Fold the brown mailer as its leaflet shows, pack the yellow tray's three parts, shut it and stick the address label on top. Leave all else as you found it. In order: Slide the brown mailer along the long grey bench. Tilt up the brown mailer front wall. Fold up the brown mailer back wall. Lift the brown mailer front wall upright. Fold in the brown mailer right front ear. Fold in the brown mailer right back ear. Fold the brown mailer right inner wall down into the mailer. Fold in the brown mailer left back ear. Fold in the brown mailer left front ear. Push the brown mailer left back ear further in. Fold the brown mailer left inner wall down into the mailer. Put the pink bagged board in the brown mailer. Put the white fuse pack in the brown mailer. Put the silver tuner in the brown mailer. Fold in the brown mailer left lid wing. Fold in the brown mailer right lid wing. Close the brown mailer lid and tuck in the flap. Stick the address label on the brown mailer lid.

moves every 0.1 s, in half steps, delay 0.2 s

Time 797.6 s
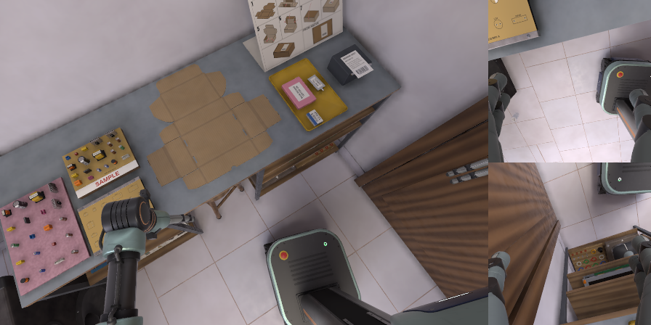C572 R672682304500600500403500475126t500425646i512574647m488574647e711589244 L442682264500600500597500525126t500575645i512426647m488426647e462602191

R501498497 L501498497
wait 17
R495498503t500501500i500499500m500499500 L505496504t500499500i500501500m500501500
R466486521499500503500t500509500i500491500m500491500 L530488526501500497500t500491500i500509500m500509500
R435474539499500505500t500512500i500488500m500488500 L556478550502500496500t500488500i500512500m500512500
R417468552499500505500t500511500i500489500m500489500 L569472564501500495500t500489500i500511500m500511500
R417470552499500505500t500508499i500490499m500490499 L569472564501500495500t500491500i500511500m500511500
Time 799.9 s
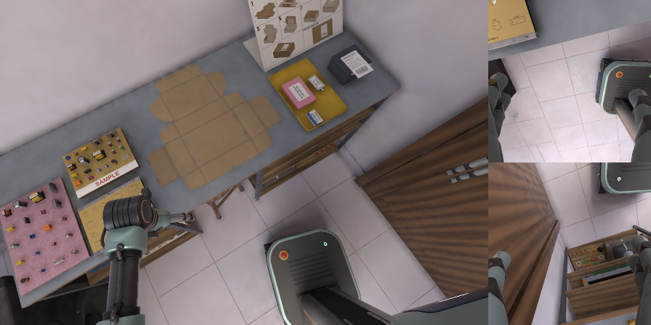C572 R670681305499600499403499475126t500427646i512571647m488571647e709593243 L444681266501600500597499525126t500573646i512428647m488428647e463604192

R418470550499500505500t500507500i500489500m500489500 L569472564501500495500t500493500i500511500m500511500
R416470551499500505500t500506500i500489500m500489500 L570470563501500495500t500494500i500511500m500511500
R416468551500500507500t500506500i500488500m500488500 L570470563501500495500t500494500i500511500m500511500
R418468550500500507500t500507500i500489497m500489497 L570472563501500495500t500494499i500511497m500511497
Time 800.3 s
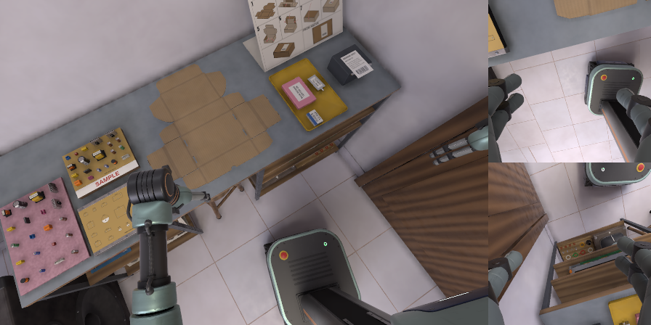C572 R652675317495600498403495475099t500440646i512557647m488557647e690616246 L459676280505600501597495525099t500560646i512443647m488443647e472616202

R420470549499500505500t500507500i500489493m500489493 L570472563501500495500t500493499i500511493m500511493
R420470549499500505500t500508500i500488487m500488487 L570470563501500495500t500492500i500512488m500512488
R418468550499500505500t500509498i500490487m500490487 L570470563501500495500t500491498i500511486m500511486
R418468550499500505500t500509494i500496493m500496493 L570472563501500495500t500491494i500504493m500504493
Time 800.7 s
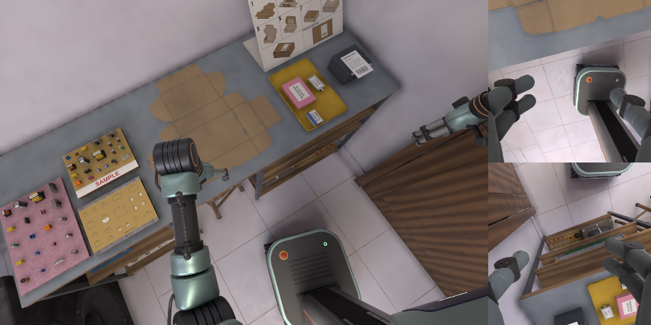C572 R634668328490599497404490475077t500448646i512542644m488542644e666629257 L474670294509600502596491525078t500552645i512457644m488457644e485625216

R418468550500500507500t500509491i500498495m500498495 L569472561501500495500t500491492i500503495m500503495
R418468550t500510488 L570470563503500493500t500491488
R419468551500500504500t500504493i500499498m500499498 L570470563503500493500t500496494
R423470547500500507500t500503495 L569472561501500495500t500497495
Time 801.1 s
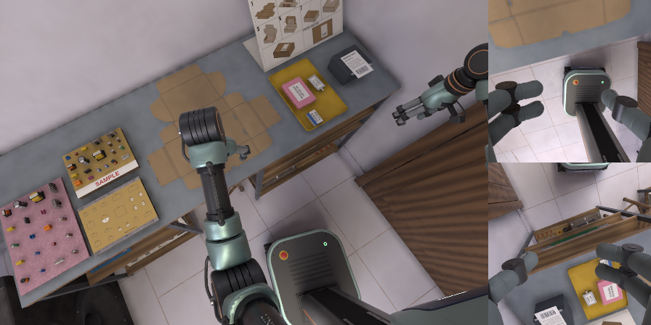C572 R616662339486599496404485476057t500459641i512533633m488533633e644630269 L489664308513599503596487525057t500541641i512467633m488467633e500629232

R440476536500500507500t500502497 L570472563502500496500t500498496
R462482523500502507500t500503499i500499500m500499500 L569472561502500496500t500497498i500501499m500501499
R482490509t500502501i500497499m500497499 L553476545501500495500t500497502i500503499m500503499
R496496500501500502500t500501499i500500499m500500499 L535484528501500495500t500499499i500499500m500499500
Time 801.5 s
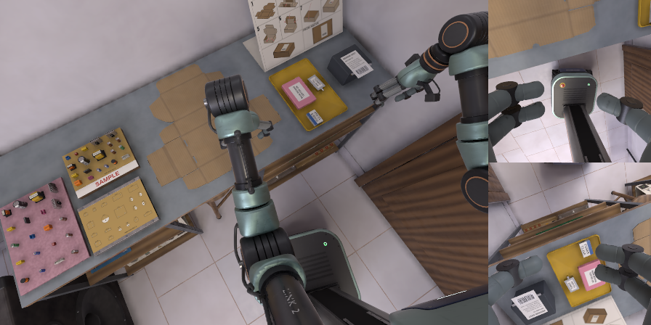C572 R600656350482598495405481475050t500465632i512532631m488532631e629625279 L504658322517599504595483525050t500535632i512468631m488468631e513627246

Rt500500497i500501500m500501500 L515492510502500496500i500499500m500499500
Rt500500497
L498498497
Lt500500499
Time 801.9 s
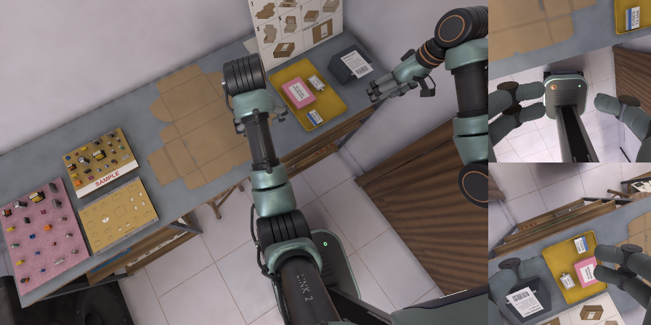C572 R598655351480598495405479476047t500467631i512531630m488531630e628624281 L513655329520598505595480524047t500533631i512469631m488469631e519623253

hold
hold
R502496496
hold
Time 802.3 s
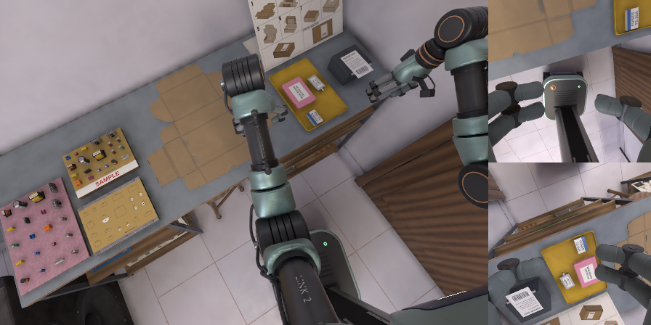C572 R597655351480598495405479476048t500467629i512532631m488532631e628624281 L512655329520598505595479524048t500533630i512468630m488468630e519624253

hold
hold
L501498497 B502503505
B506513518
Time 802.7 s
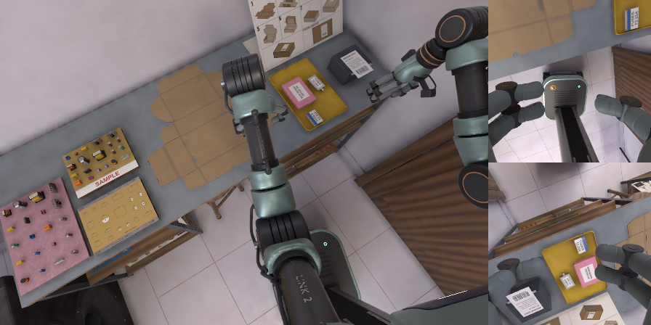C572 R598655351480598495405479476048t500467629i512532631m488532631e628624281 L512655329520598505595479524048t500533629i512468630m488468630e519624253

B512527535
B518539551
L479504496 B521546560
B521548564
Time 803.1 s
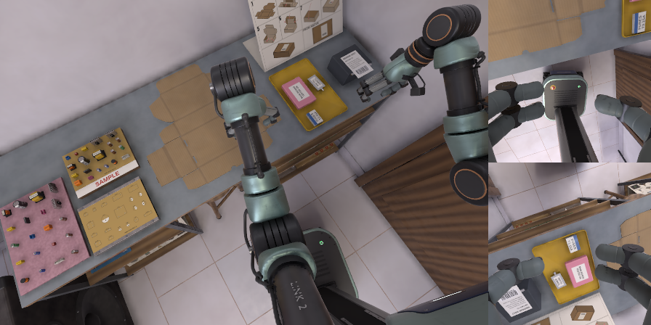C572 R587655352479598494407478471048t500467629i512532631m488532631e619624284 L503654326519598506594480529048t500533629i512468630m488468630e511624250

B519545559
B515535547
B510523532
B504509514
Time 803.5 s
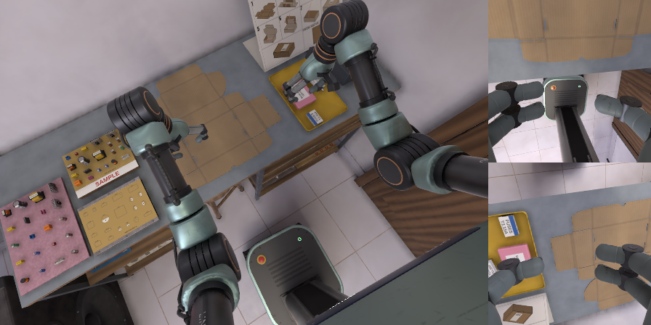C572 R535655353482598490413480455048t500467629i512532631m488532631e583624291 L457656312519598510586479546048t500533629i512468630m488468630e483624239

hold
hold
hold
hold
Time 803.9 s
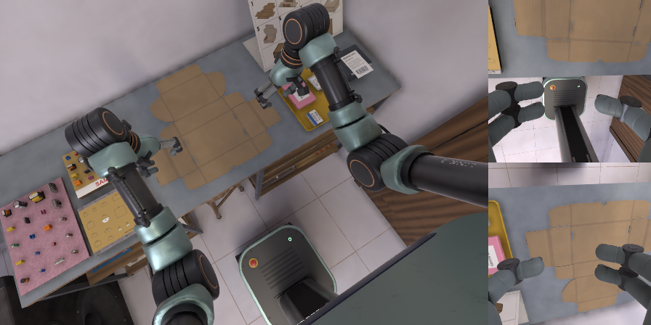C572 R522655350483598490416480450048t500467629i512532631m488532631e572624292 L447655305518598511584479550048t500533629i512468630m488468630e476624234

hold
hold
hold
hold
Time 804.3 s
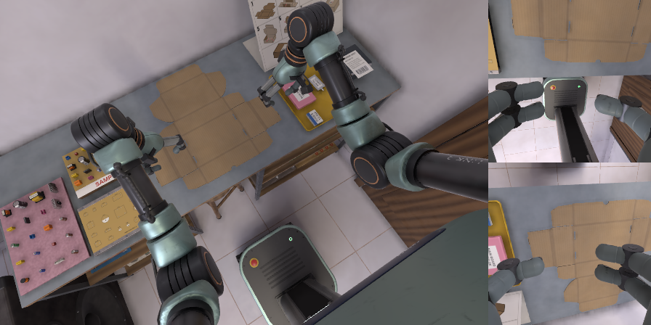C572 R523655351482598490416479450048t500467629i512532631m488532631e572624292 L447655306518598511584479550048t500533629i512468630m488468630e476624234

hold
hold
R499504498 L499504498
R499512498e498514504 L499514498e497514502
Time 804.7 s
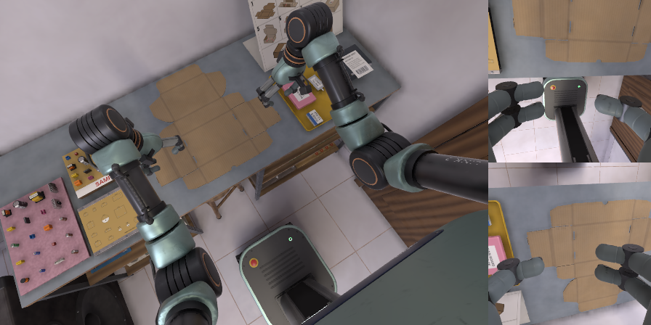C572 R523655351482598490416479450048t500467629i512532631m488532631e572624292 L448655306518598511584479550048t500533629i512468630m488468630e475624234

R501524497e498528504 L501524497e498528504
R501534497e498538504 L501534497e498538504
R502542499e498540501 L502542499e498540501
R502552499e500542500 L501552497e499542498
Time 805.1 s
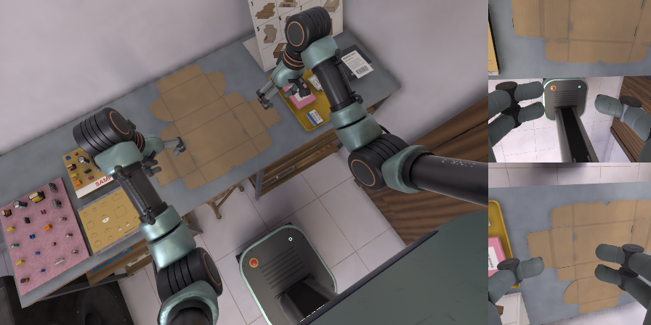C572 R523658351482598490416479450048t500467629i512532631m488532631e572627292 L447658306518598511584479550048t500533629i512468630m488468630e475627234

R501548497e500540500 L501548497e500540500
R501544497e498540501 L501544497e498540501
R501538497e499540503 L502538499e499540503
R501540497e499542503 L502540499e499540503
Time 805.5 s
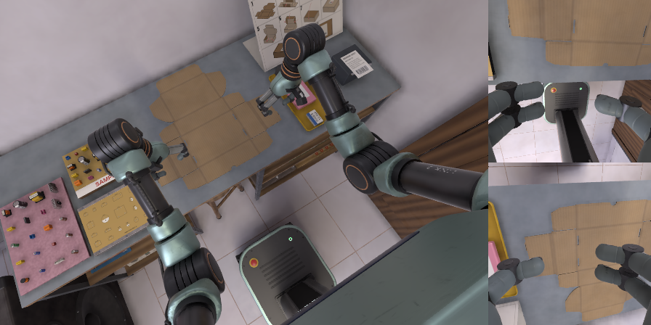C572 R523669351482598490416479450048t500467629i512532631m488532631e572636292 L447669306518598511584479550048t500533629i512468630m488468630e476636234

R502536499e498540504 L502536499e498540504
R502538499e498540504 L501538497e497540502
R502540499e499540503 L501540497e498540501
R501540497e498540501 L501538497e497540502
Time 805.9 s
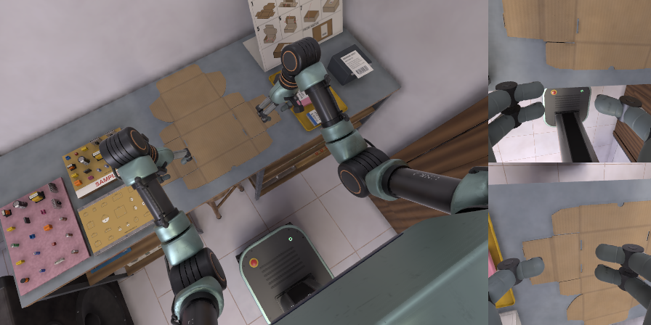C572 R523678351482598490416479450048t500467629i512532631m488532631e572645292 L447678306518598511584479550048t500533629i512468630m488468630e476645234

R501538497e498540501 L501538497e498540504
R501538497e498540501 L502538499e498540504
R501540497e499540503 L502542499e499540503
R501538497e499538503 L502538499e498538501
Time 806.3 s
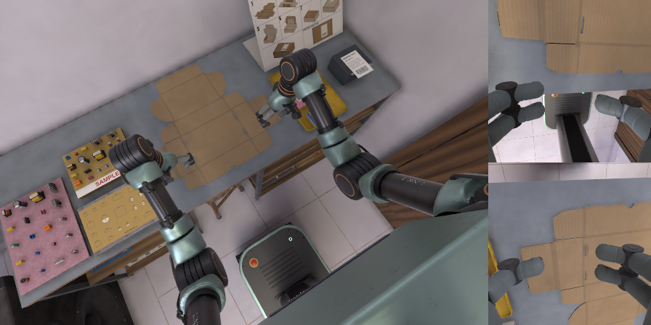C572 R523687351482598490416479450048t500467629i512532631m488532631e572654292 L447686306518598511584479550048t500533629i512468630m488468630e476654234

R502538499e499538503 L501536497e497538502
R502538499e499540503 L501538497e497540502
R502540499e498540504 L499540498e497540502
R499538498e497540502 L500540500e498540504
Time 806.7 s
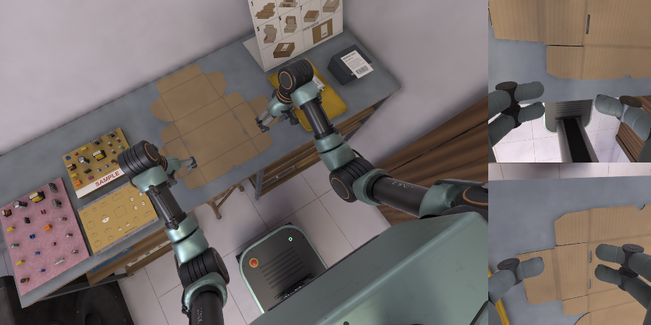C572 R523696351482598490416479450048t500467629i512532631m488532631e572663292 L447695306518598511584479550048t500533629i512468630m488468630e476663234

R501536497e497540502 L502536499e498540504
R501532497e498540504 L501532497e498540504
R502522499e497532507 L501522497e498532504
R500510500e498518504 L502512499e498518504
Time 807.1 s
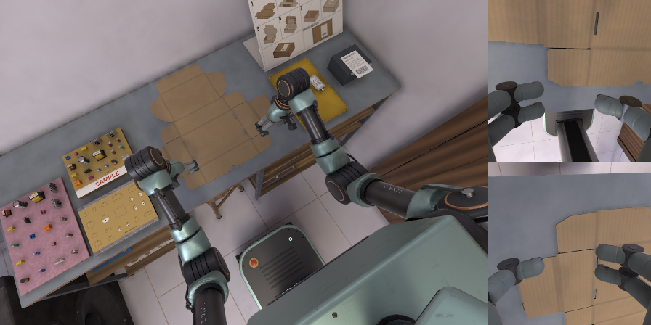C572 R523704351482598490416479450048t500467629i512532631m488532631e572672292 L447704306518598511584479550048t500533629i512468630m488468630e475672234

hold
R501500497
hold
L501500497
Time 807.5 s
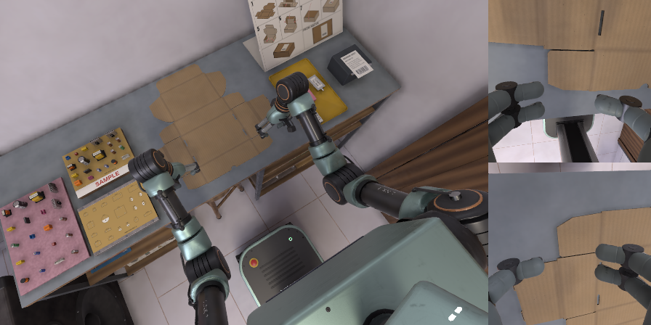C572 R523708351482598490416479450048t500467629i512532631m488532631e572677293 L447707306518598511584479550048t500533629i512468630m488468630e475676235

hold
R497512499 L498512501
R488540500501500497500 L497540507499500503500
R482562501502500496500 L495562510496500505500
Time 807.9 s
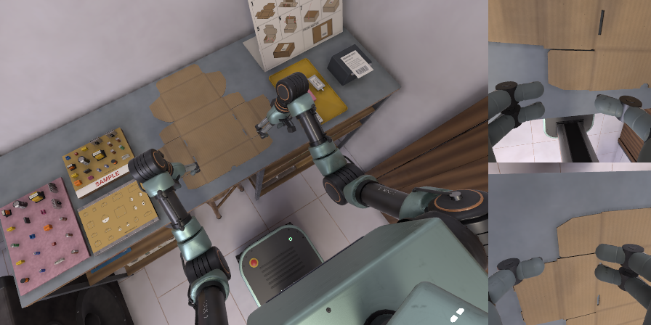C572 R523708351482598490416479450048t500467629i512532631m488532631e572677292 L447708306518598511584479550048t500533629i512468630m488468630e475676234

R478570502504500495500 L494572513496500505500
R482556501504500495500 L495556510499500505500
R491528501 L499530503
R499504498 L502504499
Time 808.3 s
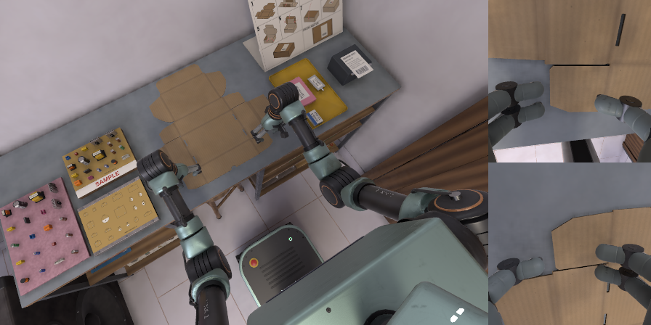C572 R519721351485598491416483449048t500467629i512532631m488532631e569677290 L446721308515599508584483551048t500533629i512468630m488468630e476676235

hold
hold
hold
hold
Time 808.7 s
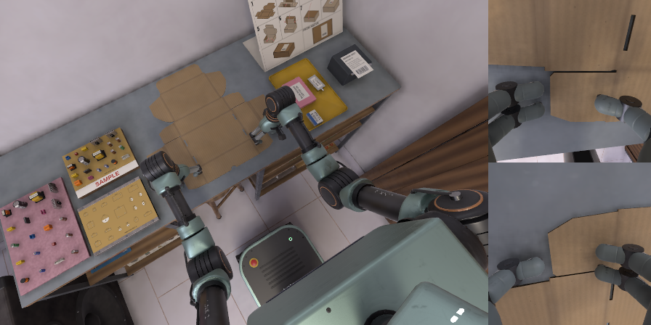C572 R518723352486599492415484449048t500467629i512532631m488532631e568677289 L446723309514599509585484551048t500533629i512468630m488468630e477676235

R499498498 L499498498
L499498498
R500498500
R500498500
hold
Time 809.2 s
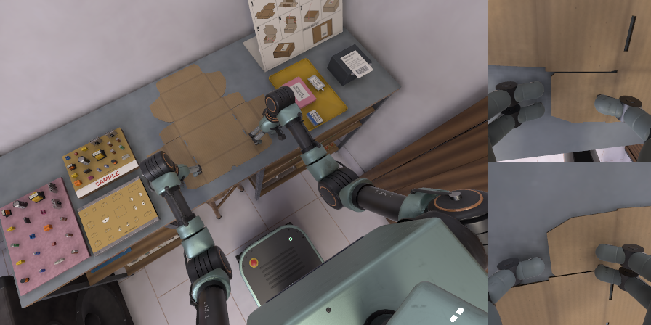C572 R518723352486599492415484449048t500467629i512532631m488532631e568677289 L446723309514599509585484551048t500533629i512468630m488468630e476676235

hold
R501502497 L502502499
R501506497 L502508499
R502510499 L502510499
R500510500 L500510500
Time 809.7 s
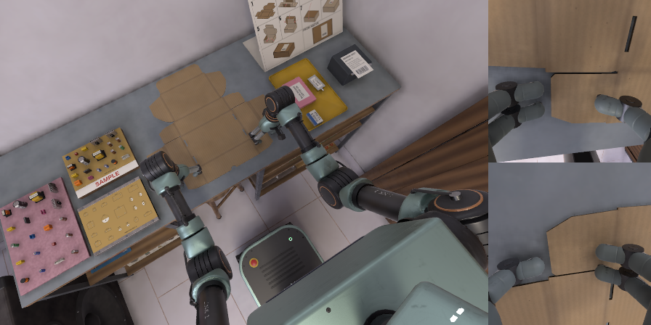C572 R518724352486599492415484449048t500467629i512532631m488532631e568677290 L446723309514599508585484551048t500533629i512468630m488468630e476676235

R500510500 L500510500
R499496498 L502496499
R499496498 L502496499i500499501
Lm500499501
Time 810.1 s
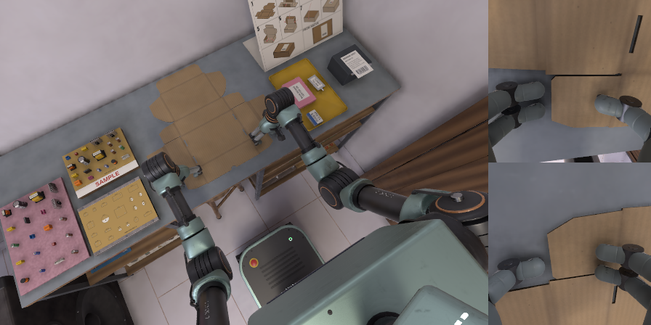C572 R518725352486599492415484449047t500468628i512532631m488532631e568676290 L446725309513599509585484551047t500533629i512469630m488469630e476676235

hold
hold
Rt500500501
R497498495 L505498501
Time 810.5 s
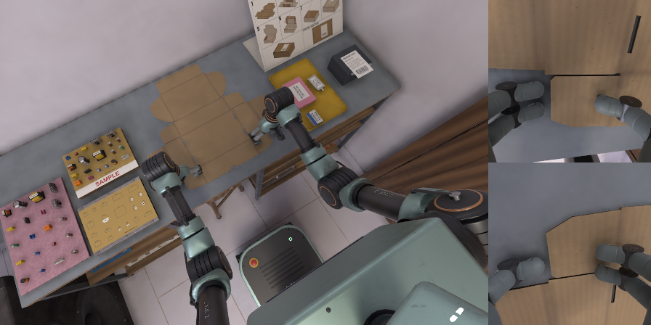C572 R517725352486599492415484449048t500467629i512532631m488532631e568677290 L446725309514599508585484551048t500533629i512468630m488468630e477676235

R488498491 L516498507
R483500487 L521498511
hold
R500500488498500501500t500501500 L510498497
R510500478497500502500 L517498482502502496500m500503500
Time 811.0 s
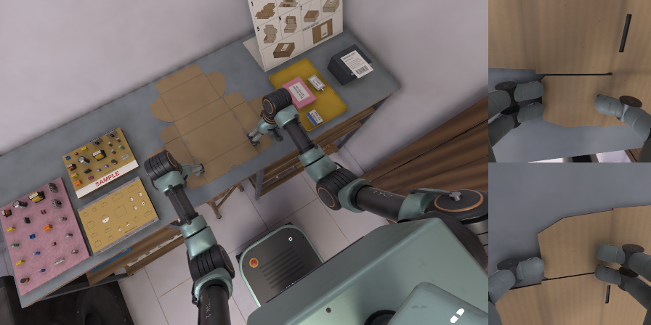C572 R516724351486599492415484449049t500466630i512532631m488532631e566676289 L448724310514599508585484551049t500533629i512467631m488467631e478676236

R522498459496500505500t500503500 L528498462503502493500i500503500
R536498439495500508500 L539498441504500491500m500504500
R543498425495500510500t500504499 L548498429505500490500i500504499
R544498422493500511500t500505499 L549498426505500490500m500505499
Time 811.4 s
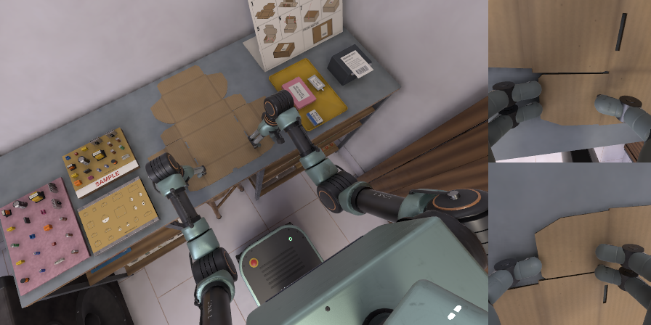C572 R517724347485598491415483450051t500464630i512532631m488532631e568679285 L450724307515598509585482550050t500533629i512466631m488466631e480678232

R543498425492500510500 L548498429505500490500i500505499
R542498426492500510500t500506499 L549498431505500490500
R542498426492500510500t500507499 L549498431504500488500i500505499m500506499
R544498422493500511500 L550498428506502487500i500506499
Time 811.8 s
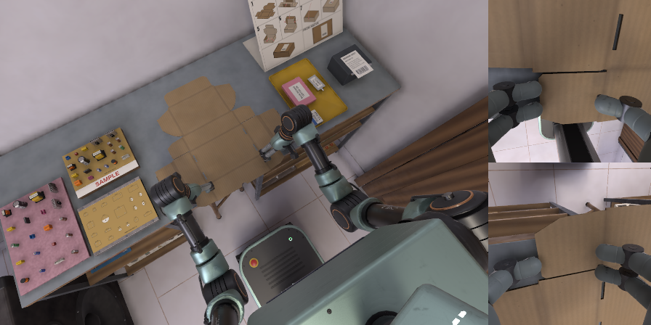C572 R527723332478597487417475450051t500464630i512532631m488532631e579685273 L459723292521597513583475550050t500533629i512466631m488466631e487685218

R537498433494498509500t500508499 L544496438505502490500
R524498451495498508500t500509499 L532496457505500492500m500507498
R515498475 L515498475i500507499
R519498496t500510499 L494500483
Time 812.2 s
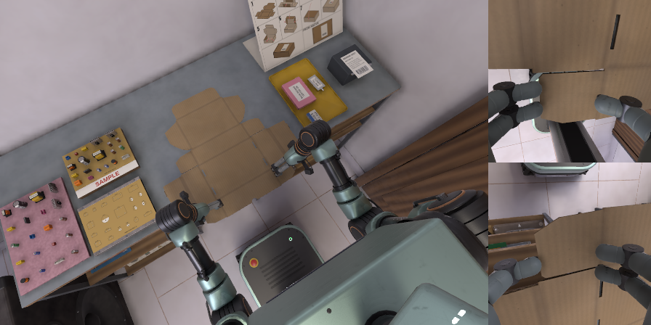C572 R536723318473595484419468451051t500464631i512532631m488532631e592688261 L468723277527595517582468548050t500533629i512466631m488466631e493687202

R519498507498500501500 L486500488i500507499m500507498
Rt500504499 L490500492i500502500m500502500
Rt500497499 Li500497500m500497501
R502498499t500495499 Lm500496501
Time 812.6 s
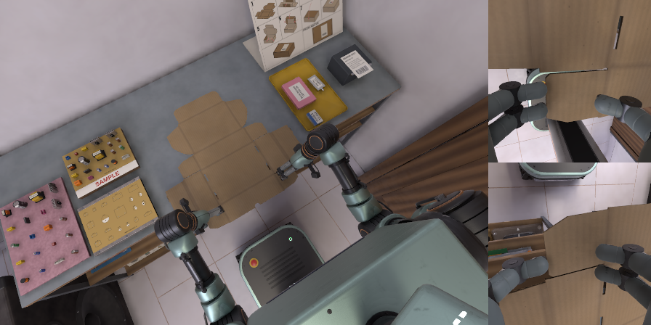C572 R540723316471594482419466452043t500472630i512532631m488532631e598687261 L468723273529594518581466548044t500533629i512472630m488472629e490688197

Rt500495500 L501498497i500496500m500496501
hold
Li500498501
Rt500499500 Lt500508504i500492505m500492505
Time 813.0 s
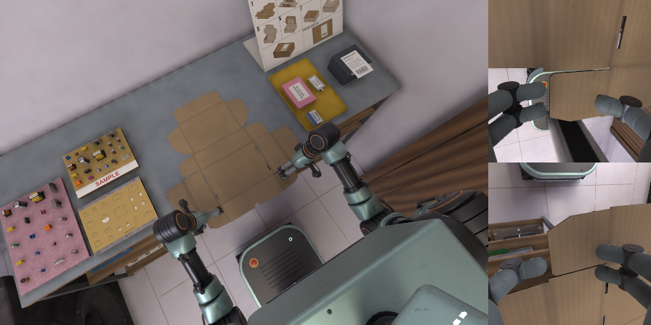C572 R540723316471594482419466452046t500469629i512532631m488532631e599687262 L468723273529594518581466548047t500533629i512469630m488469630e490688196

Lt500529510i500470511m500470511
Lt500552504i500446505m500445505
Lt500557494i500443496m500443496
Lt500542488i500456487m500456487
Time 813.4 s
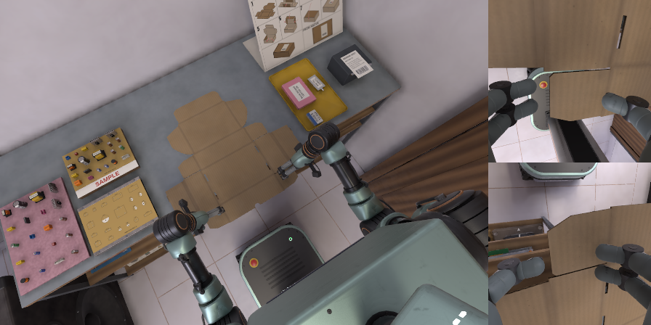C572 R540723316471594482419466452048t500467630i512532631m488532631e599687262 L468723273529594518581466548079t500548637i512452639m488452639e490688196

Lt500522490i500477489
Lt500510494
hold
hold
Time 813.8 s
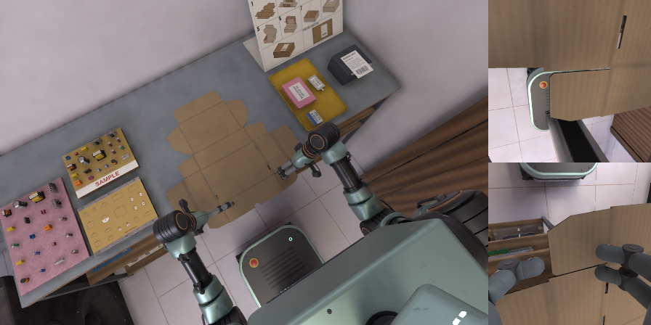C572 R540723316471594482419466452048t500467630i512532631m488532631e599687262 L468723273529594518581466548126t500599628i512400630m488400630e490688196

Rt500493504i500507505m500507505
Rt500473509i500529511m500529511
Rt500448504i500554505m500554505
Rt500442494i500557496m500557496
Rt500458489i500545487m500545487
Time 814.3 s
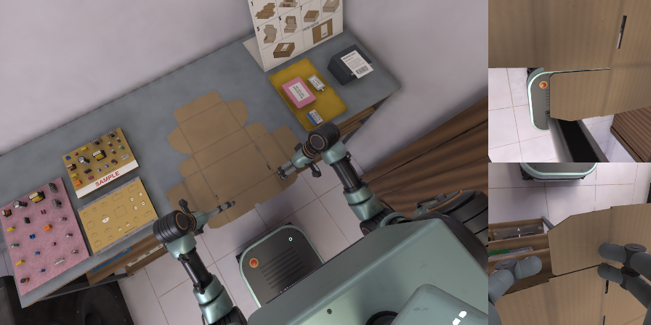C572 R540723316471594482419466452063t500460634i512540636m488540636e599687262 L468723273529594518581466548126t500602626i512398629m488399630e490688196

Rt500478490
Rt500490494
hold
R502500499499500503500t500502502i500496502m500496502 L499496498t500497503i500504503m500504503
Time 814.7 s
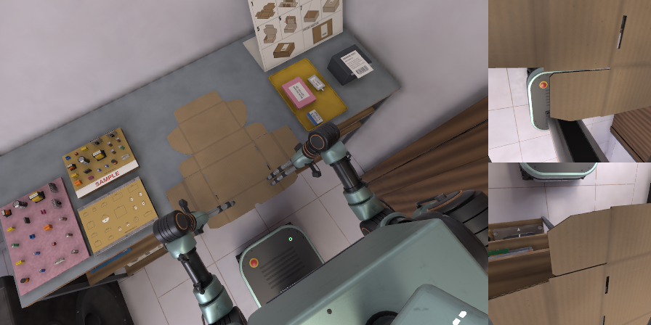C572 R540723316471594482419466452126t500403629i512599631m488599631e599687262 L468723273529594518581466548126t500602626i512398629m488399630e490688196

R510500501494502513500t500511509i500487508m500487508 L487482494t500488510i500513508m500513508
R518500503488504526500t500512510i500487509m500487509 L474464488502500499500t500488510i500513508m500513508
R525498506485504533500t500512510i500487508m500487508 L465454484507502496500t500486511i500512508m500512508
R525498506481504535500t500512509i500490507m500490507 L462454483514502489500t500486510i500510507m500510507
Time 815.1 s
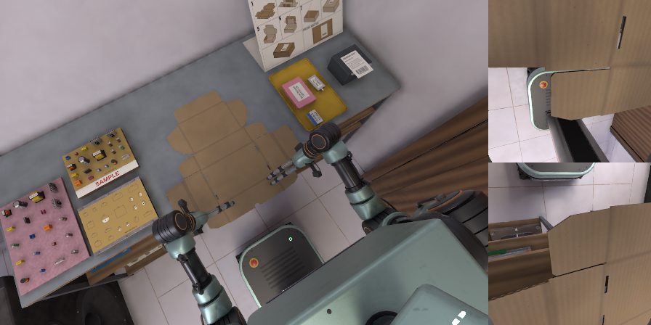C572 R541723316467593481421462453126t500402629i512597632m488597632e603687263 L467722272529594518581466548126t500599629i512402632m488403632e488688196

R521498504481504535500t500513509i500486509m500486509 L461456489520502486500t500487509i500513508m500512508
R521498504483504534500t500514507i500488507m500488507 L459458494523504484500t500486507i500513508m500513507
R522498505483504534500t500513504i500487505m500487505 L458458504524504481500t500488504i500513506m500514505
R522500505483506534500t500510502i500487503m500487503 L460460515524504481500t500490502i500512503m500513503
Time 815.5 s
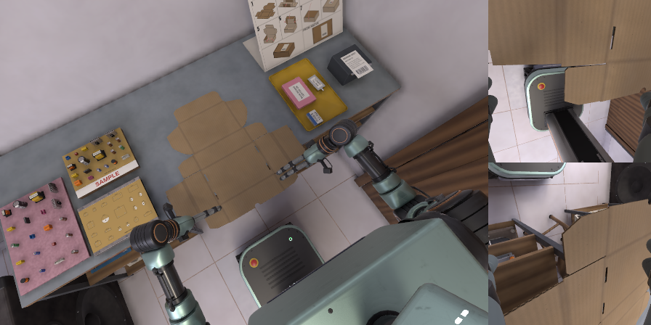C572 R545723317446579471431439461126t500417641i512583641m488583641e624680271 L459712270535590525579457544126t500582642i512416641m488417642e468684186

R521500504484506535500t500504500i500489501m500489501 L463464524523502484500t500495500i500511501m500511501
R523500503482504536500i500487500m500487500 L465468531523502484500i500512500m500512500
R523502503483504534500t500501500i500488500m500488500 L466472537525504483500t500499500i500512500m500511500
R520502502483504534500t500506500i500488500m500488500 L466478541525504483500t500493500i500512500m500511500
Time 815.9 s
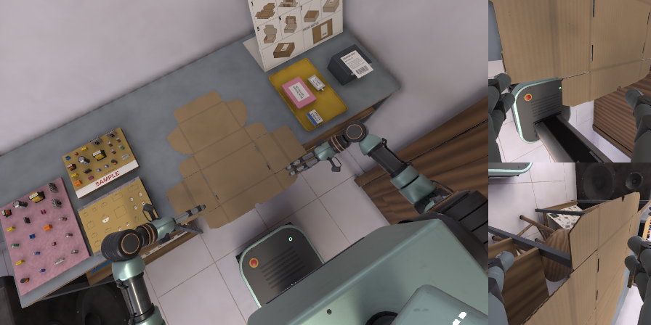C572 R549723319427559465448419472120t500430646i512567647m488567647e635674273 L450704273547580538573441533120t500569646i512432647m488433647e451675179

R516506495483504534500t500511500i500488500m500488500 L469484545523502484500t500490500i500512500m500512500
R513508490483504534500t500511500i500488500m500488500 L471488545524502486500t500490500i500512500m500512500
R510512485483504534500t500510500i500488500m500488500 L472492547524504486500t500491500i500512500m500512500
R500512481485504533500t500509500i500488500m500488500 L472496547523504484500t500491500i500512500m500512500
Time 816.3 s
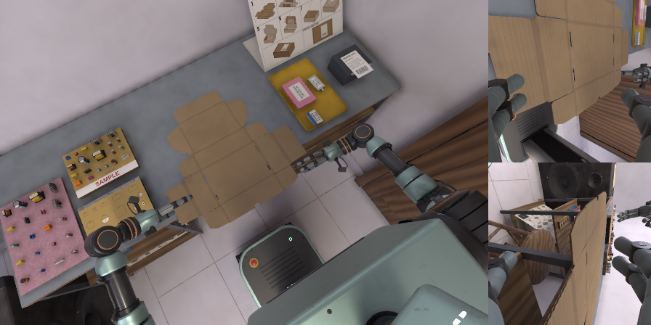C572 R553723319414534461470406485100t500435646i512553647m488553647e634674274 L443699282558565550566427520100t500563646i512446647m488446647e446673184

R475508473491504520500t500509500i500488500m500488500 L473504549523502484500t500491500i500512500m500512500
R451504464495502508500t500510500i500488500m500488500 L474510550523502484500t500491500i500511500m500510500
R437500458t500510500i500488500m500488500 L477512551521502485500t500490500i500505500m500505500
R437500458t500511500i500488500m500488500 L479514550522502487500t500490500i500504500m500503500
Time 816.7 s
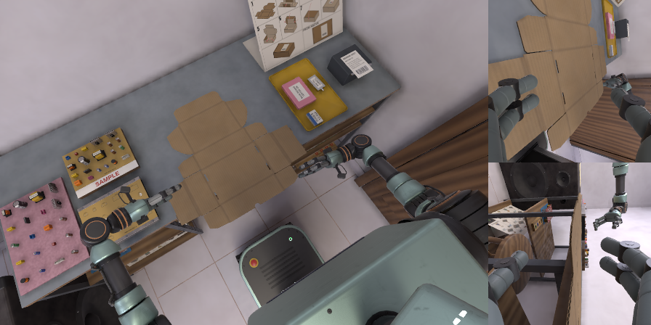C572 R552725315408511462490401496075t500447646i512539647m488539647e628678272 L437698293566548558556418505075t500553646i512460647m488460647e446674195

R440500462t500510500i500488500m500488500 L481514549522502487500t500490500m500502500
R441500463t500512500i500488500m500488500 L480514547521504485500t500490500
R455498471t500512500i500495500m500495500 L485512537520504486500t500497499i500505499m500505499
R470498481t500512500i500495500m500495500 L489510525520502486500t500499500i500501500m500501500
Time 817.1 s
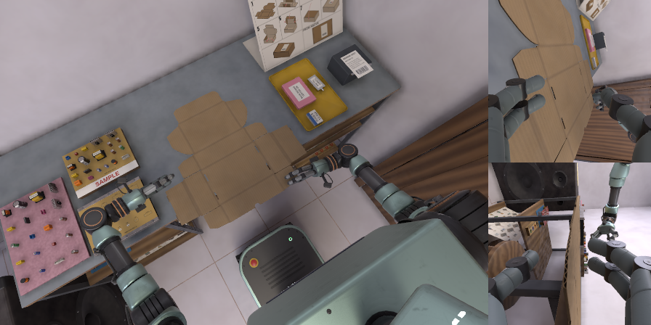C572 R538725307408510462491400497049t500459646i512526647m488526647e621682265 L432701305572530563546412489058t500541646i512466647m488466647e445671211

R484498489t500512500i500496500m500496500 L496506512515500491500t500496500i500502500m500502500
Rt500513500 L500502504507500496500t500497500i500498500m500498500
Rt500503499i500497499m500497499
Rt500509496i500492497m500492497
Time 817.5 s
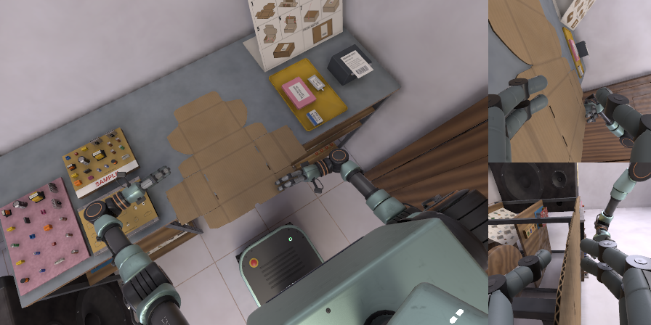C572 R531725303408510462491401496028t500473646i512518647m488518647e617684261 L430703311575514564537410476051t500537646i512468646m488468647e442664226

Rt500505500i500495500m500495500
Rt500503501
Rt500501502i500498502m500498502
Rt500503501i500496501m500496501
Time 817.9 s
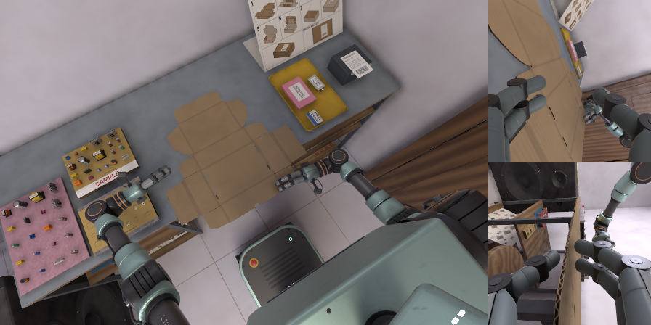C572 R531725302408510462491401496012t500483644i512512645m488512645e617684261 L430703311576513564536410475050t500534646i512467646m488467646e442663227

Rt500505500i500495500m500495500
Rt500505500i500494500m500494500
Rt500506500m500497500
Rt500505500i500496499m500499499
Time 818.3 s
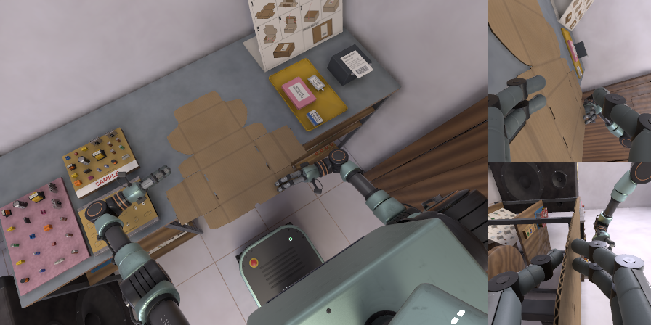C572 R531725303408510462491401496006t500485646i512509647m488509647e617684261 L430703311575513564537410475050t500534646i512467646m488467646e442663227

Rt500501500i500498499m500497499
Rt500508496i500492496m500491496
Rt500516491i500485493m500484493
Rt500522487i500481490m500480490
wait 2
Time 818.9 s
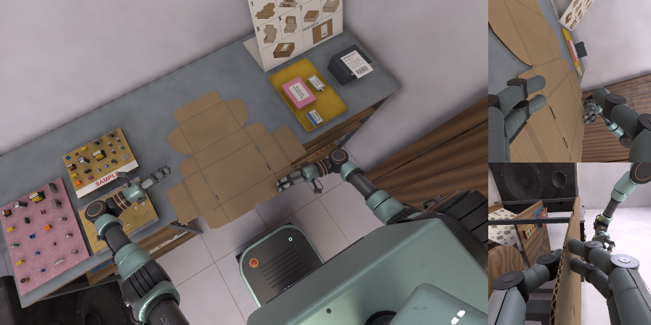C572 R531725302408510462491401496000t500490645i512505647m488506647e617684261 L430703311575513564537410475050t500534646i512467646m488467646e442663227

hold
R503500498 L503496498
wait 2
R503510498510500505500
R503518498521500511500
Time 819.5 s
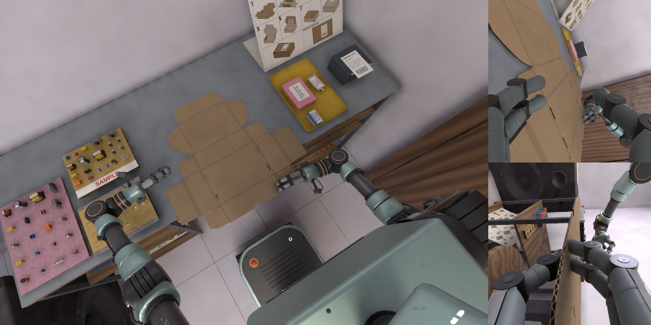C572 R531725302408510462491400496000t500491645i512505646m488505647e617684261 L430703311575513564537410475050t500534646i512467646m488467646e442663227

R503524501527500514500
R499526503529500517500
R499528505532500518500
R497528507532500518500 L503496498t500496500i500504500m500504500
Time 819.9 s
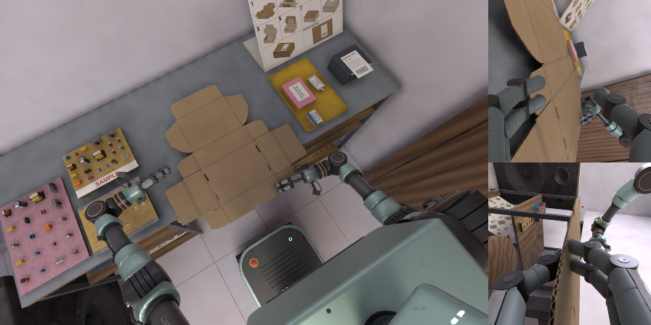C572 R531729303407508463499402481000t500491645i512505646m488505647e615685262 L430703311575513564537410475050t500534646i512467646m488467646e442663227

R495526508532500518500 L507496500505500504500t500488500i500512500m500512500
R495524508529500517500 L513498502510502505500t500488500
R495518508524500513500 L516498504511502507500t500489500i500512500m500512500
R495514508520500509500 L520496509511502507500t500496499i500502500m500502500
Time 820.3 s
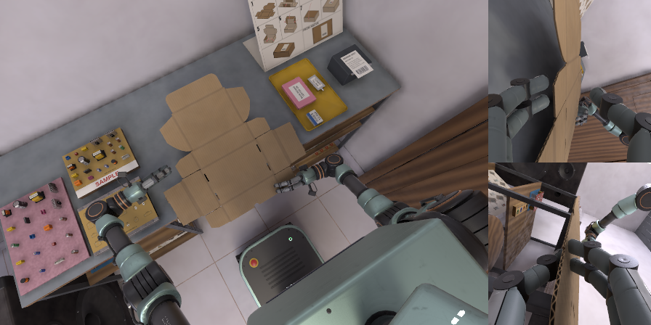C572 R530735304407503465513409460000t500491645i512505646m488505647e610686266 L431703311575513565538412473038t500528646i512473646m488473646e442664226

R498506504512500504500 L544498523t500489496i500508498m500508498
L573500540t500498500i500501500m500501500
R502498499500500500500 L587500548t500491497i500507498m500507498
L586500549t500502502i500501501m500501501
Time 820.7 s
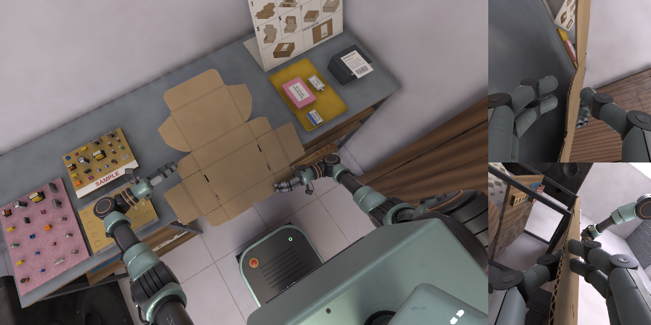C572 R529738305406501465518416449000t500491645i512505646m488505647e606686269 L438703315576512564541415468019t500517644i512481646m488481646e446667225

L564500536t500498502i500503501m500503501
L537500519t500500502i500502501m500502501
L516498507t500497501i500504501m500504501
L505498501t500495500i500505500m500505500
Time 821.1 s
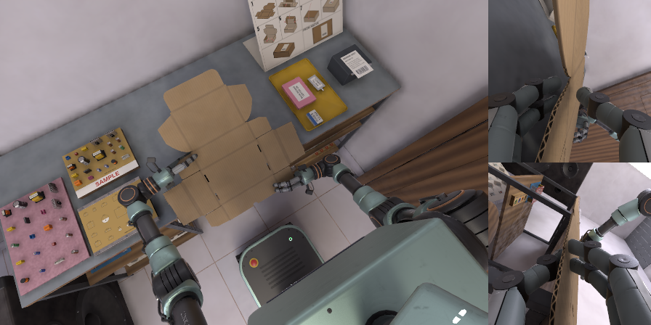C572 R529738305407501464518416450000t500491645i512505646m488505647e606686269 L453703324576512564541415468015t500516645i512484646m488484646e456673227

Lt500495500i500505500m500505500
Lt500495500i500505500m500506500
Lt500495500i500505500m500505500
Lt500495500i500505500m500505500
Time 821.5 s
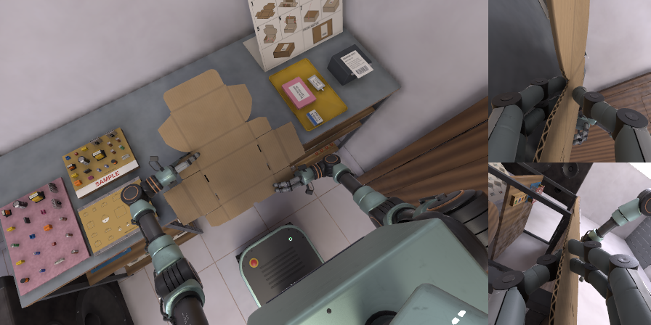C572 R529738305407501464518416450000t500491645i512505646m488505647e606686269 L455703325576512564541415468005t500511646i512489647m488489647e457673227

Lt500499500i500503500m500501500
Lt500491495i500507496m500508496
R501498497499500498500 L502498499501500502500t500483490i500513493m500514493
R502494496486500492500 L502498499508500505500t500477486i500517490m500518490
R503488493475502485500 L501498497515500510500m500517491
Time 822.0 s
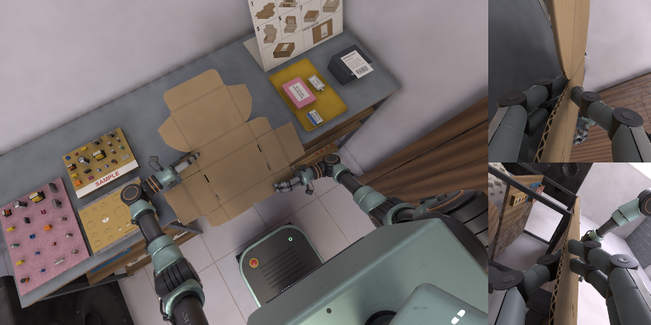C572 R529738305407501464518416450000t500491645i512505646m488505647e606686269 L455703325576512564541415468000t500508646i512492647m488492647e457673227

R505484492470502481500 L501500497519500512500t500479488i500517492
R505484492467502480500t500522488i500484492 L501500497519500512500m500517492
R503484493465502481500 L501498497519500512500i500518491
R504484495465502481500 L500498500521500511500
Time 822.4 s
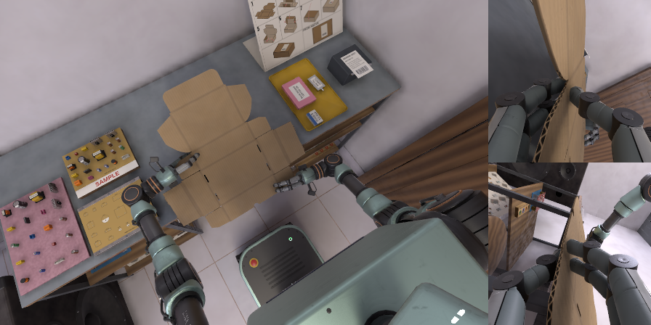C572 R530736304407505465508406466000t500490645i512503646m488505647e609686266 L455704325575510565546422459000t500507645i512491646m488493646e458674227

R504484495467502480500i500486493 L500500500521500511500
R502484496467500480500 L502500499519502512500i500520490m500514493
R502480496467500480500 L501502497518502515500
R502476496467502480500i500488494m500479489 L501502497515504517500
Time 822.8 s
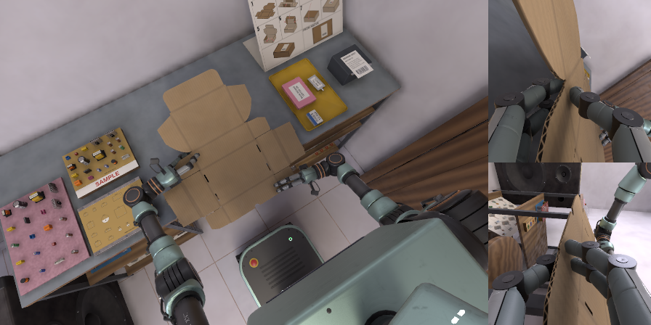C572 R530733303407509464494401490000t500490645i512502645m488507647e613685263 L455704325574506567552432448000t500507645i512490647m488495646e458673227

R502476496466502478500 L501504497514504515500i500523489
R501474497466502478500 L503506498515506517500
R498474501466502478500 L503506498515506517500
R497474502464502480500 L502506496515504517500m500512494
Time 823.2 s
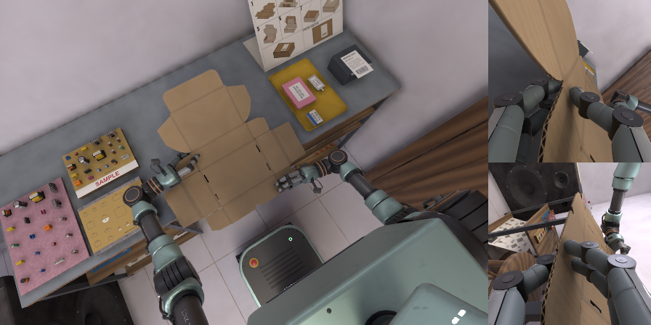C572 R531728303409514462479403514000t500490645i512501645m488508647e616684261 L454705325575507566557444440000t500507645i512489647m488496645e457673228

R497474502464502480500t500523487i500490495m500478489 L504508495516504518500
R497476502466502478500 L506510494514504520500
R495476503467502480500 L506508494513504518500
R494476506467502480500 L506508494513506518500
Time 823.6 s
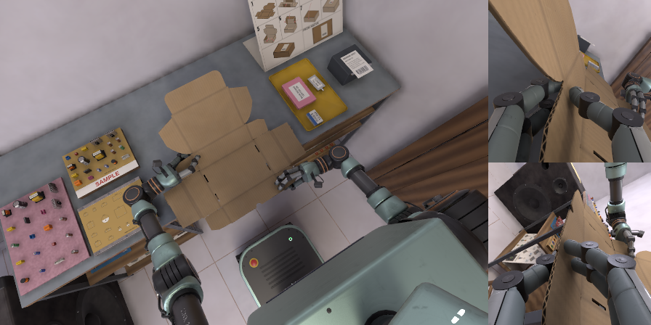C572 R531723303411518459466414537000t500490645i512502645m488508647e618684262 L454707325576509564562458433000t500507645i512489647m488495646e456672230

R494478509466502478500 L508508493511506519500
R492480510467502476500 L508506493511504519500
R492480510468502477500 L508508493511502519500
R490482511466502478500 L508510493512504521500
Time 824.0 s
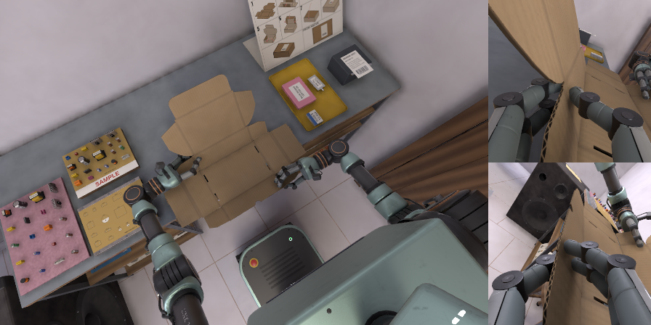C572 R530719304413521455455431556000t500490645i512501645m488508647e618684264 L455709324576513563564472429000t500507645i512489646m488495646e457672229

R491484512466502478500 L506510491511504519500
R489484513468502477500i500491496m500477488 L508510493511502519500
R489488513467502476500 L508510490511502519500
R489490513465502477500 L508508490510504517500
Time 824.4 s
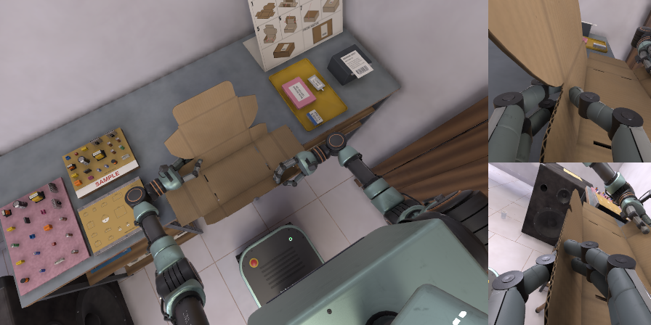C572 R529715307416523451446454571000t500490645i512502645m488508647e616684267 L456711323575517564566486426000t500507645i512489646m488495646e458673227

R490492515466502478500 L508504490509504515500
R489494516466504478500 L510506489510504513500
R489496516468506477500 L512506488510504513500
R489496516468508477500 L512506488510506513500
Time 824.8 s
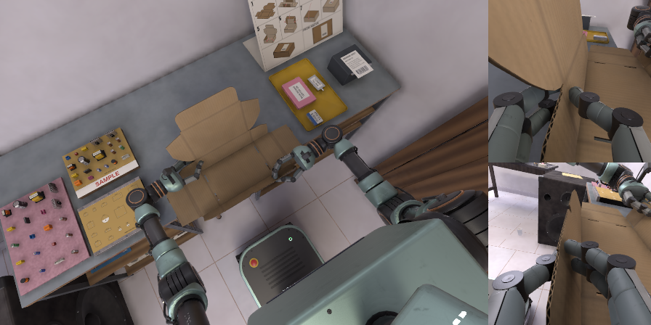C572 R527713309419523446442482579000t500490645i512502646m488507647e612684272 L457712322574520564565500424000t500506644i512489646m488495646e459675225

R489498516468508477500 L512506488510506513500t500481490i500524489m500514493
R489500516468508477500 L513508490509504511500
R493502519469506476500 L513508494
R498504520471506475500 L517508501499502503500
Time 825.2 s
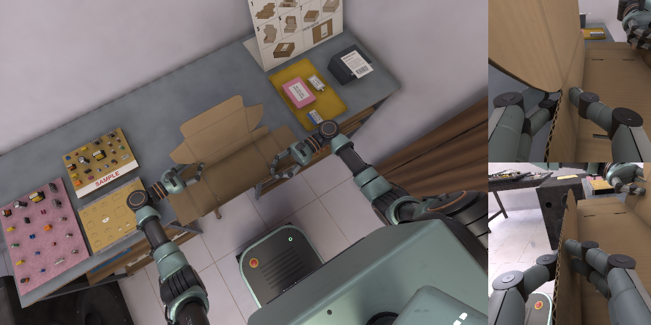C572 R525712313420523445445509583000t500490645i512502646m488507647e608684276 L458711320575520563562512423000t500506644i512489646m488494646e460676223

R507504524470504474500 L526508508
R515506528472504473500 L533508513
R520508530475504473500 L537508515497502502500
R519508528479504473500 L537508515
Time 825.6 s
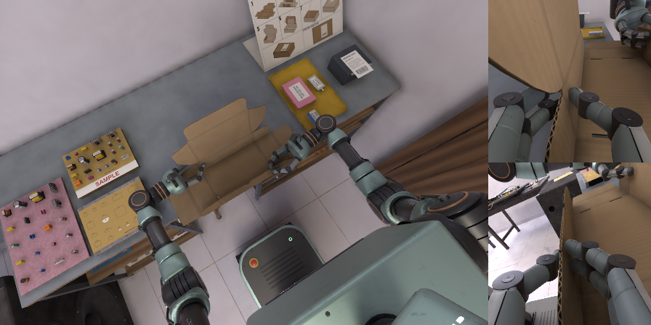C572 R524712317422524442452536580000t500490645i512502646m488507647e605683280 L460711320575520563562514423000t500506644i512489646m488494646e461677222

R521510527481504472500 L537508515498502501500
R521512527481504472500 L537508515
R521512527482502474500 L537508515498502501500
R521512527484500474500 L534508514
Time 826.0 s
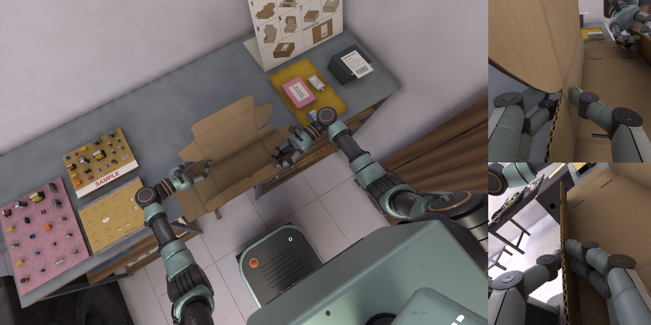C572 R527714322425529440463557574000t500490645i512502646m488506647e604682286 L465711323575520563561514422000t500506644i512489646m488494646e464678224

R517514525487500475500 L531508512
R511514519488498477500 L524508509497502502500
R506514513490498480500 L519508505
R502512508493498485500
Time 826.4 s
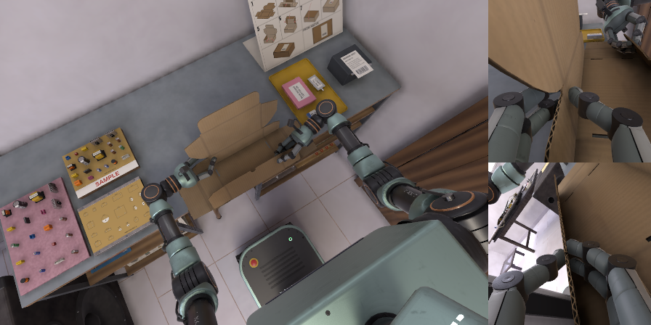C572 R530716327430534437475570567000t500490645i512503646m488505647e602680291 L469711326576520562561514422000t500506644i512489647m488494646e467678225

R503508505497498490500
hold
hold
hold
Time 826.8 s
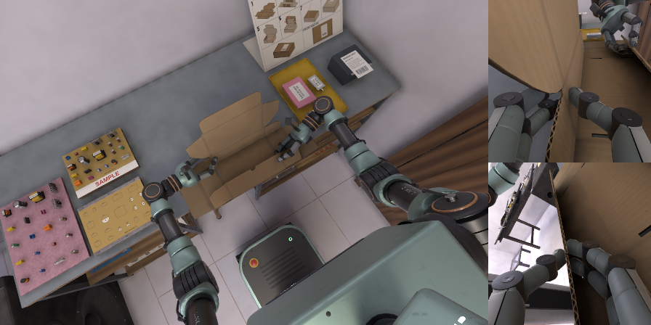C572 R530717328434537435480575563000t500490645i512503646m488505647e599678295 L469711326576520562560514422000t500506644i512489647m488494646e468678226

R506502499511500510500
R509498495521502523500
R513494490525500527500
R513492487527498526500
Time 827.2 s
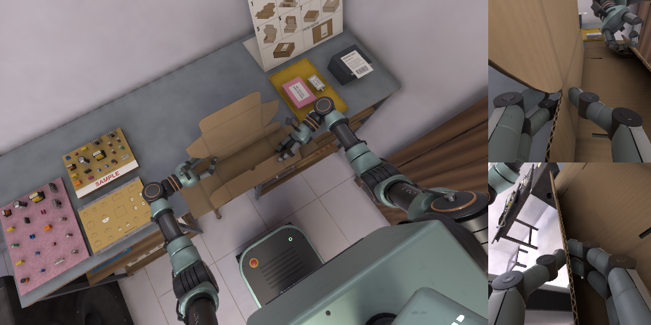C572 R530716328432537437477571566000t500490645i512504646m488505647e600679294 L469711326576520562560514422000t500506644i512489647m488494646e468678226

R513492487527498526500 L513512502t500482491i500525488m500515492
R512494486525498527500 L512514500
R512496486526496528500 L512516500
R512498486526496528500 L512520500
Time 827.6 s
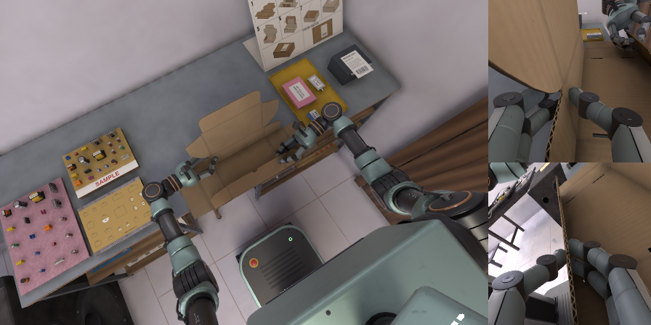C572 R532714326425534444465552578000t500490645i512504647m488505647e607680288 L469711326576520562560514422000t500506644i512489647m488494646e468678226

R512498486525496527500 L512522500t500480488i500520491m500516491
R512498486526496524500t500518491i500491496m500485492 L512524500
R513500487528494523500t500506497i500497499m500495498
R519502489530496522500t500499500i500501500m500501500
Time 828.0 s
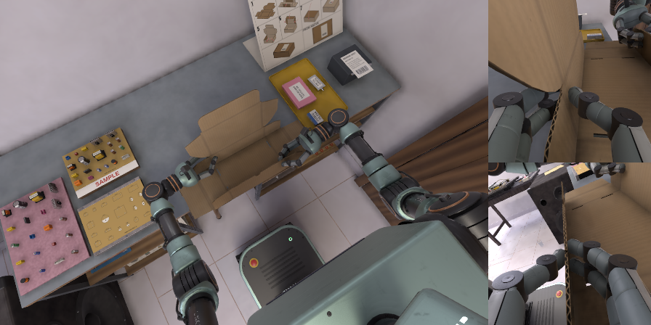C572 R534713323420529448455528585000t500490645i512504647m488505647e613681283 L469711326576519562560514422000t500505644i512488647m488494646e467678227

R540508501530498519500t500498500i500502500m500502500
R566516516528502516500t500497500i500503500m500503500
R577518526527504514500t500497500i500505500m500504500
R573516524526504512500t500499500i500498500m500497500
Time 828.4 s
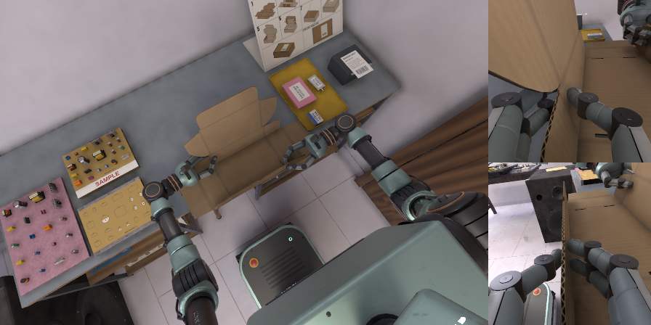C572 R539713321417529453451503587002t500487645i512506647m488507647e620680280 L469712327576519562561515422000t500504643i512487647m488494646e467678227

R551510516526504512500t500509497i500492497m500493497
R533506508526504512500t500518493i500485494m500485494
R516502504517502509500t500523488i500482491m500482491
Ri500485492m500482491
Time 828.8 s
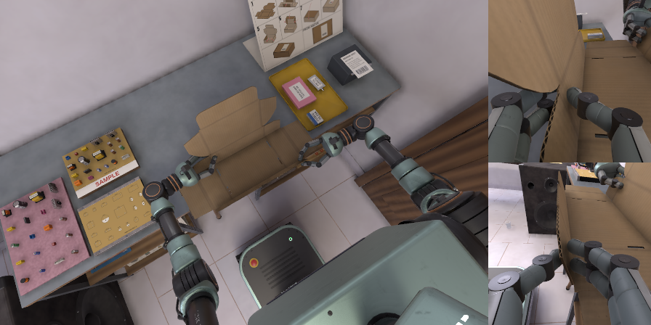C572 R552716326413529461455482587000t500488645i512504646m488507647e632674280 L469712327576519562561515422000t500504643i512487647m488494646e467678227

Rt500521489i500484492m500482491
hold
Rt500520489
hold
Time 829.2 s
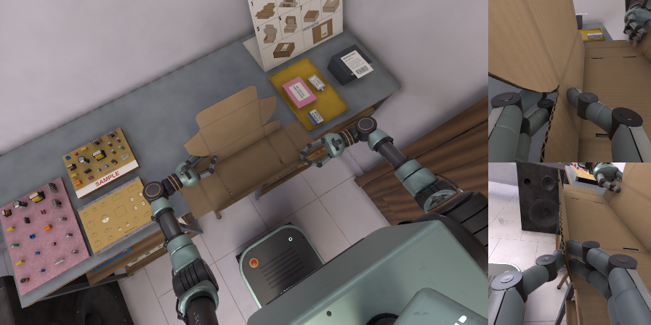C572 R553716326412529463456476587000t500490645i512503646m488505646e634673279 L470712327576519562561515422000t500504643i512487647m488494646e467678227

L510522494
L513522490
R504500502501498497500 L517522485
R499498510501486495500 L517522482
R493494519504472491500 L517522482
R486492523507464489500
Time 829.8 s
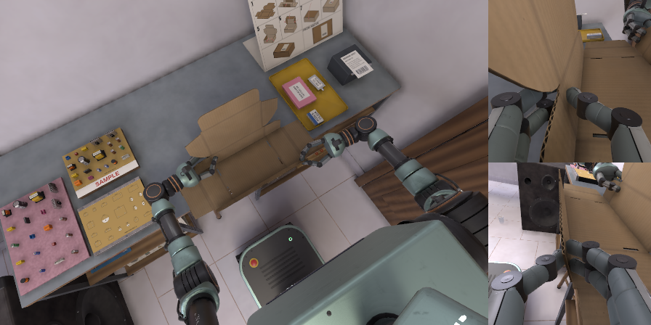C572 R553716326412530462454476586000t500490645i512503646m488505646e634673279 L470712326576519562561515422000t500503643i512487647m488492646e468678226

R483490522506464487500t500516492i500488493m500486493
R480490521504468488500t500505498i500496498m500496498 L510522494
R476490519505472490500t500499500i500501500m500501500
R473490517505478492500t500498500i500502500m500503500
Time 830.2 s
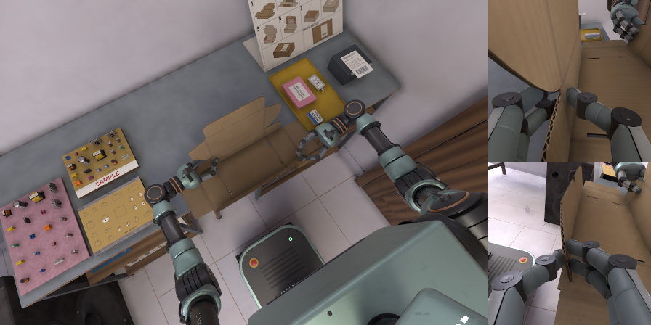C572 R550715330426538444434477571000t500490645i512503646m488505646e622675289 L471712325576520562560515422000t500503643i512488647m488491646e469679224

R466490513501486495500t500497500i500503500m500504500
R455494515500494500500t500496500i500504500m500505500
R445500517499496503500t500490500i500513500m500511500
R445504505499498503500t500489500i500513501m500510500
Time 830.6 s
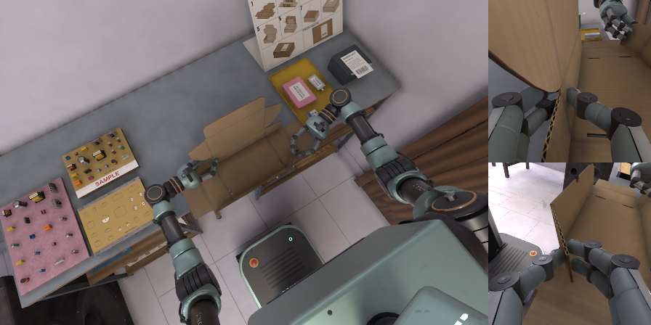C572 R544713333436542435424478561003t500486645i512505646m488508646e610676297 L471712324576520562560515422000t500503643i512488647m488491646e469679224

R448504492500498504500t500490500
R457504479499498505500t500493500
R463504473499496505500
R466506467499496505500t500500501
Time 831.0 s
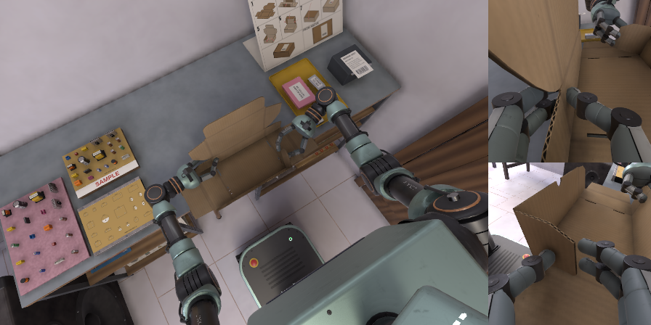C572 R532714333436540434423476559026t500475645i512518647m488518646e599676299 L471712325576520562560515422000t500503643i512488647m488491646e469679224

R466506460499496505500t500503500
R471510452498498508500t500504500
R479512450500498507500t500505500
R492510467499498503500t500504500
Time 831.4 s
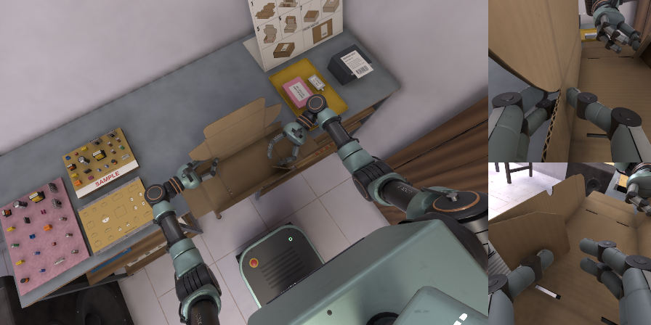C572 R525715325437536431422473557027t500474645i512519647m488519647e594678295 L471712324576520562560515422000t500503643i512488647m488491646e469679224

R503502493498502501500t500503499i500497499m500497499
R525498522495514499500t500508498i500493498m500493498
R549496543490524495500t500501501i500501500m500501500
R563496553489532493500
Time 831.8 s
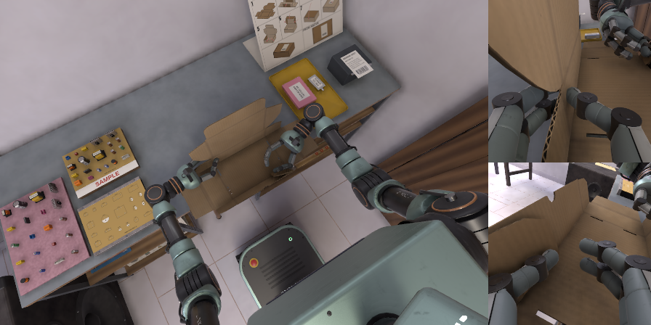C572 R524716320435534432424472558020t500480645i512518646m488518646e594681290 L471712324576520562560515422000t500503643i512488647m488491646e469679224

R562496556489534493500t500496502i500504501m500504501
R554498559487534494500
R544498562487532494500
R533500566489532493500
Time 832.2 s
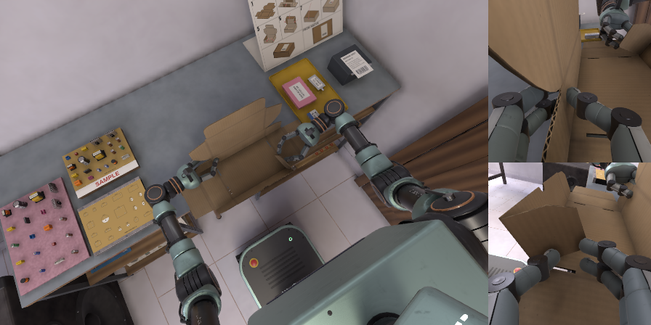C572 R536715332423533445438481576021t500481646i512518646m488518646e607679292 L471712324576520562560515422000t500503643i512488647m488491646e469679224

R523502573489532493500
R518502576489532493500
R512502574489532493500
R502502573490528495500
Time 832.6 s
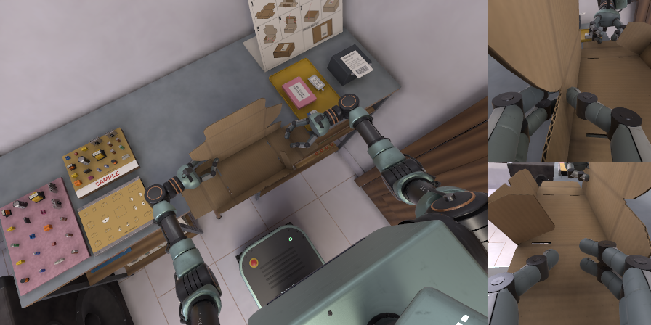C572 R542716347413532462457492590021t500480646i512518646m488519646e614675296 L471712324576520562560515422000t500503643i512488647m488491646e469679224

R490502569492522495500
R483500553495512496500
R483500534
R490500515
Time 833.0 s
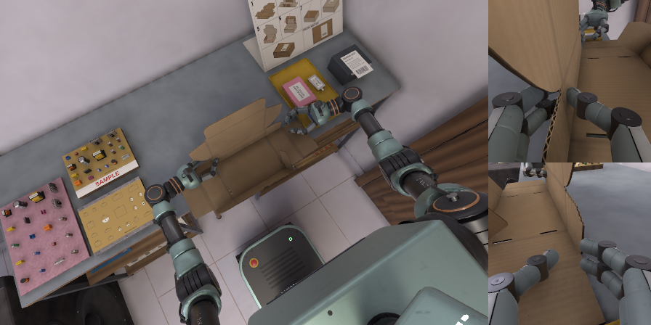C572 R542716362409534476474500597021t500480646i512518646m488519646e611672302 L471712324576520562560515422000t500503643i512488647m488491646e469679224

hold
hold
hold
R470500485500490500500t500506500i500495500m500496500
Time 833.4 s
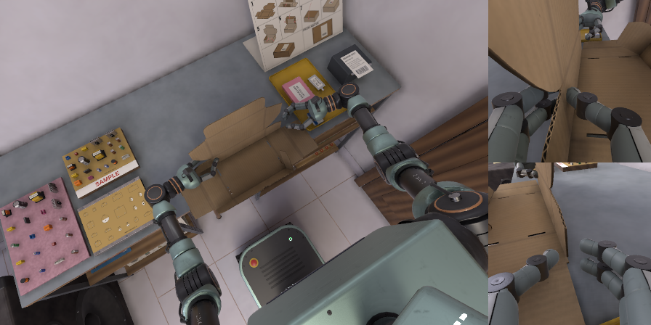C572 R540716365409534476475500597021t500480646i512518646m488519646e607670306 L471712324576520562560515422000t500503643i512488647m488491646e469679224

R447500474500482500500
R454498479500486500500t500506500i500495500m500496500
Rt500506500i500495500m500496500
Rt500506500i500495500m500496500
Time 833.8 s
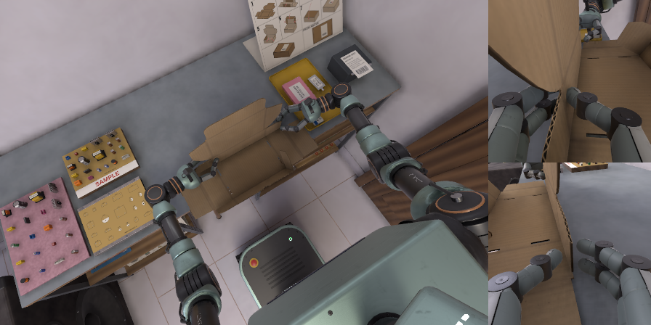C572 R533716362411534469467500594014t500484646i512515647m488516646e603670307 L471712324576520562560515422000t500503643i512488647m488491646e469679224

R503500498500502500500t500506500i500495500m500496500
R506502491500516500500t500506500i500495500m500496500
R510500482500530500500i500495500m500496500
R512500474500536500500t500501500i500499500m500495500
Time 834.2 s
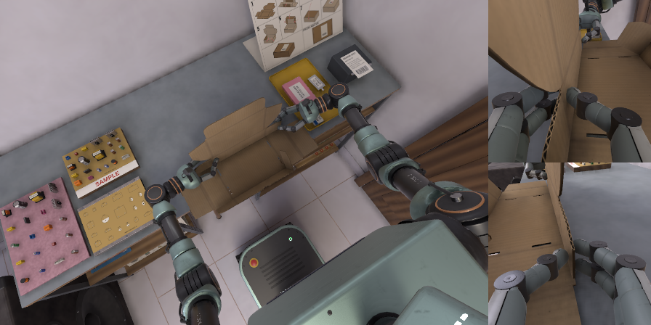C572 R532716361411534470468500595003t500491646i512510647m488512646e602671306 L471712324576520562560515422000t500503643i512488647m488491646e469679224

R510498470501538502500t500501499i500499499m500500499
R506498471501534502500i500500499m500500499
R503498470500528500500t500499500i500501500m500502500
R501498467498520501500t500497500i500502500m500502500
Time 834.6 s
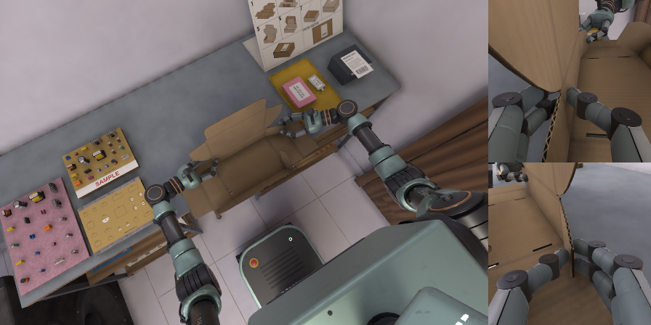C572 R534716356406535494494500600001t500492646i512510647m488511647e616677290 L471712324576520562560515422000t500503643i512488647m488491646e469679224

R499500463499512503500t500496500i500503500m500504500
R493504453501496502500t500495500i500504500m500505500
R484508447500480500500t500489500i500509499m500509500
R477508453500468500500t500491500i500508499m500506500
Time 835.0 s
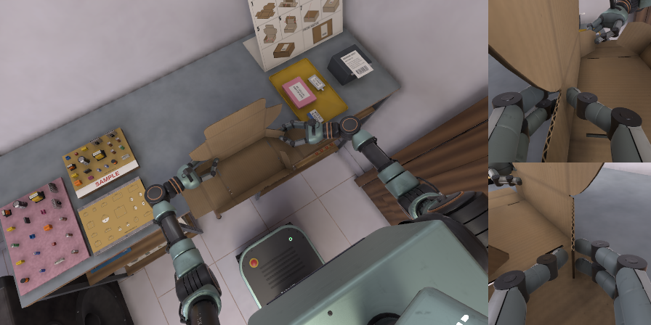C572 R534716349406534506507500600007t500489646i512514648m488514647e625679278 L471712324576520562560515422000t500503643i512488647m488491646e469679224

R470506469498462501500i500507499m500502500
R464504480498460501500i500504499
R464502487499460498500i500502499m500499500
R462502490499466498500
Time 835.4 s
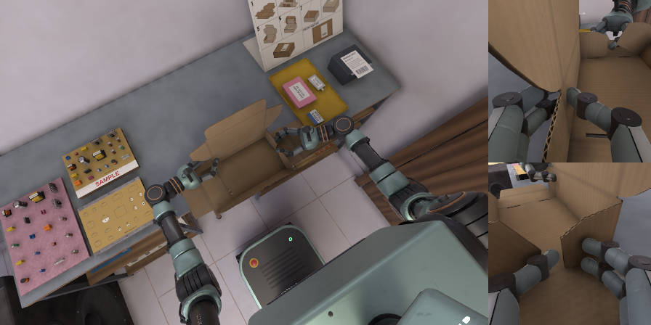C572 R529717340407534484483500599023t500480646i512522647m488520647e619681278 L471712324576520562560515422000t500503643i512488647m488491646e469679224

R457500495499474498500i500499500
R457500498500484500500i500498501
R462498502
R478500502i500499501
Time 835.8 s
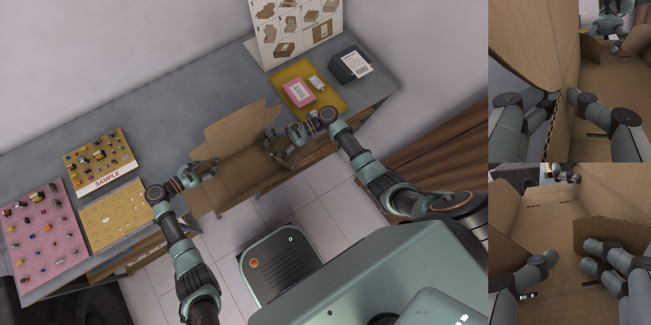C572 R520718338413534464462501592023t500480646i512522646m488519647e604681287 L471712324576520562560515422000t500503643i512488647m488491646e469679224

R496498505
R538494521
R578488540t500496500i500505501m500504500
R597486544500506500500t500490500i500512500m500510500
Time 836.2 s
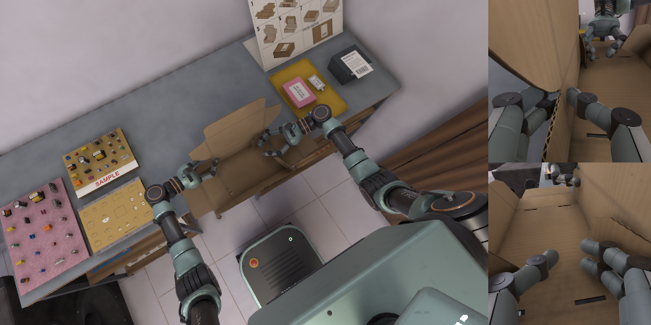C572 R517717338414534463461501592022t500480646i512519646m488519647e599681289 L471712324576520562560515422000t500503643i512488647m488491646e469679224

R599488536503514501500i500510500
R604494517507522503500i500506500
R608500498508528505500
R605504488508530505500
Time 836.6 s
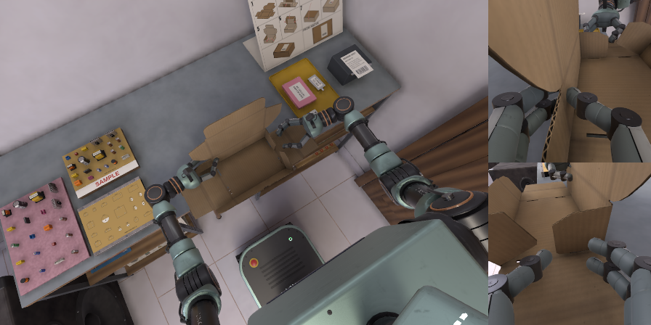C572 R538715347411534469467499594039t500471646i512529647m488527647e613677293 L471712324576520562560515422000t500503643i512488647m488491646e469679224

R607504487508532505500
R606504485509532506500
R599504487509530506500
R577504488508532505500
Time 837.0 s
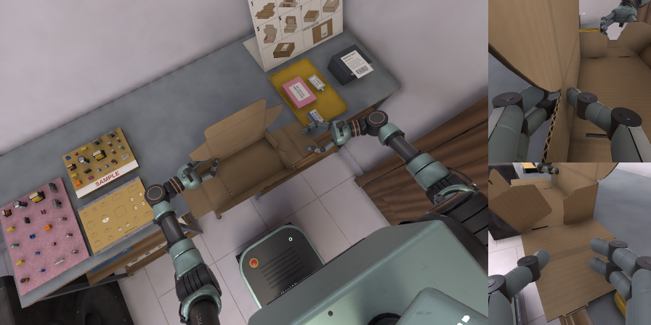C572 R560715345406533492489492599042t500470646i512530647m488529647e639668282 L471712324576520562560515422000t500503643i512488647m488491646e469679224

R550502493506530506500
R523502495503518505500
R506500499501506502500
hold
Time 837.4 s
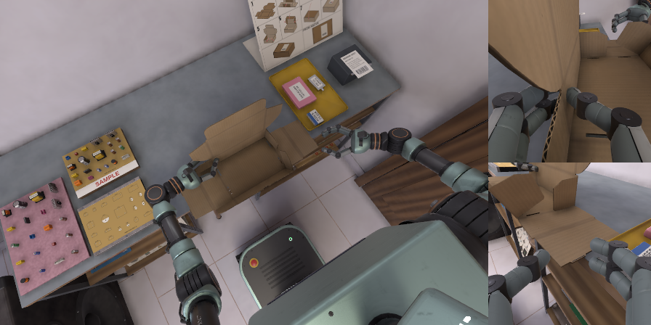C572 R575716343406529514511487599042t500470646i512530647m488529647e656655275 L471712324576520562560515422000t500503643i512488647m488491646e469679224

hold
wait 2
R499500503
R498500504
hold
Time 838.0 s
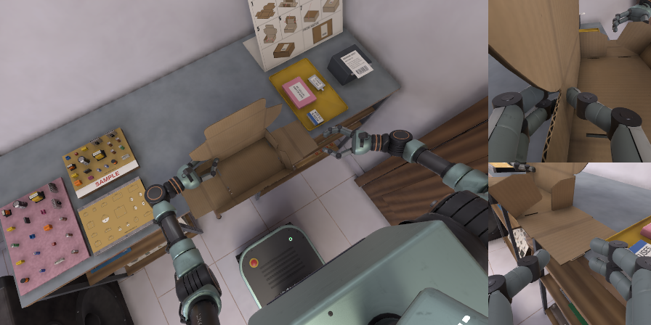C572 R575716343406529515512487598042t500470646i512530647m488529647e657654274 L471712324576520562560515422000t500503643i512488647m488491646e469679224

hold
hold
R501534502
R501566502 L509524495
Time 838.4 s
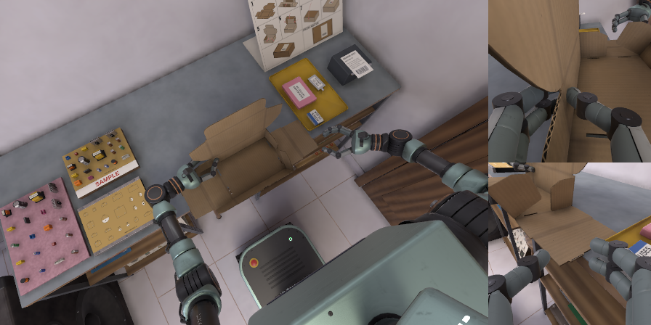C572 R575716343406529515512487598042t500470646i512530647m488529647e656654274 L471712324576520562560515422000t500503643i512488647m488491646e469679224

R492578495
R481572488
R459542475 L509526495
R443508467
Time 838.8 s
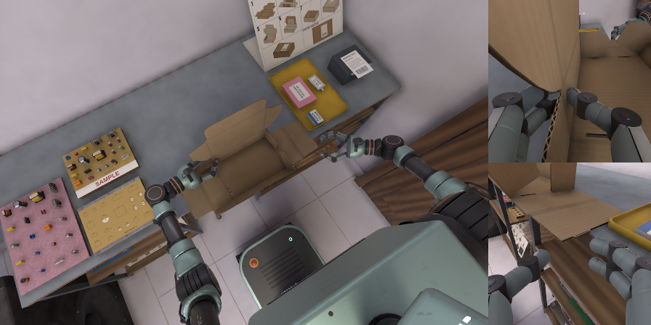C572 R574729343405529515512487598042t500470646i512530647m488529647e648664272 L471712324576520562560515422000t500503643i512488647m488491646e469679224

R454460474
R476426484502500499500t500497500i500502500m500503500
R486424488512492493500
R486446488522484489500i500503500m500503500
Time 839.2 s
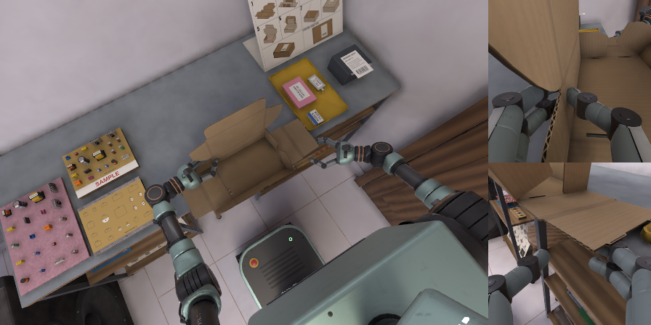C572 R565727337406529516512487598042t500470646i512530647m488529647e645668267 L471712324576519562560515422000t500503643i512488647m488491646e469679224

R486460488528482488500t500497500i500504500m500503500
R485464486529480487500t500497500i500504500m500504500
R485468486528480485500t500495500i500505499m500505500
R483468487528480485500
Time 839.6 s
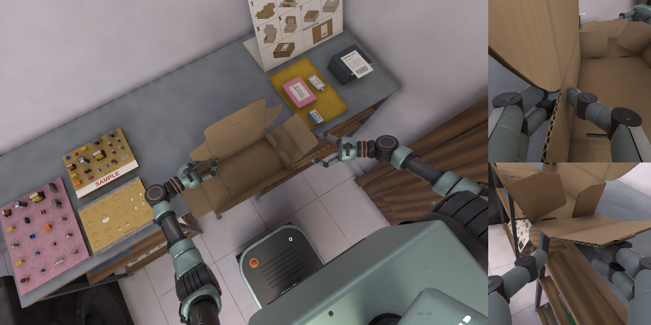C572 R562716334407535511500470595050t500467646i512535647m488532647e654658270 L471712324576519562560516422000t500503643i512488647m488491646e469679224

R482468485528482485500t500495500i500504499m500505500
R478466483528482485500t500496500i500504500m500504500
R476468479527480486500t500495500i500505500m500505500
R474470476527480486500i500505500m500504500
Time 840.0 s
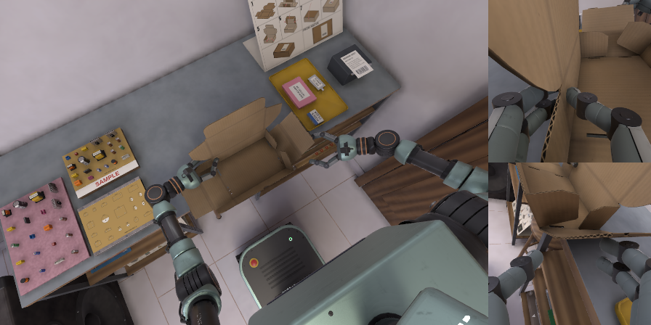C572 R558709331410544506483452586060t500462646i512540646m488537647e659650275 L471712324576519562560515422000t500503643i512488647m488491646e469679224

R466472471528480485500t500496500i500505500m500504500 L509524495
R457476468529480487500i500503500
R450484467529482487500
R446492465528482485500
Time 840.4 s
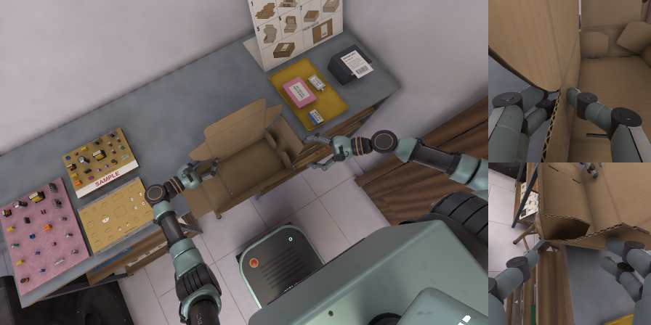C572 R552703325415552503465439571070t500457646i512546646m488542647e661644279 L471712324576520562560515422000t500503643i512488647m488491646e469679224

R444502466528482485500i500498500
R446510469527482486500
R463508481517488490500i500497500
Ri500496501
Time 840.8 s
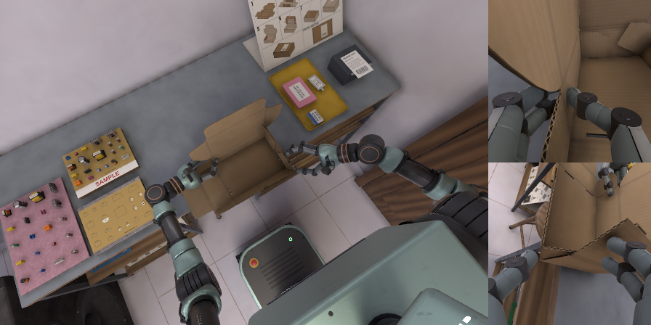C572 R541702318420560504450430551071t500456646i512547646m488543647e652661269 L471712324576520562560515422000t500503643i512488647m488491646e469679224

R497502499
Ri500496501
Ri500495500
R499502503501500497500
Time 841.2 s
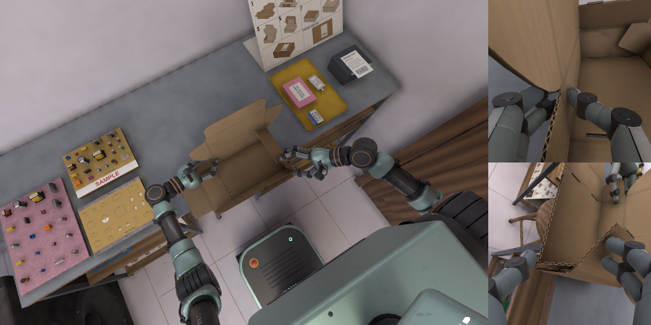C572 R537703316422562504447429546071t500456646i512546647m488543647e643670261 L471712324576520562560515422000t500503643i512488647m488491646e469679224

R492502507497502488500i500495500
R487500513491504477500i500495500
R479502520491506473500
R474504523496506474500t500500499i500497500
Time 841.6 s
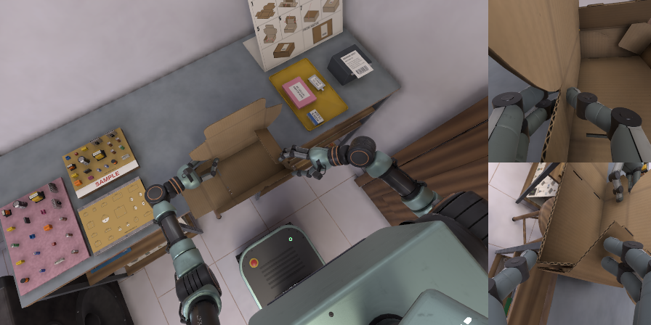C572 R537703317425566504443433547070t500456646i512543646m488543647e640673261 L471712324576520562560515422000t500503643i512488647m488491646e469679224

R474506523497504476500
R476508522497504476500i500499500
R477510516497506476500t500501500i500500501
R481510511498506478500i500501501
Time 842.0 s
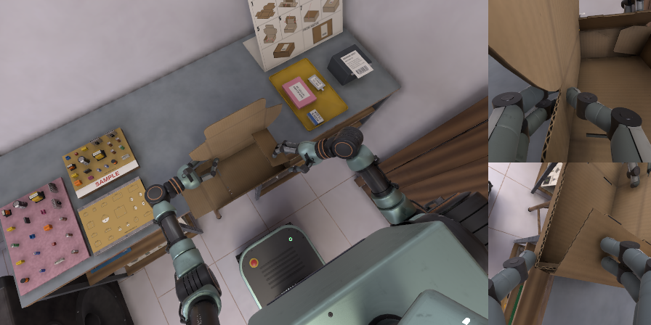C572 R532704321438579504434445552070t500455645i512541646m488543647e619683261 L471712324576520562560515422000t500503643i512488647m488491646e469679224

R485512507499502479500i500502501
R490516503501496478500t500502500i500502500
R497520502503490482500t500503500
R501520502504484484500
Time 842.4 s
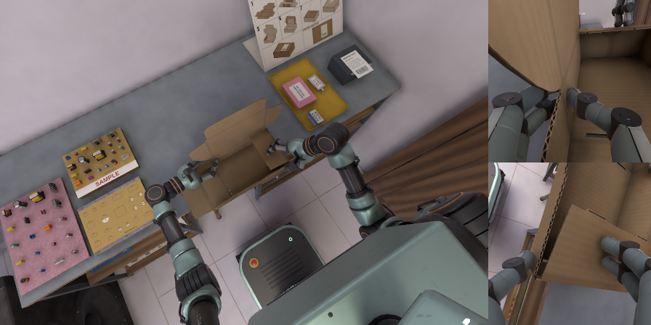C572 R529706322451587505428456554071t500454645i512542647m488543647e598687259 L471712324576520562560515422000t500503643i512488647m488491646e469679224

R505514501503480486500
R508508502503478489500t500503501
R508506502502476492500
R510506501502474492500m500497500
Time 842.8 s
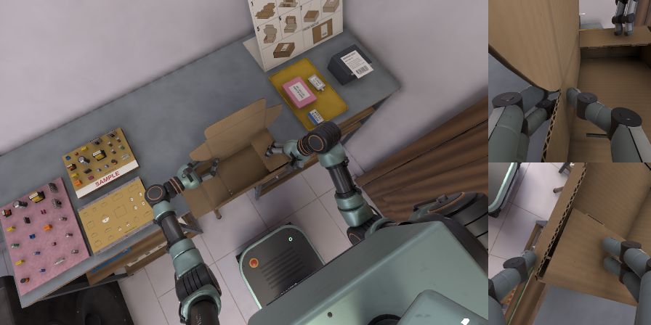C572 R529709322460592502418463544071t500455645i512543647m488545647e589688258 L471712324576519562560515422000t500503643i512488647m488491646e469679224

R509504504502470492500m500496500
R508506505501466490500t500501500m500495500
R505506509504466491500t500499500
R503508510508466490500m500494500
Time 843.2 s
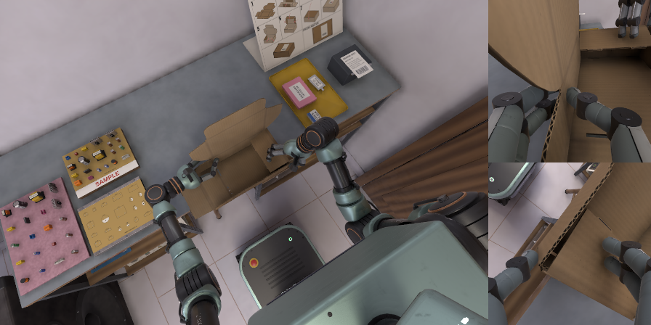C572 R531710322466594496409468525070t500457646i512543647m488546647e588687262 L471712324576519562560515422000t500503643i512488647m488491646e469679224

R503508512513468490500
R501508513512468493500t500501499i500498499m500498500
R499508510508474498500t500504499m500497500
R498506508503482501500t500506499i500496499m500496500
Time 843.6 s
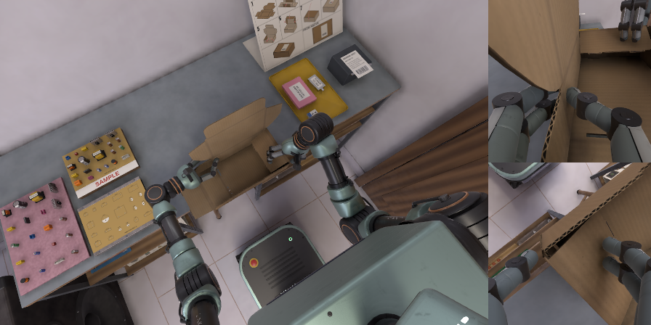C572 R532711324473596496404473500069t500457646i512543647m488544646e584687264 L471712324576519562560515422000t500503643i512488647m488491646e469679224

R497506507501484502500i500497500
R495508508501484502500
R495510508503480501500
R495512510506474499500
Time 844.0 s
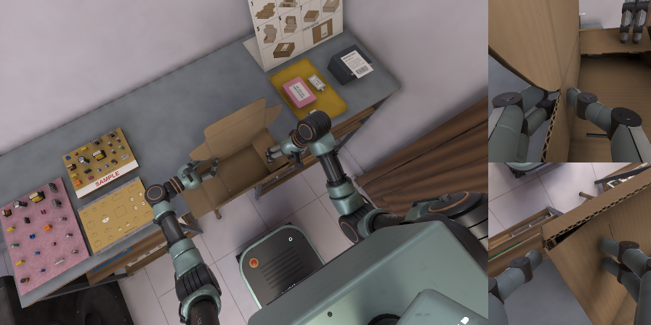C572 R531712326473596494405472484061t500462645i512539646m488542646e584687266 L471712324576519562560515422000t500503643i512488647m488491646e469679224

R495514510504470500500t500505500i500495500m500494500
R492514510503470501500m500494500
R495512508505476501500t500505500i500495500m500494500
R498508504513482502500t500504500i500495500m500494500
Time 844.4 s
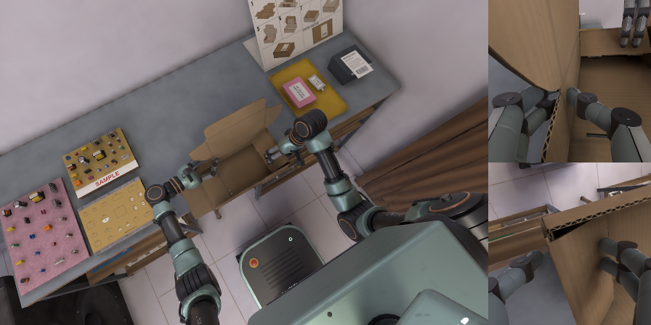C572 R530714327474596492410472465057t500464645i512537646m488539646e583686268 L471712324576519562560515422000t500503643i512488647m488491646e469679224

R499508503516486504500t500504500i500495500m500495500
R499508503517486501500t500504499i500494500m500495500
R499510503511492496500t500504499i500494500m500496500
R498512501504498488500t500504500i500494500m500496500
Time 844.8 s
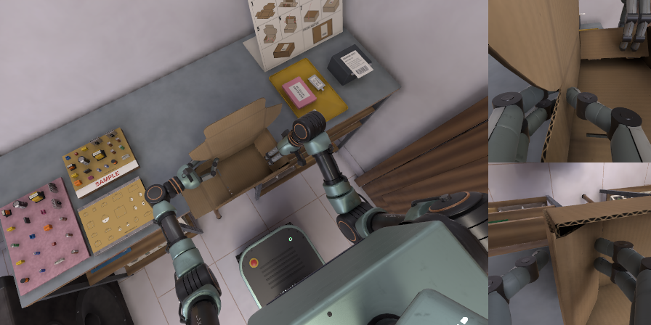C572 R529715328473596496417474451047t500469645i512533646m488533646e582686267 L471712324576519562560515422000t500503643i512488647m488491646e469679224

R499514503500502488500t500503500i500495500m500496500
R501514502498502492500t500503500i500495500
R505516504500502496500t500504500i500495500m500496500
R508514505501500495500t500505499i500495499m500496499
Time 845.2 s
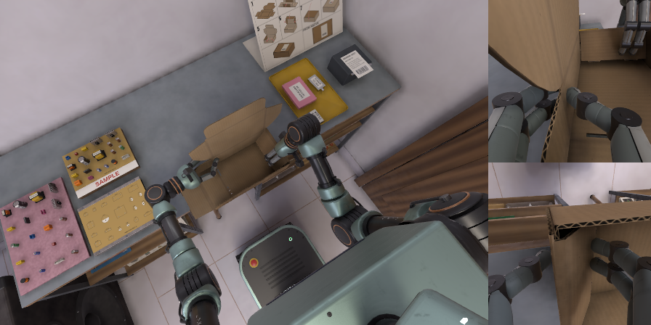C572 R529717328479598498416481449039t500473645i512529646m488529646e578686264 L471712324576519562560515422000t500503643i512488647m488491646e469679224

R508510505t500506499i500494499m500495499
R504504502499500503500t500506499i500493499m500494499
R504502502497500507500t500506499i500493500
R504500502497500507500t500506498i500492499m500494499
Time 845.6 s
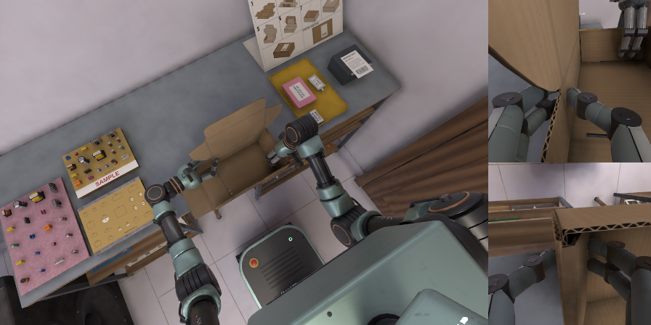C572 R530719329482598498416484448030t500478644i512526645m488525645e577686264 L471712324576519562560515422000t500503643i512488647m488491646e469679224

R503498501498500504500t500508498i500492499m500494499
R502498499499500503500i500492498m500494499
Rt500504499i500495499m500497500
Rt500505499i500495499m500497500
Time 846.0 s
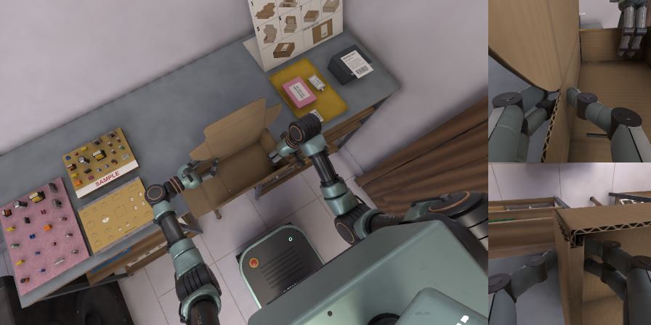C572 R530719329478598497416480449024t500480644i512522646m488522645e580686265 L471712324576519562560515422000t500503643i512488647m488491646e469679224

Rt500511496i500490497m500493498
R501500502t500512496i500489497m500492498
R501500502498500504500t500514495i500488496m500490497
R503500501495500508500t500514495i500488496
R504500502492498514500t500515494i500488496m500490497
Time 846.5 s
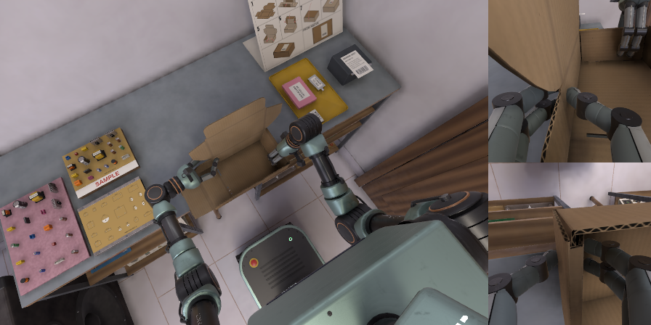C572 R530719329478597497417480449023t500481644i512521646m488521646e581686265 L471712324576519562560515422000t500503643i512488647m488491646e469679224

R505498504487496522500t500516494i500486496m500489497
R507498503485498525500t500516494i500486495m500488496
R508498505485498525500t500516494i500484495m500487496
R508500505486496523500t500516494i500483494m500485495
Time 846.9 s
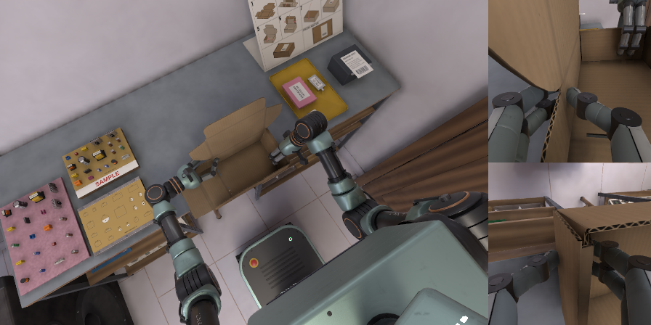C572 R530719329469595491420469449021t500482643i512521646m488520646e589687270 L471712324576519562560515422000t500503643i512488647m488491646e469679224

R508500505487498522500t500516494i500482493m500484494
R508502505488498519500t500516494i500481493m500484494
R507502503490498515500t500516493i500482492m500484493
hold
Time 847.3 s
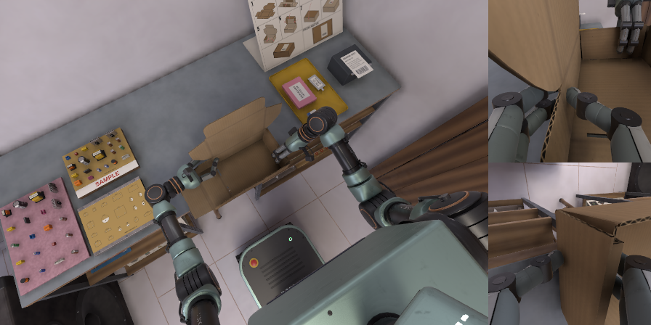C572 R532719330454587482427452452014t500486643i512518646m488518646e601685276 L471712325576519562560515422000t500503643i512488647m488491646e469679224

R503500501498500504500
hold
hold
R503510501
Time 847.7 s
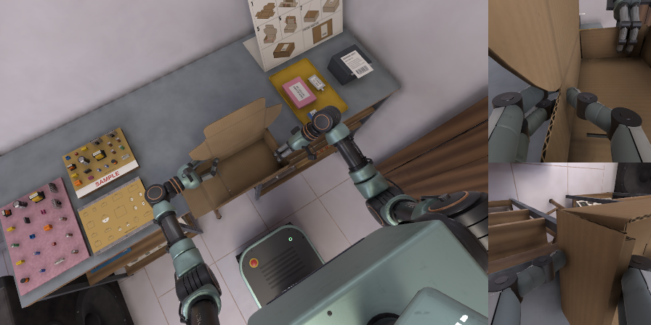C572 R532720330449583478430445454009t500488642i512515645m488515645e604684277 L471712324576519562560515422000t500503643i512488647m488491646e469679224

R503522501
R503528501
R503534501t500515494i500484495m500486495
R503534501
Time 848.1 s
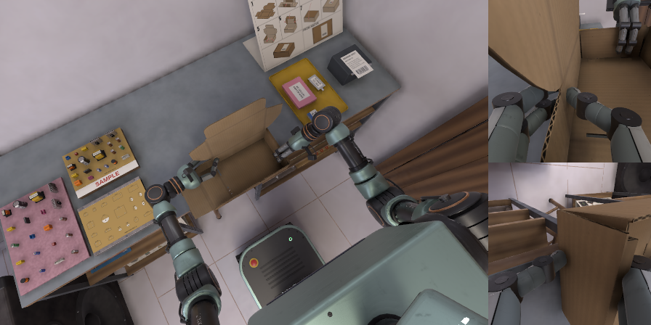C572 R532720330449583479431445454009t500489641i512516645m488515645e605684277 L471712324576519562560515422000t500503643i512488647m488491646e469679224

R503536501
hold
R502534499
R502524499
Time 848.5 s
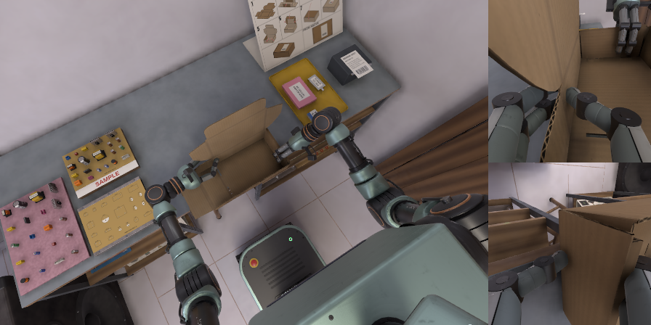C572 R532721330449583479430445453009t500491641i512517645m488516645e604684277 L471712324576519562560516422000t500503643i512488647m488491646e469679225

R502514499
R502514499
hold
hold
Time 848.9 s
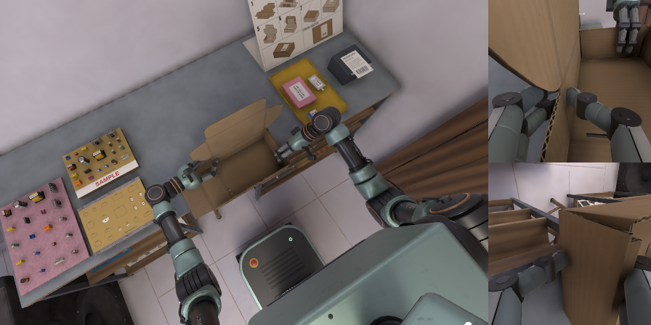C572 R532721330449584479430446454009t500490641i512517645m488516645e604684277 L471712324576519562560515422000t500503643i512488647m488491646e469679224

R500512500
R500514500
R500526500
R502538499
R502542499
R502542499
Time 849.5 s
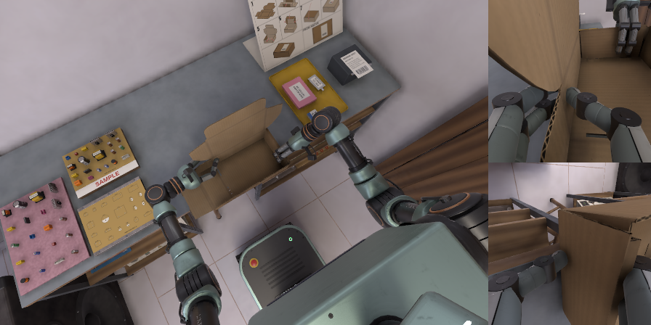C572 R532721330449583479430446453009t500490641i512517645m488516645e604684277 L471712324576520562560516422000t500503643i512488647m488491646e469679224

hold
R502538499
R502524499
R502510499
R500506500
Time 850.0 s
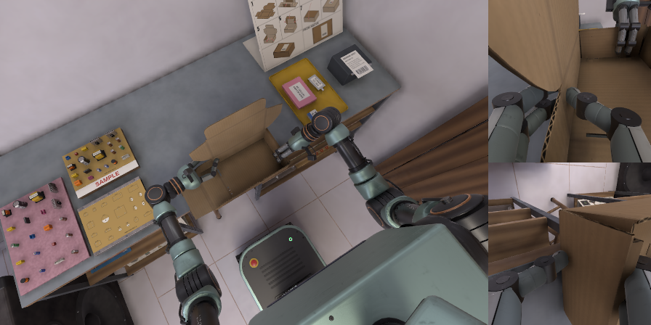C572 R532721331449584479430446453009t500491641i512517645m488516645e604684277 L471712324576519562560516422000t500503643i512488647m488491646e469679225

hold
hold
R500512500
R500518500
R502534499
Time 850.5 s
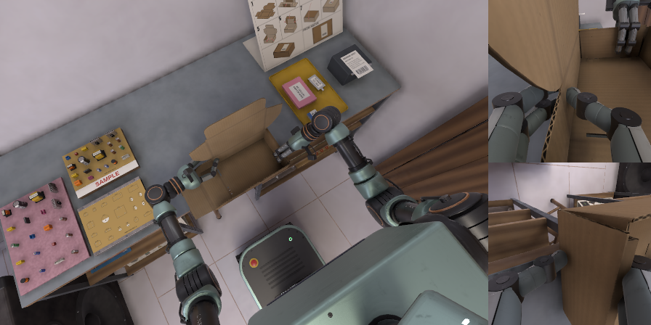C572 R532720330450584479430446454009t500490642i512516645m488516645e604685277 L471712324576519562560515422000t500503643i512488647m488491646e469679224

R502550499
R502552499
R502552499
hold
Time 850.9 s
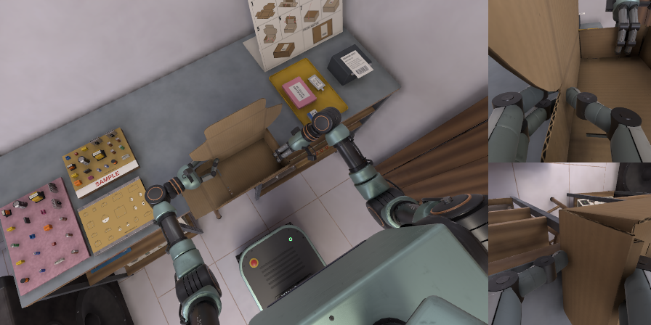C572 R532721331449584480430446453009t500491641i512518645m488517645e604684277 L472712324576520562560516422000t500503643i512488647m488491646e469679224

R501548497
R501530497
R501512497
R501510497496498505500
hold
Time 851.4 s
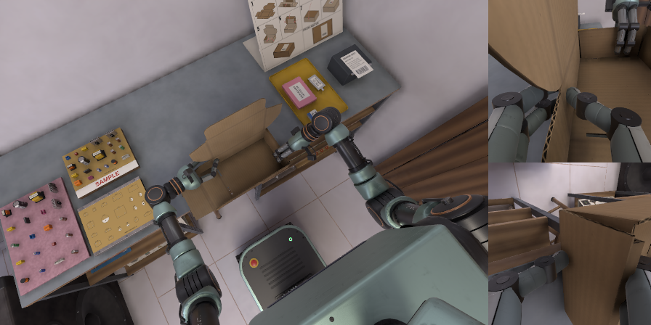C572 R532721331450584480430447453009t500491641i512517645m488517645e604684278 L472712324576519562560516422000t500503643i512488647m488491646e469679224

R501512497
hold
R499512498497500502500t500511495i500488496m500489496
R495510496504500491500t500504499i500496499m500496499
R491506494513500478500t500499500i500501500m500501500
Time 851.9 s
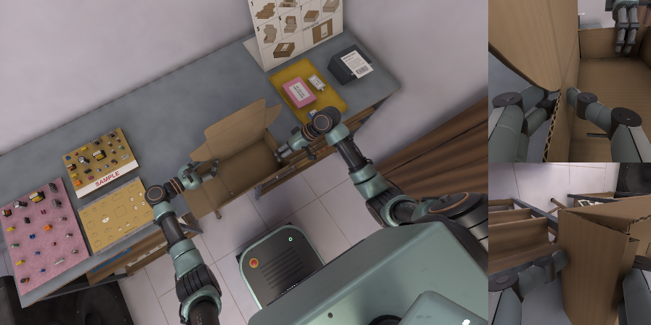C572 R532720331450584479430446453008t500490642i512516645m488516645e604685277 L471712324576519562560515422000t500503643i512488647m488491646e469680224

R488502491516502472500t500498500i500502500m500502500
R485498490517504471500t500497500i500504500m500504500
R485496490519504470500t500496500i500505500m500505500
R488496491517504471500t500492502i500505501m500505501
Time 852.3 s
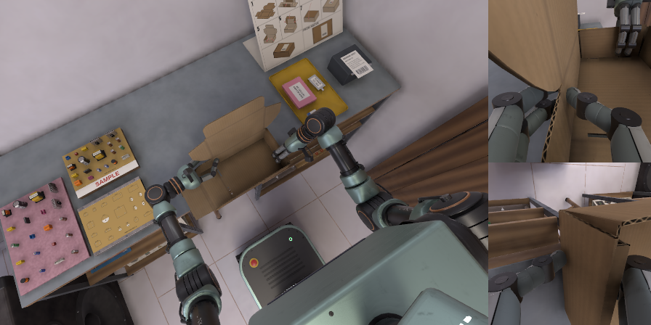C572 R532721330462592487423461450011t500488642i512517645m488516646e595686273 L471712324576520562560515422000t500503643i512488647m488491646e469679224

R492496495509502483500t500491503i500504501m500504501
R498496497499500498500t500492503i500503501m500503501
R503500501t500493502
Rt500498500
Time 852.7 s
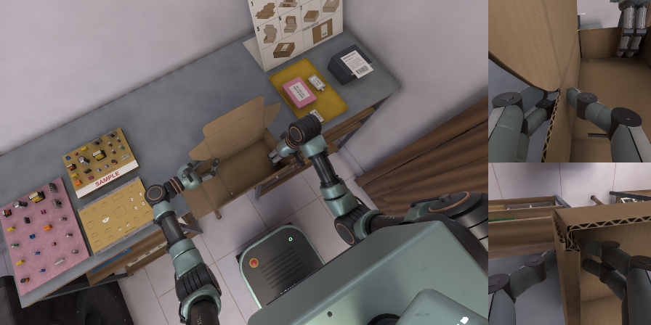C572 R530719329479598498416481449027t500478644i512522646m488522646e580686265 L471712324576519562560515422000t500503643i512488647m488491646e469679224

Rt500501500m500501500
Rt500505500i500496500m500496500
Rt500505500m500495500
Rt500505500i500496500
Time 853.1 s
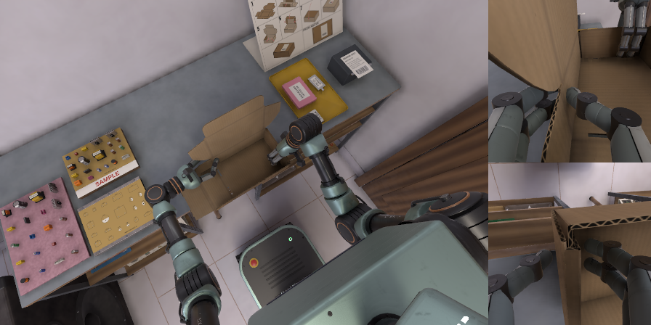C572 R530719329478597497417479449033t500473646i512523646m488523647e581686265 L471712324576519562560515422000t500503643i512488647m488491646e469679224

Rt500506500i500496500m500495500
Rt500501500i500496500m500495500
Ri500496500m500495500
Ri500496500m500495500
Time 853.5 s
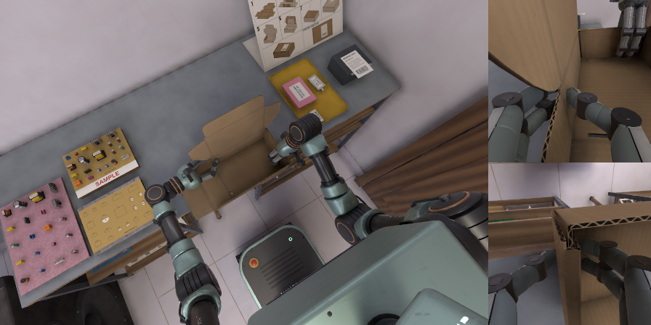C572 R530719329478598497416480449023t500478646i512519646m488518647e581686266 L471712324576519562560515422000t500503643i512488647m488491646e469679224

Ri500496500m500495500
Ri500496500m500495500
Ri500495500m500495500
Ri500495500m500495500
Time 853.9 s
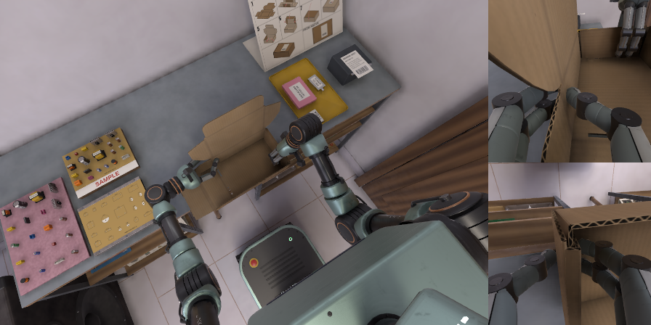C572 R530719329478598497416480449019t500478646i512515646m488513647e581686266 L471712324576519562560515422000t500503643i512488647m488491646e469679224

Ri500495500m500495500
Ri500495500m500495500
Ri500495500m500497500
Rt500506498i500498499m500497498
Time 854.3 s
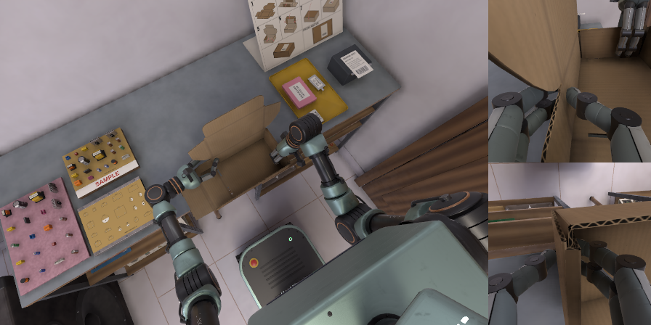C572 R530719329478597497416479449013t500478646i512509647m488507647e581686266 L471712324576519562560515422000t500503643i512488647m488491646e469679224

Rt500515495i500493496m500491495
Rt500523491i500487493m500485492
Rt500524489i500485492m500483491
Rm500483492
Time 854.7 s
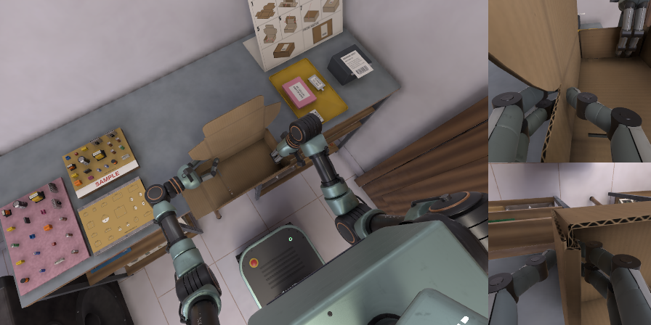C572 R530719329478598497416480449008t500480645i512505646m488505646e581686265 L471712324576519562560515422000t500503643i512488647m488491646e469679224

R498498501498500504500
R498498501496498509500m500484492
R501498502491498517500
R502496503487498522500
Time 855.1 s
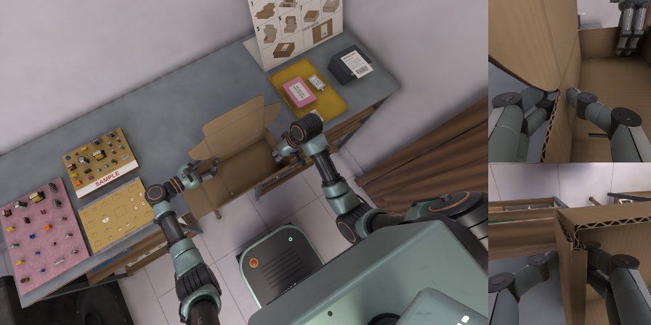C572 R531720329477597496417478449004t500482644i512503645m488503646e581686266 L471712324576519562560515422000t500503643i512487647m488491646e469679224

R505496504485498525500
R506498506485498525500
R508500505487498524500
R509502506487498522500t500519492i500485492m500481490
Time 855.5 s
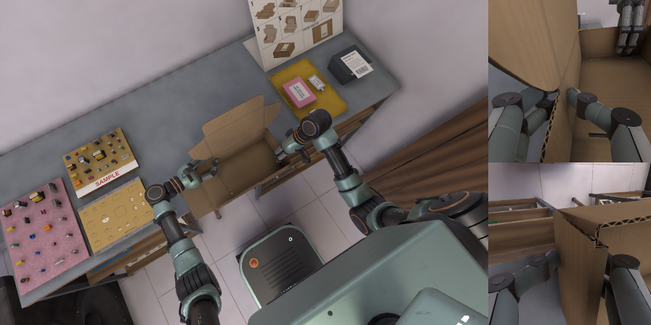C572 R531719329462592487422461450004t500483644i512505645m488504647e592686271 L471712324576520562560515422000t500503643i512487647m488491646e469679224

R509504506490498518500
R508504505492498514500
R508502505
hold
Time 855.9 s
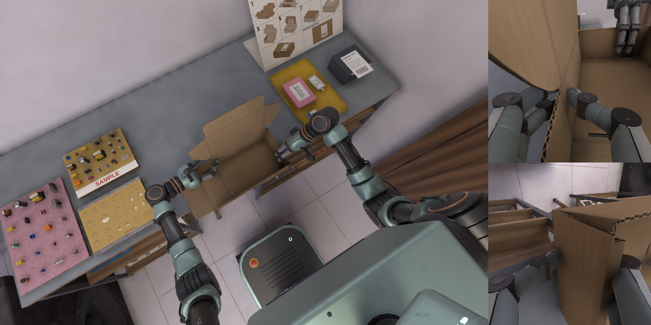C572 R532720330451585480429448453005t500483643i512506646m488505647e602685276 L471712324576519562560515422000t500503643i512488647m488491646e469679224

R508502505494500506500
Ri500483491m500480488
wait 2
R507514503
R507524503
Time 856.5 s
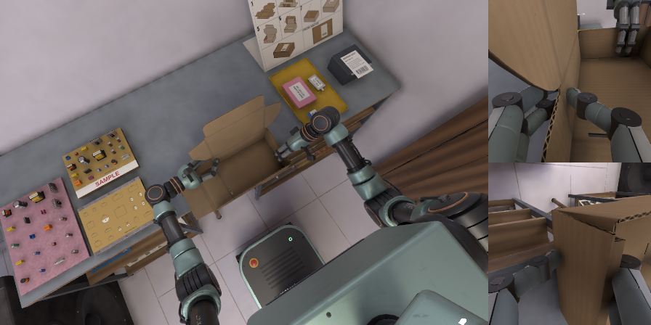C572 R532719330451585480429447453005t500483643i512506646m488505647e603685277 L472712324576519562560515422000t500503643i512488647m488491646e469679224

R507532503
R507538503t500519492i500484492m500481491
R507540503
R507540503
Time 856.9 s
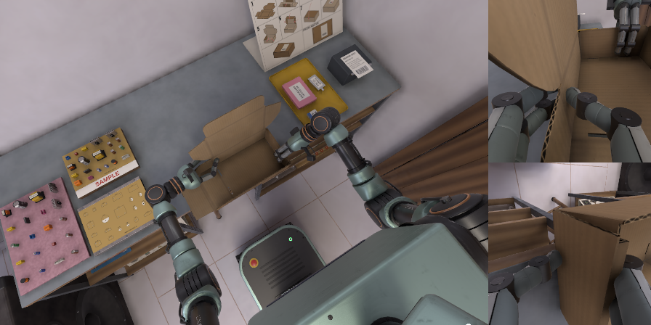C572 R532720330450585481429447453005t500485642i512507645m488506646e603685277 L472712324576519562560515422000t500503643i512487647m488491646e469679225

R507540503492498507500
R507538503
R507528503
R507518503
R505518501
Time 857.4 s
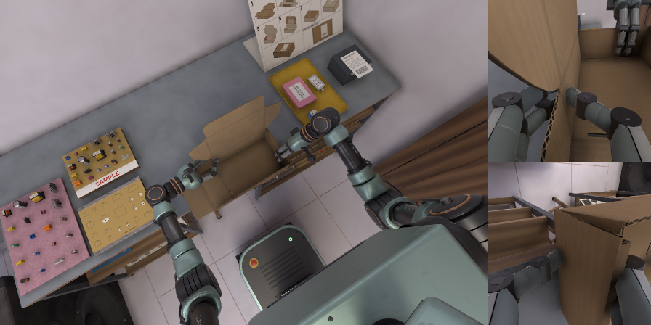C572 R532720330450585481429448452005t500486642i512508645m488507646e603685277 L472712324576519562560515422000t500503643i512487647m488491646e469679225

R505518501
hold
hold
R503516501501500495500
R502516499509500480500 Lt500487493i500517493m500515494
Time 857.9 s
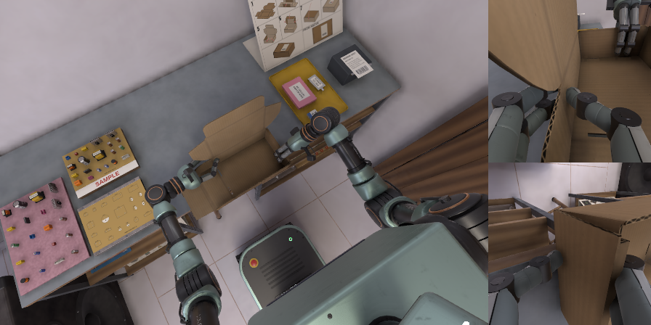C572 R532720330450585480429448453005t500485642i512508645m488507647e603685277 L472712324576519562560515422000t500503643i512487647m488491646e469679224

R499514498514500473500 L504524495t500496498i500506498m500505498
R496512498515502470500 L503524493t500501500i500499500m500499500
R496512498516504469500 L500522493t500502500i500498500m500498500
R498510497517504471500 L490510492t500504500i500497499m500498499
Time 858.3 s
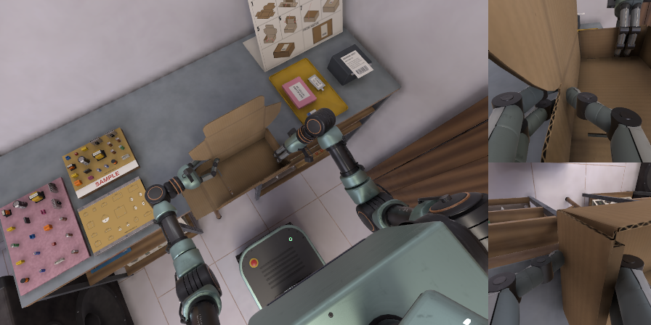C572 R532721330462592487423461449003t500487642i512508646m488507647e595686273 L472712324576520562560515422000t500503643i512487647m488491647e469679224

R501508497511502479500 L466504478489500502500t500504500i500497499m500497499
R502510499 L441500468479498503500t500501503i500503499m500501500
L427500465474498504500t500500502i500501499m500500501
L434502468476498503500t500499502i500501500m500499500
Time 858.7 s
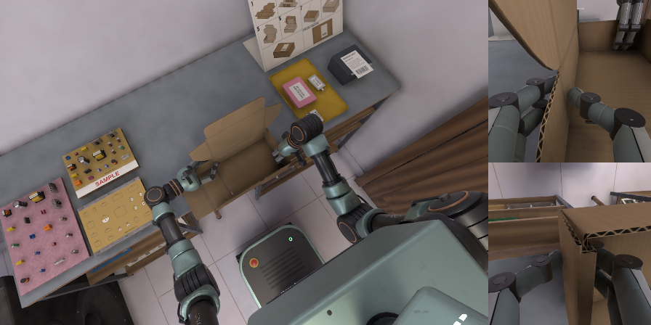C572 R531721330479598498417481448003t500486643i512507645m488506647e582687265 L469715322576523561560512421004t500507643i512484647m488487646e467679223

L457502479485498502500t500498499i500503499m500503499
L485502490494496501500t500490495i500510497m500510496
L506502491498484501500t500482489i500516493m500516493
L517500485498470501500t500481488i500516493m500517492
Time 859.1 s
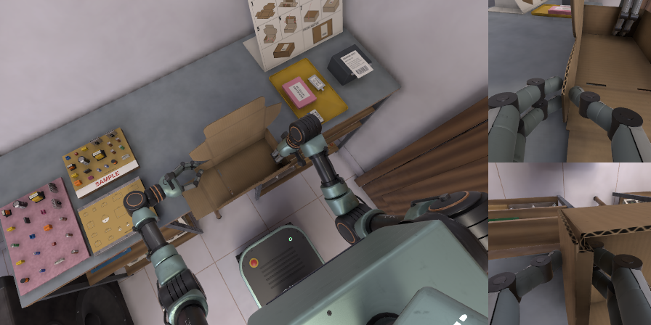C572 R531721330480598498417482448003t500486643i512506645m488506647e581686265 L455716315574534558561501421004t500507645i512485646m488487647e459677220

L522500478498464501500t500481489m500517492
L523500479500464500500t500486493i500510496m500513495
L524500481500466500500t500495498i500504499m500504499
L527498483500470500500t500501500i500499500m500499500
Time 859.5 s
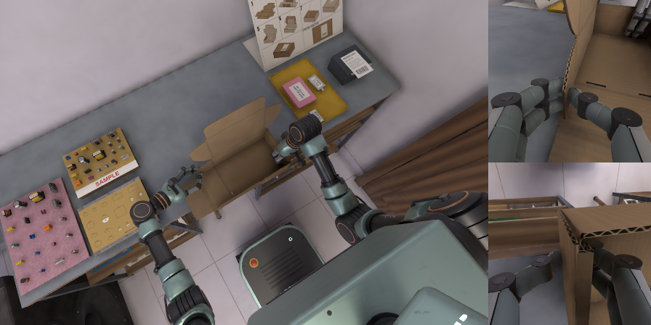C572 R531721330480598498417482448003t500486643i512506645m488506647e581686265 L457716312562536570574500433000t500504643i512490645m488490646e466683208

L533498485500480500500t500502500i500498500m500498500
L538500486500488500500t500504500i500497500m500497500
L547504488500502500500t500504500i500496500m500496500
L557508489502516499500t500511500i500492500m500492500
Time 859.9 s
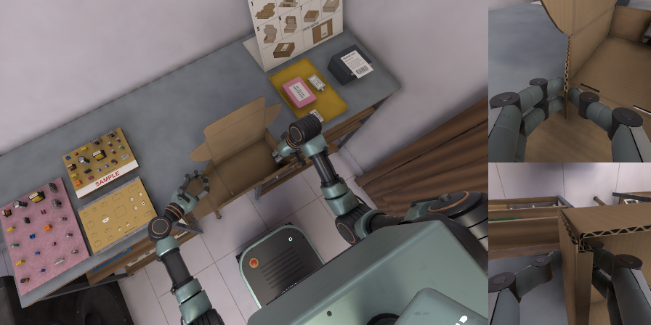C572 R531721330480598498417482448003t500486643i512506645m488506647e581686265 L462716309546536581587500450001t500506644i512488645m488488646e477686194

L553508498501528497500t500511501i500491500m500494500
L544506511499532498500i500492500
L537502522499534498500t500505501i500494501
L534502529499534498500
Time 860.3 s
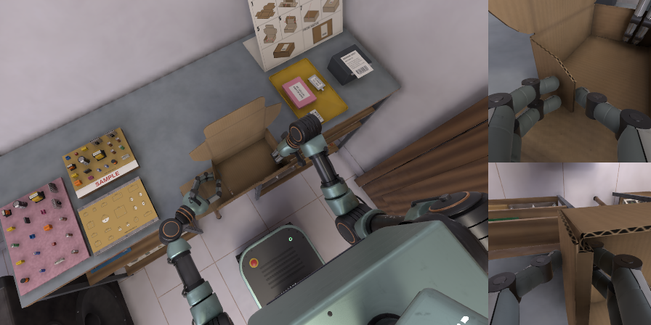C572 R531721330480598498417482448003t500486643i512506645m488506647e581686265 L472717306553535577582500443017t500515644i512479646m488482646e482687194

L529502532499530498500
L526500536499524498500
L521498539i500500501
L517498536498504501500i500501501
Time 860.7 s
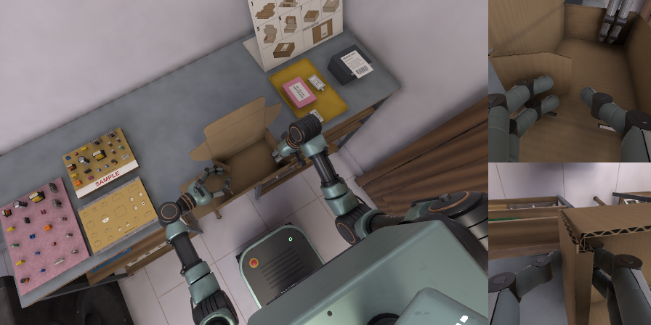C572 R531721330480598498417482448003t500486643i512506645m488506647e581686265 L480717311570534562566499425025t500520645i512474646m488481646e480686208

L511500522i500502501
L500498504500500500500
L471496480i500502500
L445492459
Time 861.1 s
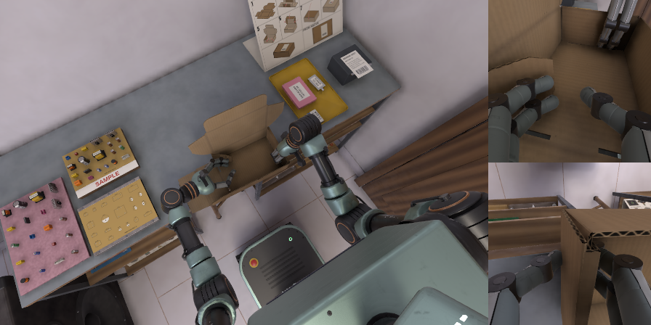C572 R531721330480598498416482448003t500486643i512507646m488505646e581686265 L484717318574535558562498422025t500520645i512475647m488481646e480684217

L436490445502502499500
L439492438504502500500
L451494431505502501500i500501499
L466498425505502501500i500503499
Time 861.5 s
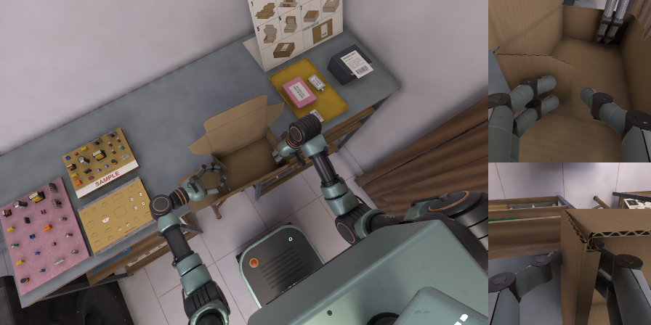C572 R531721330480598498416482448003t500486643i512507646m488505646e581686265 L474716311574534558562498421024t500520645i512477647m488481646e473684211

Rt500518492m500483492 L476502418505502501500i500504499
L484502416507502500500i500503500
L498502415507502500500
L514502422505502501500
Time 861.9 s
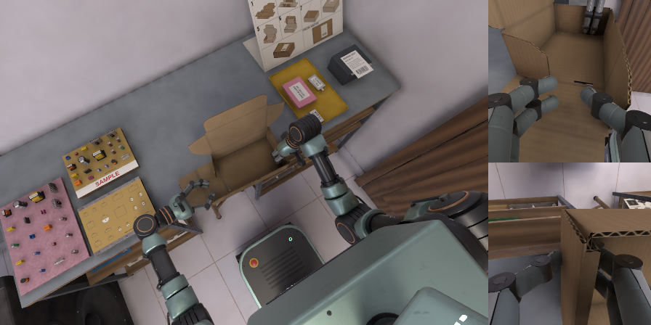C572 R531721330480598498416482448003t500486643i512507646m488505646e581686265 L466715295575533558561502421023t500520645i512479646m488481646e466684197

L521502443505502501500
L520500467507502500500
L511500487
L504500495
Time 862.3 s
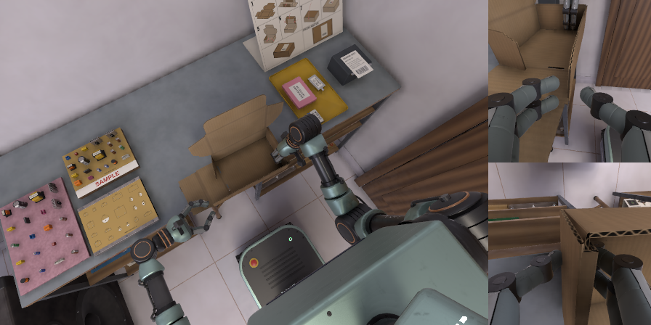C572 R531721330480598498416482448003t500486643i512507645m488505647e581686265 L467716279575531559560506420022t500520645i512481646m488481646e466682180

hold
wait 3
L502500503
L500500504
hold
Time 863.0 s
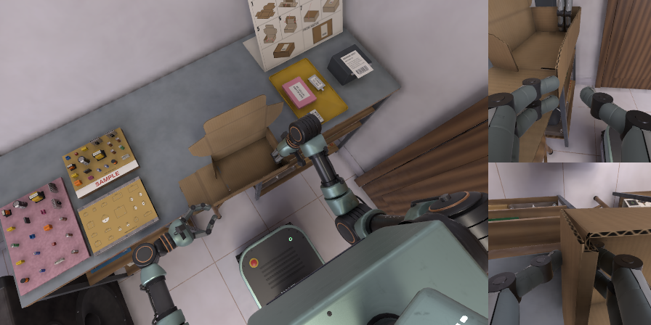C572 R531721330480598498417482448003t500486643i512507645m488505647e581686265 L468716277575529559559508420022t500520645i512481646m488481646e466681178

hold
hold
L493500516500506500500
L492500533500510500500t500496500i500504500m500503500
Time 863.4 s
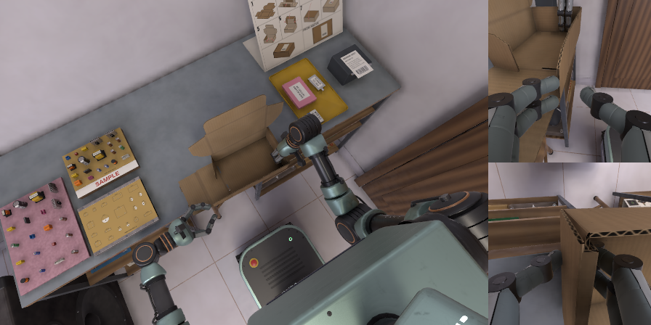C572 R531721330480598498417482448003t500486643i512507645m488505647e581686265 L468716277575529559559508420022t500520645i512481646m488481646e466681178

L517498539500508500500t500495500i500505500m500504500
L541498534
L536498518t500495500i500505500m500504500
Lt500495500i500505500m500504500
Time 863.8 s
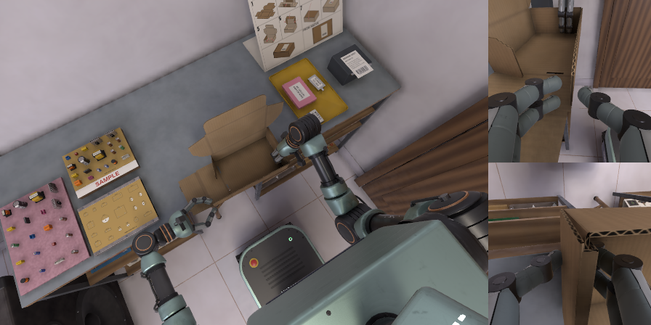C572 R531721330480598498416482448003t500486643i512507645m488505647e581686265 L469716283578529555555508417016t500517645i512484647m488483646e466683186

Li500505500
L499500503498504501500t500495500i500505500m500504500
L497500511499516503500t500495500i500505500m500504500
L492498521499530503500i500505500m500504500
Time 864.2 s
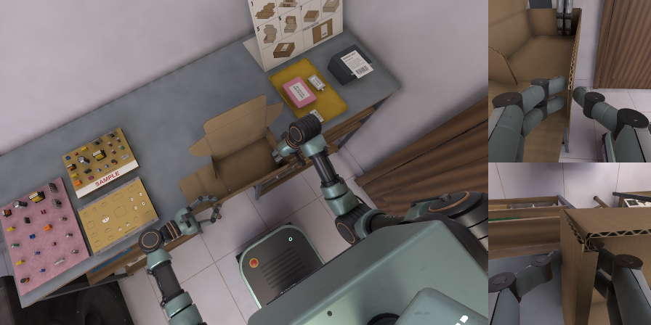C572 R531721330480598498417482448003t500486643i512507645m488505647e581686265 L473716285578529555555508417006t500512645i512490647m488487646e470684188

L490496527498536504500t500501500i500501500m500504500
L493496530498536504500t500505500i500495500m500497501
L497496530499534503500t500513499i500487499m500490500
L500496531499530503500t500513499i500488499
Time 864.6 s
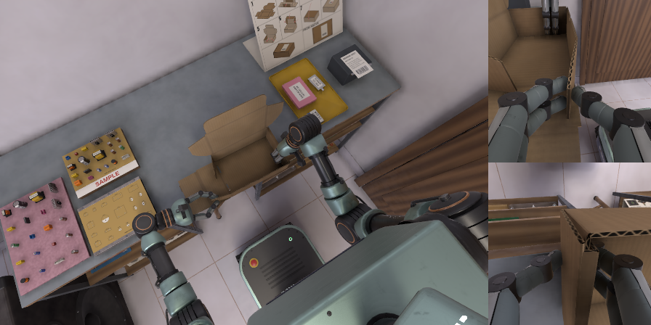C572 R531721330480598498416482448003t500486643i512507645m488505647e581686265 L471716289588531537536508407001t500510646i512492647m488491646e466683201

L504496533498522504500t500511499i500492500
L507496538498512501500t500506499i500497500
L510498548498506501500
L515502556501502502500t500499499
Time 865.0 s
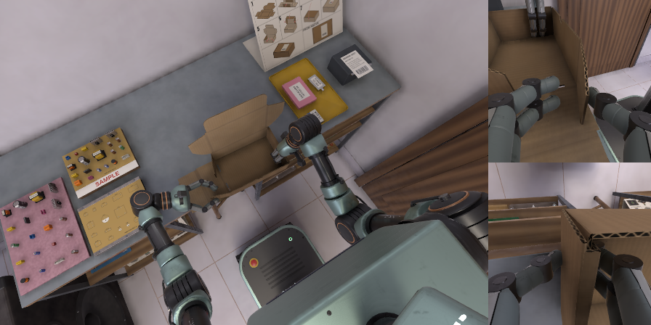C572 R531721330480598498416482448003t500486643i512507646m488505647e581686265 L471716295593533519517508402026t500525645i512481646m488482646e463679220

L527504552t500497500
L535504539t500495500
Rt500519491m500485492 L543502528t500501500i500501500m500501500
L547502523502500503500t500498499i500502499m500504499
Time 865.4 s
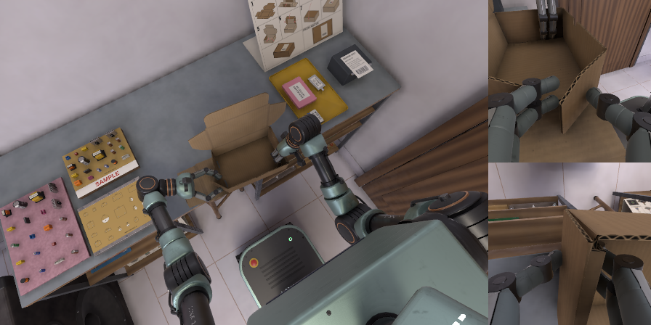C572 R531721330480598498416482448003t500486643i512508646m488505646e581686265 L475716305593532517515508402027t500525645i512482646m488481646e463674231

L559502520t500494499i500503499m500506498
Rt500519492m500483491 L569504517t500488499i500504499m500507498
L578506509t500484498
L580506505503490501500t500479497i500505498m500507498
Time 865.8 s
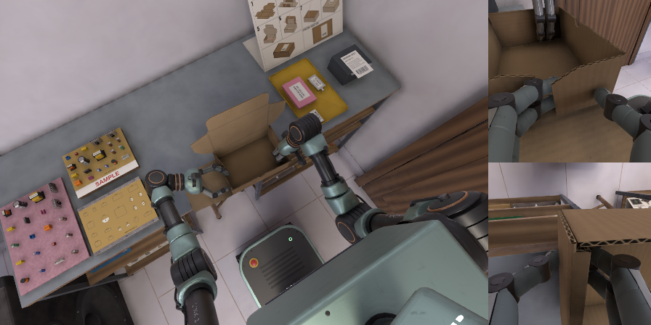C572 R532721331481598500416484448003t500483643i512504645m488503645e581686266 L482716307593534514512508401039t500537645i512484646m488480647e467674234

L546504495t500489498
L515500493t500493499i500503499m500504499
Lt500498500i500501500m500501500
Lt500500501i500499501m500499500
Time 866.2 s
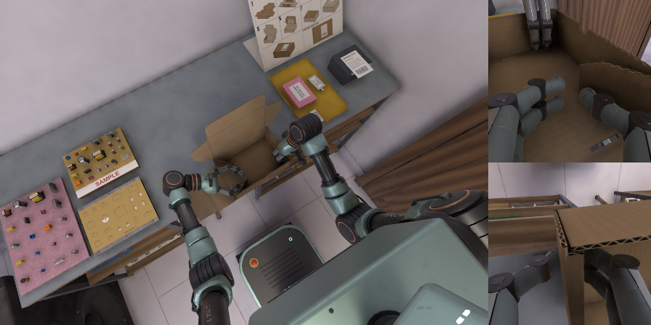C572 R532721331480598499416483448003t500483643i512504645m488504646e581686265 L494717308592535517515509402014t500518643i512487644m488487645e477679230

Lt500502502i500497502m500497501
Lt500504502i500496501m500496501
L498500497i500496501m500496501
L497500495
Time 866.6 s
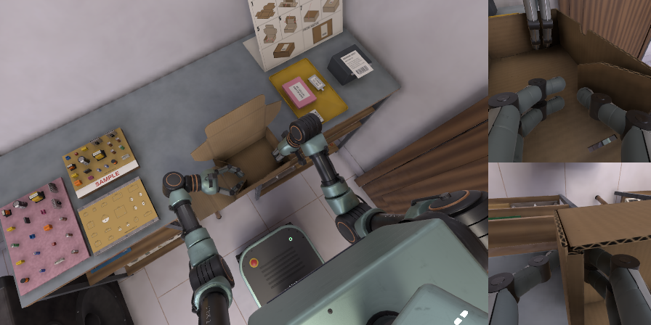C572 R532721331481598499416483448003t500483643i512504645m488504646e581686266 L494717308592535518516509402013t500517644i512487645m488487645e477679230

hold
hold
Lt500502501
Lm500499501
R499506494t500510497i500493497m500491496 L487496489i500498501
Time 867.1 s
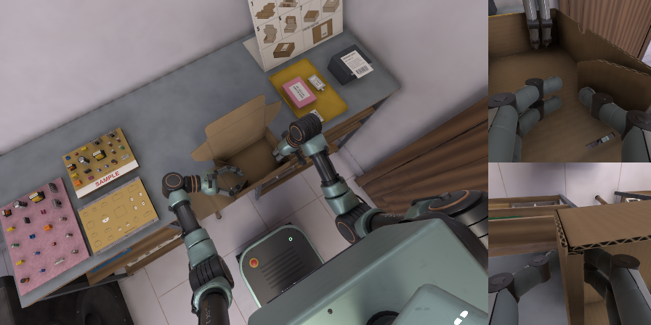C572 R532721331481598499416483448003t500483643i512504645m488504646e581686265 L493718307592535518516509402018t500519644i512484646m488484646e477679229

R502498499497496499500t500501500i500499500m500499500 L466494474t500502500i500498500
R504492502498494501500t500499500i500501500m500501500 L449492463m500499500
R503488501499496503500t500497500i500502500m500502500 L445492459t500502500i500499500
R503468501497500507500t500496500i500503499m500503499 L445492459502498499500t500502501i500498501m500498500
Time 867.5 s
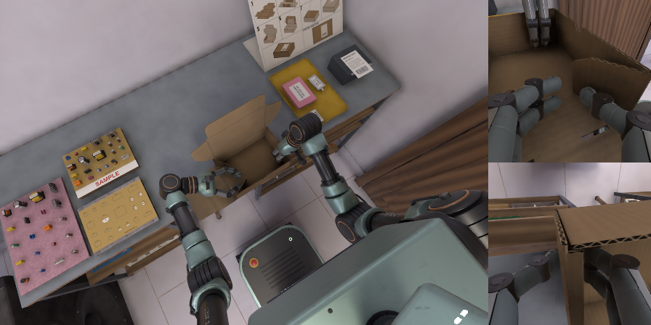C572 R532720331481598498417483447004t500483644i512504645m488505647e581686266 L490717305592535518516509402020t500520645i512483646m488483647e475680227

R504440500494500509500t500493500i500511500m500511499 L446492458502490499500t500505501i500494501m500494500
R508430502491504512500t500492501i500513501m500514500 L445492456502480499500t500508500i500490500m500490500
R507444503485512518500t500495501i500512501 L449494454502470499500t500508500i500490500m500490500
R507454503481520523500t500500501i500507501 L449496451502464499500
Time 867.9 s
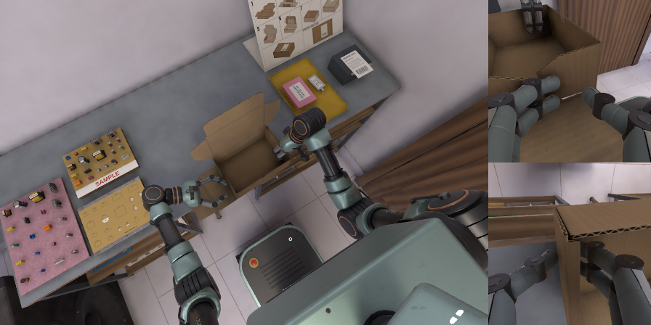C572 R532714332477597495419478446013t500478644i512508645m488508646e584686271 L478716297591534521519510402024t500522645i512481647m488481646e468681219

R508456502481522523500t500504501 L453500449502462499500
R505464497479524520500t500507500i500497500m500497500 L453500449503462501500
R499480491477528512500t500504500 L452502447504464500500
R496492486476530503500t500505500i500497500 L453502449503464498500
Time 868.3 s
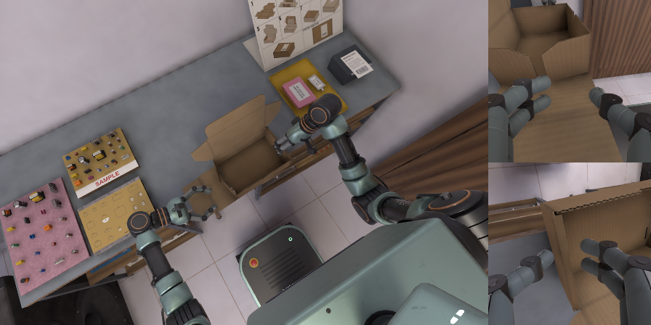C572 R533703332462592489417461460028t500475645i512520646m488520647e596684280 L466715288584534543542511410041t500530645i512472647m488472647e463683198

R495496484475530501500t500502500i500499500 L453502449503462498500
R494496483475530501500t500507498i500495499m500495498 L453502449502462499500
R496498481476530498500t500501500i500499500m500499500 L455502448503464501500
R497500483475528497500t500506498i500496499m500495499 L456502450504464500500
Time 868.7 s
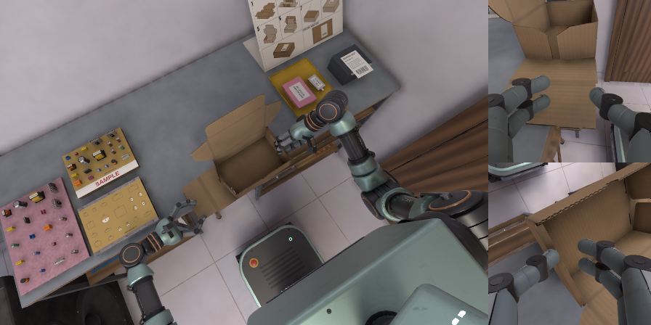C572 R532700330454587482414452486019t500481645i512517646m488517646e602683283 L456715277569532565565512425042t500530645i512471647m488471647e459678175

R497500483475528497500t500498501i500502501m500502501 L454502451504462500500
R498500485476528496500t500499501 L462500460502462499500
R497500483476530496500 L475500471502464499500
R499502482475530494500 L487500482503470501500
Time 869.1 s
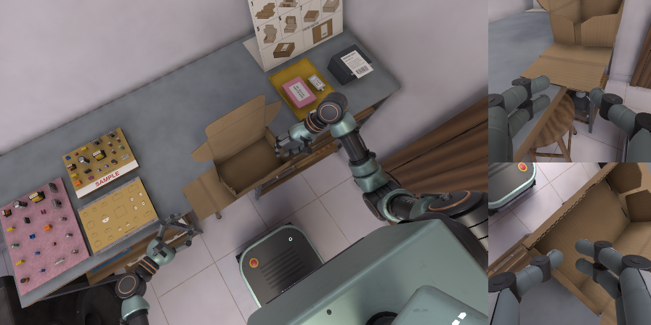C572 R531700326451584476413453514012t500485644i512514646m488513646e602683282 L445716267549531582583514446042t500530645i512471647m488471647e455667157

R499502482475530494500 L495500491
R497502483475528494500 L501498497502496499500
R497502483475530494500
R497502483477530493500
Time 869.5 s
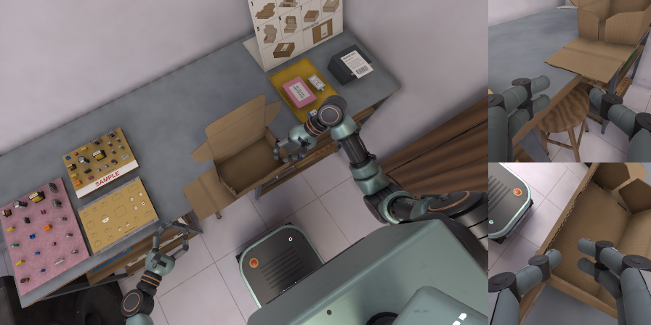C572 R530700322449582472417462540016t500482645i512516647m488516646e603684280 L441716263531530590592514463042t500530645i512471647m488471647e456661149

R499502482477530493500
R499502482476530491500
R499500482476530491500
R497500483477530493500
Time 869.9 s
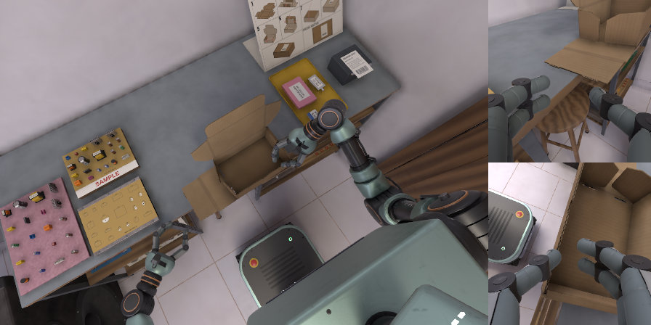C572 R529701319447579469427475564016t500482645i512516647m488516646e604684278 L440716263531529590592513464042t500530645i512471647m488471647e456662149

R497502483477530493500
R499512487482522494500
R502528492491510496500
R502540496t500505500i500495500m500495500
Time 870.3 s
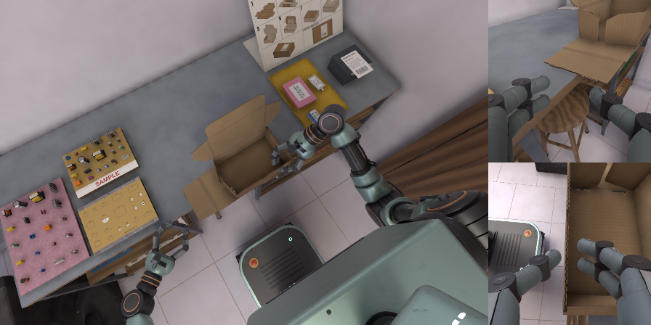C572 R528701315445577468442493581016t500482645i512516647m488516646e604685275 L440716263532529590592513463042t500530645i512471647m488471647e456662149

R502544499
R503534501t500505500i500495500
R502516499t500505500i500494500m500495500
R502502499t500505500i500495500m500495500
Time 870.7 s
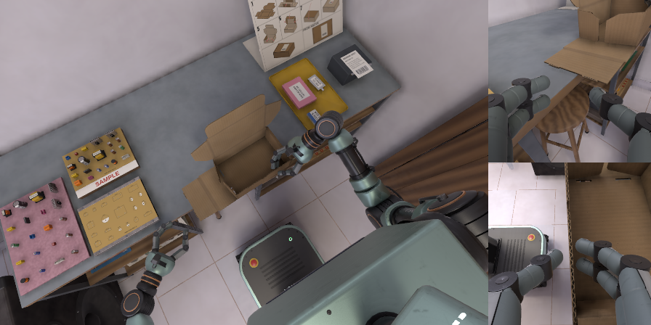C572 R528709315445576467446497584011t500485645i512513647m488513647e604686271 L440716263532529590592513463042t500530645i512471647m488471647e456662149

Rt500505500i500494500m500495500
Rt500505500i500500499m500495500
Rt500504498i500496498m500497498
R493498492t500512493i500489494m500491495
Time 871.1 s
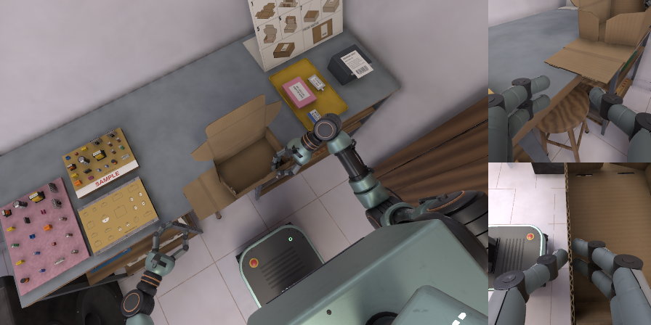C572 R528711315444576467446497584001t500490646i512509647m488509647e604686270 L440716263532529590592513463042t500530645i512471647m488471647e456662149

R473500482500502500500t500520488i500483492m500485492
R457500472500504500500t500521487i500482491m500483491
R454500470t500520488m500484492
R462500476502502499500
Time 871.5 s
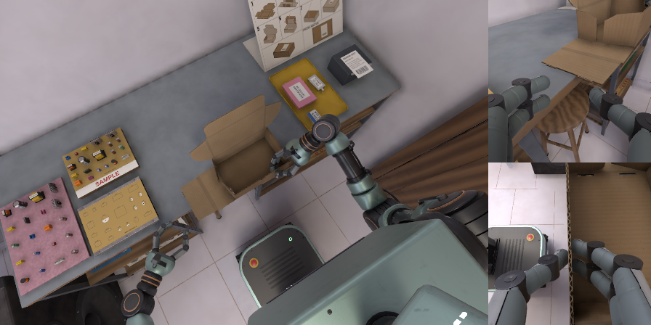C572 R526711313444576467446497584000t500492645i512508646m488507646e600687268 L441716263532529590592514463042t500530645i512471647m488471647e456662149

R475500482501502502500
R489500490501502502500 L503498501
hold
R499498498500500500500
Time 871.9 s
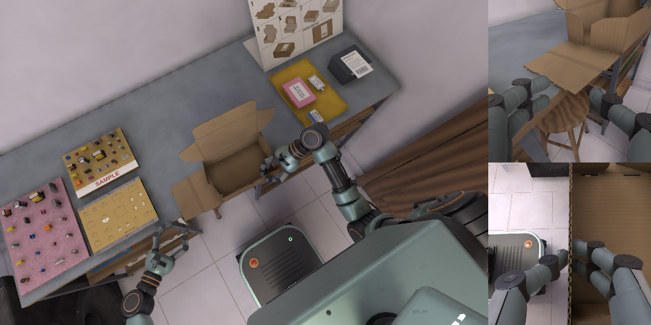C572 R517711308444576469448497586000t500493644i512507646m488506646e589688261 L440716263532529590592513463042t500530645i512471647m488471647e456662149

hold
hold
hold
hold
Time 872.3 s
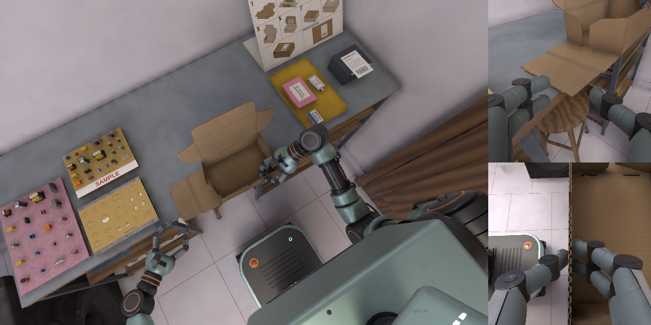C572 R516711308443576469449497586000t500493644i512507646m488506646e588687260 L441716263532529590592513463042t500530645i512471647m488471647e456662149

R503498498 L504498500
hold
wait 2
R506500494 L504530500500502500500
R509500488 L508562502500504500500
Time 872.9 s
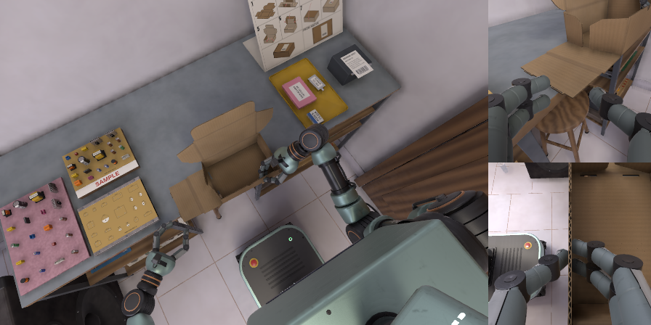C572 R517711308443576469449497586000t500493644i512507646m488506646e589688259 L441716263532529590592513463042t500530645i512471647m488471647e456662149

R512498486 L515574510500504500500
R511498487 L525568515499504503500
R508498490 L546542526
R504498495 L562506533500502500500
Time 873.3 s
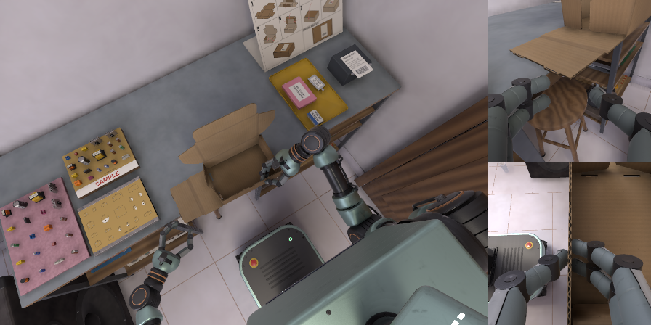C572 R518711306443577469449496586000t500493644i512507646m488506646e590688258 L443729264534529590591513461042t500530645i512471647m488471647e463670155

L549456527
L526424512499502503500t500502500i500497500m500497500
L515434502501510513500
L512462500505520523500t500504500i500495500m500496500
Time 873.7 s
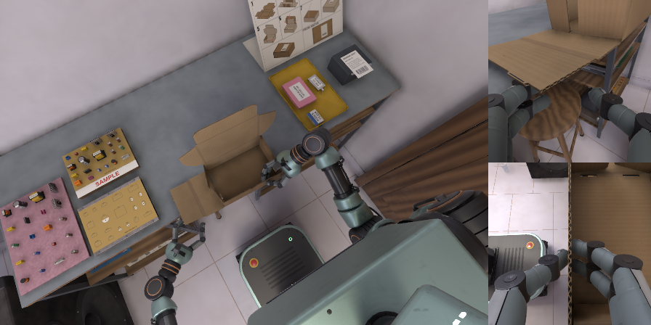C572 R519711305443576469449496586000t500493644i512507646m488506646e590688256 L453727270535529589591514460042t500530645i512471647m488471647e471675159

L507476500508526528500i500496500
L505480501508526528500
L505480501508524528500
L505480501506524529500
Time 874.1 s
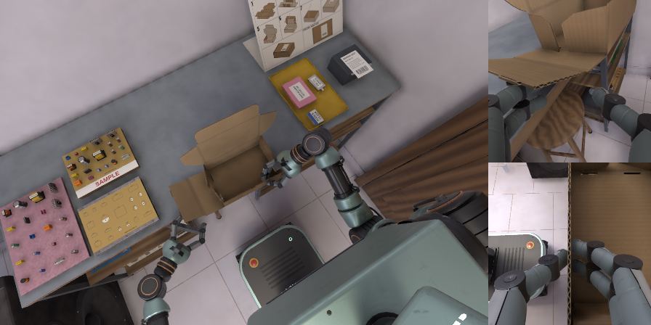C572 R519711305443576469449497586000t500493644i512507646m488506646e591688257 L455719270542533585580530449050t500534645i512465647m488468647e466671155

L507480503506526529500i500502500
L505482504506526529500
L505482504506526529500i500503500
Ri500484493 L506480506507526531500
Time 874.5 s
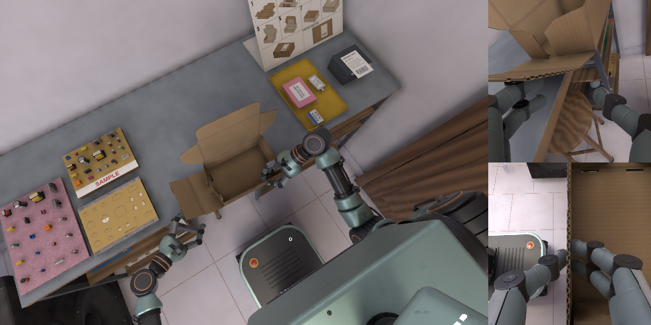C572 R519711305443576469449496586000t500492644i512507645m488506646e591688257 L456715271549539578562548437051t500534645i512464647m488467647e461670157

L505480509507526531500i500503499
L507480508506524529500
L507478508506524529500i500502500
Rt500521488i500486494 L508476509506526529500
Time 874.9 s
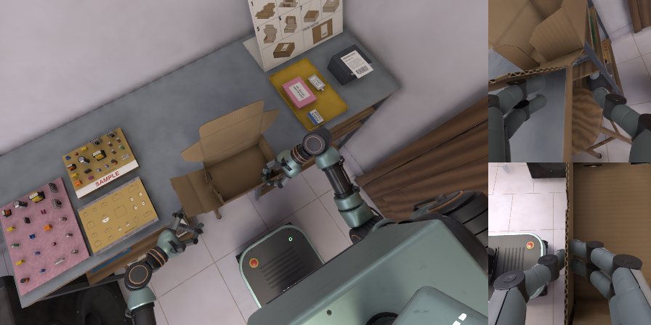C572 R519711305443576469449496586000t500492644i512506645m488506646e591688257 L456712272554546570537562431050t500534645i512467646m488467647e457670159

L509476511508526528500
L511476514508526528500
L514476515506526529500i500498501
L516476518507526531500i500497501
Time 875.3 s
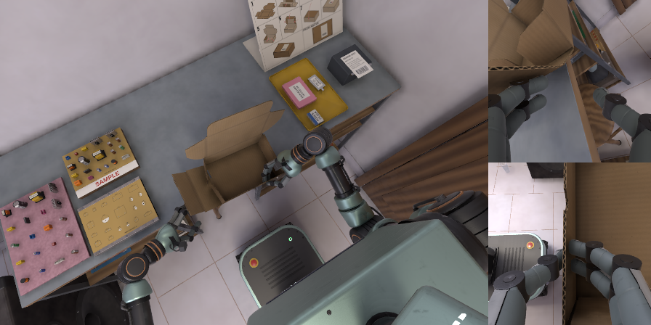C572 R519711305443576469449496586000t500492645i512505645m488507646e591688257 L457708274555555563511570430049t500534645i512470646m488467647e455671163

L519478519506524529500
L520480521506524529500i500497500
L521480523506524529500
L523480523506524529500i500496500
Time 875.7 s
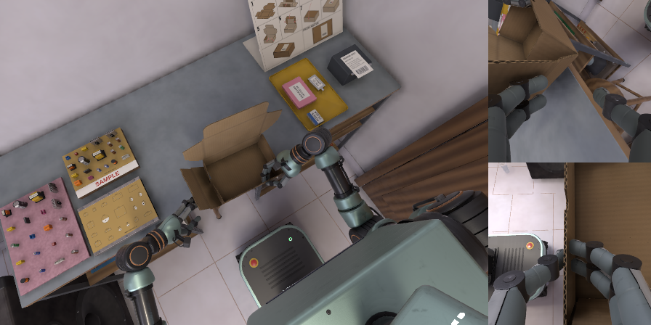C572 R518711305443576469449496586000t500492645i512506645m488507646e591688257 L460704277553564555482573434049t500534645i512469647m488467647e457675170

L523478523506526529500i500496501
L524480525506526529500
L527488526506524529500i500496501
L530494526506524529500
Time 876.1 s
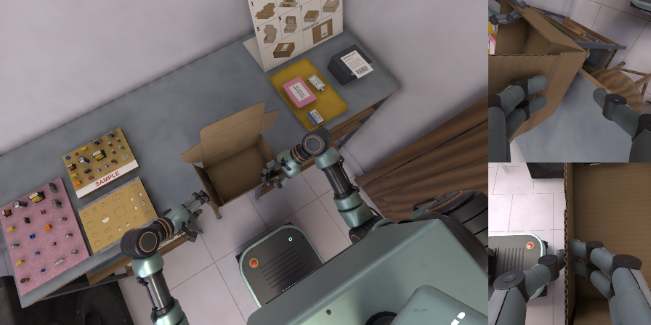C572 R518711305443576469449496586000t500492644i512506645m488507646e591688257 L464700282548572549455569443050t500534645i512468647m488467647e463681182

L531496528506524529500i500497500
L533498527506526529500
L533498527506526529500
L532498525507522526500i500494501
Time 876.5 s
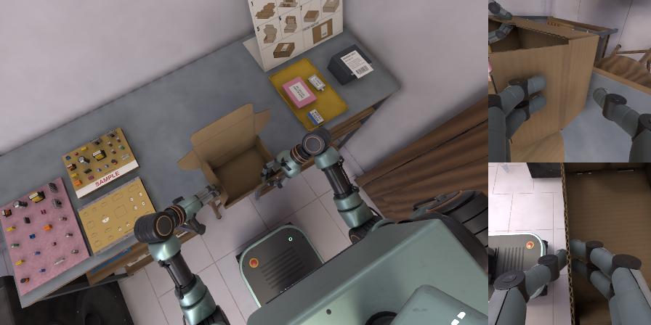C572 R519711305443577469449496586000t500492644i512506646m488507646e590688257 L470699288540580545432559457049t500534645i512469646m488467647e478687197

L522498517503514517500i500493501
Li500492501
hold
Li500493501
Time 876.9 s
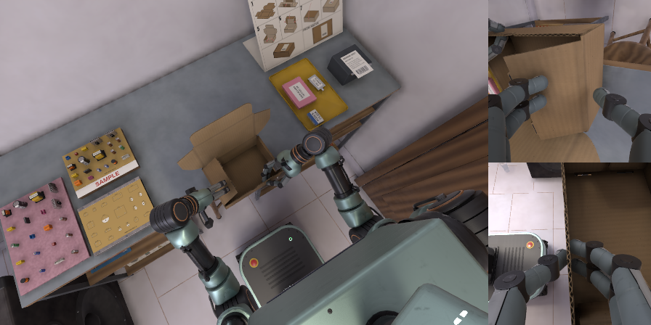C572 R519711305443577469449496586000t500492644i512506646m488507646e590688257 L475698292534584542418548469049t500534645i512469646m488467647e494687209

L503504498502498499500
L517516494504494495500
L529530490506490491500i500495501
L528538492506492491500
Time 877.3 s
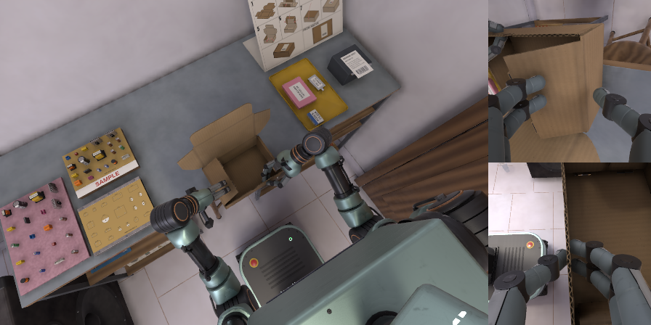C572 R519711305444577469449497586000t500492644i512506646m488507646e590688257 L475699292534584543419549469051t500534645i512466646m488467647e495686210

L519540500505498492500i500498501
L510538505501500495500i500500501
L508536505498500497500t500497500i500501500m500502500
L507536503496500498500t500493499i500506499m500504499
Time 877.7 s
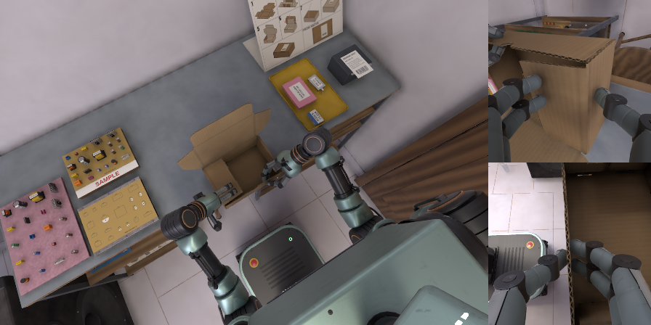C572 R519711305443577469449496586000t500492644i512506646m488507646e590688257 L480707292537580547423555468054t500536645i512462647m488467647e501687203

L505540501493500497500
L505542501491500496500
L504540500488500496500t500494500
L505536497485498495500i500502500m500502500
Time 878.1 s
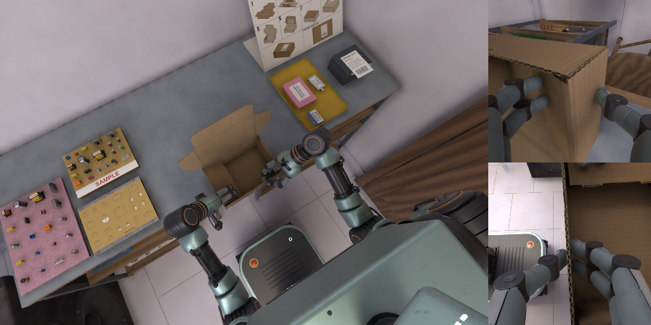C572 R519712305444577469449497586000t500492644i512506646m488507646e590688257 L480714292538581544424554466050t500534644i512464647m488470646e501687202

L502526496484498496500i500501500m500503500
L499506494487500498500
R497498502 L493492492491500501500t500497500i500501500
R480498521 L478490513493500504500t500496500i500504500m500507500
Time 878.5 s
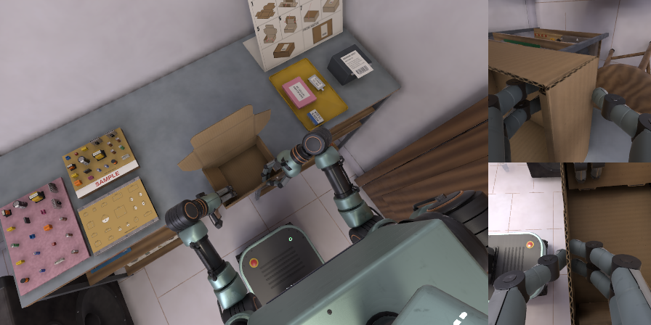C572 R519712305443577469449496586000t500492644i512506646m488507646e590688257 L480719292539585536425552460047t500532644i512466646m488469646e500687205

R465498542500502500500 L464494541494500509500t500495499i500505499m500508499
R454500556 L455500557494500509500t500494499i500506499m500509499
R455500557 L455500560494500509500t500493499i500506499m500509498
R458498554500502500500 L457500556495500510500t500492499i500506500m500508499
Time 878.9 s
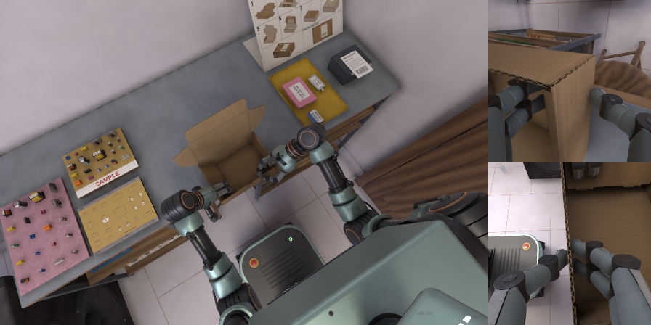C572 R514711311443576469449497586000t500492644i512506646m488507646e587687261 L474718297536588532423547457043t500529645i512468646m488471646e496686211

R457498552 L457498556496500512500t500491498i500506499m500509498
R457498552 L457498556495500510500t500490498i500506499m500509498
R455500553 L460500557493498511500t500489497i500506499m500509498
R455500553502502499500 L461500559490498518500t500488497i500505499m500509498
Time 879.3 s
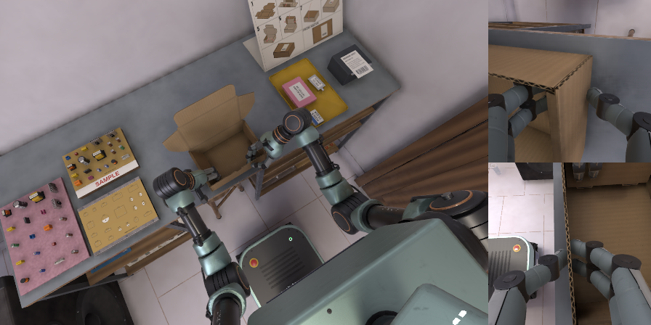C572 R504711323443576469450497586000t500492644i512506646m488506646e578685273 L465718309529592527419539456034t500526644i512474646m488476645e488683225

R458498551 L464500557489498521500t500488497i500506499m500508499
R465498540501502502500 L472500547491500520500t500487497i500506499m500507499
R474500527501502502500 L482500532493500516500t500486496i500506499m500507499
R487498510 L495500515t500485495i500506499m500508498
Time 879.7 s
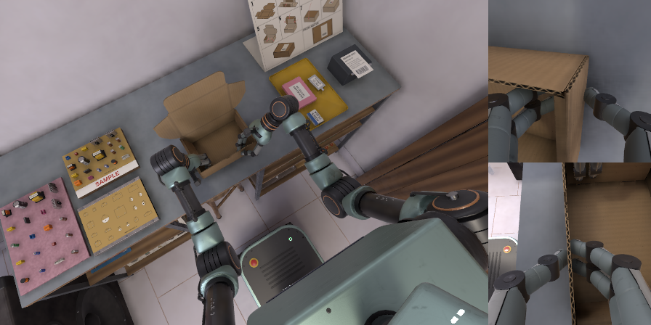C572 R495711334443577470450497587000t500492644i512506646m488506646e571680284 L455719321518596520416525452024t500522644i512480644m488482644e482676238

R494498501 Lt500484494i500507498m500510498
L503500498502500496500t500482494
L502498496504500491500t500481493i500508498m500510498
L501498495509502483500t500480493m500511497
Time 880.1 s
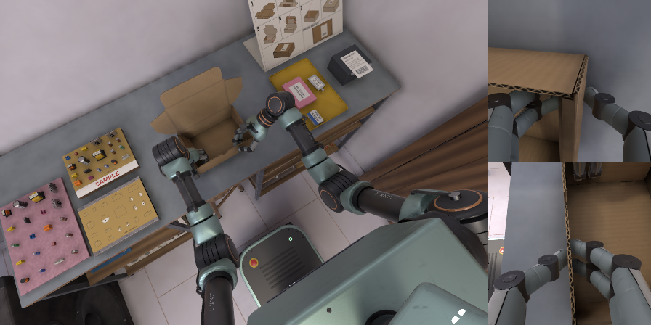C572 R493711337443577471451497587000t500492644i512506646m488506645e568678287 L453719324513597518415520452023t500522645i512481644m488483645e482672243

L501498495513502478500t500480492i500510497m500512496
L500498493515502475500t500480492m500513496
L499498494517502474500t500479491i500513496m500515495
L499498494515502475500
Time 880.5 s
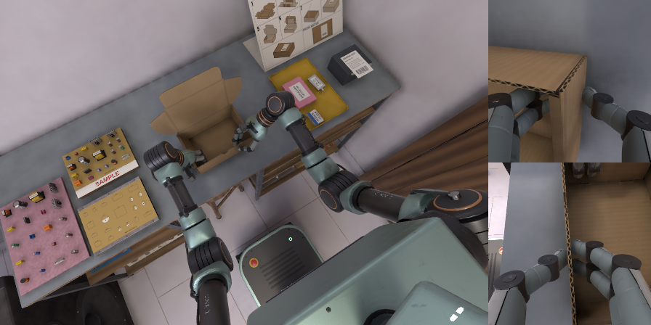C572 R493711338443577471451497587000t500492644i512506646m488506645e568678287 L453719324524594524417533454021t500520645i512481645m488482646e477673240

L497500495514502477500i500515494m500518493
L499500494512502481500
L500502496510502485500t500482493i500517493m500519492
L502500496506502491500
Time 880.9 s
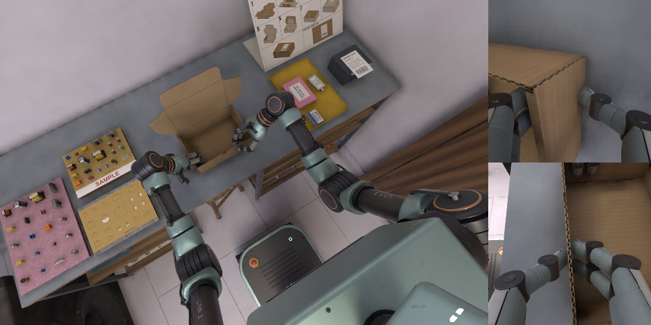C572 R493711337443577471451496587000t500492644i512506646m488506645e568678287 L451719323539586532424550459019t500517643i512480646m488482647e470674236

hold
hold
L503500498501500497500
hold
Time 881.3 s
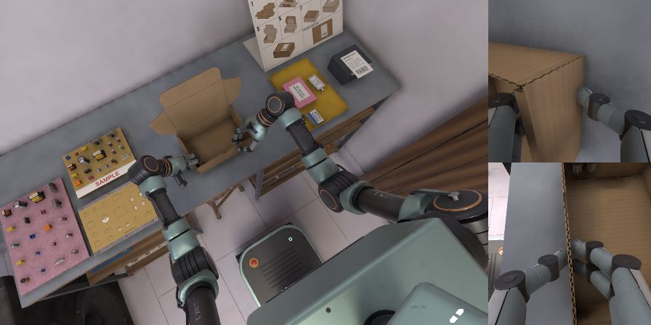C572 R493711337443577471451496587000t500492644i512506646m488506646e568678287 L451720323543583535425554462015t500515643i512483645m488484646e467674234

L506500499t500488495i500511495m500512495
L509498499494500509500t500495498i500504498m500505498
L513498502486498520500t500501500i500499500m500499500
L515498502483496526500t500502500i500498500m500498500
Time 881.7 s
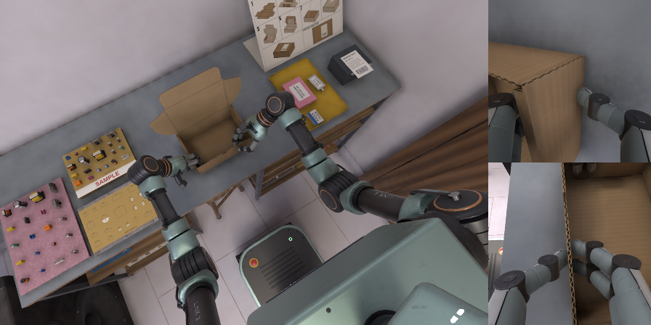C572 R493711337443577471451496587000t500492644i512506646m488506646e568678287 L451720323543584534425554461015t500515643i512483645m488484646e467674234

L518498503484496528500t500502500i500496500m500496500
L518496503483496529500t500502500m500496500
L517498501483496526500i500498500
L513498499489496516500t500498499
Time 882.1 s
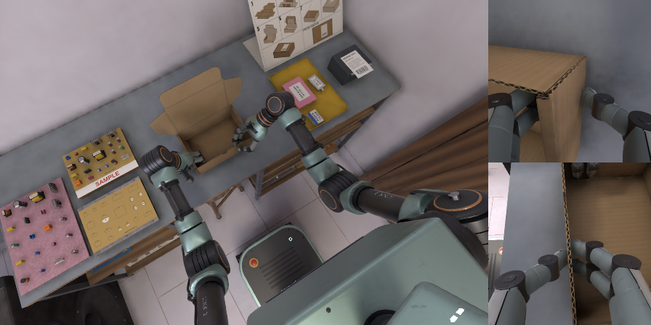C572 R493711337443577471451496587000t500492644i512506646m488506646e568678287 L453719323524594525418533454022t500520644i512481645m488482646e475674238

L508498498495498508500
Lt500495498
Lt500494498
Lt500502501i500500502m500501501
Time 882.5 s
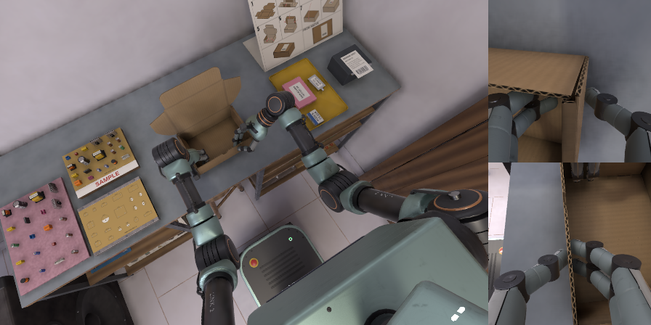C572 R493711337443577471451497587000t500492644i512506646m488506646e568678287 L454719324513597519416521450027t500523644i512480645m488480646e482673242

Lt500503502i500501502m500503501
Lt500503502
Li500504500m500505500
L501500497i500505500m500505500
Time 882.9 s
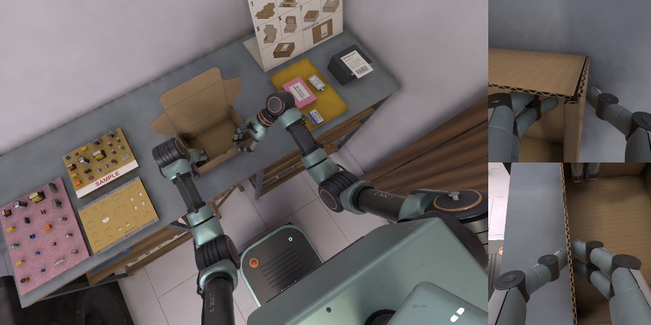C572 R493711337443577471451496587000t500492644i512506646m488506646e568678287 L454719324513597519416521451029t500526645i512480647m488481647e482673242

Li500505500m500505500
Li500505500m500505500
Li500505500m500505500
Li500505500m500505500
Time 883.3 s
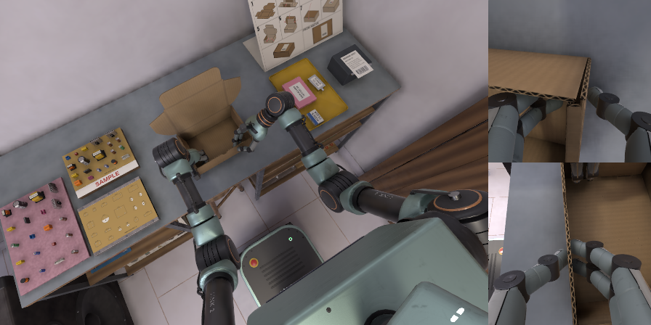C572 R493711337443577471451496587000t500492644i512506646m488506646e568678287 L454719324513597519416521450025t500527646i512484647m488486647e482673242

Li500505500m500505500
Li500505500m500505500
Li500505500m500505500
Li500505500
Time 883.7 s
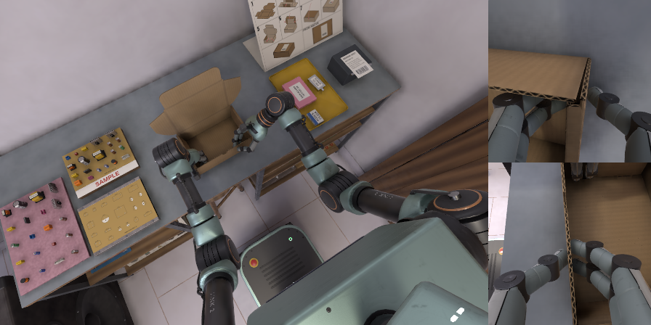C572 R493711337443577471451496587000t500492644i512506646m488506646e568678287 L454719323513597519416521450019t500527646i512490647m488492647e482673242

Lt500491498i500505498m500505498
Lt500482494i500510495m500511494
Lt500474490i500515491m500517490
hold
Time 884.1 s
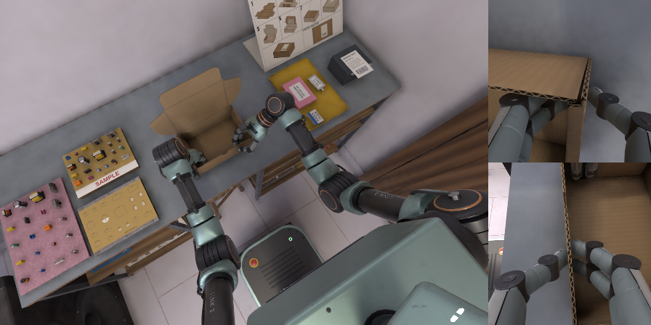C572 R493711337443577471451496587000t500492644i512506646m488506646e568678287 L454719323513597519416521450015t500526646i512494647m488494647e482673242

L502496499502500496500i500515492m500517491
L503496498505502492500i500512494m500514493
L502494499509502488500i500510495m500512494
L501494497512502481500
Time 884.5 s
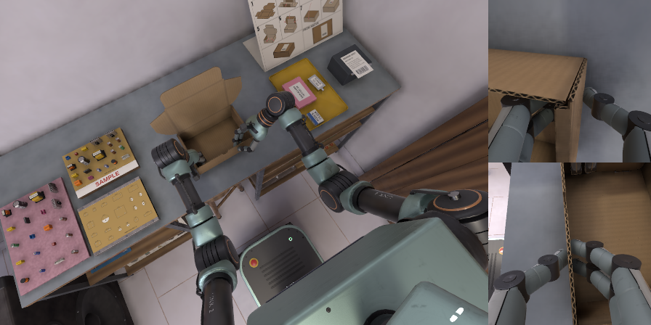C572 R493711337443577471451496587000t500492644i512506646m488506646e569678287 L453720323515597519416522451005t500521644i512499643m488499644e482673242

L498494497515502475500m500513494
L497496495517502474500
L494498494516502476500
L494498494513502478500i500512494m500515492
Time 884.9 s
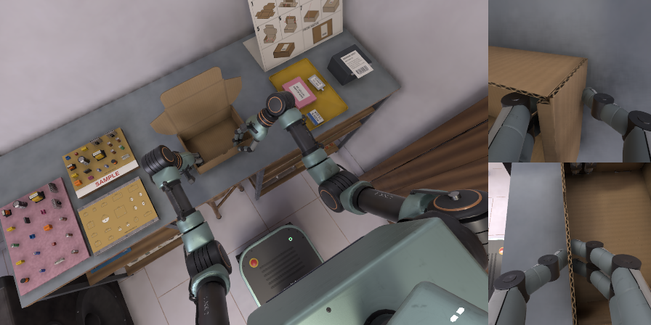C572 R493711337443577471451496587000t500492644i512506646m488506646e569678287 L453719323528592527420538454005t500520644i512498645m488498645e476674238

L496500493510502482500
R501500497 L497500495511502487500t500482493i500514492m500517490
L498500497506502491500
hold
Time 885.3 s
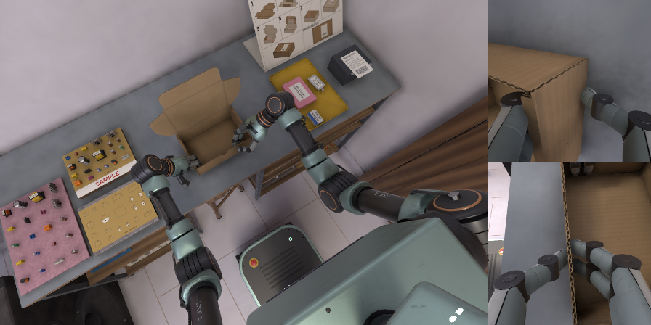C572 R493711337443577471451496587000t500492644i512506646m488506646e568678287 L452720322541585534425552459006t500519643i512496645m488497646e470675234

L499500498502500496500
hold
hold
L499510498
L498522497
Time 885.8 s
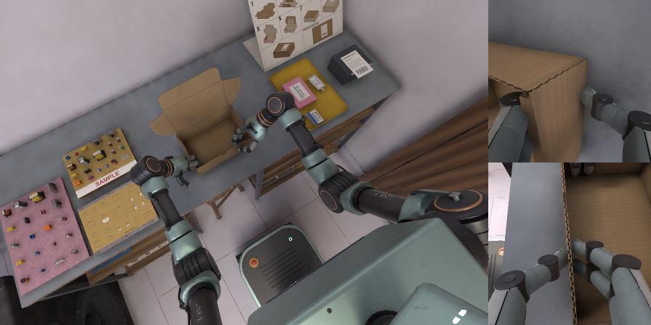C572 R493711337442576471451496587000t500492644i512506646m488506646e568678287 L452720322541584535426553460006t500519643i512496645m488497646e469675234

L500530496
L501538497m500516491
L501540497
hold
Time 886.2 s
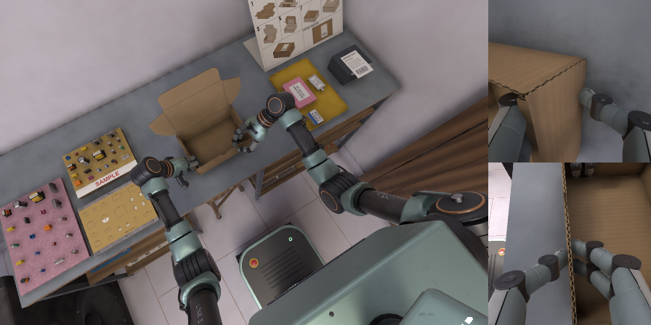C572 R493710337442576471451496587000t500492644i512507646m488506646e568678287 L452720322541584536425553460005t500517642i512495645m488496646e468675234

L501538497
L501536497
L501526497
L501514497
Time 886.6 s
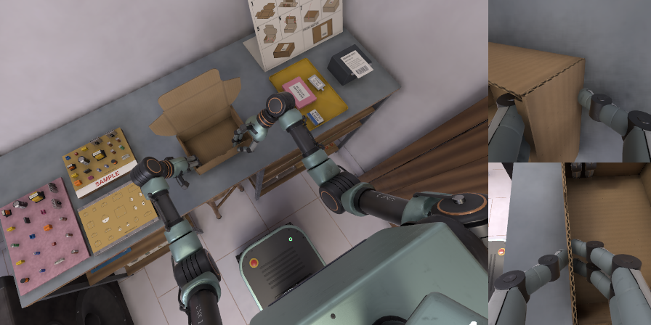C572 R493710336442576471451495587000t500493644i512507646m488507646e568677287 L452721322541584536425553460005t500516641i512494645m488495646e468674234

L501514497
L501514497
hold
hold
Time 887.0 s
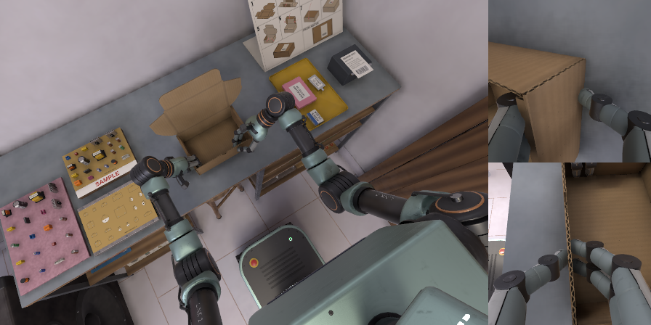C572 R493711337442576471451496587000t500492644i512507646m488507646e568678287 L452720322541584535425553460005t500517642i512494645m488495646e468675234

Rt500511495i500492497m500492497 L503502498501500497500t500492498i500508497m500509496
R501502502t500501500i500499500m500499500 L505490497498500501500t500499500i500501500m500501500
R501498502t500498500i500502500m500501500 L508482498492500510500t500501500i500498500m500498500
R501492497t500497500i500503500m500503500 L509470499488498519500t500502500i500497500m500497500
R502484496t500497500i500504500m500504500 L509448499485498525500t500502499i500496499m500496499
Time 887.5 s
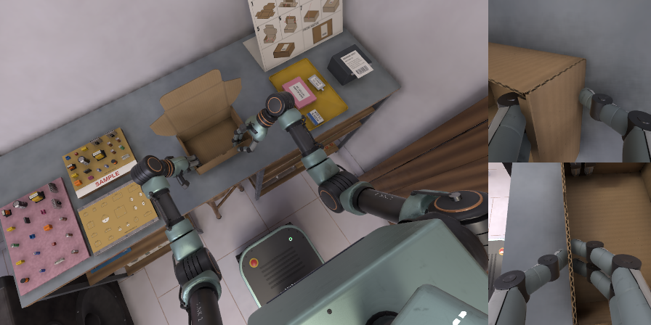C572 R493711337443577471451496587000t500492645i512507646m488507646e568678287 L452720322539586534424551459007t500518643i512494645m488495646e470675234

R505472497t500501500i500499500m500500499 L503432498485498525500t500498499i500500499m500500499
R511446503501500502500t500493500i500509500m500508500 L500436500491498517500t500506500i500490500m500491500
R521428511t500484500i500517500m500516500 L499452498t500508502i500487501m500486501
R547442523503500501500t500476500i500520500m500525501 L500460496498500501500t500508503m500486501
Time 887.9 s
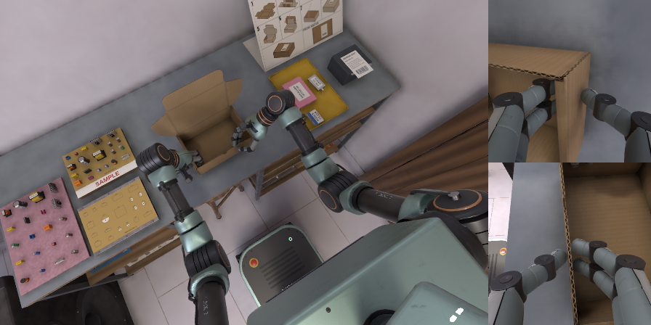C572 R493708337443577471451496587004t500489645i512510646m488510646e568678287 L453711322524594525418533453012t500520642i512491645m488492646e476674239

R573470535504500502500t500472501i500527501m500528501 L498464492499500498500t500503502i500492501
R587488543505494501500t500470500i500529500m500530500 L497466488498494492500t500498501i500496501
R589496547509488499500t500471500i500532500m500529500 L495470480494488487500t500496501
R585500544514482496500 L491476473492482479500
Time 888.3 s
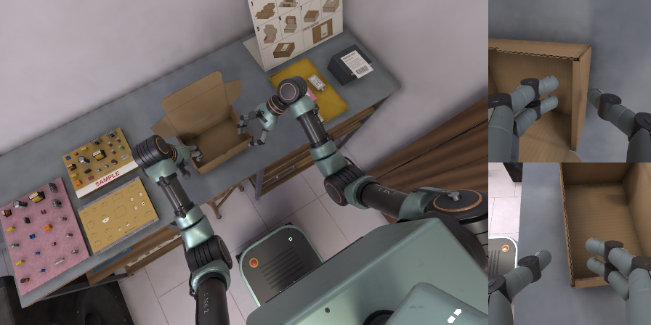C572 R502697342442577473451494587045t500467645i512529647m488531647e575677293 L452702321522595524418531452032t500528645i512479646m488479646e477672242

R586498546519474493500t500488500 L487480466491476473500
R585498544520470490500 L487484463490474471500
R585498544520470490500t500498500m500502500 L487488463491474473500
R586498542521472492500 L487490463491476473500
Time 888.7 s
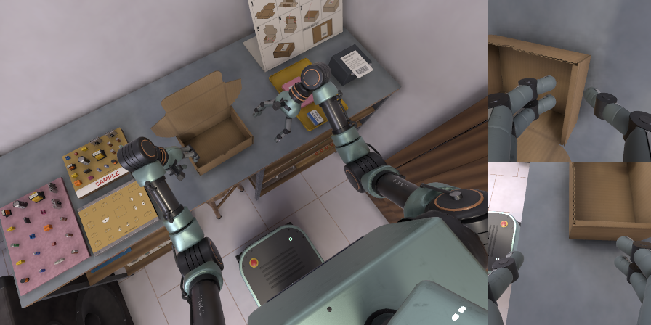C572 R521697352447580473440487579102t500440646i512559647m488559647e589674302 L451696316532592522429539441030t500524646i512477647m488477647e469672239

R588496545521472492500t500501500 L487490463491476470500
R588498545520470490500 L487490463491474470500
R585500544519470489500 L486492462491474473500
R587498543519472489500 L486490462491474473500
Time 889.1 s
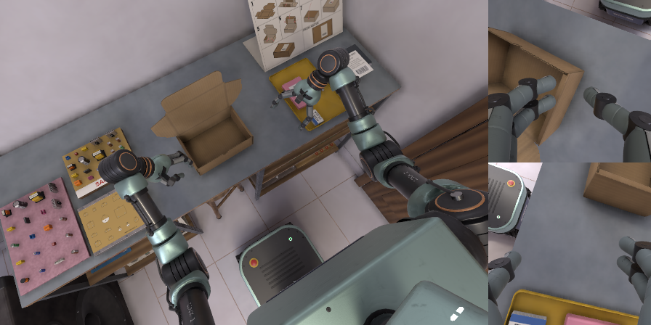C572 R540697362458587475424481562105t500438646i512560647m488560647e599669308 L448694309546586523451546426029t500524646i512477647m488477647e460672232

R584496543520472490500 L489490462490476471500
R587498543520470490500 L489490462490476471500
R585500544519472489500 L487492463491476473500
R585498544517472490500 L487492463492474472500
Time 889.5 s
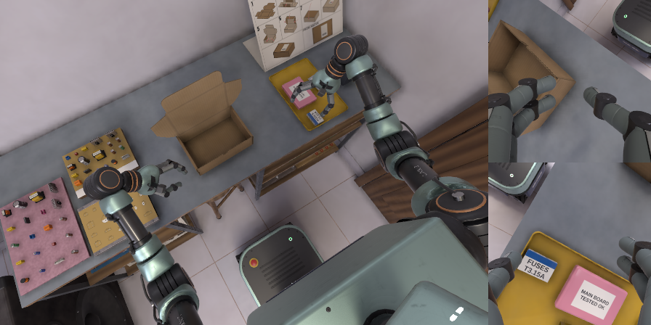C572 R559697372469593480411480541104t500439646i512560647m488561647e607664313 L445692301558577527476548416029t500524646i512477647m488477647e453673222

R584498543517472490500 L489492462492474472500
R587498543516470488500 L488492461490474471500
R586498542516470488500 L489490462491476473500
R587498543516470488500 L487490463491476473500
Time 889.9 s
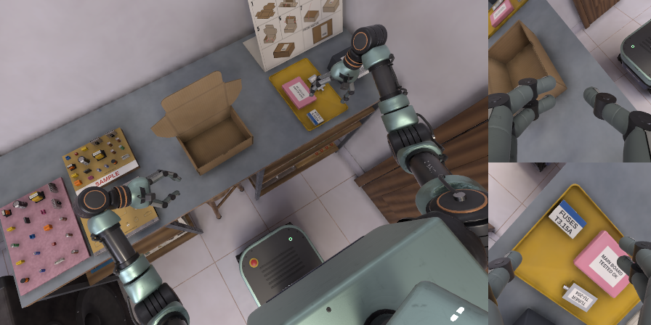C572 R577697382480597487403483519104t500439646i512560647m488561647e614659316 L443690294567566534502544410029t500524646i512477647m488477647e446673210

R581498542513470487500 L489492462491476473500
R564498532513470487500 L489492462490474471500
R539498518513474487500 L489492462492474472500
R519498507509484492500 L489492462492476472500
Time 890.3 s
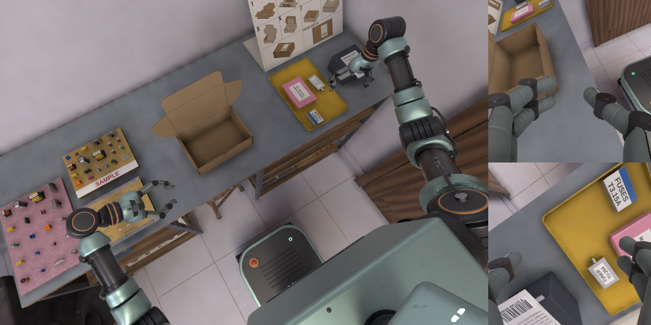C572 R596697392491599494401490495104t500439646i512560647m488561647e618653319 L440688287572555542527534410029t500524646i512477647m488477647e442671197

L488492461490476471500
L489490462490474471500
R501498497500500500500 L492492463491474473500
R501498497 L494494471492476472500
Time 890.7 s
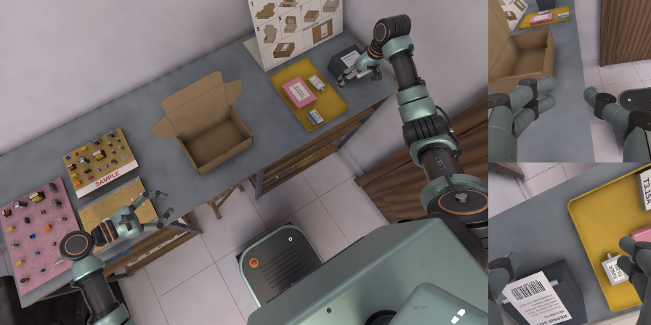C572 R601697395497600499402496482104t500439646i512560647m488561647e620653318 L438686279573543552549520415029t500524646i512477647m488477647e439666182

L497496479492478475500
L498496489495484484500
hold
hold
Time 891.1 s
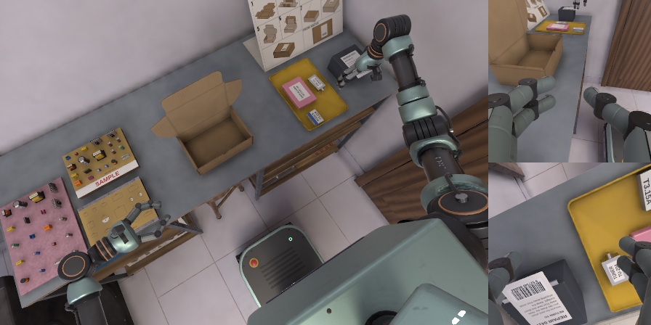C572 R601697395497600499402497482104t500439646i512560647m488561647e620653318 L436685273570533563566502425029t500524646i512477647m488477647e437660169

hold
B499499504
B496495516
B493489533
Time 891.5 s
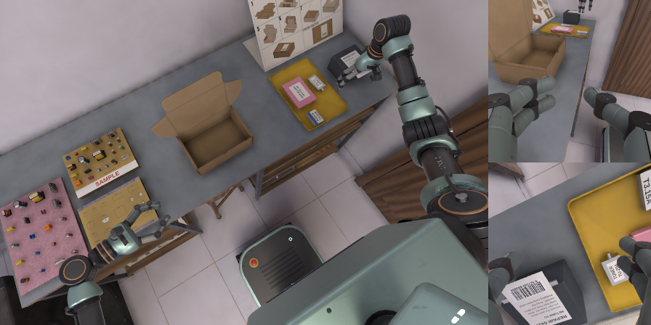C572 R601697395497600499402497482104t500439646i512560647m488561647e620653319 L436685273569531565568501427029t500524646i512477647m488477647e437659168

L502498496500500500500 B490483549
B488480559
L504498500 B486478566
B486478568
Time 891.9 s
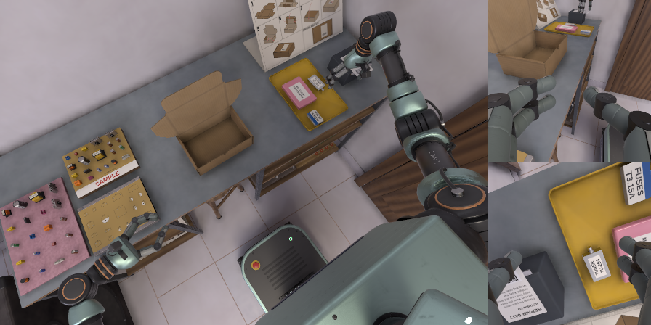C572 R590697398497600499404497474104t500439646i512560647m488561647e615653324 L435685263564531571574500433029t500524646i512477647m488477647e446659158

B487480563
B490484550
B493489536
B496494520
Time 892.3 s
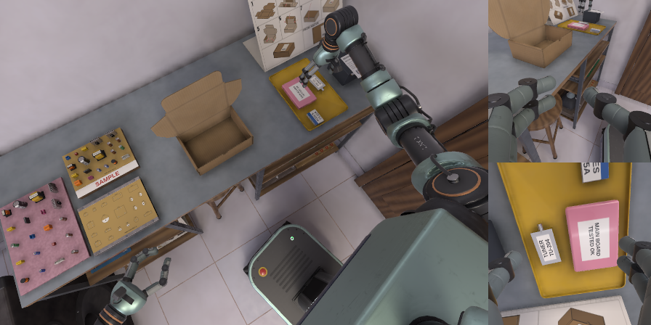C572 R564697402497600498411496455104t500439646i512560647m488561647e603653334 L439685240549531582586500449029t500524646i512477647m488477647e469659139

hold
hold
hold
hold
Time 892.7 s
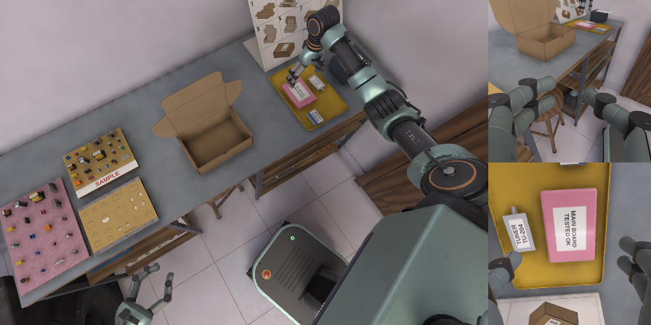C572 R555697403497600498414496449104t500439646i512560647m488561647e598653337 L441685232543531585589500455029t500524646i512477647m488477647e479659133

hold
R502534496
R501568495
R502586492
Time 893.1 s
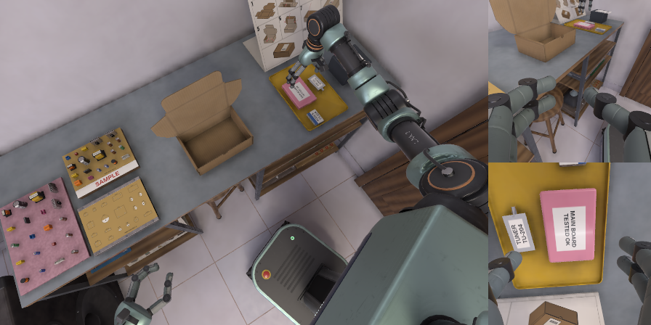C572 R555697403497600498414497449104t500439646i512560647m488561647e598653337 L441685232543531585589500455029t500524646i512477647m488477647e478659133

R501578495
R501558495
R502534496t500502500i500498500m500498500
R503514498t500504500
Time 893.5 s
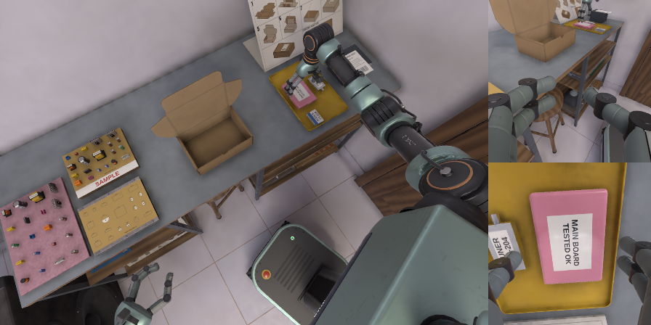C572 R555713402497600498414496449104t500439646i512560647m488561647e597657334 L441685232543531585589500455029t500524646i512477647m488477647e478659133

Rt500503500
R505498501t500501500
R508498505t500505501i500496501m500496501
Rt500499500i500499500m500499500
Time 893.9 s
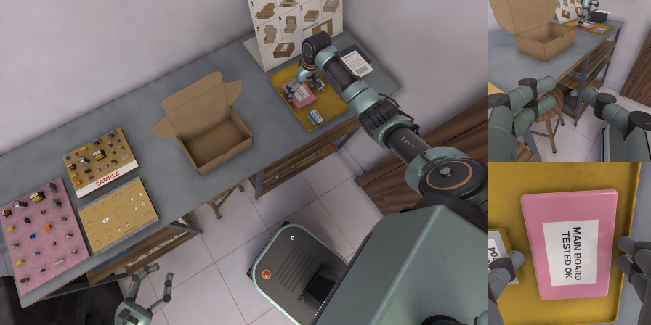C572 R555718401497600498414496449100t500441646i512559647m488559647e596658333 L441685232543531585589500455029t500524646i512477647m488477647e478659133

R501500497t500503500i500497500m500497500
R498504497t500506500i500494500m500494500
R498508497t500511501i500492501m500492501
Rt500510500i500492500m500492500
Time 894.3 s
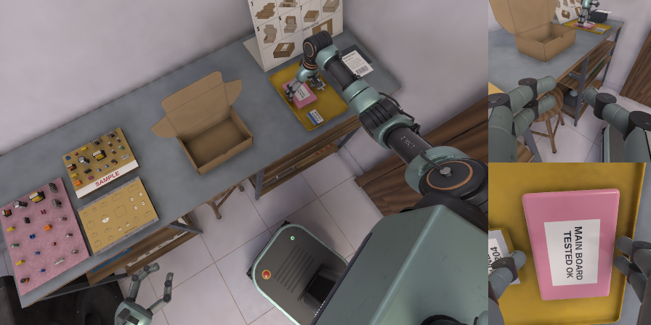C572 R556718402497600498414496449097t500443646i512557647m488557647e596658334 L441685232543531585589500455029t500524646i512477647m488477647e478659133

R501500497t500506500i500494500
R501500497t500506500i500494500m500494500
Rt500508500i500494500m500494500
R502498499t500511500i500491500m500492500
R502486499m500491500
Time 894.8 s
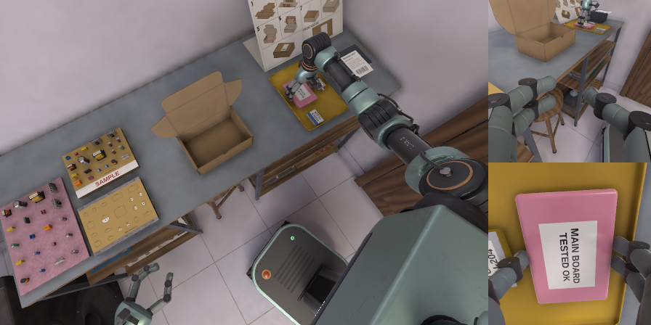C572 R555720402497600498414497449086t500448646i512552647m488552647e596658333 L441685232543531585589500455029t500524646i512477647m488477647e478659133

R502470499t500511499i500491500
R502442499
R501418497
R491410489501508502500
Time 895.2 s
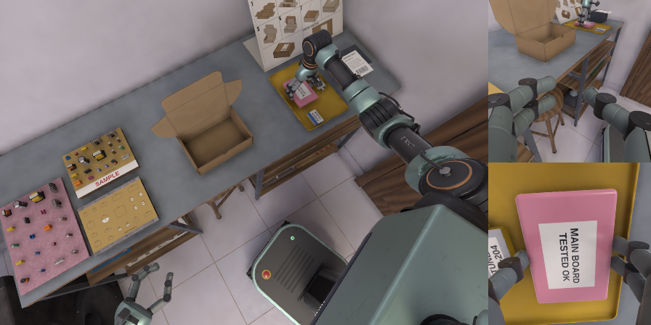C572 R555716402497600498414496449085t500449646i512551647m488551647e596658334 L441685232543531585589500455029t500524646i512477647m488477647e478659133

R477420477500518500500
R456446461500530500500
R437470449500536500500
R432488441498538501500
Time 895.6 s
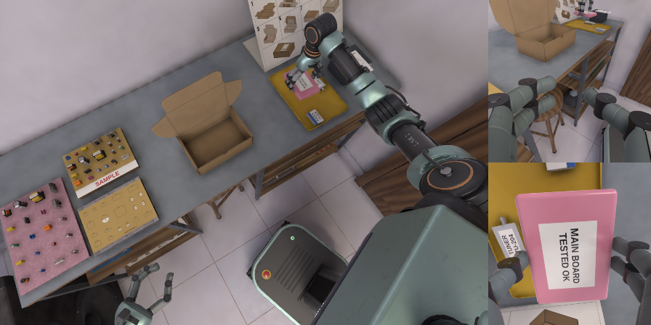C572 R552699399497600499410497457085t500449645i512551647m488551647e599655335 L441685232543531585589500455029t500524646i512477647m488477647e478659133

R432494441498540501500
R433498443500540500500
R433498443500538500500
R433498443500538500500
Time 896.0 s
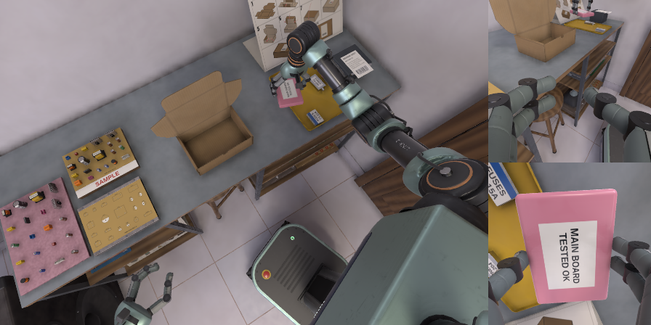C572 R537697387497600499401497485085t500449645i512551647m488551647e592660331 L441685232543531585589500455029t500524646i512477647m488477647e478659133

R431498444498538501500
R428498443498540501500
R430498446500540500500
R430498449500538500500
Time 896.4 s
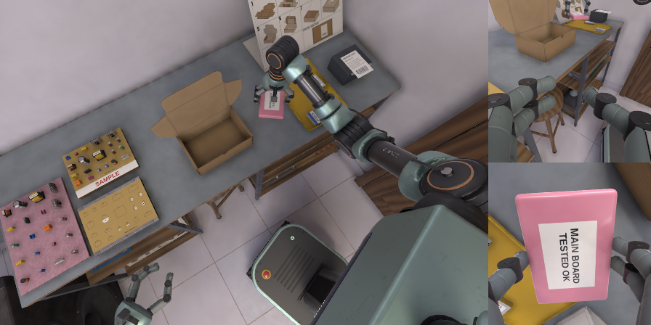C572 R522697375497600500401497514085t500449645i512551647m488551647e580666324 L441685232543531585589500455029t500524646i512477647m488477647e478659133

R427498453500538500500
R424496455501538502500
R422498456501540502500
R423498458500538500500
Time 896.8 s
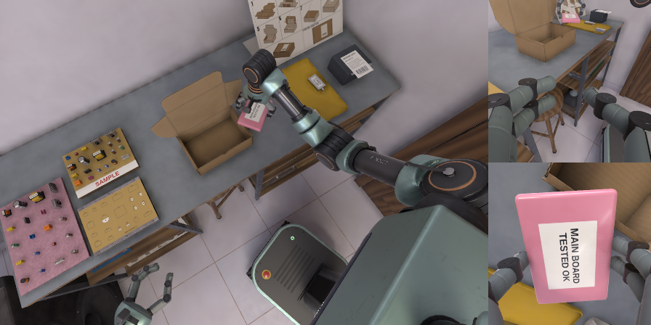C572 R506697364497600501409497541085t500449645i512551647m488551647e565668316 L441685232543531585589500455029t500524646i512477647m488477647e478659133

R423498458500538500500
R423496458501538502500
R429498459501538502500
R444498469501540502500
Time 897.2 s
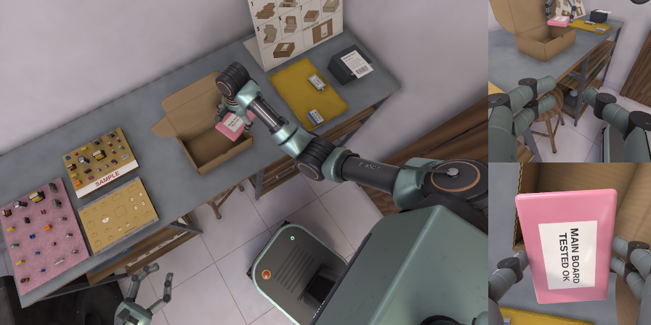C572 R488697355498600502425497566085t500449645i512551647m488551647e551664308 L441685232543531585589500455029t500524646i512477647m488477647e478659133

R464498480500536500500
R486496492498522501500
hold
R503498501501502502500
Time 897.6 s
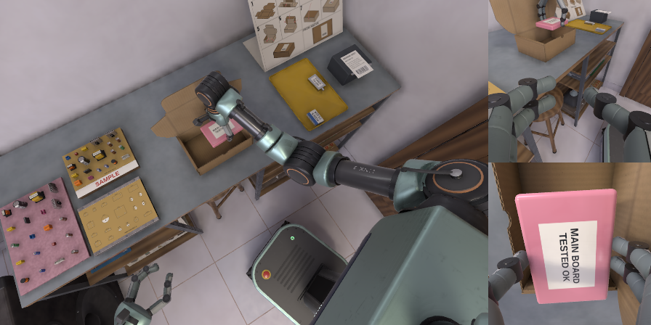C572 R477697349499600503445497583085t500449645i512551647m488551647e541659303 L441685232543531585589500455029t500524646i512477647m488477647e478659133

hold
hold
R505536504
R506574506
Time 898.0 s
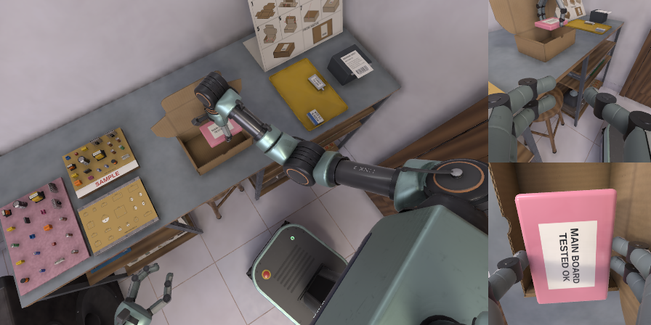C572 R477697349498600503446496584085t500449645i512551647m488551647e541659303 L441685232543531585589500455029t500524646i512477647m488477647e478659133

R505590504
R504584502
R504564500
R503538498t500509500i500494500m500494500
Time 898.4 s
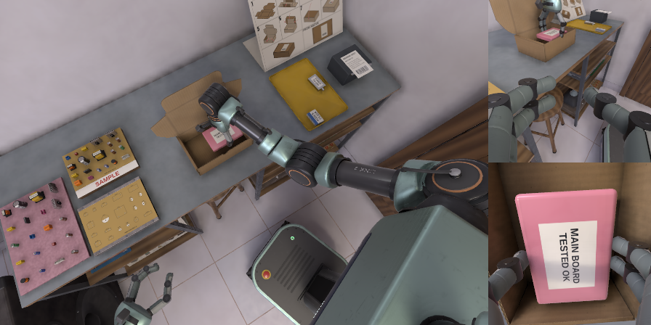C572 R477712350498600503446497584085t500449645i512551647m488551647e543661302 L441685232543531585589500455029t500524646i512477647m488477647e478659133

Rt500503500i500498500m500498500
R502498499t500499500i500501500m500501500
R501482502t500498500i500502500m500502500
R503466501t500497500i500503500m500503500
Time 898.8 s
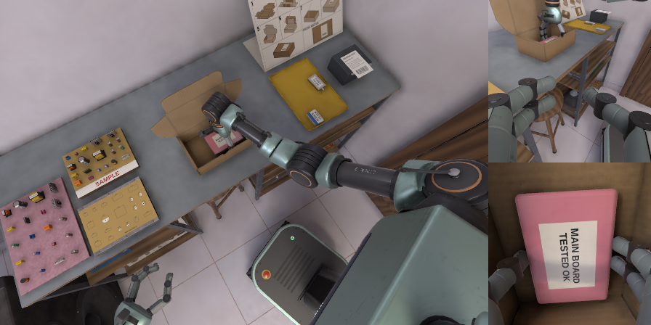C572 R477720350498600503446496584086t500448645i512552647m488552647e544662302 L441685232543531585589500455029t500524646i512477647m488477647e478659133

R503436501t500496500i500504500m500504500
R503408498t500505500i500496500m500496500
R507408500501500502500t500514500i500489500m500489500
R515424502503500505500t500513500
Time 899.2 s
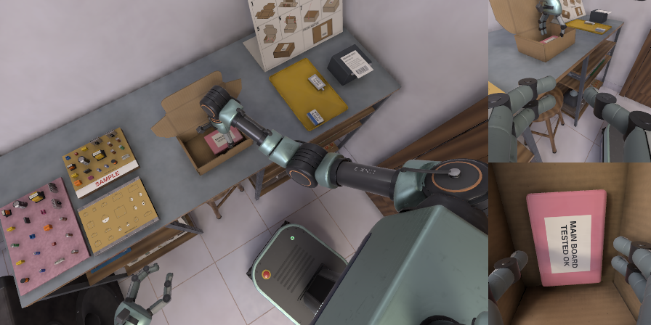C572 R477710350498600503446496584093t500445645i512555647m488555647e543661302 L441685232543531585589500455029t500524646i512477647m488477647e478659133

R537450508504500507500i500489500m500489500
R557472513506500506500t500503500i500489500m500489500
R568490515505504504500t500502500i500495500m500495500
R570496516503508505500t500504500i500495500m500495500
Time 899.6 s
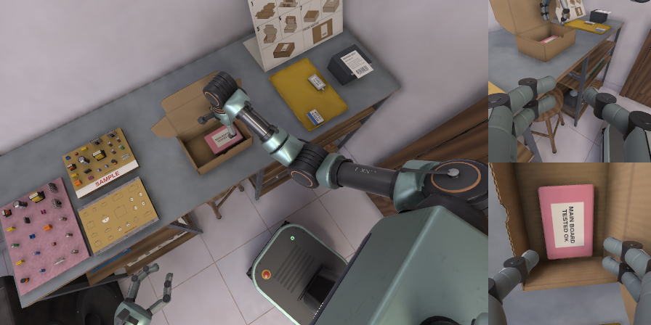C572 R482696351494600506446491584068t500458645i512543647m488543647e545663302 L441685232543531585589500455029t500524646i512477647m488477647e478659133

R570500516501520506500t500504500i500497500m500497500
R570502516501532506500t500501500i500499500m500499500
R570502516499536505500t500504499i500496499m500496499
R571500518499538505500t500502500i500499500m500499500
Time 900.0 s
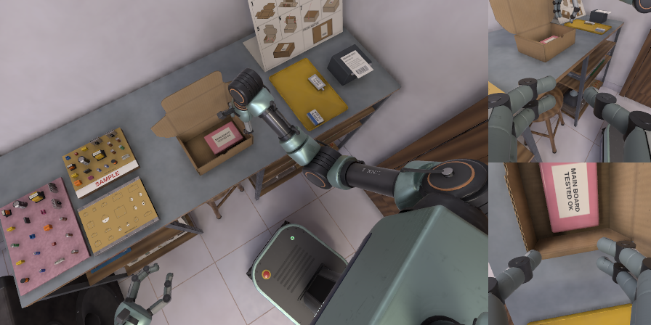C572 R497695355490599510456487589058t500461646i512537647m488537647e557671303 L441685232543531585589500455029t500524646i512477647m488477647e478659133

R571500518499538505500t500504500i500497500m500497500
R570502516499538505500t500501500i500501500m500501500
R570502516496538505500
R569500517496538505500t500499500i500501500m500501500
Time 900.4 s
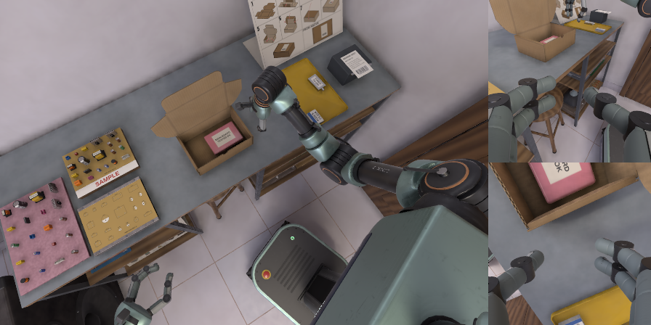C572 R511696358489599512483486598053t500464645i512535647m488535647e571675307 L441685232543531585589500455029t500524646i512477647m488477647e478659133

R569500517495538503500
R570500516495538503500
R569500517494538501500
R569500517494538501500
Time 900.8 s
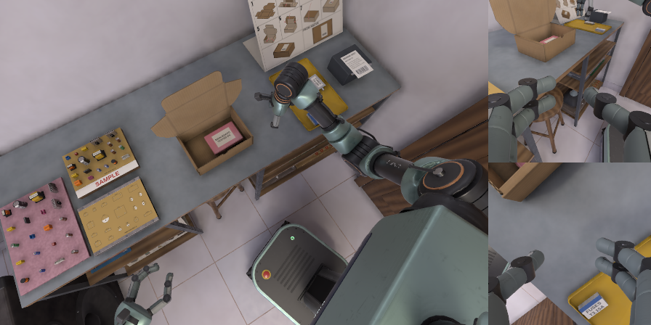C572 R526696362490599512512489599055t500464645i512536647m488536647e588675314 L441685232543531585589500455029t500524646i512477647m488477647e478659133

R570500516494538501500
R570500516495538499500
R570500516493540497500
R569502517493538497500
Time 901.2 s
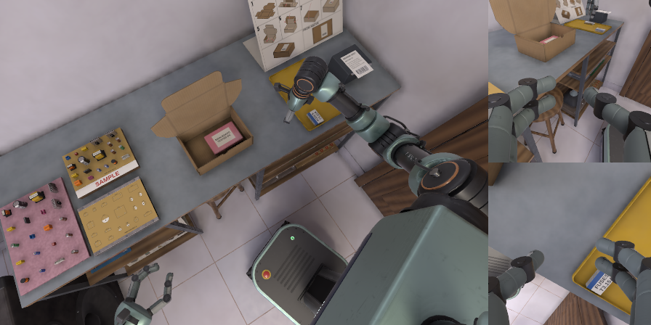C572 R541697365492599511539493592055t500464645i512536647m488536647e607669321 L441685232543531585589500455029t500524646i512477647m488477647e478659133

R569500517493538497500
R569500517493538497500
R569500517493538497500
R568500515493540497500
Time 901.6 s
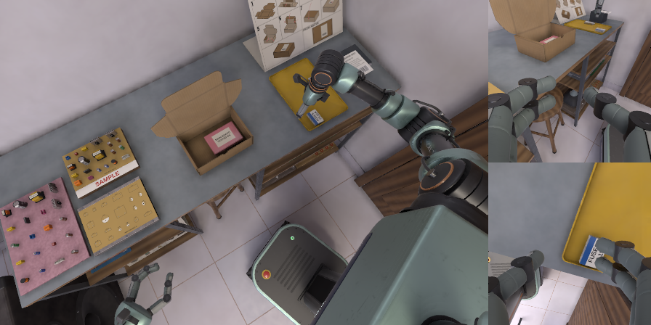C572 R555697369497600507563496578055t500464645i512536647m488536647e623657327 L441685232543531585589500455029t500524646i512477647m488477647e478659133

R551500511494538494500
R535498507494536494500
R515498502496522498500
hold
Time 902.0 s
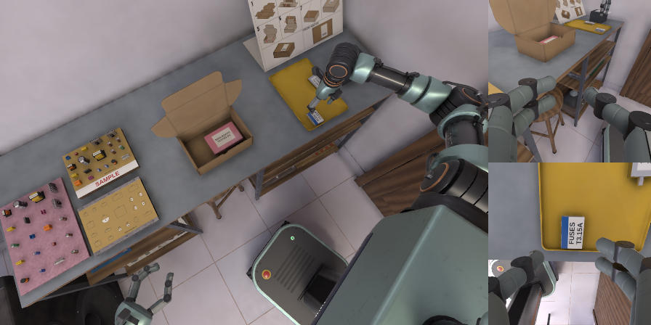C572 R567698372502600503582497557055t500464645i512536647m488536647e636641331 L441685232543531585589500455029t500524646i512477647m488477647e478659133

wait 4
R501498497
hold
hold
hold
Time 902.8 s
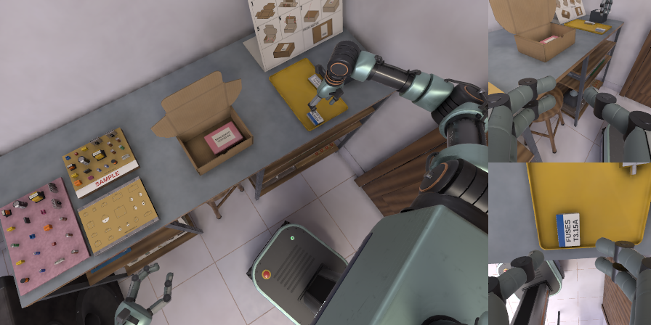C572 R568697372503600502586497551055t500464645i512536647m488536647e636640332 L441685232543531585589500455029t500524646i512477647m488477647e478659133

R502534499
R502570499
R502586499
R503578501500498500500
R502556499
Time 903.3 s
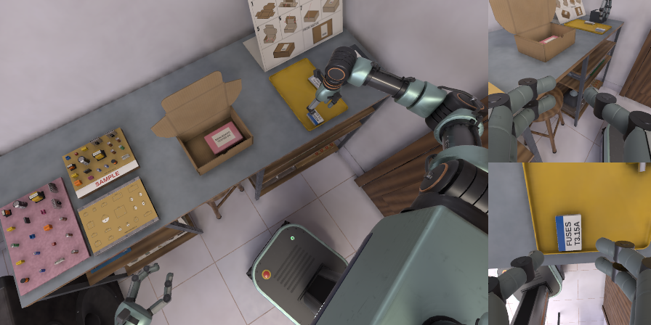C572 R568705372503600501586497552055t500464645i512536647m488536647e634647329 L441685232543531585589500455029t500524646i512477647m488477647e478659133

R502536499t500503500i500496500m500496500
R502518499i500498500m500498500
R502508499i500497500m500497500
R502506499m500499500
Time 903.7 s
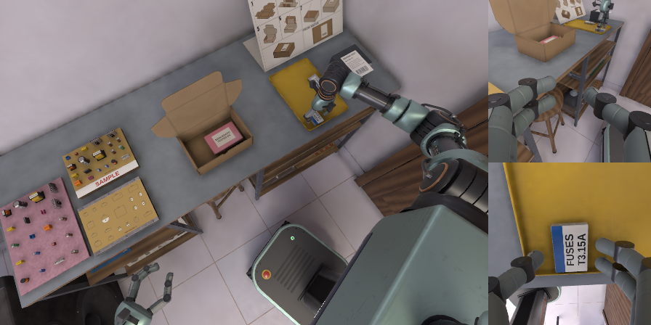C572 R569718372503600501585497552054t500464645i512535647m488535647e630657323 L441685232543531585589500455029t500524646i512477647m488477647e478659133

R500506500t500505499i500495499m500496499
Rt500501500i500499500m500499500
Rt500505499i500496499m500496499
Rt500501500i500499500m500498500
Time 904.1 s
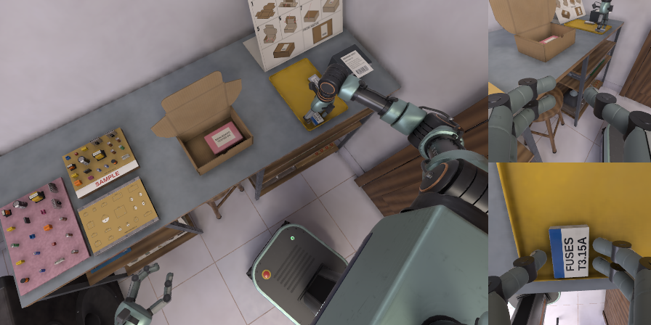C572 R568720372503600501585497552048t500467645i512532647m488533647e630658322 L441685232543531585589500455029t500524646i512477647m488477647e478659133

Rt500503500i500498500
Rt500502501i500498501m500498501
Rt500504501i500496501m500496501
Rt500504500i500496500m500496500
Rt500505500i500495500m500495500
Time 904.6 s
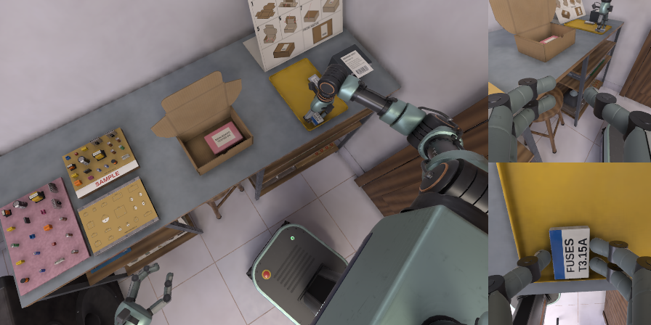C572 R568720372503600501585497552040t500471645i512529647m488529646e629658322 L441685232543531585589500455029t500524646i512477647m488477647e478659133

Rt500502499i500498499m500498499
Rt500506499i500495499m500495499
Rt500510497i500492498m500492498
R502492499t500512497
R502478499i500491498m500491498
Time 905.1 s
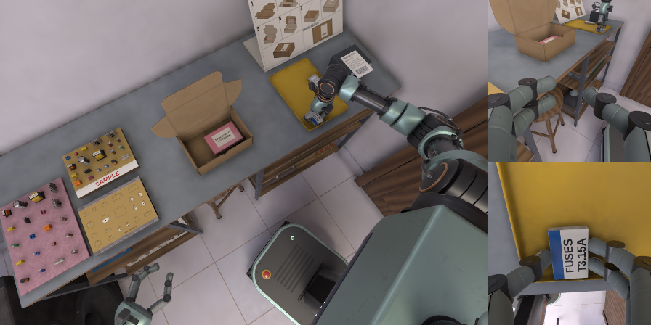C572 R568720372503600501585497552036t500473646i512527647m488527647e629658322 L441685232543531585589500455029t500524646i512477647m488477647e478659133

R503456498503500501500
R503434498506500506500
R498420497507498508500
R486420492505494509500
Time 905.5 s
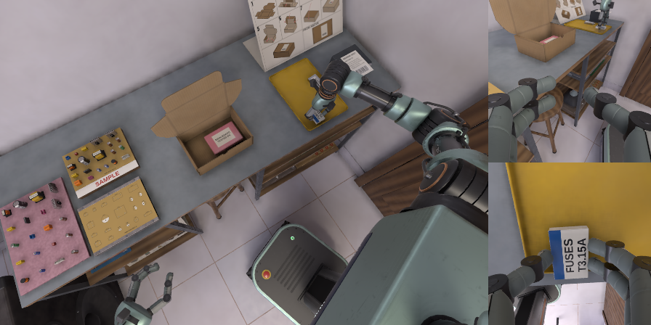C572 R568714372502600503585497552035t500474645i512526647m488526647e631655324 L441685232543531585589500455029t500524646i512477647m488477647e478659133

R467434485507484508500
R447458478507474508500
R431478474509468506500
R423490474510466505500
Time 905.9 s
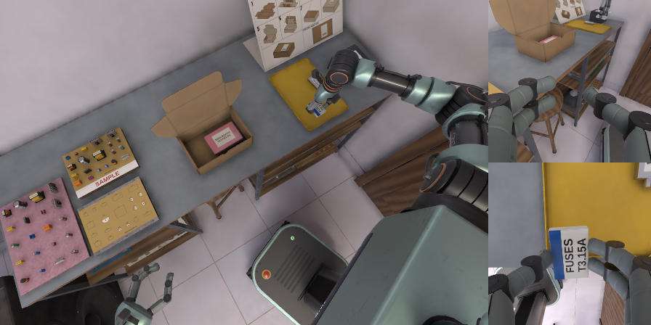C572 R563699370496600508581498559035t500474645i512526647m488526647e638639331 L441685232543531585589500455029t500524646i512477647m488477647e478659133

R422496472509466504500
R422498472508466502500
R421500470508466502500
R422500472510466501500
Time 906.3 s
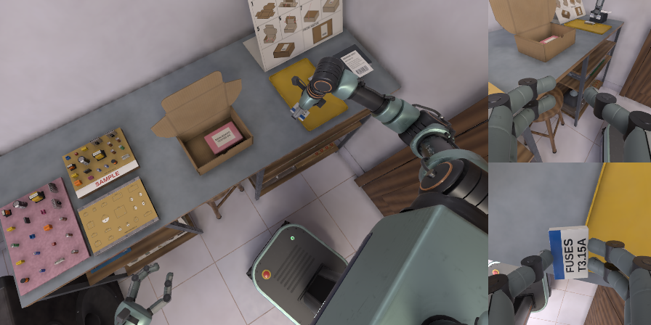C572 R547697365490599513564497577035t500474645i512526647m488526647e624659325 L441685232543531585589500455029t500524646i512477647m488477647e478659133

R425498473509466499500
R424498471508466498500
R424498471508466498500
R422498472507466496500
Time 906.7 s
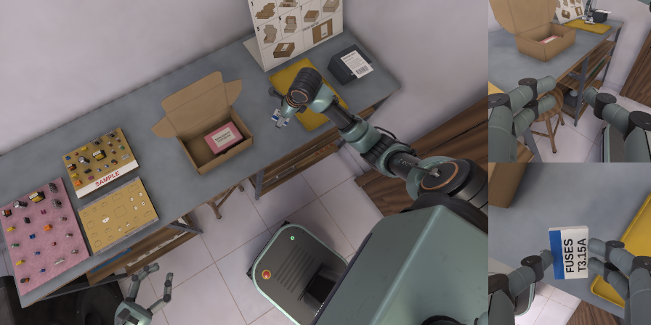C572 R530697359486598515542492590035t500474645i512526647m488526647e602674315 L441685232543531585589500455029t500524646i512477647m488477647e478659133

R422498472505466497500
R423500474504466495500
R424500476503466493500
R423498474502466492500
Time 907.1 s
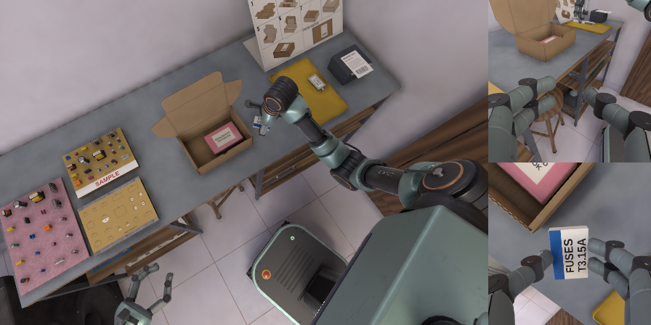C572 R512697353485598516518487598035t500474645i512526647m488526647e579679304 L441685232543531585589500455029t500524646i512477647m488477647e478659133

R423498474502466492500
R423498474502466492500
R423498474499466491500
R423498474497466490500
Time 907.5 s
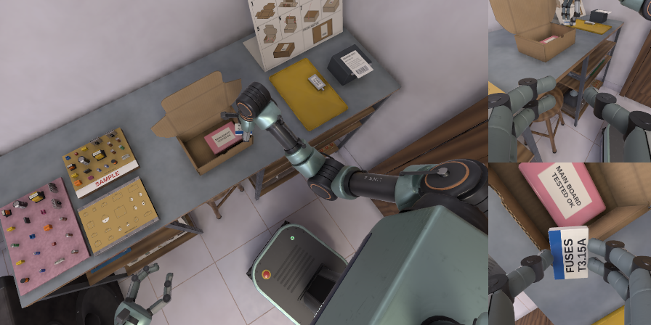C572 R496698348487598514492485599035t500474645i512526647m488526647e561676296 L441685232543531585589500455029t500524646i512477647m488477647e478659133

R422498475496466489500
R423498477496466489500
R435498478494466490500
R453496484492466491500
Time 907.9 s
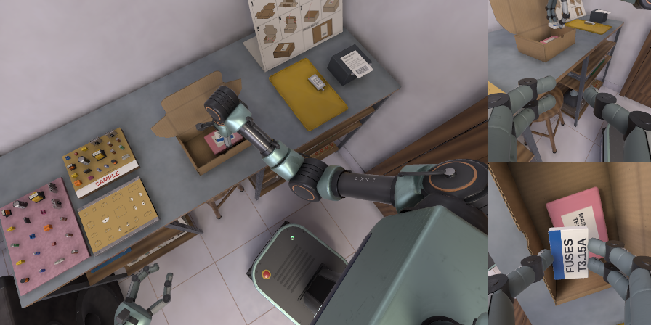C572 R478698342493599509466490594035t500474645i512526647m488526647e545667294 L441685232543531585589500455029t500524646i512477647m488477647e478659133

R477496493494474494500
hold
R502498499500496500500
hold
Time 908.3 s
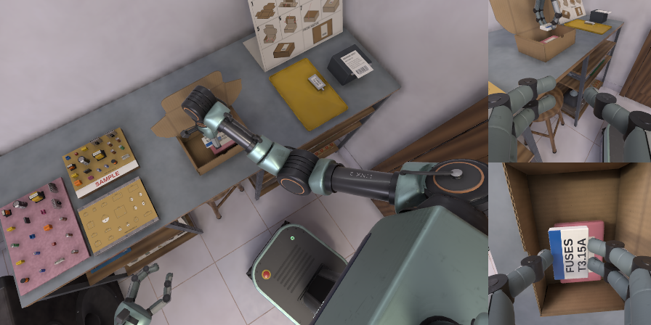C572 R469697339498600503446496584035t500474645i512526647m488526647e536657296 L441685232543531585589500455029t500524646i512477647m488477647e478659133

hold
R503530505
R504562507
R506578506
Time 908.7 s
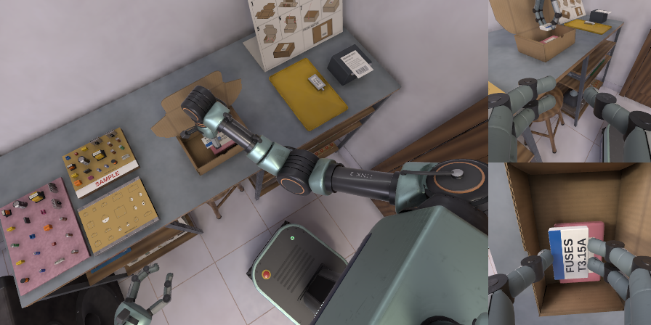C572 R469698339498600503446496584035t500474645i512526647m488526647e536657296 L441685232543531585589500455029t500524646i512477647m488477647e478659133

R504568502
R504552500
R503528498t500508498i500493499m500493499
R502510499t500503499i500498499m500498499
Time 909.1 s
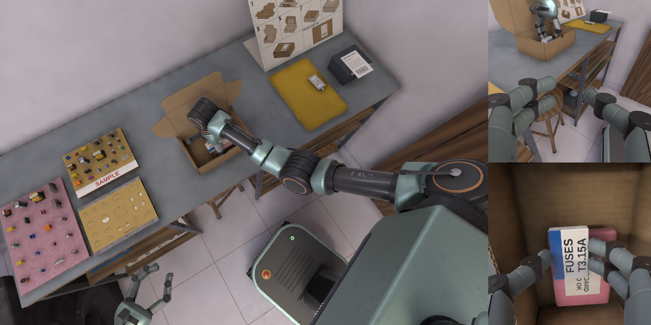C572 R470713340499600503446497584035t500474645i512526647m488526647e538659297 L441685232543531585589500455029t500524646i512477647m488477647e478659133

R502500499t500499500i500501500m500501500
R503488498t500498500i500502500m500502500
R503474498t500497500i500503500m500503500
R502452499t500496500i500504500m500504500
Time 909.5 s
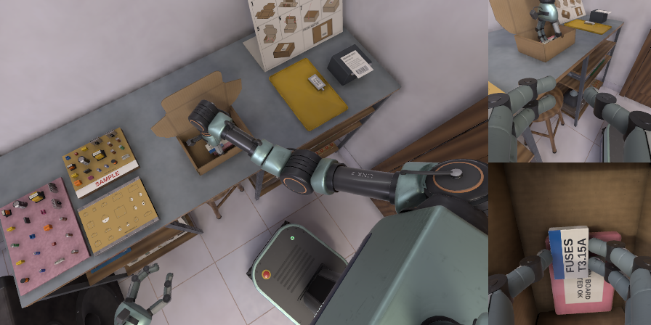C572 R470715340499600503446497584037t500473646i512527647m488528647e538659297 L441685232543531585589500455029t500524646i512477647m488477647e478659133

R505432501t500496500m500504500
R515422510501500502500t500488500i500511500m500511500
R531424521502500503500t500481500i500518500m500518500
R558448538503500505500t500475500i500525500m500525500
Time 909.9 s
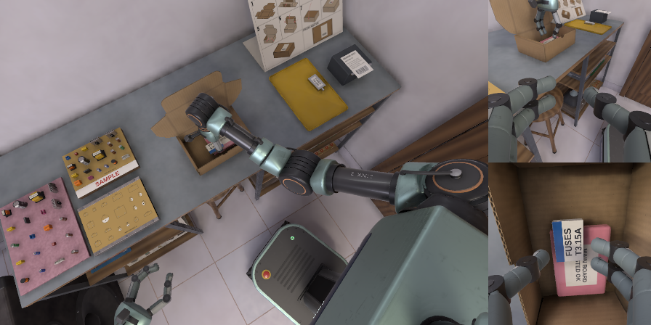C572 R470705340498600503446496584045t500469646i512531647m488531647e538659296 L441685232543531585589500455029t500524646i512477647m488477647e478659133

R579478550503500505500m500519500
R588494557
R587498559501500502500
R587500559502500503500
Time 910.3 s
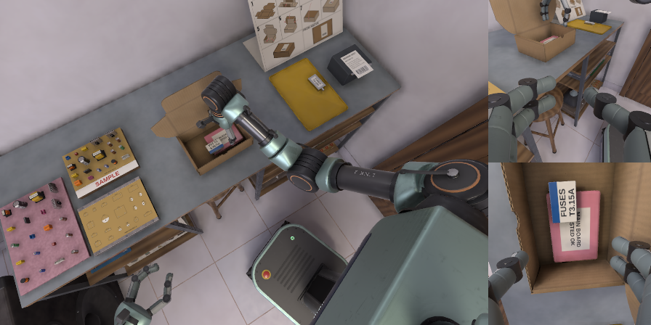C572 R482696349494600506446492584093t500444646i512555647m488555647e544663300 L441685232543531585589500455029t500524646i512477647m488477647e478659133

R585502556
R585500556503498501500
R586500558
R586500558
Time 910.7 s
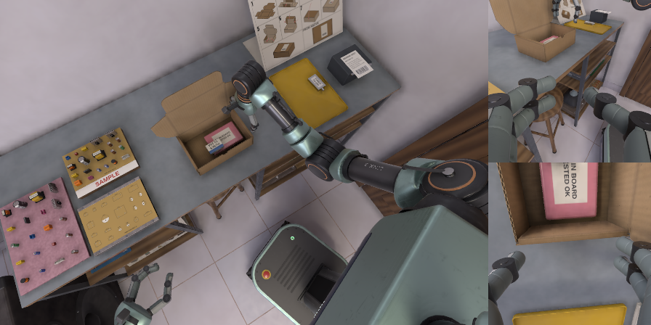C572 R500696361493599507446490584097t500442646i512557647m488557647e559669309 L441685232543531585589500455029t500524646i512477647m488477647e478659133

R589500558
R588500557499498498500
R585500556
R586500558
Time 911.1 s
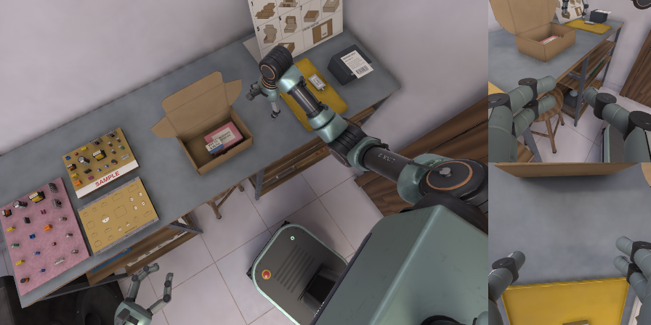C572 R519696373493599508445490583097t500442646i512557647m488557647e576669319 L441685232543531585589500455029t500524646i512477647m488477647e478659133

R586500558499500498500
R582500555
R582500555499498498500
R585500556499498498500
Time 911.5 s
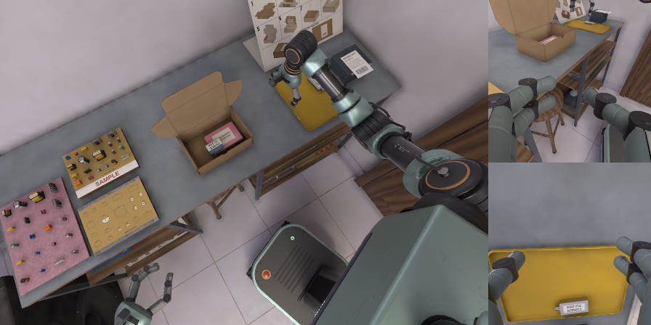C572 R537697386494600507445491583097t500442646i512557647m488557647e593664328 L441685232543531585589500455029t500524646i512477647m488477647e478659133

R588500557499500498500
R586500558499500498500
R582500555498498497500
R584498554498498497500
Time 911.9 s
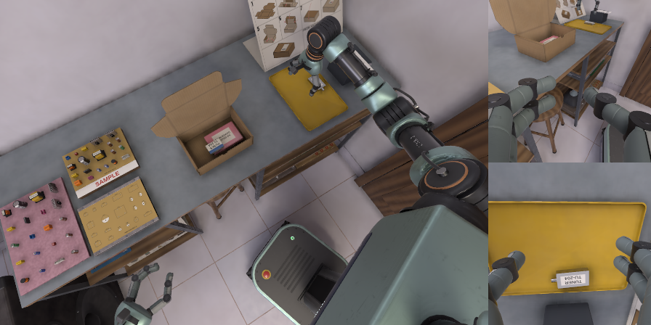C572 R555697398495600506444493583097t500442646i512557647m488557647e606656334 L441685232543531585589500455029t500524646i512477647m488477647e478659133

R581498554498500497500
R563498542499500498500
R541498525499498498500
R521498511
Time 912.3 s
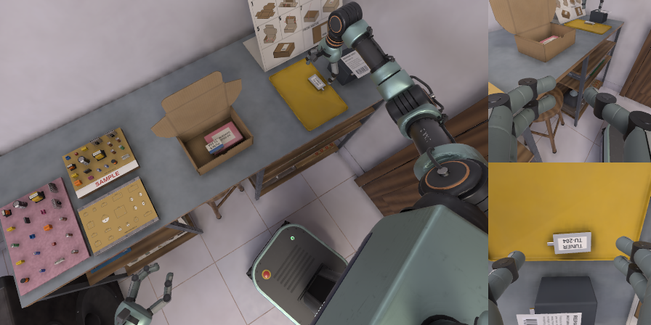C572 R572697410497600503443496582097t500442646i512557647m488557647e612649338 L441685232543531585589500455029t500524646i512477647m488477647e478659133

R508498502501500497500
hold
hold
R499534498
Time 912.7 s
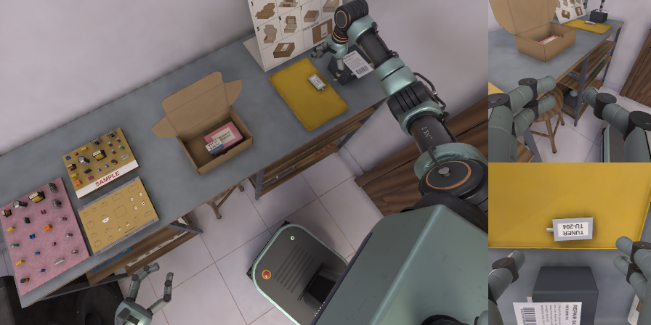C572 R576697412498600503442497582097t500442646i512557647m488557647e612647339 L441685232543531585589500455029t500524646i512477647m488477647e478659133

R499570498
R500588496
R500582496
R500560496
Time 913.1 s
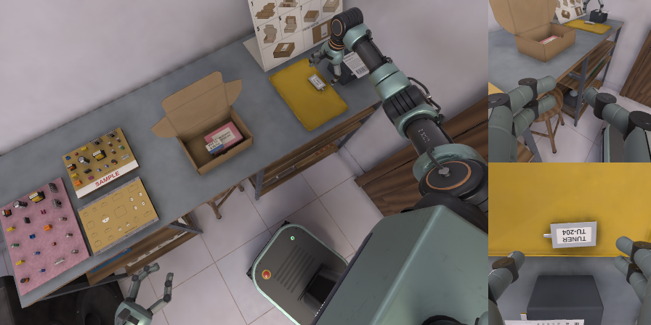C572 R576707412498600503443497582097t500442646i512557647m488557647e610649338 L441685232543531585589500455029t500524646i512477647m488477647e478659133

R501532497t500503500i500497500m500497500
R501516497t500506500i500499500m500499500
R501510497t500509500i500496500m500496500
R502506499t500503500i500496500m500496500
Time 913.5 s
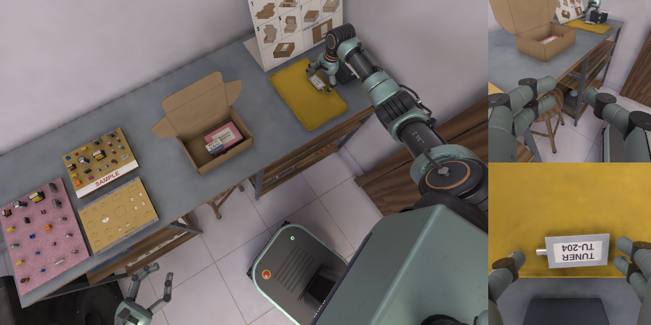C572 R575719412498600503443497582095t500444646i512556647m488556647e606653336 L441685232543531585589500455029t500524646i512477647m488477647e478659133

R502504499i500496500
Rt500498500i500499500m500499500
Rt500504500i500496500m500496500
Rt500509500i500492500m500492500
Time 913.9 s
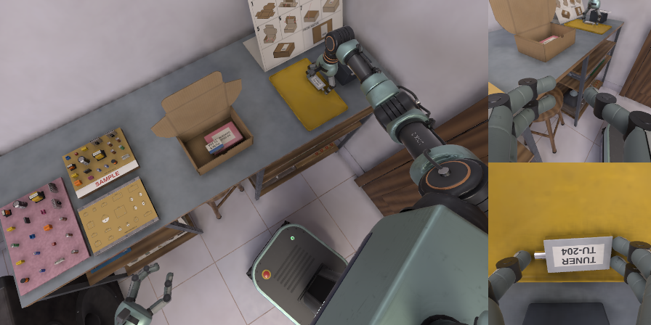C572 R575720412498600503443497582086t500449646i512552647m488552647e605653336 L441685232543531585589500455029t500524646i512477647m488477647e478659133

Rt500508500i500493500m500493500
Rt500510500i500492500m500492500
R500500500i500493500
Rt500511500i500492500m500492500
R500492500i500491500m500492500
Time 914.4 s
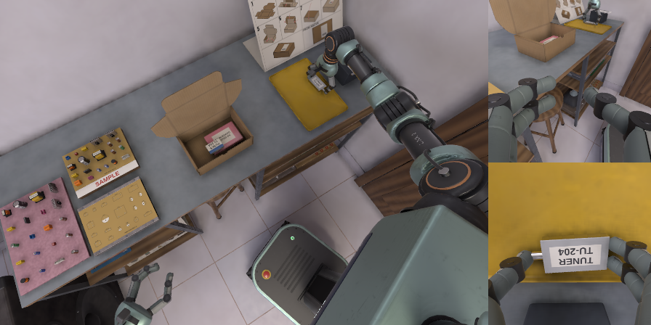C572 R576720411498600503443497582078t500452646i512548647m488548647e605654336 L441685232543531585589500455029t500524646i512477647m488477647e478659133

R502480499t500512499m500491500
R502452499
R501420497
R489404490
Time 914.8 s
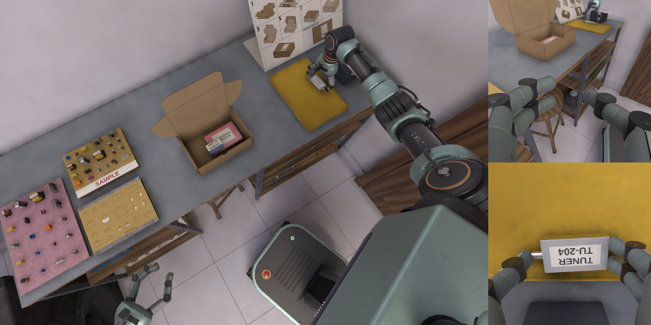C572 R575719412498600503443497582077t500453646i512547647m488547647e606653336 L441685232543531585589500455029t500524646i512477647m488477647e478659133

R470410478500502500500
R448438464
R426466451
R416490443
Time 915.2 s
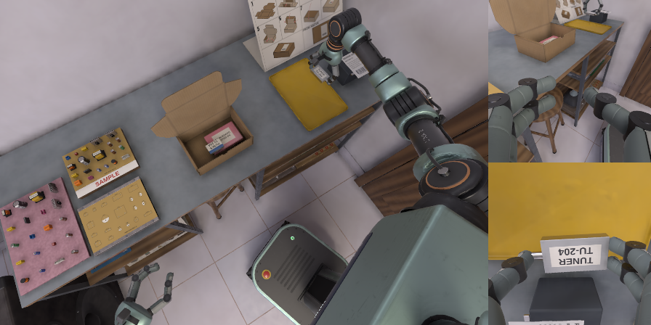C572 R573702410498600503443496582077t500453646i512547647m488547647e610650338 L441685232543531585589500455029t500524646i512477647m488477647e478659133

R414496442
R415498444498502501500
R415498444
R415498441
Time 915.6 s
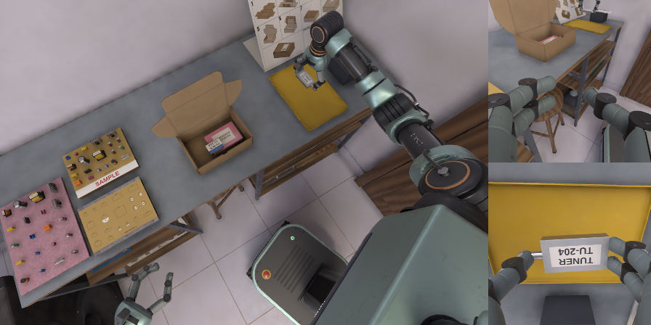C572 R555698399499600503443496582077t500453646i512547647m488547647e604655335 L441685232543531585589500455029t500524646i512477647m488477647e478659133

R416498443
R415498444
R415498444500502500500
R415498441
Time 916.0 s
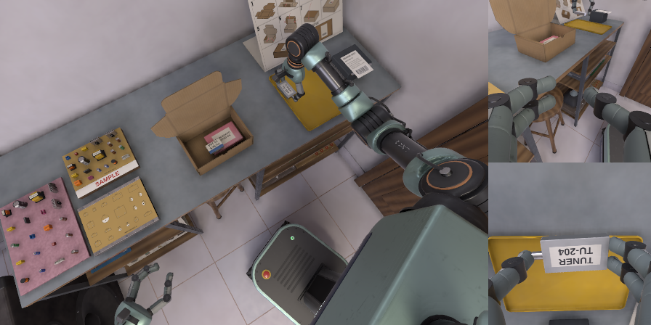C572 R537698387498600503444497583077t500453646i512547647m488547647e590662330 L441685232543531585589500455029t500524646i512477647m488477647e478659133

R415498441
R418498445
R415498444
R415498444501502502500
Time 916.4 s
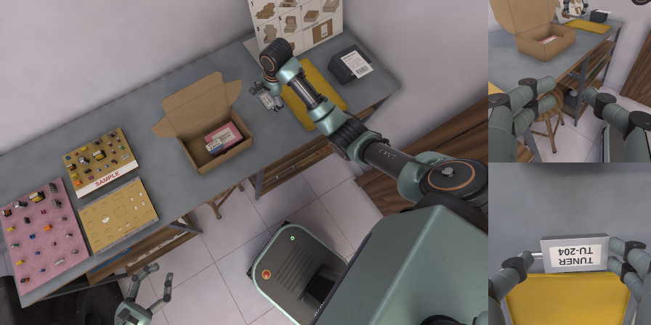C572 R518698375499600503445497583077t500453646i512547647m488547647e573666322 L441685232543531585589500455029t500524646i512477647m488477647e478659133

R418498445
R418498445
R415498444
R428498450
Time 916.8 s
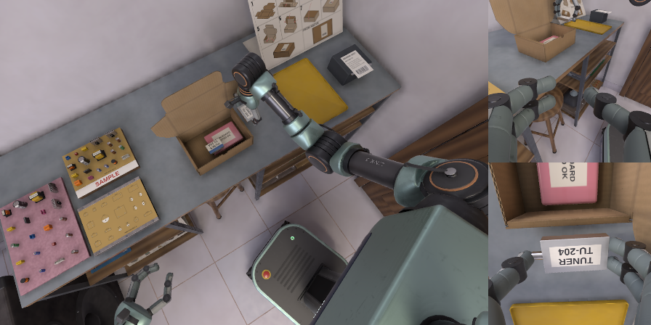C572 R499698363498600503446497584077t500453646i512547647m488547647e557666312 L441685232543531585589500455029t500524646i512477647m488477647e478659133

R448498464
R475498482500502500500
R494498494
R502498499
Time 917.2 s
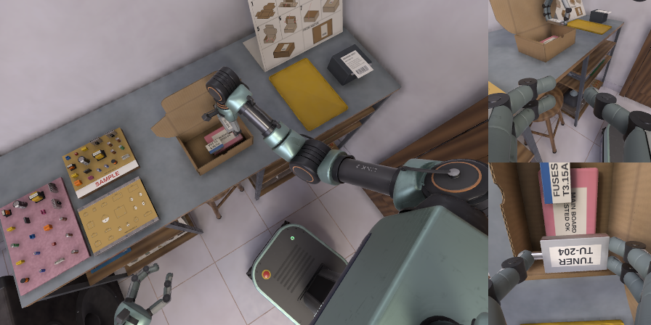C572 R484697353498600503445496584077t500453646i512547647m488547647e545662305 L441685232543531585589500455029t500524646i512477647m488477647e478659133

R503498501
hold
R503514501 L490496518t500498500i500501500m500501500
R503544505 L467494550t500493498i500505499m500505499
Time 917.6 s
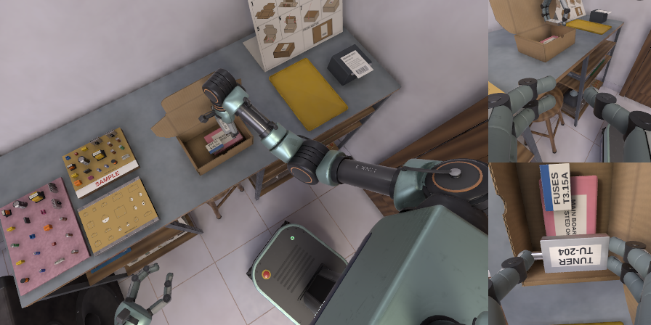C572 R482698352499600503446497584077t500453646i512547647m488547647e544661304 L441685232543531585589500455029t500524646i512477647m488477647e478659133

R504568507 L452490578t500498500i500502500m500502500
R503574505 L446490589t500493498i500506499m500506499
R503562501 L445490587t500502501i500500501m500500501
R503538498 L446490581
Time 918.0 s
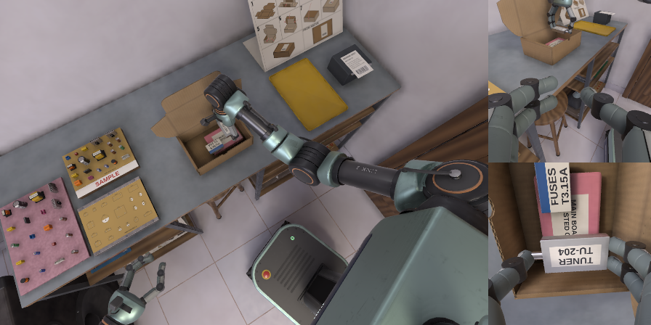C572 R482706353499600503446497584077t500453646i512547647m488547647e546662304 L435684241543531585589500455022t500520645i512480646m488480646e476667147

R503518498t500506500i500495500m500495500 L446490581t500503501
R503502498t500501500i500500501m500500501 L449490582500498500500i500499500m500499500
R502490499t500498500i500502500m500502500 L458490570
R502478499t500497500i500503500m500503500 L471492548
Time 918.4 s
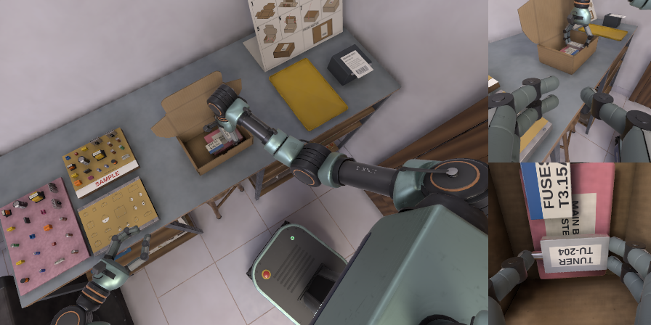C572 R482716353499600503446497584077t500453646i512547647m488547647e547664303 L422683259543531585589500454023t500521645i512481647m488480647e468668173

R502460499t500496500i500503500m500503500 L485496525
R503442498t500495500i500504500m500505500 L496496509
R503442498t500510500i500492500m500492500
R502458499t500514500i500490499m500490499
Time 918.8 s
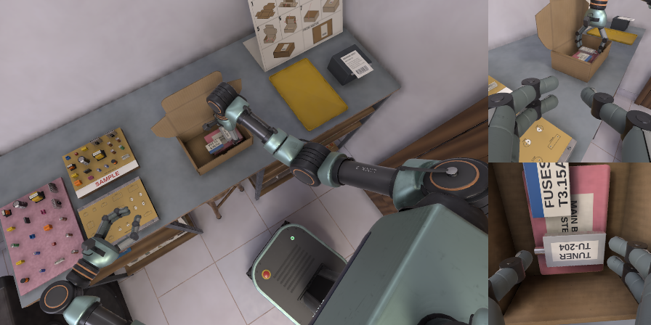C572 R482712353498600503446497584083t500450646i512550647m488550647e547664303 L415682271543531585589500455024t500521645i512480647m488480647e462663186

R503470501498500504500t500513500i500490500 L502498499
R503476501494498506500i500489500m500489500
R505476501489498513500i500488500m500488500
R505474501483498522500t500508500i500488500m500488500
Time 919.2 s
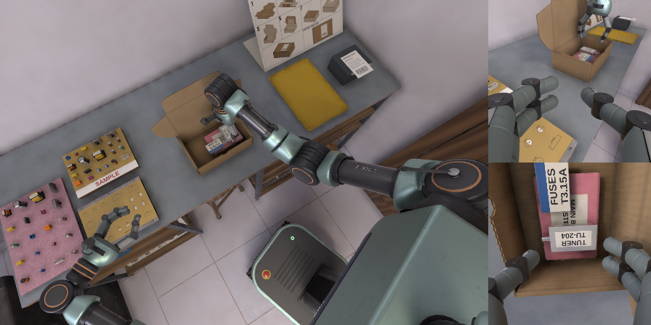C572 R482702353497600503446496584066t500460646i512543647m488543647e546662304 L415682271543531585589500455024t500521645i512480647m488480647e462663187

R508476502479498527500t500511500i500488500m500488500
R508476502478496530500t500512500i500488500m500488500
R507476500478496530500t500512500i500493500m500490500
R508476498477496528500t500504499i500496499m500497499
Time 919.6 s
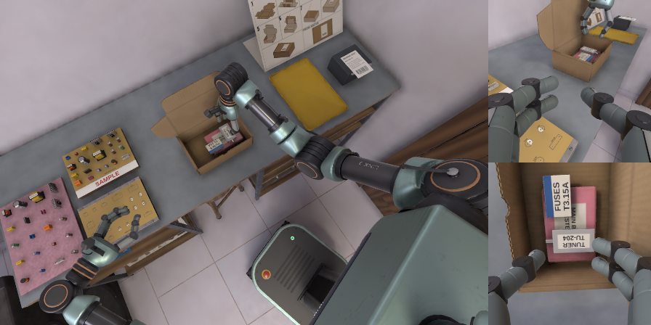C572 R483697353484598492445498584046t500467646i512530647m488530647e551663309 L415682271543531585589500455024t500521645i512480647m488480647e462663187

R509478495477496528500t500503500i500497500m500497500
R510478494476496531500t500503499i500497499
R512480493478496530500t500507498i500495499m500494499
R512478493478496530500t500502500i500499500m500499500
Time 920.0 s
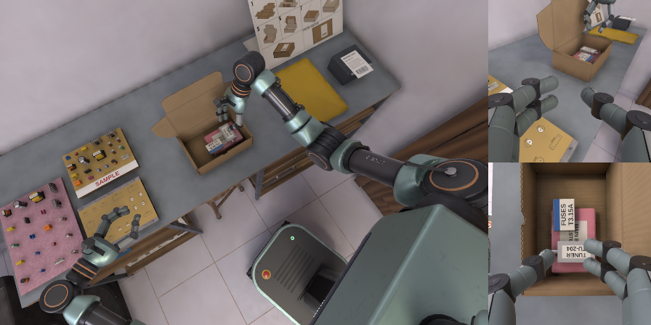C572 R483692352464590476443499582030t500476645i512523646m488522646e561665316 L415682271543531585589500455024t500521645i512480647m488480647e462663187

R513480490475496529500t500504499i500496499m500496499
R513482490475496529500t500499500i500500501m500499500
R513484490478496530500t500499501m500501501
R512482488478496530500m500502501
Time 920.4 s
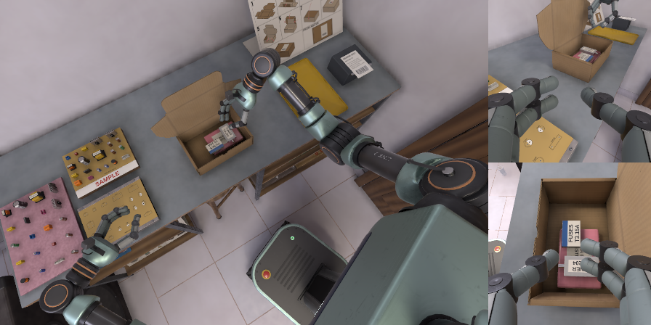C572 R485688350447575461441500581022t500480645i512520646m488519646e571667320 L415681271543531585589500455024t500521645i512480647m488480647e462663187

R513482487476496531500i500501500
R512482488477496528500
R511484491477498528500
R508490493478498530500
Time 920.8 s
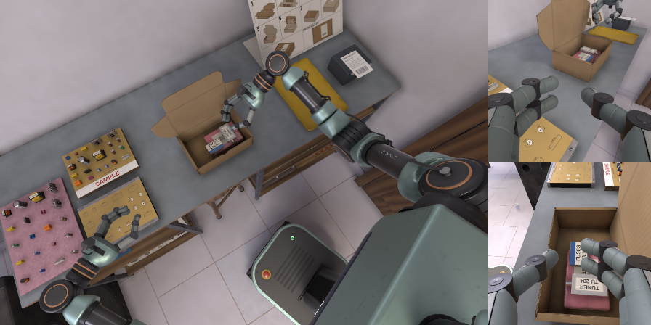C572 R487684348434555448438500579023t500479645i512520647m488520647e580668322 L415681271543531585589500455024t500521645i512480647m488480647e462663187

R507496496483498522500
R503498498493498511500
R501496497498498504500
R501496497
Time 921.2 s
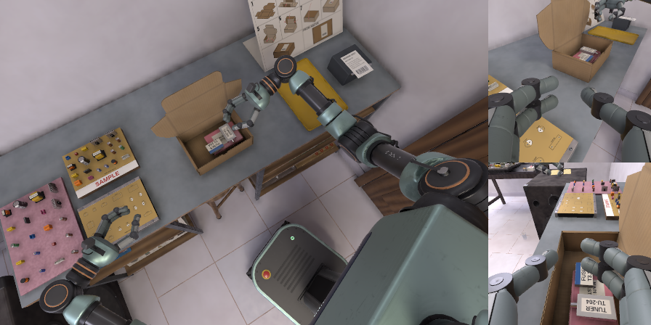C572 R488682347427533440437500578024t500479646i512520646m488520647e584669322 L415681271543531585589500455024t500521645i512480647m488480647e462663187

hold
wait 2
L501498497
hold
hold
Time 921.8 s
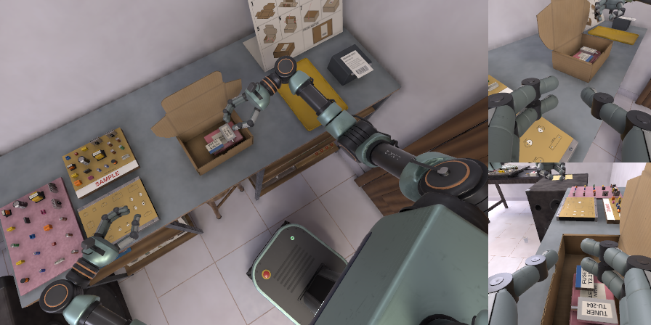C572 R488681347427531439436500577024t500479646i512520646m488520647e584669322 L415681271543531585589500455024t500521645i512480647m488480647e462663187

hold
B503501496
B510503483
B521506465
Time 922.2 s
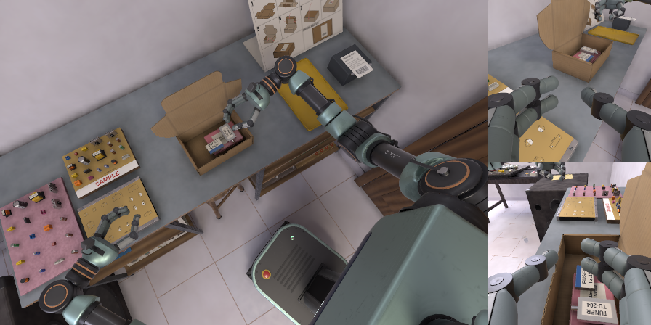C572 R488681347427531440436500577024t500479646i512520646m488520647e584669322 L415681271543531585589500455024t500521645i512480647m488480647e462663187

B530508449
B537509440
B539509435
B538509437
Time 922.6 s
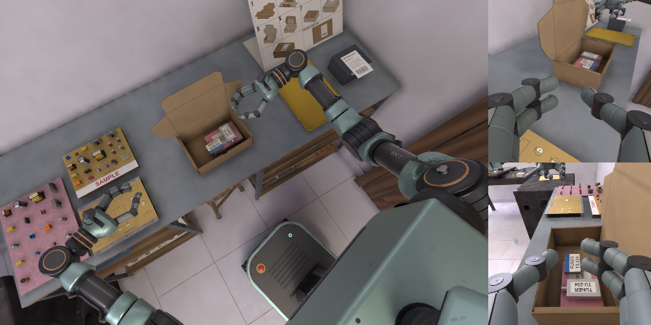C572 R495681359420531448446500584024t500479646i512520646m488520647e586669324 L413681293552531580584500445024t500521645i512480647m488480647e452663200

B533508444
B526506456
B514504474
hold
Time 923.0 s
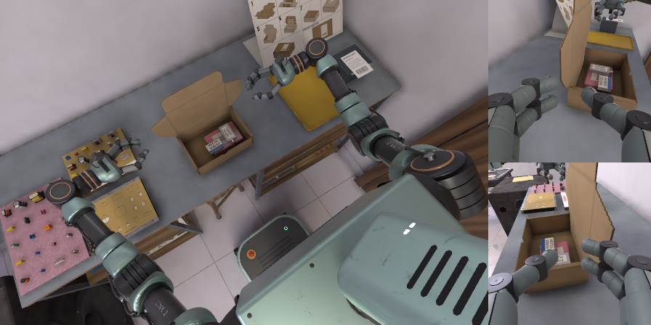C572 R508682378412531463461500592024t500479646i512520646m488520647e592669326 L415682327566531569573500431024t500521645i512480647m488480647e437663229

hold
hold
hold
hold
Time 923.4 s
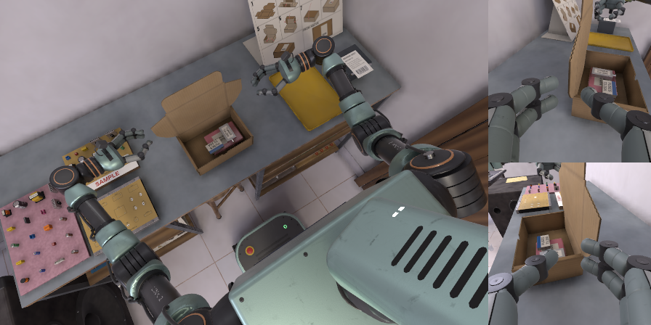C572 R511681380411531466464500593024t500479646i512520646m488520647e594669327 L417681331567531567570500429024t500521645i512480647m488480647e435663236

hold
hold
hold
hold
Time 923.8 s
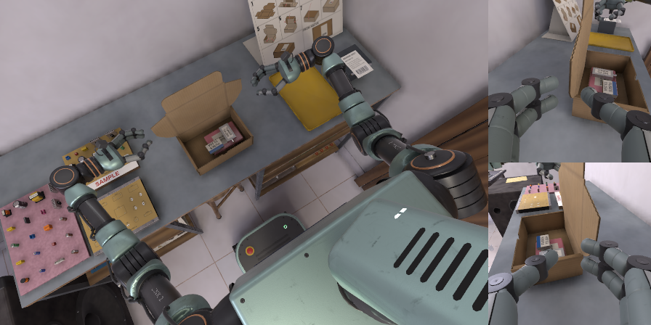C572 R510682381411531466464500593024t500479646i512520646m488520647e593669327 L417682332567531567571500429024t500521645i512480647m488480647e435663237

hold
R461512521 L521510515
R428522539t500503500i500497500m500497500 L539520530t500497500i500503500m500503500
R432518522t500504499i500497499m500496499 L536522529t500496499i500503499m500504499
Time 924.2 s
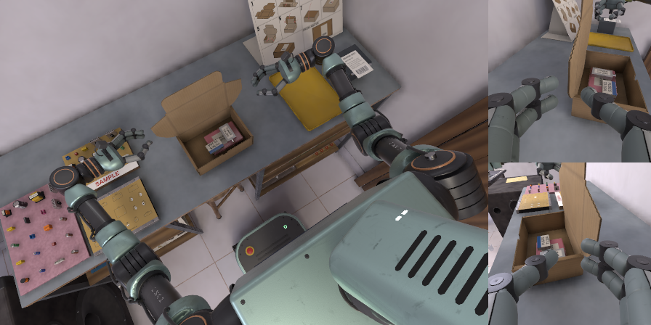C572 R510682381411531466464500593024t500479646i512520646m488520647e593669327 L417682332567531567571500429024t500521645i512480647m488480647e435663237

R458512500t500503500i500497500m500497500 L527512521t500498500i500503500m500503500
R476506487t500505498i500497499m500496498 L524506516t500496499i500504499m500504499
R479504485t500500501i500499500m500500501 L524502516t500501500i500499500m500499500
R486504492t500499500m500501500 L513502511t500500501i500499500m500499500
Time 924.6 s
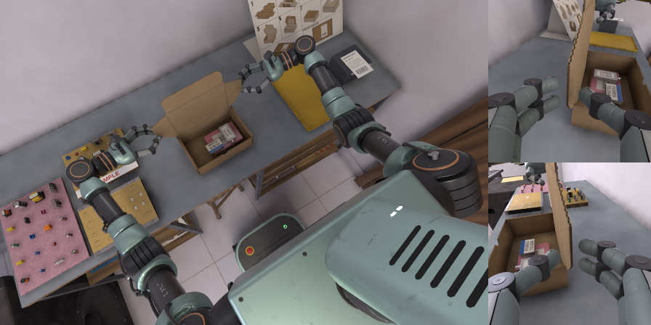C572 R497686385411531465464500593018t500482645i512517646m488517647e580665331 L424686338567531567571500429018t500518645i512483646m488483646e439665240

Rt500498501m500501501 Lt500501501i500499501
hold
Rt500504500i500497501m500496500 Lt500496500i500504500m500503500
Rt500505500m500495500 Lt500494500i500506500m500504500
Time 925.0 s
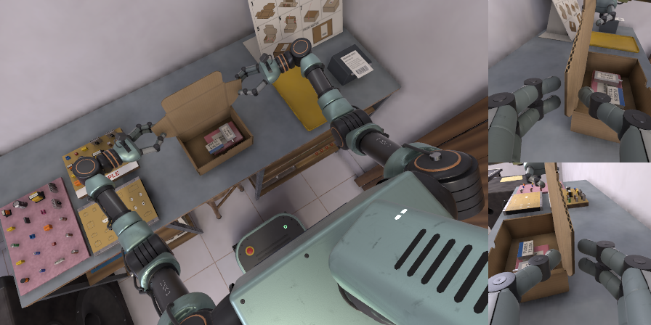C572 R494687384411531466464500593017t500482645i512517646m488517647e578665330 L426687340567531567571500429018t500518646i512482647m488483646e441666242

Rt500505500i500496501m500494500
Rt500505500i500495500m500495500 Lt500495500i500505500m500504500
Rt500505500i500494500m500494500 Lt500495500i500506500m500504500
Rt500505500i500494500m500494500 Lt500495500i500506500m500504500
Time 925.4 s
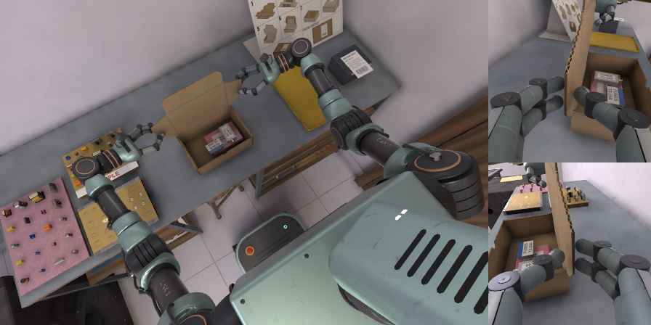C572 R495687384411531466464500593009t500487645i512514647m488512647e578665330 L426687340567531567571500429009t500513646i512488647m488486646e441666242

Rt500505500i500494500m500494500 Lt500495500i500506500m500504500
Rt500501499i500499499m500498499 Lt500500499m500504500
Rt500509496i500494497m500492496 Lt500500499i500501499m500505500
Rt500517490i500488493m500486492 Lt500493497i500506497m500503498
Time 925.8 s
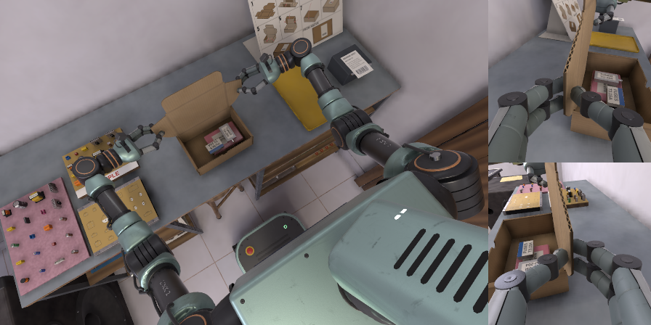C572 R495687384411531466464500593000t500491646i512508647m488508648e578665330 L426687340567531567571500429001t500509646i512492648m488490647e441666242

Rt500522487i500484491m500482490 L503498498t500483493i500511495m500508496
Ri500485492 Lt500476488i500517492m500513493
R502498496501504502500i500485493m500482491 L502498496500498500500t500476486i500519490m500516492
R507498489500516504500 L507500489503486498500t500478487
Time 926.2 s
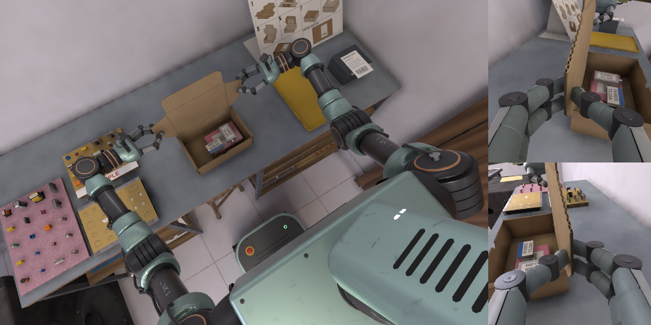C572 R494687384411531466464500593000t500493644i512506646m488507646e578665330 L427687340567531567571500429000t500507645i512493647m488491646e441666242

R513498478498528508500 L515500479507474496500i500520490
R514500468497534511500 L524500474509466495500
R512500465497534511500 L528500474508464493500
R504500465498534508500 L531500479508466493500
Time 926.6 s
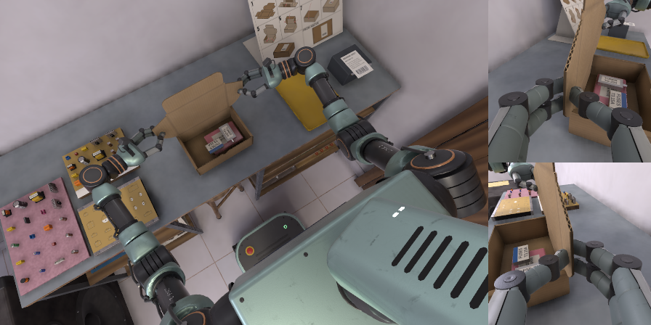C572 R496687381406527478477499597000t500493644i512506646m488507646e583671324 L428687338559528576579500439000t500506645i512493647m488491646e444671235

R499500463497534507500 L534502487507466496500
R493500462499534505500 L537500492505466497500
R489500462500534504500 L539500495503466498500
R485500464500534504500 L541502499503466498500
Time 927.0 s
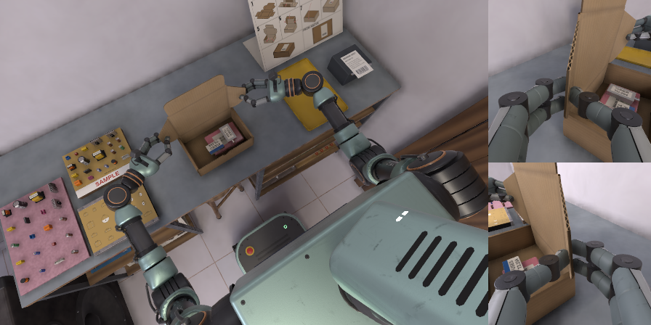C572 R497687375403523502502500600000t500493644i512507646m488507646e595680308 L433687334538523590592501461000t500506645i512493647m488492645e454680217

R482500466499534503500 L539502502503466498500
R479502469499534503500 L538502505502466499500
R476502472500534504500i500483492m500484493 L536502509503466501500i500522489m500513494
R476502475500532504500 L533502513503468501500
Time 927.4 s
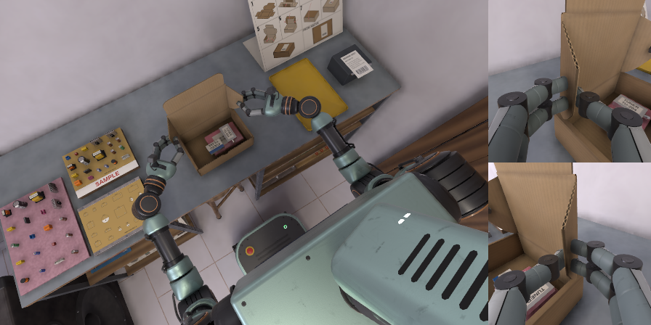C572 R495687369406521528528500596000t500492645i512507646m488506645e595686290 L440687333514521597599500486000t500507645i512492647m488493644e470686210

R476504475500530504500 L535504512504470500500
R488514472506518510500 L532516499512482500500i500522490m500512495
R504528467511504519500t500523487m500485494 L530530484521496504500
R509538469512498521500 L526540477524504504500
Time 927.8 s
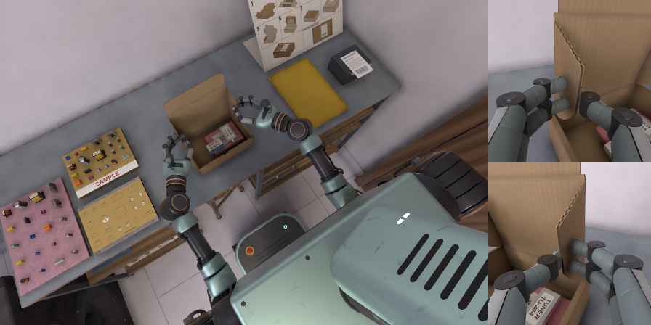C572 R492688364415517549550500587000t500491645i512508646m488506645e584687270 L445687335490517598600500510000t500508646i512491647m488493645e492687212

R510546473511496519500 L523548479520504502500
R505546478510496517500 L518548484517504501500
R505548481507496512500i500484493m500483492 L516552488514504501500
R502544487505496509500t500516492i500490496m500489495 L512548493510504501500
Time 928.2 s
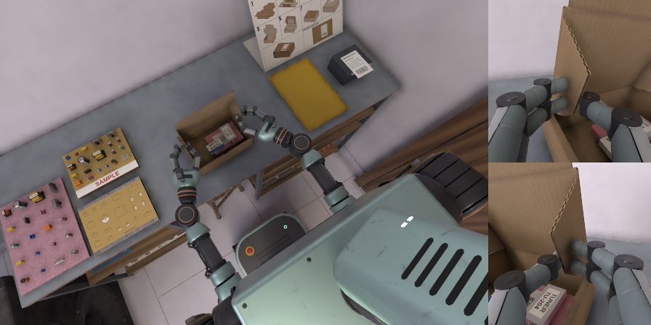C572 R495694359414499552552500586000t500491646i512507645m488507646e586687262 L449693329488499599599500512000t500508646i512492646m488492645e499687206

R499528491t500504499i500498500m500497499 Lt500476486i500521491m500515493
R497514495t500499500i500501501m500501500 L505518504
R499508494t500497500i500503501m500502500
R508508486t500497499i500504500m500503499
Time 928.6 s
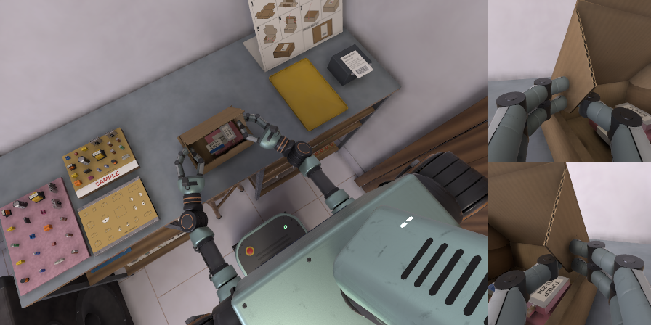C572 R496700356415492551552500586001t500490646i512507645m488509647e588686261 L450699327488491599599500512000t500508646i512492646m488491646e499687204

R529506464t500495499i500506500m500505499
R552502447t500492500i500510500m500509499
R572500449t500493500i500511500m500509499
R576492471500498500500m500506500
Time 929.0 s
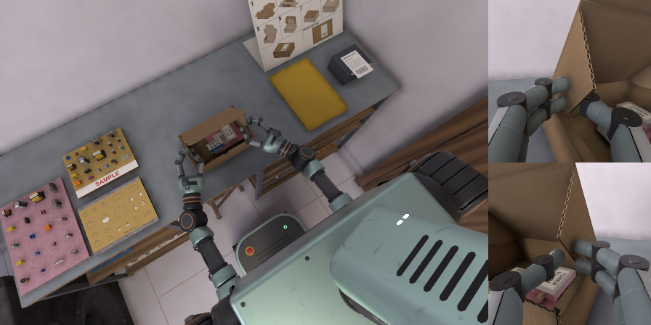C572 R500701351414493550551500586011t500486645i512514646m488513646e590686258 L450700328489492599599500511000t500508646i512493646m488491646e499687205

R557468498500492496500t500490500i500511501m500510501
R537446519498486489500t500488500i500509501m500510501
R527436526499480482500t500490500
R521434527498476478500
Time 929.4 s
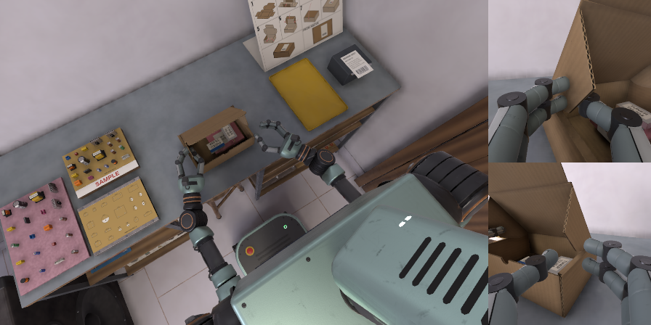C572 R513697346412496547547499588030t500477646i512525647m488523647e606682254 L450700328489492599599500511000t500508646i512493646m488491646e499687205

R511432526497474479500
R500430523497474479500
R486432520497474479500
R478434518495474477500
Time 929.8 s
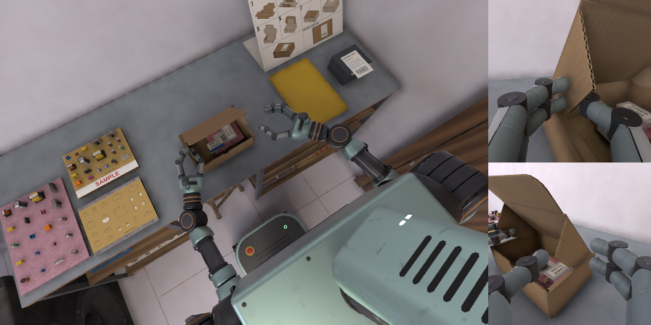C572 R517683352405511530529494595043t500469646i512530647m488529647e624678273 L450700328489492599599500511000t500508646i512493646m488491646e499687205

R473434517497474476500
R469438514498474478500
R464440515497474479500
R456444512497474476500
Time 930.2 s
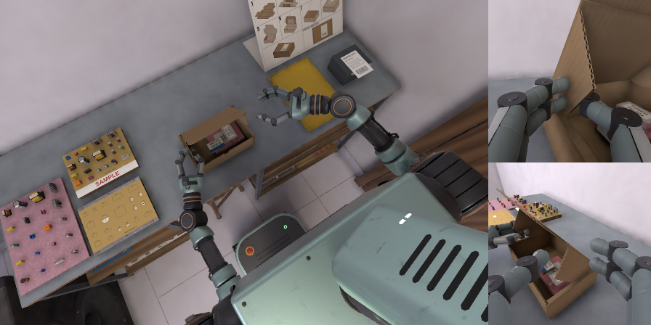C572 R512670355405528511509492599043t500469646i512530647m488529647e626675295 L450700328489492599599500511000t500508646i512493646m488491646e499687205

R448460506497474476500
R438474502497472476500
R435494497497474476500
R432508492498474478500 Li500519491m500516492
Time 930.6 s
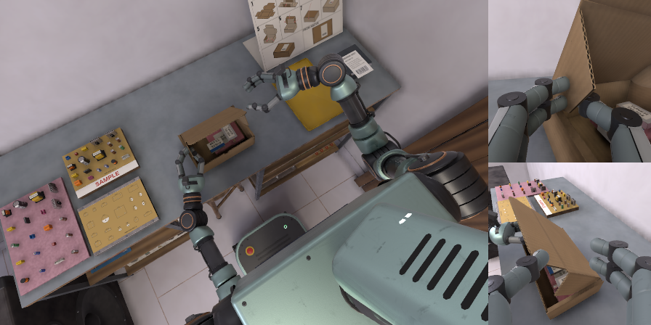C572 R502660357410544492489495599043t500469646i512530647m488529647e603678311 L450700328489492599599500511000t500508646i512493646m488491646e499687205

R434516488499478482500
R444516489499484487500
R470510493
hold
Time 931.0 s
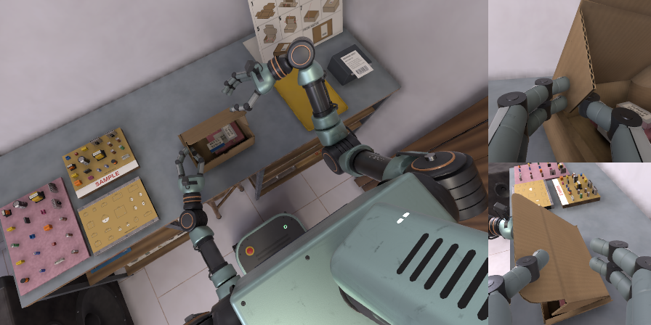C572 R488662355420556476471500596043t500469646i512530647m488529647e573676315 L450700328489492599599500511000t500508646i512493646m488491646e499687205

hold
hold
hold
hold
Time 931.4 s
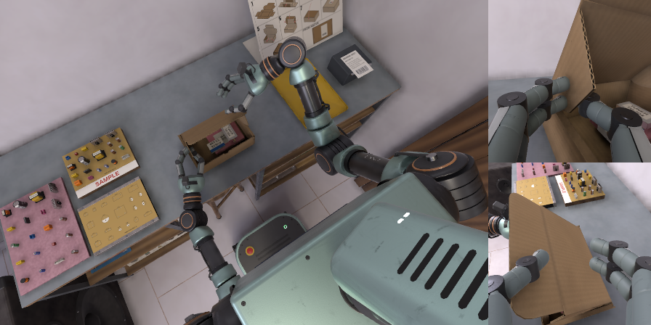C572 R485663355422557475469500595043t500469646i512530647m488529647e567674314 L450700328489492599599500511000t500508646i512493646m488491646e499687205

hold
R503498501
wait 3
R520512479 Lt500476485i500518492
R538526458500502500500
R539536456
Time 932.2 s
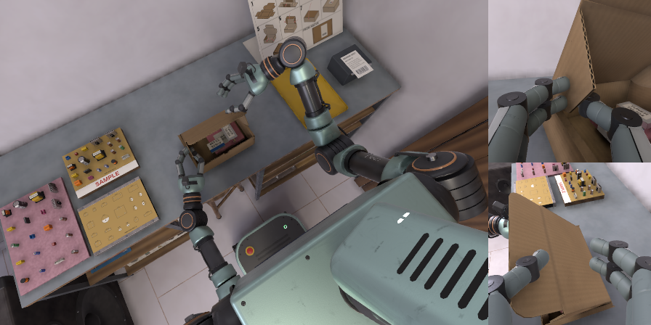C572 R485663355422557475470500595043t500469646i512530647m488529647e567674315 L450700328489492599599500511000t500508646i512493646m488491646e499687205

R524538469503500501500
R513532483510500505500
R508520490518500510500t500498500
R505516492523500512500
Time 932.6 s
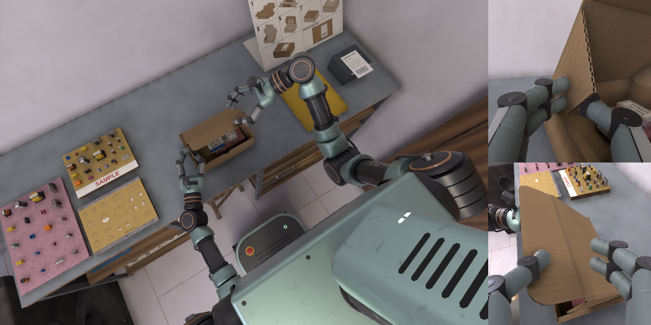C572 R492670348421557476471499596042t500471645i512530647m488529647e575680307 L451701328489493599599500511000t500508646i512493646m488491646e499687205

R505516492525500515500t500497501
R504514495525498515500t500497501
R502516496525500515500
R501516497528500516500
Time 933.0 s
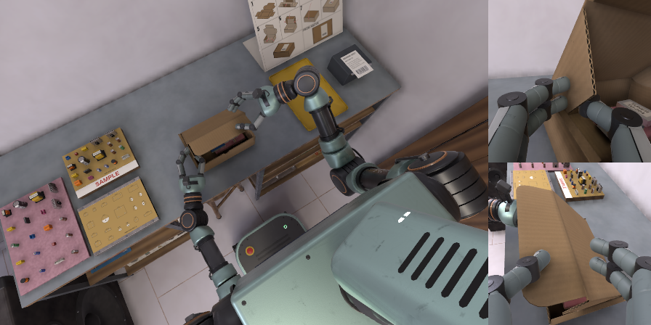C572 R493673346416552485472483594042t500470645i512530647m488529647e581684299 L451701328489493599599500511000t500508646i512493646m488492646e499687205

R501518497531500516500
R500516500532500518500
R498518501530502519500
R497524507523502514500
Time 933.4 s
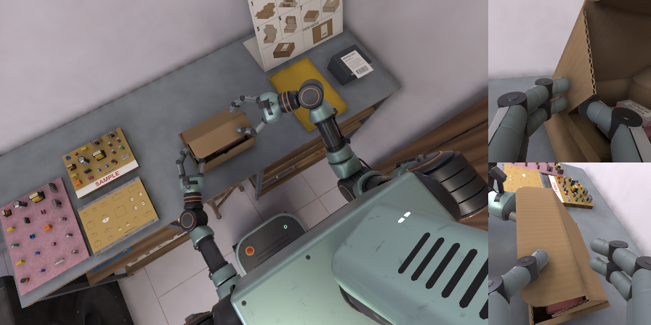C572 R493675345410544493474462589044t500468646i512530647m488529647e586686292 L451701328489493599599500511000t500508646i512493646m488492646e499687205

R493530511514500508500i500499500m500499500 Li500517493
R489528516503500501500t500502500
R485526518494500494500t500504500i500498500m500498500
R487520517493500492500t500504499i500496499m500497499
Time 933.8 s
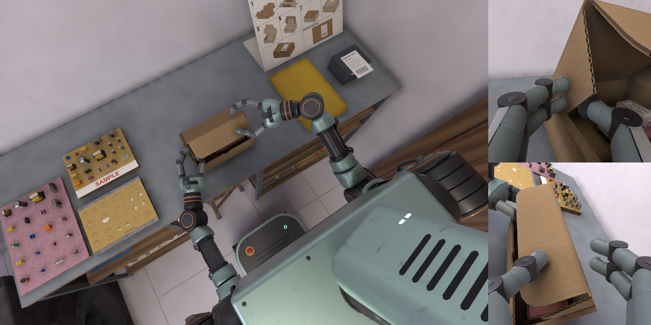C572 R493679347406535499479446582045t500468646i512530647m488529647e590687286 L451701328489493599599500511000t500508646i512493646m488492646e499687205

R489518516494502494500t500508498i500493498m500493498
R492514514t500511497i500490498m500490498
R493510511503500501500t500505499i500496499m500496499
Rt500502500m500499500
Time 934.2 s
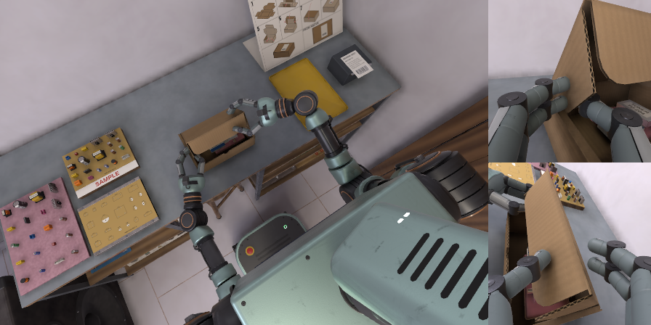C572 R490683350408538497477451584037t500472645i512526646m488526646e586686289 L451701328489493599599500511000t500508646i512493646m488492646e499687205

Ri500502500
hold
Rt500501500m500501500
Rt500500501i500502501 Lt500481489i500513495m500512495
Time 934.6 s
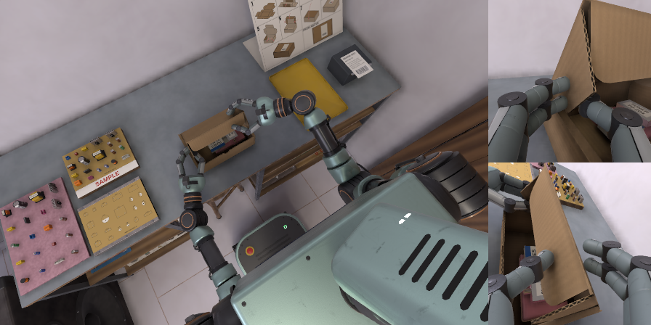C572 R489684351407538497477450584031t500474644i512523645m488523646e586686290 L451701328489493599599500511000t500508646i512493646m488492646e499687205

Lt500493497i500504499m500504499
L501500495t500501500i500499500m500499500
Rt500499501i500502501m500502501 L504500491t500502500i500498500m500498500
L508502486t500503499i500496500m500497499
L512502474t500503499i500496500m500496500
L510500478t500511499i500490500m500490500
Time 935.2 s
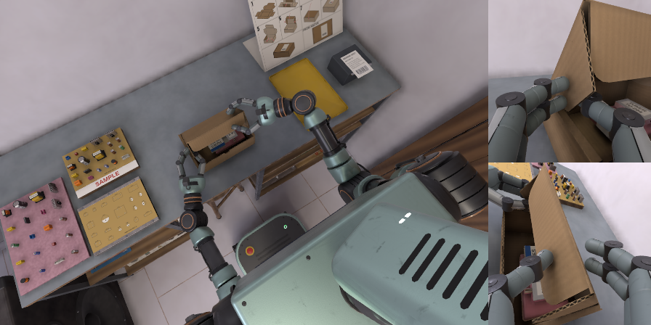C572 R490684351408538498477450584034t500473645i512525646m488524646e586686290 L451701327490493599599500510003t500511647i512491647m488490646e499687204

L504498491t500509500m500492501
R497502502 Lt500506500m500495501
Li500497500
Rt500501500
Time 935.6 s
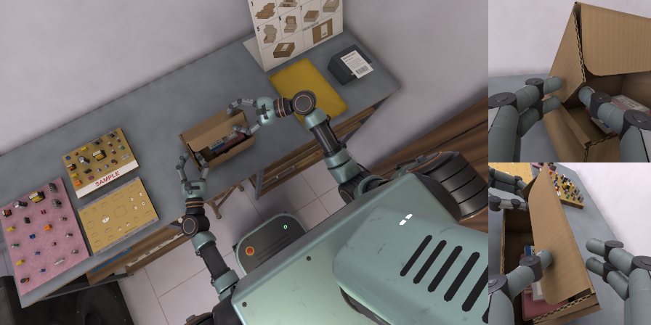C572 R490684351408538498477450584035t500473646i512525647m488525646e586686290 L453701324490493599599500510020t500520646i512483647m488482646e500686201

R499498498500500500500
hold
R500500500
hold
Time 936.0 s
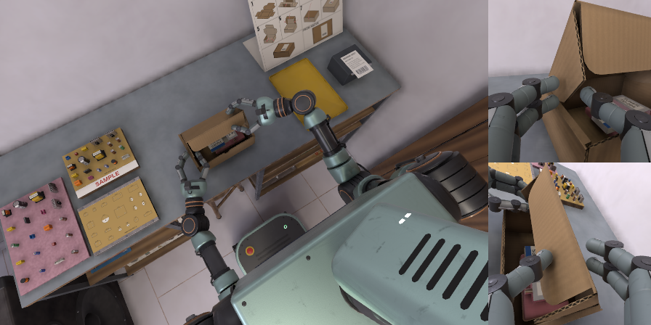C572 R489684351408538497477451584035t500473646i512525647m488526647e586686290 L453701324490493599600500510022t500520646i512481647m488481647e500686201

hold
R497502502502502499500 L511500475
R497506502504502500500 L518500449
R503516493513504506500 L511500426
R511528484523504514500 L495498419
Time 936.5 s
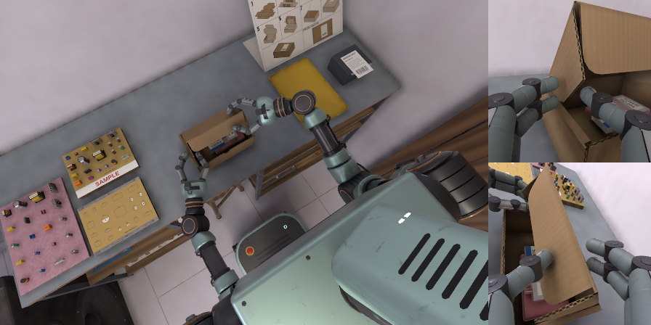C572 R489684351408538498477451584035t500473646i512525647m488526647e585686290 L453701323490493599600500510022t500520646i512481647m488481647e501686200

R514536480530502519500 L483500433
R512540481533502520500m500497500 L477500453
R510540482530502519500 L475498466500502500500
R511538484529500517500m500495499 L473496467498506501500
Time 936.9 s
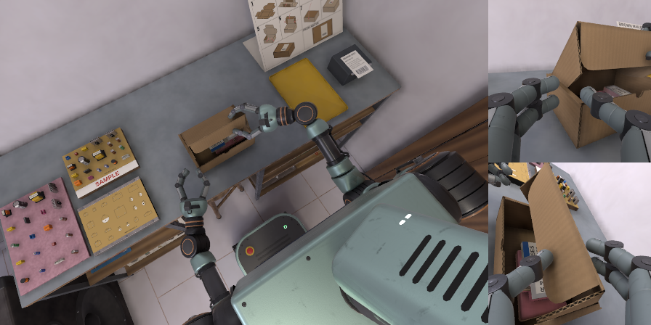C572 R491689348405530504484437576036t500473646i512525647m488528647e590687282 L453701307490494599600500510022t500520646i512481647m488481647e499682185

R512532481528500516500m500494499 L470492466493516504500
R512522481522502513500 L470488469489526504500
R510514482501500502500m500492498 L469482472486532504500
R509508483481500488500 L468476475486534504500
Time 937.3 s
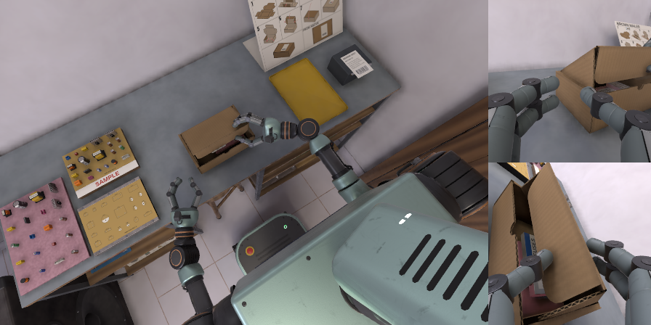C572 R493696345402516509493421561037t500473646i512525647m488529648e594687273 L447701300496496600600501504022t500520646i512481647m488481647e487680176

R505506481474500483500t500501499m500490497 L469472476487532506500
R503508477475502485500t500498499i500503500m500493497 L470470478487532506500
R503508482477500486500 L471470480487532506500
R504508488478500487500t500497500 L471470480487532506500
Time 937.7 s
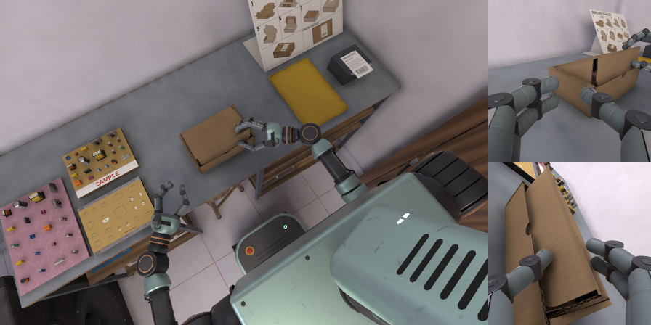C572 R495698341403521508490426567038t500472646i512526647m488530647e596687270 L441697294520506598598504479022t500520646i512481647m488481647e463671169

R505506492479500489500 L473470482487532506500
R505506492479500489500t500498501i500502500m500496499 L473470482487534506500
R504506495480500486500t500499500 L473468482487532506500
R504506495477500486500t500499500m500497499 L473470482486532504500
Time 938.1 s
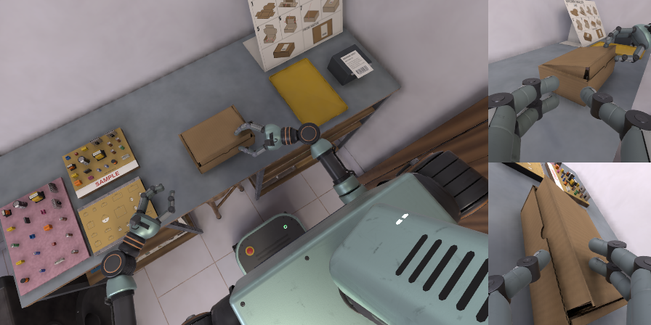C572 R495700338405531504484440578041t500470645i512528647m488528646e594687270 L435691290543517589590504456022t500520646i512481647m488481647e444661169

R504504495478500487500 L480476486486532504500
R505504497478500487500 L489484493487530506500
R503504498478500487500m500497500 L496490498493520504500
R503508501478500487500
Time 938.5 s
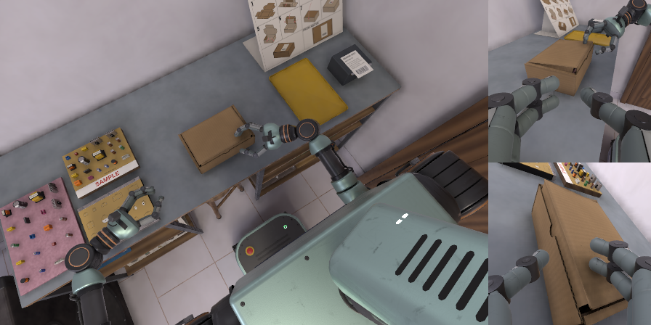C572 R496702337409541499478454586043t500469645i512530647m488529646e593687272 L429685286562527574576501436022t500520646i512481647m488481647e434657176

R503508501478498487500 L503498498
R502508499481498488500 L503498498500500500500
R502502499489500493500
R502500499m500497500
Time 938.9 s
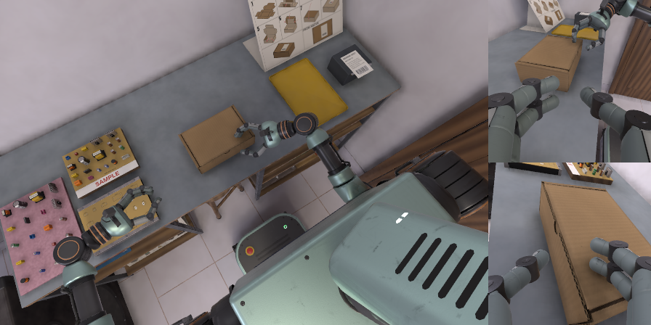C572 R496704337413548491475471592043t500469645i512530647m488530646e590688277 L429685286567531567570500429022t500520646i512481647m488481647e433659181

hold
hold
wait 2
Rm500497500 L504498502
hold
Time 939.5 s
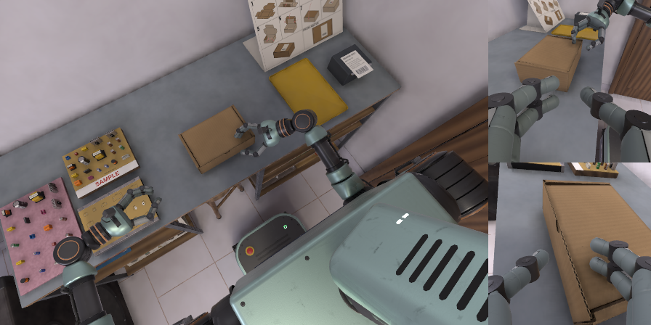C572 R496704337414551489474476594044t500469645i512530647m488530647e589688278 L429685286568531567570500429022t500520646i512481647m488481647e433659181

hold
hold
R513470511t500508500i500491500m500491500
R528442523t500512500i500487500m500488500
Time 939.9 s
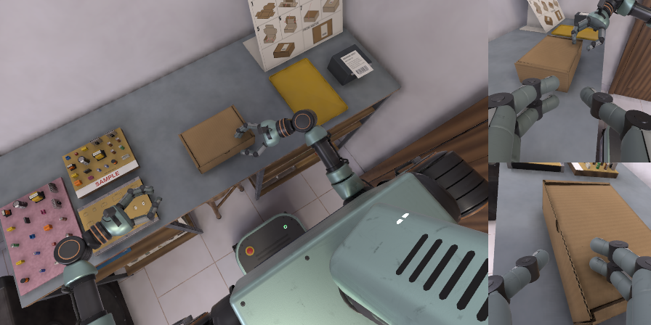C572 R496704337414551489474476594043t500469645i512530647m488530647e589688278 L429685286568530567570500429022t500520646i512481647m488481647e433659181

R546448542506502499500t500512500i500487500m500489500
R563474558512502497500t500505500i500494500m500495500
R570488565517504497500t500502500m500499500
R570492565521506497500t500504499i500496499m500496499
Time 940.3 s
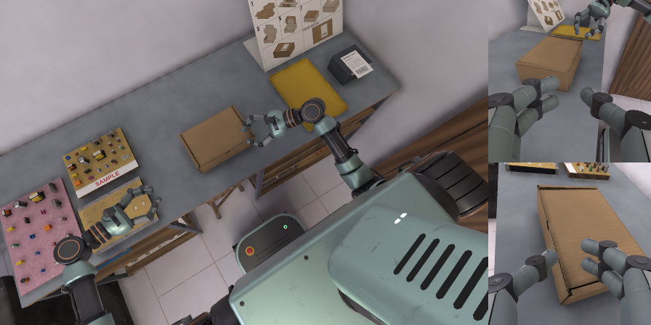C572 R503696344415552491474474593021t500480645i512518647m488519647e596687285 L429685286568530567570500429022t500520646i512481647m488481647e433659181

R570496563523506495500t500503500i500498500m500498500
R572496564522506494500t500503499i500496499m500497499
R570496563522506494500t500499500i500499500m500501500
R570496563524506493500t500500501i500501500m500500501
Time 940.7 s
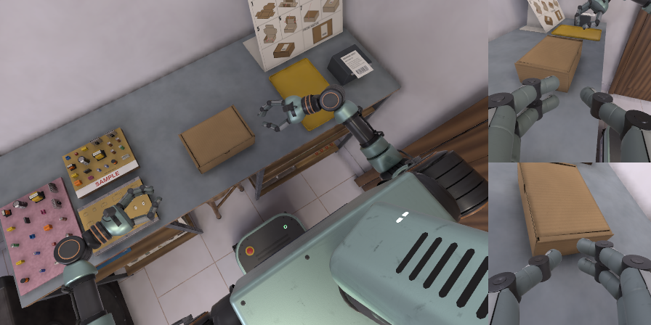C572 R518695358417556502476461589015t500483645i512516647m488516646e616679297 L429685286568531567570500429022t500520646i512481647m488481647e433659181

R570496563522506494500m500500501
R569496564523506495500i500501500
R569496564523506495500
R570498563522506494500
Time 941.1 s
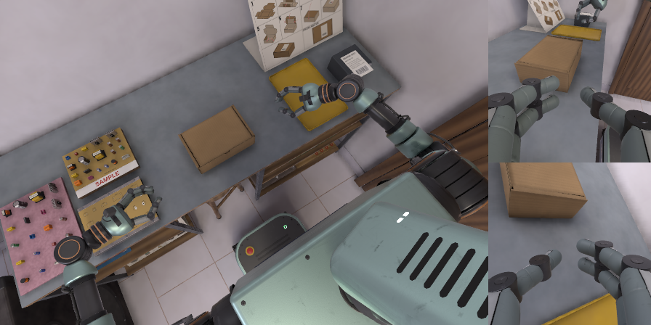C572 R533694372420559515478448583016t500483646i512516647m488516647e632667305 L429685286568531567570500429022t500520646i512481647m488481647e433659181

R572498564524506493500
R570496565524506493500
R569496564522506494500
R570496563522506494500
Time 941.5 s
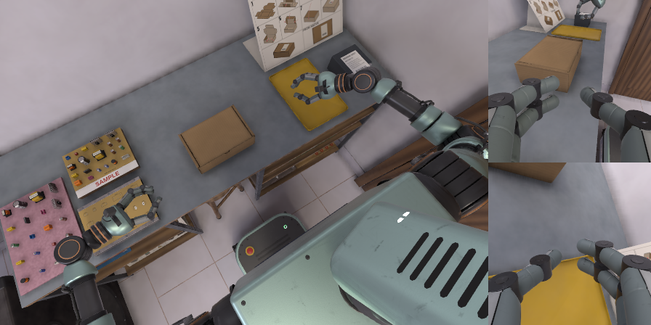C572 R548694387424559528478436574015t500483646i512516647m488516647e644653310 L429685286567531567570500429022t500520646i512481647m488481647e433659181

R570498563524506493500
R572496564525506494500
R570496563525506494500
R572496564524506493500
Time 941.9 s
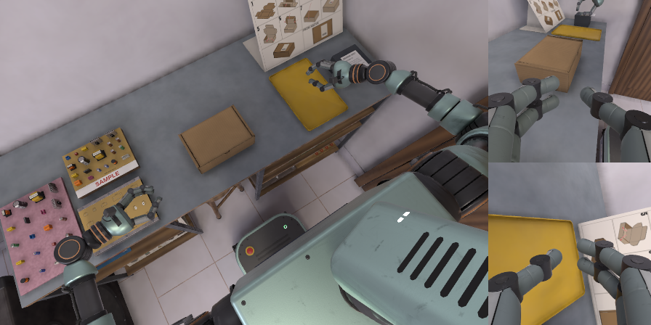C572 R563693401428557541477426563015t500483646i512516647m488516647e649642313 L429685286567531567570500429022t500520646i512481647m488481647e433659181

R569496564522506494500
R568496562522506494500
R570498563524508493500
R566498558524506493500
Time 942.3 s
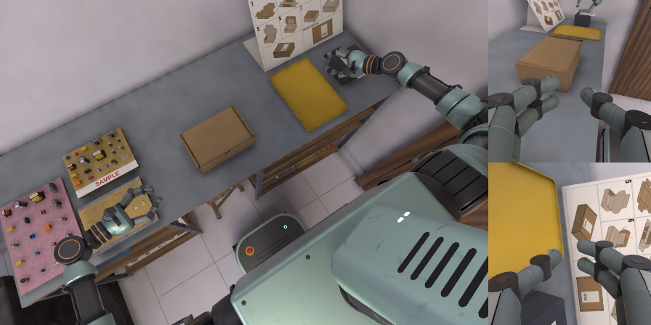C572 R578693415432552552476417551015t500483646i512516647m488516647e649639315 L429685286567531567570500429022t500520646i512481647m488481647e433659181

R551498546524506493500
R531498528520506495500
R517498513514504496500
hold
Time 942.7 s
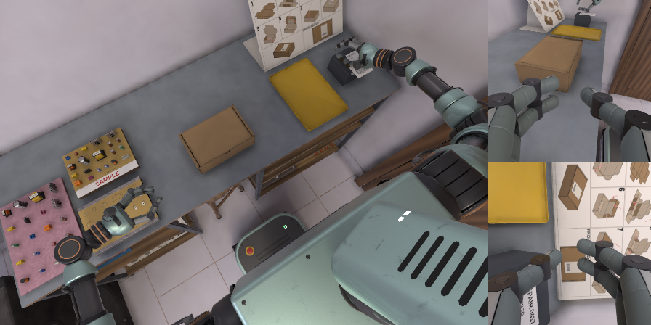C572 R591693427437545563474411538015t500483646i512516647m488516647e646643316 L429685286567531567571500429022t500520646i512481647m488481647e433659181

hold
hold
hold
hold
R500496496
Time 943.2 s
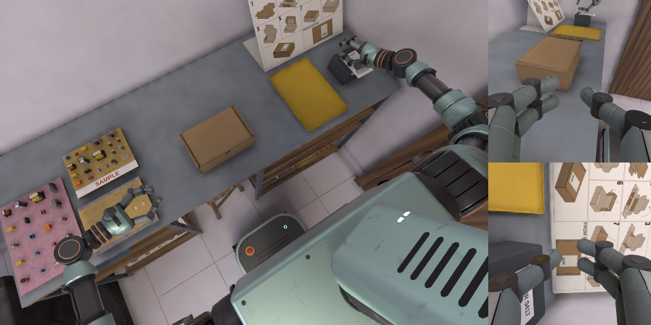C572 R592693428439544566473410534015t500483646i512516647m488516647e646644316 L429685286567531567570500429022t500520646i512481647m488481647e433659181

hold
hold
hold
B496500496
B483502485
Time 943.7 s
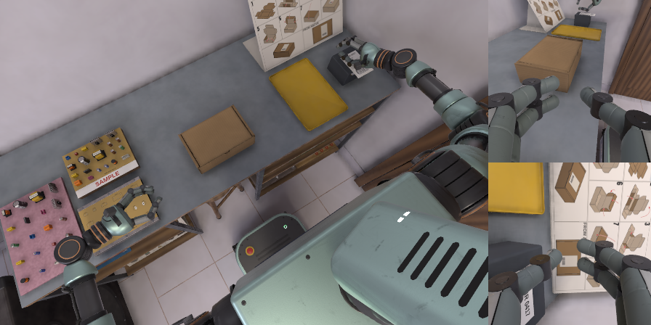C572 R592692428439544566473410534015t500483646i512516647m488516647e646644316 L429685286567531567570500429022t500520646i512481647m488481647e433659181

B468504472
B457506464
B458505465
R501494495 B468504473
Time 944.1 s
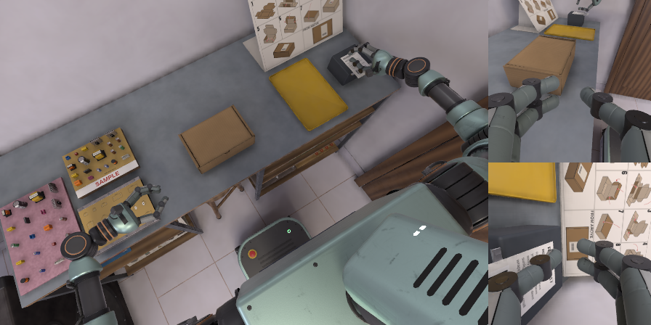C572 R606693418443544569475410536015t500483646i512516647m488516647e653643305 L436685286571531563566500425022t500520646i512481647m488481647e434659179

B486502487
hold
hold
hold
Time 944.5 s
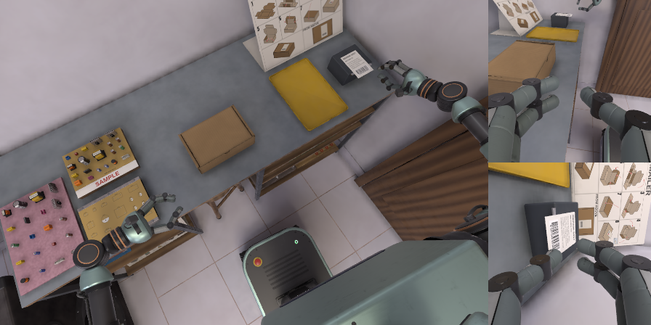C572 R624691401447543573478410537015t500483646i512516647m488516647e664644284 L446684279575530559562501421022t500520646i512481647m488481647e437659176

hold
hold
hold
hold
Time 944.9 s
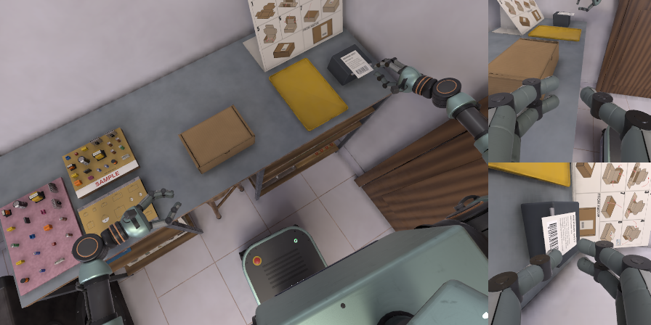C572 R623692404447544573478410537015t500483646i512516647m488516647e664644285 L444685282575531559562500421022t500520646i512481647m488481647e436659177

hold
hold
R500520500
R499544503
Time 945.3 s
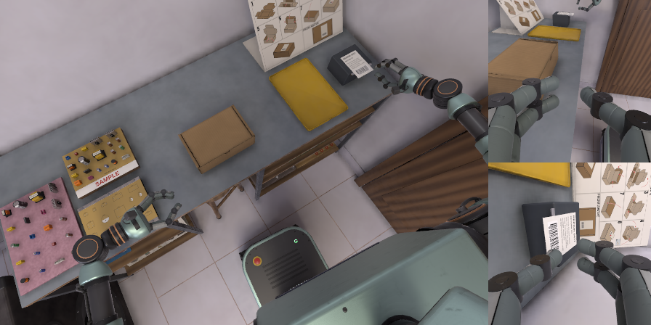C572 R623692403447544573478410538015t500483646i512516647m488516647e664644285 L444685282575531559562500421022t500520646i512481647m488481647e436659177

R495556508
R492554514
R483538526
R478518537
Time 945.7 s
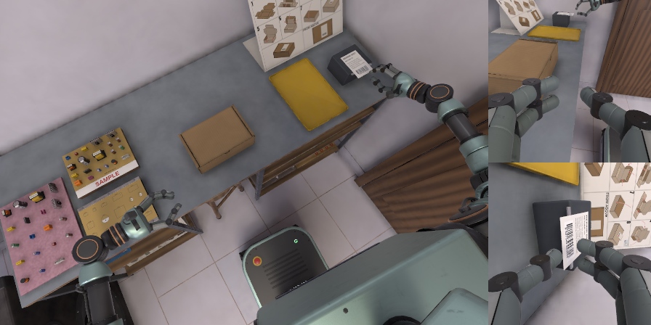C572 R622702405447543573478410537015t500483646i512516647m488516647e658652286 L445685282575531559562500421022t500520646i512481647m488481647e436659177

R479504531
R486500520t500505499i500496500m500495499
R495496508t500506499i500495500m500494499
R500494500t500506500i500495500
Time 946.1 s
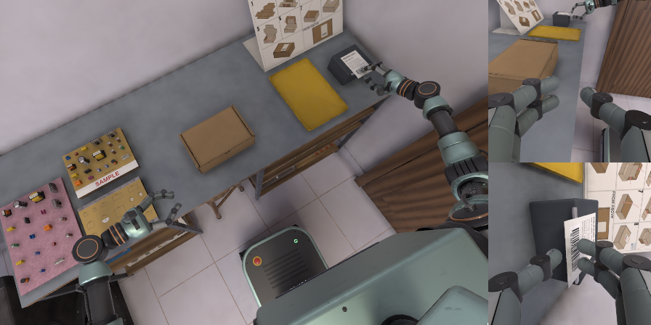C572 R618706412447543573478410537015t500483646i512516647m488516647e647659292 L444685282575531559562500421022t500520646i512481647m488481647e436659177

Rt500505500i500495500m500495500
R502494499t500504500i500495500m500496500
R500492500t500505500i500495500m500496500
R500490500i500495500m500498500
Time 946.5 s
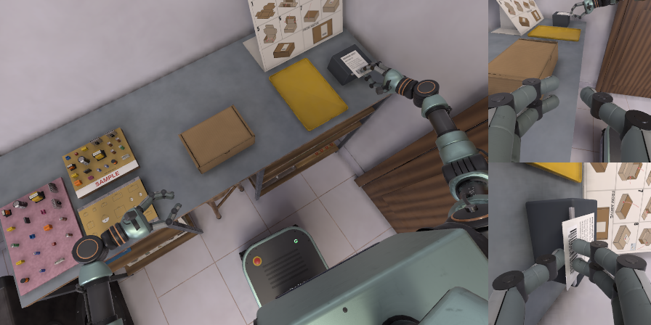C572 R618706412447544573478410537002t500490646i512510647m488509646e646659293 L444685282575531559562500421022t500520646i512481647m488481647e436659177

R498490501t500504498i500497498m500497498
R498488501t500508496i500494497m500493497
R497480502t500512493i500491495m500490495
R497472502t500511494m500491496
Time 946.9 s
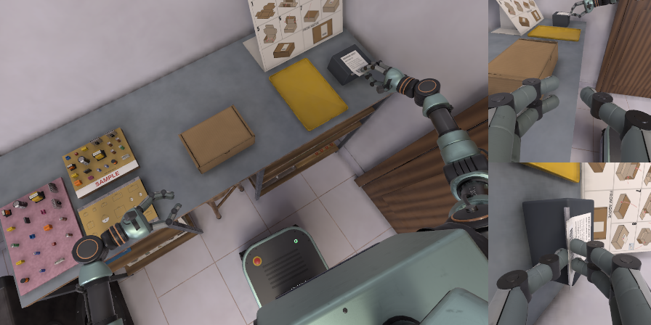C572 R618704413447544573478410537000t500492646i512508647m488508647e646659293 L444685282575531559562500421022t500520646i512481647m488481647e436659177

R496460505t500511494i500490495m500491496
R495452508t500511495i500490496
R496442505i500491496
R495438499
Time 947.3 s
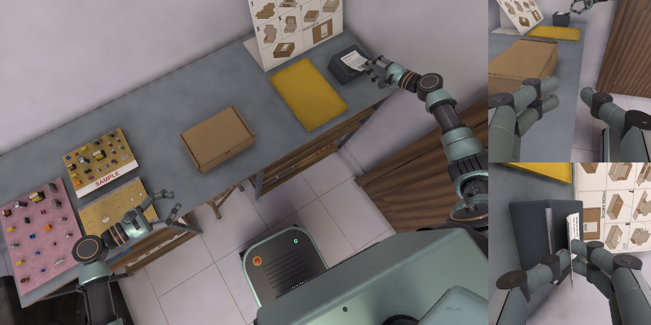C572 R617698414447544573478410538000t500494644i512507646m488507646e648657293 L444685282575531559562500421022t500520646i512481647m488481647e436659177

R477440488500502500500
R452450475500506500500
R427470465500506500500
R412488459500506500500
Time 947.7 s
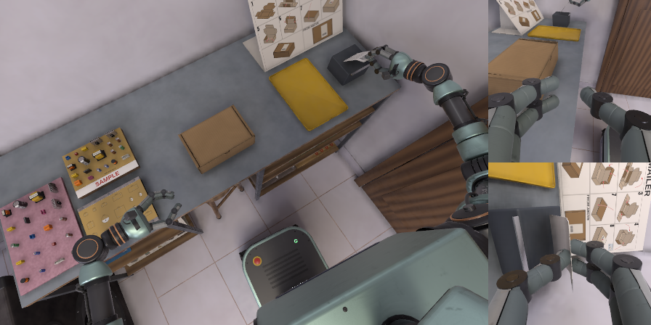C572 R613686413448544573478410538000t500494644i512507646m488507646e653652293 L445685282575531559562500421022t500520646i512481647m488481647e436659177

R405498459499508503500
R408500460499508503500
R410502459500506500500
R410500459500506500500
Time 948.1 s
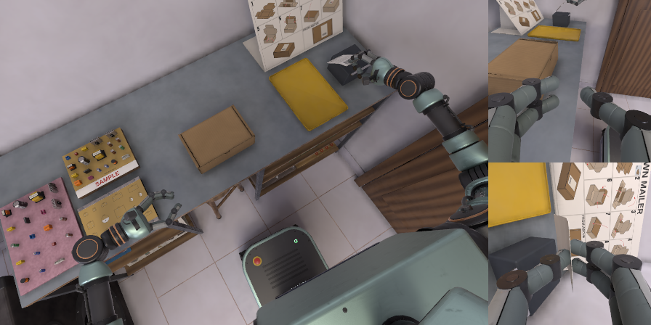C572 R594684405452544576480410539000t500494644i512507646m488507646e654655288 L444685282575531559562500421022t500520646i512481647m488481647e436659177

R410500459500508500500
R411500460500508500500
R411500460502508499500
R411500460502508499500
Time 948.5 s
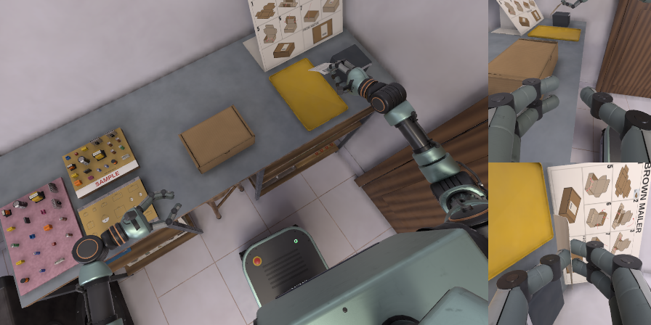C572 R575684397456544578482410540000t500494644i512507646m488507646e642668284 L444685282575531559562500421022t500520646i512481647m488481647e436659177

R410500459500508500500
R408500460500506500500
R408500460500506500500
R411500460500506500500
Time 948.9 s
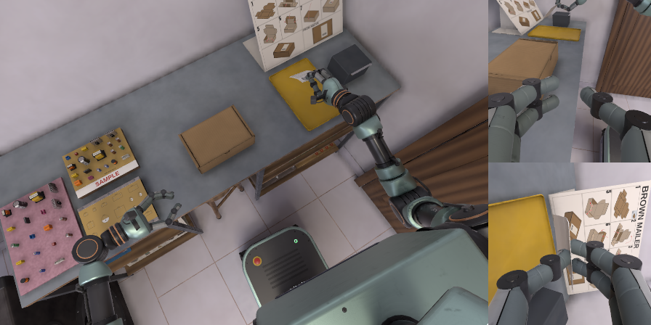C572 R555685389461544581485410541000t500494644i512507646m488507646e620681277 L444685282575531559562500421022t500520646i512481647m488481647e436659177

R434500468500508500500
R460500480500506500500
R482500490500504500500
hold
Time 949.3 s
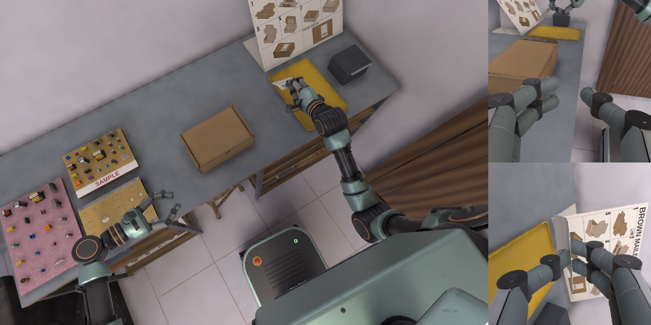C572 R538685382465544583487410542000t500494644i512507646m488507646e593686267 L444685282575531559562500421022t500520646i512481647m488481647e436659177

hold
hold
hold
hold
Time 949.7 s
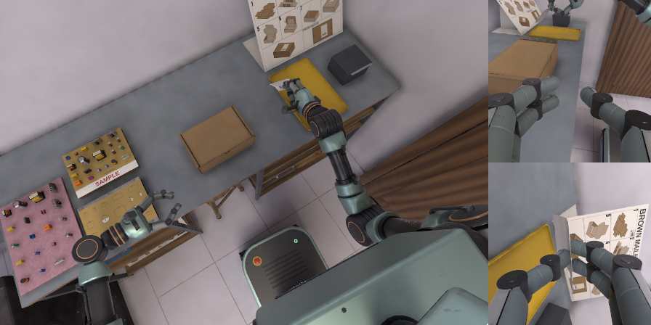C572 R537685381466544583487410542000t500494644i512507646m488507646e589686265 L444685282575531559562500421022t500520646i512481647m488481647e436659177

R504500500
R505500501
hold
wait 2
B498503505
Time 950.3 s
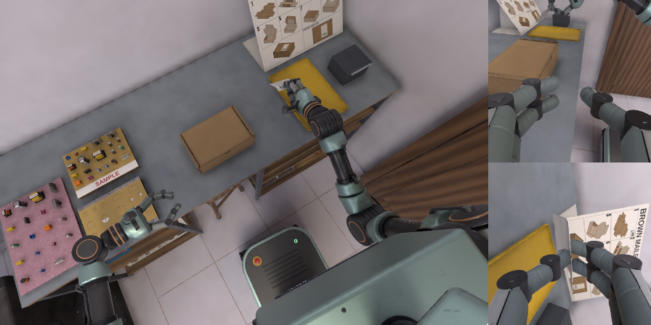C572 R537685382466544583487410542000t500494644i512507646m488507646e589686265 L444685282575531559562500421022t500520646i512481647m488481647e436659177

B493512518
B485525536
B478536551
B474541559
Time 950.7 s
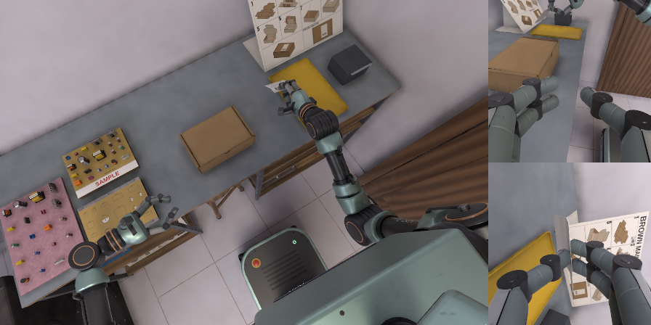C572 R530686379463544582486410542000t500494644i512507646m488507646e587686264 L441684276573531561564500423022t500520646i512481647m488481647e436659172

B475540559
B478536553
B485525538
B492512520
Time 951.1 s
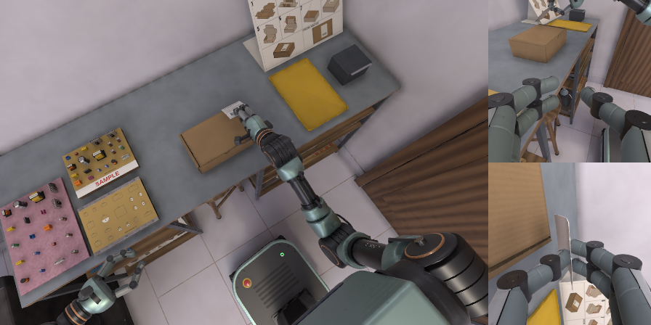C572 R491685353450544575478410538000t500494644i512507646m488507646e568686252 L420685236562530573576500435022t500520646i512481647m488481647e434659136

hold
hold
hold
hold
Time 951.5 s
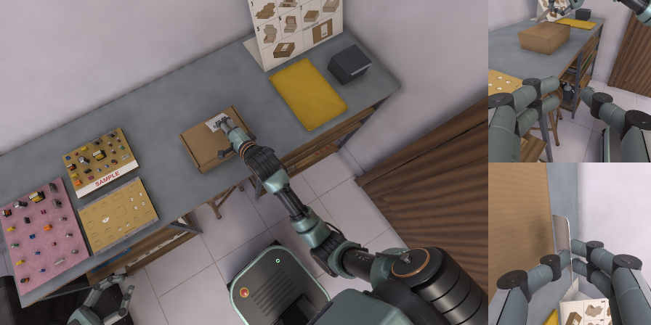C572 R481685346446544572477410537000t500494644i512507646m488507646e561686246 L416684225558530576580500440022t500520646i512481647m488481647e435659122

hold
hold
Rt500510495m500490496
hold
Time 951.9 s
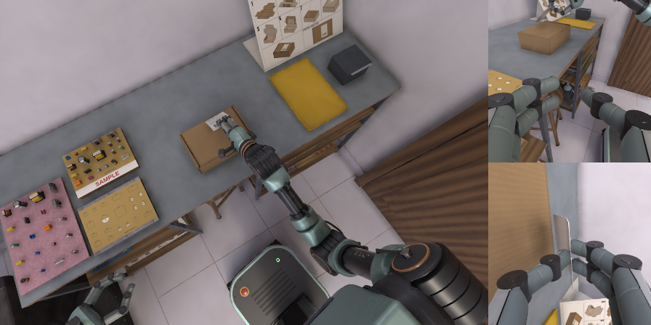C572 R481685346446544572477410537000t500494644i512507646m488507646e561686246 L416685225558530576580500439022t500520646i512481647m488481647e435659122

hold
R499516494
R496532486500498500500
R502540480497498499500
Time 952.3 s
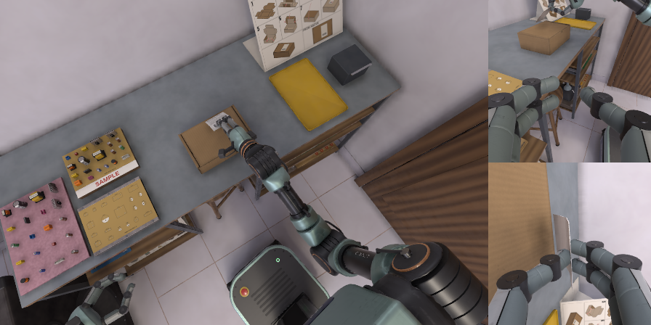C572 R481686346446544572477410537000t500494644i512507646m488507646e561686246 L416685226558531576580500439022t500520646i512481647m488481647e435659122

R511536479493498497500
R513532483487500494500
R512528488485500490500
R508524493485500490500
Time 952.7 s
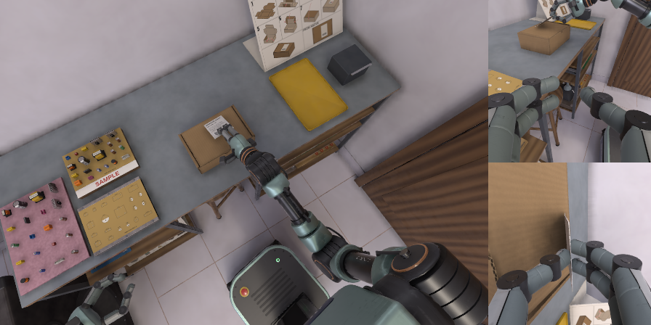C572 R481694342446547570475412540000t500494644i512507646m488507646e562686242 L416685225558531576580500439022t500520646i512481647m488481647e435659122

R504520495485500490500t500507497i500494498m500493497
R503510498490500495500t500503499i500498499m500498499
Rt500499500i500501500m500501500
Rt500498500i500502500m500502500
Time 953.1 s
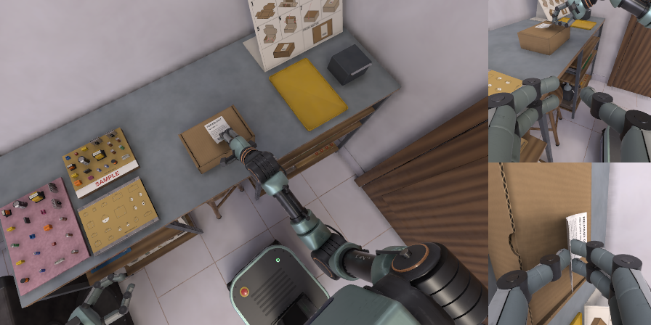C572 R482699340450558564469419549000t500494645i512507646m488507646e561686244 L416685225558531576580500439022t500520646i512481647m488481647e435659122

Rt500496500i500503500m500503500
Rt500495500i500505500m500505500
Rt500493500
Rt500493500i500504500m500504500
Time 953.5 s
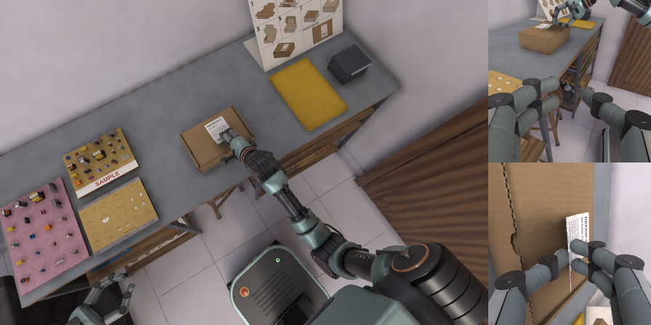C572 R482699340450558564469419550001t500491645i512509646m488509646e561686244 L416685225558531576580500439022t500520646i512481647m488481647e435659122

Rt500494500
Rt500496501
R502498499497500499500t500494501i500504501m500504501
R499496503490500495500
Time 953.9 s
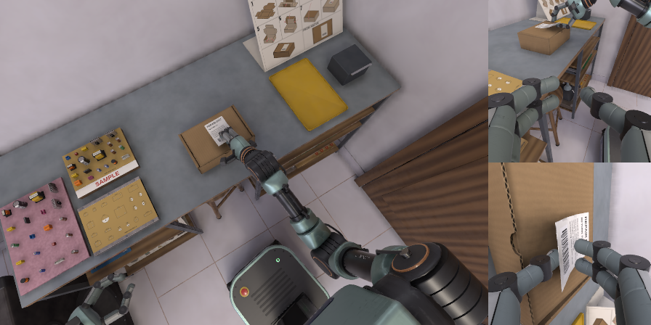C572 R482699340450558564469419550012t500484645i512513646m488513646e561686244 L416685225558531576580500439022t500520646i512481647m488481647e435659122

R497494507481500488500t500493500i500506500m500506500
R496494509476500484500i500504500m500504500
R498496508475500485500t500495500i500505500m500505500
R498494508475500485500t500496500i500504500m500504500
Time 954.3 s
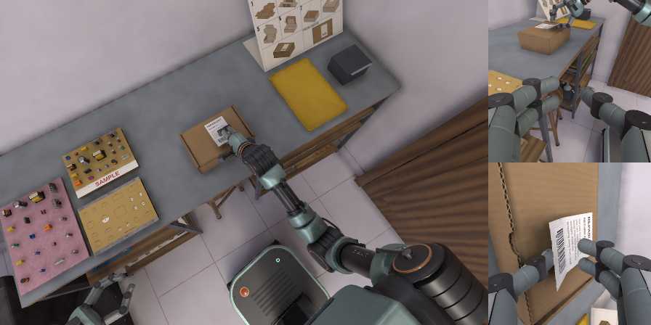C572 R482699341453567558464426557023t500477646i512518647m488518647e559685248 L416685225558531576580500439022t500520646i512481647m488481647e435659122

R498494508476500484500t500494500i500506500m500506500
R496496509477502481500
R496498509477502481500t500494499i500505500m500505500
R495498508477502481500i500504500m500504500
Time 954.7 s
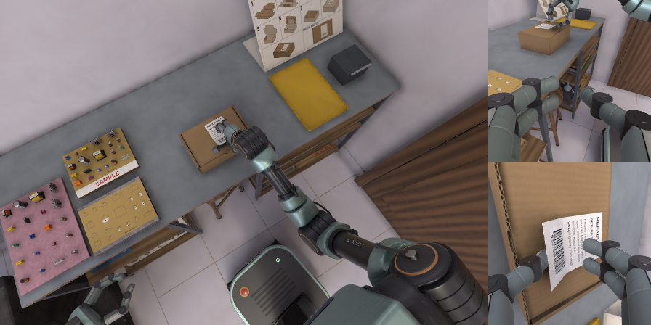C572 R481699343462581544457442569034t500472646i512523647m488523647e552681259 L416685225558531576580500439022t500520646i512481647m488481647e435659122

R495500508475502482500t500494499i500506500m500506500
R496500509478502483500
R496502509478500483500t500494500i500506500m500506500
R496502509477500481500
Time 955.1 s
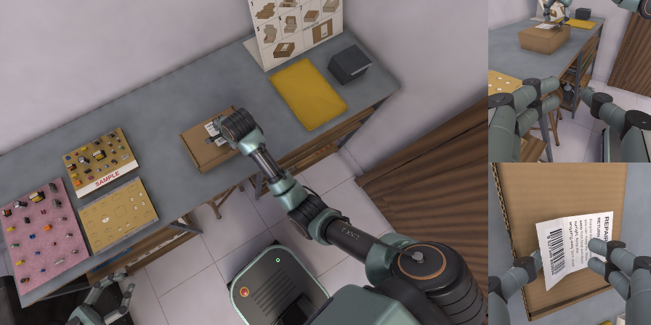C572 R480699344475592530451462578045t500466645i512528647m488528647e544674269 L416685226558531576580500439022t500520646i512481647m488481647e435659122

R496502509477502481500t500494501i500506500m500506500
R496504509478502483500i500504500m500504500
R496506509478500483500t500495500i500506500m500506500
R495508508478500483500
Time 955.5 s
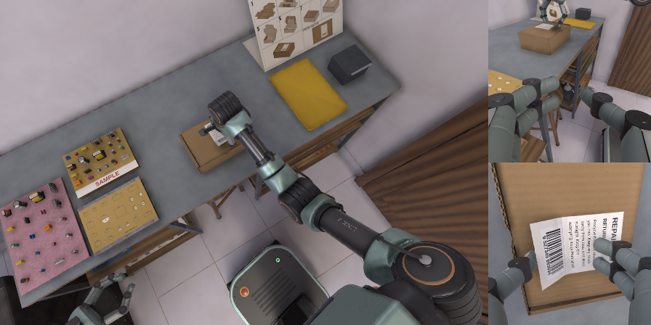C572 R479701346489598513448483583057t500460645i512534647m488534647e537664279 L416685226558531576580500439022t500520646i512481647m488481647e435659122

R497508507480500482500t500498500
R499510503487500489500
R500512500t500502501
R503512498t500504500i500497500m500497500
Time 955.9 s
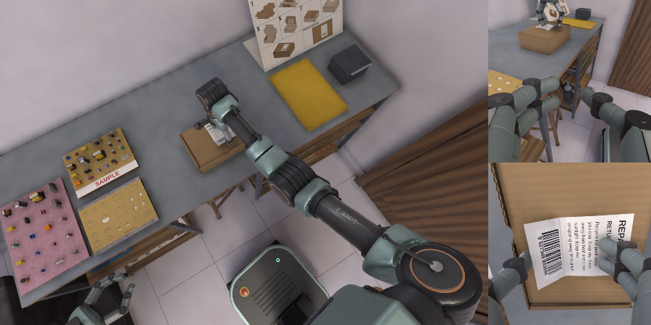C572 R478702347502600498447503585067t500455645i512538647m488538647e530650288 L416685225558531576580500439022t500520646i512481647m488481647e435659122

R505510497t500509500i500495500m500494500
R505498497t500513498i500492499m500492499
R508486493t500510499i500494499m500494499
R518484475i500498500m500499500
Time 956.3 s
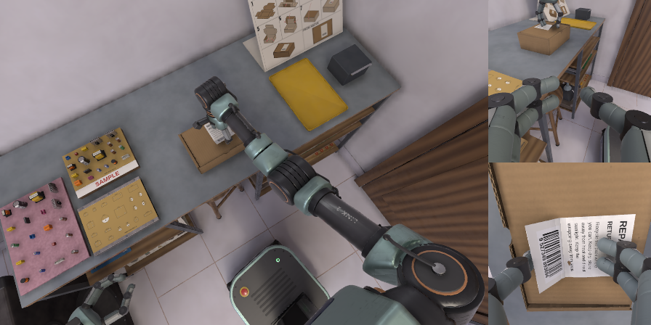C572 R478703348501600498447502585059t500460645i512536646m488536646e529648289 L416685225558531576580500439022t500520646i512481647m488481647e435659122

R530494456t500493501i500507501m500507501
R525512464t500492501
R512522486
R502516499
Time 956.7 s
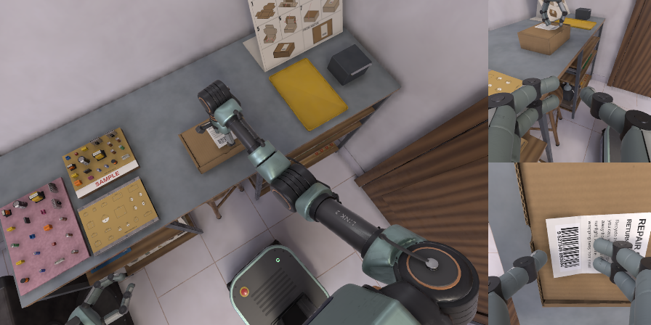C572 R481701342501600497447503585053t500465645i512535646m488535646e532655285 L416685225558531576580500439022t500520646i512481647m488481647e435659122

R503512501
Ri500503500m500503500
Rm500504501
Ri500504501
Ri500505501m500505501
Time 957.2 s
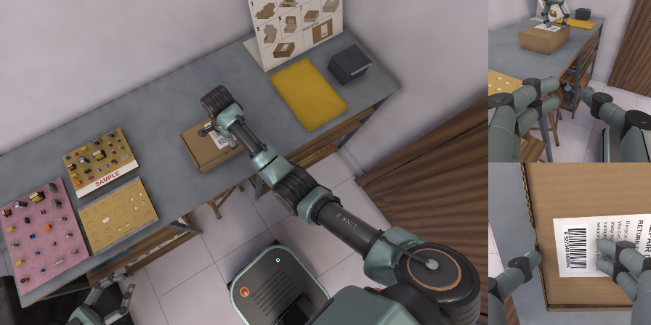C572 R482703341501600498447502585059t500460645i512536646m488536646e533658283 L416685225558530576580500439022t500520646i512481647m488481647e435659122

R503508501
R503496501i500506501m500506501
R505484497499500498500
R514488480508500505500i500504501m500504501
R525498459515500510500i500499500m500499500
R531508451518500510500i500497500m500497500
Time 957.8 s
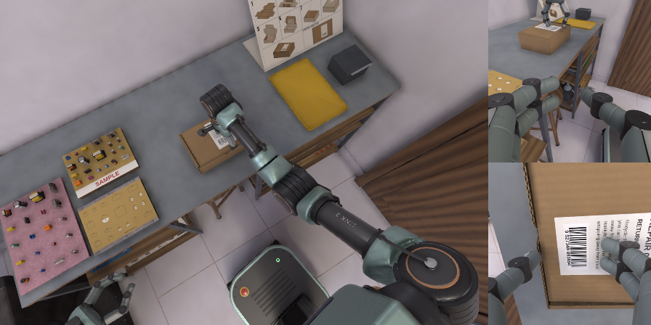C572 R482701341501600499447502585064t500460645i512542647m488542647e533658283 L416685226558531576580500439022t500520646i512481647m488481647e435659122

R522514466511500507500
R510524489
R501520502
R504506500501500502500t500496500i500504500m500504500
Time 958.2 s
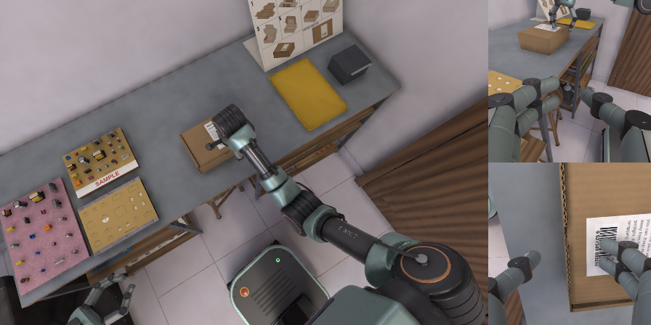C572 R486704333495599509447490584062t500460645i512540647m488540647e539670272 L416684225558531576580500439022t500520646i512481647m488481647e435659122

R519484493510500508500i500506500m500506500
R537456487517500516500i500506500m500506500
R557442478521500520500i500503500m500503500
R570448472524500521500i500501500m500501500
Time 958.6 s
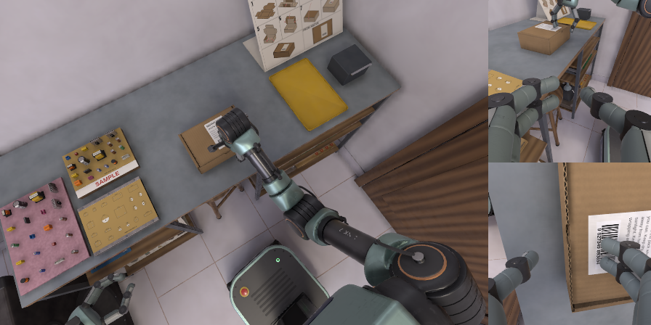C572 R488702333490598514448483583068t500457645i512542647m488542647e542673269 L416685226558530576580500439022t500520646i512481647m488481647e435659122

R576456471525500522500i500499500m500499500
R575460473524500521500
R575460473524500521500
R572462473525500522500
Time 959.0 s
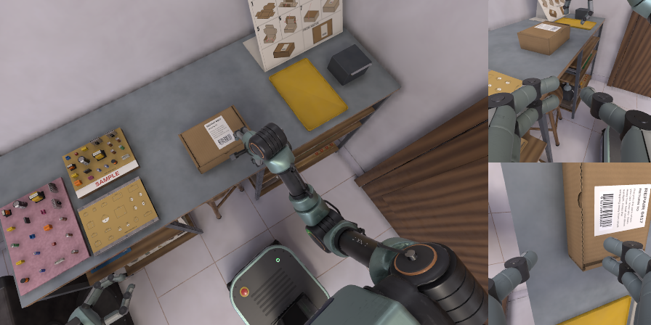C572 R502692327475592532452460578070t500456645i512544647m488544647e558682261 L416685225558531576580500439022t500520646i512481647m488481647e435659122

R556470476524500521500
R536482483521500520500
R516490492514500512500
R505496497
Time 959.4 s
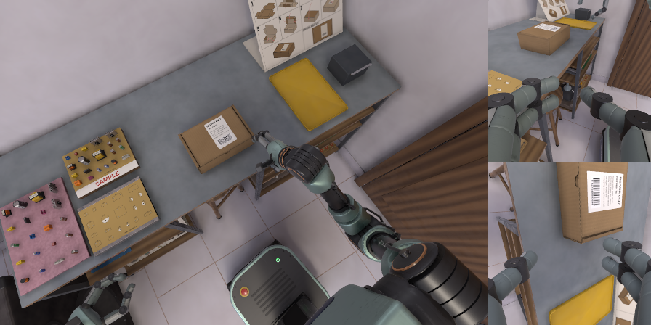C572 R515684322462579547460440569070t500456645i512543647m488543647e586684257 L417684225558531576580500439022t500520646i512481647m488481647e435659122

R500500500501500502500
hold
hold
hold
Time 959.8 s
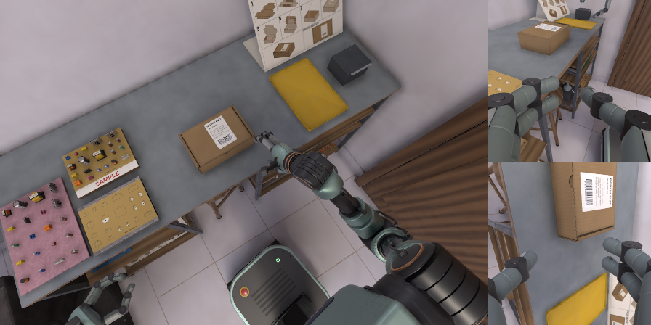C572 R515684322459576551463435566070t500456645i512543647m488543647e595683255 L416685226558531576580500439022t500520646i512481647m488481647e435659122

hold
hold
hold
hold
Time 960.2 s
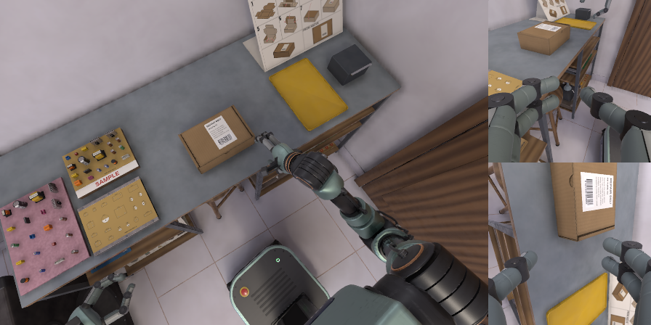C572 R516684322459576551463435566070t500456645i512543647m488543647e596683255 L416685225558531576580500439022t500520646i512481647m488481647e435659122

hold
hold
hold
hold
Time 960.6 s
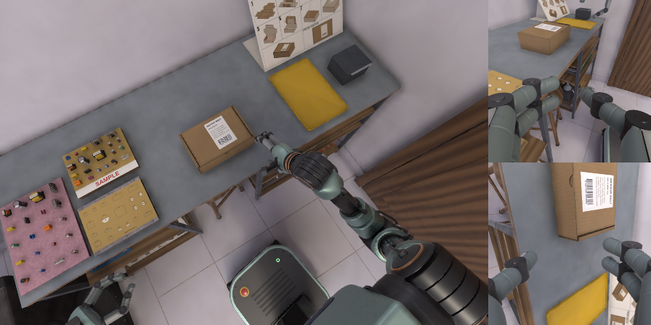C572 R516684322459576551463435566070t500456645i512543647m488543647e596683255 L416685226558531576580500439022t500520646i512481647m488481647e435659122

hold
hold
hold
hold
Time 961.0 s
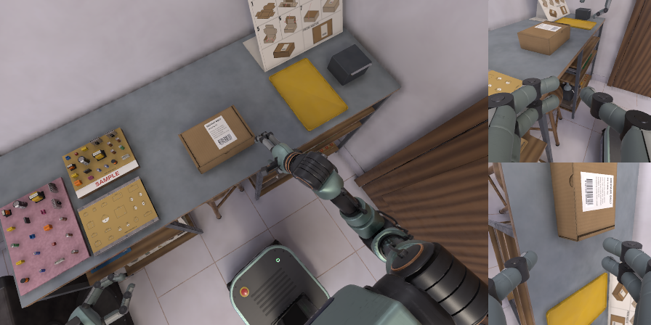C572 R516684322459576551463435566070t500456645i512543647m488543647e596683255 L416685226558531576580500439022t500520646i512481647m488481647e435659122

done
